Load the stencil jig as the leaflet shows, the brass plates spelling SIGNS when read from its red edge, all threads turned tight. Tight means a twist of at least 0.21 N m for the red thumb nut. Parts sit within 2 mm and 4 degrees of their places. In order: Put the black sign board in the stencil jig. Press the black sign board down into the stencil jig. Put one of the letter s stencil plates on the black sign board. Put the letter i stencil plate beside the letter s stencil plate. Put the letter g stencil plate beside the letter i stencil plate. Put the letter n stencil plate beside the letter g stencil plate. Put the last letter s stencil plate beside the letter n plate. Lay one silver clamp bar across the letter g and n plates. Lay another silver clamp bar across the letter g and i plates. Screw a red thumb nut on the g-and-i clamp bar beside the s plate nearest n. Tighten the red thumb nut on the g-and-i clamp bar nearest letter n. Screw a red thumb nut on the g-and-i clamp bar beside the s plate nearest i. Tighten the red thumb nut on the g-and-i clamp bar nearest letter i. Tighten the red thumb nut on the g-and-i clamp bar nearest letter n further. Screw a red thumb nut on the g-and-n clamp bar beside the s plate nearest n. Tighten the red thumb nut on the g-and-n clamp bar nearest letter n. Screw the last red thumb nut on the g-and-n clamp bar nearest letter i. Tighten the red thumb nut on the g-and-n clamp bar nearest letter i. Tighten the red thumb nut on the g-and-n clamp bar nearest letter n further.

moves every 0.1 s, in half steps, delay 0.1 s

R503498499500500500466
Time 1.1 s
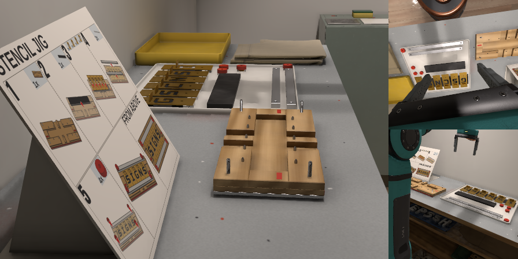C518 R544514585500600500499500400110

R496498502500500504500
R488496509499500509500
R472494520500494519500
R454494531500482528500
R437494539498468538500
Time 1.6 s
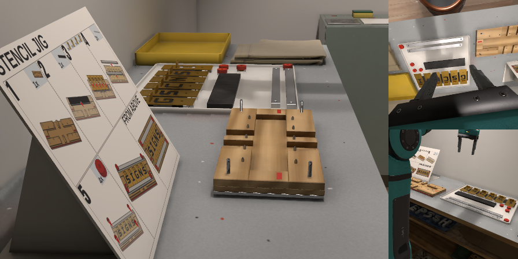C518 R541514587494600500500500400076

R428494546495454544500
R424492545491446546500
R424494545488442547500
R429518541485440545500
R436552537483440541500
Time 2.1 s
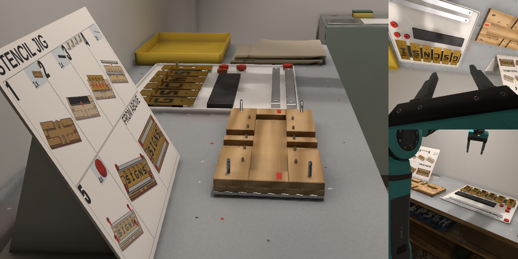C518 R525513596465593486536499407076

R451588527483440532500
R466614517485442521500
R482628508489442514500
R491634504491440507500
R499634502494440506500
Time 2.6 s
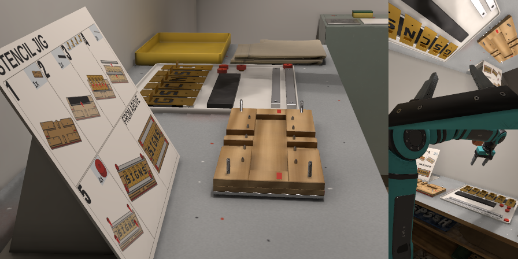C518 R515534601461582458573500432076

R503636499496440502500
R505634499496442502500
R507632497497442501500
R507622497498446499500
R507606497498454499500
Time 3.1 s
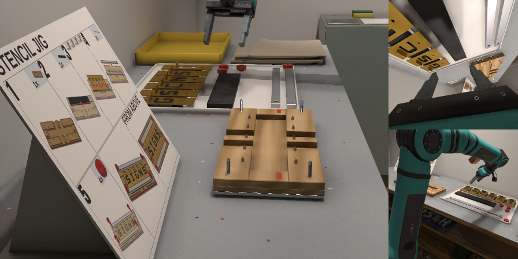C518 R516564601482580443595501470076

R507582497501470498500
R505562499501484498500
R503542499
R503530499
R501518498
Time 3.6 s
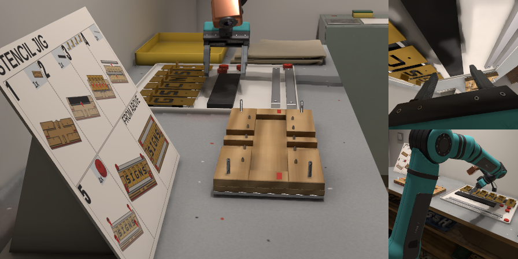C518 R516580601493580440599500488076

hold
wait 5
R503496499
R504494498
hold
hold
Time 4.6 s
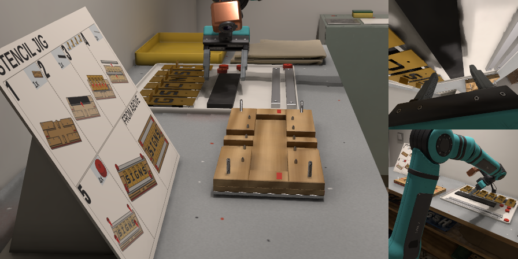C518 R516582601493580440599500488076

hold
R501500498
R501506498
R501516498
R500528500
R500534500
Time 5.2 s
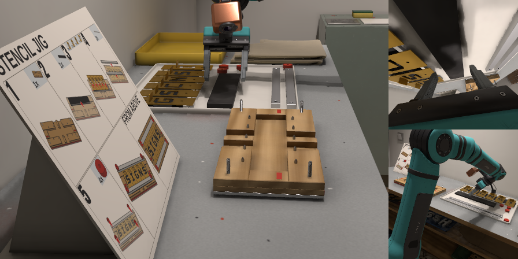C518 R516583601493580440599500488076

R501532498
R503524499
hold
hold
R501498498
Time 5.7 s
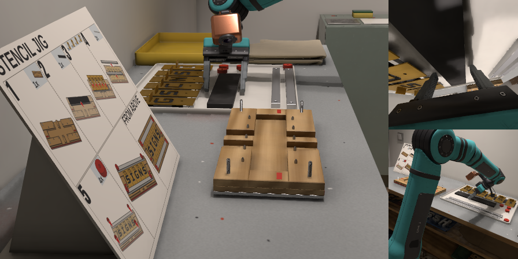C518 R516589601493580440599500488076

R501498498500500500460
R501498498500500500460
R501498498500500500460
R501498498500500500490
R502498497500500500490
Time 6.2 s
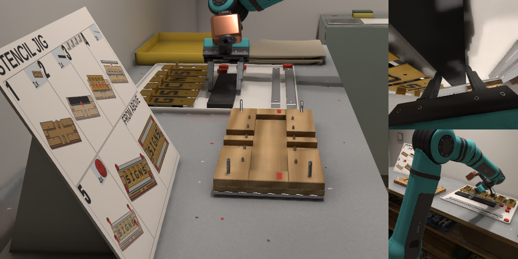C518 R516590601493580440599500488057

R504498498500500500490
hold
R503498499
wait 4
R501484498
R502468497
R503438488
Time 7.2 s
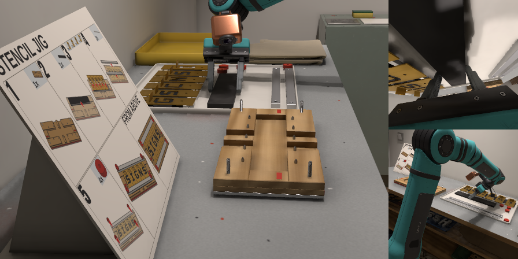C518 R516589601493580440599500488057

R505416475
R509412445
R513426415
R516454386
R519474374
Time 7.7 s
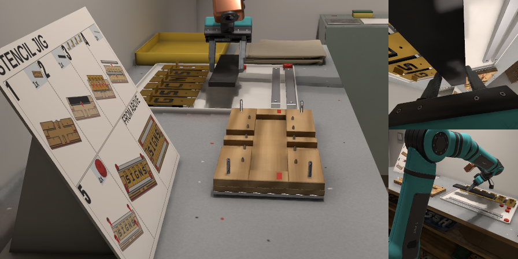C518 R517575593493580440599500488057

R520488370
R520492370
R520494370
R520494370
R520496370
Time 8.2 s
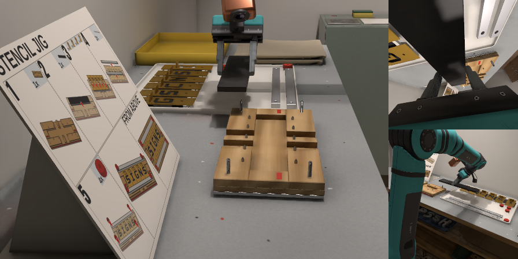C518 R521571566493580441599500488057

R520496370
R521498371
R521498371
R518500371
R518500371
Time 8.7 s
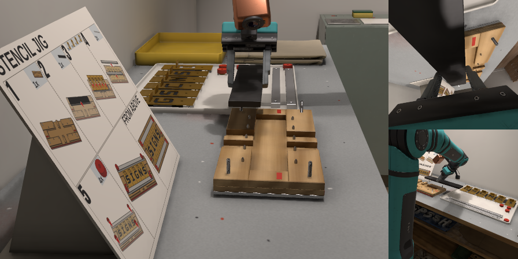C518 R526571537493580441599500488057

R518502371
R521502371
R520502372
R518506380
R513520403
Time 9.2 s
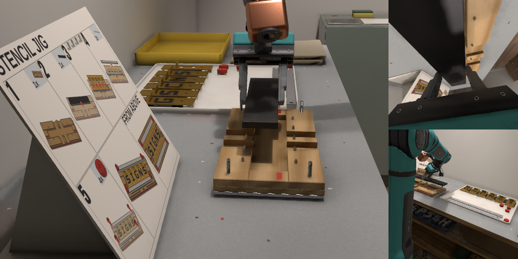C518 R530572509493580441599500488057

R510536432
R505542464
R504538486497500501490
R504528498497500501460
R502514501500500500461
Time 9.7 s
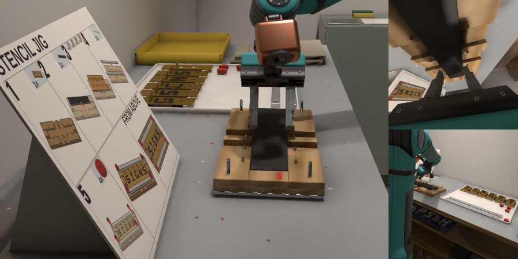C518 R532579495493580440599500488039

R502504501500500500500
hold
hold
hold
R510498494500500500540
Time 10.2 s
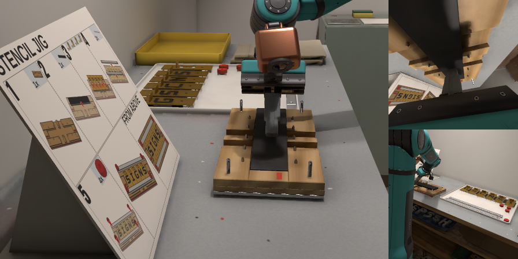C518 R532581494493580440599500488000

R520498486501500498540
R537498473499500497540
R550498462500500496540
R556498457500500496525
R552498459500500496500
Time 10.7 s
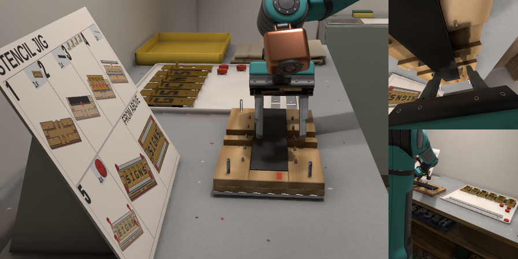C518 R537581491494580440599498488072

R539498470
R527498481
R517498491
hold
hold
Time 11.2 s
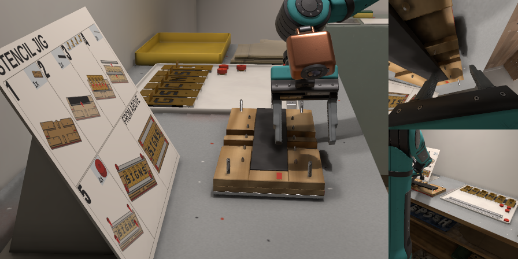C518 R545582484496580440599496488076

hold
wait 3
R500496504
hold
hold
R503498502
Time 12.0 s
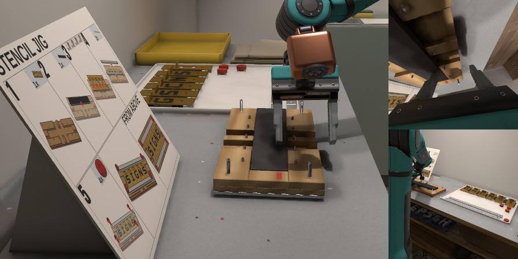C518 R545582484496580440599496488076

hold
hold
R499504502
R495514501499498497500
R493528500
R495534501
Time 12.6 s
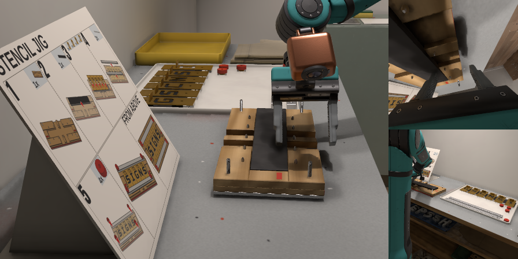C518 R545583484496580440599496488076

R496542500
R496546500
R497546498
R497544498504502489460
R497544498505502487460
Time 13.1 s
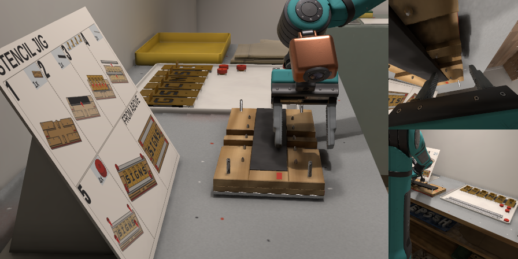C518 R545583485494578438599500490074

R507544497506500485460
R521544496506500485460
R504498498500500500513 B500500500
hold
hold
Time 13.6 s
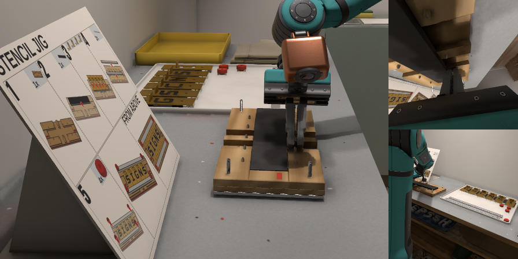C518 R541584486492578439599501488011

hold
hold
R493496500
hold
R493492500501502503540
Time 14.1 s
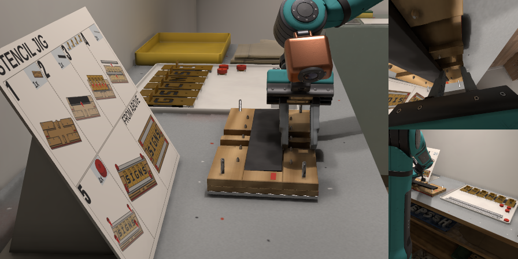C518 R543583485493578438599500489036

R493484500
R490468501
R477446503
R473436502500500500500
R450444503502500497500
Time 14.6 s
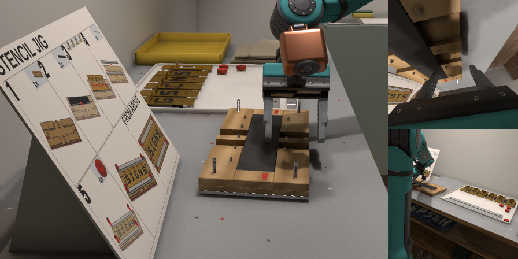C518 R540580485493579439599500488076

R431474503503502495500
R432508501503502495500
R452526502502502497500
R480528502
R495524501
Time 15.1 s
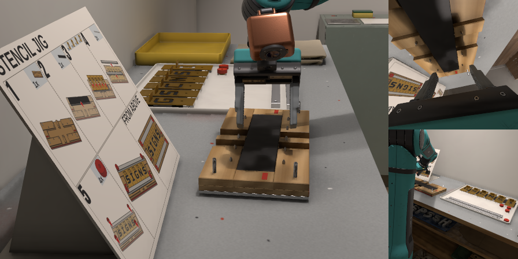C518 R528575485495580440599497488076

R502520501
R502516501
hold
hold
hold
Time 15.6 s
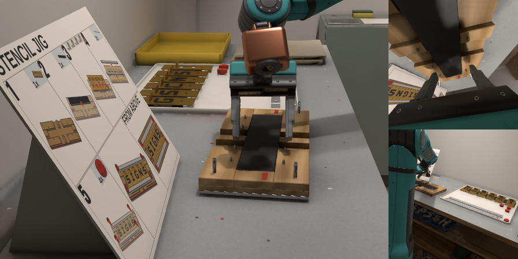C518 R527580485495580440599497487076

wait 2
R516498500
R533500499500502500500
R556500496502504501500
R569500494501506503500
R562500493501506503500
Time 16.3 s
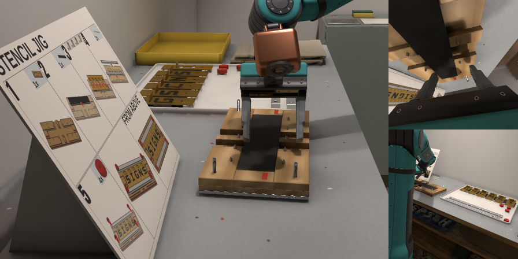C518 R533581484494580441599498486076

R547502495501504503500
R524500498
hold
hold
hold
hold
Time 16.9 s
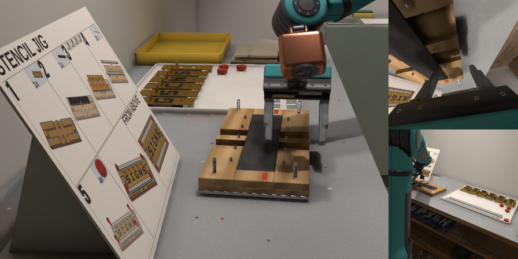C518 R540581483491580441599499484076

R502504501
R499514502
R499528502
R498536503
R501532503
R501532503
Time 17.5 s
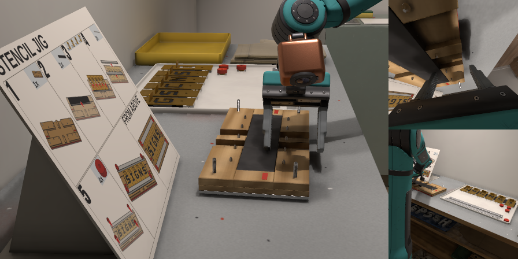C518 R540584483490580441599500484076

hold
R502530501502502492460
R502530501503502490460
R504530500504502489460
R503530499503502490460
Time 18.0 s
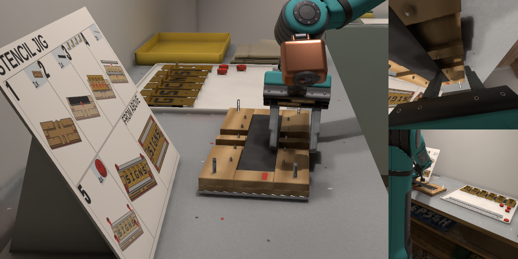C518 R540584484488579440599503484052

R501532498503502490490
R501532498503500490490
R501532498504500489490
hold
hold
R501532498503500490500
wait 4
R500520500503500490525
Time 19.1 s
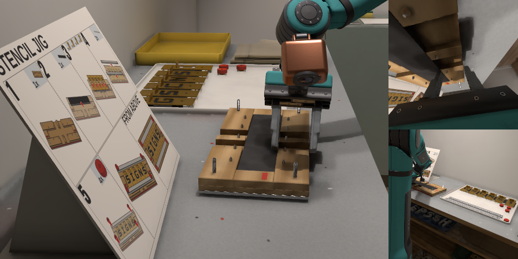C518 R540584484487579440599503483052

R498506499
R492480498
R476454497502500492500
R452446502
R436460506499498497500
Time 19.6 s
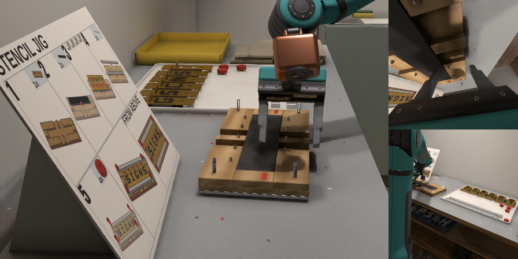C518 R537581483490580441599499483077

R432494508
R446516505
R474526505
R491524504500500500500
R501520503
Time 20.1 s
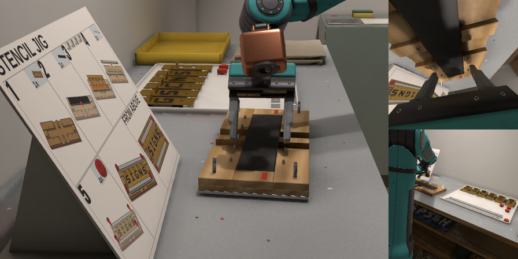C518 R526581484492580441599498484077

R503514502
R503508502
hold
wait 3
R501498503499500502500
R501496505499500506500
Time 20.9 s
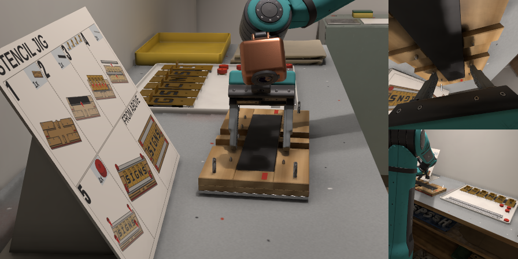C518 R526584484492580441599498484076

R503502507498500508500
R502510508498500508500
R502518508
R502524508
hold
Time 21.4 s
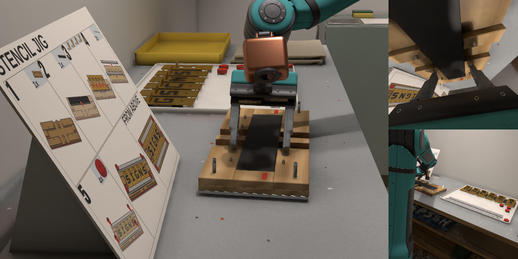C518 R526584484489578438599501483076

R502522508505496503460
R502522508507496504460
R502520508507496504460
R499520506507498504460
R495520504505498503464
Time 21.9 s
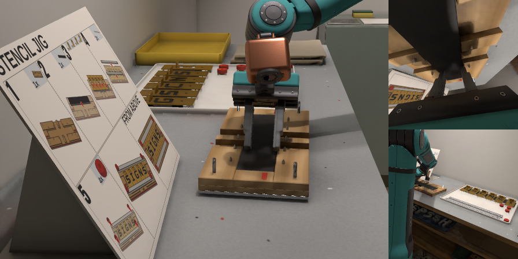C518 R527584485490577438599500484027

hold
hold
hold
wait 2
R495506501
R495492501
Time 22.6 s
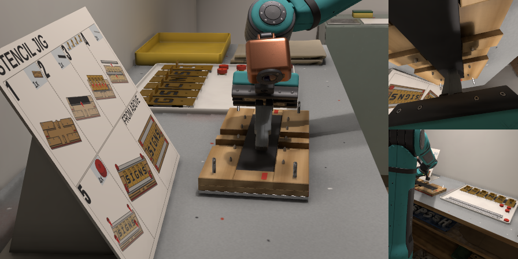C518 R527584485489578438599501485000

R496470500
R500450500503502502540
R504442500501500503540
R505456503502500501536
R502476501
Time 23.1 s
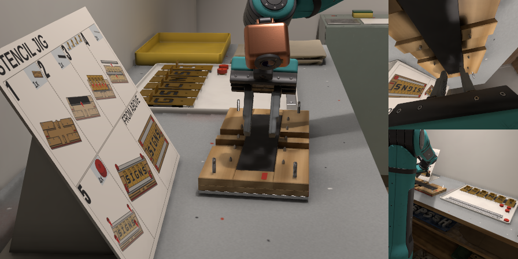C518 R526577485488579439599502484041

hold
hold
hold
R503496502
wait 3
R501484503
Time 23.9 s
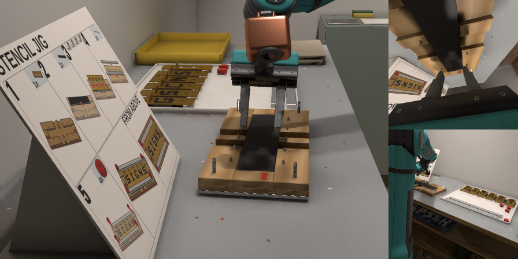C518 R526575485489579440599502484044

R498472508499502502500
R487462534499510502500
R473466565497520501500
R455474599498532499500
R446484617498542499500
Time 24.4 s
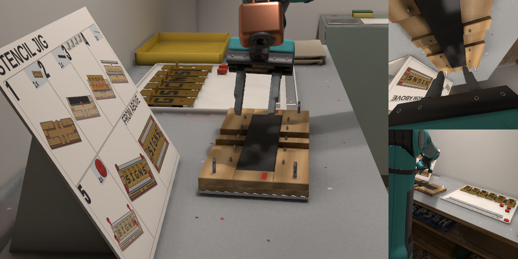C518 R523570491484578440597502477044

R441490626500548500500
R442492628499550502500
R441492630499550502500
R441494630500552500500
R441496630500552500500
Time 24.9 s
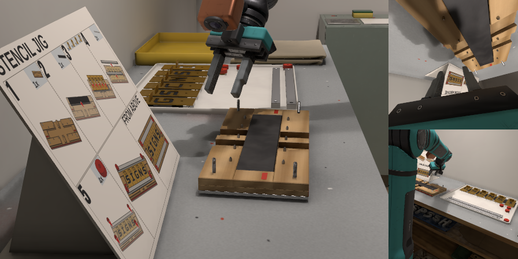C518 R510568518465578448584501445044

R441496630500552500500
R441498630499550502500
R440498632499550502500
R442500633501552503500
R442500633501552503500
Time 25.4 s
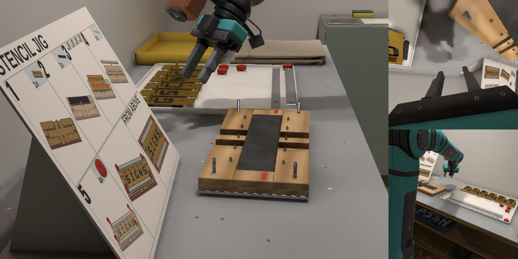C518 R496568546448577463557500418044

R444500632501552503500
R444500632501552503500
R444502632502552501500
R446502630502552501500
R446504630502550501500
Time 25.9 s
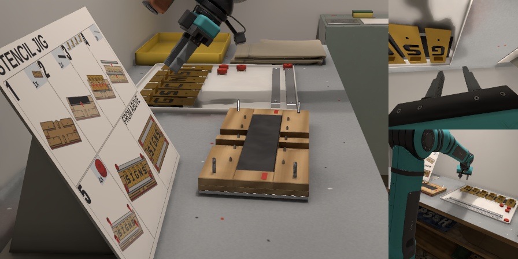C518 R484569575438577485522499403044

R449506625501550503500
R459522604501544503500
R471536576501534503500
R484542542502520501500
R493538519502510501500
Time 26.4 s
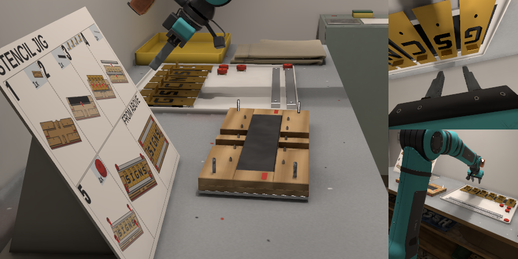C518 R474573597436576505491499400044

R500530504
R501522498
R501514498
hold
hold
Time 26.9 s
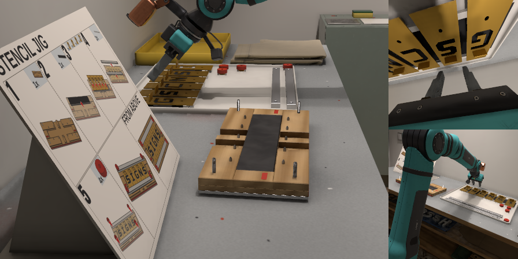C518 R473579598436576507488500401044

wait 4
R502496497
hold
hold
hold
R503506499
R503514499
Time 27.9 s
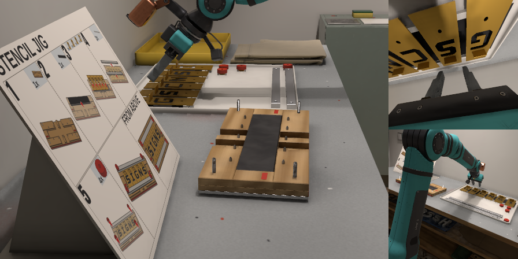C518 R473579598436576507488500401044

R503528499499500497500
R503532499
R503530499
R504522500
hold
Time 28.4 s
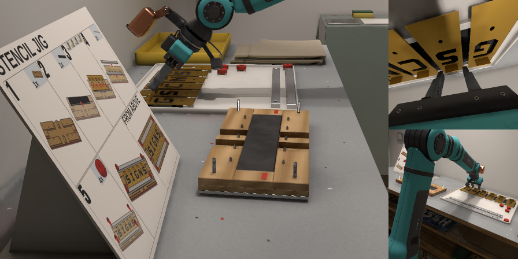C518 R474585598437577507488499401044

R502502501
hold
R500496500500500500460
R503498499500500500460
R503498499500500500468
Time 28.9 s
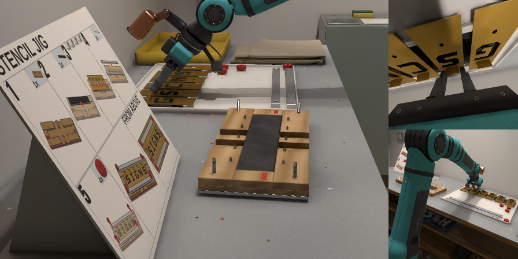C518 R474587598437577507488499401030

hold
R501496498
R501484498
R503466495
R509436482
R515416463
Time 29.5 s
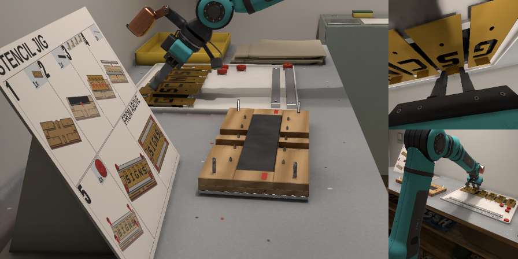C518 R474584598437577507488499401029

R524420428
R534442399502502501500
R540468377
R543482370
R543490370
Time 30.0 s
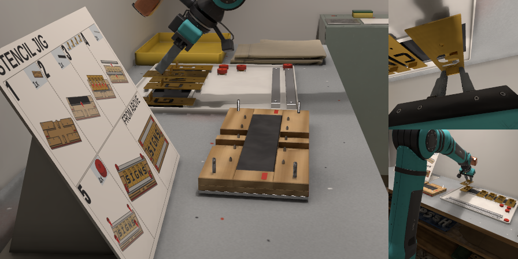C518 R480571580436577509487500401029

R545492371498500499500
R545494371
R544492368
R543494370500502500500
R543498370
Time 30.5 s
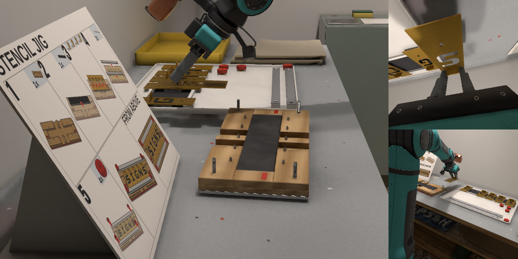C518 R489570551437577509486500401029

R545498371
R545498371498500499500
R545498371
R543500370
R543502370498502499500
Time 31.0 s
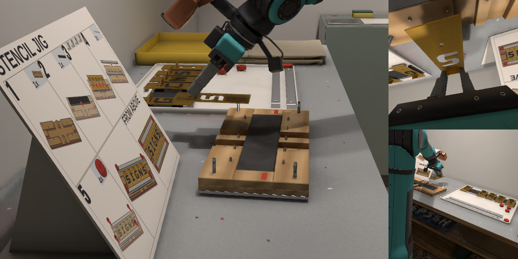C518 R499570523437577510485500401029

R543502370
R544502372
R544502372
R544502375500500500500
R542506378
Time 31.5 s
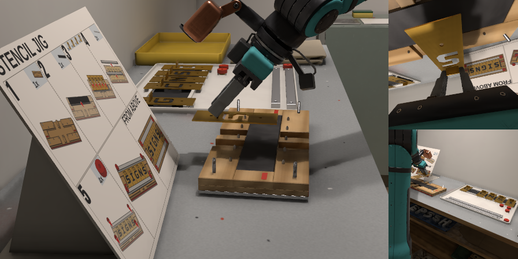C518 R508571494437577510484500401029

R537512394
R530522415
R518530450
R509532477
R504528498
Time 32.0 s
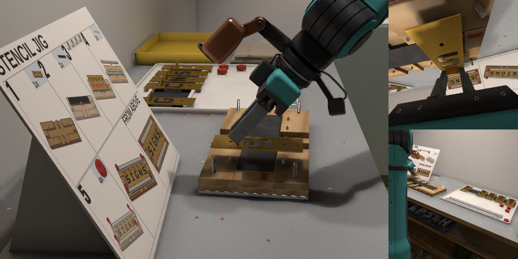C518 R515576475437577511484500401029

R502522501
R502512501500502500500
hold
hold
hold
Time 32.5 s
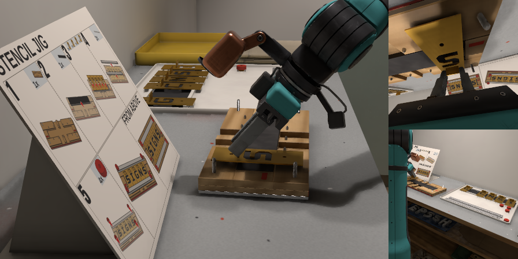C518 R515580475437577511483500401029

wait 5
R502496504
hold
hold
R502496504
hold
hold
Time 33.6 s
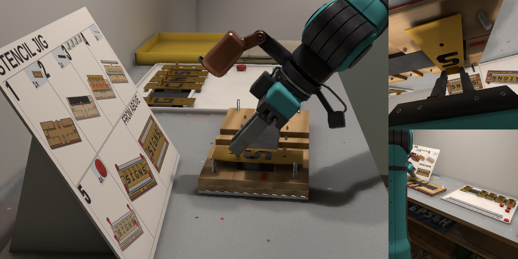C518 R515580475437577511483500401029

R501498503497500501500
R501500503
R501504503
R501508503
R502510501
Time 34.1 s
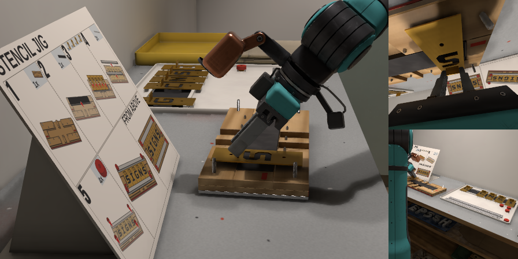C518 R515580475437577510483499401029

R502508501
hold
hold
hold
R501498503500500500511
hold
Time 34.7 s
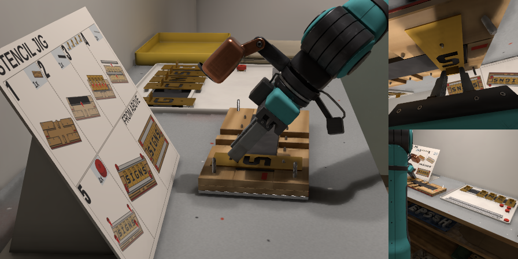C518 R515582475437577510483499401029

hold
hold
R503494502
R502482504
R502466508
R498446531
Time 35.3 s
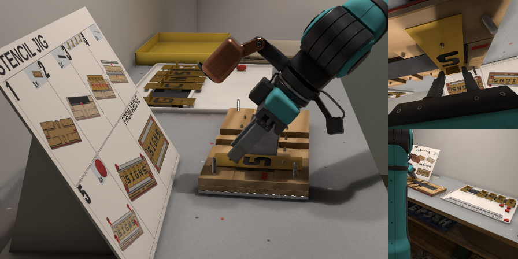C518 R515582475437577510483499401040

R492436560500498500504
R487444597
R484464621
R483484634
R483490639
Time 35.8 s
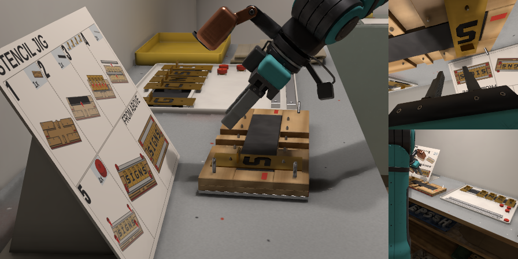C518 R512572489437577510484499401044

R483490639
R482490640
R480492639
R480492639
R483494639502498501500
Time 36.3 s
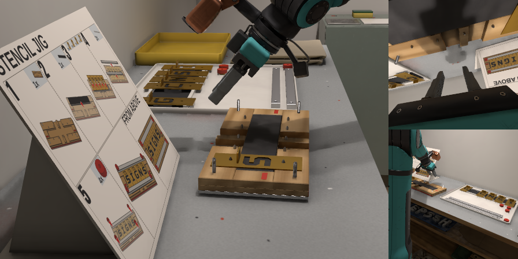C518 R508570519437577509484499401044

R483492639
R483494639
R480494639
R480494639
R483496639
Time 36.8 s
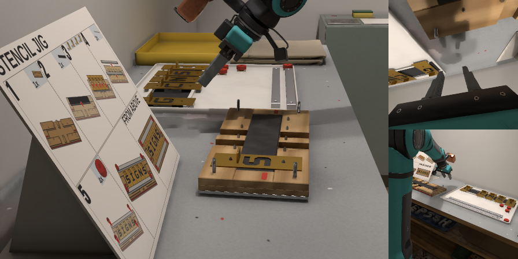C518 R503569549437577509485499401044

R483496639
R481498638
R481498638502500501500
R481498638
R481498638502498501500
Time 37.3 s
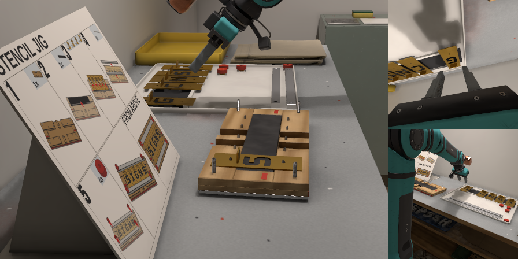C518 R498569579437577509485499401044

R481498638
R481502638
R481502638
R481500638
R481502638
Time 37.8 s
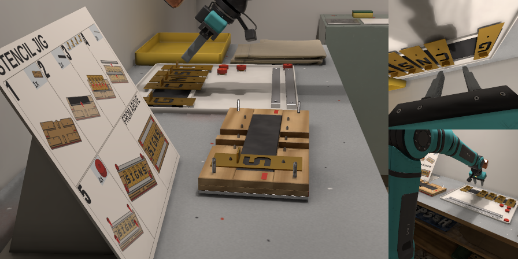C518 R493570609436577508487499401044

R481502638
R482502636502500501500
R482502636
R482504636
R480504635
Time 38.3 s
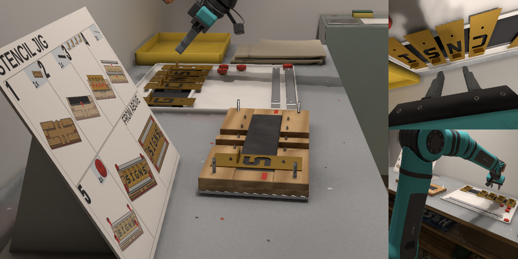C518 R488571639436577508487499401044

R480506630500498500500
R485510615
R488514595
R493522559
R497528528
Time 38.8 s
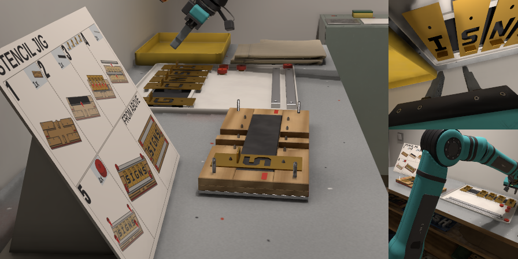C518 R484573666436577507488499401044

R501528505
R503522499
hold
hold
hold
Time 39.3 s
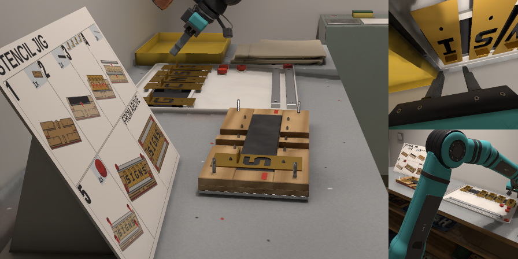C518 R483579670436577507488499401044

hold
hold
hold
hold
R501498494
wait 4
R504504498502500501500
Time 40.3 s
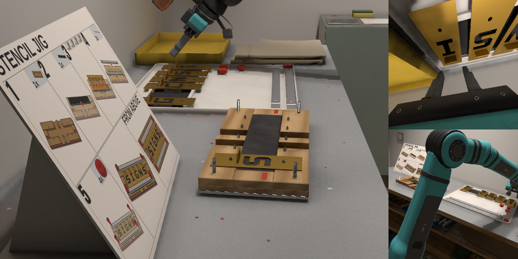C518 R483579669436577507488499401044

R504514498
R505526496503500499500
R502532497
R502530497
R502522497
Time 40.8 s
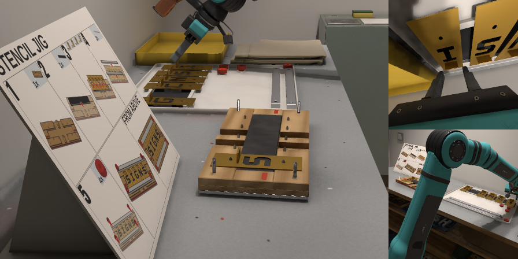C518 R483584669436577508488501401044

R503510499
R501502498
hold
hold
R503496499502500501460
R503496499500500500460
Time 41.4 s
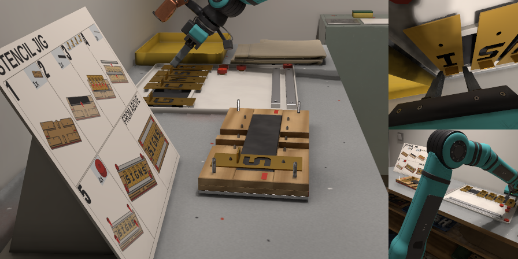C518 R483587669436577508488501401044

R503496499500500500464
hold
hold
hold
R502482497
R502464492
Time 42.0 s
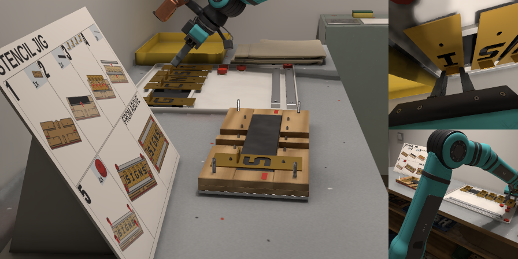C518 R483587669436577508488501401029

R505434475
R509416454
R516420419
R522440389
R526468371500502500500
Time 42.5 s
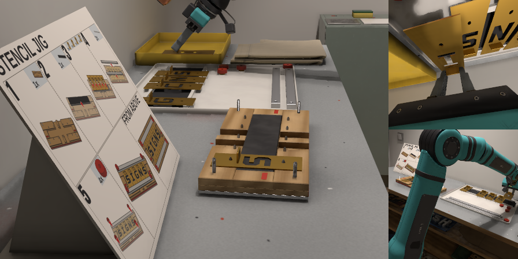C518 R485573660436577508488501401029

R526482362
R526488359
R526490359
R527492360
R527492360
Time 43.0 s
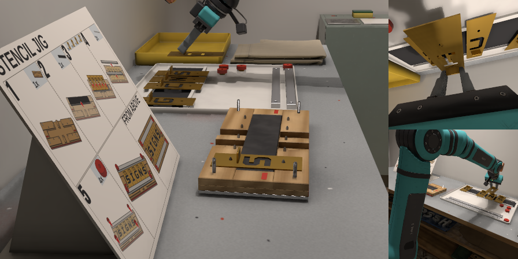C518 R490570631436577510487501401029

R527492360
R526494359
R526494362497502501500
R526496362
R526494362
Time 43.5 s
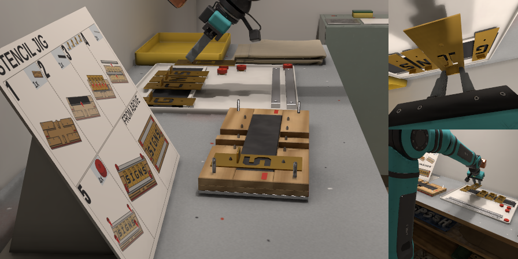C518 R496569601436576510486501401029

R527496360
R525496361
R527498360500500500500
R526500362
R526500362
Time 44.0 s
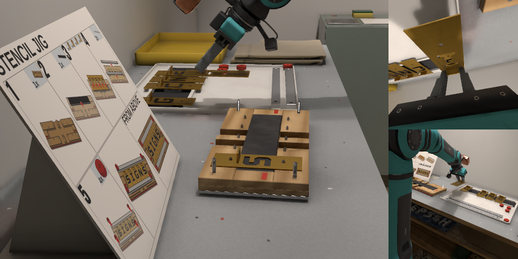C518 R502569570436576510485501401029

R526500362498500499500
R526500362
R526500362
R526500362498500499500
R525502361
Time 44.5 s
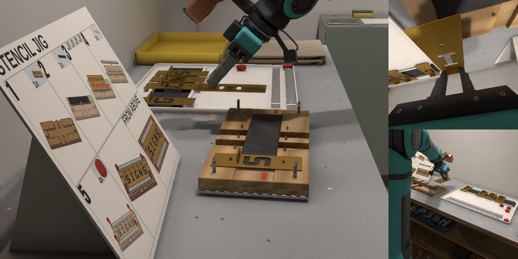C518 R508570540436576511485501401029

R526504362
R525504364498500499500
R525504364
R524504365498502499500
R524508370
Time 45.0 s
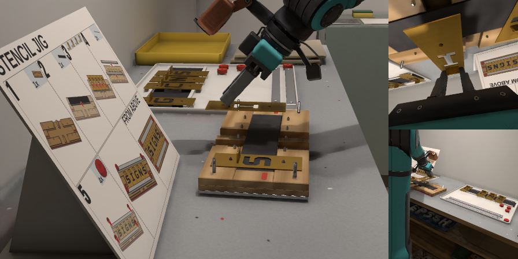C518 R514571510436577510484500401029

R522512385
R518522408
R512530444
R506534474
R503530495
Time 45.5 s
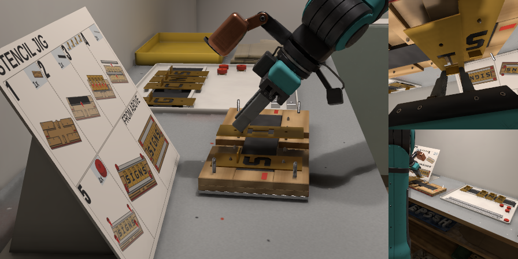C518 R517576489437577511483500401029

R502522501
R502512501
hold
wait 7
R503496507
hold
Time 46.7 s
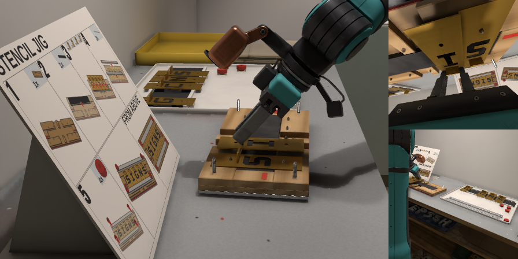C518 R517580489437577511483500401029

hold
hold
hold
R501498503502502501500
hold
R500500504
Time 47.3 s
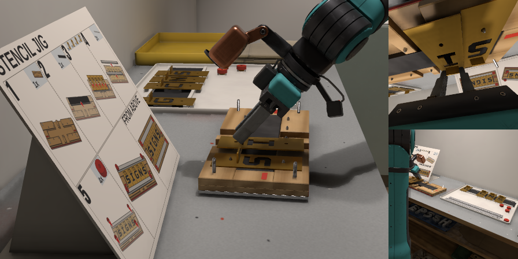C518 R517580489437577511483500401029

R500504504501502503500
R501508503
R502512501
R502510501
hold
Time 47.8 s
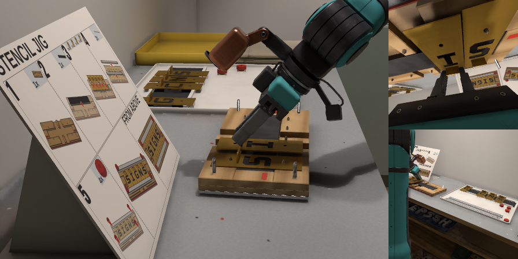C518 R517581490436576512482500402029

hold
R502504501
R502496501
R502490501
R502486501
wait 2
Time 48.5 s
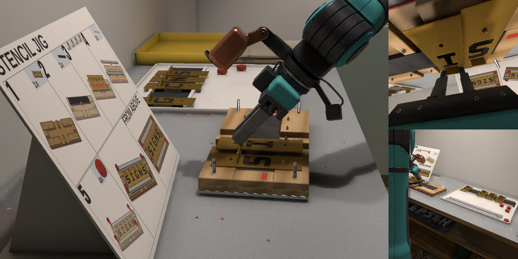C518 R517580490436576513482501402029

R502494501
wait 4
R502498501
R502502501
R502506501
R502510501
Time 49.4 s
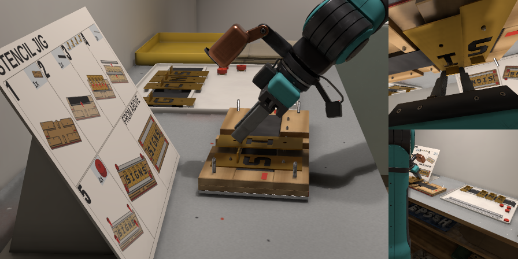C518 R517580490436576512482501402029

R502510501
R502510501
hold
hold
hold
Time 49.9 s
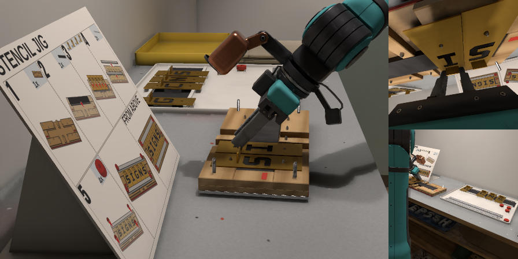C518 R517582489436576512482501402029

hold
R503498502499500502511
hold
hold
hold
R501490503
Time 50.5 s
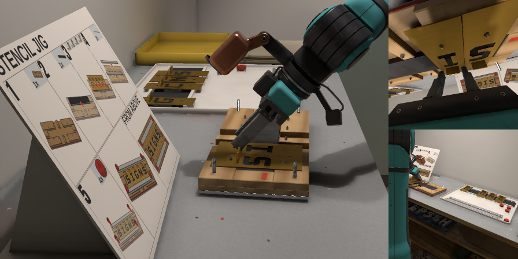C518 R517582489435575512482500402040

R501478503
R495458516
R487438534
R472436563500500500504
R459452588
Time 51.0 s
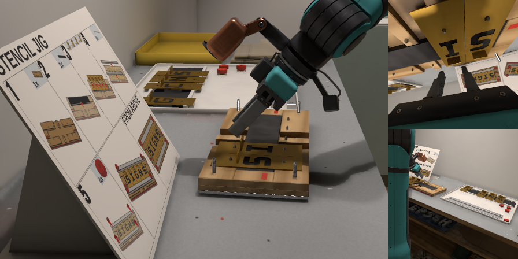C518 R515575493435575512482500402043

R450474608500498500500
R445488616
R444492621500498500500
R445492619500498500500
R445494619500498500500
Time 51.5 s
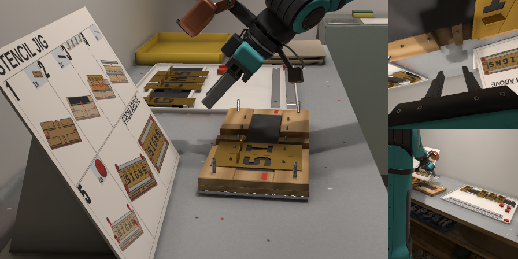C518 R504571515436576511483500401044

R447494620500498500500
R444496621
R445496619502498501500
R445498619502498501500
R445500619
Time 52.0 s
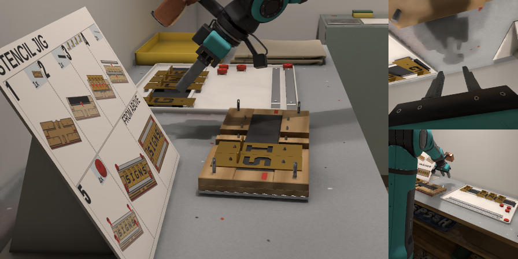C518 R491571541436576510485500401044

R446500622500498500500
R445500619
R446502617500498500500
R446504614500498500500
R452506604
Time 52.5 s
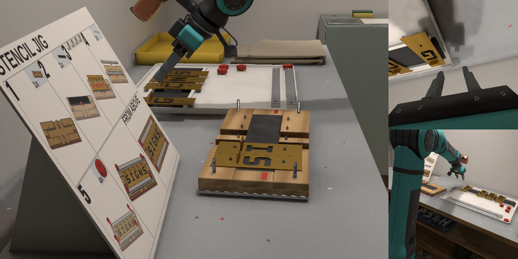C518 R479571566436577508487500401044

R462514587
R474522559
R489526531
R496528511
R502524501
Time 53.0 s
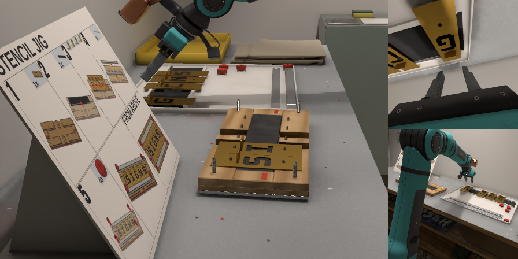C518 R471576581436577508487500401044

R503514499
R503506499
hold
R503498499500498500500
hold
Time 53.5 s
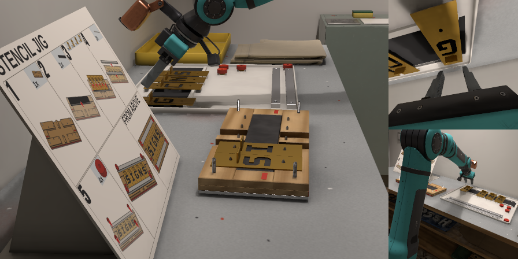C518 R471579581436577508487500401044

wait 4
R501498498
hold
hold
hold
R503506499
R503514499
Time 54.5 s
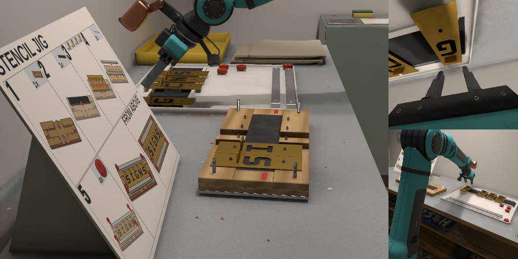C518 R471579581436577508488500401044

R501528498
R501534498
R500532500
R502522501
R502512501
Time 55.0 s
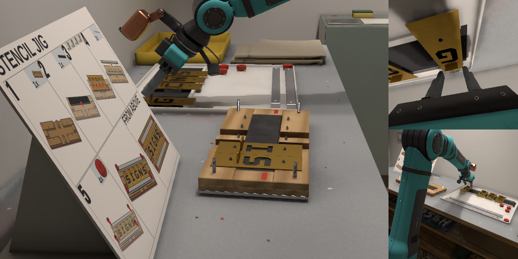C518 R471585581436577508488500401044

hold
hold
hold
R503496499500500500460
R503496499500500500460
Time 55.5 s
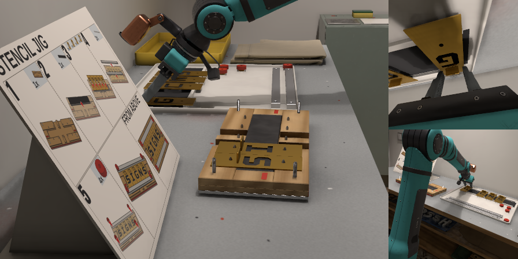C518 R471587581436577508488500401044

R503496499500500500469
R502498501
R502490501
R503478499
R507452492
R515424479
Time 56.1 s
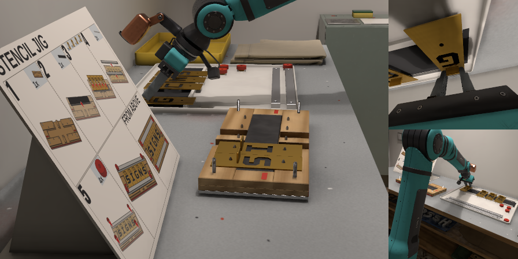C518 R471586581436577508488500401029

R529414455500502500500
R547428425
R560456403
R568476389
R570488386500502500500
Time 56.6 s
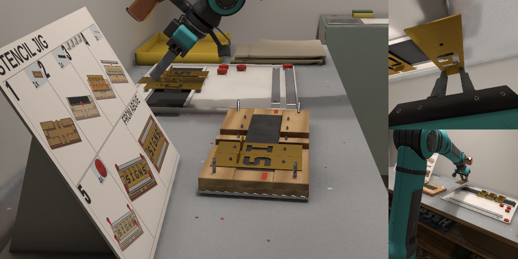C518 R478572570436577508487500401029

R571492384
R571496384
R573496385498502499500
R572500387
R572500387498502499500
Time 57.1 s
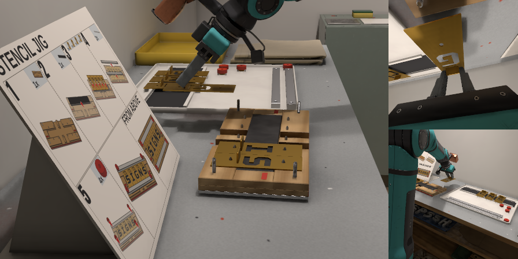C518 R494570545436576510486500401029

R572502387
R571502384500502500500
R570502386
R571502389
R564510401
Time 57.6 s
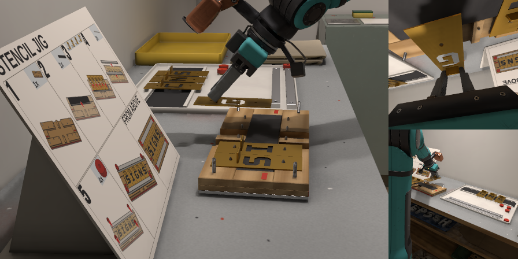C518 R509571520436576511484501401029

R554520418498502499500
R536530444
R520534470
R508530491
R504524500
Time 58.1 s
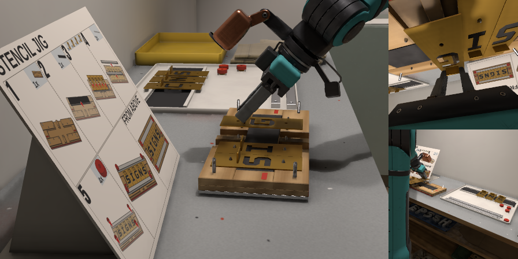C518 R520576503436576512483500402029

R502514501
R502506501
hold
hold
hold
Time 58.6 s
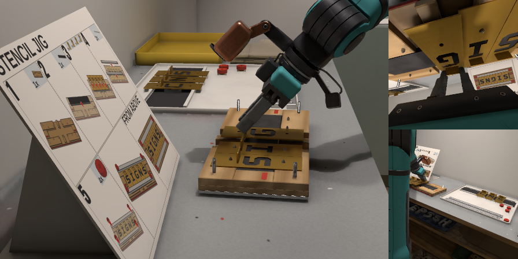C518 R520580503436576511483500402029

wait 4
R502496504
hold
R501496505
hold
hold
hold
R502500501
R501504503
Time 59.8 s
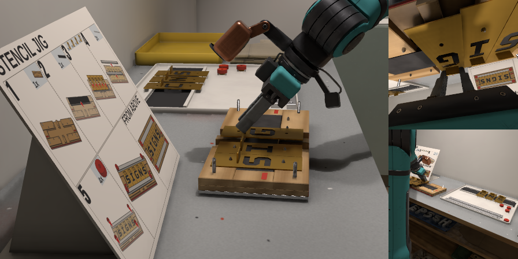C518 R520580504436576511483500402029

R501510503
R501512503
hold
hold
hold
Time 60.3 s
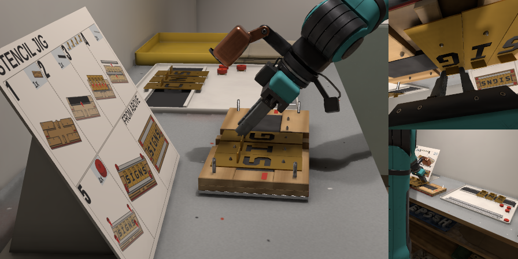C518 R519582504436576511483500402029

R502498501500500500511
hold
hold
hold
R503494502
R502482504
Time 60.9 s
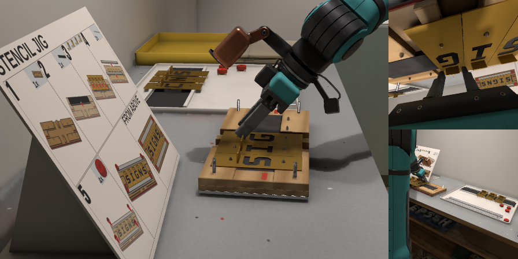C518 R519583504437576511483500402040

R499466509
R492446530
R484434558500498500504
R474444594
R467464618
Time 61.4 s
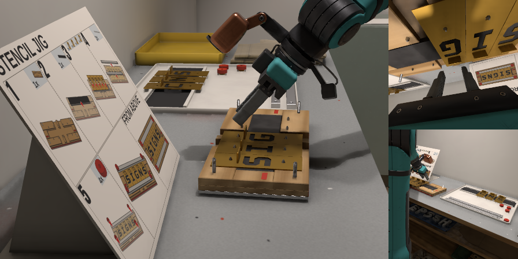C518 R518575508437577511483500401044

R462484631
R461490633
R462490634
R462492634500498500500
R461494635
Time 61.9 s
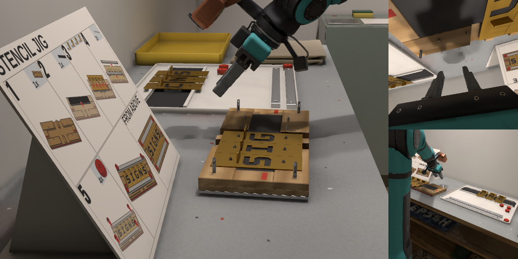C518 R509571534437577510484500401044

R461496635
R461496635
R461496635502500501500
R460496634
R460496634502498501500
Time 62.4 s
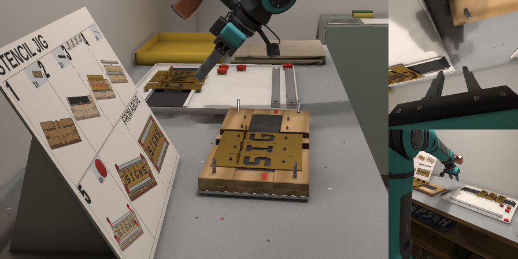C518 R500570563437577509485500401044

R461498633
R462500634
R462500634
R461500633501500503500
R461502633
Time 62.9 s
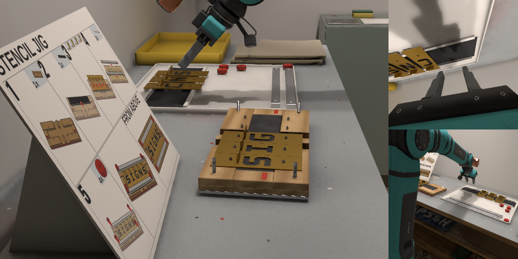C518 R491570592437577509486500401044

R461502633502498501500
R462502631
R464504627
R467510613
R472516593
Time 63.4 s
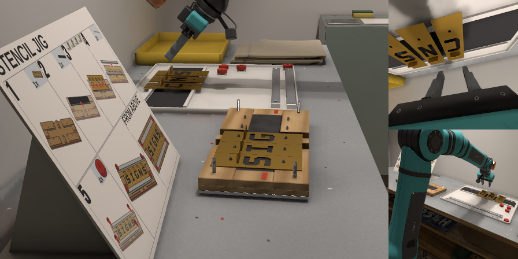C518 R482571621437577508488500401044

R484524558
R494530526
R501528505
R501520498
R502512497
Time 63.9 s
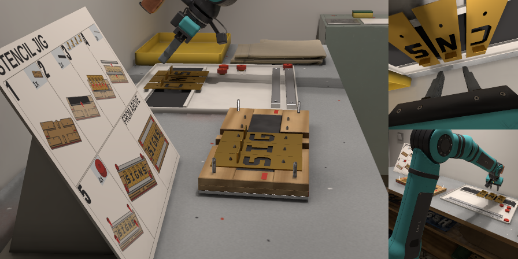C518 R478577634436577508488500401044

hold
hold
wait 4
R502496497
hold
hold
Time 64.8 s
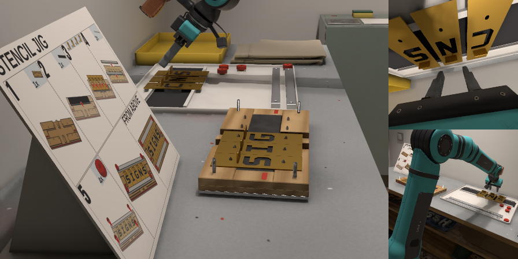C518 R478579633436577508487500401044

hold
R501506498
R502516497
R502530497
R502536497
R504534498
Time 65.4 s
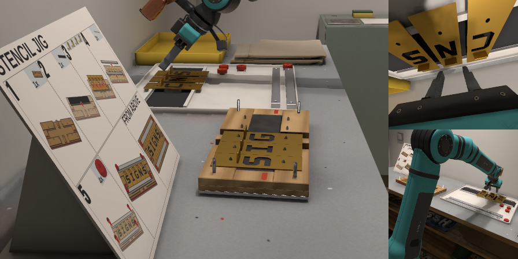C518 R478581633436577508487500401044

R503524499
R503510499
hold
hold
R501498498500498500460
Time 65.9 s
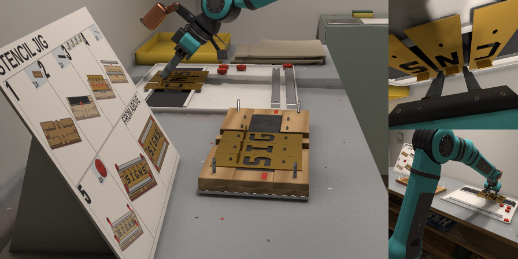C518 R478587633436577508487500401044

R501498498500500500460
R501498498500500500460
hold
R503496499
R504484498
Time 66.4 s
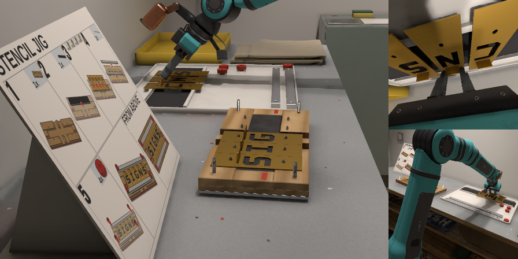C518 R478587633436577508488500401029

R503468495
R507438484
R513420466
R525420435
R536438408
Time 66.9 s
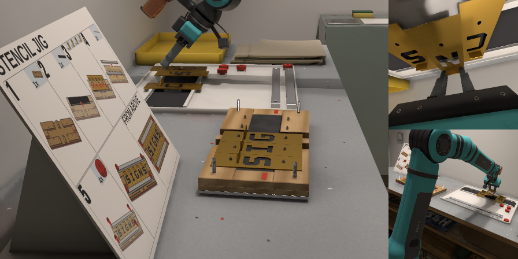C518 R479577630436577508488500401029

R544464384
R548480377500502500500
R549488375
R549494375
R549494375
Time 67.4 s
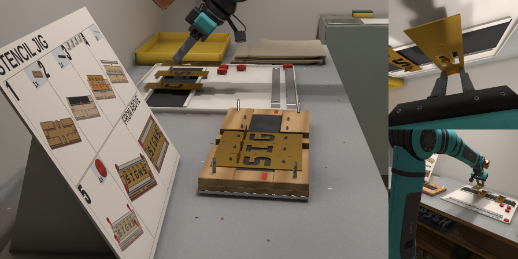C518 R489570605436576509486501401029

R547494374
R548496377498502499500
R548494377
R548498377
R547496374
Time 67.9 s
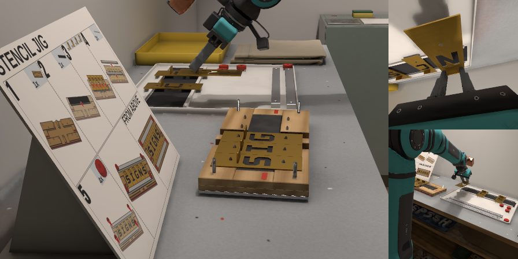C518 R499570578437577510485501401029

R549500375
R549500375
R548500377499502502500
R548502377
R546502376
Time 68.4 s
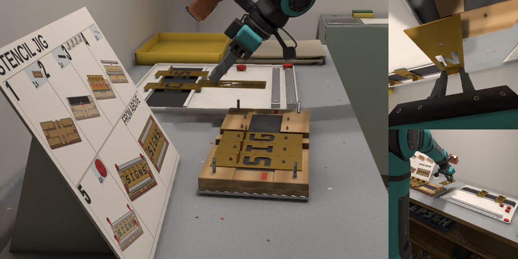C518 R509570551436576511484501401029

R546504376498500499500
R547504379
R545506385
R537514403498500499500
R528526426
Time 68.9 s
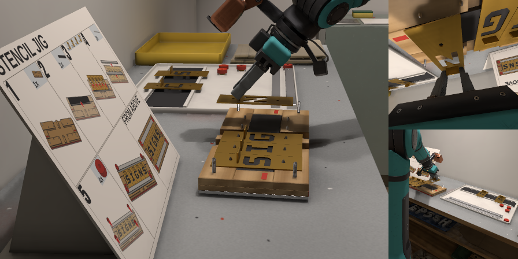C518 R519572525436576511484500401029

R517534456
R509534482
R504526498
R503520502
hold
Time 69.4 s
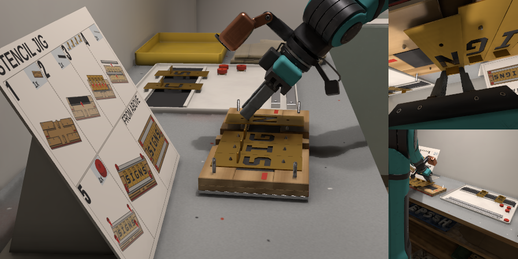C518 R522579517436576511484500401029

hold
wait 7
R502498504
R501498505
hold
hold
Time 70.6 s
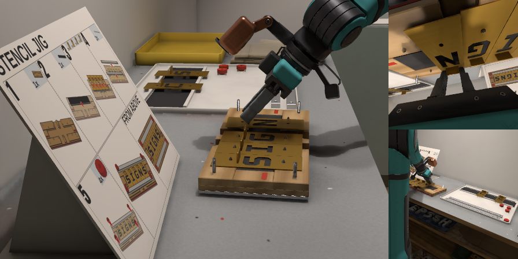C518 R522580518436576510484500401029

hold
R502496501500502500500
R502498501
R501500503503504499500
R501504503
R501508503
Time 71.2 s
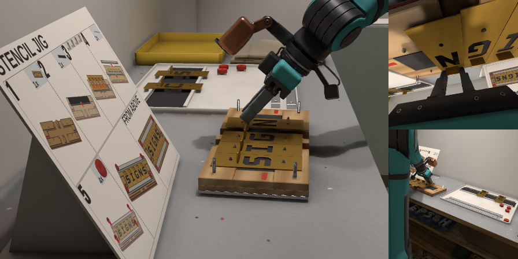C518 R522580518437576512482501402029

R502510501
R502508501
hold
hold
hold
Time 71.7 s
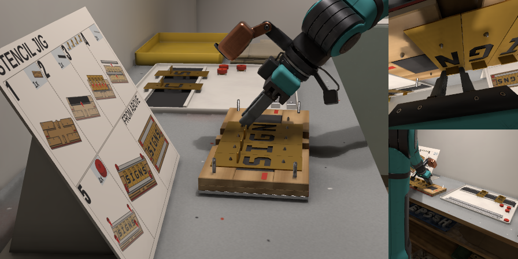C518 R522582518437577513482501402029

R502496501500500500511
hold
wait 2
R501496503
R502486504
R500470507
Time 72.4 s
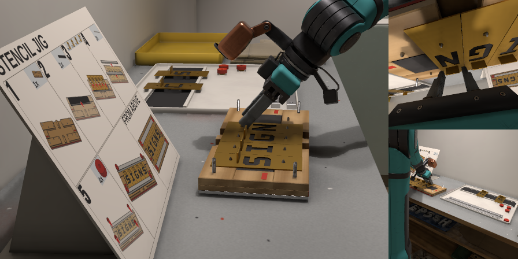C518 R522582518437577513482501402040

R495448527
R486434550499500502504
R478444584
R470464608
R466484624500498500500
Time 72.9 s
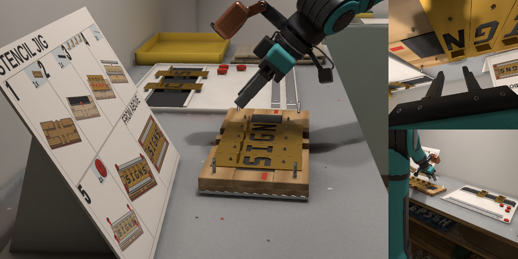C518 R520573525437576512482501402044

R461490628
R463490629
R464490627
R464492627
R464494627502498501500
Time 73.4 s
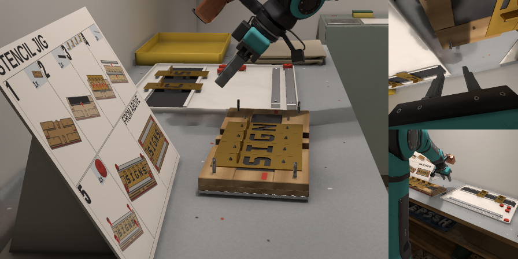C518 R511571552437577511483500401044

R463494629
R463496629500498500500
R464496627
R464498627
R464496627502498501500
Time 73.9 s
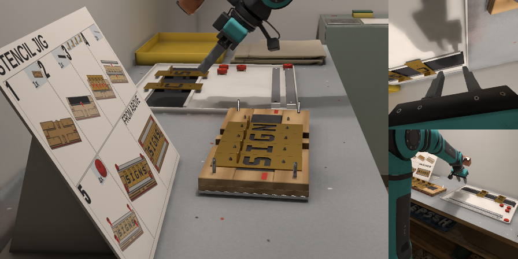C518 R502570580437577510485500401044

R464498627
R464500627
R464500627
R464502627500500500500
R464500627
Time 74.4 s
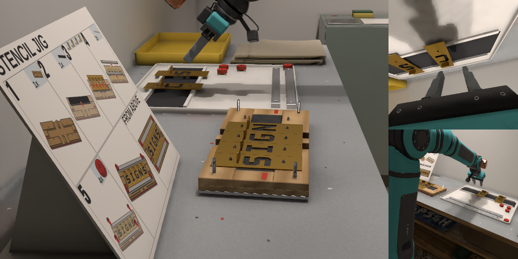C518 R494570607437577509486500401044

R465502626500498500500
R465502626
R464504623502498501500
R465506617
R470512601
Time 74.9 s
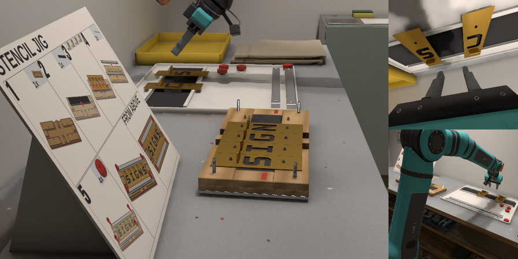C518 R485571635437577508487500401044

R478518580
R487524548
R497528521
R501524503
R502520497
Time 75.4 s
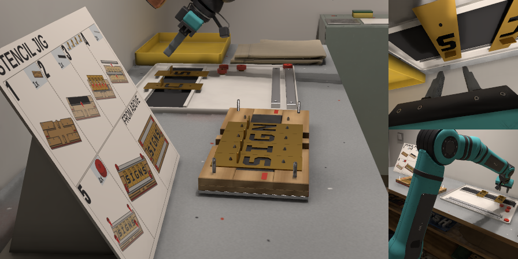C518 R480576651437577508487500401044

hold
hold
R501498498
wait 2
R501496498
hold
R500494496
hold
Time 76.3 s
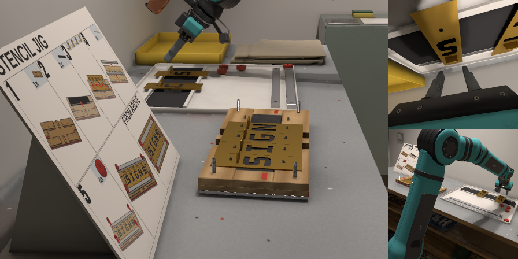C518 R480579651437577508487500401044

hold
hold
R504506498499498502500
R505516496
R505528496
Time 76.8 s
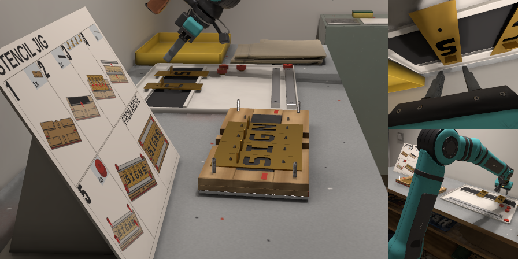C518 R480579650436577508488500401044

R502534497
R502532497
R501524498
hold
hold
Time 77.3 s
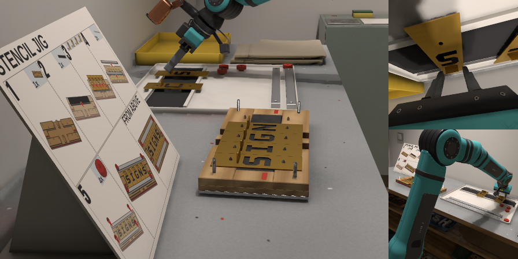C518 R480586650436576507488500401044

hold
R504498498500498500460
R501498498500498500460
R501498498500500500464
R501498498
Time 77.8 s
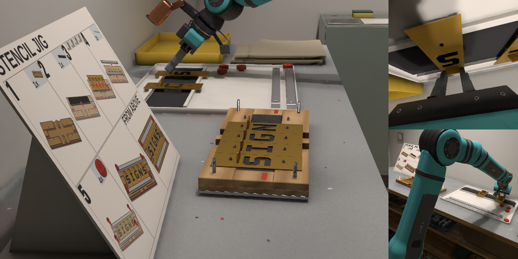C518 R480586650436576507489500401029

R502490497
R502478497
R504454489
R510426476
R522414448
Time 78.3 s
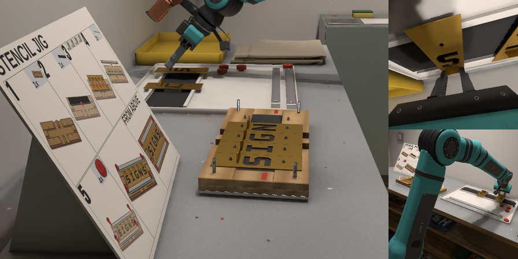C518 R480583649436577507488499401029

R533426417
R541454392
R545476378500502500500
R547486374
R548490373
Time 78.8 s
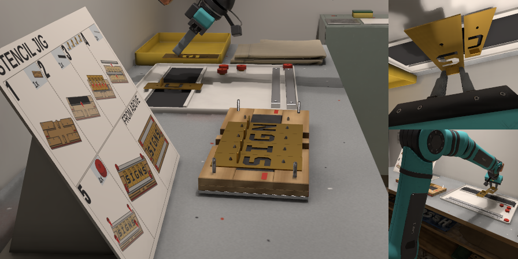C518 R488571630436576508487500401029

R548492373
R549494371
R548494373500502500500
R548496373
R548496373
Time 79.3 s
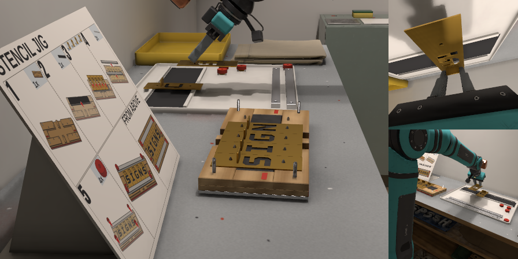C518 R498570602436576509486500401029

R548496373498500499500
R548498373
R547498374498502499500
R547502374
R547500374
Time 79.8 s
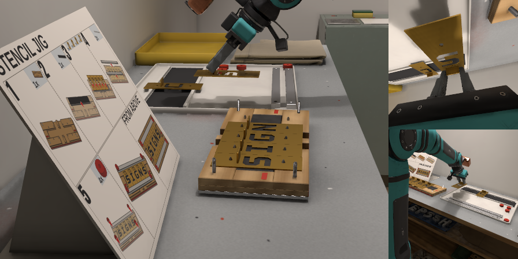C518 R508570575436576510485500401029

R550502374
R548502373498500499500
R547504374498502499500
R545504378
R542510390
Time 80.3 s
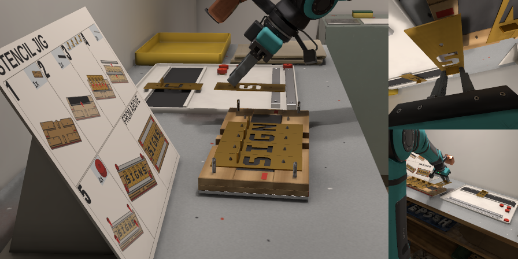C518 R519571548436576511483500401029

R535520409
R525530438
R513534466
R505530487
R503526499
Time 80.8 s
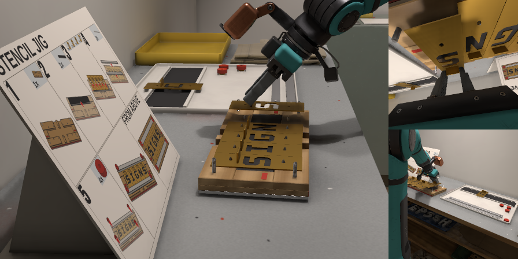C518 R525577532436576511483500401029

R501516503
hold
R502500501
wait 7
R502498504
hold
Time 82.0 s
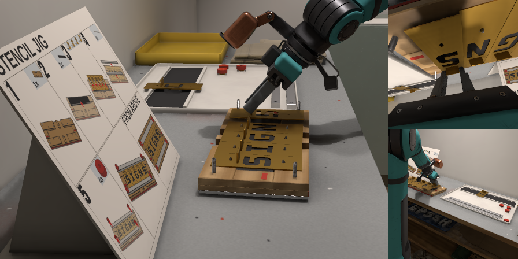C518 R525580532436577510483500401029

hold
hold
hold
R502498501500502500500
R501500503
R501504503
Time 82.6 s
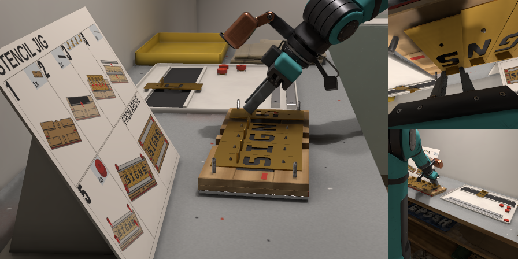C518 R525580532437577511483500401029

R501508503
R502508501
R502508501
hold
hold
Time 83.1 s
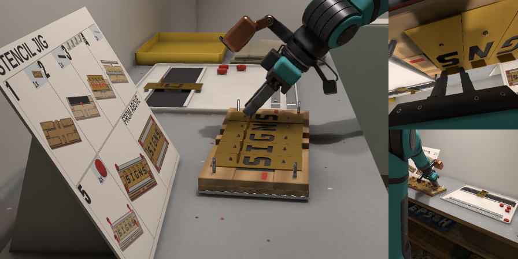C518 R525582532437577511482500402029

hold
hold
R503498502500500500511
hold
hold
hold
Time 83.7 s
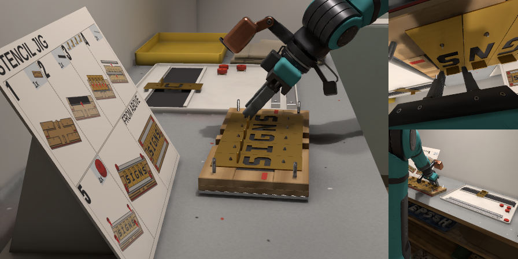C518 R525582532437577511482500402040

R502490501
R501478503
R504458516
R510440538
R518438567501494498485
R526454590501480498500
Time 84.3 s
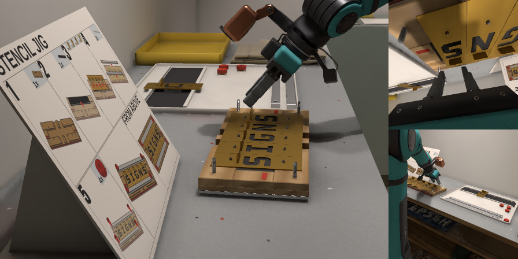C518 R525576536437577511483500402040

R528478598499466497500
R526490590499458497500
R524494577501454498500
R521496571501454498500
R520496568500452500500
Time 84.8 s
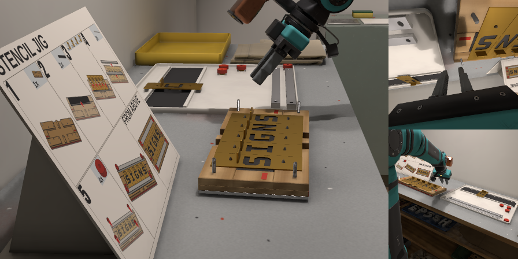C518 R530571555438578494509500400025

R520496568500452500500
R522498569500452500500
R527498576501448498500
R530498583501442498500
R531498593503434499500
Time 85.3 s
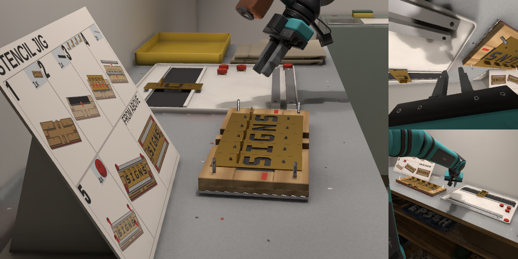C518 R535571570445579472545500411025

R535498602503428499500
R538502609502426497500
R540502612502424497500
R540506612502424497500
R542506613504424498500
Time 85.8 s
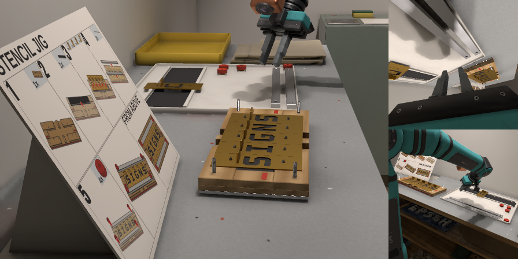C518 R542571593467579449584501446025

R537518601504432498500
R531534581502442497500
R521546550502462497500
R512546523
R506536506
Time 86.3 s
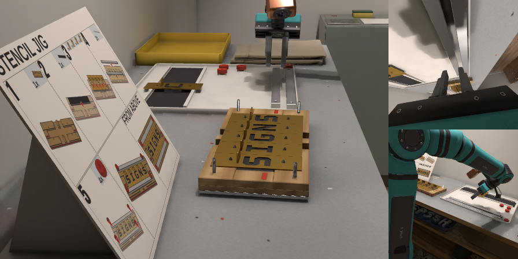C518 R548577612491580440599501486025

R503526499
R501516498
hold
hold
R503498499
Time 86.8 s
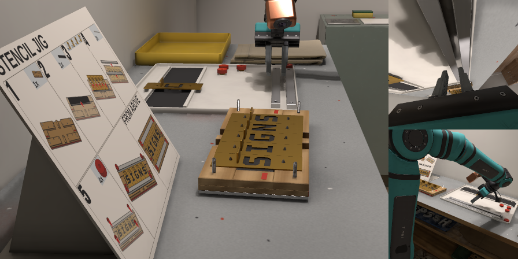C518 R548582612492580441599500487025

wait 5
R502498497
R500498496
hold
hold
hold
R503504499
R501514498
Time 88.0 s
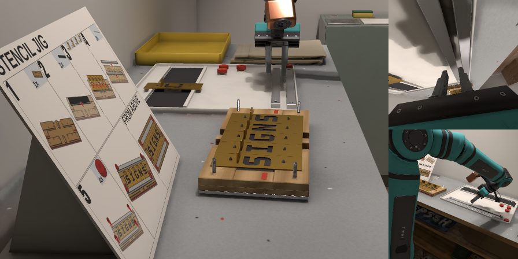C518 R548582612492580441599500487025

R501526498
R501532498
R503528499
R503520499
hold
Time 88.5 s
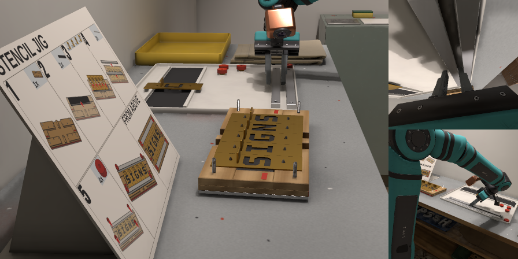C518 R548588612492580441599500487025

R501502498
hold
R501498498500498500475
hold
hold
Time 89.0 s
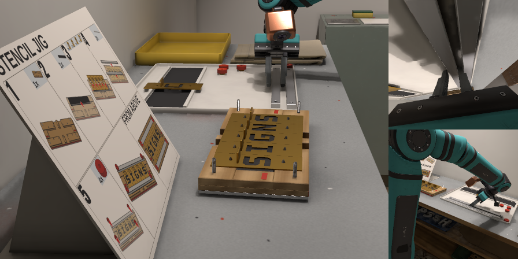C518 R548589612493580441599500488020

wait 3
R501484498
R501466498
R500430493
R497404482
R488398451500502500500
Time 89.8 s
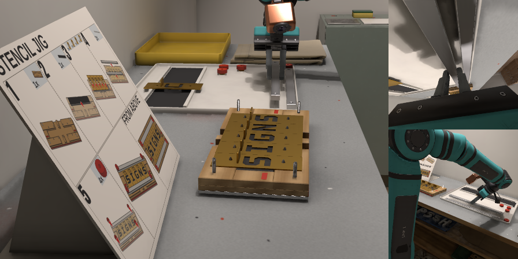C518 R548582611493580441599500488019

R476414418
R466444389500502500500
R461468374
R458484368
R458490368499502502500
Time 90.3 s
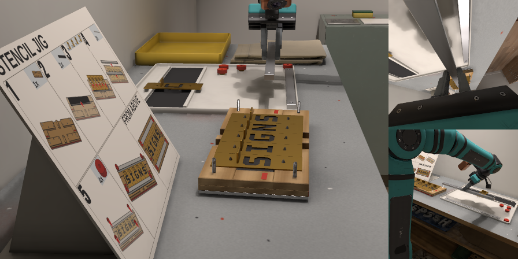C518 R542568592493581442599500487019

R459494366
R459494366
R459496366497502501500
R458496368
R458498368
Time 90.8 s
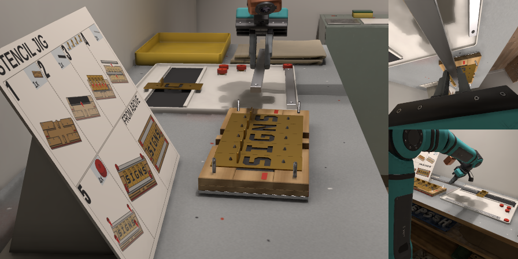C518 R533567563492581442599500486019

R456498367499502502500
R457500365
R459500366
R459502366497502501500
R458502368
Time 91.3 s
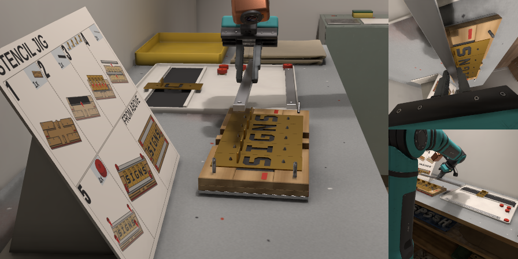C518 R524568534491581442599500485019

R458504368
R459506373499502502500
R464510388
R471514408
R481524442
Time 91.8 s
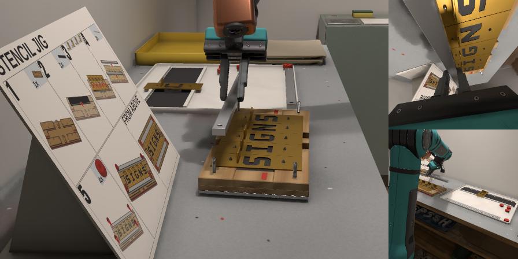C518 R515570506490581442599500483019

R491528472
R500528493
R502522501
hold
R501504503
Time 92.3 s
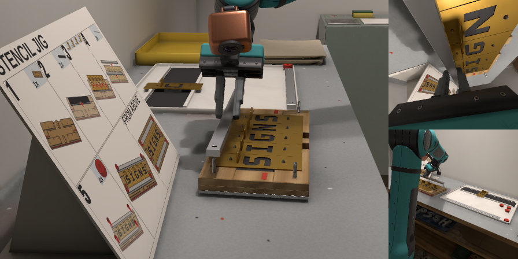C518 R513576500490580441599500483019

hold
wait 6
R502496504
hold
hold
R502496504
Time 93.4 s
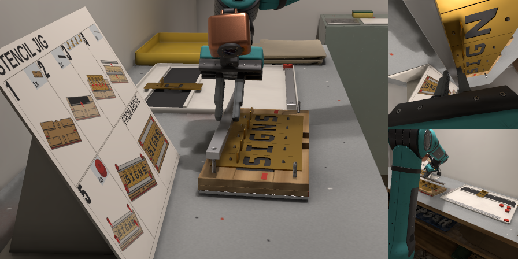C518 R513576501490580441599500483019

hold
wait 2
R502500501
R502504501
R502510501
R503510502
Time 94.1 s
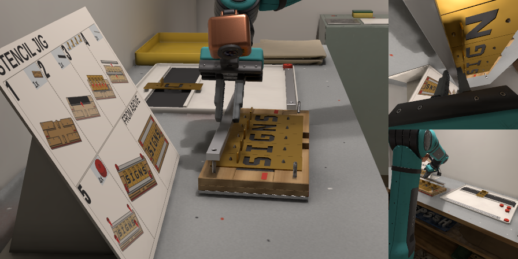C518 R513577501490580441599500483019

R503510502
R503508502
R501510503
R501510503
R501512503
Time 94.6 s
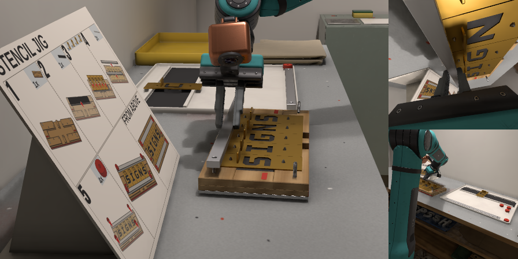C518 R513580501490580441599500483019

R503510502
R503508502
hold
hold
hold
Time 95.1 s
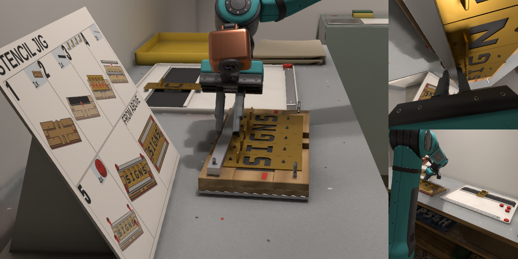C518 R513583501490580441599500483019

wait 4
R502496501500500500510
R502496501500500500509
hold
hold
R503492502
R502480504
R508460514
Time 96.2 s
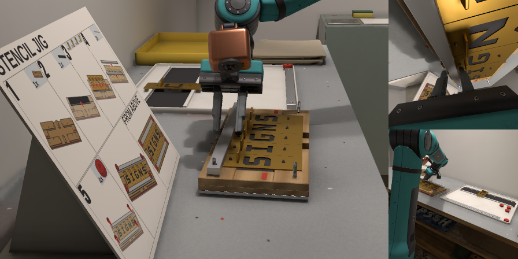C518 R513582501490580441599500483028

R516442535
R528438566500500500497
R540454594
R548474615500498500500
R553490622
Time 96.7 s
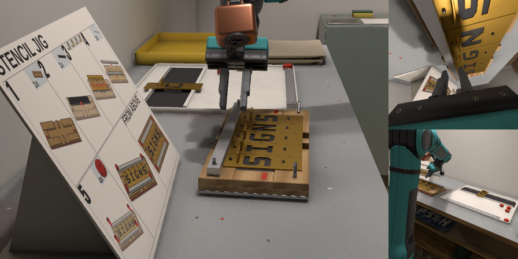C518 R517572510489580441599500483025

R553492627
R554496625
R554496625503498499500
R552496624
R554498625
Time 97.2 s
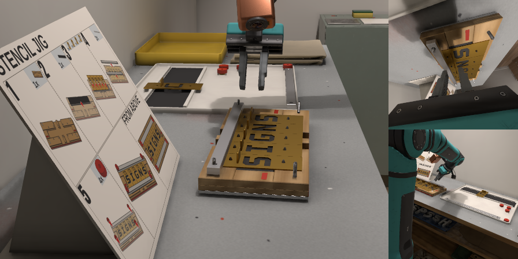C518 R528571537490580441599501484025

R554498625501498498500
R554500625
R551502626
R553502627503498499500
R554504625
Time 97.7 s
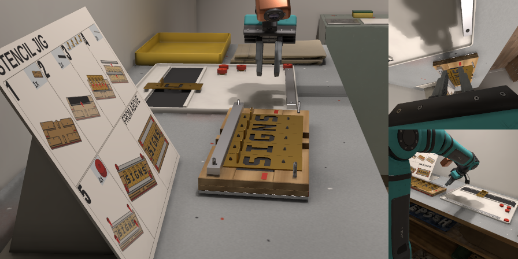C518 R539570564491580441599500485025

R555504623503496499500
R553504622
R552504624
R552506624
R547514609503498499500
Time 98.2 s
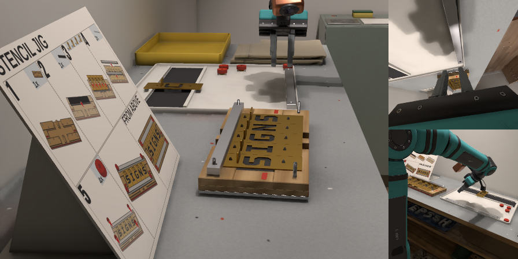C518 R550571591492580441599501487025

R538530585
R525542557
R513544529
R506538510
R503528502501500498500
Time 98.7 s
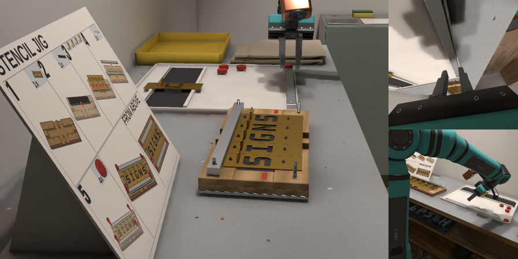C518 R556578609492581441599501488025

R503518499
hold
R501502498
hold
hold
hold
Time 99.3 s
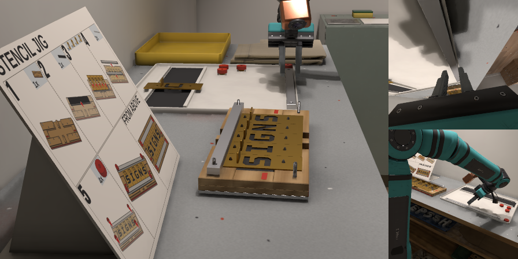C518 R556582609493581441599500488025

hold
hold
R502498497
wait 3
R502508497
R502520497
R502528497
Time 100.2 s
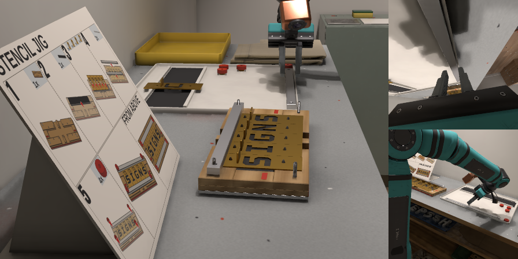C518 R557582609493581442599500488025

R503524499
R503514499
R503506499
R498500499
R496498500
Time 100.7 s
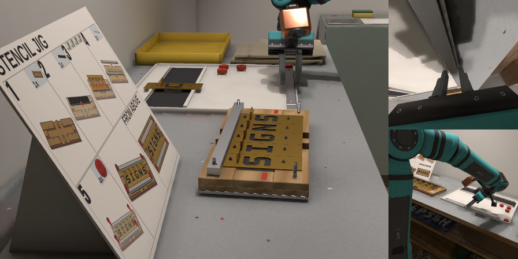C518 R557587609493581441599500488025

R493498500
R491498499
R490498501
R488498500
R490498501
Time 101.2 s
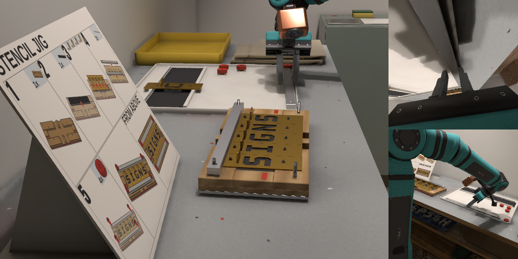C518 R555587609493581442599500488025

R493498500
R497500501
R501504498
R501508498
R501508498
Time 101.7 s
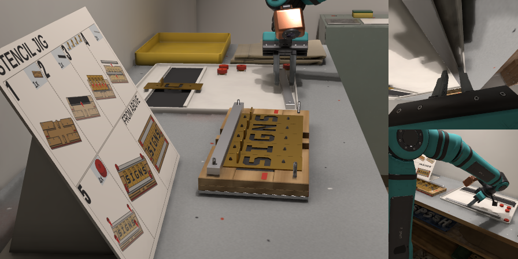C518 R553588609493581441599500488025

hold
hold
hold
R501498498500500500475
hold
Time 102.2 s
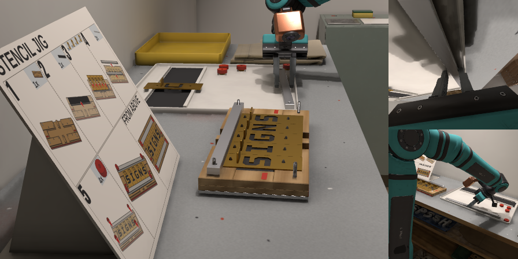C518 R553589609493581441599500488025

hold
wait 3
R501484498
R502466497
R502432492
R501406482
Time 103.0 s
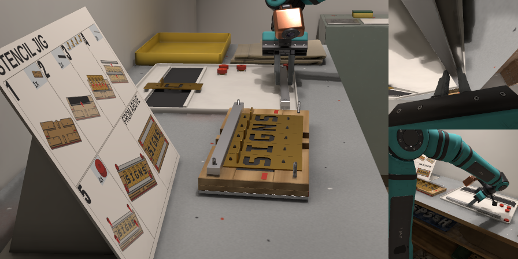C518 R553586609493581441599500488019

R496398451
R493412419
R490442387
R490468373499502502500
R490484364
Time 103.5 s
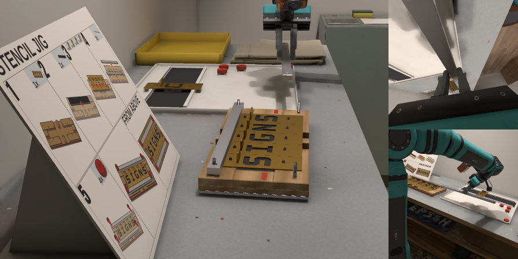C518 R552569595493581442599499488019

R490490361
R490492361
R489494363498502499500
R489496363
R487498362
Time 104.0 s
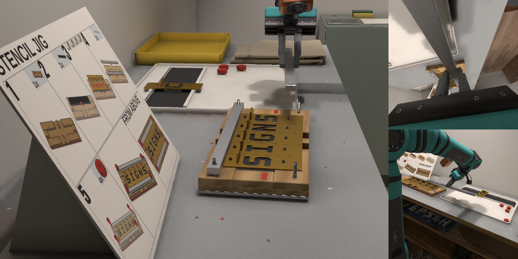C518 R549568565492581442599499486019

R488498360499502502500
R489498363
R489498363
R489500363497502501500
R489502363
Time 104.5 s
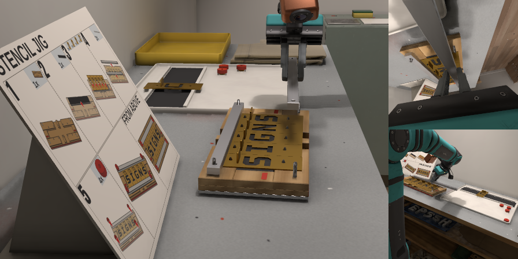C518 R547568535492582443599500485019

R489504363497502501500
R488504365
R488504367497502501500
R491508383
R494516405
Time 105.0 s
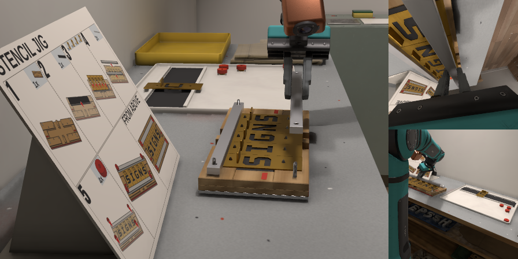C518 R544569506491581442599499484019

R497524442
R498528473
R501528494
R501520503
R502512504
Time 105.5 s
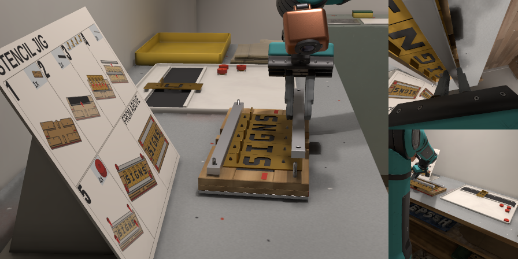C518 R544575495491581442599499483019

R501504503
hold
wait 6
R502496504
hold
hold
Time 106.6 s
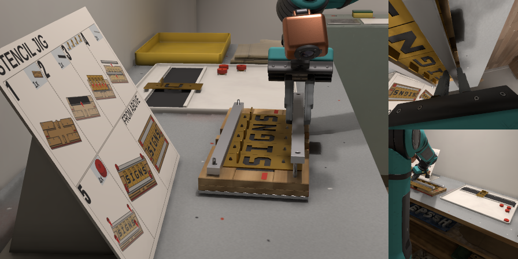C518 R543576495491581442599499483019

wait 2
R501496503500502500500
hold
R502500504500504500500
R502504504
R502508504
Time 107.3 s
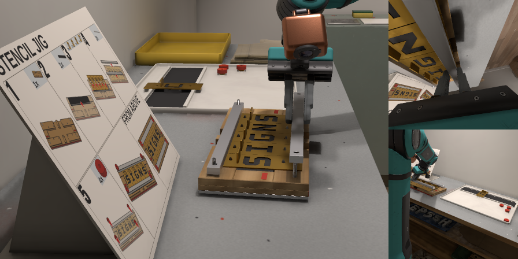C518 R543576496490581442598499482019

R501508503
R502510501
R502510501
R503512502
R502512501
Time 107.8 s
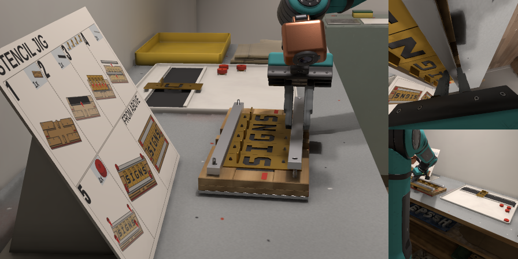C518 R543579496490581442598499482019

R502512501
R502510501
R502508501
hold
hold
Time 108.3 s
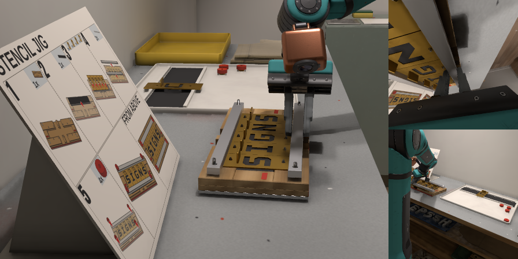C518 R543582496490581442598499482019

hold
hold
R502496504500500500510
R502496504500500500509
hold
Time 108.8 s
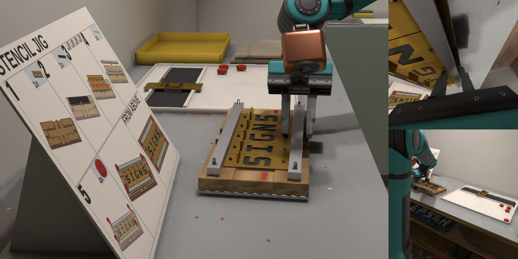C518 R543582496490581442598499482029

R502498501
R502492501
R502480501
R500460516502498501500
R496442542504498500500
R491440574507496500516
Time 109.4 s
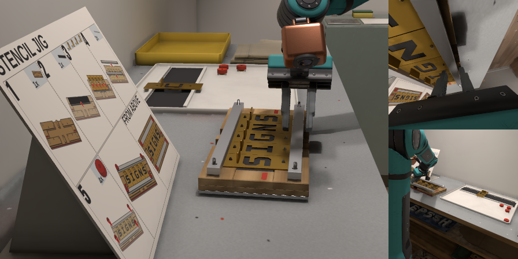C518 R543579497490581442598500482028

R486456606513494498500
R483476627515492498500
R481490638515492498500
R480494639515492498500
R482496640515492498500
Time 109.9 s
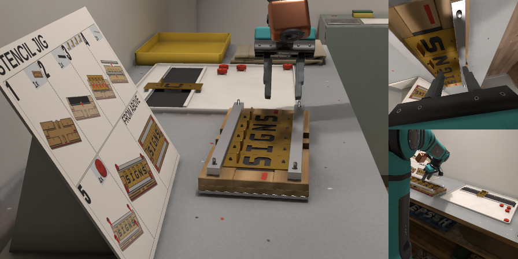C518 R539571521493586449599500487044

R482496640518492497500
R481496642517492499500
R479496641517492499500
R479500641517492499500
R480500639519492500500
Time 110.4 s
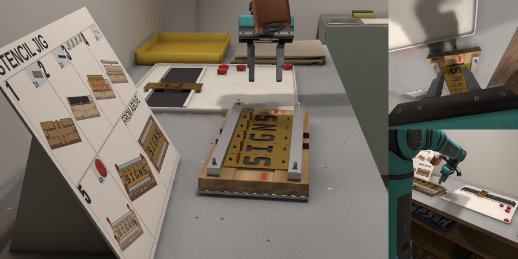C518 R534571551497591459600500493044

R482500640519492500500
R482500640519492500500
R480500639517492499500
R479502641517492499500
R479502641517492499500
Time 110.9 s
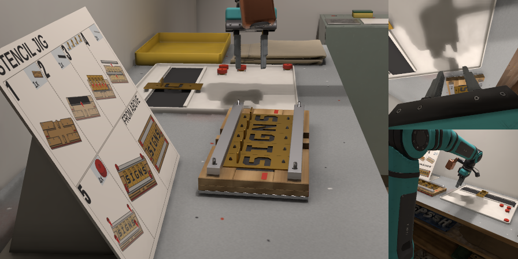C518 R529571581500595470600500499044

R479502641519492500500
R480504639519492500500
R480504639519492500500
R480504639518492501500
R479504641518492501500
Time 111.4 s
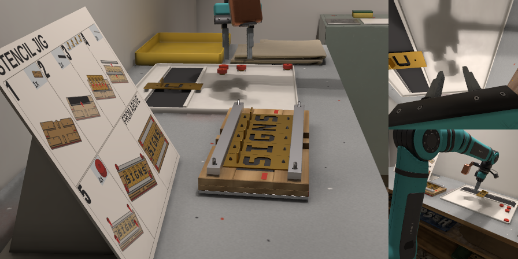C518 R524572612501598482600500505044

R479506641518492501500
R478506638518492501500
R478508634518492501500
R479508625515492502500
R484516609515492502500
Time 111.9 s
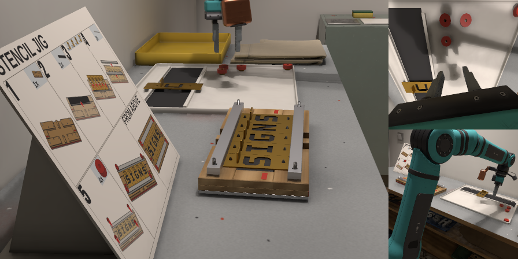C518 R519573642501600494599500511044

R487524581511494502500
R494530545
R497530517504498500500
R501526503
R501518498
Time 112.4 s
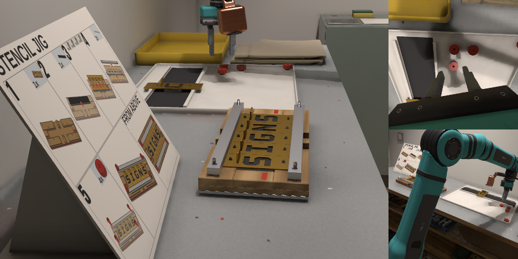C518 R517579655500600499599500514044

hold
hold
R502498497
R502498497
hold
hold
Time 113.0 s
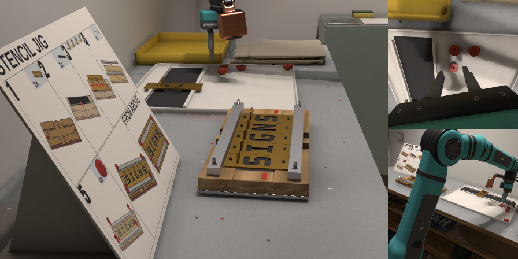C518 R517581655500600500599500515044

hold
hold
hold
R502498497
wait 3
R502504497
R502514497
R503528495500502500500
R502534497
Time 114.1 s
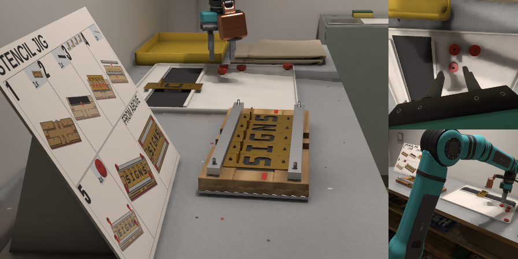C518 R517582655500600500599500515044

R502530497
R501522498
hold
hold
hold
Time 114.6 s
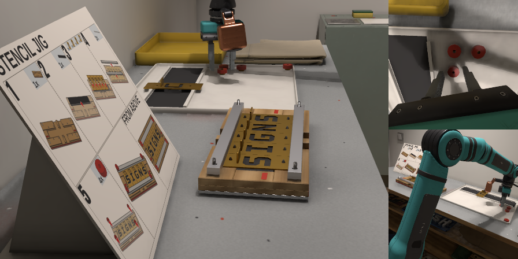C518 R517588655500600500599500514044

R503498499500500500460
R501498498500500500460
R501498498500500500471
hold
R502490497500498500500
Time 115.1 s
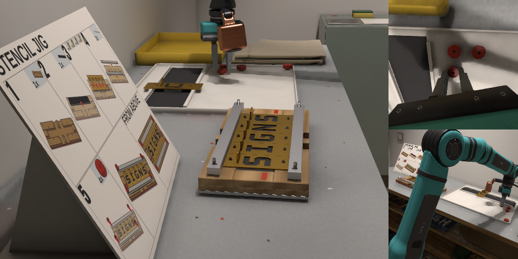C518 R517588655500600500599500514026

R504478498500496500500
R503452495500490500500
R504422493500482500500
R508404475502474501500
R516400449500466500500
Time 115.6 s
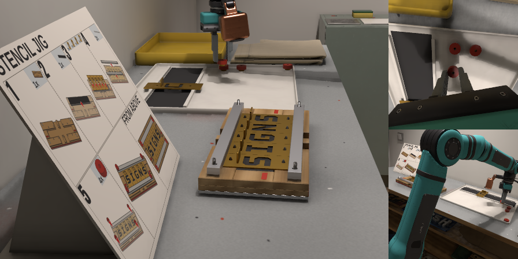C518 R517580654500600500598500521026

R527420416500462500500
R532448391500460500500
R536476377500460500500
R537488371500460500500
R537492371500460500500
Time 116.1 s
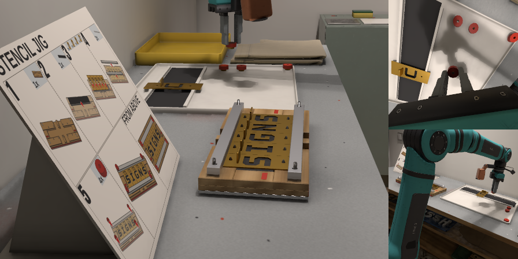C518 R523567634500600501588500548026

R539492372498460499500
R539494372498460499500
R539496372498460499500
R537496371499460502500
R537498371497460501500
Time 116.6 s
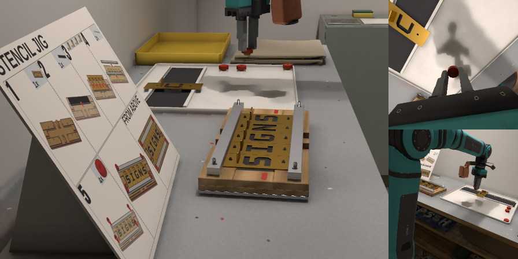C518 R531566607500600501569499572026

R537498371497460501500
R539500372498460499500
R539502372498460499500
R539502372498460499500
R539502372498460499500
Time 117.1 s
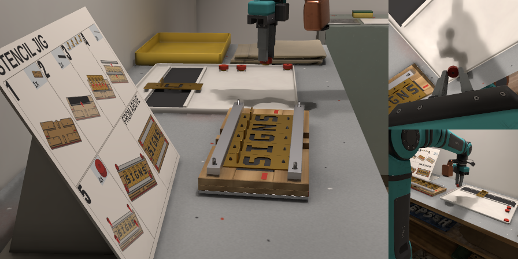C518 R540566579500600501545499589026

R537502371498460499500
R538502374498460499500
R537504375497460501500
R534510388497462501500
R529514405497464501500
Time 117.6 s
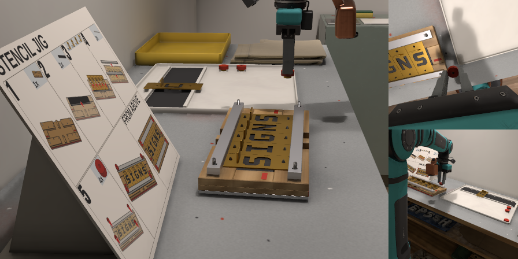C518 R548568552500600501516499599026

R521522433498472499500
R511528462498482499500
R504530486500490500500
R501524498
R502516501
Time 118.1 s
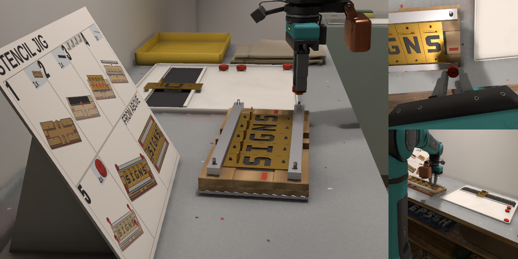C518 R551573540500600500499500600026

hold
hold
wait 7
R502498504
hold
hold
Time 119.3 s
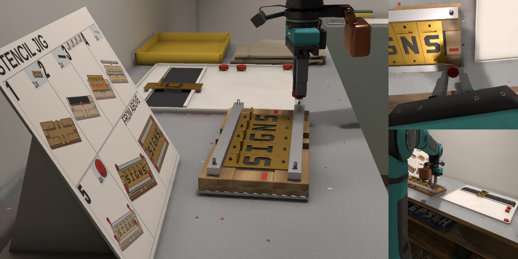C518 R551575540500600500499500600026

hold
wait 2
R503500502500498500500
R503504502
R503508502
R502510501
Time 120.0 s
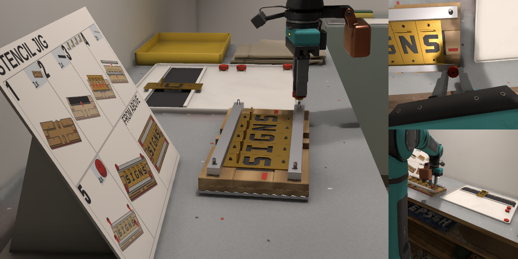C518 R551575541500600500498500600026

R502512501
R502512501
R502510501
hold
hold
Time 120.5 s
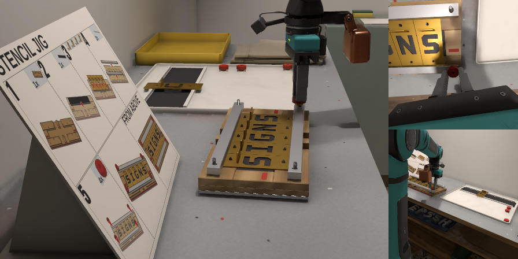C518 R551578541500600500498500600025

R502498501500500500500
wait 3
R502498501500544500500
R503500502500590500500
R503500502500624500500
R503500502500630500500
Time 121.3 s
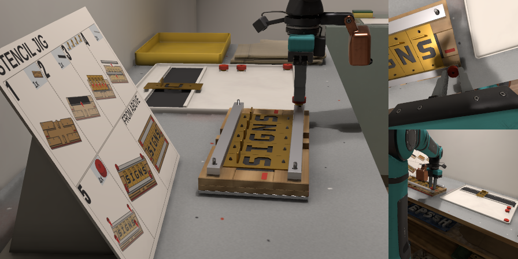C518 R551578541500600500529500596025

R502500501500632500500
R502500501500632500500
R502500501500632500500
R501500503498632499500
R501500503498632499500
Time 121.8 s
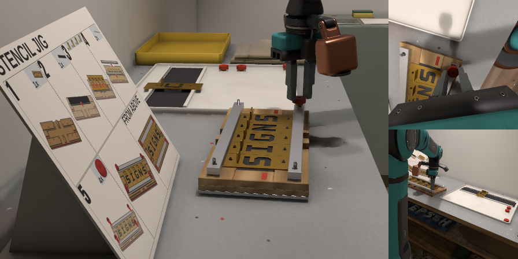C518 R551578541500600501596500527025

R501500503500632500500
R501500503500632500500
R501500503500634500500
R501500503500636500500
R501500503500638500500
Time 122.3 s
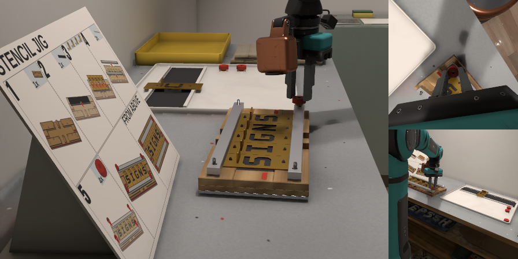C518 R551578541500600500574500433025

R501500503500638500500
R502500504502638501500
R502500504502638501500
R502500504502638501500
R502500504502638501500
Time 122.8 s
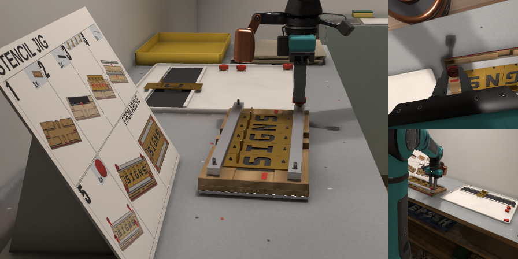C518 R551578541500600499479499402025

R502500504502636501500
R502500504501634498500
R502500504501634498500
R503500502501632498500
R503500502501632498500
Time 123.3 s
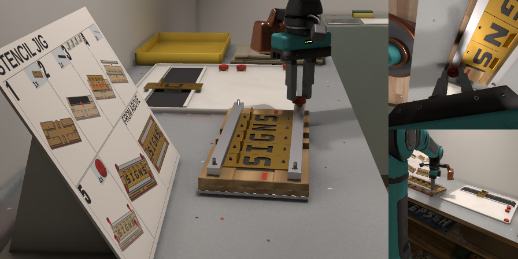C518 R551578541500600499406500467025

R503500502501632498500
R503500502501632498500
R503500502501632498500
R503500502500630500500
R503500502500596500500
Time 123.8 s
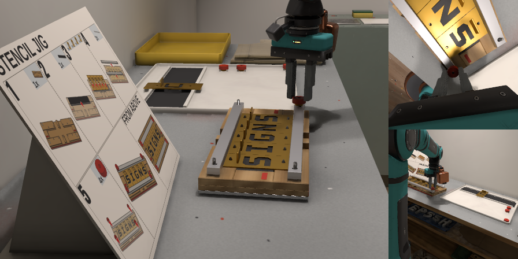C518 R551578541500600500421500562025

R502500504498552499500
hold
hold
R501500503500500500500
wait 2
R501504503500486500512
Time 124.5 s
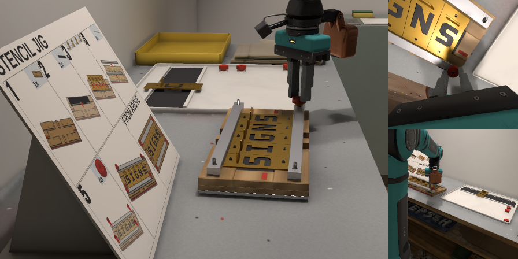C518 R551578541500600500446500584025

R501506503500468500500
R502506501500430500500
R503500499500396500500
R503498499500370500500
R502498501500364500500
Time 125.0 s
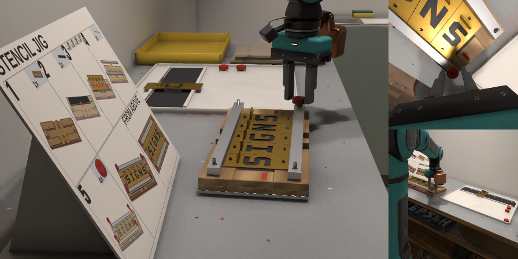C518 R551579541500600500421500561037

R502498501502362501500
R502498501501364503500
R503496499499364502500
R502498501500364500500
R502498501500362500500
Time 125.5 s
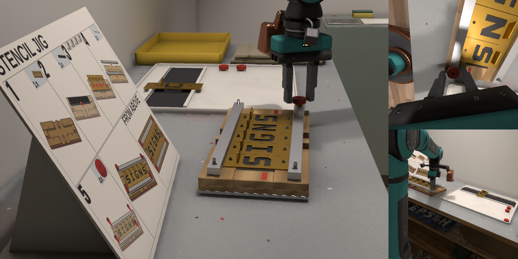C518 R551579541500600500407500463037

R502498501500362500500
R502496501499364502500
R502496501499364502500
R502498501499364502500
R502498501500364500500
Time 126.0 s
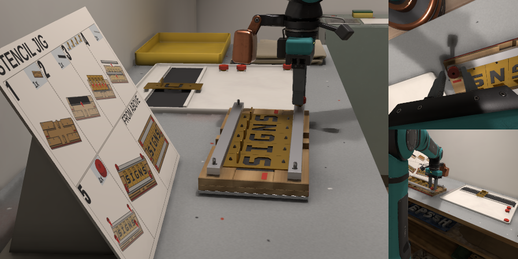C518 R551579541500600500485500401037

R502498501500364500500
R502498501500364500500
R502498501500362500500
R502498501500362500500
R502498501500362500500
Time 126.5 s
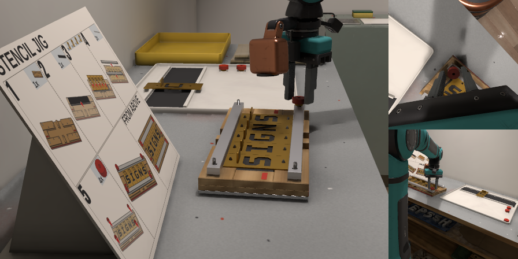C518 R551579541500600500578501437037

R502498501500364500500
R502498501501364498500
R502498501501364498500
R502498501501374498500
R502498501498446499500
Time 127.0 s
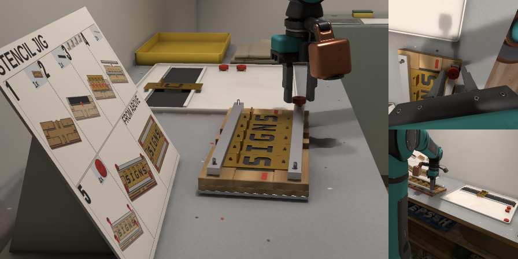C518 R551579541500600501593500536037

R502498501498534499480
R502498501500606500500
R502498501500630500500
R503498499500636500500
R502498501500634500500
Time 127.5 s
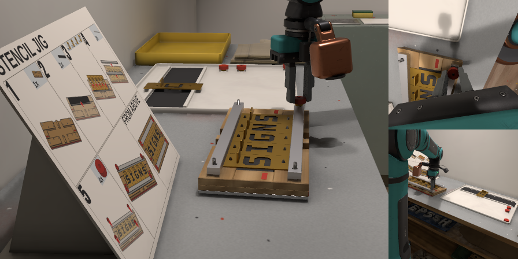C518 R551579541500600500598500519025

R502498501500634500500
R502498501499634502500
R500498500499634502500
R500498500500634500500
R500498500500634500500
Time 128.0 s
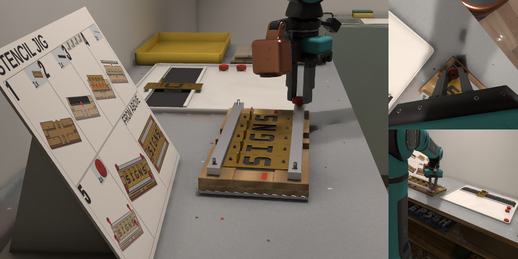C518 R551579541500600500567500426025

R499498502502634501500
R499498502501634503500
R499498502501634503500
R499498502502634501500
R500498504502634501500
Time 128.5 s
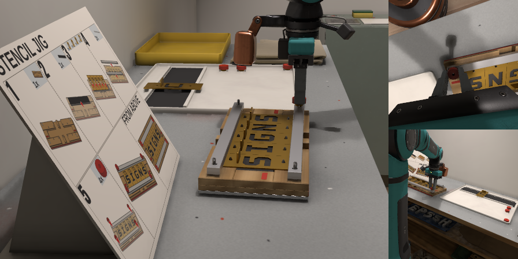C518 R551580541501600499472500404025

R500498504502634501500
R500498504502634501500
R500498504502634501500
R500498504503634499500
R501498505503634499500
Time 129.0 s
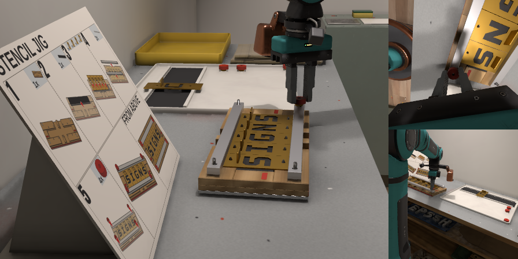C518 R551580540500600499404500473025

R501498505501634498500
R501498505500634500500
R501498505500632500500
R504498505501600498500
R504498505501556498500
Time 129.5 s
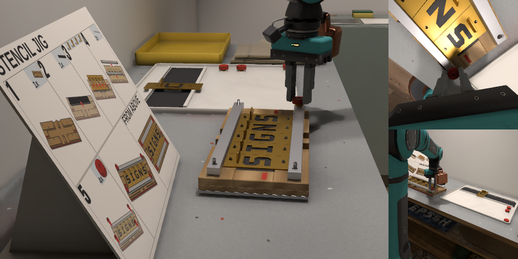C518 R551580540499600500427500568025

hold
hold
hold
R502498501500500500500
hold
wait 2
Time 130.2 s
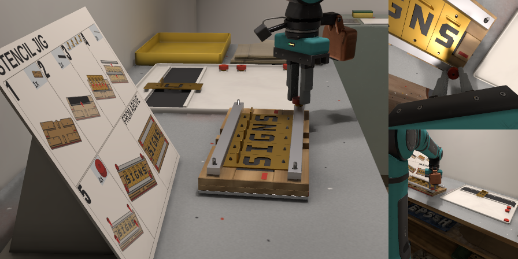C518 R551580541500600500446500584025

R503498502500486500512
R504498505500468500500
R504498505500430500500
R503498502502396501500
R502498501502372501500
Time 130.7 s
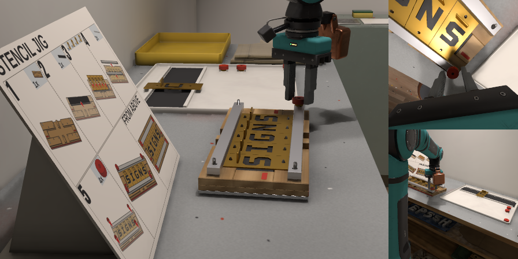C518 R551580541500600500426500568037

R503498499502364501500
R502498501500362500500
R502498501500362500500
R502498501500364500500
R502498501500364500500
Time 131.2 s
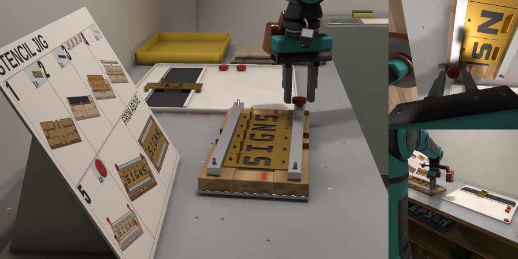C518 R551580541500600500404500472037

R503498499499364502500
R502498501499362502500
R502496501499364502500
R502496501500364500500
R502498501500364500500
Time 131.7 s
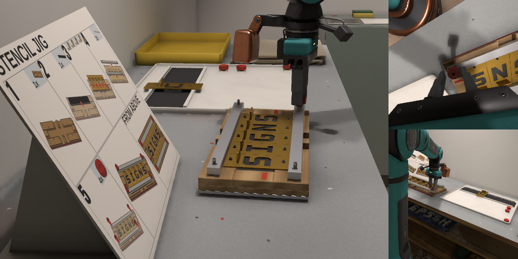C518 R551580541500600500475500403037

R502498501500364500500
R502498501499364502500
R502498501499364502500
R502498501500362500500
R502498501500362500500
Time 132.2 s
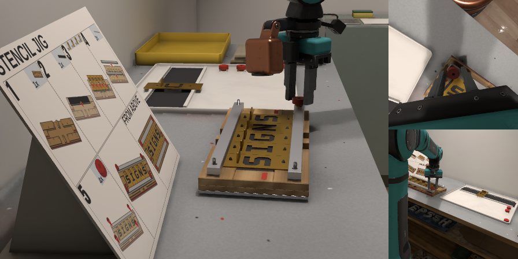C518 R551580541499600500571501429037

R502498501501364498500
R502498501500364500500
R502498501500364500500
R502498501498364499500
R502498501501374498500
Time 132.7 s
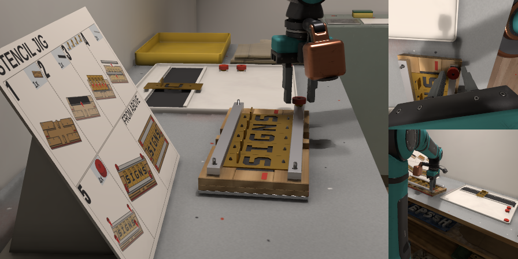C518 R551580541499600500597501525037

R502498501501446498500
R502498501500534500480
R502496501500604500500
R502498501500630500500
R502498501500636500500
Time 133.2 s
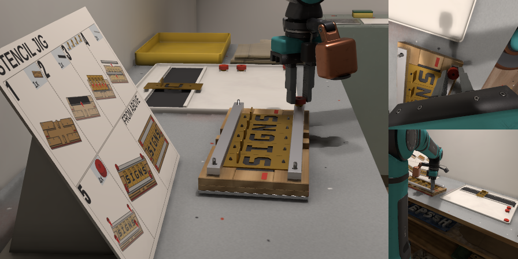C518 R551580541500600500596500529026

R502498501500636500500
R502498501499634502500
R502498501499634502500
R502498501499634502500
R502498501500634500500
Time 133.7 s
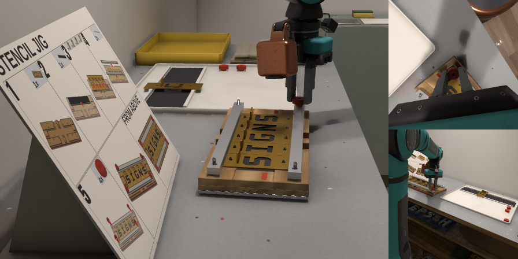C518 R551580541500600500574500433026

R500498500500634500500
R500498500500634500500
R499498502501634503500
R501498503502634501500
R501498503502634501500
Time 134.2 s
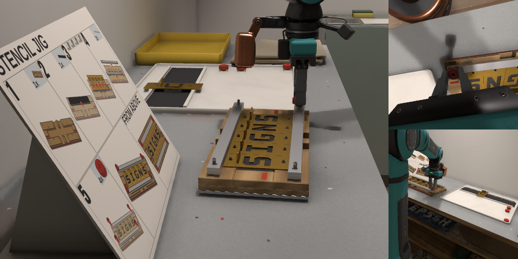C518 R551580541500600500482500402025

R501498503502634501500
R501498503502634501500
R501498503502634501500
R501498503500634500500
R501498503500632500500
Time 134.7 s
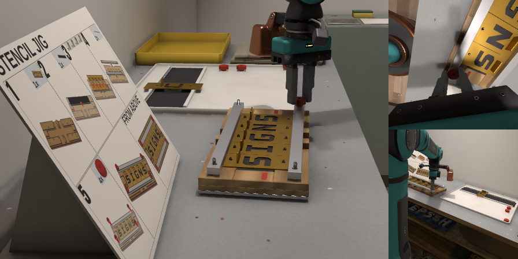C518 R551580540500600500407500464025

R502498504500632500500
R502498504501634498500
R502498504501634498500
R502498504501632498500
R502498504501602498500
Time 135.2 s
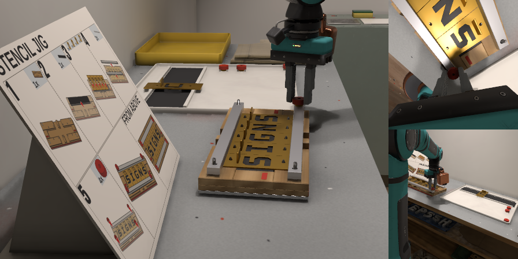C518 R551580541500600500420500560025

R502498504501558498500
hold
hold
hold
R502498501500500500500
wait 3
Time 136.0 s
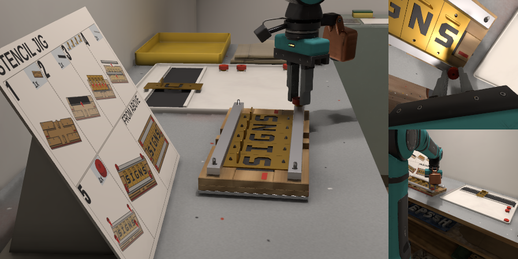C518 R551580541500600500446500584025

R503498502500486500512
R502498504500466500500
R502498504500428500500
R502498501500396500500
R502498501500372500500
R503498499500364500500
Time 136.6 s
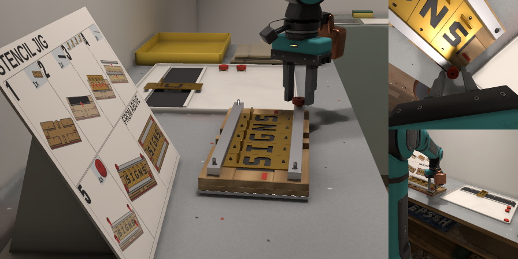C518 R551580541500600500420500561037

R502496501500362500500
R502496501499362502500
R502496501499364502500
R502498501499364502500
R502498501501364503500
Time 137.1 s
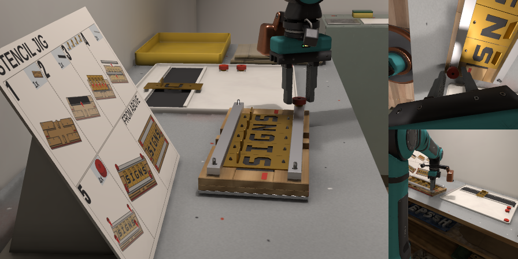C518 R551580541501600500407500462037

R502498501501362503500
R503498502500362500500
R504498500500362500500
R502498501500364500500
R502498501499364502500
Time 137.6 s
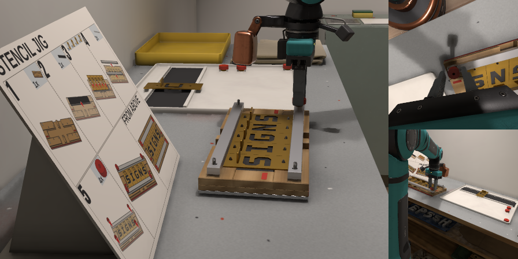C518 R551580541500600501486501401037

R502498501500364500500
R502498501500364500500
R502498501500364500500
R502498501498364499500
R502498501498362499500
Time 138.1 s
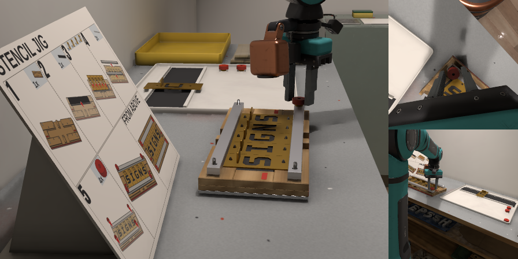C518 R551580541500600501578501437037

R502498501500362500500
R502498501500362500500
R502496501500364500500
R500498500501374498500
R500498500500446500500
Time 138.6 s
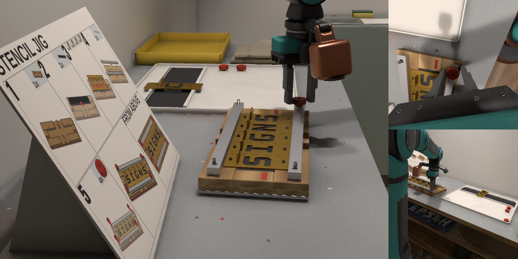C518 R551580541500600500593500536037

R502498501500534500480
R502498501500606500500
R502498501500630500500
R502498501500636500500
R502498501500634500500
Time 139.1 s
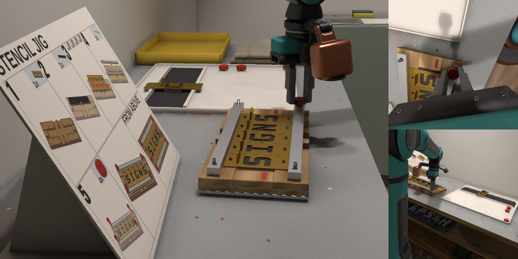C518 R551580541500600500598500519025

R502498501500634500500
R502498501500634500500
R502498501499634502500
R500498500499634502500
R500498500499634502500
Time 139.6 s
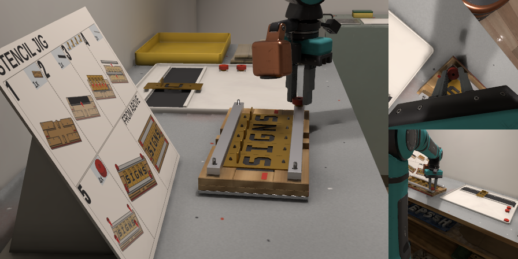C518 R551580541500600500568500426025

R499498502500634500500
R499498502499634502500
R499498502499634502500
R501498503501634503500
R501498503502634501490
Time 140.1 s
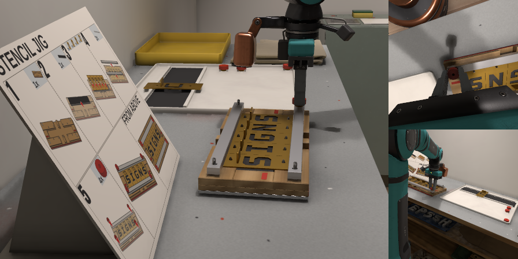C518 R551580541501600500473500404025

R501498503502634501500
R501498503502634501500
R501498503502634501500
R500498504502634501500
R501498505502634501500
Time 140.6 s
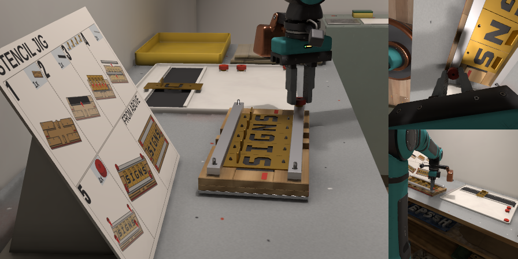C518 R551580540500600500404500473025

R502498504502634501500
R502498504502634501500
R502498504500632500500
R502498504501600498500
R502498504501556498500
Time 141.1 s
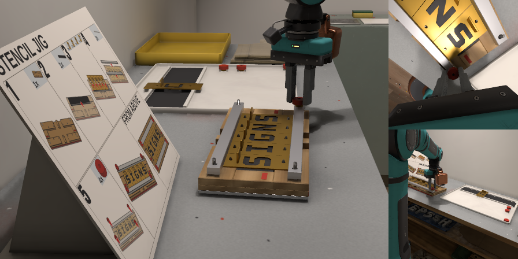C518 R551580541500600500426500567025

hold
R502498504500504500500
hold
hold
R502498501500500500500
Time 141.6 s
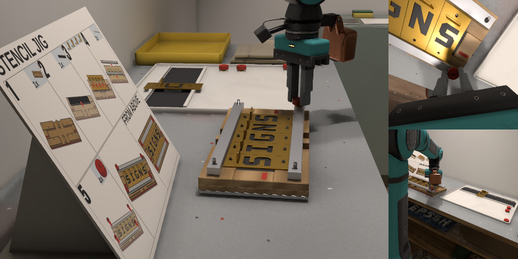C518 R551580541500600500446500584025

hold
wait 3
R502498504500484500512
R502498504500466500500
R503498502500428500500
R502498501500396500500
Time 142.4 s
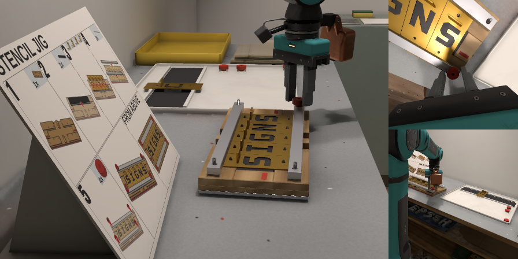C518 R551580541500600500439500580037

R502498501500372500500
R502498501502364501500
R502498501501364503500
R503496499499364502500
R502496501500364500500
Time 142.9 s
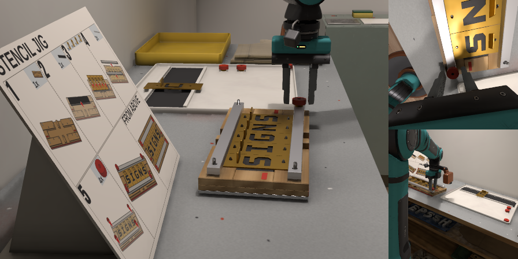C518 R551580541500600500400500502037

R502498501500362500500
R502498501500362500500
R503498502499364502500
R502498501499364502500
R502498501499364502500
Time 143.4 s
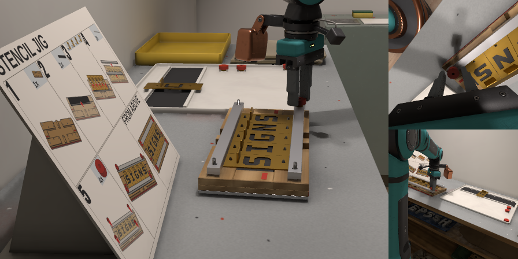C518 R551580541501600500447501415037

R502498501500364500500
R502498501500364500500
R502498501500364500500
R502498501500362500500
R502496501500362500500
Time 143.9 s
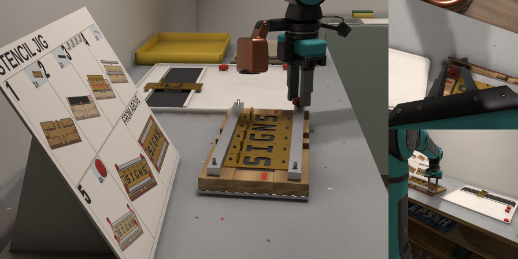C518 R551580541500600500546500411037

R502496501500364500500
R502498501498364499500
R502498501498364499500
R502498501500364500500
R502498501500364500500
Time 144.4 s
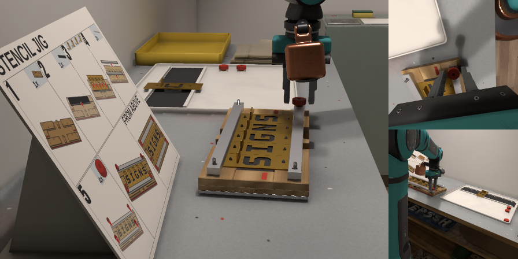C518 R551580541500600500600500495037

R503498499500374500500
R502498501501446498500
R502498501500534500480
R502498501500604500500
R502498501500630500500
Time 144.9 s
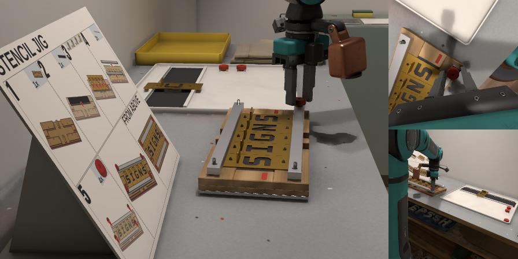C518 R551580541500600500584500555027

R502498501500636500500
R502498501500636500500
R502498501500634500500
R500498500499634502490
R500498500499634502500
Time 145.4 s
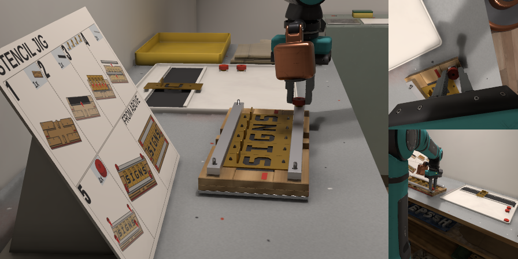C518 R551580541500600500591500459025

R500498500499634502500
R500498500499634502500
R499498502499634502500
R499498502499634502500
R499498502499634502500
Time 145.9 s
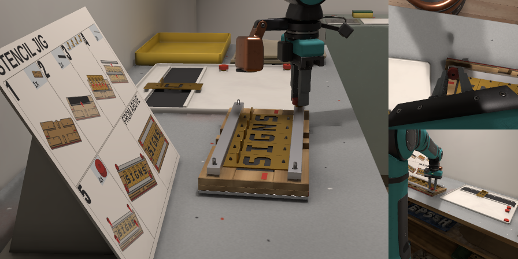C518 R551580541500600500513500401025

R499498502502634501500
R499498502502634501500
R500498504502634501500
R500498504502634501500
R500498504502634501500
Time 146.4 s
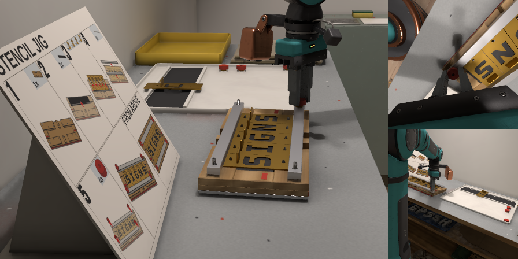C518 R551580540500600500422500437025

R500498504502632501500
R501498505500632500500
R501498505500634500500
R501498505500634500500
R502498504501632498500
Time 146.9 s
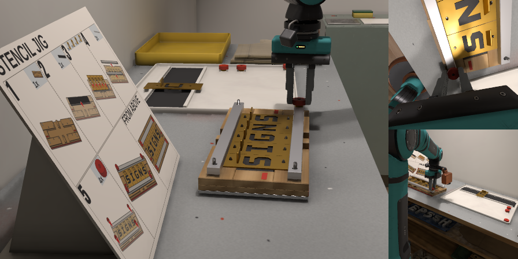C518 R551580540500600500405500532025

R502498504501602498500
R502498504501558498500
hold
hold
hold
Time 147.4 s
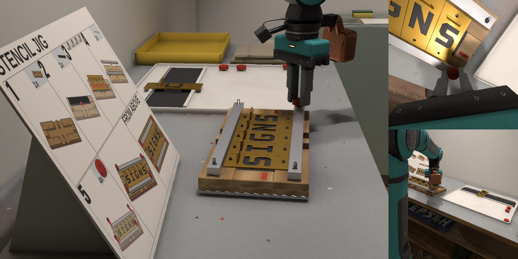C518 R551580541500600500445500584025

R502498501500500500500
hold
hold
hold
R502498501500500500512
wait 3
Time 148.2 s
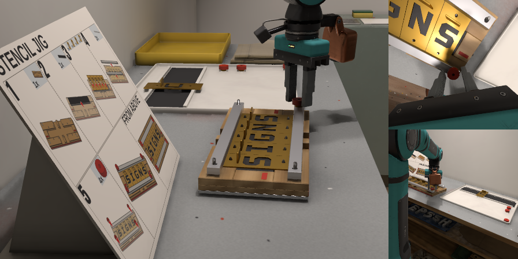C518 R551580541500600500446500584037

R502494501500498500500
R502484504500494500500
R503470511500490500500
R497464540500482500500
R491464574500472500507
R484474609500462500500
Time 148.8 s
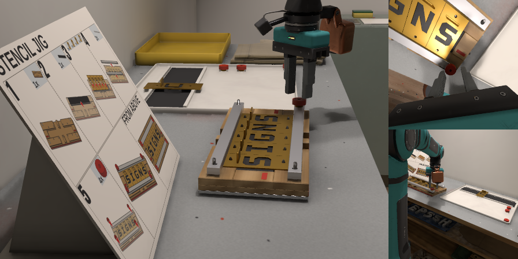C518 R551576544500600500440500580037

R483482627500456500500
R481490638502452501500
R482492640502450501500
R482494640502448501500
R482494640502450501500
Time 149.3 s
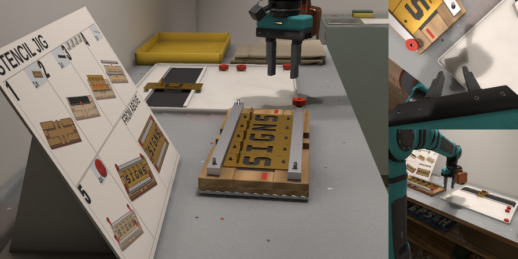C518 R546573571500600499416501555044

R480496639502450501500
R480496639502450501500
R480498639502448501500
R482498640503450502500
R482500640503450502500
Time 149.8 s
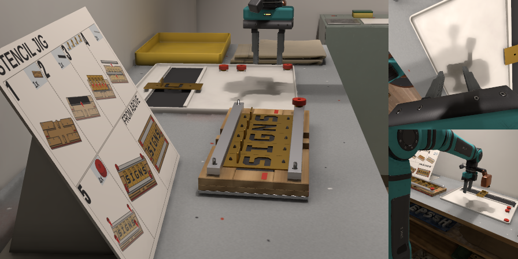C518 R541572601500600499402500519044

R482500640504450500500
R480500639503450499500
R480500639503450499500
R480502639502450501500
R480504639502448501500
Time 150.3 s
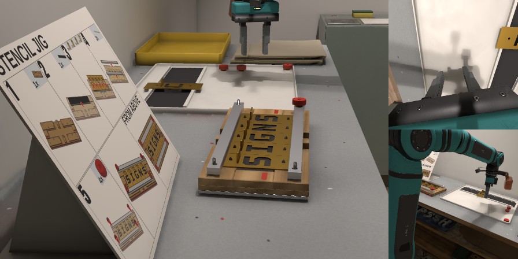C518 R536573631500600499402500481044

R479504637502448501500
R481506633502450501500
R484510616502454501500
R488518595502462501500
R491526558502472501500
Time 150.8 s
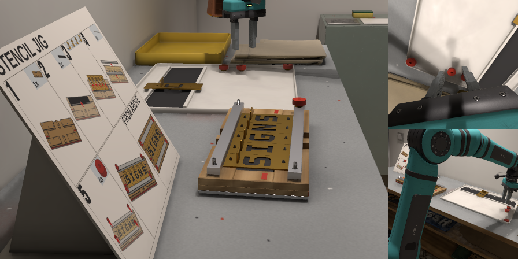C518 R531575660500600499416500446044

R497532528502482501500
R500530507
R502522501
hold
R502504497
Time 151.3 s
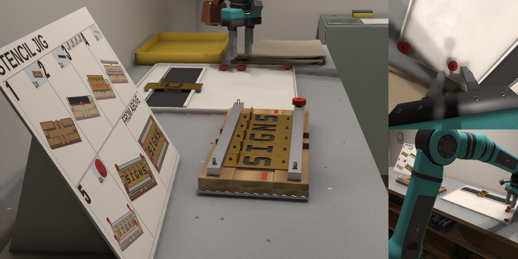C518 R530581666500600500422500438044

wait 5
R501496498
R502496497
hold
R502496497
hold
hold
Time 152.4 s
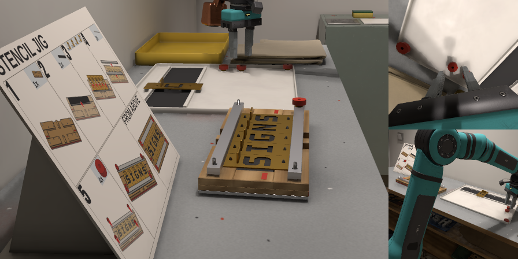C518 R530581665500600500422500438044

R501506498
R504514498
R504526498
R504530498500502500500
R504528498
R503522499
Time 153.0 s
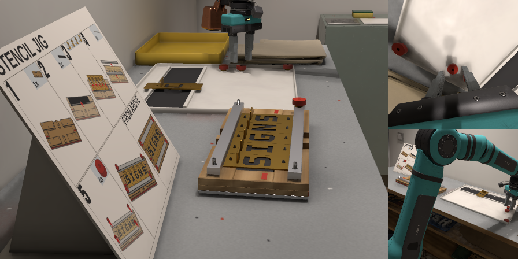C518 R530585665500600500422500438044

R501510498
hold
hold
R503498499500500500460
R503498499500500500460
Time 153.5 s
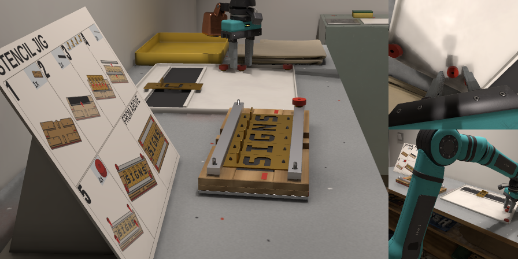C518 R530589665500600500421500439044

R503498499500500500465
hold
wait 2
R501484498500494500500
R502466497500486500500
R502432492502472501500
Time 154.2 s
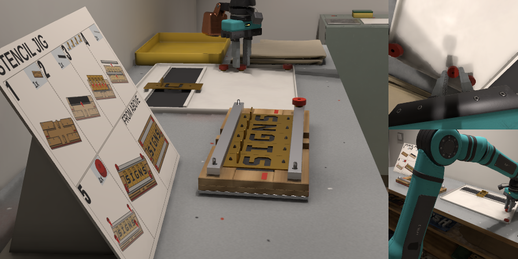C518 R531588665500600499422500437027

R501406482502458501500
R503398453500442500500
R502410422500430500500
R503440390500424500500
R505464375500422500500
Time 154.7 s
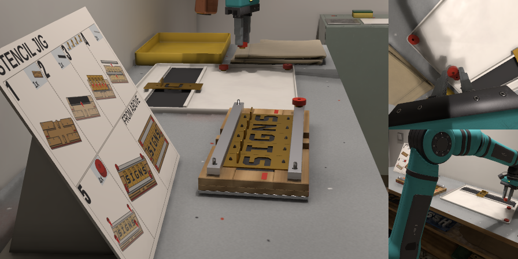C518 R531570656500600500452500412027

R504482365498422499500
R505490363498422499500
R504492360498422499500
R506492361499422502500
R504494360497422501500
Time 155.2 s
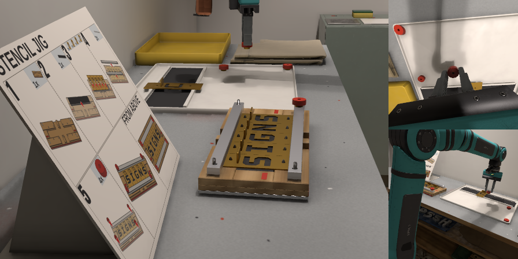C518 R532566628501600501509501400027

R505494363497422501500
R503496362498422499500
R503494362498422499500
R503496362498422499500
R505498363497424501500
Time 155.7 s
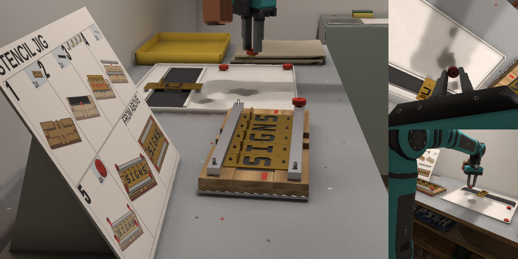C518 R533565598500600501564501423027

R505498363497424501500
R506496361497422501500
R503498362498422499500
R503498362498422499500
R503500362498422499500
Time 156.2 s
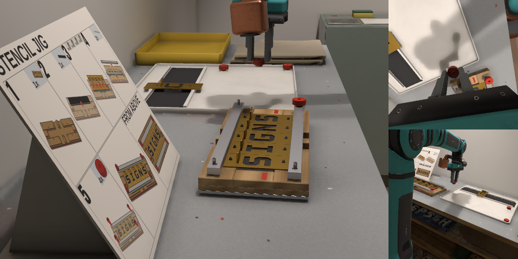C518 R534565568500600501596500472027

R505500363497422501500
R505500363497422501500
R505500370498426499500
R503500409498448499500
hold
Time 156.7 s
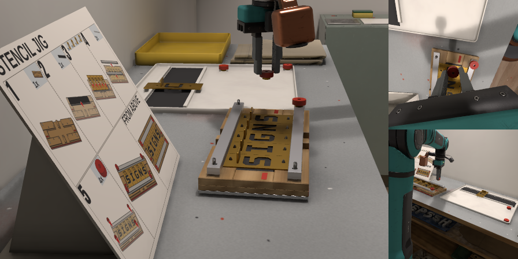C518 R535565539500600501596500529027

R500500488
hold
hold
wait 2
R502498504
R501498505
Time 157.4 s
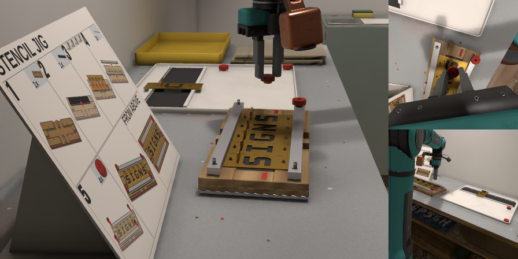C518 R535565535500600500594500535027

hold
hold
hold
R503498455500474500500
R503500409500446500500
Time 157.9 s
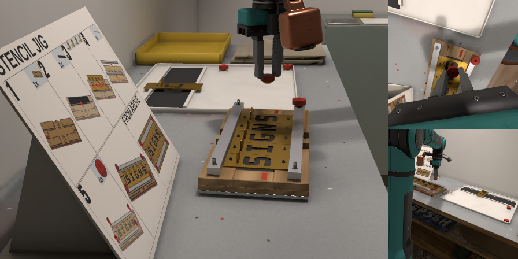C518 R535566536500600500594500535027

R505500370500426500500
R505502363500422500500
R505502363498422499500
R505502363498422499500
R504504365498422499500
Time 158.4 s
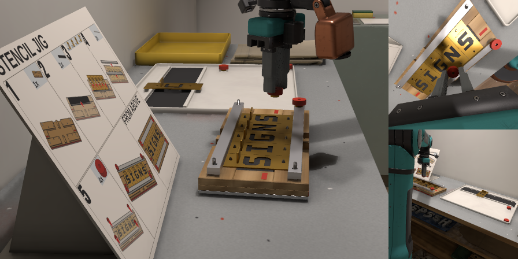C518 R535566509500600501562499578027

R505504366498422499500
R505504366498420499500
R505504366498422499500
R504504368499422502500
R505506375499424502500
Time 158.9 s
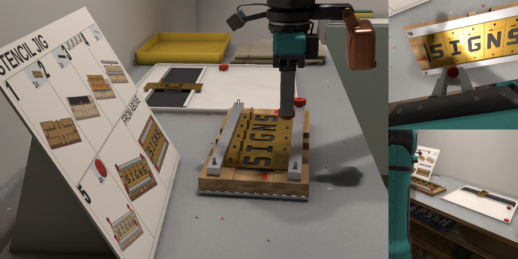C518 R536567479501600501507499600027

R506510389497430501500
R505516410498440499500
R502524443498456499500
R502528473500472500500
R501526494
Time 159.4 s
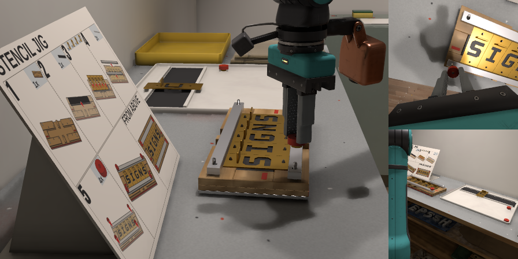C518 R537571458500600501461500592027

R503520502
hold
hold
R501498503
hold
hold
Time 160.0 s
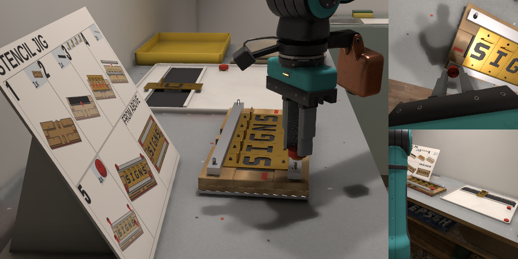C518 R537575458500600501458499591027

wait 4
R503496502
hold
hold
R501500503
R499504502
R499508502
R501510503
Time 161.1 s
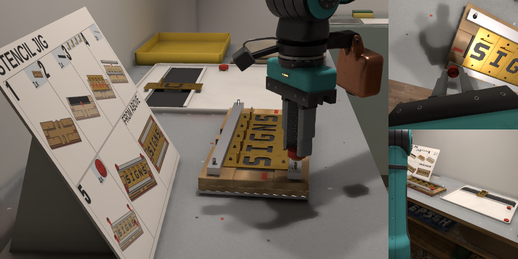C518 R537576458500600501458499591027

R503510502
R503508502
R503504502500498500500
hold
R502496504500500500500
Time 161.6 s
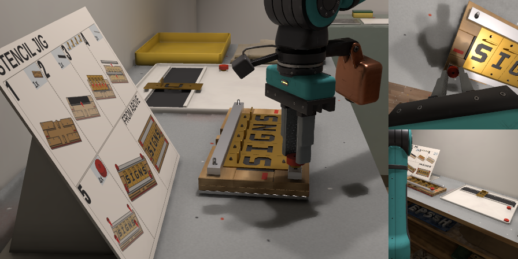C518 R537578458500600501458500591027

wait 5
R502496501
hold
hold
hold
R502496504500546500500
R502496504500592500500
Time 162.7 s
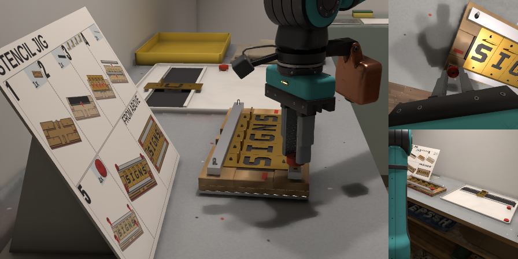C518 R537578458500600501459499591027

R502496504500630500500
R501496503500638500500
R501496503500638500500
R501496503500638500500
R501496503500638500500
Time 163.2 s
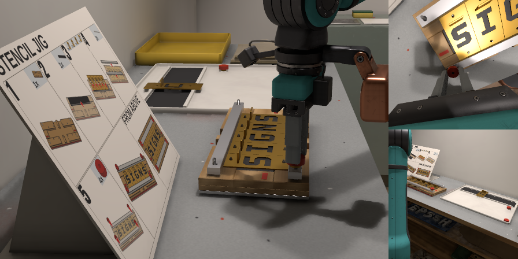C518 R537578458501600500549499587027

R501496503500640500500
R501496503502640501500
R501496503502640501500
R501496503502638501500
R501496503500638500500
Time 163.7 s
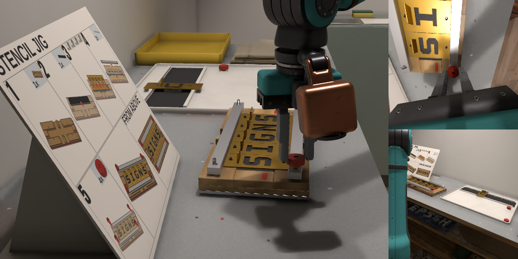C518 R537578458501600500600499500027

R501496503500638500500
R500496504502640501500
R501496505502640501500
R501498505502638501500
R501498505502638501500
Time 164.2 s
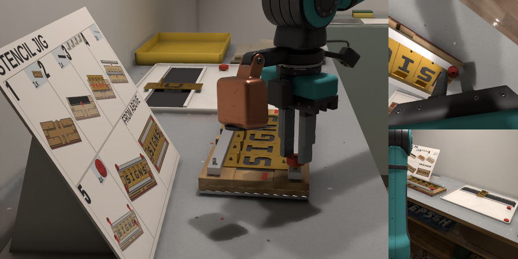C518 R537578458501600500550500413027

R502498504502638501500
R502498504502638501500
R502498504502638501500
R502498504502638501500
R502498504503640499500
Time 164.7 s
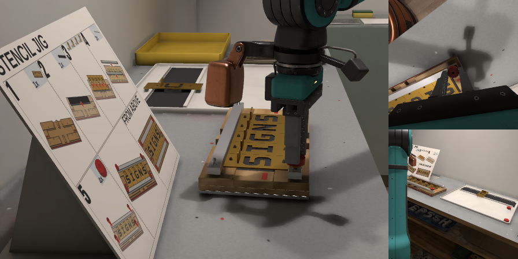C518 R537578458500600499450500413027

R502498504503640499500
R502498504503638499500
R502498504501638498500
R502498504501638498500
R502498504501638498500
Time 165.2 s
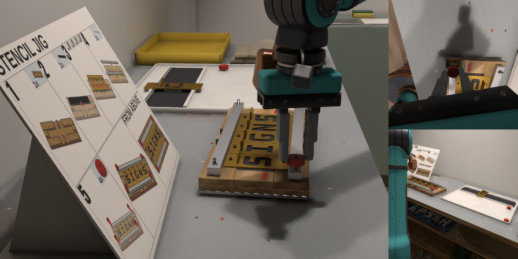C518 R537578458500600500400500500027

R502498504501606498500
R502498504501560498500
hold
hold
hold
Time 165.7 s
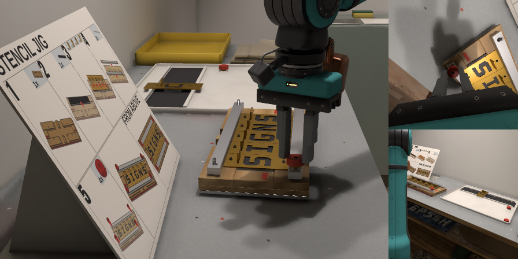C518 R537578458500600500416500554027

R502502504500486500510
R502504504498468499500
R502506504498432499500
R502506504500398500500
R502504501500376500500
R502498501502368501500
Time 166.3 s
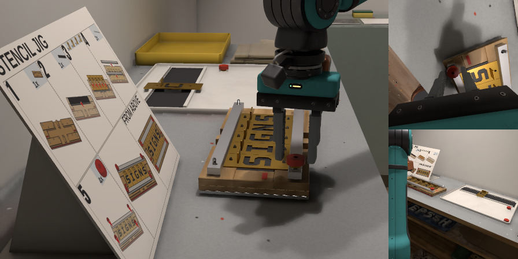C518 R537579458500600499403500524037

R503496502500368500500
R503496502499368502500
R503496502499368502500
R502496501499368502500
R502498501499368502500
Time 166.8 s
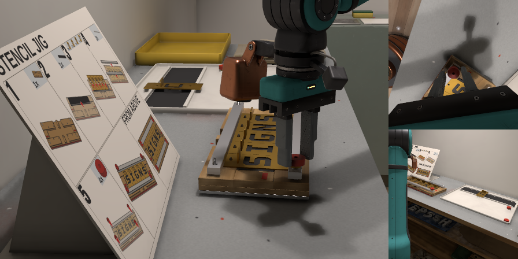C518 R537579458500600500428500431037

R502498501500370500500
R501496503499370502500
R502496504499368502500
R501496503499368502500
R503496502500368500500
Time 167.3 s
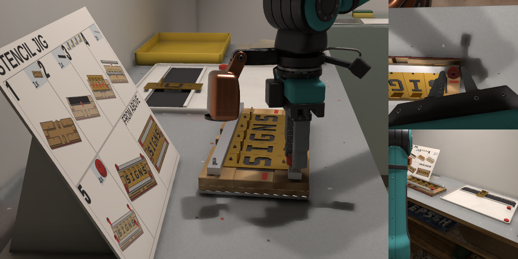C518 R537579458500600500519500402037

R502496501500368500500
R502498501500368500500
R502498501500368500500
R502498501500370500500
R502496501498370499500
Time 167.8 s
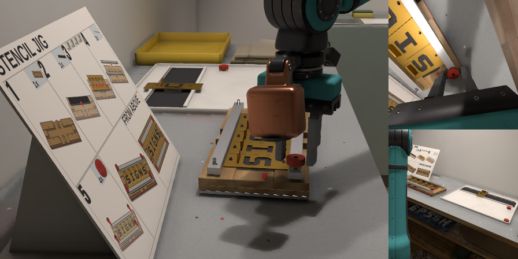C518 R537579458500600500593500463037

R501496503498370499500
R502496504498368499500
R502496504500382500500
R502496501500458500500
R502498501500546500481
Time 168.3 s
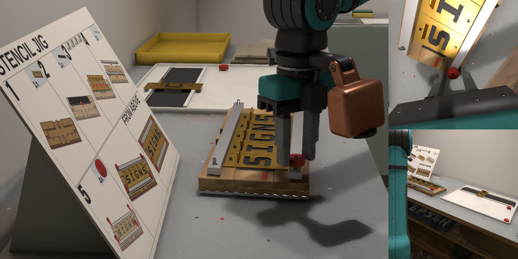C518 R537579458500600500582500557037

R502498501500612500500
R502498501500634500500
R503498502500638500500
R503498502500636500500
R503498502500636500500
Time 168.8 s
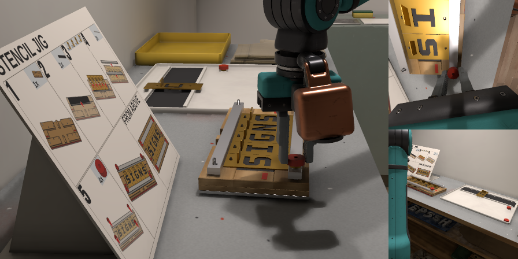C518 R537579458500600500600500497026

R502498501500636500500
R501498503500636500500
R501498503500634500500
R501498503500634500500
R501498503500636500500
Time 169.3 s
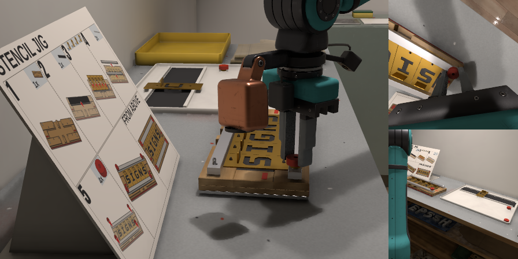C518 R537579458500600500549500413026

R501498503500636500500
R501498503500636500500
R501498503500636500500
R502498504500636500500
R502498504500636500500
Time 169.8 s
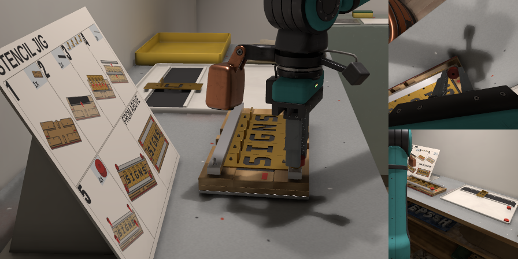C518 R537579458500600500451500413026

R502498504500634500500
R502498504501634498500
R502498504501634498500
R502498504501636498500
R502498504501628498500
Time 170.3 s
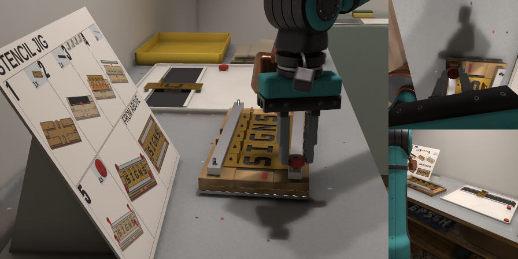C518 R537579458500600499400500497026

R502498504501590498500
R502498504501546498500
hold
hold
hold
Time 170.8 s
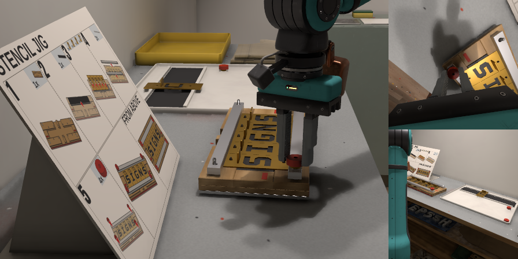C518 R537579458500600500416500555026

R502496501500500500500
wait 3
R502498504500484500511
R502498504498466499500
R502498504498430499500
R502498504500400500500
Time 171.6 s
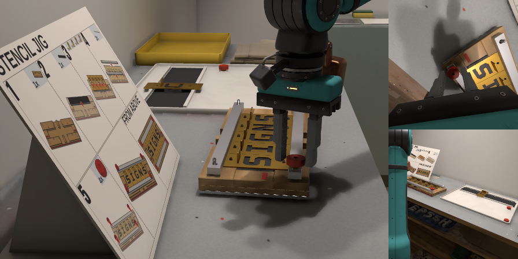C518 R537580458500600500413500549037

R503498502500376500500
R503498502502370501500
R502496501499368502500
R502496501499368502500
R502496501499368502500
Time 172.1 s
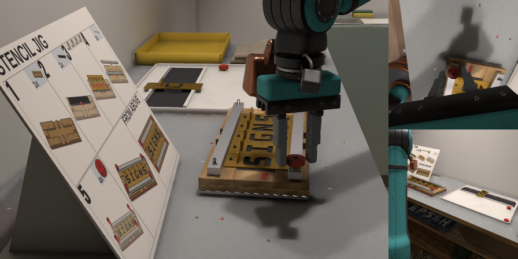C518 R537580458500600500406500465037

R503496502499368502500
R503496502499368502500
R502496504500368500500
R501498503500368500500
R502498501500368500500
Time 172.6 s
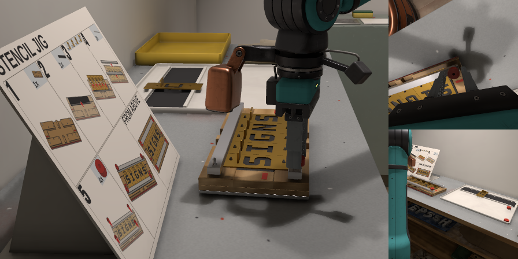C518 R537580458500600500479500402037

R502496501499368502500
R502496501499368502500
R501496503497368501500
R501498503498368499500
R501498503500368500500
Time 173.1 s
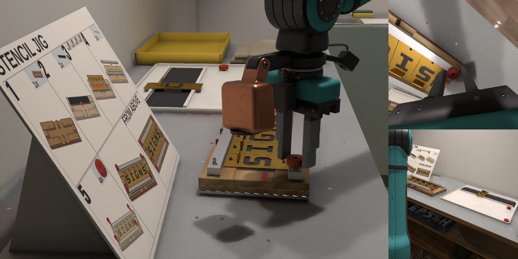C518 R537580458500600500572500430037

R503496502500368500500
R503496502500368500500
R502496501500370500500
R501498503500370500500
R502498501500384500500
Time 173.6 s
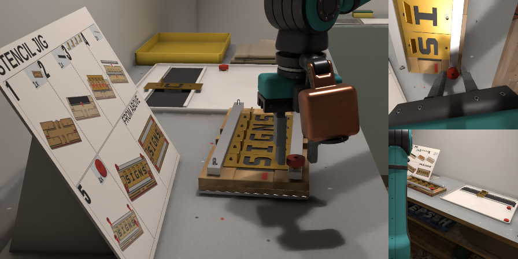C518 R537580458500600500597500523037

R502498501500458500500
R502496501500544500480
R502496501500612500500
R501496503498634499500
R502496504498636499500
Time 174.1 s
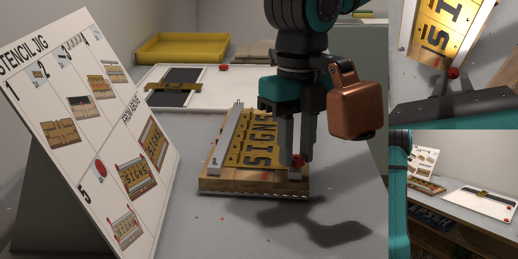C518 R537580458500600500592500539026

R502496504500636500500
R502496504500636500500
R503496502500636500500
R503498502500636500500
R503498502501634498500
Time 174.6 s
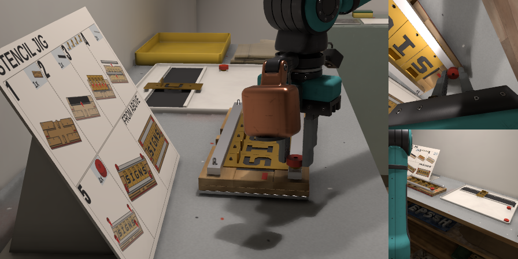C518 R537580458500600499580500440026

R502498504501636498500
R502498504501634498500
R502498504500636500500
R502498504500636500500
R502498504500636500500
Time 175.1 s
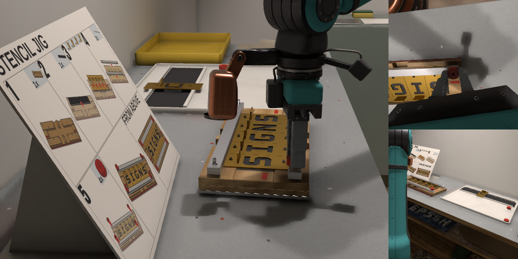C518 R537580458500600500491500400026

R502498504500634500500
R502498504500634500500
R502498504498636499500
R502498504498636499500
R502498504498636499500
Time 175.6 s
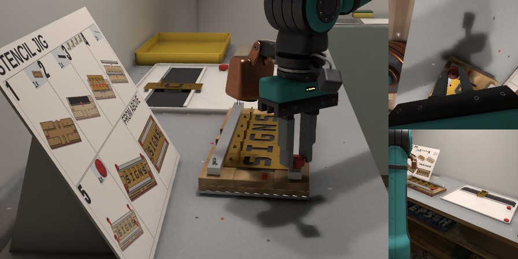C518 R537580458500600500410500457026

R502498504501634498500
R502498504501628498500
R502498504501590498500
R502498504501546498500
hold
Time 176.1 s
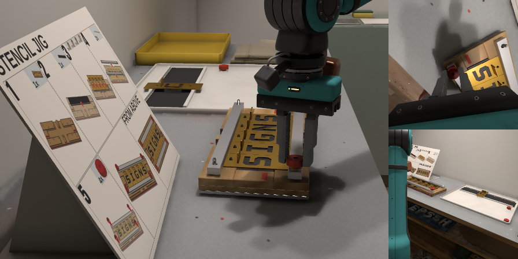C518 R537580458499600499413500549026

hold
hold
R502496501500500500500
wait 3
R502496504500486500511
R502498504500466500500
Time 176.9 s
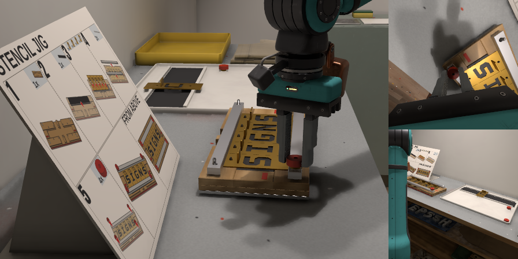C518 R537580458500600500416500555026

R502498504500428500500
R502498501500394500500
R502496501500372500500
R502496501500364500500
R503496502500362500500
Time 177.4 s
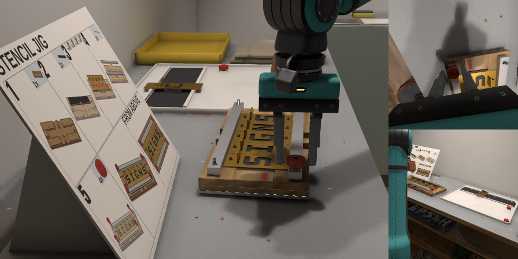C518 R537580458500600500400500502037

R503498502499362502500
R503498502499362502500
R501496503499362502500
R501496503499362502500
R501496503499362502500
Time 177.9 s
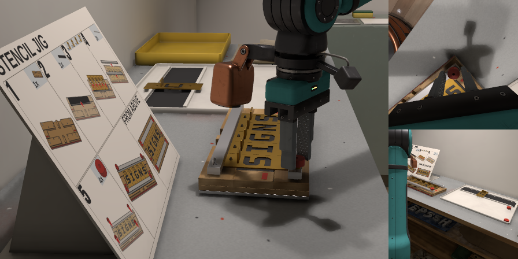C518 R537580458501600500449500414037

R503496502499362502500
R503496502499362502500
R502498501499362502500
R502498501500362500500
R502498501500362500500
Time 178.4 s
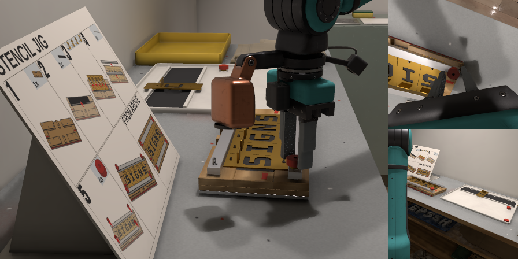C518 R537580458500600500549500413037

R502496501500362500500
R501496503500362500500
R501496503500364500500
R501496503498364499500
R502498501498362499500
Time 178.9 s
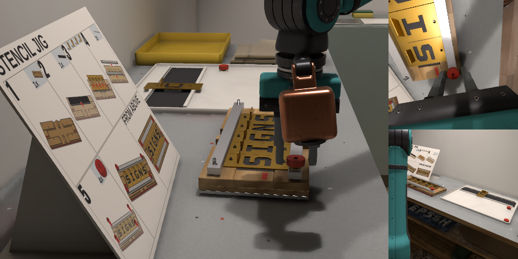C518 R537580458500600500600500499037

R503496502500376500500
R503498502500454500500
R502496501500544500480
R501498503500612500500
R502498501500634500500
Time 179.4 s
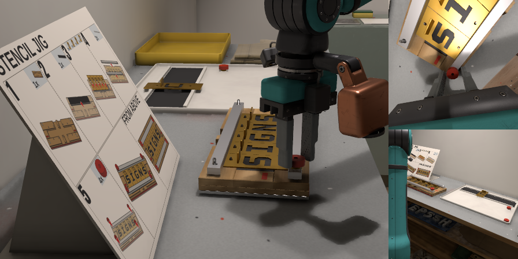C518 R537580458500600500584500555037

R503498502500636500500
R502496501500636500500
R502496501500634500500
R502496501500636500500
R501496503500634500500
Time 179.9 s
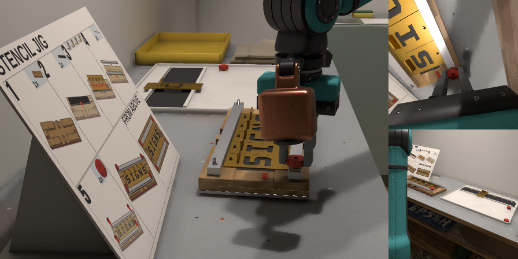C518 R537580458500600500590500457025

R501496503500636500500
R501496503500636500500
R501496503500636500500
R501496503500636500500
R501496503500634500500
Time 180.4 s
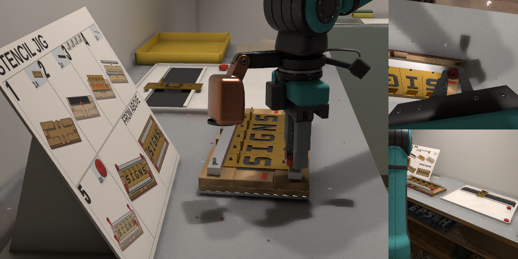C518 R537580458500600500510500401025

R501496503500634500500
R501496503500634500500
R502496504500636500500
R502496504500636500500
R502496504500636500500
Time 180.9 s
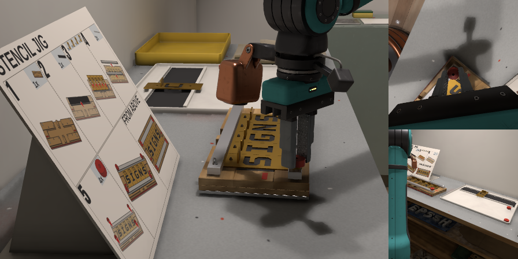C518 R537580458500600500420500440025

R502496504500636500500
R502496504500636500500
R502496504500628500500
R502496504500590500500
hold
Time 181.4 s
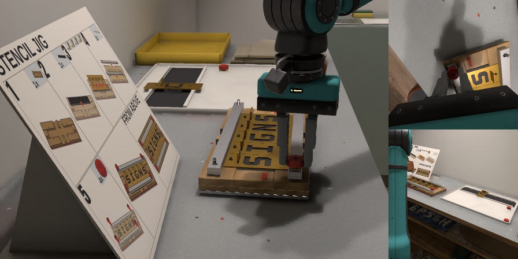C518 R537580458500600500407500537025

R502496504500512500500
hold
hold
R502496501500500500500
hold
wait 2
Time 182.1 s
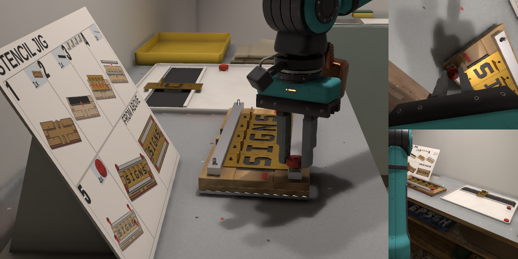C518 R537580458500600500417501555025

R502496504500484500512
R502496504500466500500
R502498504500430500500
R502498504499400502500
R503498502499376502500
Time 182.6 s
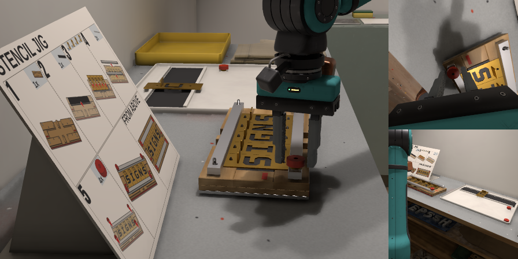C518 R537580458501600500405501532037

R503496502499370502500
R502496501501368503500
R502498501501368503500
R502496501499368502500
R503496502500368500500
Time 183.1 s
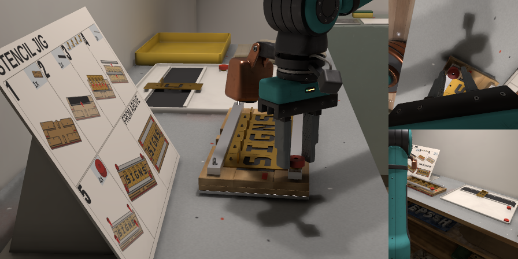C518 R537580458500600500421500439037

R501496503500368500500
R501498503499368502500
R502498501499368502500
R503496502499370502500
R503496502500370500500
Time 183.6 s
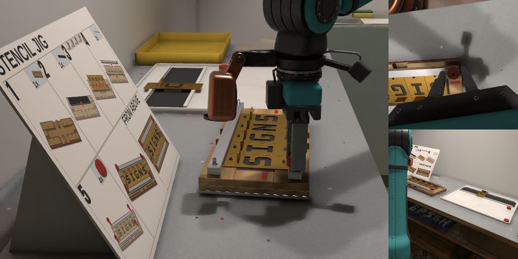C518 R537580458500600500509500400037

R501496503500370500500
R501498503500368500500
R501498503497368501500
R503496502498368499500
R502496501498368499500
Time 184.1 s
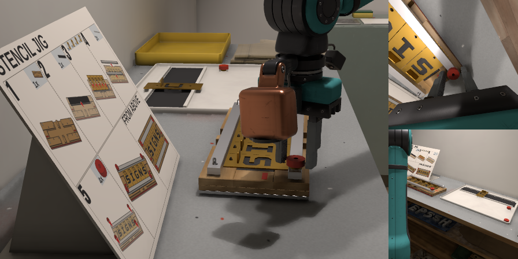C518 R537580458500600500589500454037

R502496501500368500500
R502498501500368500500
R501496503500368500500
R502496501500384500500
R502496501500460500500
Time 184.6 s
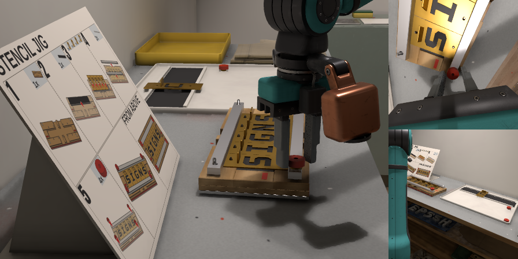C518 R537580458500600500587500550037

R502498501500546500480
R502498501500612500500
R502498504500632500500
R502498504500636500500
R502498504500636500500
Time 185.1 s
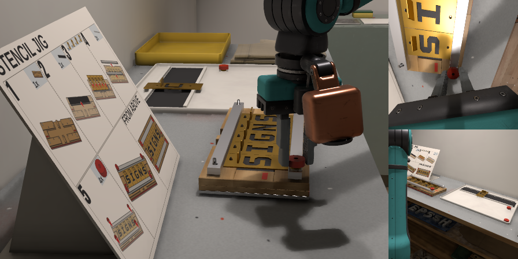C518 R537580458500600500600500508027

R502498504500636500500
R502498504500636500500
R502498504500636500500
R503498502500636500500
R503498502498636499500
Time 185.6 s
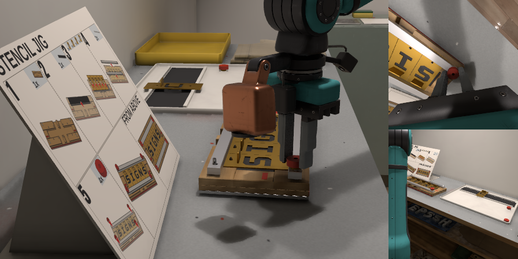C518 R537580458500600500558500419027

R503498502498636499500
R502498504500636500500
R502498504500634500500
R502498504500634500500
R502498504500634500500
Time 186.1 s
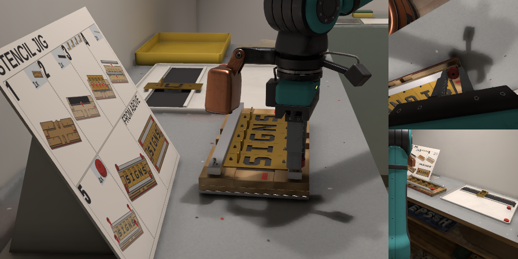C518 R537580458500600500460500408027

R502498504500636500500
R502498504500636500500
R502498504500636500500
R502498504500636500500
R502498504500636500500
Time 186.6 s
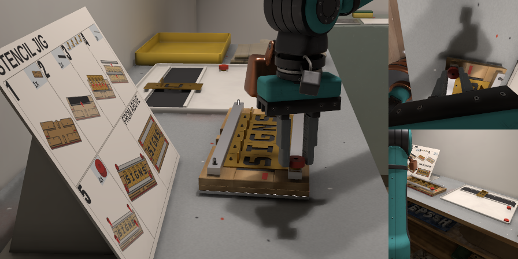C518 R537580458500600500401500487027

R502498504500628500500
R502498504500590500500
hold
hold
hold
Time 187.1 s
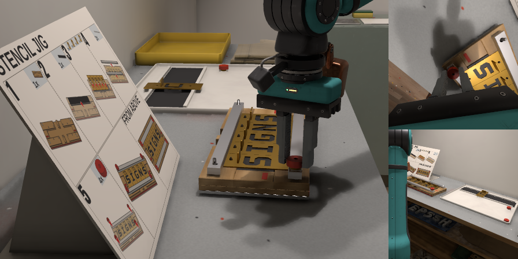C518 R537580458500600500416500555027

hold
R502496501500500500500
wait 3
R501498503500486500510
R502498504500466500500
R502498504500430500500
R503498502500398500500
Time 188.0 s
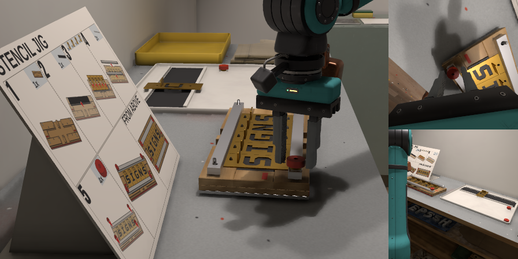C518 R537580458500600500411500545037

R502498501499374502500
R502498501499368502500
R502496501499366502500
R503496502500366500500
R502496501500366500500
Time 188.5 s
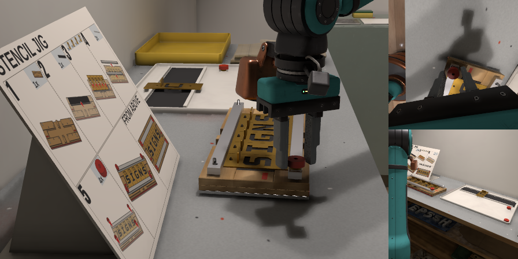C518 R537580458500600500411500455037

R501498503500366500500
R501496503499366502500
R502496504499366502500
R503496502499366502500
R503496502499366502500
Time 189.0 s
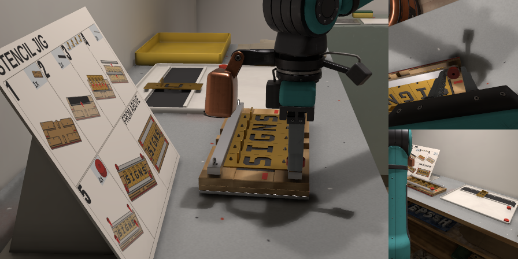C518 R537580458500600500492500400037

R502498501500366500500
R502496501500366500500
R502498501498366499500
R501496503498366499500
R501496503498366499500
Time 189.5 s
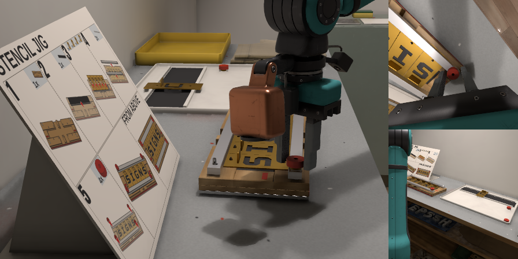C518 R537581458500600500581500441037

R501496503499366502500
R502498501499366502500
R503498502500366500500
R502496501500366500500
R502496501500366500500
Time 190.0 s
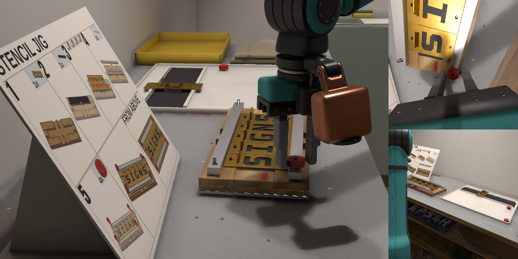C518 R537581458500600500592500538037

R501496503500368500500
R502498501500372500500
R502498501500440500500
R502498501500528500480
R503496502500602500500
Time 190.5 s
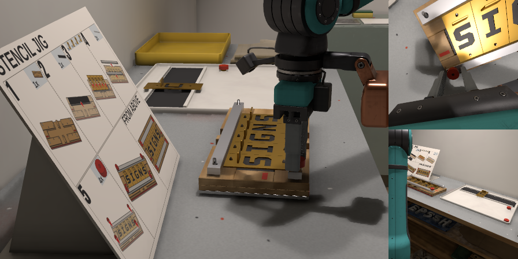C518 R537581458500600499536501593037

R502496501500632500500
R502496504501636498500
R502496504501638498500
R502496504500636500500
R501496503500636500500
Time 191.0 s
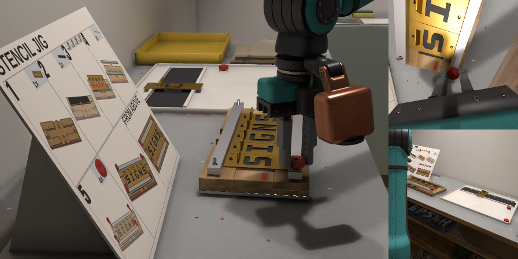C518 R537581458500600500597500523026

R502496501500634500500
R502496501500636500500
R502496501500636500500
R501496503500636500500
R501496503500634500500
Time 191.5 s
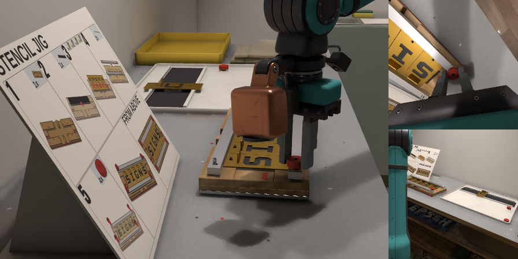C518 R537581458500600500570500428026

R501496503500634500500
R501496503500636500500
R501496503500636500500
R501496503500636500500
R501496503500636500500
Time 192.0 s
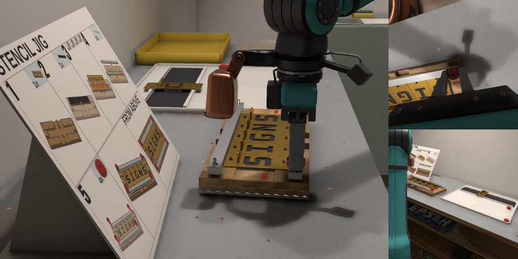C518 R537581458500600500475500403026

R501496503500636500500
R501496503500636500500
R501496503500636500500
R502496504500634500500
R502496504500600500500
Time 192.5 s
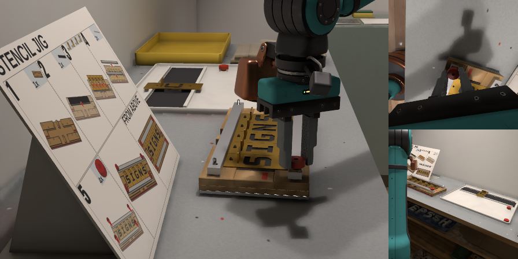C518 R537581458500600500404500471026

R502496504500556500500
hold
hold
hold
R502496501500500500500
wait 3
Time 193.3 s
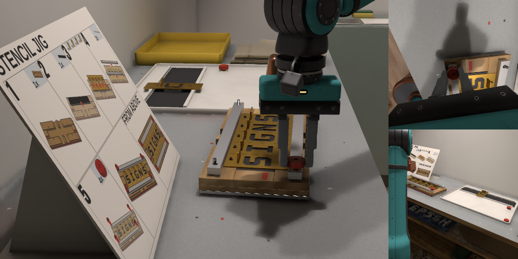C518 R537581458500600500400500505026

R501496503500500500511
hold
hold
R503498502
R503494502500498500500
R502480504500494500500
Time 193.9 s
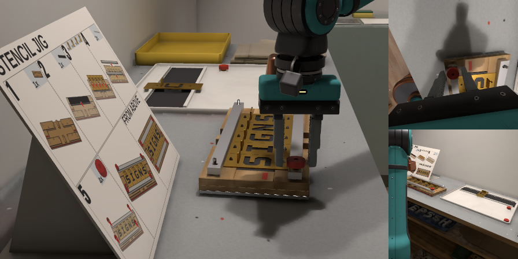C518 R537581458500600500400500505037

R504464512500484500500
R508448537500468500500
R515442569500450500505
R520452603500430500500
R526472625500418500500
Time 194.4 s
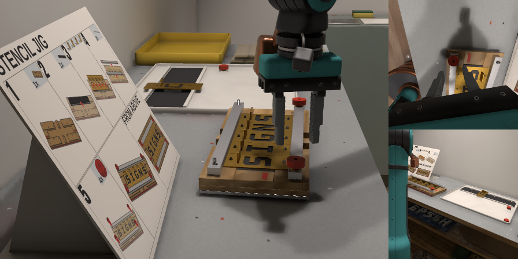C518 R538572465500600500401500484042

R527488635500412500500
R528494637500412500500
R529494638500412500500
R529496638499410502500
R528498640501410503500
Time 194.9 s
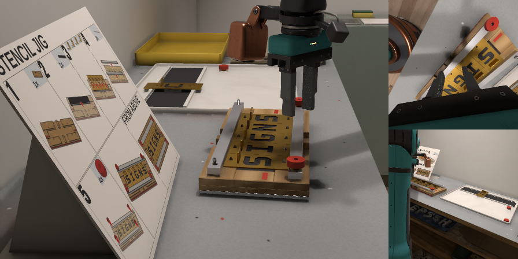C518 R543570494501600499432500427042

R526498639501410503500
R526500639502412501500
R528502637502414501500
R528504633502420501500
R525506622502432501500
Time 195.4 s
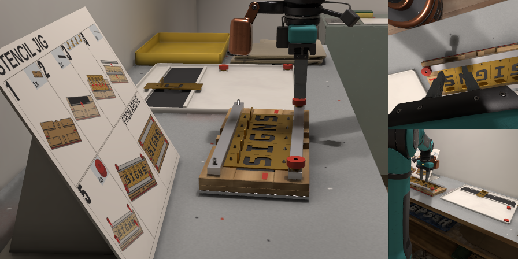C518 R549571524500600499493499400042

R520514596500452500500
R514524567500470500500
R509528536
R504524516502494501500
hold
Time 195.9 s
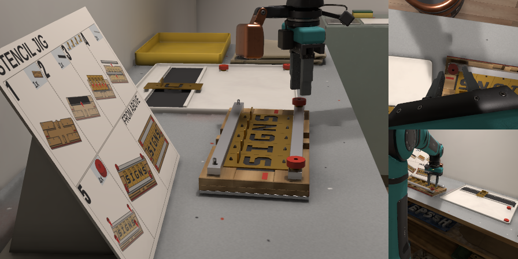C518 R552575541500600499522499403042

hold
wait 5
R501498498
hold
hold
hold
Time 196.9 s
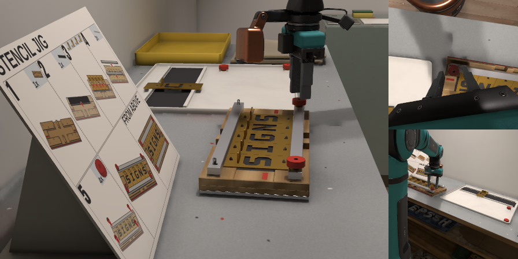C518 R551577541500600500523500403042

R503500499500500500497
R501506498
R500514500
R500518500
R500516500
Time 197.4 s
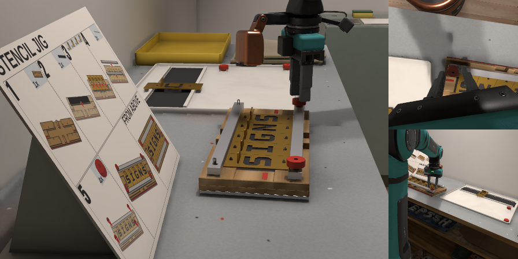C518 R551578541500600500523500403039

R500510500
R502504501
hold
hold
R502496501500500500478
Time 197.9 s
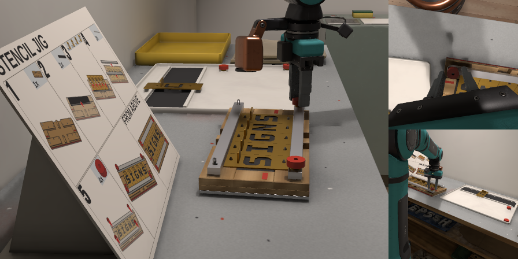C518 R551580541500600500523500403039

hold
hold
hold
R503498499500518500500
R503498499500552500500
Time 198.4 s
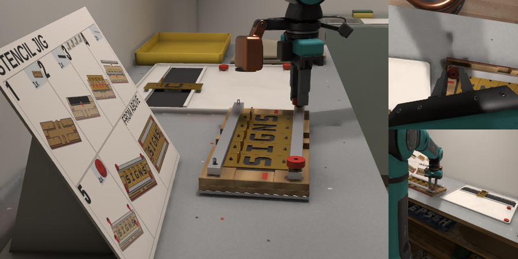C518 R551580541500600500522500403027

R503498499500584500500
R503498499500600500500
R503498499500604500500
R503498499500604500500
R503498499500606500500
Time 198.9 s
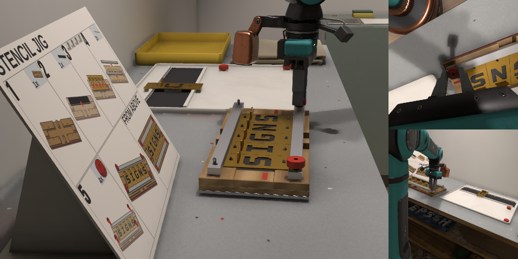C518 R551580541500600500461500408027

R503498499500606500500
R503498499500606500500
R503498499500606500500
R503498499500606500500
R503498499500606500500
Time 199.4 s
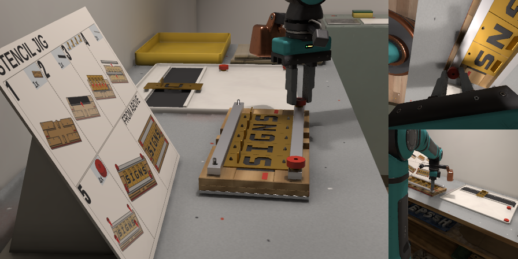C518 R551580541500600500408500462027

R503498499498606499500
R503498499498606499500
R502498501498588499500
R502498501501554498500
hold
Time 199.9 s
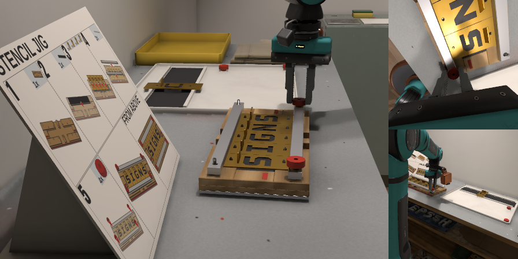C518 R551580541500600500406500534026

hold
hold
R502498501500488500512
R503498502500470500500
R502498504500434500500
R502498501500404500500
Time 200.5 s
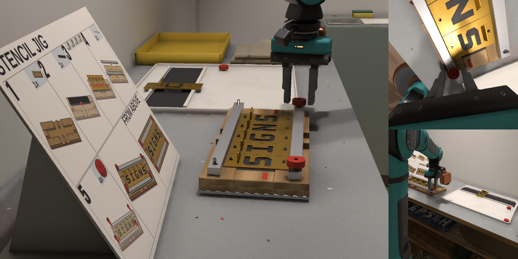C518 R551580541500600500405500531037

R502496501500382500500
R502498501500374500500
R502496501500374500500
R502498501500374500500
R502498501499374502500
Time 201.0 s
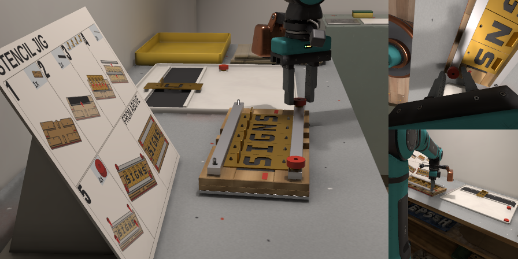C518 R551580541500600500413501451037

R502498501499386502500
R502498501499452502500
R502498501500530500480
R502498501500590500500
R502498501500610500500
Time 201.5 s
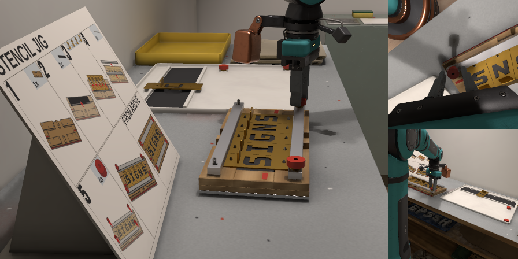C518 R551580541500600500453500412036

R502496501500614500500
R502496501500608500500
R502496501500576500500
R502496501500540500500
hold
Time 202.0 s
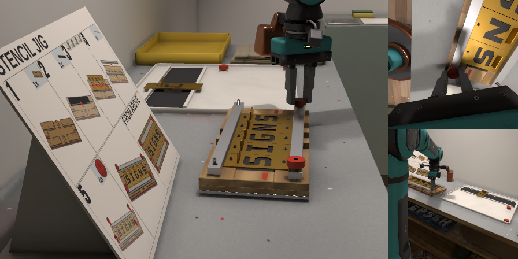C518 R551580541500600500405500469026

hold
hold
hold
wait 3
R502496501500504500511
hold
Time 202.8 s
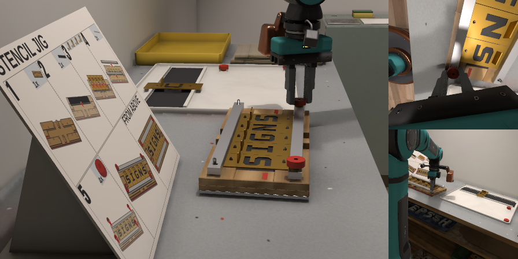C518 R551580541500600500404500473026

R502496501500502500500
hold
R502490501500498500500
R502478501500496500500
R499468518500490500500
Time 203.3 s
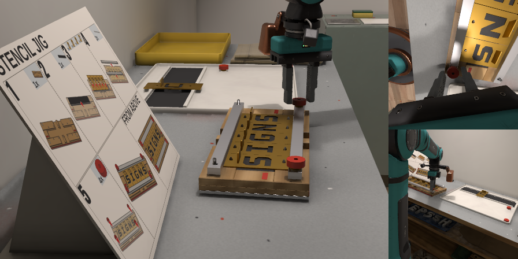C518 R551580541500600500403500474037

R490462548500482500500
R480468584500474500507
R474476610500466500500
R470488624500462500500
R470492629500460500500
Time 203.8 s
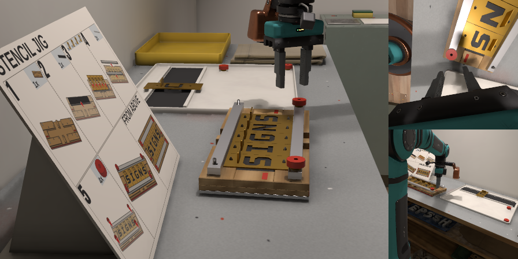C518 R548573552500600500408500461044

R469494630502460501500
R471494631502460501500
R471494631502460501500
R471494631502460501500
R469496630502458501500
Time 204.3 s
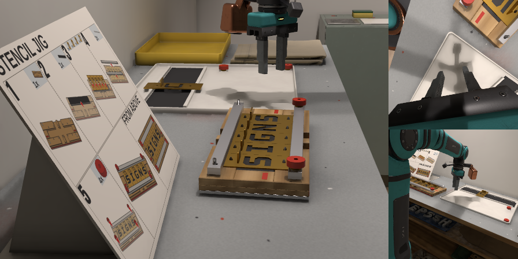C518 R541572580501600499424500435044

R469498630502458501500
R472498630502458501500
R471498631502460501500
R471498631502460501500
R469500630502460501500
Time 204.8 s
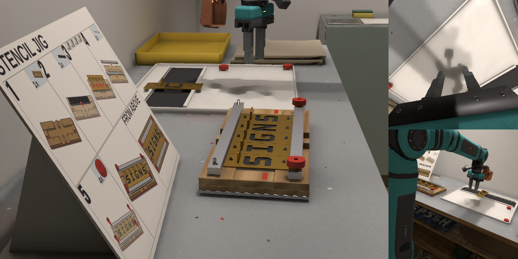C518 R534572608500600499448500415044

R469502630502460501500
R470502629502460501500
R470502629502460501500
R468502628502458501500
R469504626502458501500
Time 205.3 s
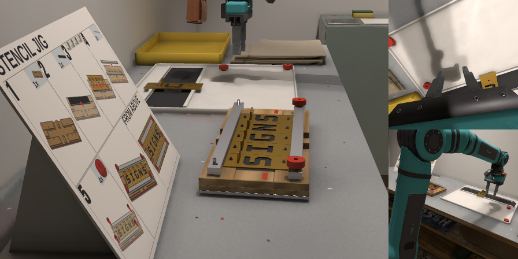C518 R526572637500600499476499403044

R470504624502460501500
R475508613503462499500
R479516594503466499500
R485524563500474500500
R492528533500482500500
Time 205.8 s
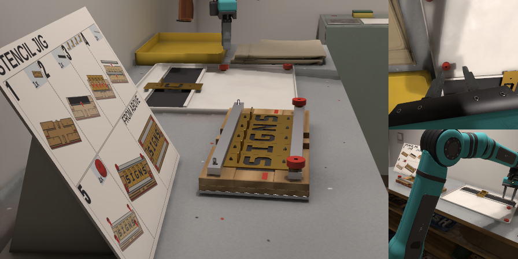C518 R519575663500600500506500400044

R498528511
R503522499
R504516498502498501500
hold
R501502498
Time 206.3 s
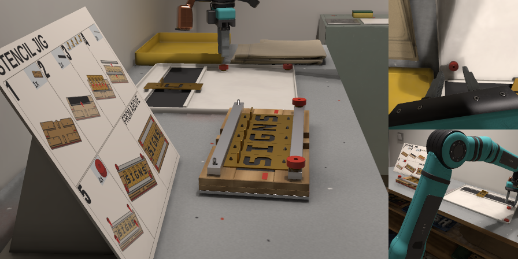C518 R518581667500600500514500401044

hold
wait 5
R502498497
hold
hold
R502496497
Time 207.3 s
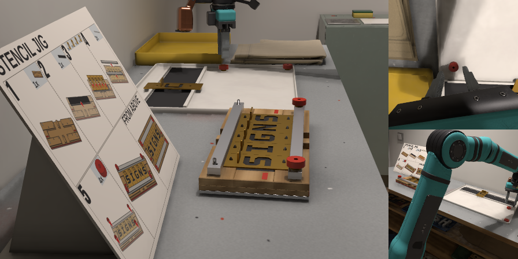C518 R518581667500600500515500401044

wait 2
R501504498
R501514498500502500500
R502526497
R502532497
R504530498
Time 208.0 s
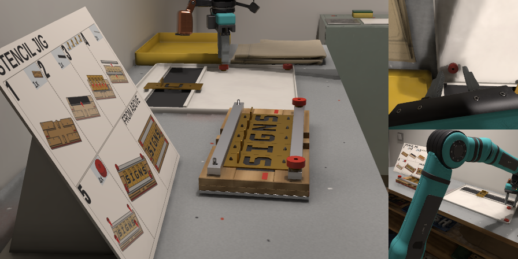C518 R518584667500600500514500401044

R503522499
hold
R501502498500500500460
R501498498500500500460
R501498498500500500460
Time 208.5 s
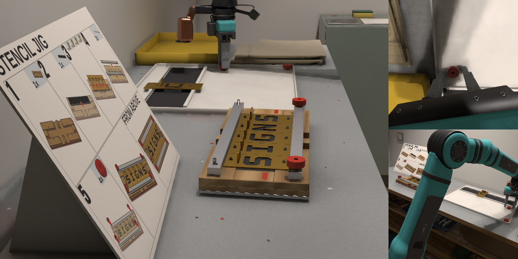C518 R518589667500600500514500401032

R501496498500500500474
R501494498
R501484498500496500500
R502466497500488500500
R502436492500472500500
R502410485500454500500
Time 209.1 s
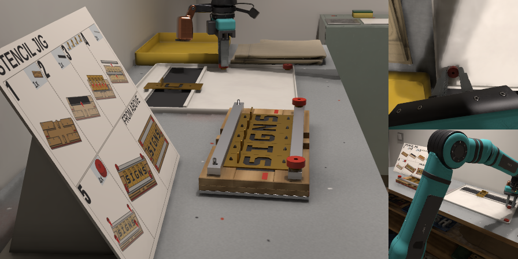C518 R518587667501600500516500401026

R502400457500438500500
R503408429500428500500
R504434395500422500500
R503462378500420500500
R503484367500418500500
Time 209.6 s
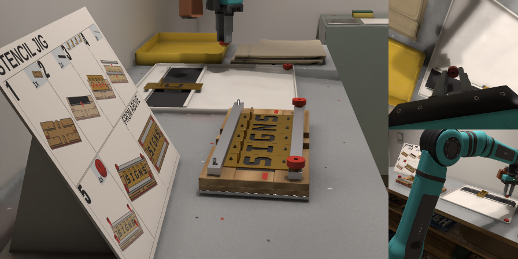C518 R518569656500600500558500418026

R502492364497418501500
R505494363497418501500
R504494365498420499500
R504496365498420499500
R502496364498418499500
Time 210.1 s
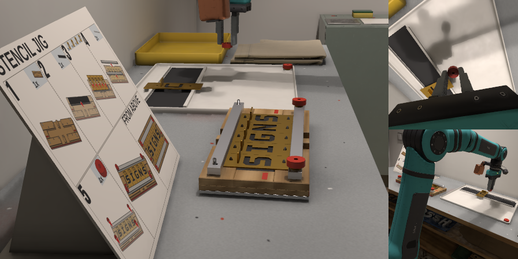C518 R519566628500600501595500467026

R503498362498418499500
R503498362497418501500
R502500364497420501500
R504502365497420501500
R504502365500418500500
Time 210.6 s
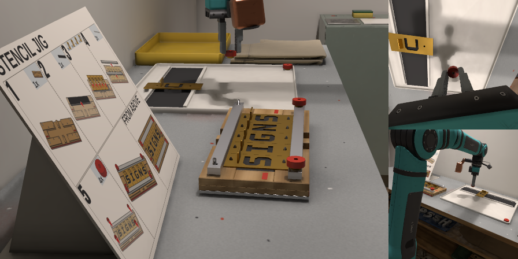C518 R520566598500600500596500529026

R504502365500418500500
R502502364500418500500
R502504364498420499500
R503504367498420499500
R503506374498420499500
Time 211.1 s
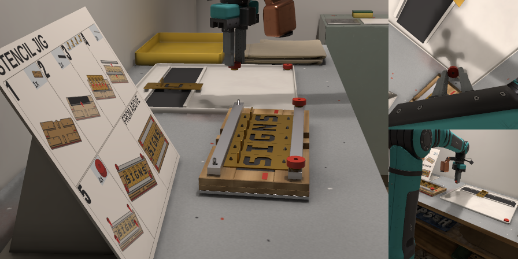C518 R521567569500600501561499579026

R503512390497426501500
R501518412497436501500
R502524445497456501500
R503528476500472500500
R503526495500486500500
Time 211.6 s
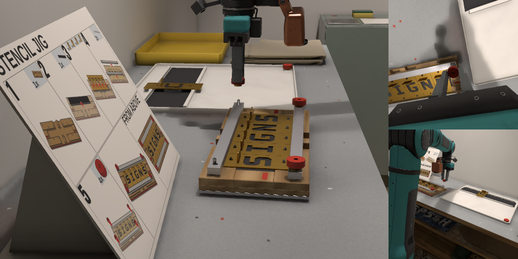C518 R521570546500600500514500599026

R502522501
hold
hold
hold
hold
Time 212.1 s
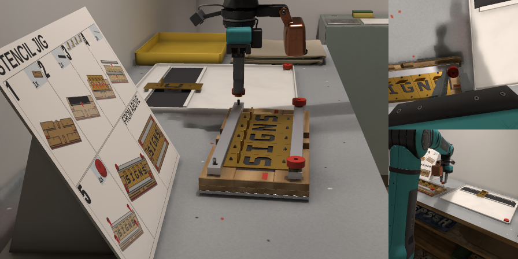C518 R521575546500600500507500600026

R502498501
hold
hold
hold
hold
R502498504
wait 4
R502498501
hold
R501500503498498499500
R502500504497496501500
R502504504
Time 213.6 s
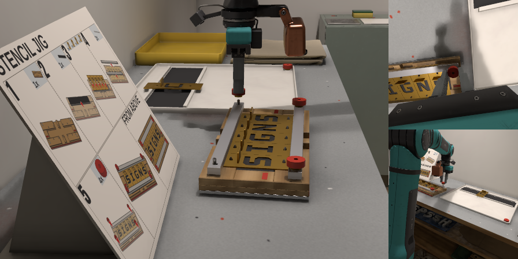C518 R521575546500600500507500600026

R503506502
R502510501
R502512501
R502512501
R502510501
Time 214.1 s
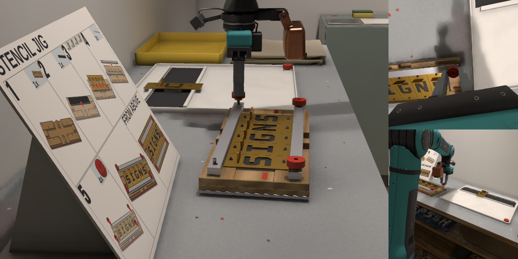C518 R521577546500600499506501600026

hold
hold
R503500502501544498500
R503500502501590498500
R502500504501626498500
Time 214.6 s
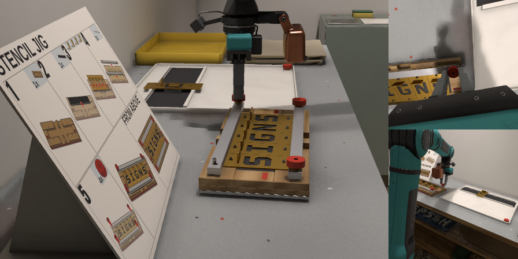C518 R521578546500600499510501599025

R502500504501632498500
R502500504499632497500
R503500502499632497500
R503500502501634498500
R503500502501634498500
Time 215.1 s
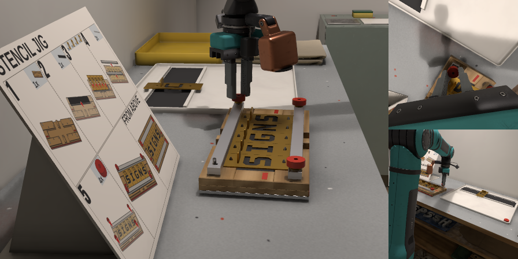C518 R521578546500600499587500548025

R503500502501634498500
R503500502498634499500
R502500501498634499500
R502500501499634497500
R502500501499634497500
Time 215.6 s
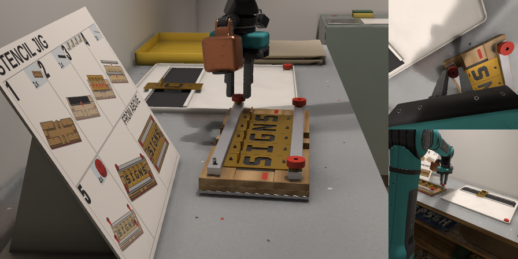C518 R521578546500600499588500452025

R502500501499634497500
R502500501500634500500
R502500501500632500500
R501500503500632500500
R501500503500634500500
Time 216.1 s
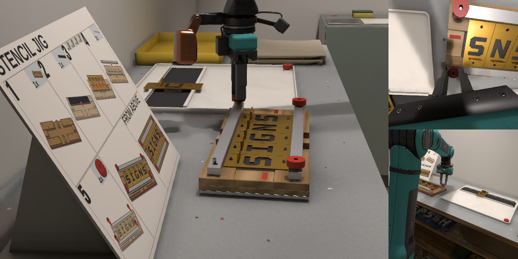C518 R521578546500600499506499400025

R501500503501634498500
R501500503501634498500
R501500503501634498500
R501500503501634498500
R501500503501634498500
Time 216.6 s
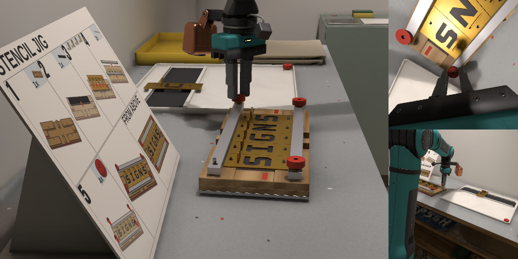C518 R521578546500600499419499441025

R501500503501632498500
R501500503499632497500
R502500504499634497500
R502500504499634497500
R502500504499634497500
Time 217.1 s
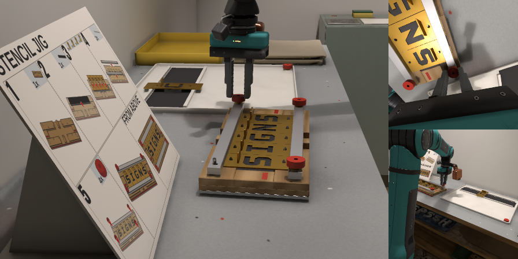C518 R521578546499600499407499536025

R502500504499612497500
R502500504498572496500
hold
hold
hold
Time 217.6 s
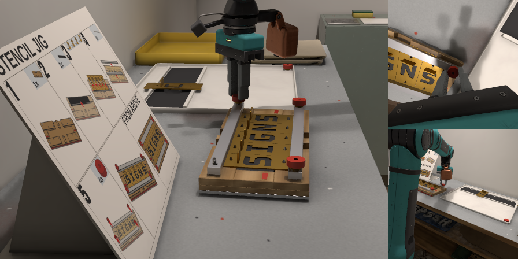C518 R521578546500600499453500588025

R502504504500488500512
R502506504502468501500
R502506504502430501500
R502506504503396499500
R502506504501372498500
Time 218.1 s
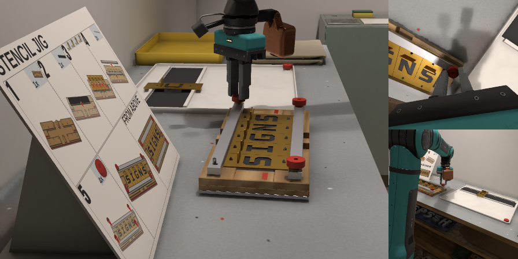C518 R521578546499600500439500579025

R502502501500364500500
R502496501500362500500
R502496501501364503500
R502498501501364503500
R503498499499364502500
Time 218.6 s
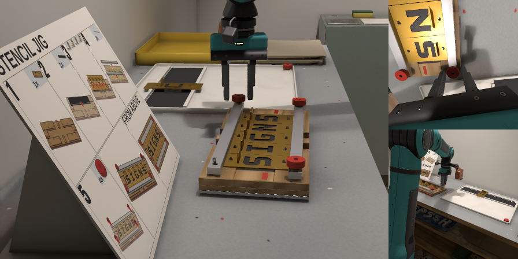C518 R521579546501600500400501492037

R502496501500362500500
R502496501500362500500
R502498501500364500500
R502498501499364502500
R502498501499364502500
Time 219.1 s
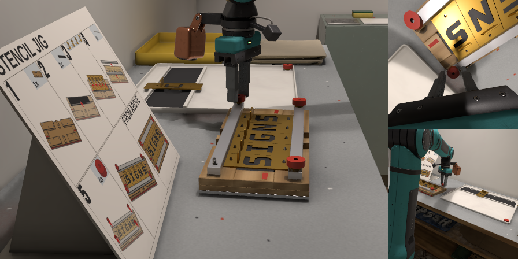C518 R521579546501600500457501410037

R502496501499364502500
R502498501500364500500
R502498501500364500500
R502498501500364500500
R502496501500364500500
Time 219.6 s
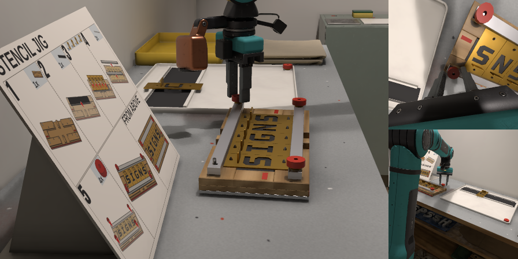C518 R521580546500600500556500417037

R502496501498364499500
R502498501498364499500
R502498501500364500500
R502498501500362500500
R502498501500372500500
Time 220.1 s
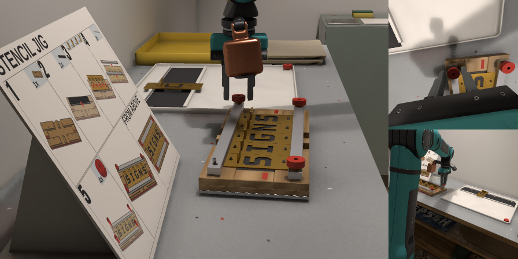C518 R521579546500600500600500505037

R502498501500446500500
R502498501500536500480
R502498501500606500500
R502498501500630500500
R502498501500634500500
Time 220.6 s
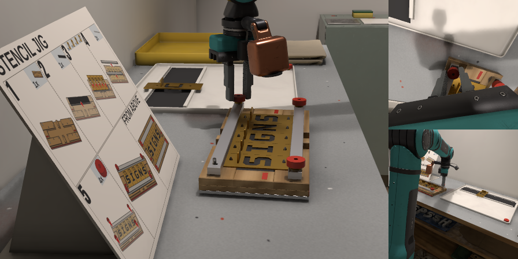C518 R521579546500600500596500529027

R502498501500634500500
R502498501500634500500
R502498501500634500500
R500498500500634500500
R499498502500634500500
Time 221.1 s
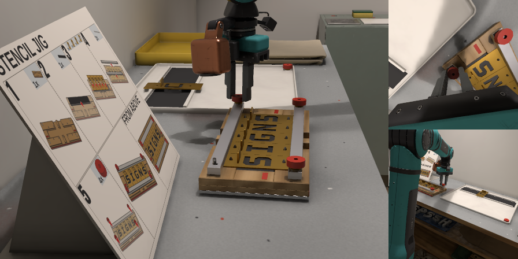C518 R521579546500600500575500434027

R499498502500634500500
R499498502499634502500
R499498502499634502500
R499498502499634502500
R501498503499634502500
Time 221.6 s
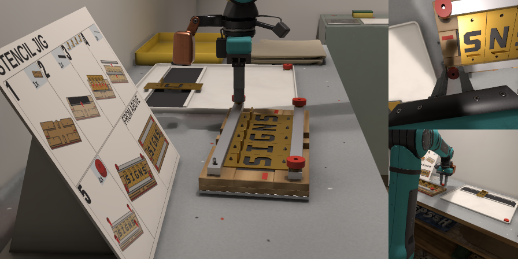C518 R521580546501600500483500402027

R500498504502634501500
R500498504502634501500
R500498504502634501500
R500498504502634501500
R500498504502634501500
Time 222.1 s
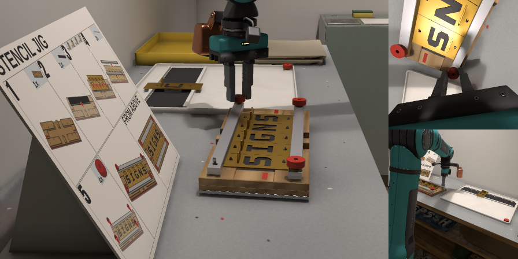C518 R521580546500600500407500463027

R500498504502634501500
R501498505500632500500
R501498505500632500500
R501498505501632498500
R502498504501602498500
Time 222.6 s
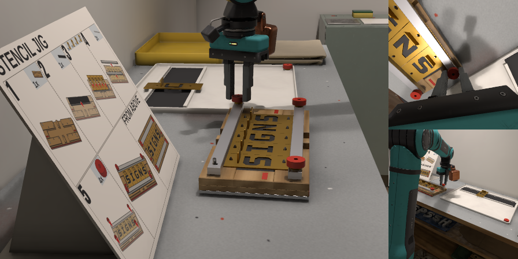C518 R521580546500600499419500559027

R502498504501558498500
hold
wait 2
R502498501500500500500
hold
hold
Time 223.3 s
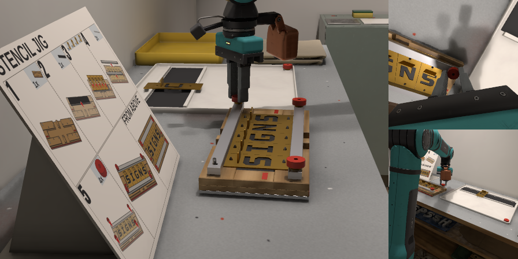C518 R521580546500600500454500589027

hold
R502498504500486500510
R502498504500466500500
R502498504500428500500
R502498501500396500500
R502498501500372500500
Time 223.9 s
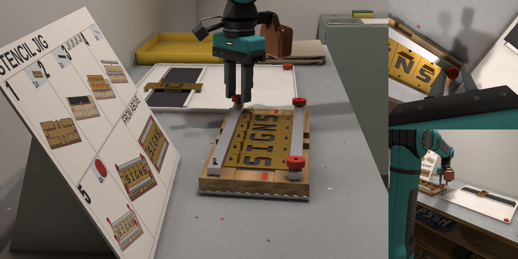C518 R521580546500600500433500574037

R502498501502364501500
R502498501502362501500
R503496499500364500500
R502498501500364500500
R502498501499364502500
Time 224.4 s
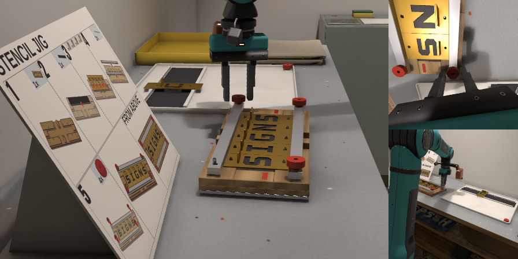C518 R521580546501600500402501481037

R503498502499362502500
R503496502499362502500
R502496501500364500500
R502498501500364500500
R502498501500364500500
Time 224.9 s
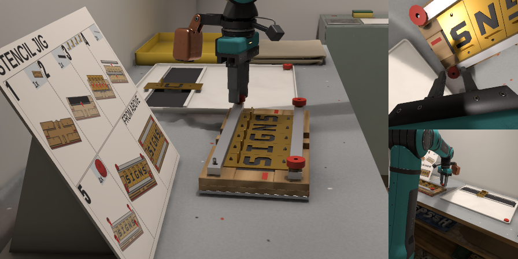C518 R521580546500600500466501406037

R502498501499362502500
R502496501497364501500
R502498501498364499500
R502498501500364500500
R502498501500362500500
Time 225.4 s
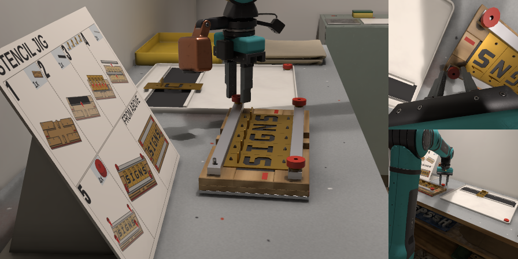C518 R521580546500600500564500423037

R502496501500362500500
R502498501500364500500
R502498501500364500500
R502498501498364499500
R502496501498372499500
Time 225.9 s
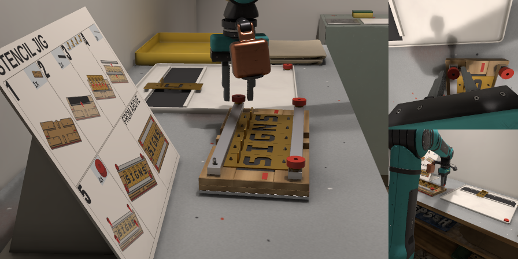C518 R521580546500600500599500517037

R502498501500446500500
R502498501500534500480
R502498501500606500500
R502498501500630500500
R502498501500636500500
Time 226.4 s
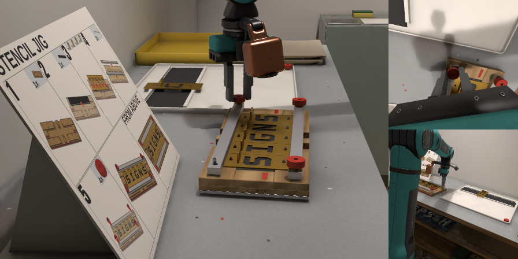C518 R521580546500600500598500520027

R502498501500636500500
R502498501500634500500
R500498500500634500500
R500498500500634500500
R499498502500634500500
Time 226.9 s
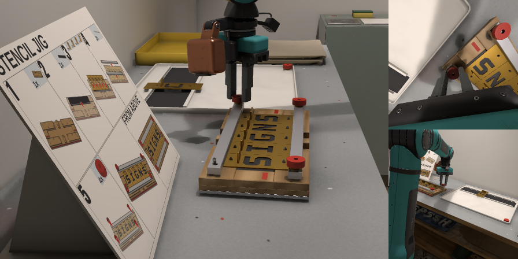C518 R521580546500600500568500427027

R499498502500634500500
R499498502500634500500
R499498502500634500500
R499498502500632500500
R499498502502632501500
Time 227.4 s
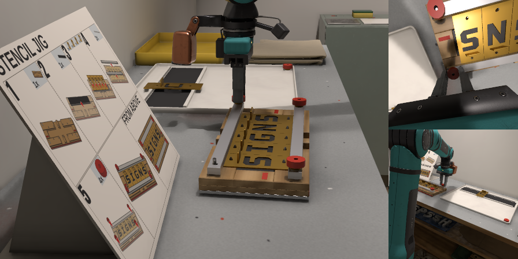C518 R521580546501600500473500404027

R501498503502634501500
R500498504502634501500
R500498504502634501500
R500498504502634501500
R500498504502634501500
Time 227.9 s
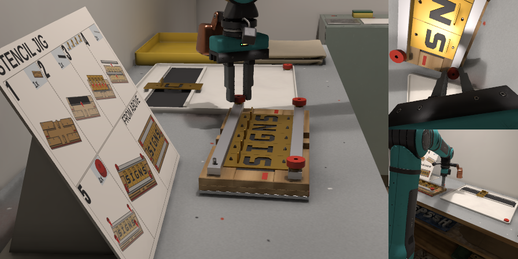C518 R521580546500600499404500471027

R500498504502634501500
R500498504501634498500
R501498505501634498500
R502498504501632498500
R502498504501600498500
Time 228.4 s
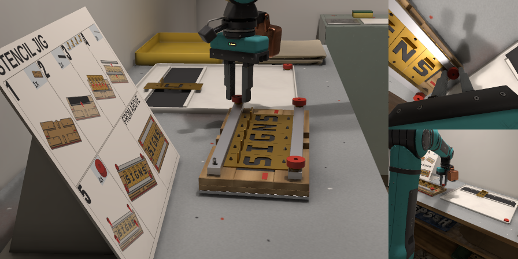C518 R521580546500600500426500567027

R502498504501556498500
hold
hold
hold
R502498501500500500500
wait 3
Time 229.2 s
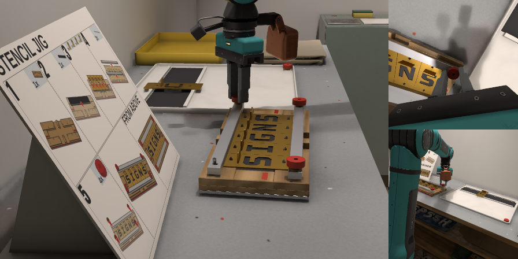C518 R521580546500600500453500588027

R502498504500486500510
R502498504500468500500
R502498504500430500500
R502498501500396500500
R502498501500372500500
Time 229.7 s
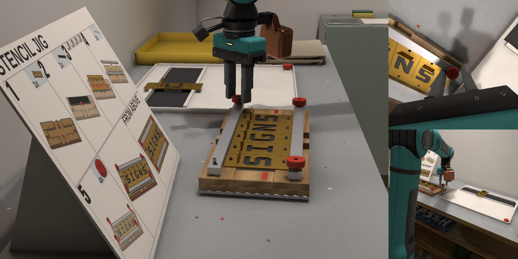C518 R521580546500600500433500574037

R502498501500364500500
R502498501500364500500
R502498501500364500500
R503498499500364500500
R503496499499362502500
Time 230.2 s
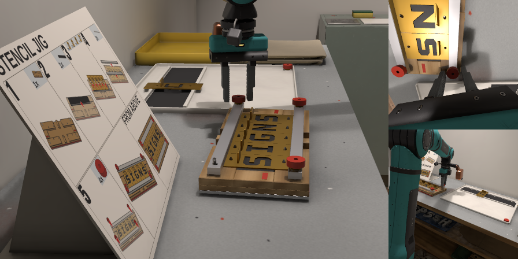C518 R521580546501600500402501481037

R503496499499362502500
R503496502499364502500
R503498502499364502500
R502498501499364502500
R502498501499364502500
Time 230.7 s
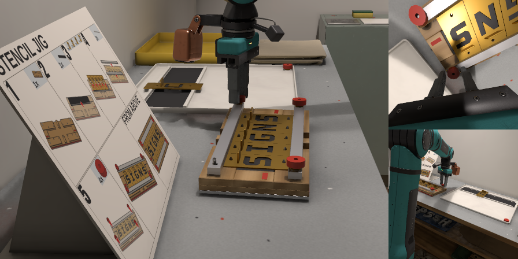C518 R521580546500600500467500406037

R502498501500364500500
R502498501500364500500
R502498501500364500500
R502498501500364500500
R501496503500364500500
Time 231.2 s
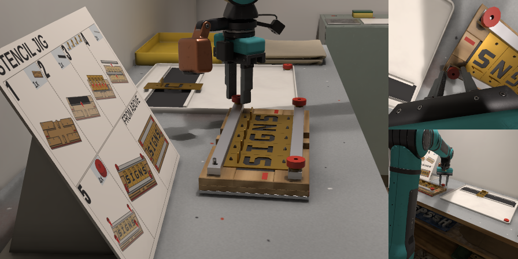C518 R521580546500600501564500423037

R502496501498362499500
R502496501498362499500
R502498501498364499500
R502498501500364500500
R502498501500374500500
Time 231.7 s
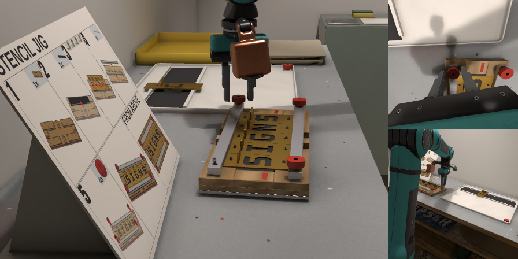C518 R521580546500600500599500517037

R502498501500446500500
R502498501500534500480
R502498501500606500500
R502498501500630500500
R502498501500636500500
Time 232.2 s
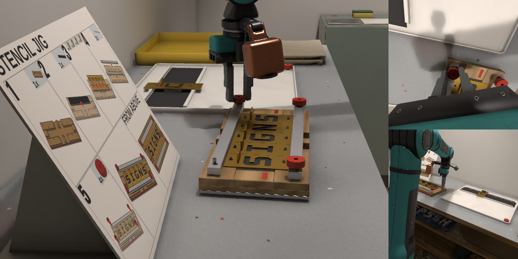C518 R521580546500600500598500520027

R502498501500634500500
R500498500500634500500
R500498500500634500500
R500498500500634500500
R499498502500634500500
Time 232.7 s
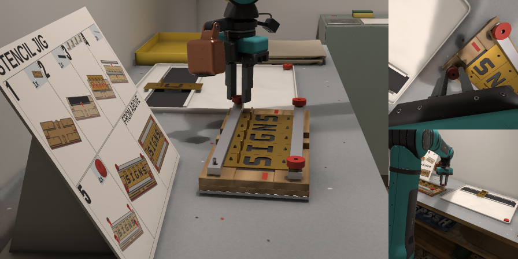C518 R521580546500600500568500427027

R499498502500634500500
R499498502500634500500
R499498502500634500500
R499498502500634500500
R499498502502634501500
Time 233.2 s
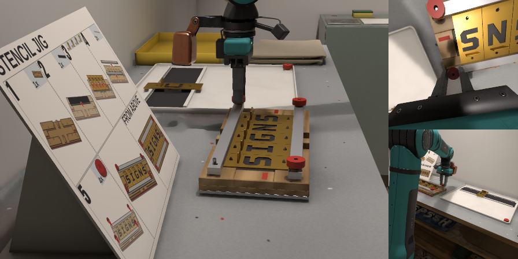C518 R521580546501600500473500404027

R498498503502634501500
R500498504502634501500
R500498504502634501500
R500498504502632501500
R500498504502632501500
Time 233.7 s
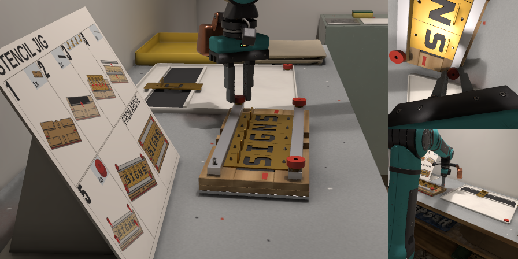C518 R521580546500600499404500472027

R500498504503634499500
R501498505501634498500
R501498505501634498500
R501498505501632498500
R502498504501602498500
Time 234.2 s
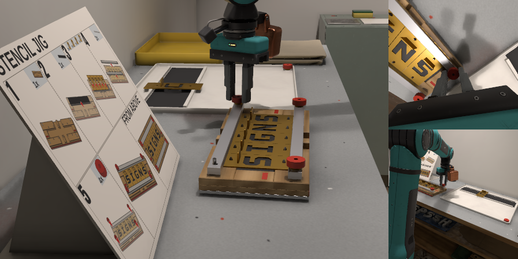C518 R521580546500600500425500567027

R502498504501558498500
hold
hold
hold
R502498501500500500500
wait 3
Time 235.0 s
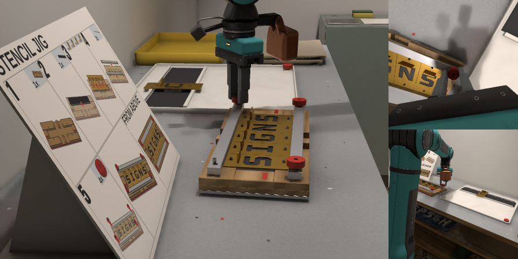C518 R521580546500600500454500589027

R502498504500486500510
R502498504500466500500
R502498504500428500500
R502498501500394500500
R502498501500372500500
R502498501500364500500
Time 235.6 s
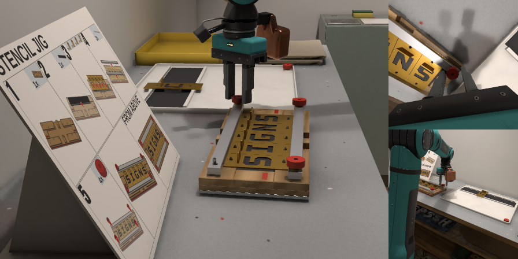C518 R521580546500600500426500567037

R502498501500364500500
R502496501500362500500
R503496499500364500500
R503496499499362502500
R504498500499364502500
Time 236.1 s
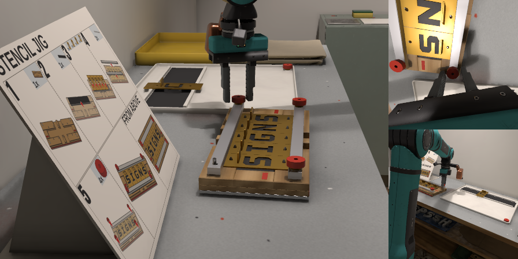C518 R521580546501600500404501470037

R503498502499364502500
R502498501499364502500
R502498501499362502500
R502498501500362500500
R502498501500364500500
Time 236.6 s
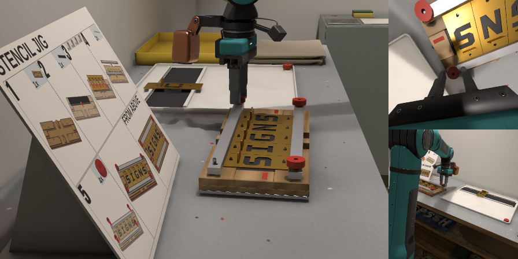C518 R521580546500600500477500403037

R502498501500364500500
R501498503499364502500
R501496503499364502500
R502496501500364500500
R502498501500362500500
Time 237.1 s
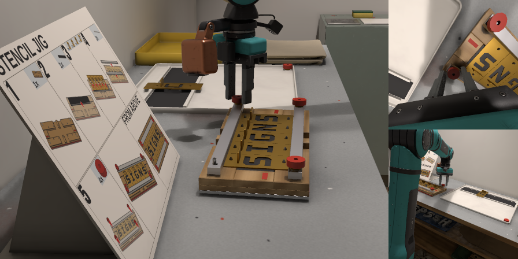C518 R521580546500600500572500431037

R502498501498362499500
R502498501498362499500
R502498501500364500500
R502498501500374500500
R502498501500446500500
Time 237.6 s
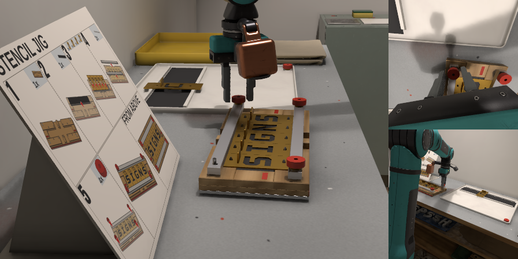C518 R521580546500600500596500528037

R502496501501534498480
R502498501501606498500
R502498501500630500500
R502498501500636500500
R500498500500634500500
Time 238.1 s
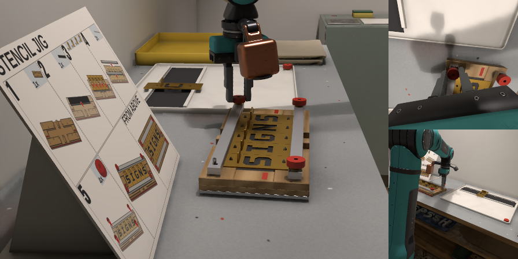C518 R521580546500600500599500511027

R500498500500634500500
R500498500500634500500
R500498500500634500500
R500498500500634500500
R499498502500634500500
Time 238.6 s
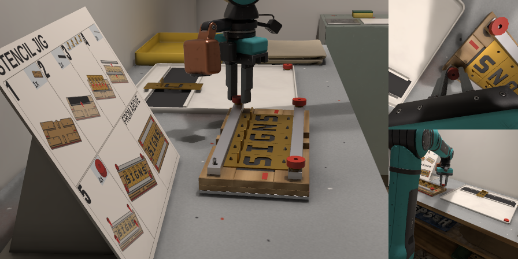C518 R521580546500600500561500421027

R499498502500634500500
R499498502500634500500
R499498502502634501500
R498498503502634501500
R498498503502634501500
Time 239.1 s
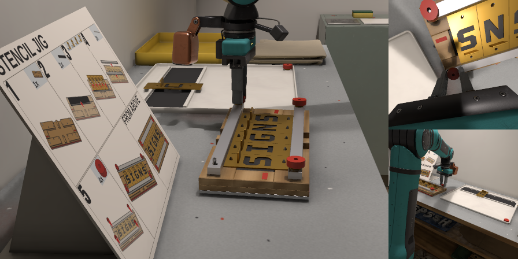C518 R522580546501600500465500406027

R498498503502634501500
R500498504502634501500
R500498504502634501500
R500498504503634499500
R500498504501634498500
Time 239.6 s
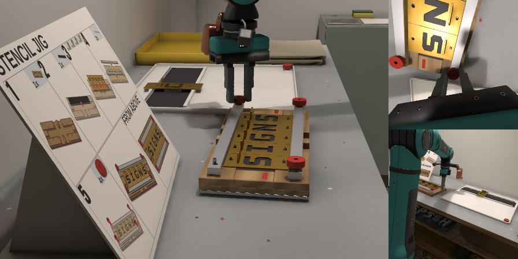C518 R521580546500600499402500481027

R501498505501634498500
R501498505501632498500
R501498505501632498500
R502498504501600498500
R502498504501558498500
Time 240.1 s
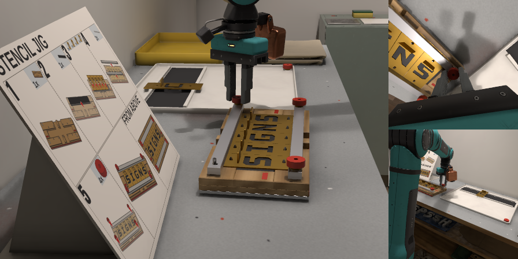C518 R521580546499600500432500573027

hold
hold
hold
R502498501500500500500
hold
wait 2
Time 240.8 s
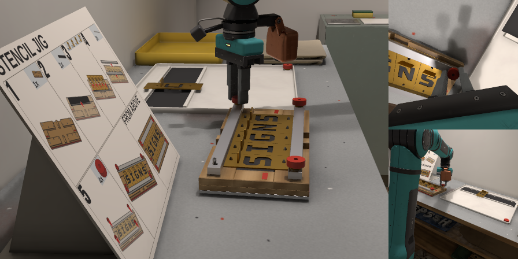C518 R521581546500600500453500588027

R502498501500500500510
hold
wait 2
R503494502500498500500
R502484504500496500500
R506472510500492500500
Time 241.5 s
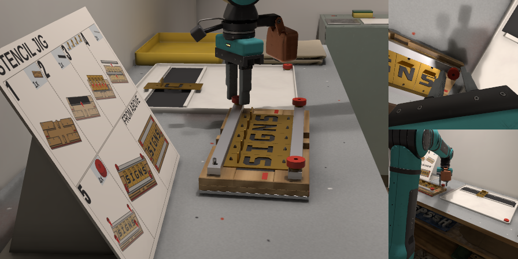C518 R521580546500600500453500588037

R513464533500486500500
R524462561500480500507
R535470593500474500500
R543480612500468500500
R546490623500464500500
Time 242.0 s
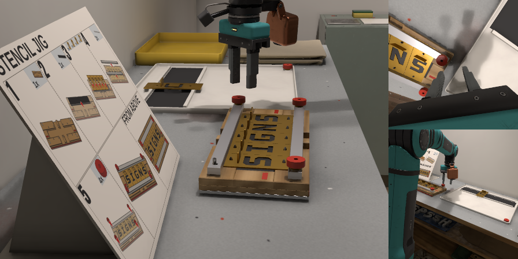C518 R525574557500600500441500581044

R547492624500464500500
R546494625500464500500
R547494624503464499500
R546496625503464499500
R547496624503464499500
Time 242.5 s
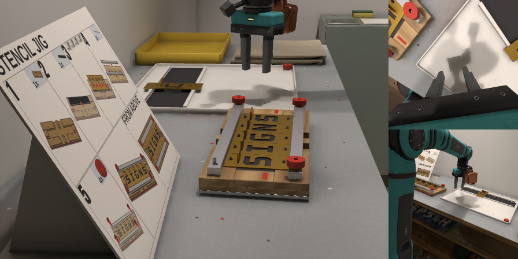C518 R534573584500600499421500562044

R546496625502464501500
R546498625502464501500
R546498625502464501500
R547498624503464499500
R547498624503462499500
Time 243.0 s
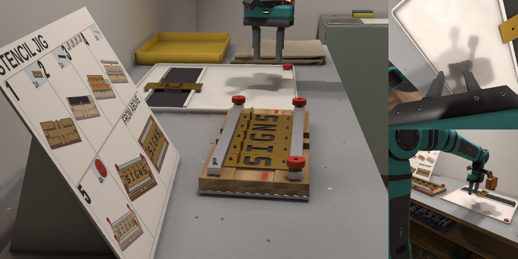C518 R544573611500600499407500538044

R547500624503462499500
R546502625503464499500
R545502624503464499500
R545502624503464499500
R546504623502464501500
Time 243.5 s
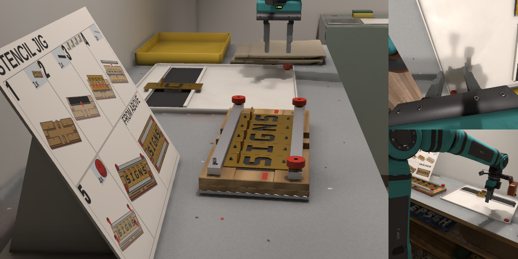C518 R553573638500600499401500511044

R547504621502464501500
R545506615502464501500
R537512599503466499500
R528522577503472499500
R517528545503480499500
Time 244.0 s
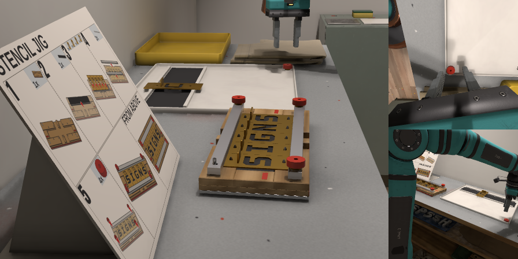C518 R561575663500600499401500484044

R511530521501488498500
R505526503501494498500
R503520499
R501510498
R501502498
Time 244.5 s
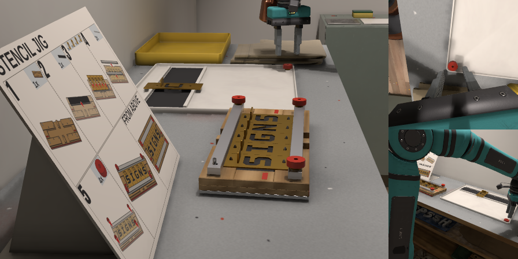C518 R563581667501600500403501476044

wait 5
R502498497
hold
hold
R502504497501498503500
R503514495
R503526495
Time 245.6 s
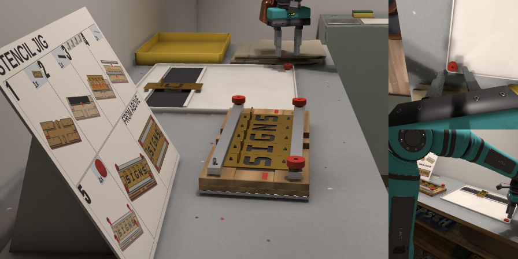C518 R563582667500600500403500476044

R503532495
R502530497
R504520498
R503510499
hold
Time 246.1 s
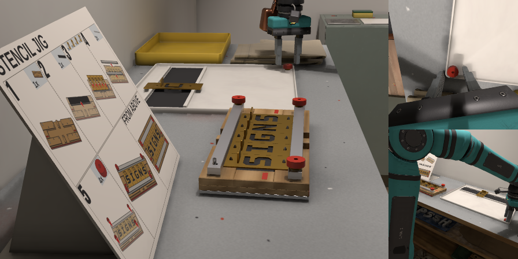C518 R563588666500600500403500476044

hold
R501498498500500500460
R502498497500500500460
R502498497500500500471
hold
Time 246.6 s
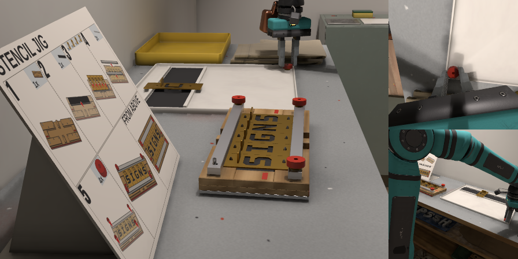C518 R563589666500600500403500476026

hold
hold
R501482498500494500500
R501464498500486500500
R500432493500470500500
R497408482500454500500
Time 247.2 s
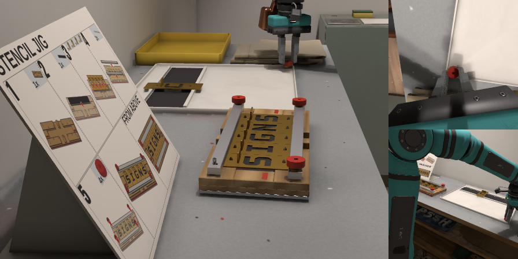C518 R563585666500600500404500471026

R488398453500436500500
R480410420500426500500
R471440392499420502500
R467466376499418502500
R464484369499416502500
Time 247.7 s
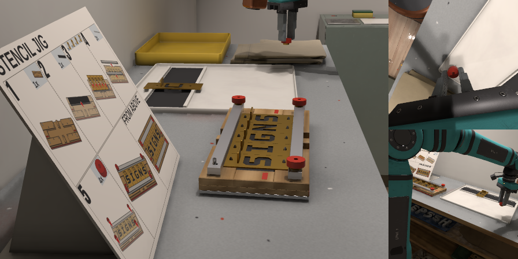C518 R559568652500600500430500428026

R463490364498416499500
R463492364498416499500
R463494364497416501500
R464494365497418501500
R464494365497418501500
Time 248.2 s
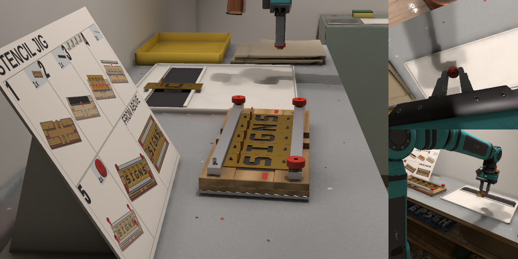C518 R551566623500600500487500401026

R463496364497418501500
R462496365497416501500
R462498365497416501500
R462498365497416501500
R462498365497418501500
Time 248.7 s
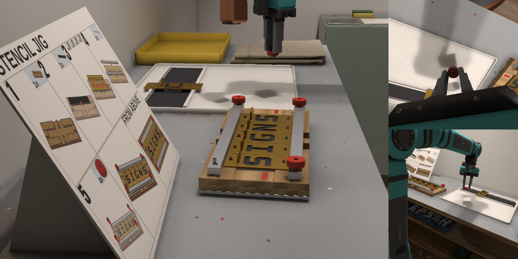C518 R544565594500600500548500413026

R462496365497418501500
R463498366498418499500
R464500365498416499500
R463500364500416500500
R463500364497416501500
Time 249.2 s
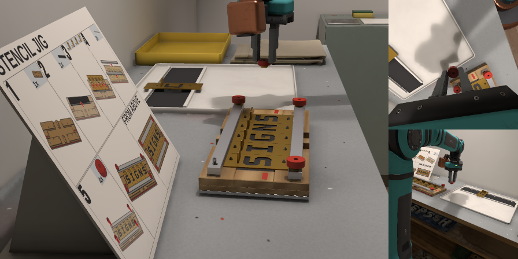C518 R536565565501600501591500458026

R462500365497416501500
R465502375497422501500
R476502411498446499500
R488500453498472499500
R497498489
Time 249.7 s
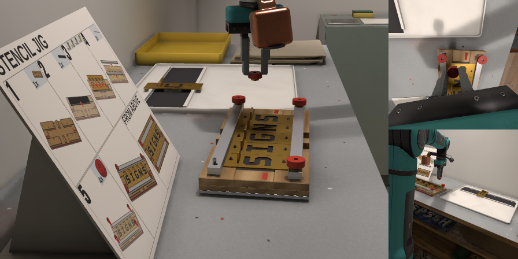C518 R529565540501600501599499512026

R502498501
hold
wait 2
R501498503
R501498505
hold
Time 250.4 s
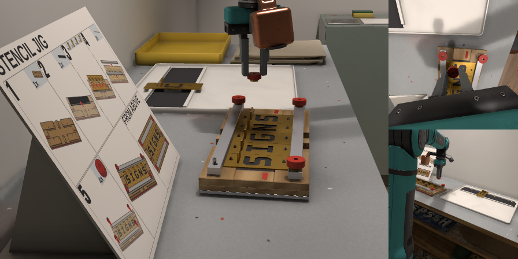C518 R528565539501600500599499513026

hold
R502498501
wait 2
R489498456499472502500
R476500411499444502500
R465502372502420501500
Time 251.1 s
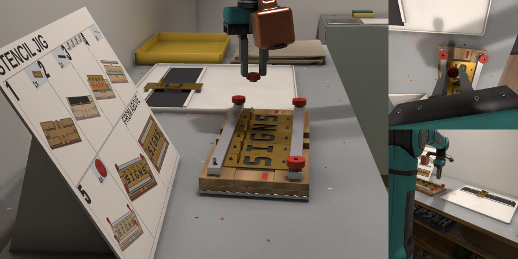C518 R527565536500600499598500521026

R462504365500416500500
R463502366500416500500
R464502369498418499500
R464502369500418500500
R464502369497418501500
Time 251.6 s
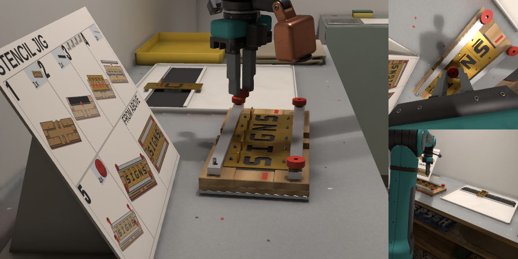C518 R519566507500600501567499575026

R464502369497416501500
R463504371497416501500
R465504372500416500500
R466506377500418500500
R469510391500426500500
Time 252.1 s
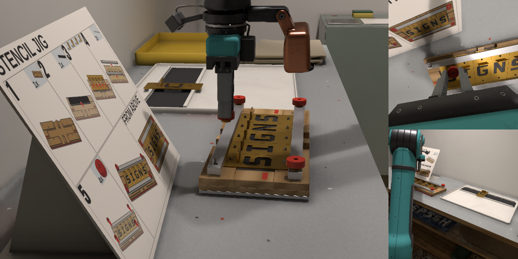C518 R511568478500600501509499600026

R474516410497436501500
R485524442497454501500
R493528473499470502500
R501524494
R502520501
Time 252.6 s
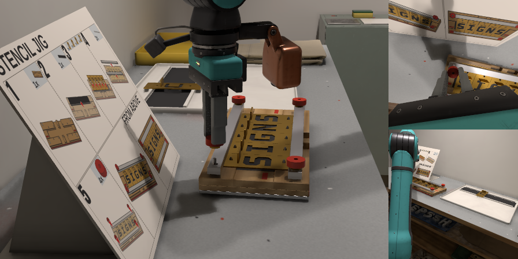C518 R507573463500600500470500595026

R502512501
hold
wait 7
R502496504
hold
hold
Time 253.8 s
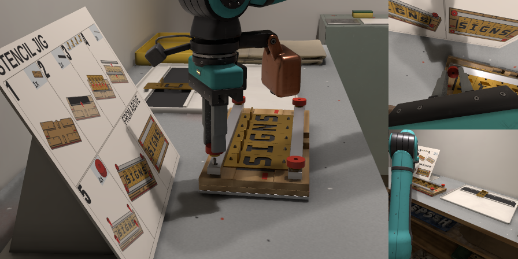C518 R507575463500600500469499595026

hold
R502496501
R502496501498498499500
hold
R501498503
R501500503501498498500
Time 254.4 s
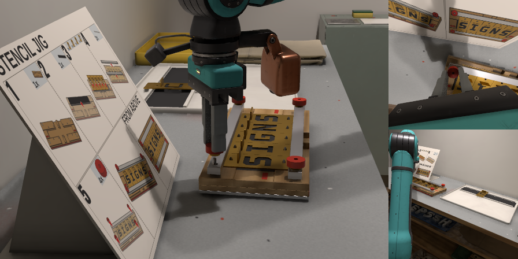C518 R507575463500600500468500595026

R502504504
R502506504
R502510504
R501510503
R502510501
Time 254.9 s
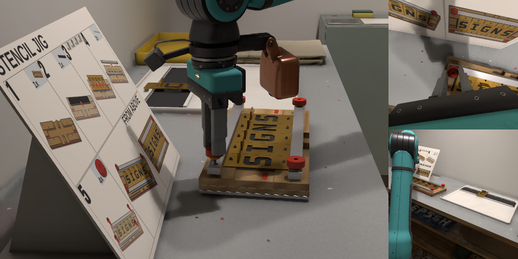C518 R507577463501600500467500595026

hold
hold
R502496501
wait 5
R502496504500544500500
R502496504500588500500
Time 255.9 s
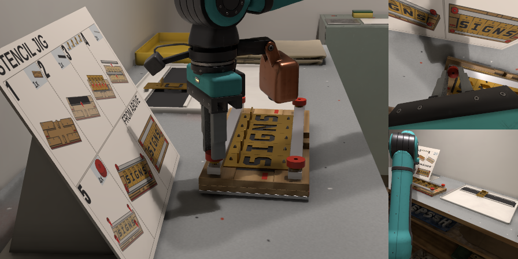C518 R507578463501600501467500595026

R502496504500624500500
R502496504500632500500
R502496504502632501500
R502496504502632501500
R502496504502632501500
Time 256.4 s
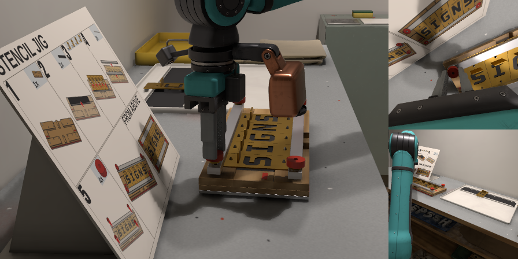C518 R507578463501600500546500589026

R502496504501632498500
R501496505501632498500
R501496505501632498500
R502496504500632500500
R502496504502632501500
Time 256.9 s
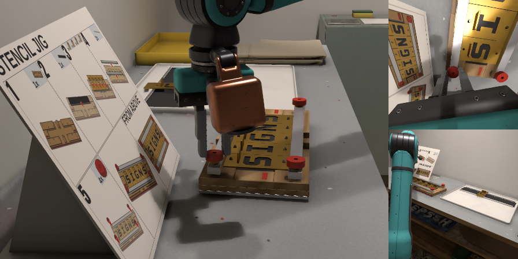C518 R507578463501600500600499509025

R504496505503632499500
R504496505503632499500
R504496505503632499500
R504496505502632501500
R504496505503632499500
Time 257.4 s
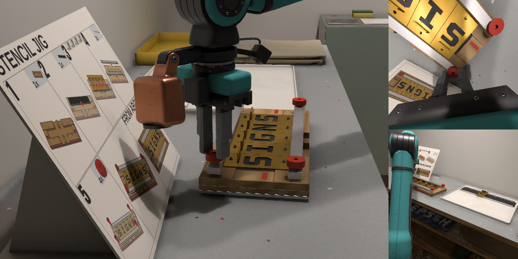C518 R507578463501600500561499421025

R504496505503632499500
R504496505503632499500
R504496505503632499500
R502498504504632498500
R502498504504632498500
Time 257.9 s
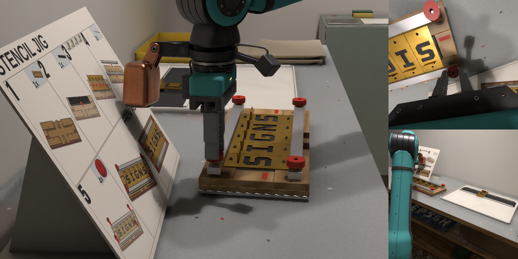C518 R507578463500600499466499406025

R502498504504632498500
R503498502504632498500
R503498502503632499500
R503498502501632498500
R503498502501632498500
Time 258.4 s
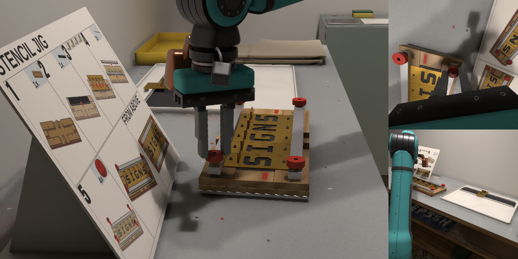C518 R507578463500600500402500478025

R502498504501632498500
R502498504501612498500
R502498504501570498500
hold
hold
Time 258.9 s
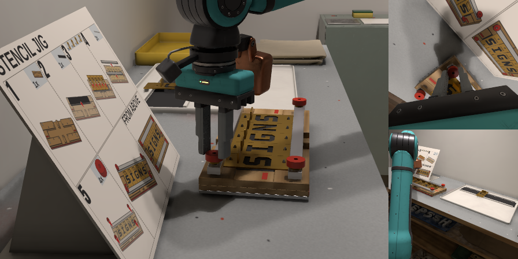C518 R507578463500600500421500562025

hold
R502502504500486500512
R502504504499468502500
R501504503499432502500
R502500501499400502500
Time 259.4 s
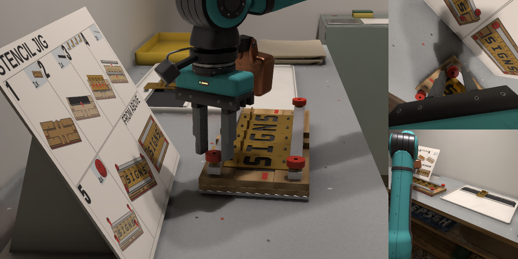C518 R507579464500600500419500558037

R502498501499374502500
R502496501499364502500
R502496504499362502500
R501496503502362501500
R503498502502362501500
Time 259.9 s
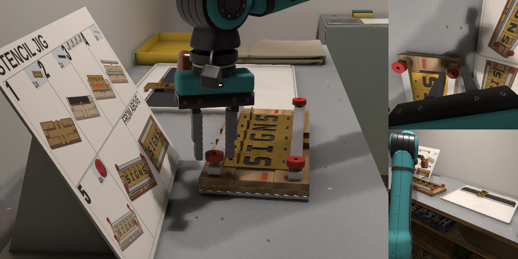C518 R507579463500600499403500474037

R502496501501362503500
R503496502499362502500
R501496503499364502500
R502496501500364500500
R502498501500362500500
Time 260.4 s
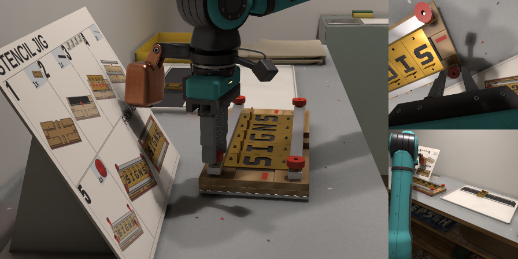C518 R507579464500600500474500403037

R503496502500362500500
R502496504499362502500
R501496503499362502500
R502496501499362502500
R502498501500362500500
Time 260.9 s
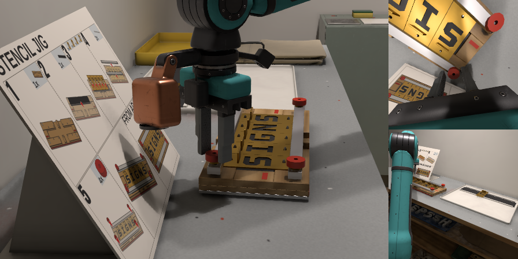C518 R507579464500600500571500429037

R502496501500362500500
R501496503500362500500
R502496501500364500500
R503496502500374500500
R502498501500446500500
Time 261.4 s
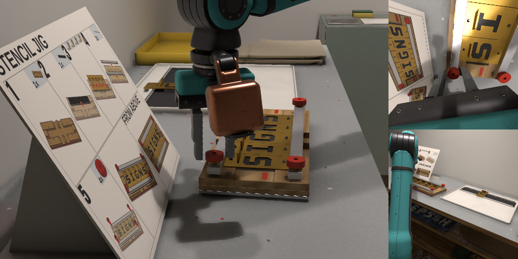C518 R507579464499600500597501526037

R501498503500534500480
R501498503499606497500
R502496501499632497500
R502496501498636499500
R502496501500636500500
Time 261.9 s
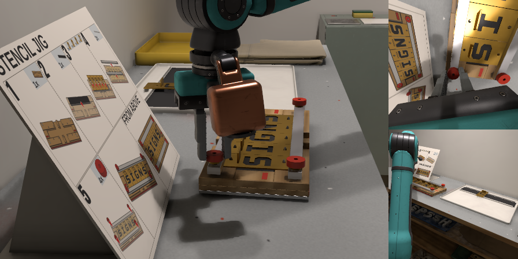C518 R507579464500600499600500508027

R502496501500636500500
R502496501500636500500
R501496503500636500500
R501496503498636499500
R501496503498636499500
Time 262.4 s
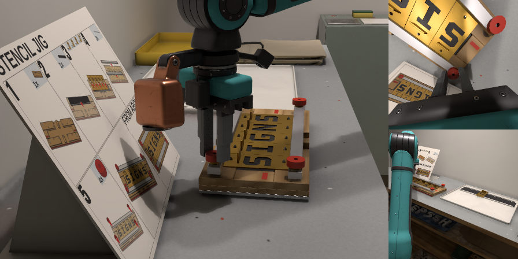C518 R507580463500600500558500419027

R501496503498636499500
R501496503498634499500
R501496503498634499500
R500496504500634500500
R500496504500636500500
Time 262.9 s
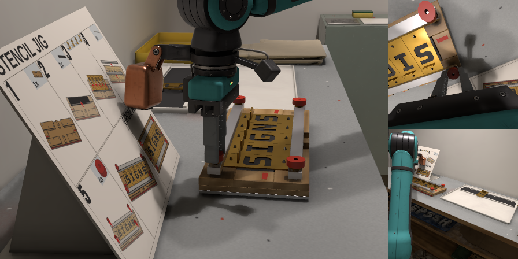C518 R507580463500600500461500408027

R500496504500636500500
R500496504500636500500
R501496505500636500500
R501496505500636500500
R501496505499636497500
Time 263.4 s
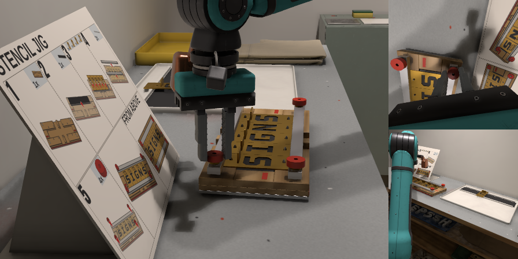C518 R507580463500600499401499486027

R501496505499630497500
R503496507501594498500
hold
R503496507501514498500
hold
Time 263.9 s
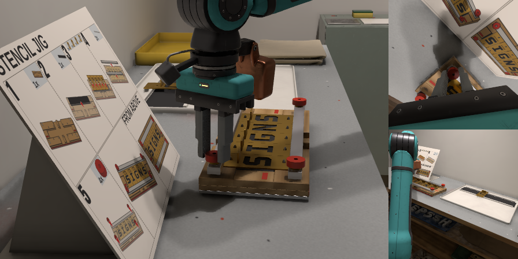C518 R507580463499600499423500563027

hold
R502496501500500500500
hold
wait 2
R502496504501486498511
R503496507501466498500
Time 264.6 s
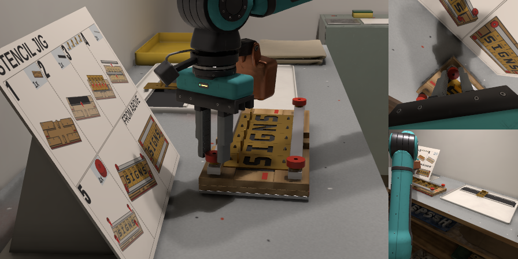C518 R507580463499600499424500564027

R503496507500430500500
R502498504500398500500
R503498502500376500500
R502498501502370501500
R502496501499368502500
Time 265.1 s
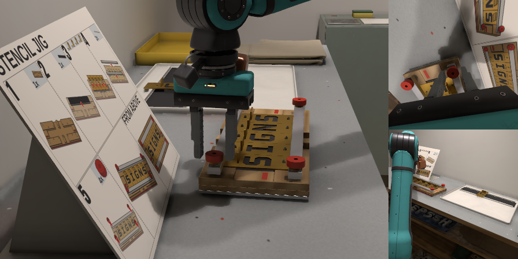C518 R507580464500600500401500516038

R502496501499368502500
R503496502499368502500
R503498502501368503500
R503496502499368502500
R501496503499368502500
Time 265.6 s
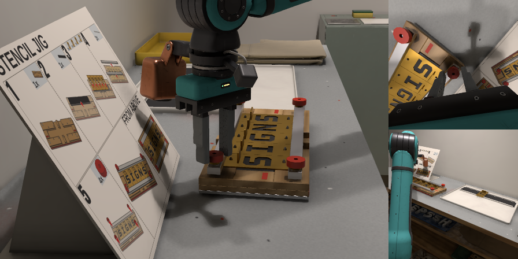C518 R507580463500600500434500425038

R501496503500370500500
R501498503499370502500
R502496501499370502500
R502496501499368502500
R503496502499368502500
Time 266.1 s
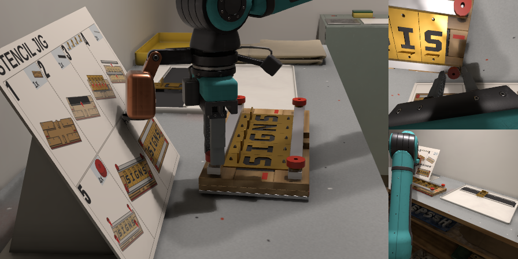C518 R507580463500600500527500404038

R503498502500368500500
R503496502500368500500
R501496503500368500500
R501496503499368502500
R501496503500370500500
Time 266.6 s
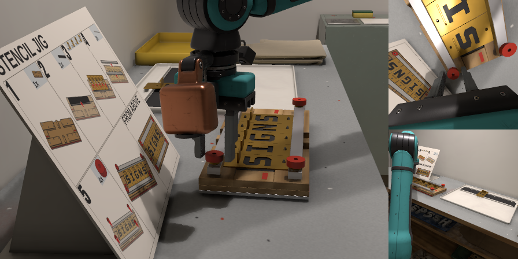C518 R507580463500600500596500471038

R502496501500370500500
R502498501500384500500
R502498501500458500500
R502498501500544500480
R502496501500612500500
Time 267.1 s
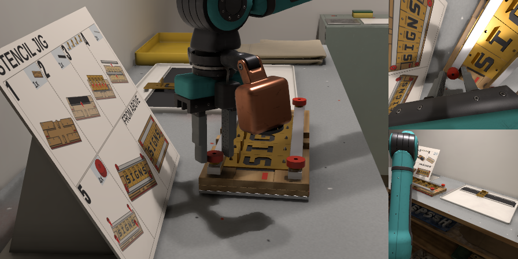C518 R507580464500600499584500554038

R502498501500634500500
R503498502500636500500
R502498501498636499500
R502498501498636499500
R501498503498636499500
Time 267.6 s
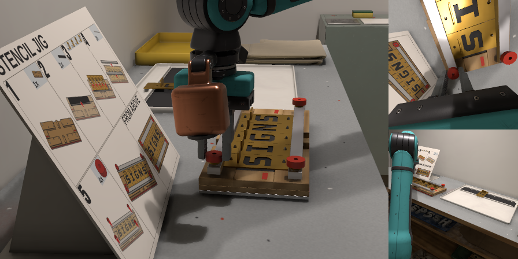C518 R507580463500600500594500466026

R501498503498634499500
R501498503498634499500
R501498503500636500500
R501498503500636500500
R501498503500636500500
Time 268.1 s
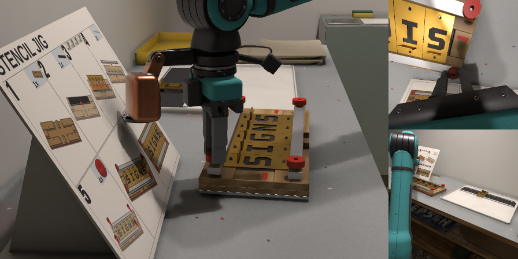C518 R507580463500600500519500402026

R501498503500636500500
R501498503500636500500
R500498504500636500500
R500498504500634500500
R501498505500634500500
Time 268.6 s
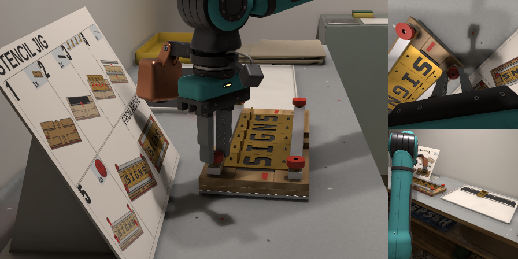C518 R507580463500600499426499433026

R501498505501634498500
R501498505501636498500
R501498505499636497500
R501498505499628497500
R501498505499590497500
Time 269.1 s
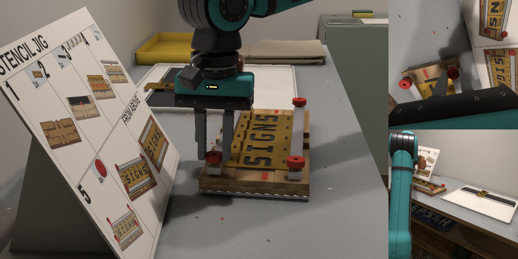C518 R507580463499600500404499529026

hold
hold
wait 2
R502496501500500500500
hold
hold
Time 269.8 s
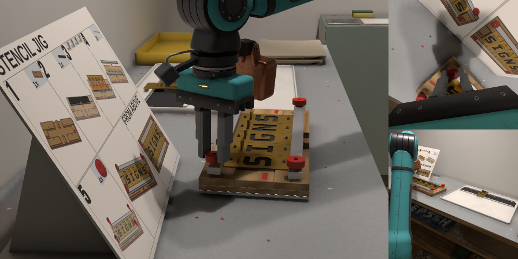C518 R507580463499600500423500564026

hold
R502496501500500500500
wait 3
R502498504500486500511
R502498504498468499500
R504498505500430500500
R502496504500396500500
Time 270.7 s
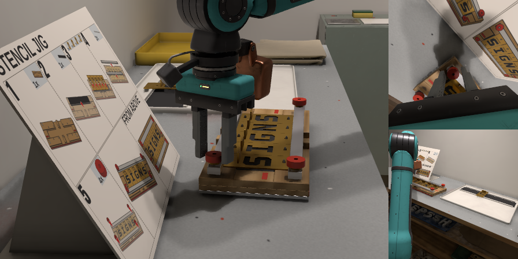C518 R507580463500600500416500555037

R502496504500370500500
R502496501500362500500
R502496501499362502500
R502496501501362503500
R502496504501362503500
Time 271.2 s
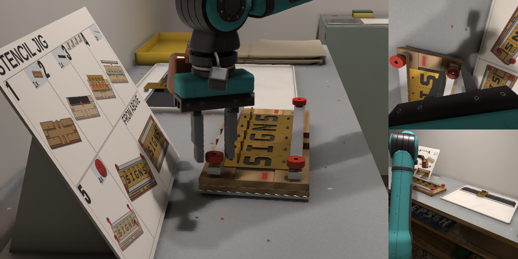C518 R507580463500600499407500462037

R502498504501362503500
R503498502500362500500
R502496501500362500500
R502496501500362500500
R502496501499362502500
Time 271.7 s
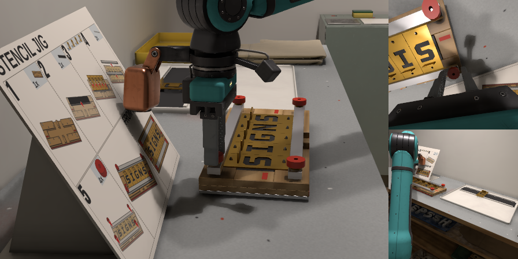C518 R507580463500600500487500401037

R503496502499362502500
R502496501499362502500
R501496503500364500500
R501498503500364500500
R501498503500362500500
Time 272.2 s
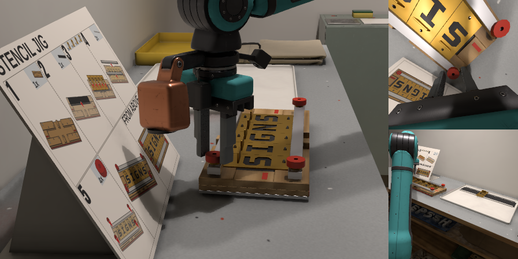C518 R507580463500600500579500439037

R502496501500362500500
R502496501500362500500
R502496501500362500500
R503498502500378500500
R501496503500454500500
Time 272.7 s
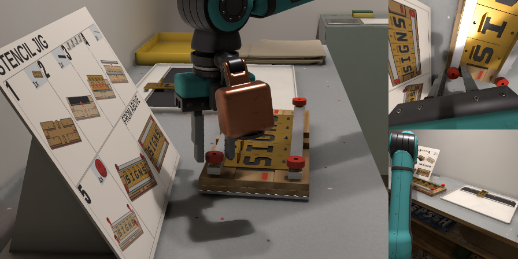C518 R507580463499600500593501538037

R502496501498544499480
R501496503498612499500
R503498502498634499500
R503498502500636500500
R502498501500636500500
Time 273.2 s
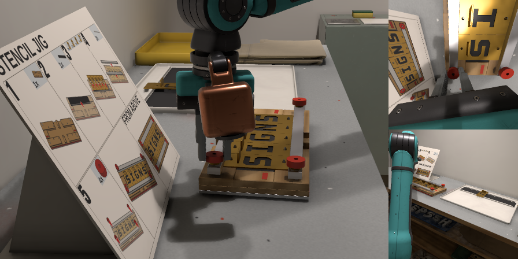C518 R507580463499600499600501496026

R502498501499636497500
R502498501498636499500
R502498501498634499500
R501498503498634499500
R501498503498636499500
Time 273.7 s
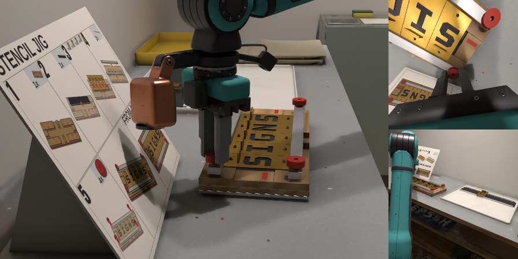C518 R507580463500600500548500412026

R501498503498636499500
R501498503498636499500
R501498503498634499500
R501498503498636499500
R501498503500636500500
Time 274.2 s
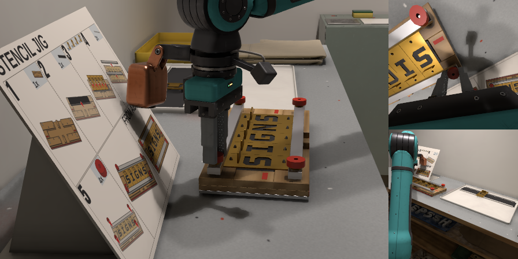C518 R507580463500600500450500414026

R501498503500636500500
R502498504500634500500
R502498504500634500500
R502498504500636500500
R502498504498636499500
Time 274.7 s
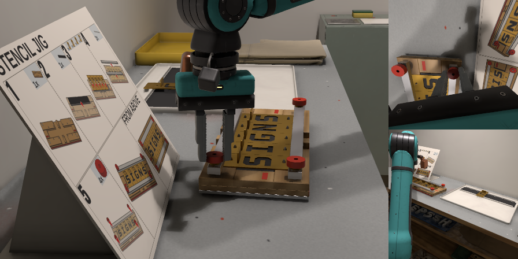C518 R507580463500600500400500498026

R502498504498628499500
R502498504498590499500
hold
R502498504501512498500
hold
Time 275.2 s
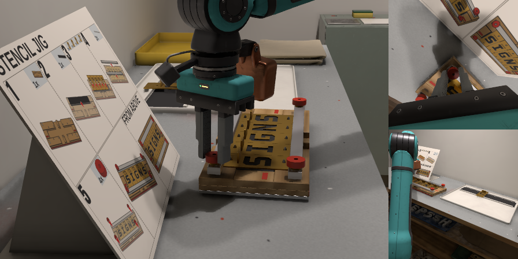C518 R507580463499600499423500564026

hold
R502496501500500500500
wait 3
R502498504500486500511
R502498504500466500500
R501498505500430500500
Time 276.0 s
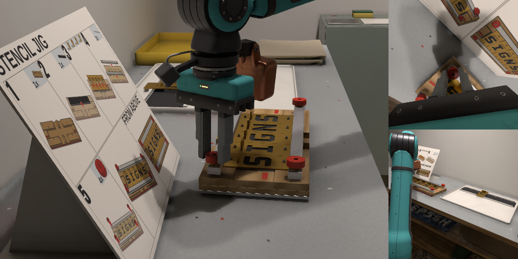C518 R507580463499600500421500562026

R502498504500398500500
R502498504500376500500
R502498504500368500500
R502498504502366501500
R503496502502368501500
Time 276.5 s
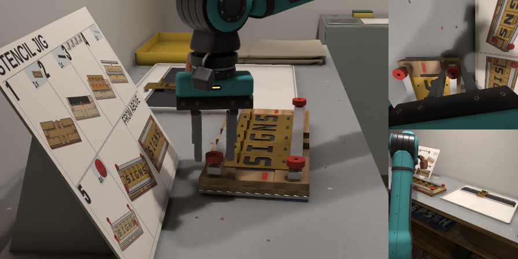C518 R507580463500600499401500486037

R503496502501368503500
R502496501499368502500
R501496503499368502500
R501496503500368500500
R503498502500368500500
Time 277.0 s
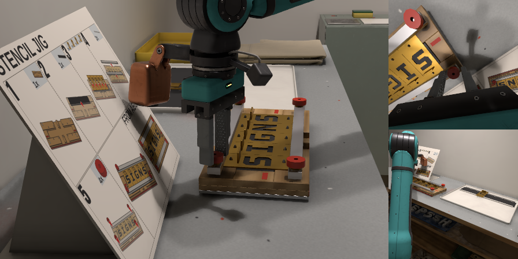C518 R507580463500600500459500409037

R503498502499368502500
R503498502499370502500
R501496503499370502500
R501496503500368500500
R502496501500368500500
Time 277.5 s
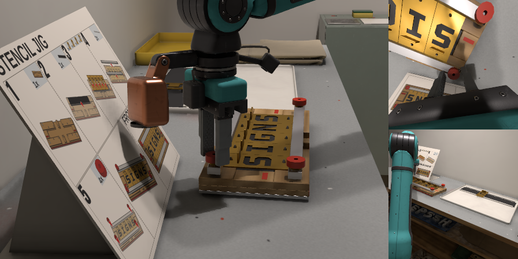C518 R507580464500600500554500416037

R502496501500368500500
R502496501499368502500
R501496503499368502500
R501496503500368500500
R502496501500370500500
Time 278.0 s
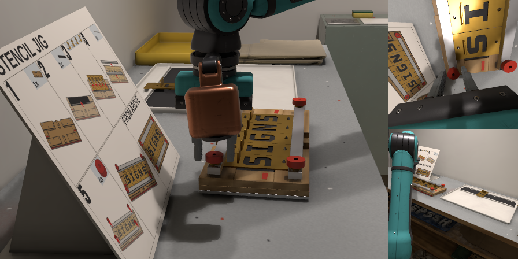C518 R507580464499600500600501501037

R502498501500384500500
R502498501500458500500
R502496504500544500480
R502496501501612498500
R502498501498634499500
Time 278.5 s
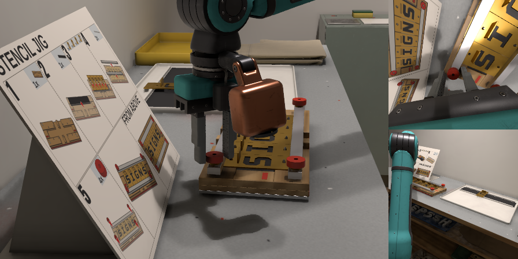C518 R507580464500600500593500537037

R502498501498638499500
R503498502500636500500
R503496502500634500500
R501496503500634500500
R501496503500634500500
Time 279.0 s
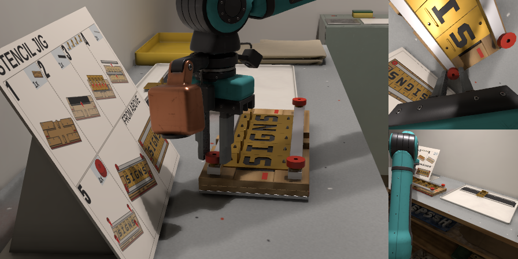C518 R507580463500600500579500439027

R501496503500636500500
R501496503500636500500
R501496503500636500500
R501496503500634500500
R501496503500634500500
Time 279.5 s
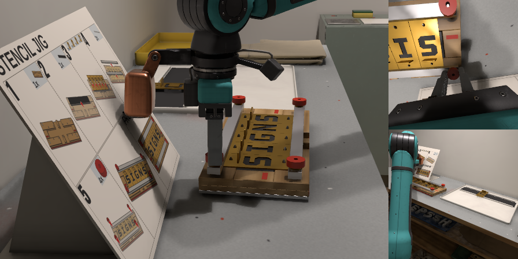C518 R507581463500600500489500401027

R501496503500636500500
R501496503498636499500
R502496504498636499500
R501496505498634499500
R501496505500636500500
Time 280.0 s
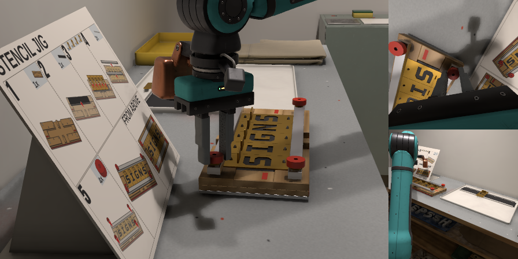C518 R507581463500600499409500458027

R501496505500636500500
R501496505501636498500
R502496504501628498500
R502496504501590498500
hold
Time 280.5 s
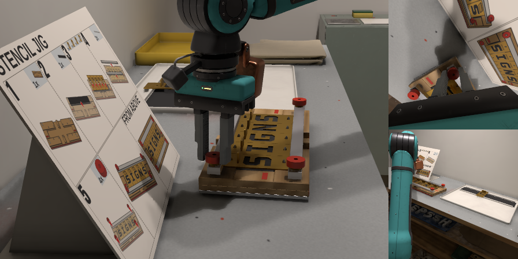C518 R507581463499600500416500555027

hold
hold
hold
R502496501500500500500
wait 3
R502496504500486500510
R502496504500466500500
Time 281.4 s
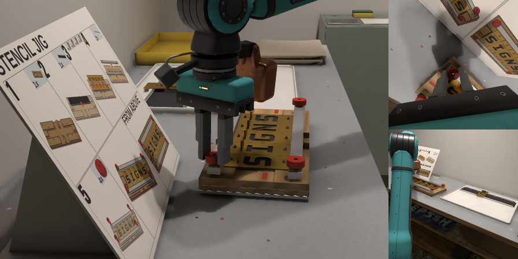C518 R507581463499600500423500564027

R504496505500430500500
R502496504500398500500
R502496504500374500500
R501496503500366500500
R502498501500366500500
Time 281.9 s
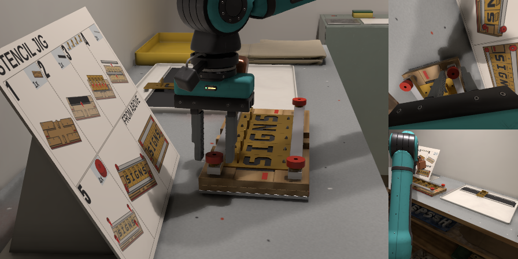C518 R507580464500600500401500515037

R502498501499366502500
R502498501501366503500
R503496502501366503500
R503496502501366503500
R503496502500366500500
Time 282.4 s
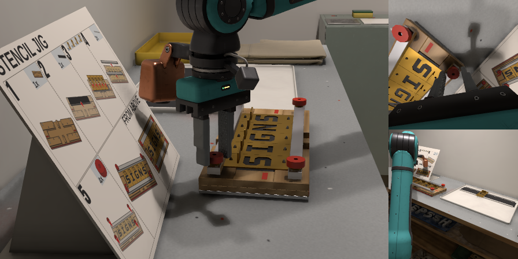C518 R507581463500600500436500423037

R501496503500366500500
R502496501500366500500
R502496501499366502500
R503496502499366502500
R501496503499366502500
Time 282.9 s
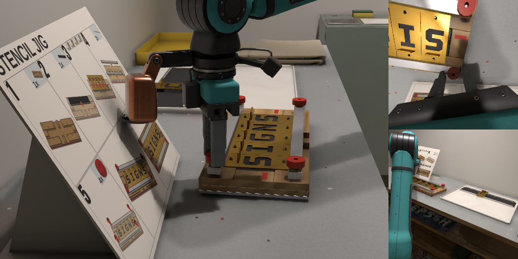C518 R507581463500600500532500405037

R501498503500366500500
R502498501500366500500
R502498501500368500500
R502496501500368500500
R501496503500366500500
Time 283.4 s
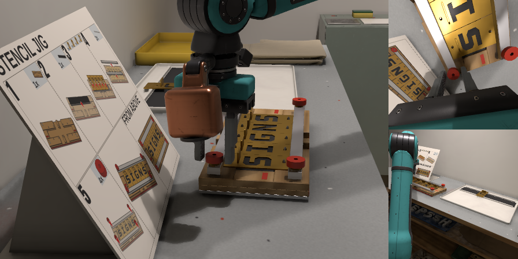C518 R507581463499600500597501477037

R501496503500366500500
R503496502500366500500
R503496502500366500500
R502496501500372500500
R501498503500440500500
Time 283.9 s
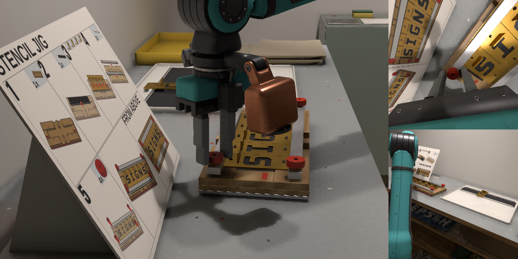C518 R507580463499600499571501571037

R502498501500528500481
R502498501501602498500
R502496501501630498500
R502496504501636498500
R502496504500636500500
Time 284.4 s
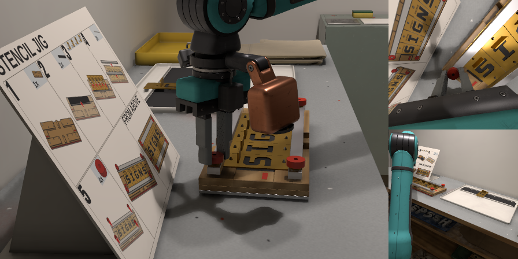C518 R507581463500600500580501560027

R503496502498636499500
R503496502498636499500
R503496502498636499500
R502496504498636499500
R502496504498636499500
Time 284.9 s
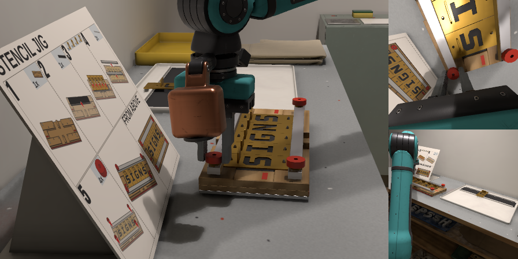C518 R507581463499600500592501462027

R501496503498636499500
R501496503499636497500
R501496503498634499500
R501496503498634499500
R501496503498634499500
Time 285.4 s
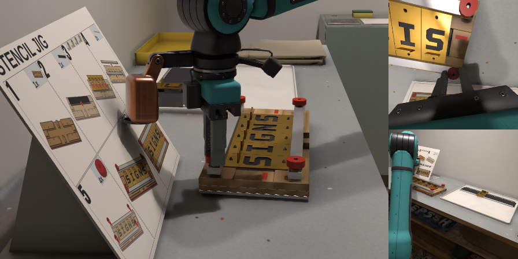C518 R507581463500600500515500401027

R501496503498636499500
R502496504498636499500
R502494504500636500500
R502494504500636500500
R502494504500636500500
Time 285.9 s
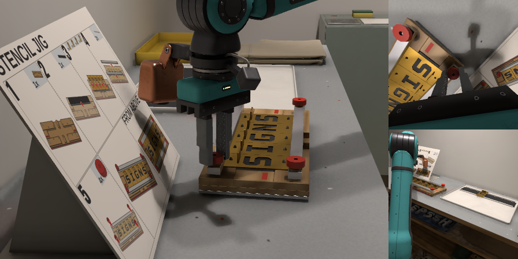C518 R507581463500600500423500436027

R502494504500632500500
R502494504500598500500
R502494504500554500500
R502494504500518500500
hold
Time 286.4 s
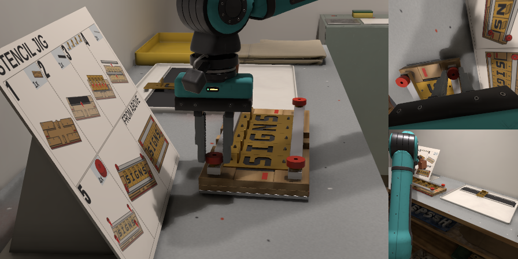C518 R507581463500600500401500514027

hold
R502496501
hold
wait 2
R501496503500498500510
R502496504500486500500
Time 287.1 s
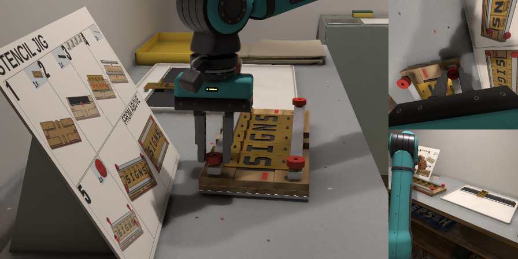C518 R507581463500600500401500516031

R502496504500468500500
R502496504500434500500
R501496503499400502500
R501496503499376502500
R502496501499368502500
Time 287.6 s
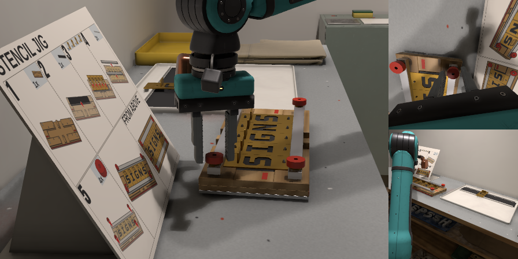C518 R507581463500600499404500473037

R503496502502368501500
R502496501501368503500
R503496502499368502500
R502496501499370502500
R502498504500424500500
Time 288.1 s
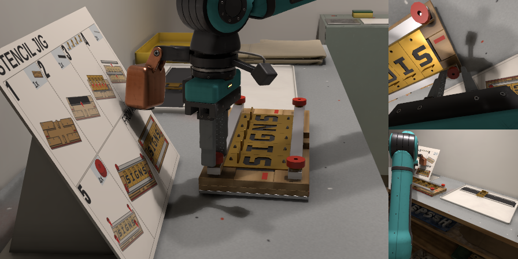C518 R507580463500600500471500404037

R501498503500508500480
R501496503500584500500
R502496501500620500500
R502496504500628500500
R502496504500628500500
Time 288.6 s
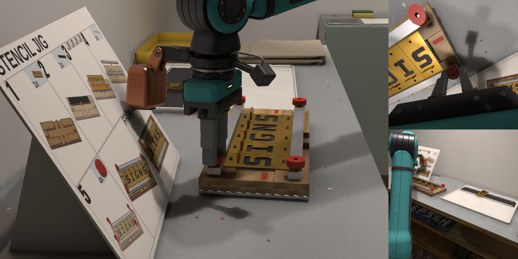C518 R507581463500600500450500414027

R502496504500602500500
R502496504500560500500
hold
hold
hold
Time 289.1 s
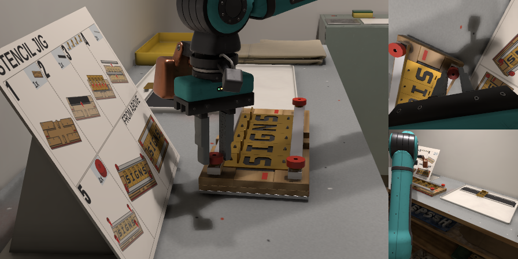C518 R507581463500600500412500452027

R502496501500500500500
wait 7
R502496501500500500510
hold
hold
hold
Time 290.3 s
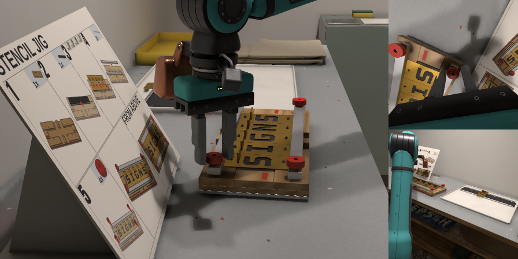C518 R507581463500600500412500452037

hold
R502486504500498500500
R503472507500494500500
R507452527499484502500
R511442556499472502505
R517448592500458500500
R523464618500450500500
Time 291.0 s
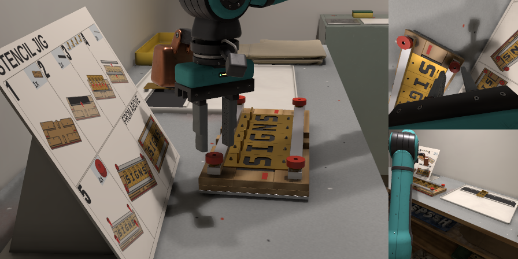C518 R507575467500600500416499445038

R526484632500444500500
R528492637500442500500
R526494639500440500500
R526494639502440501500
R526496639502442501500
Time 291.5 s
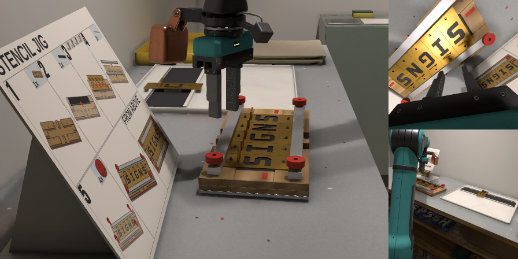C518 R512570494500600499445499416042

R529498638502442501500
R528500637502442501500
R526502639499440502500
R526502636500444500500
R524504631500452500500
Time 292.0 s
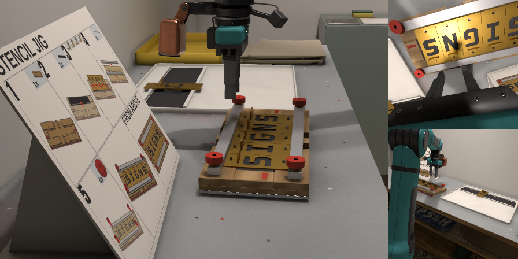C518 R517571524500600499487499401042

R522510608502464501500
R516522579502476501500
R510526546502486501500
R504528521
R503516507
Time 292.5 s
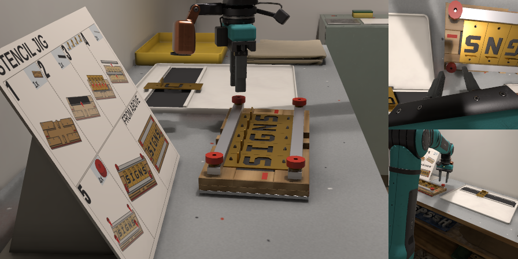C518 R521574546500600499514499401042

hold
R503500499
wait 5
R503498499
hold
hold
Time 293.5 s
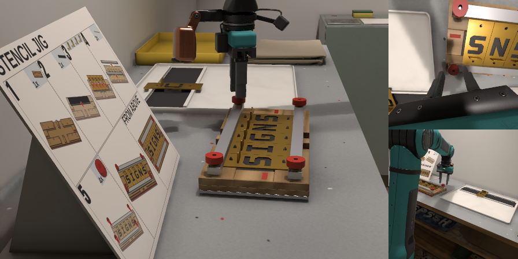C518 R521577546500600500515500401042

hold
R502504501
R502512501
R502516501
R503514499
R503508499
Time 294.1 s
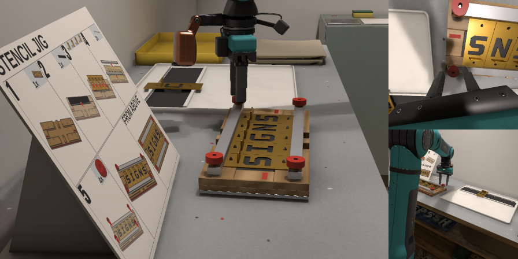C518 R521579546500600500515500401042

hold
hold
R502498501500500500475
hold
hold
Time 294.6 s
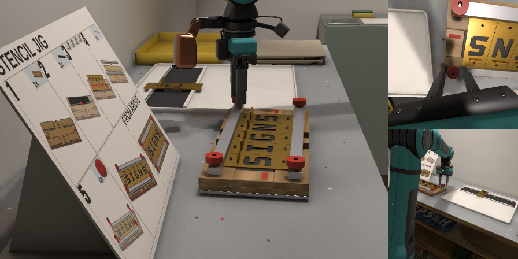C518 R521580546500600500515500401029

hold
R502498501500506500500
R502498501500536500500
R502498501500568500500
R502498501500594500500
R502498501500602500500
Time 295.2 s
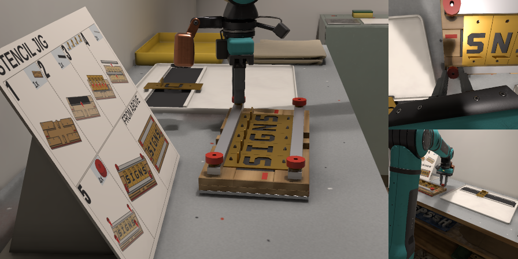C518 R521580546500600500498500400025

R502498501500604500500
R503498499500604500500
R503498499500604500500
R503498499500604500500
R503498499500604500500
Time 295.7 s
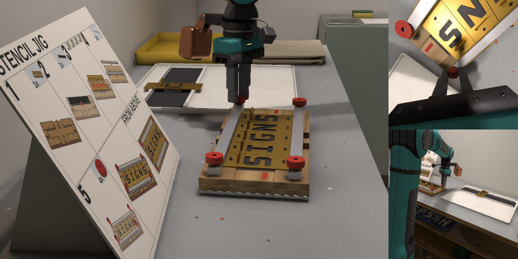C518 R521580546500600500428500430025

R503498499500604500500
R503498499498604499500
R500498500498604499500
R500498500498604499500
R500498500500600500500
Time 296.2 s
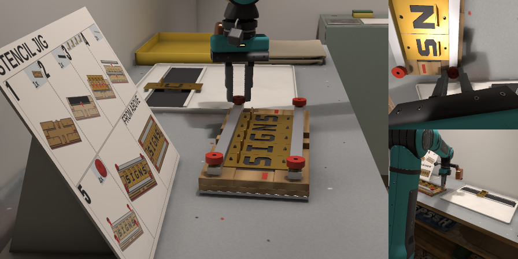C518 R521580546500600500400500500025

R500498500500572500500
hold
hold
hold
hold
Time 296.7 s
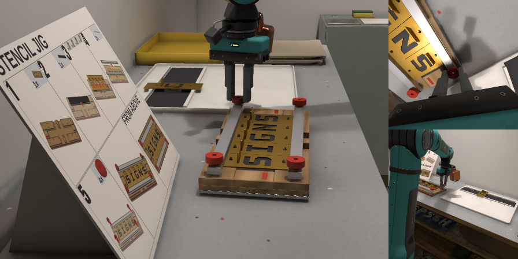C518 R521580546500600500410500544025

R502498501500500500500
hold
hold
hold
R502498501500500500512
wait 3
R502492501
R502482501
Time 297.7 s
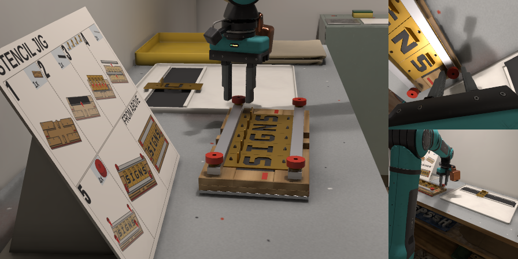C518 R521580546500600500411500545037

R503464499500502500500
R508440498
R524420495500502500533
R551416493
R579420489
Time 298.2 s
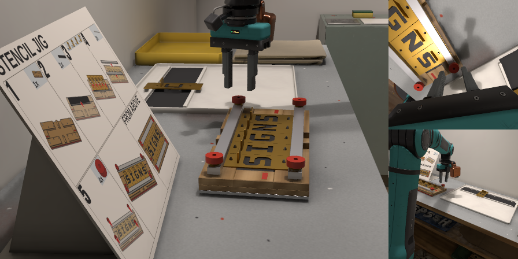C518 R522572546500600500411500546050

R598432484
R605440481
R605446481
R596450483
R583456486
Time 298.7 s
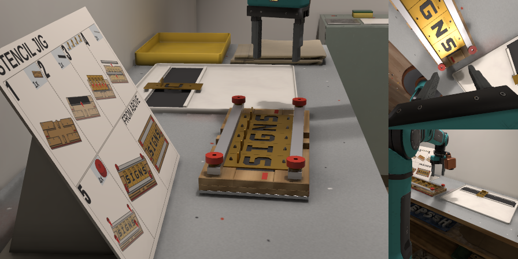C518 R542557543500600500411499546070

R564466490
R545476494
R528484496
R515492498
R507496500
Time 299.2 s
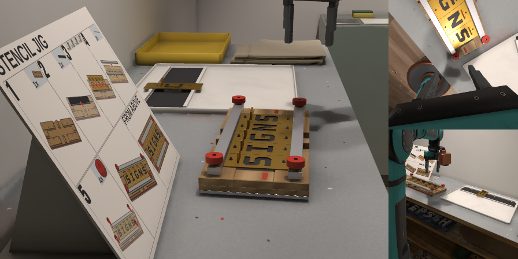C518 R555550540500600500411500546070

hold
hold
hold
hold
hold
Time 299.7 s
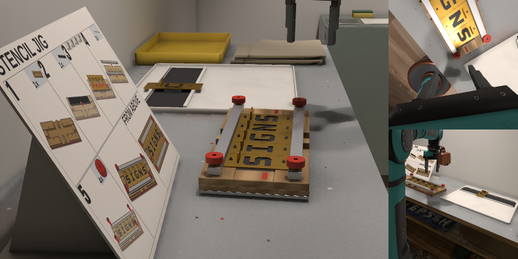C518 R556550540500600500411500546070

hold
hold
hold
hold
hold
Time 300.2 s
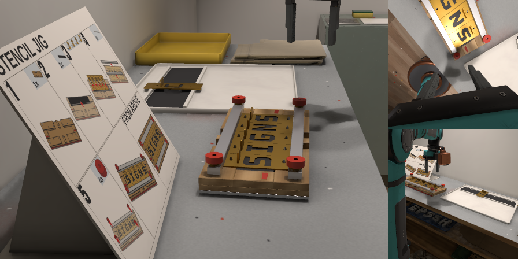C518 R556550540500600500411500546070

done
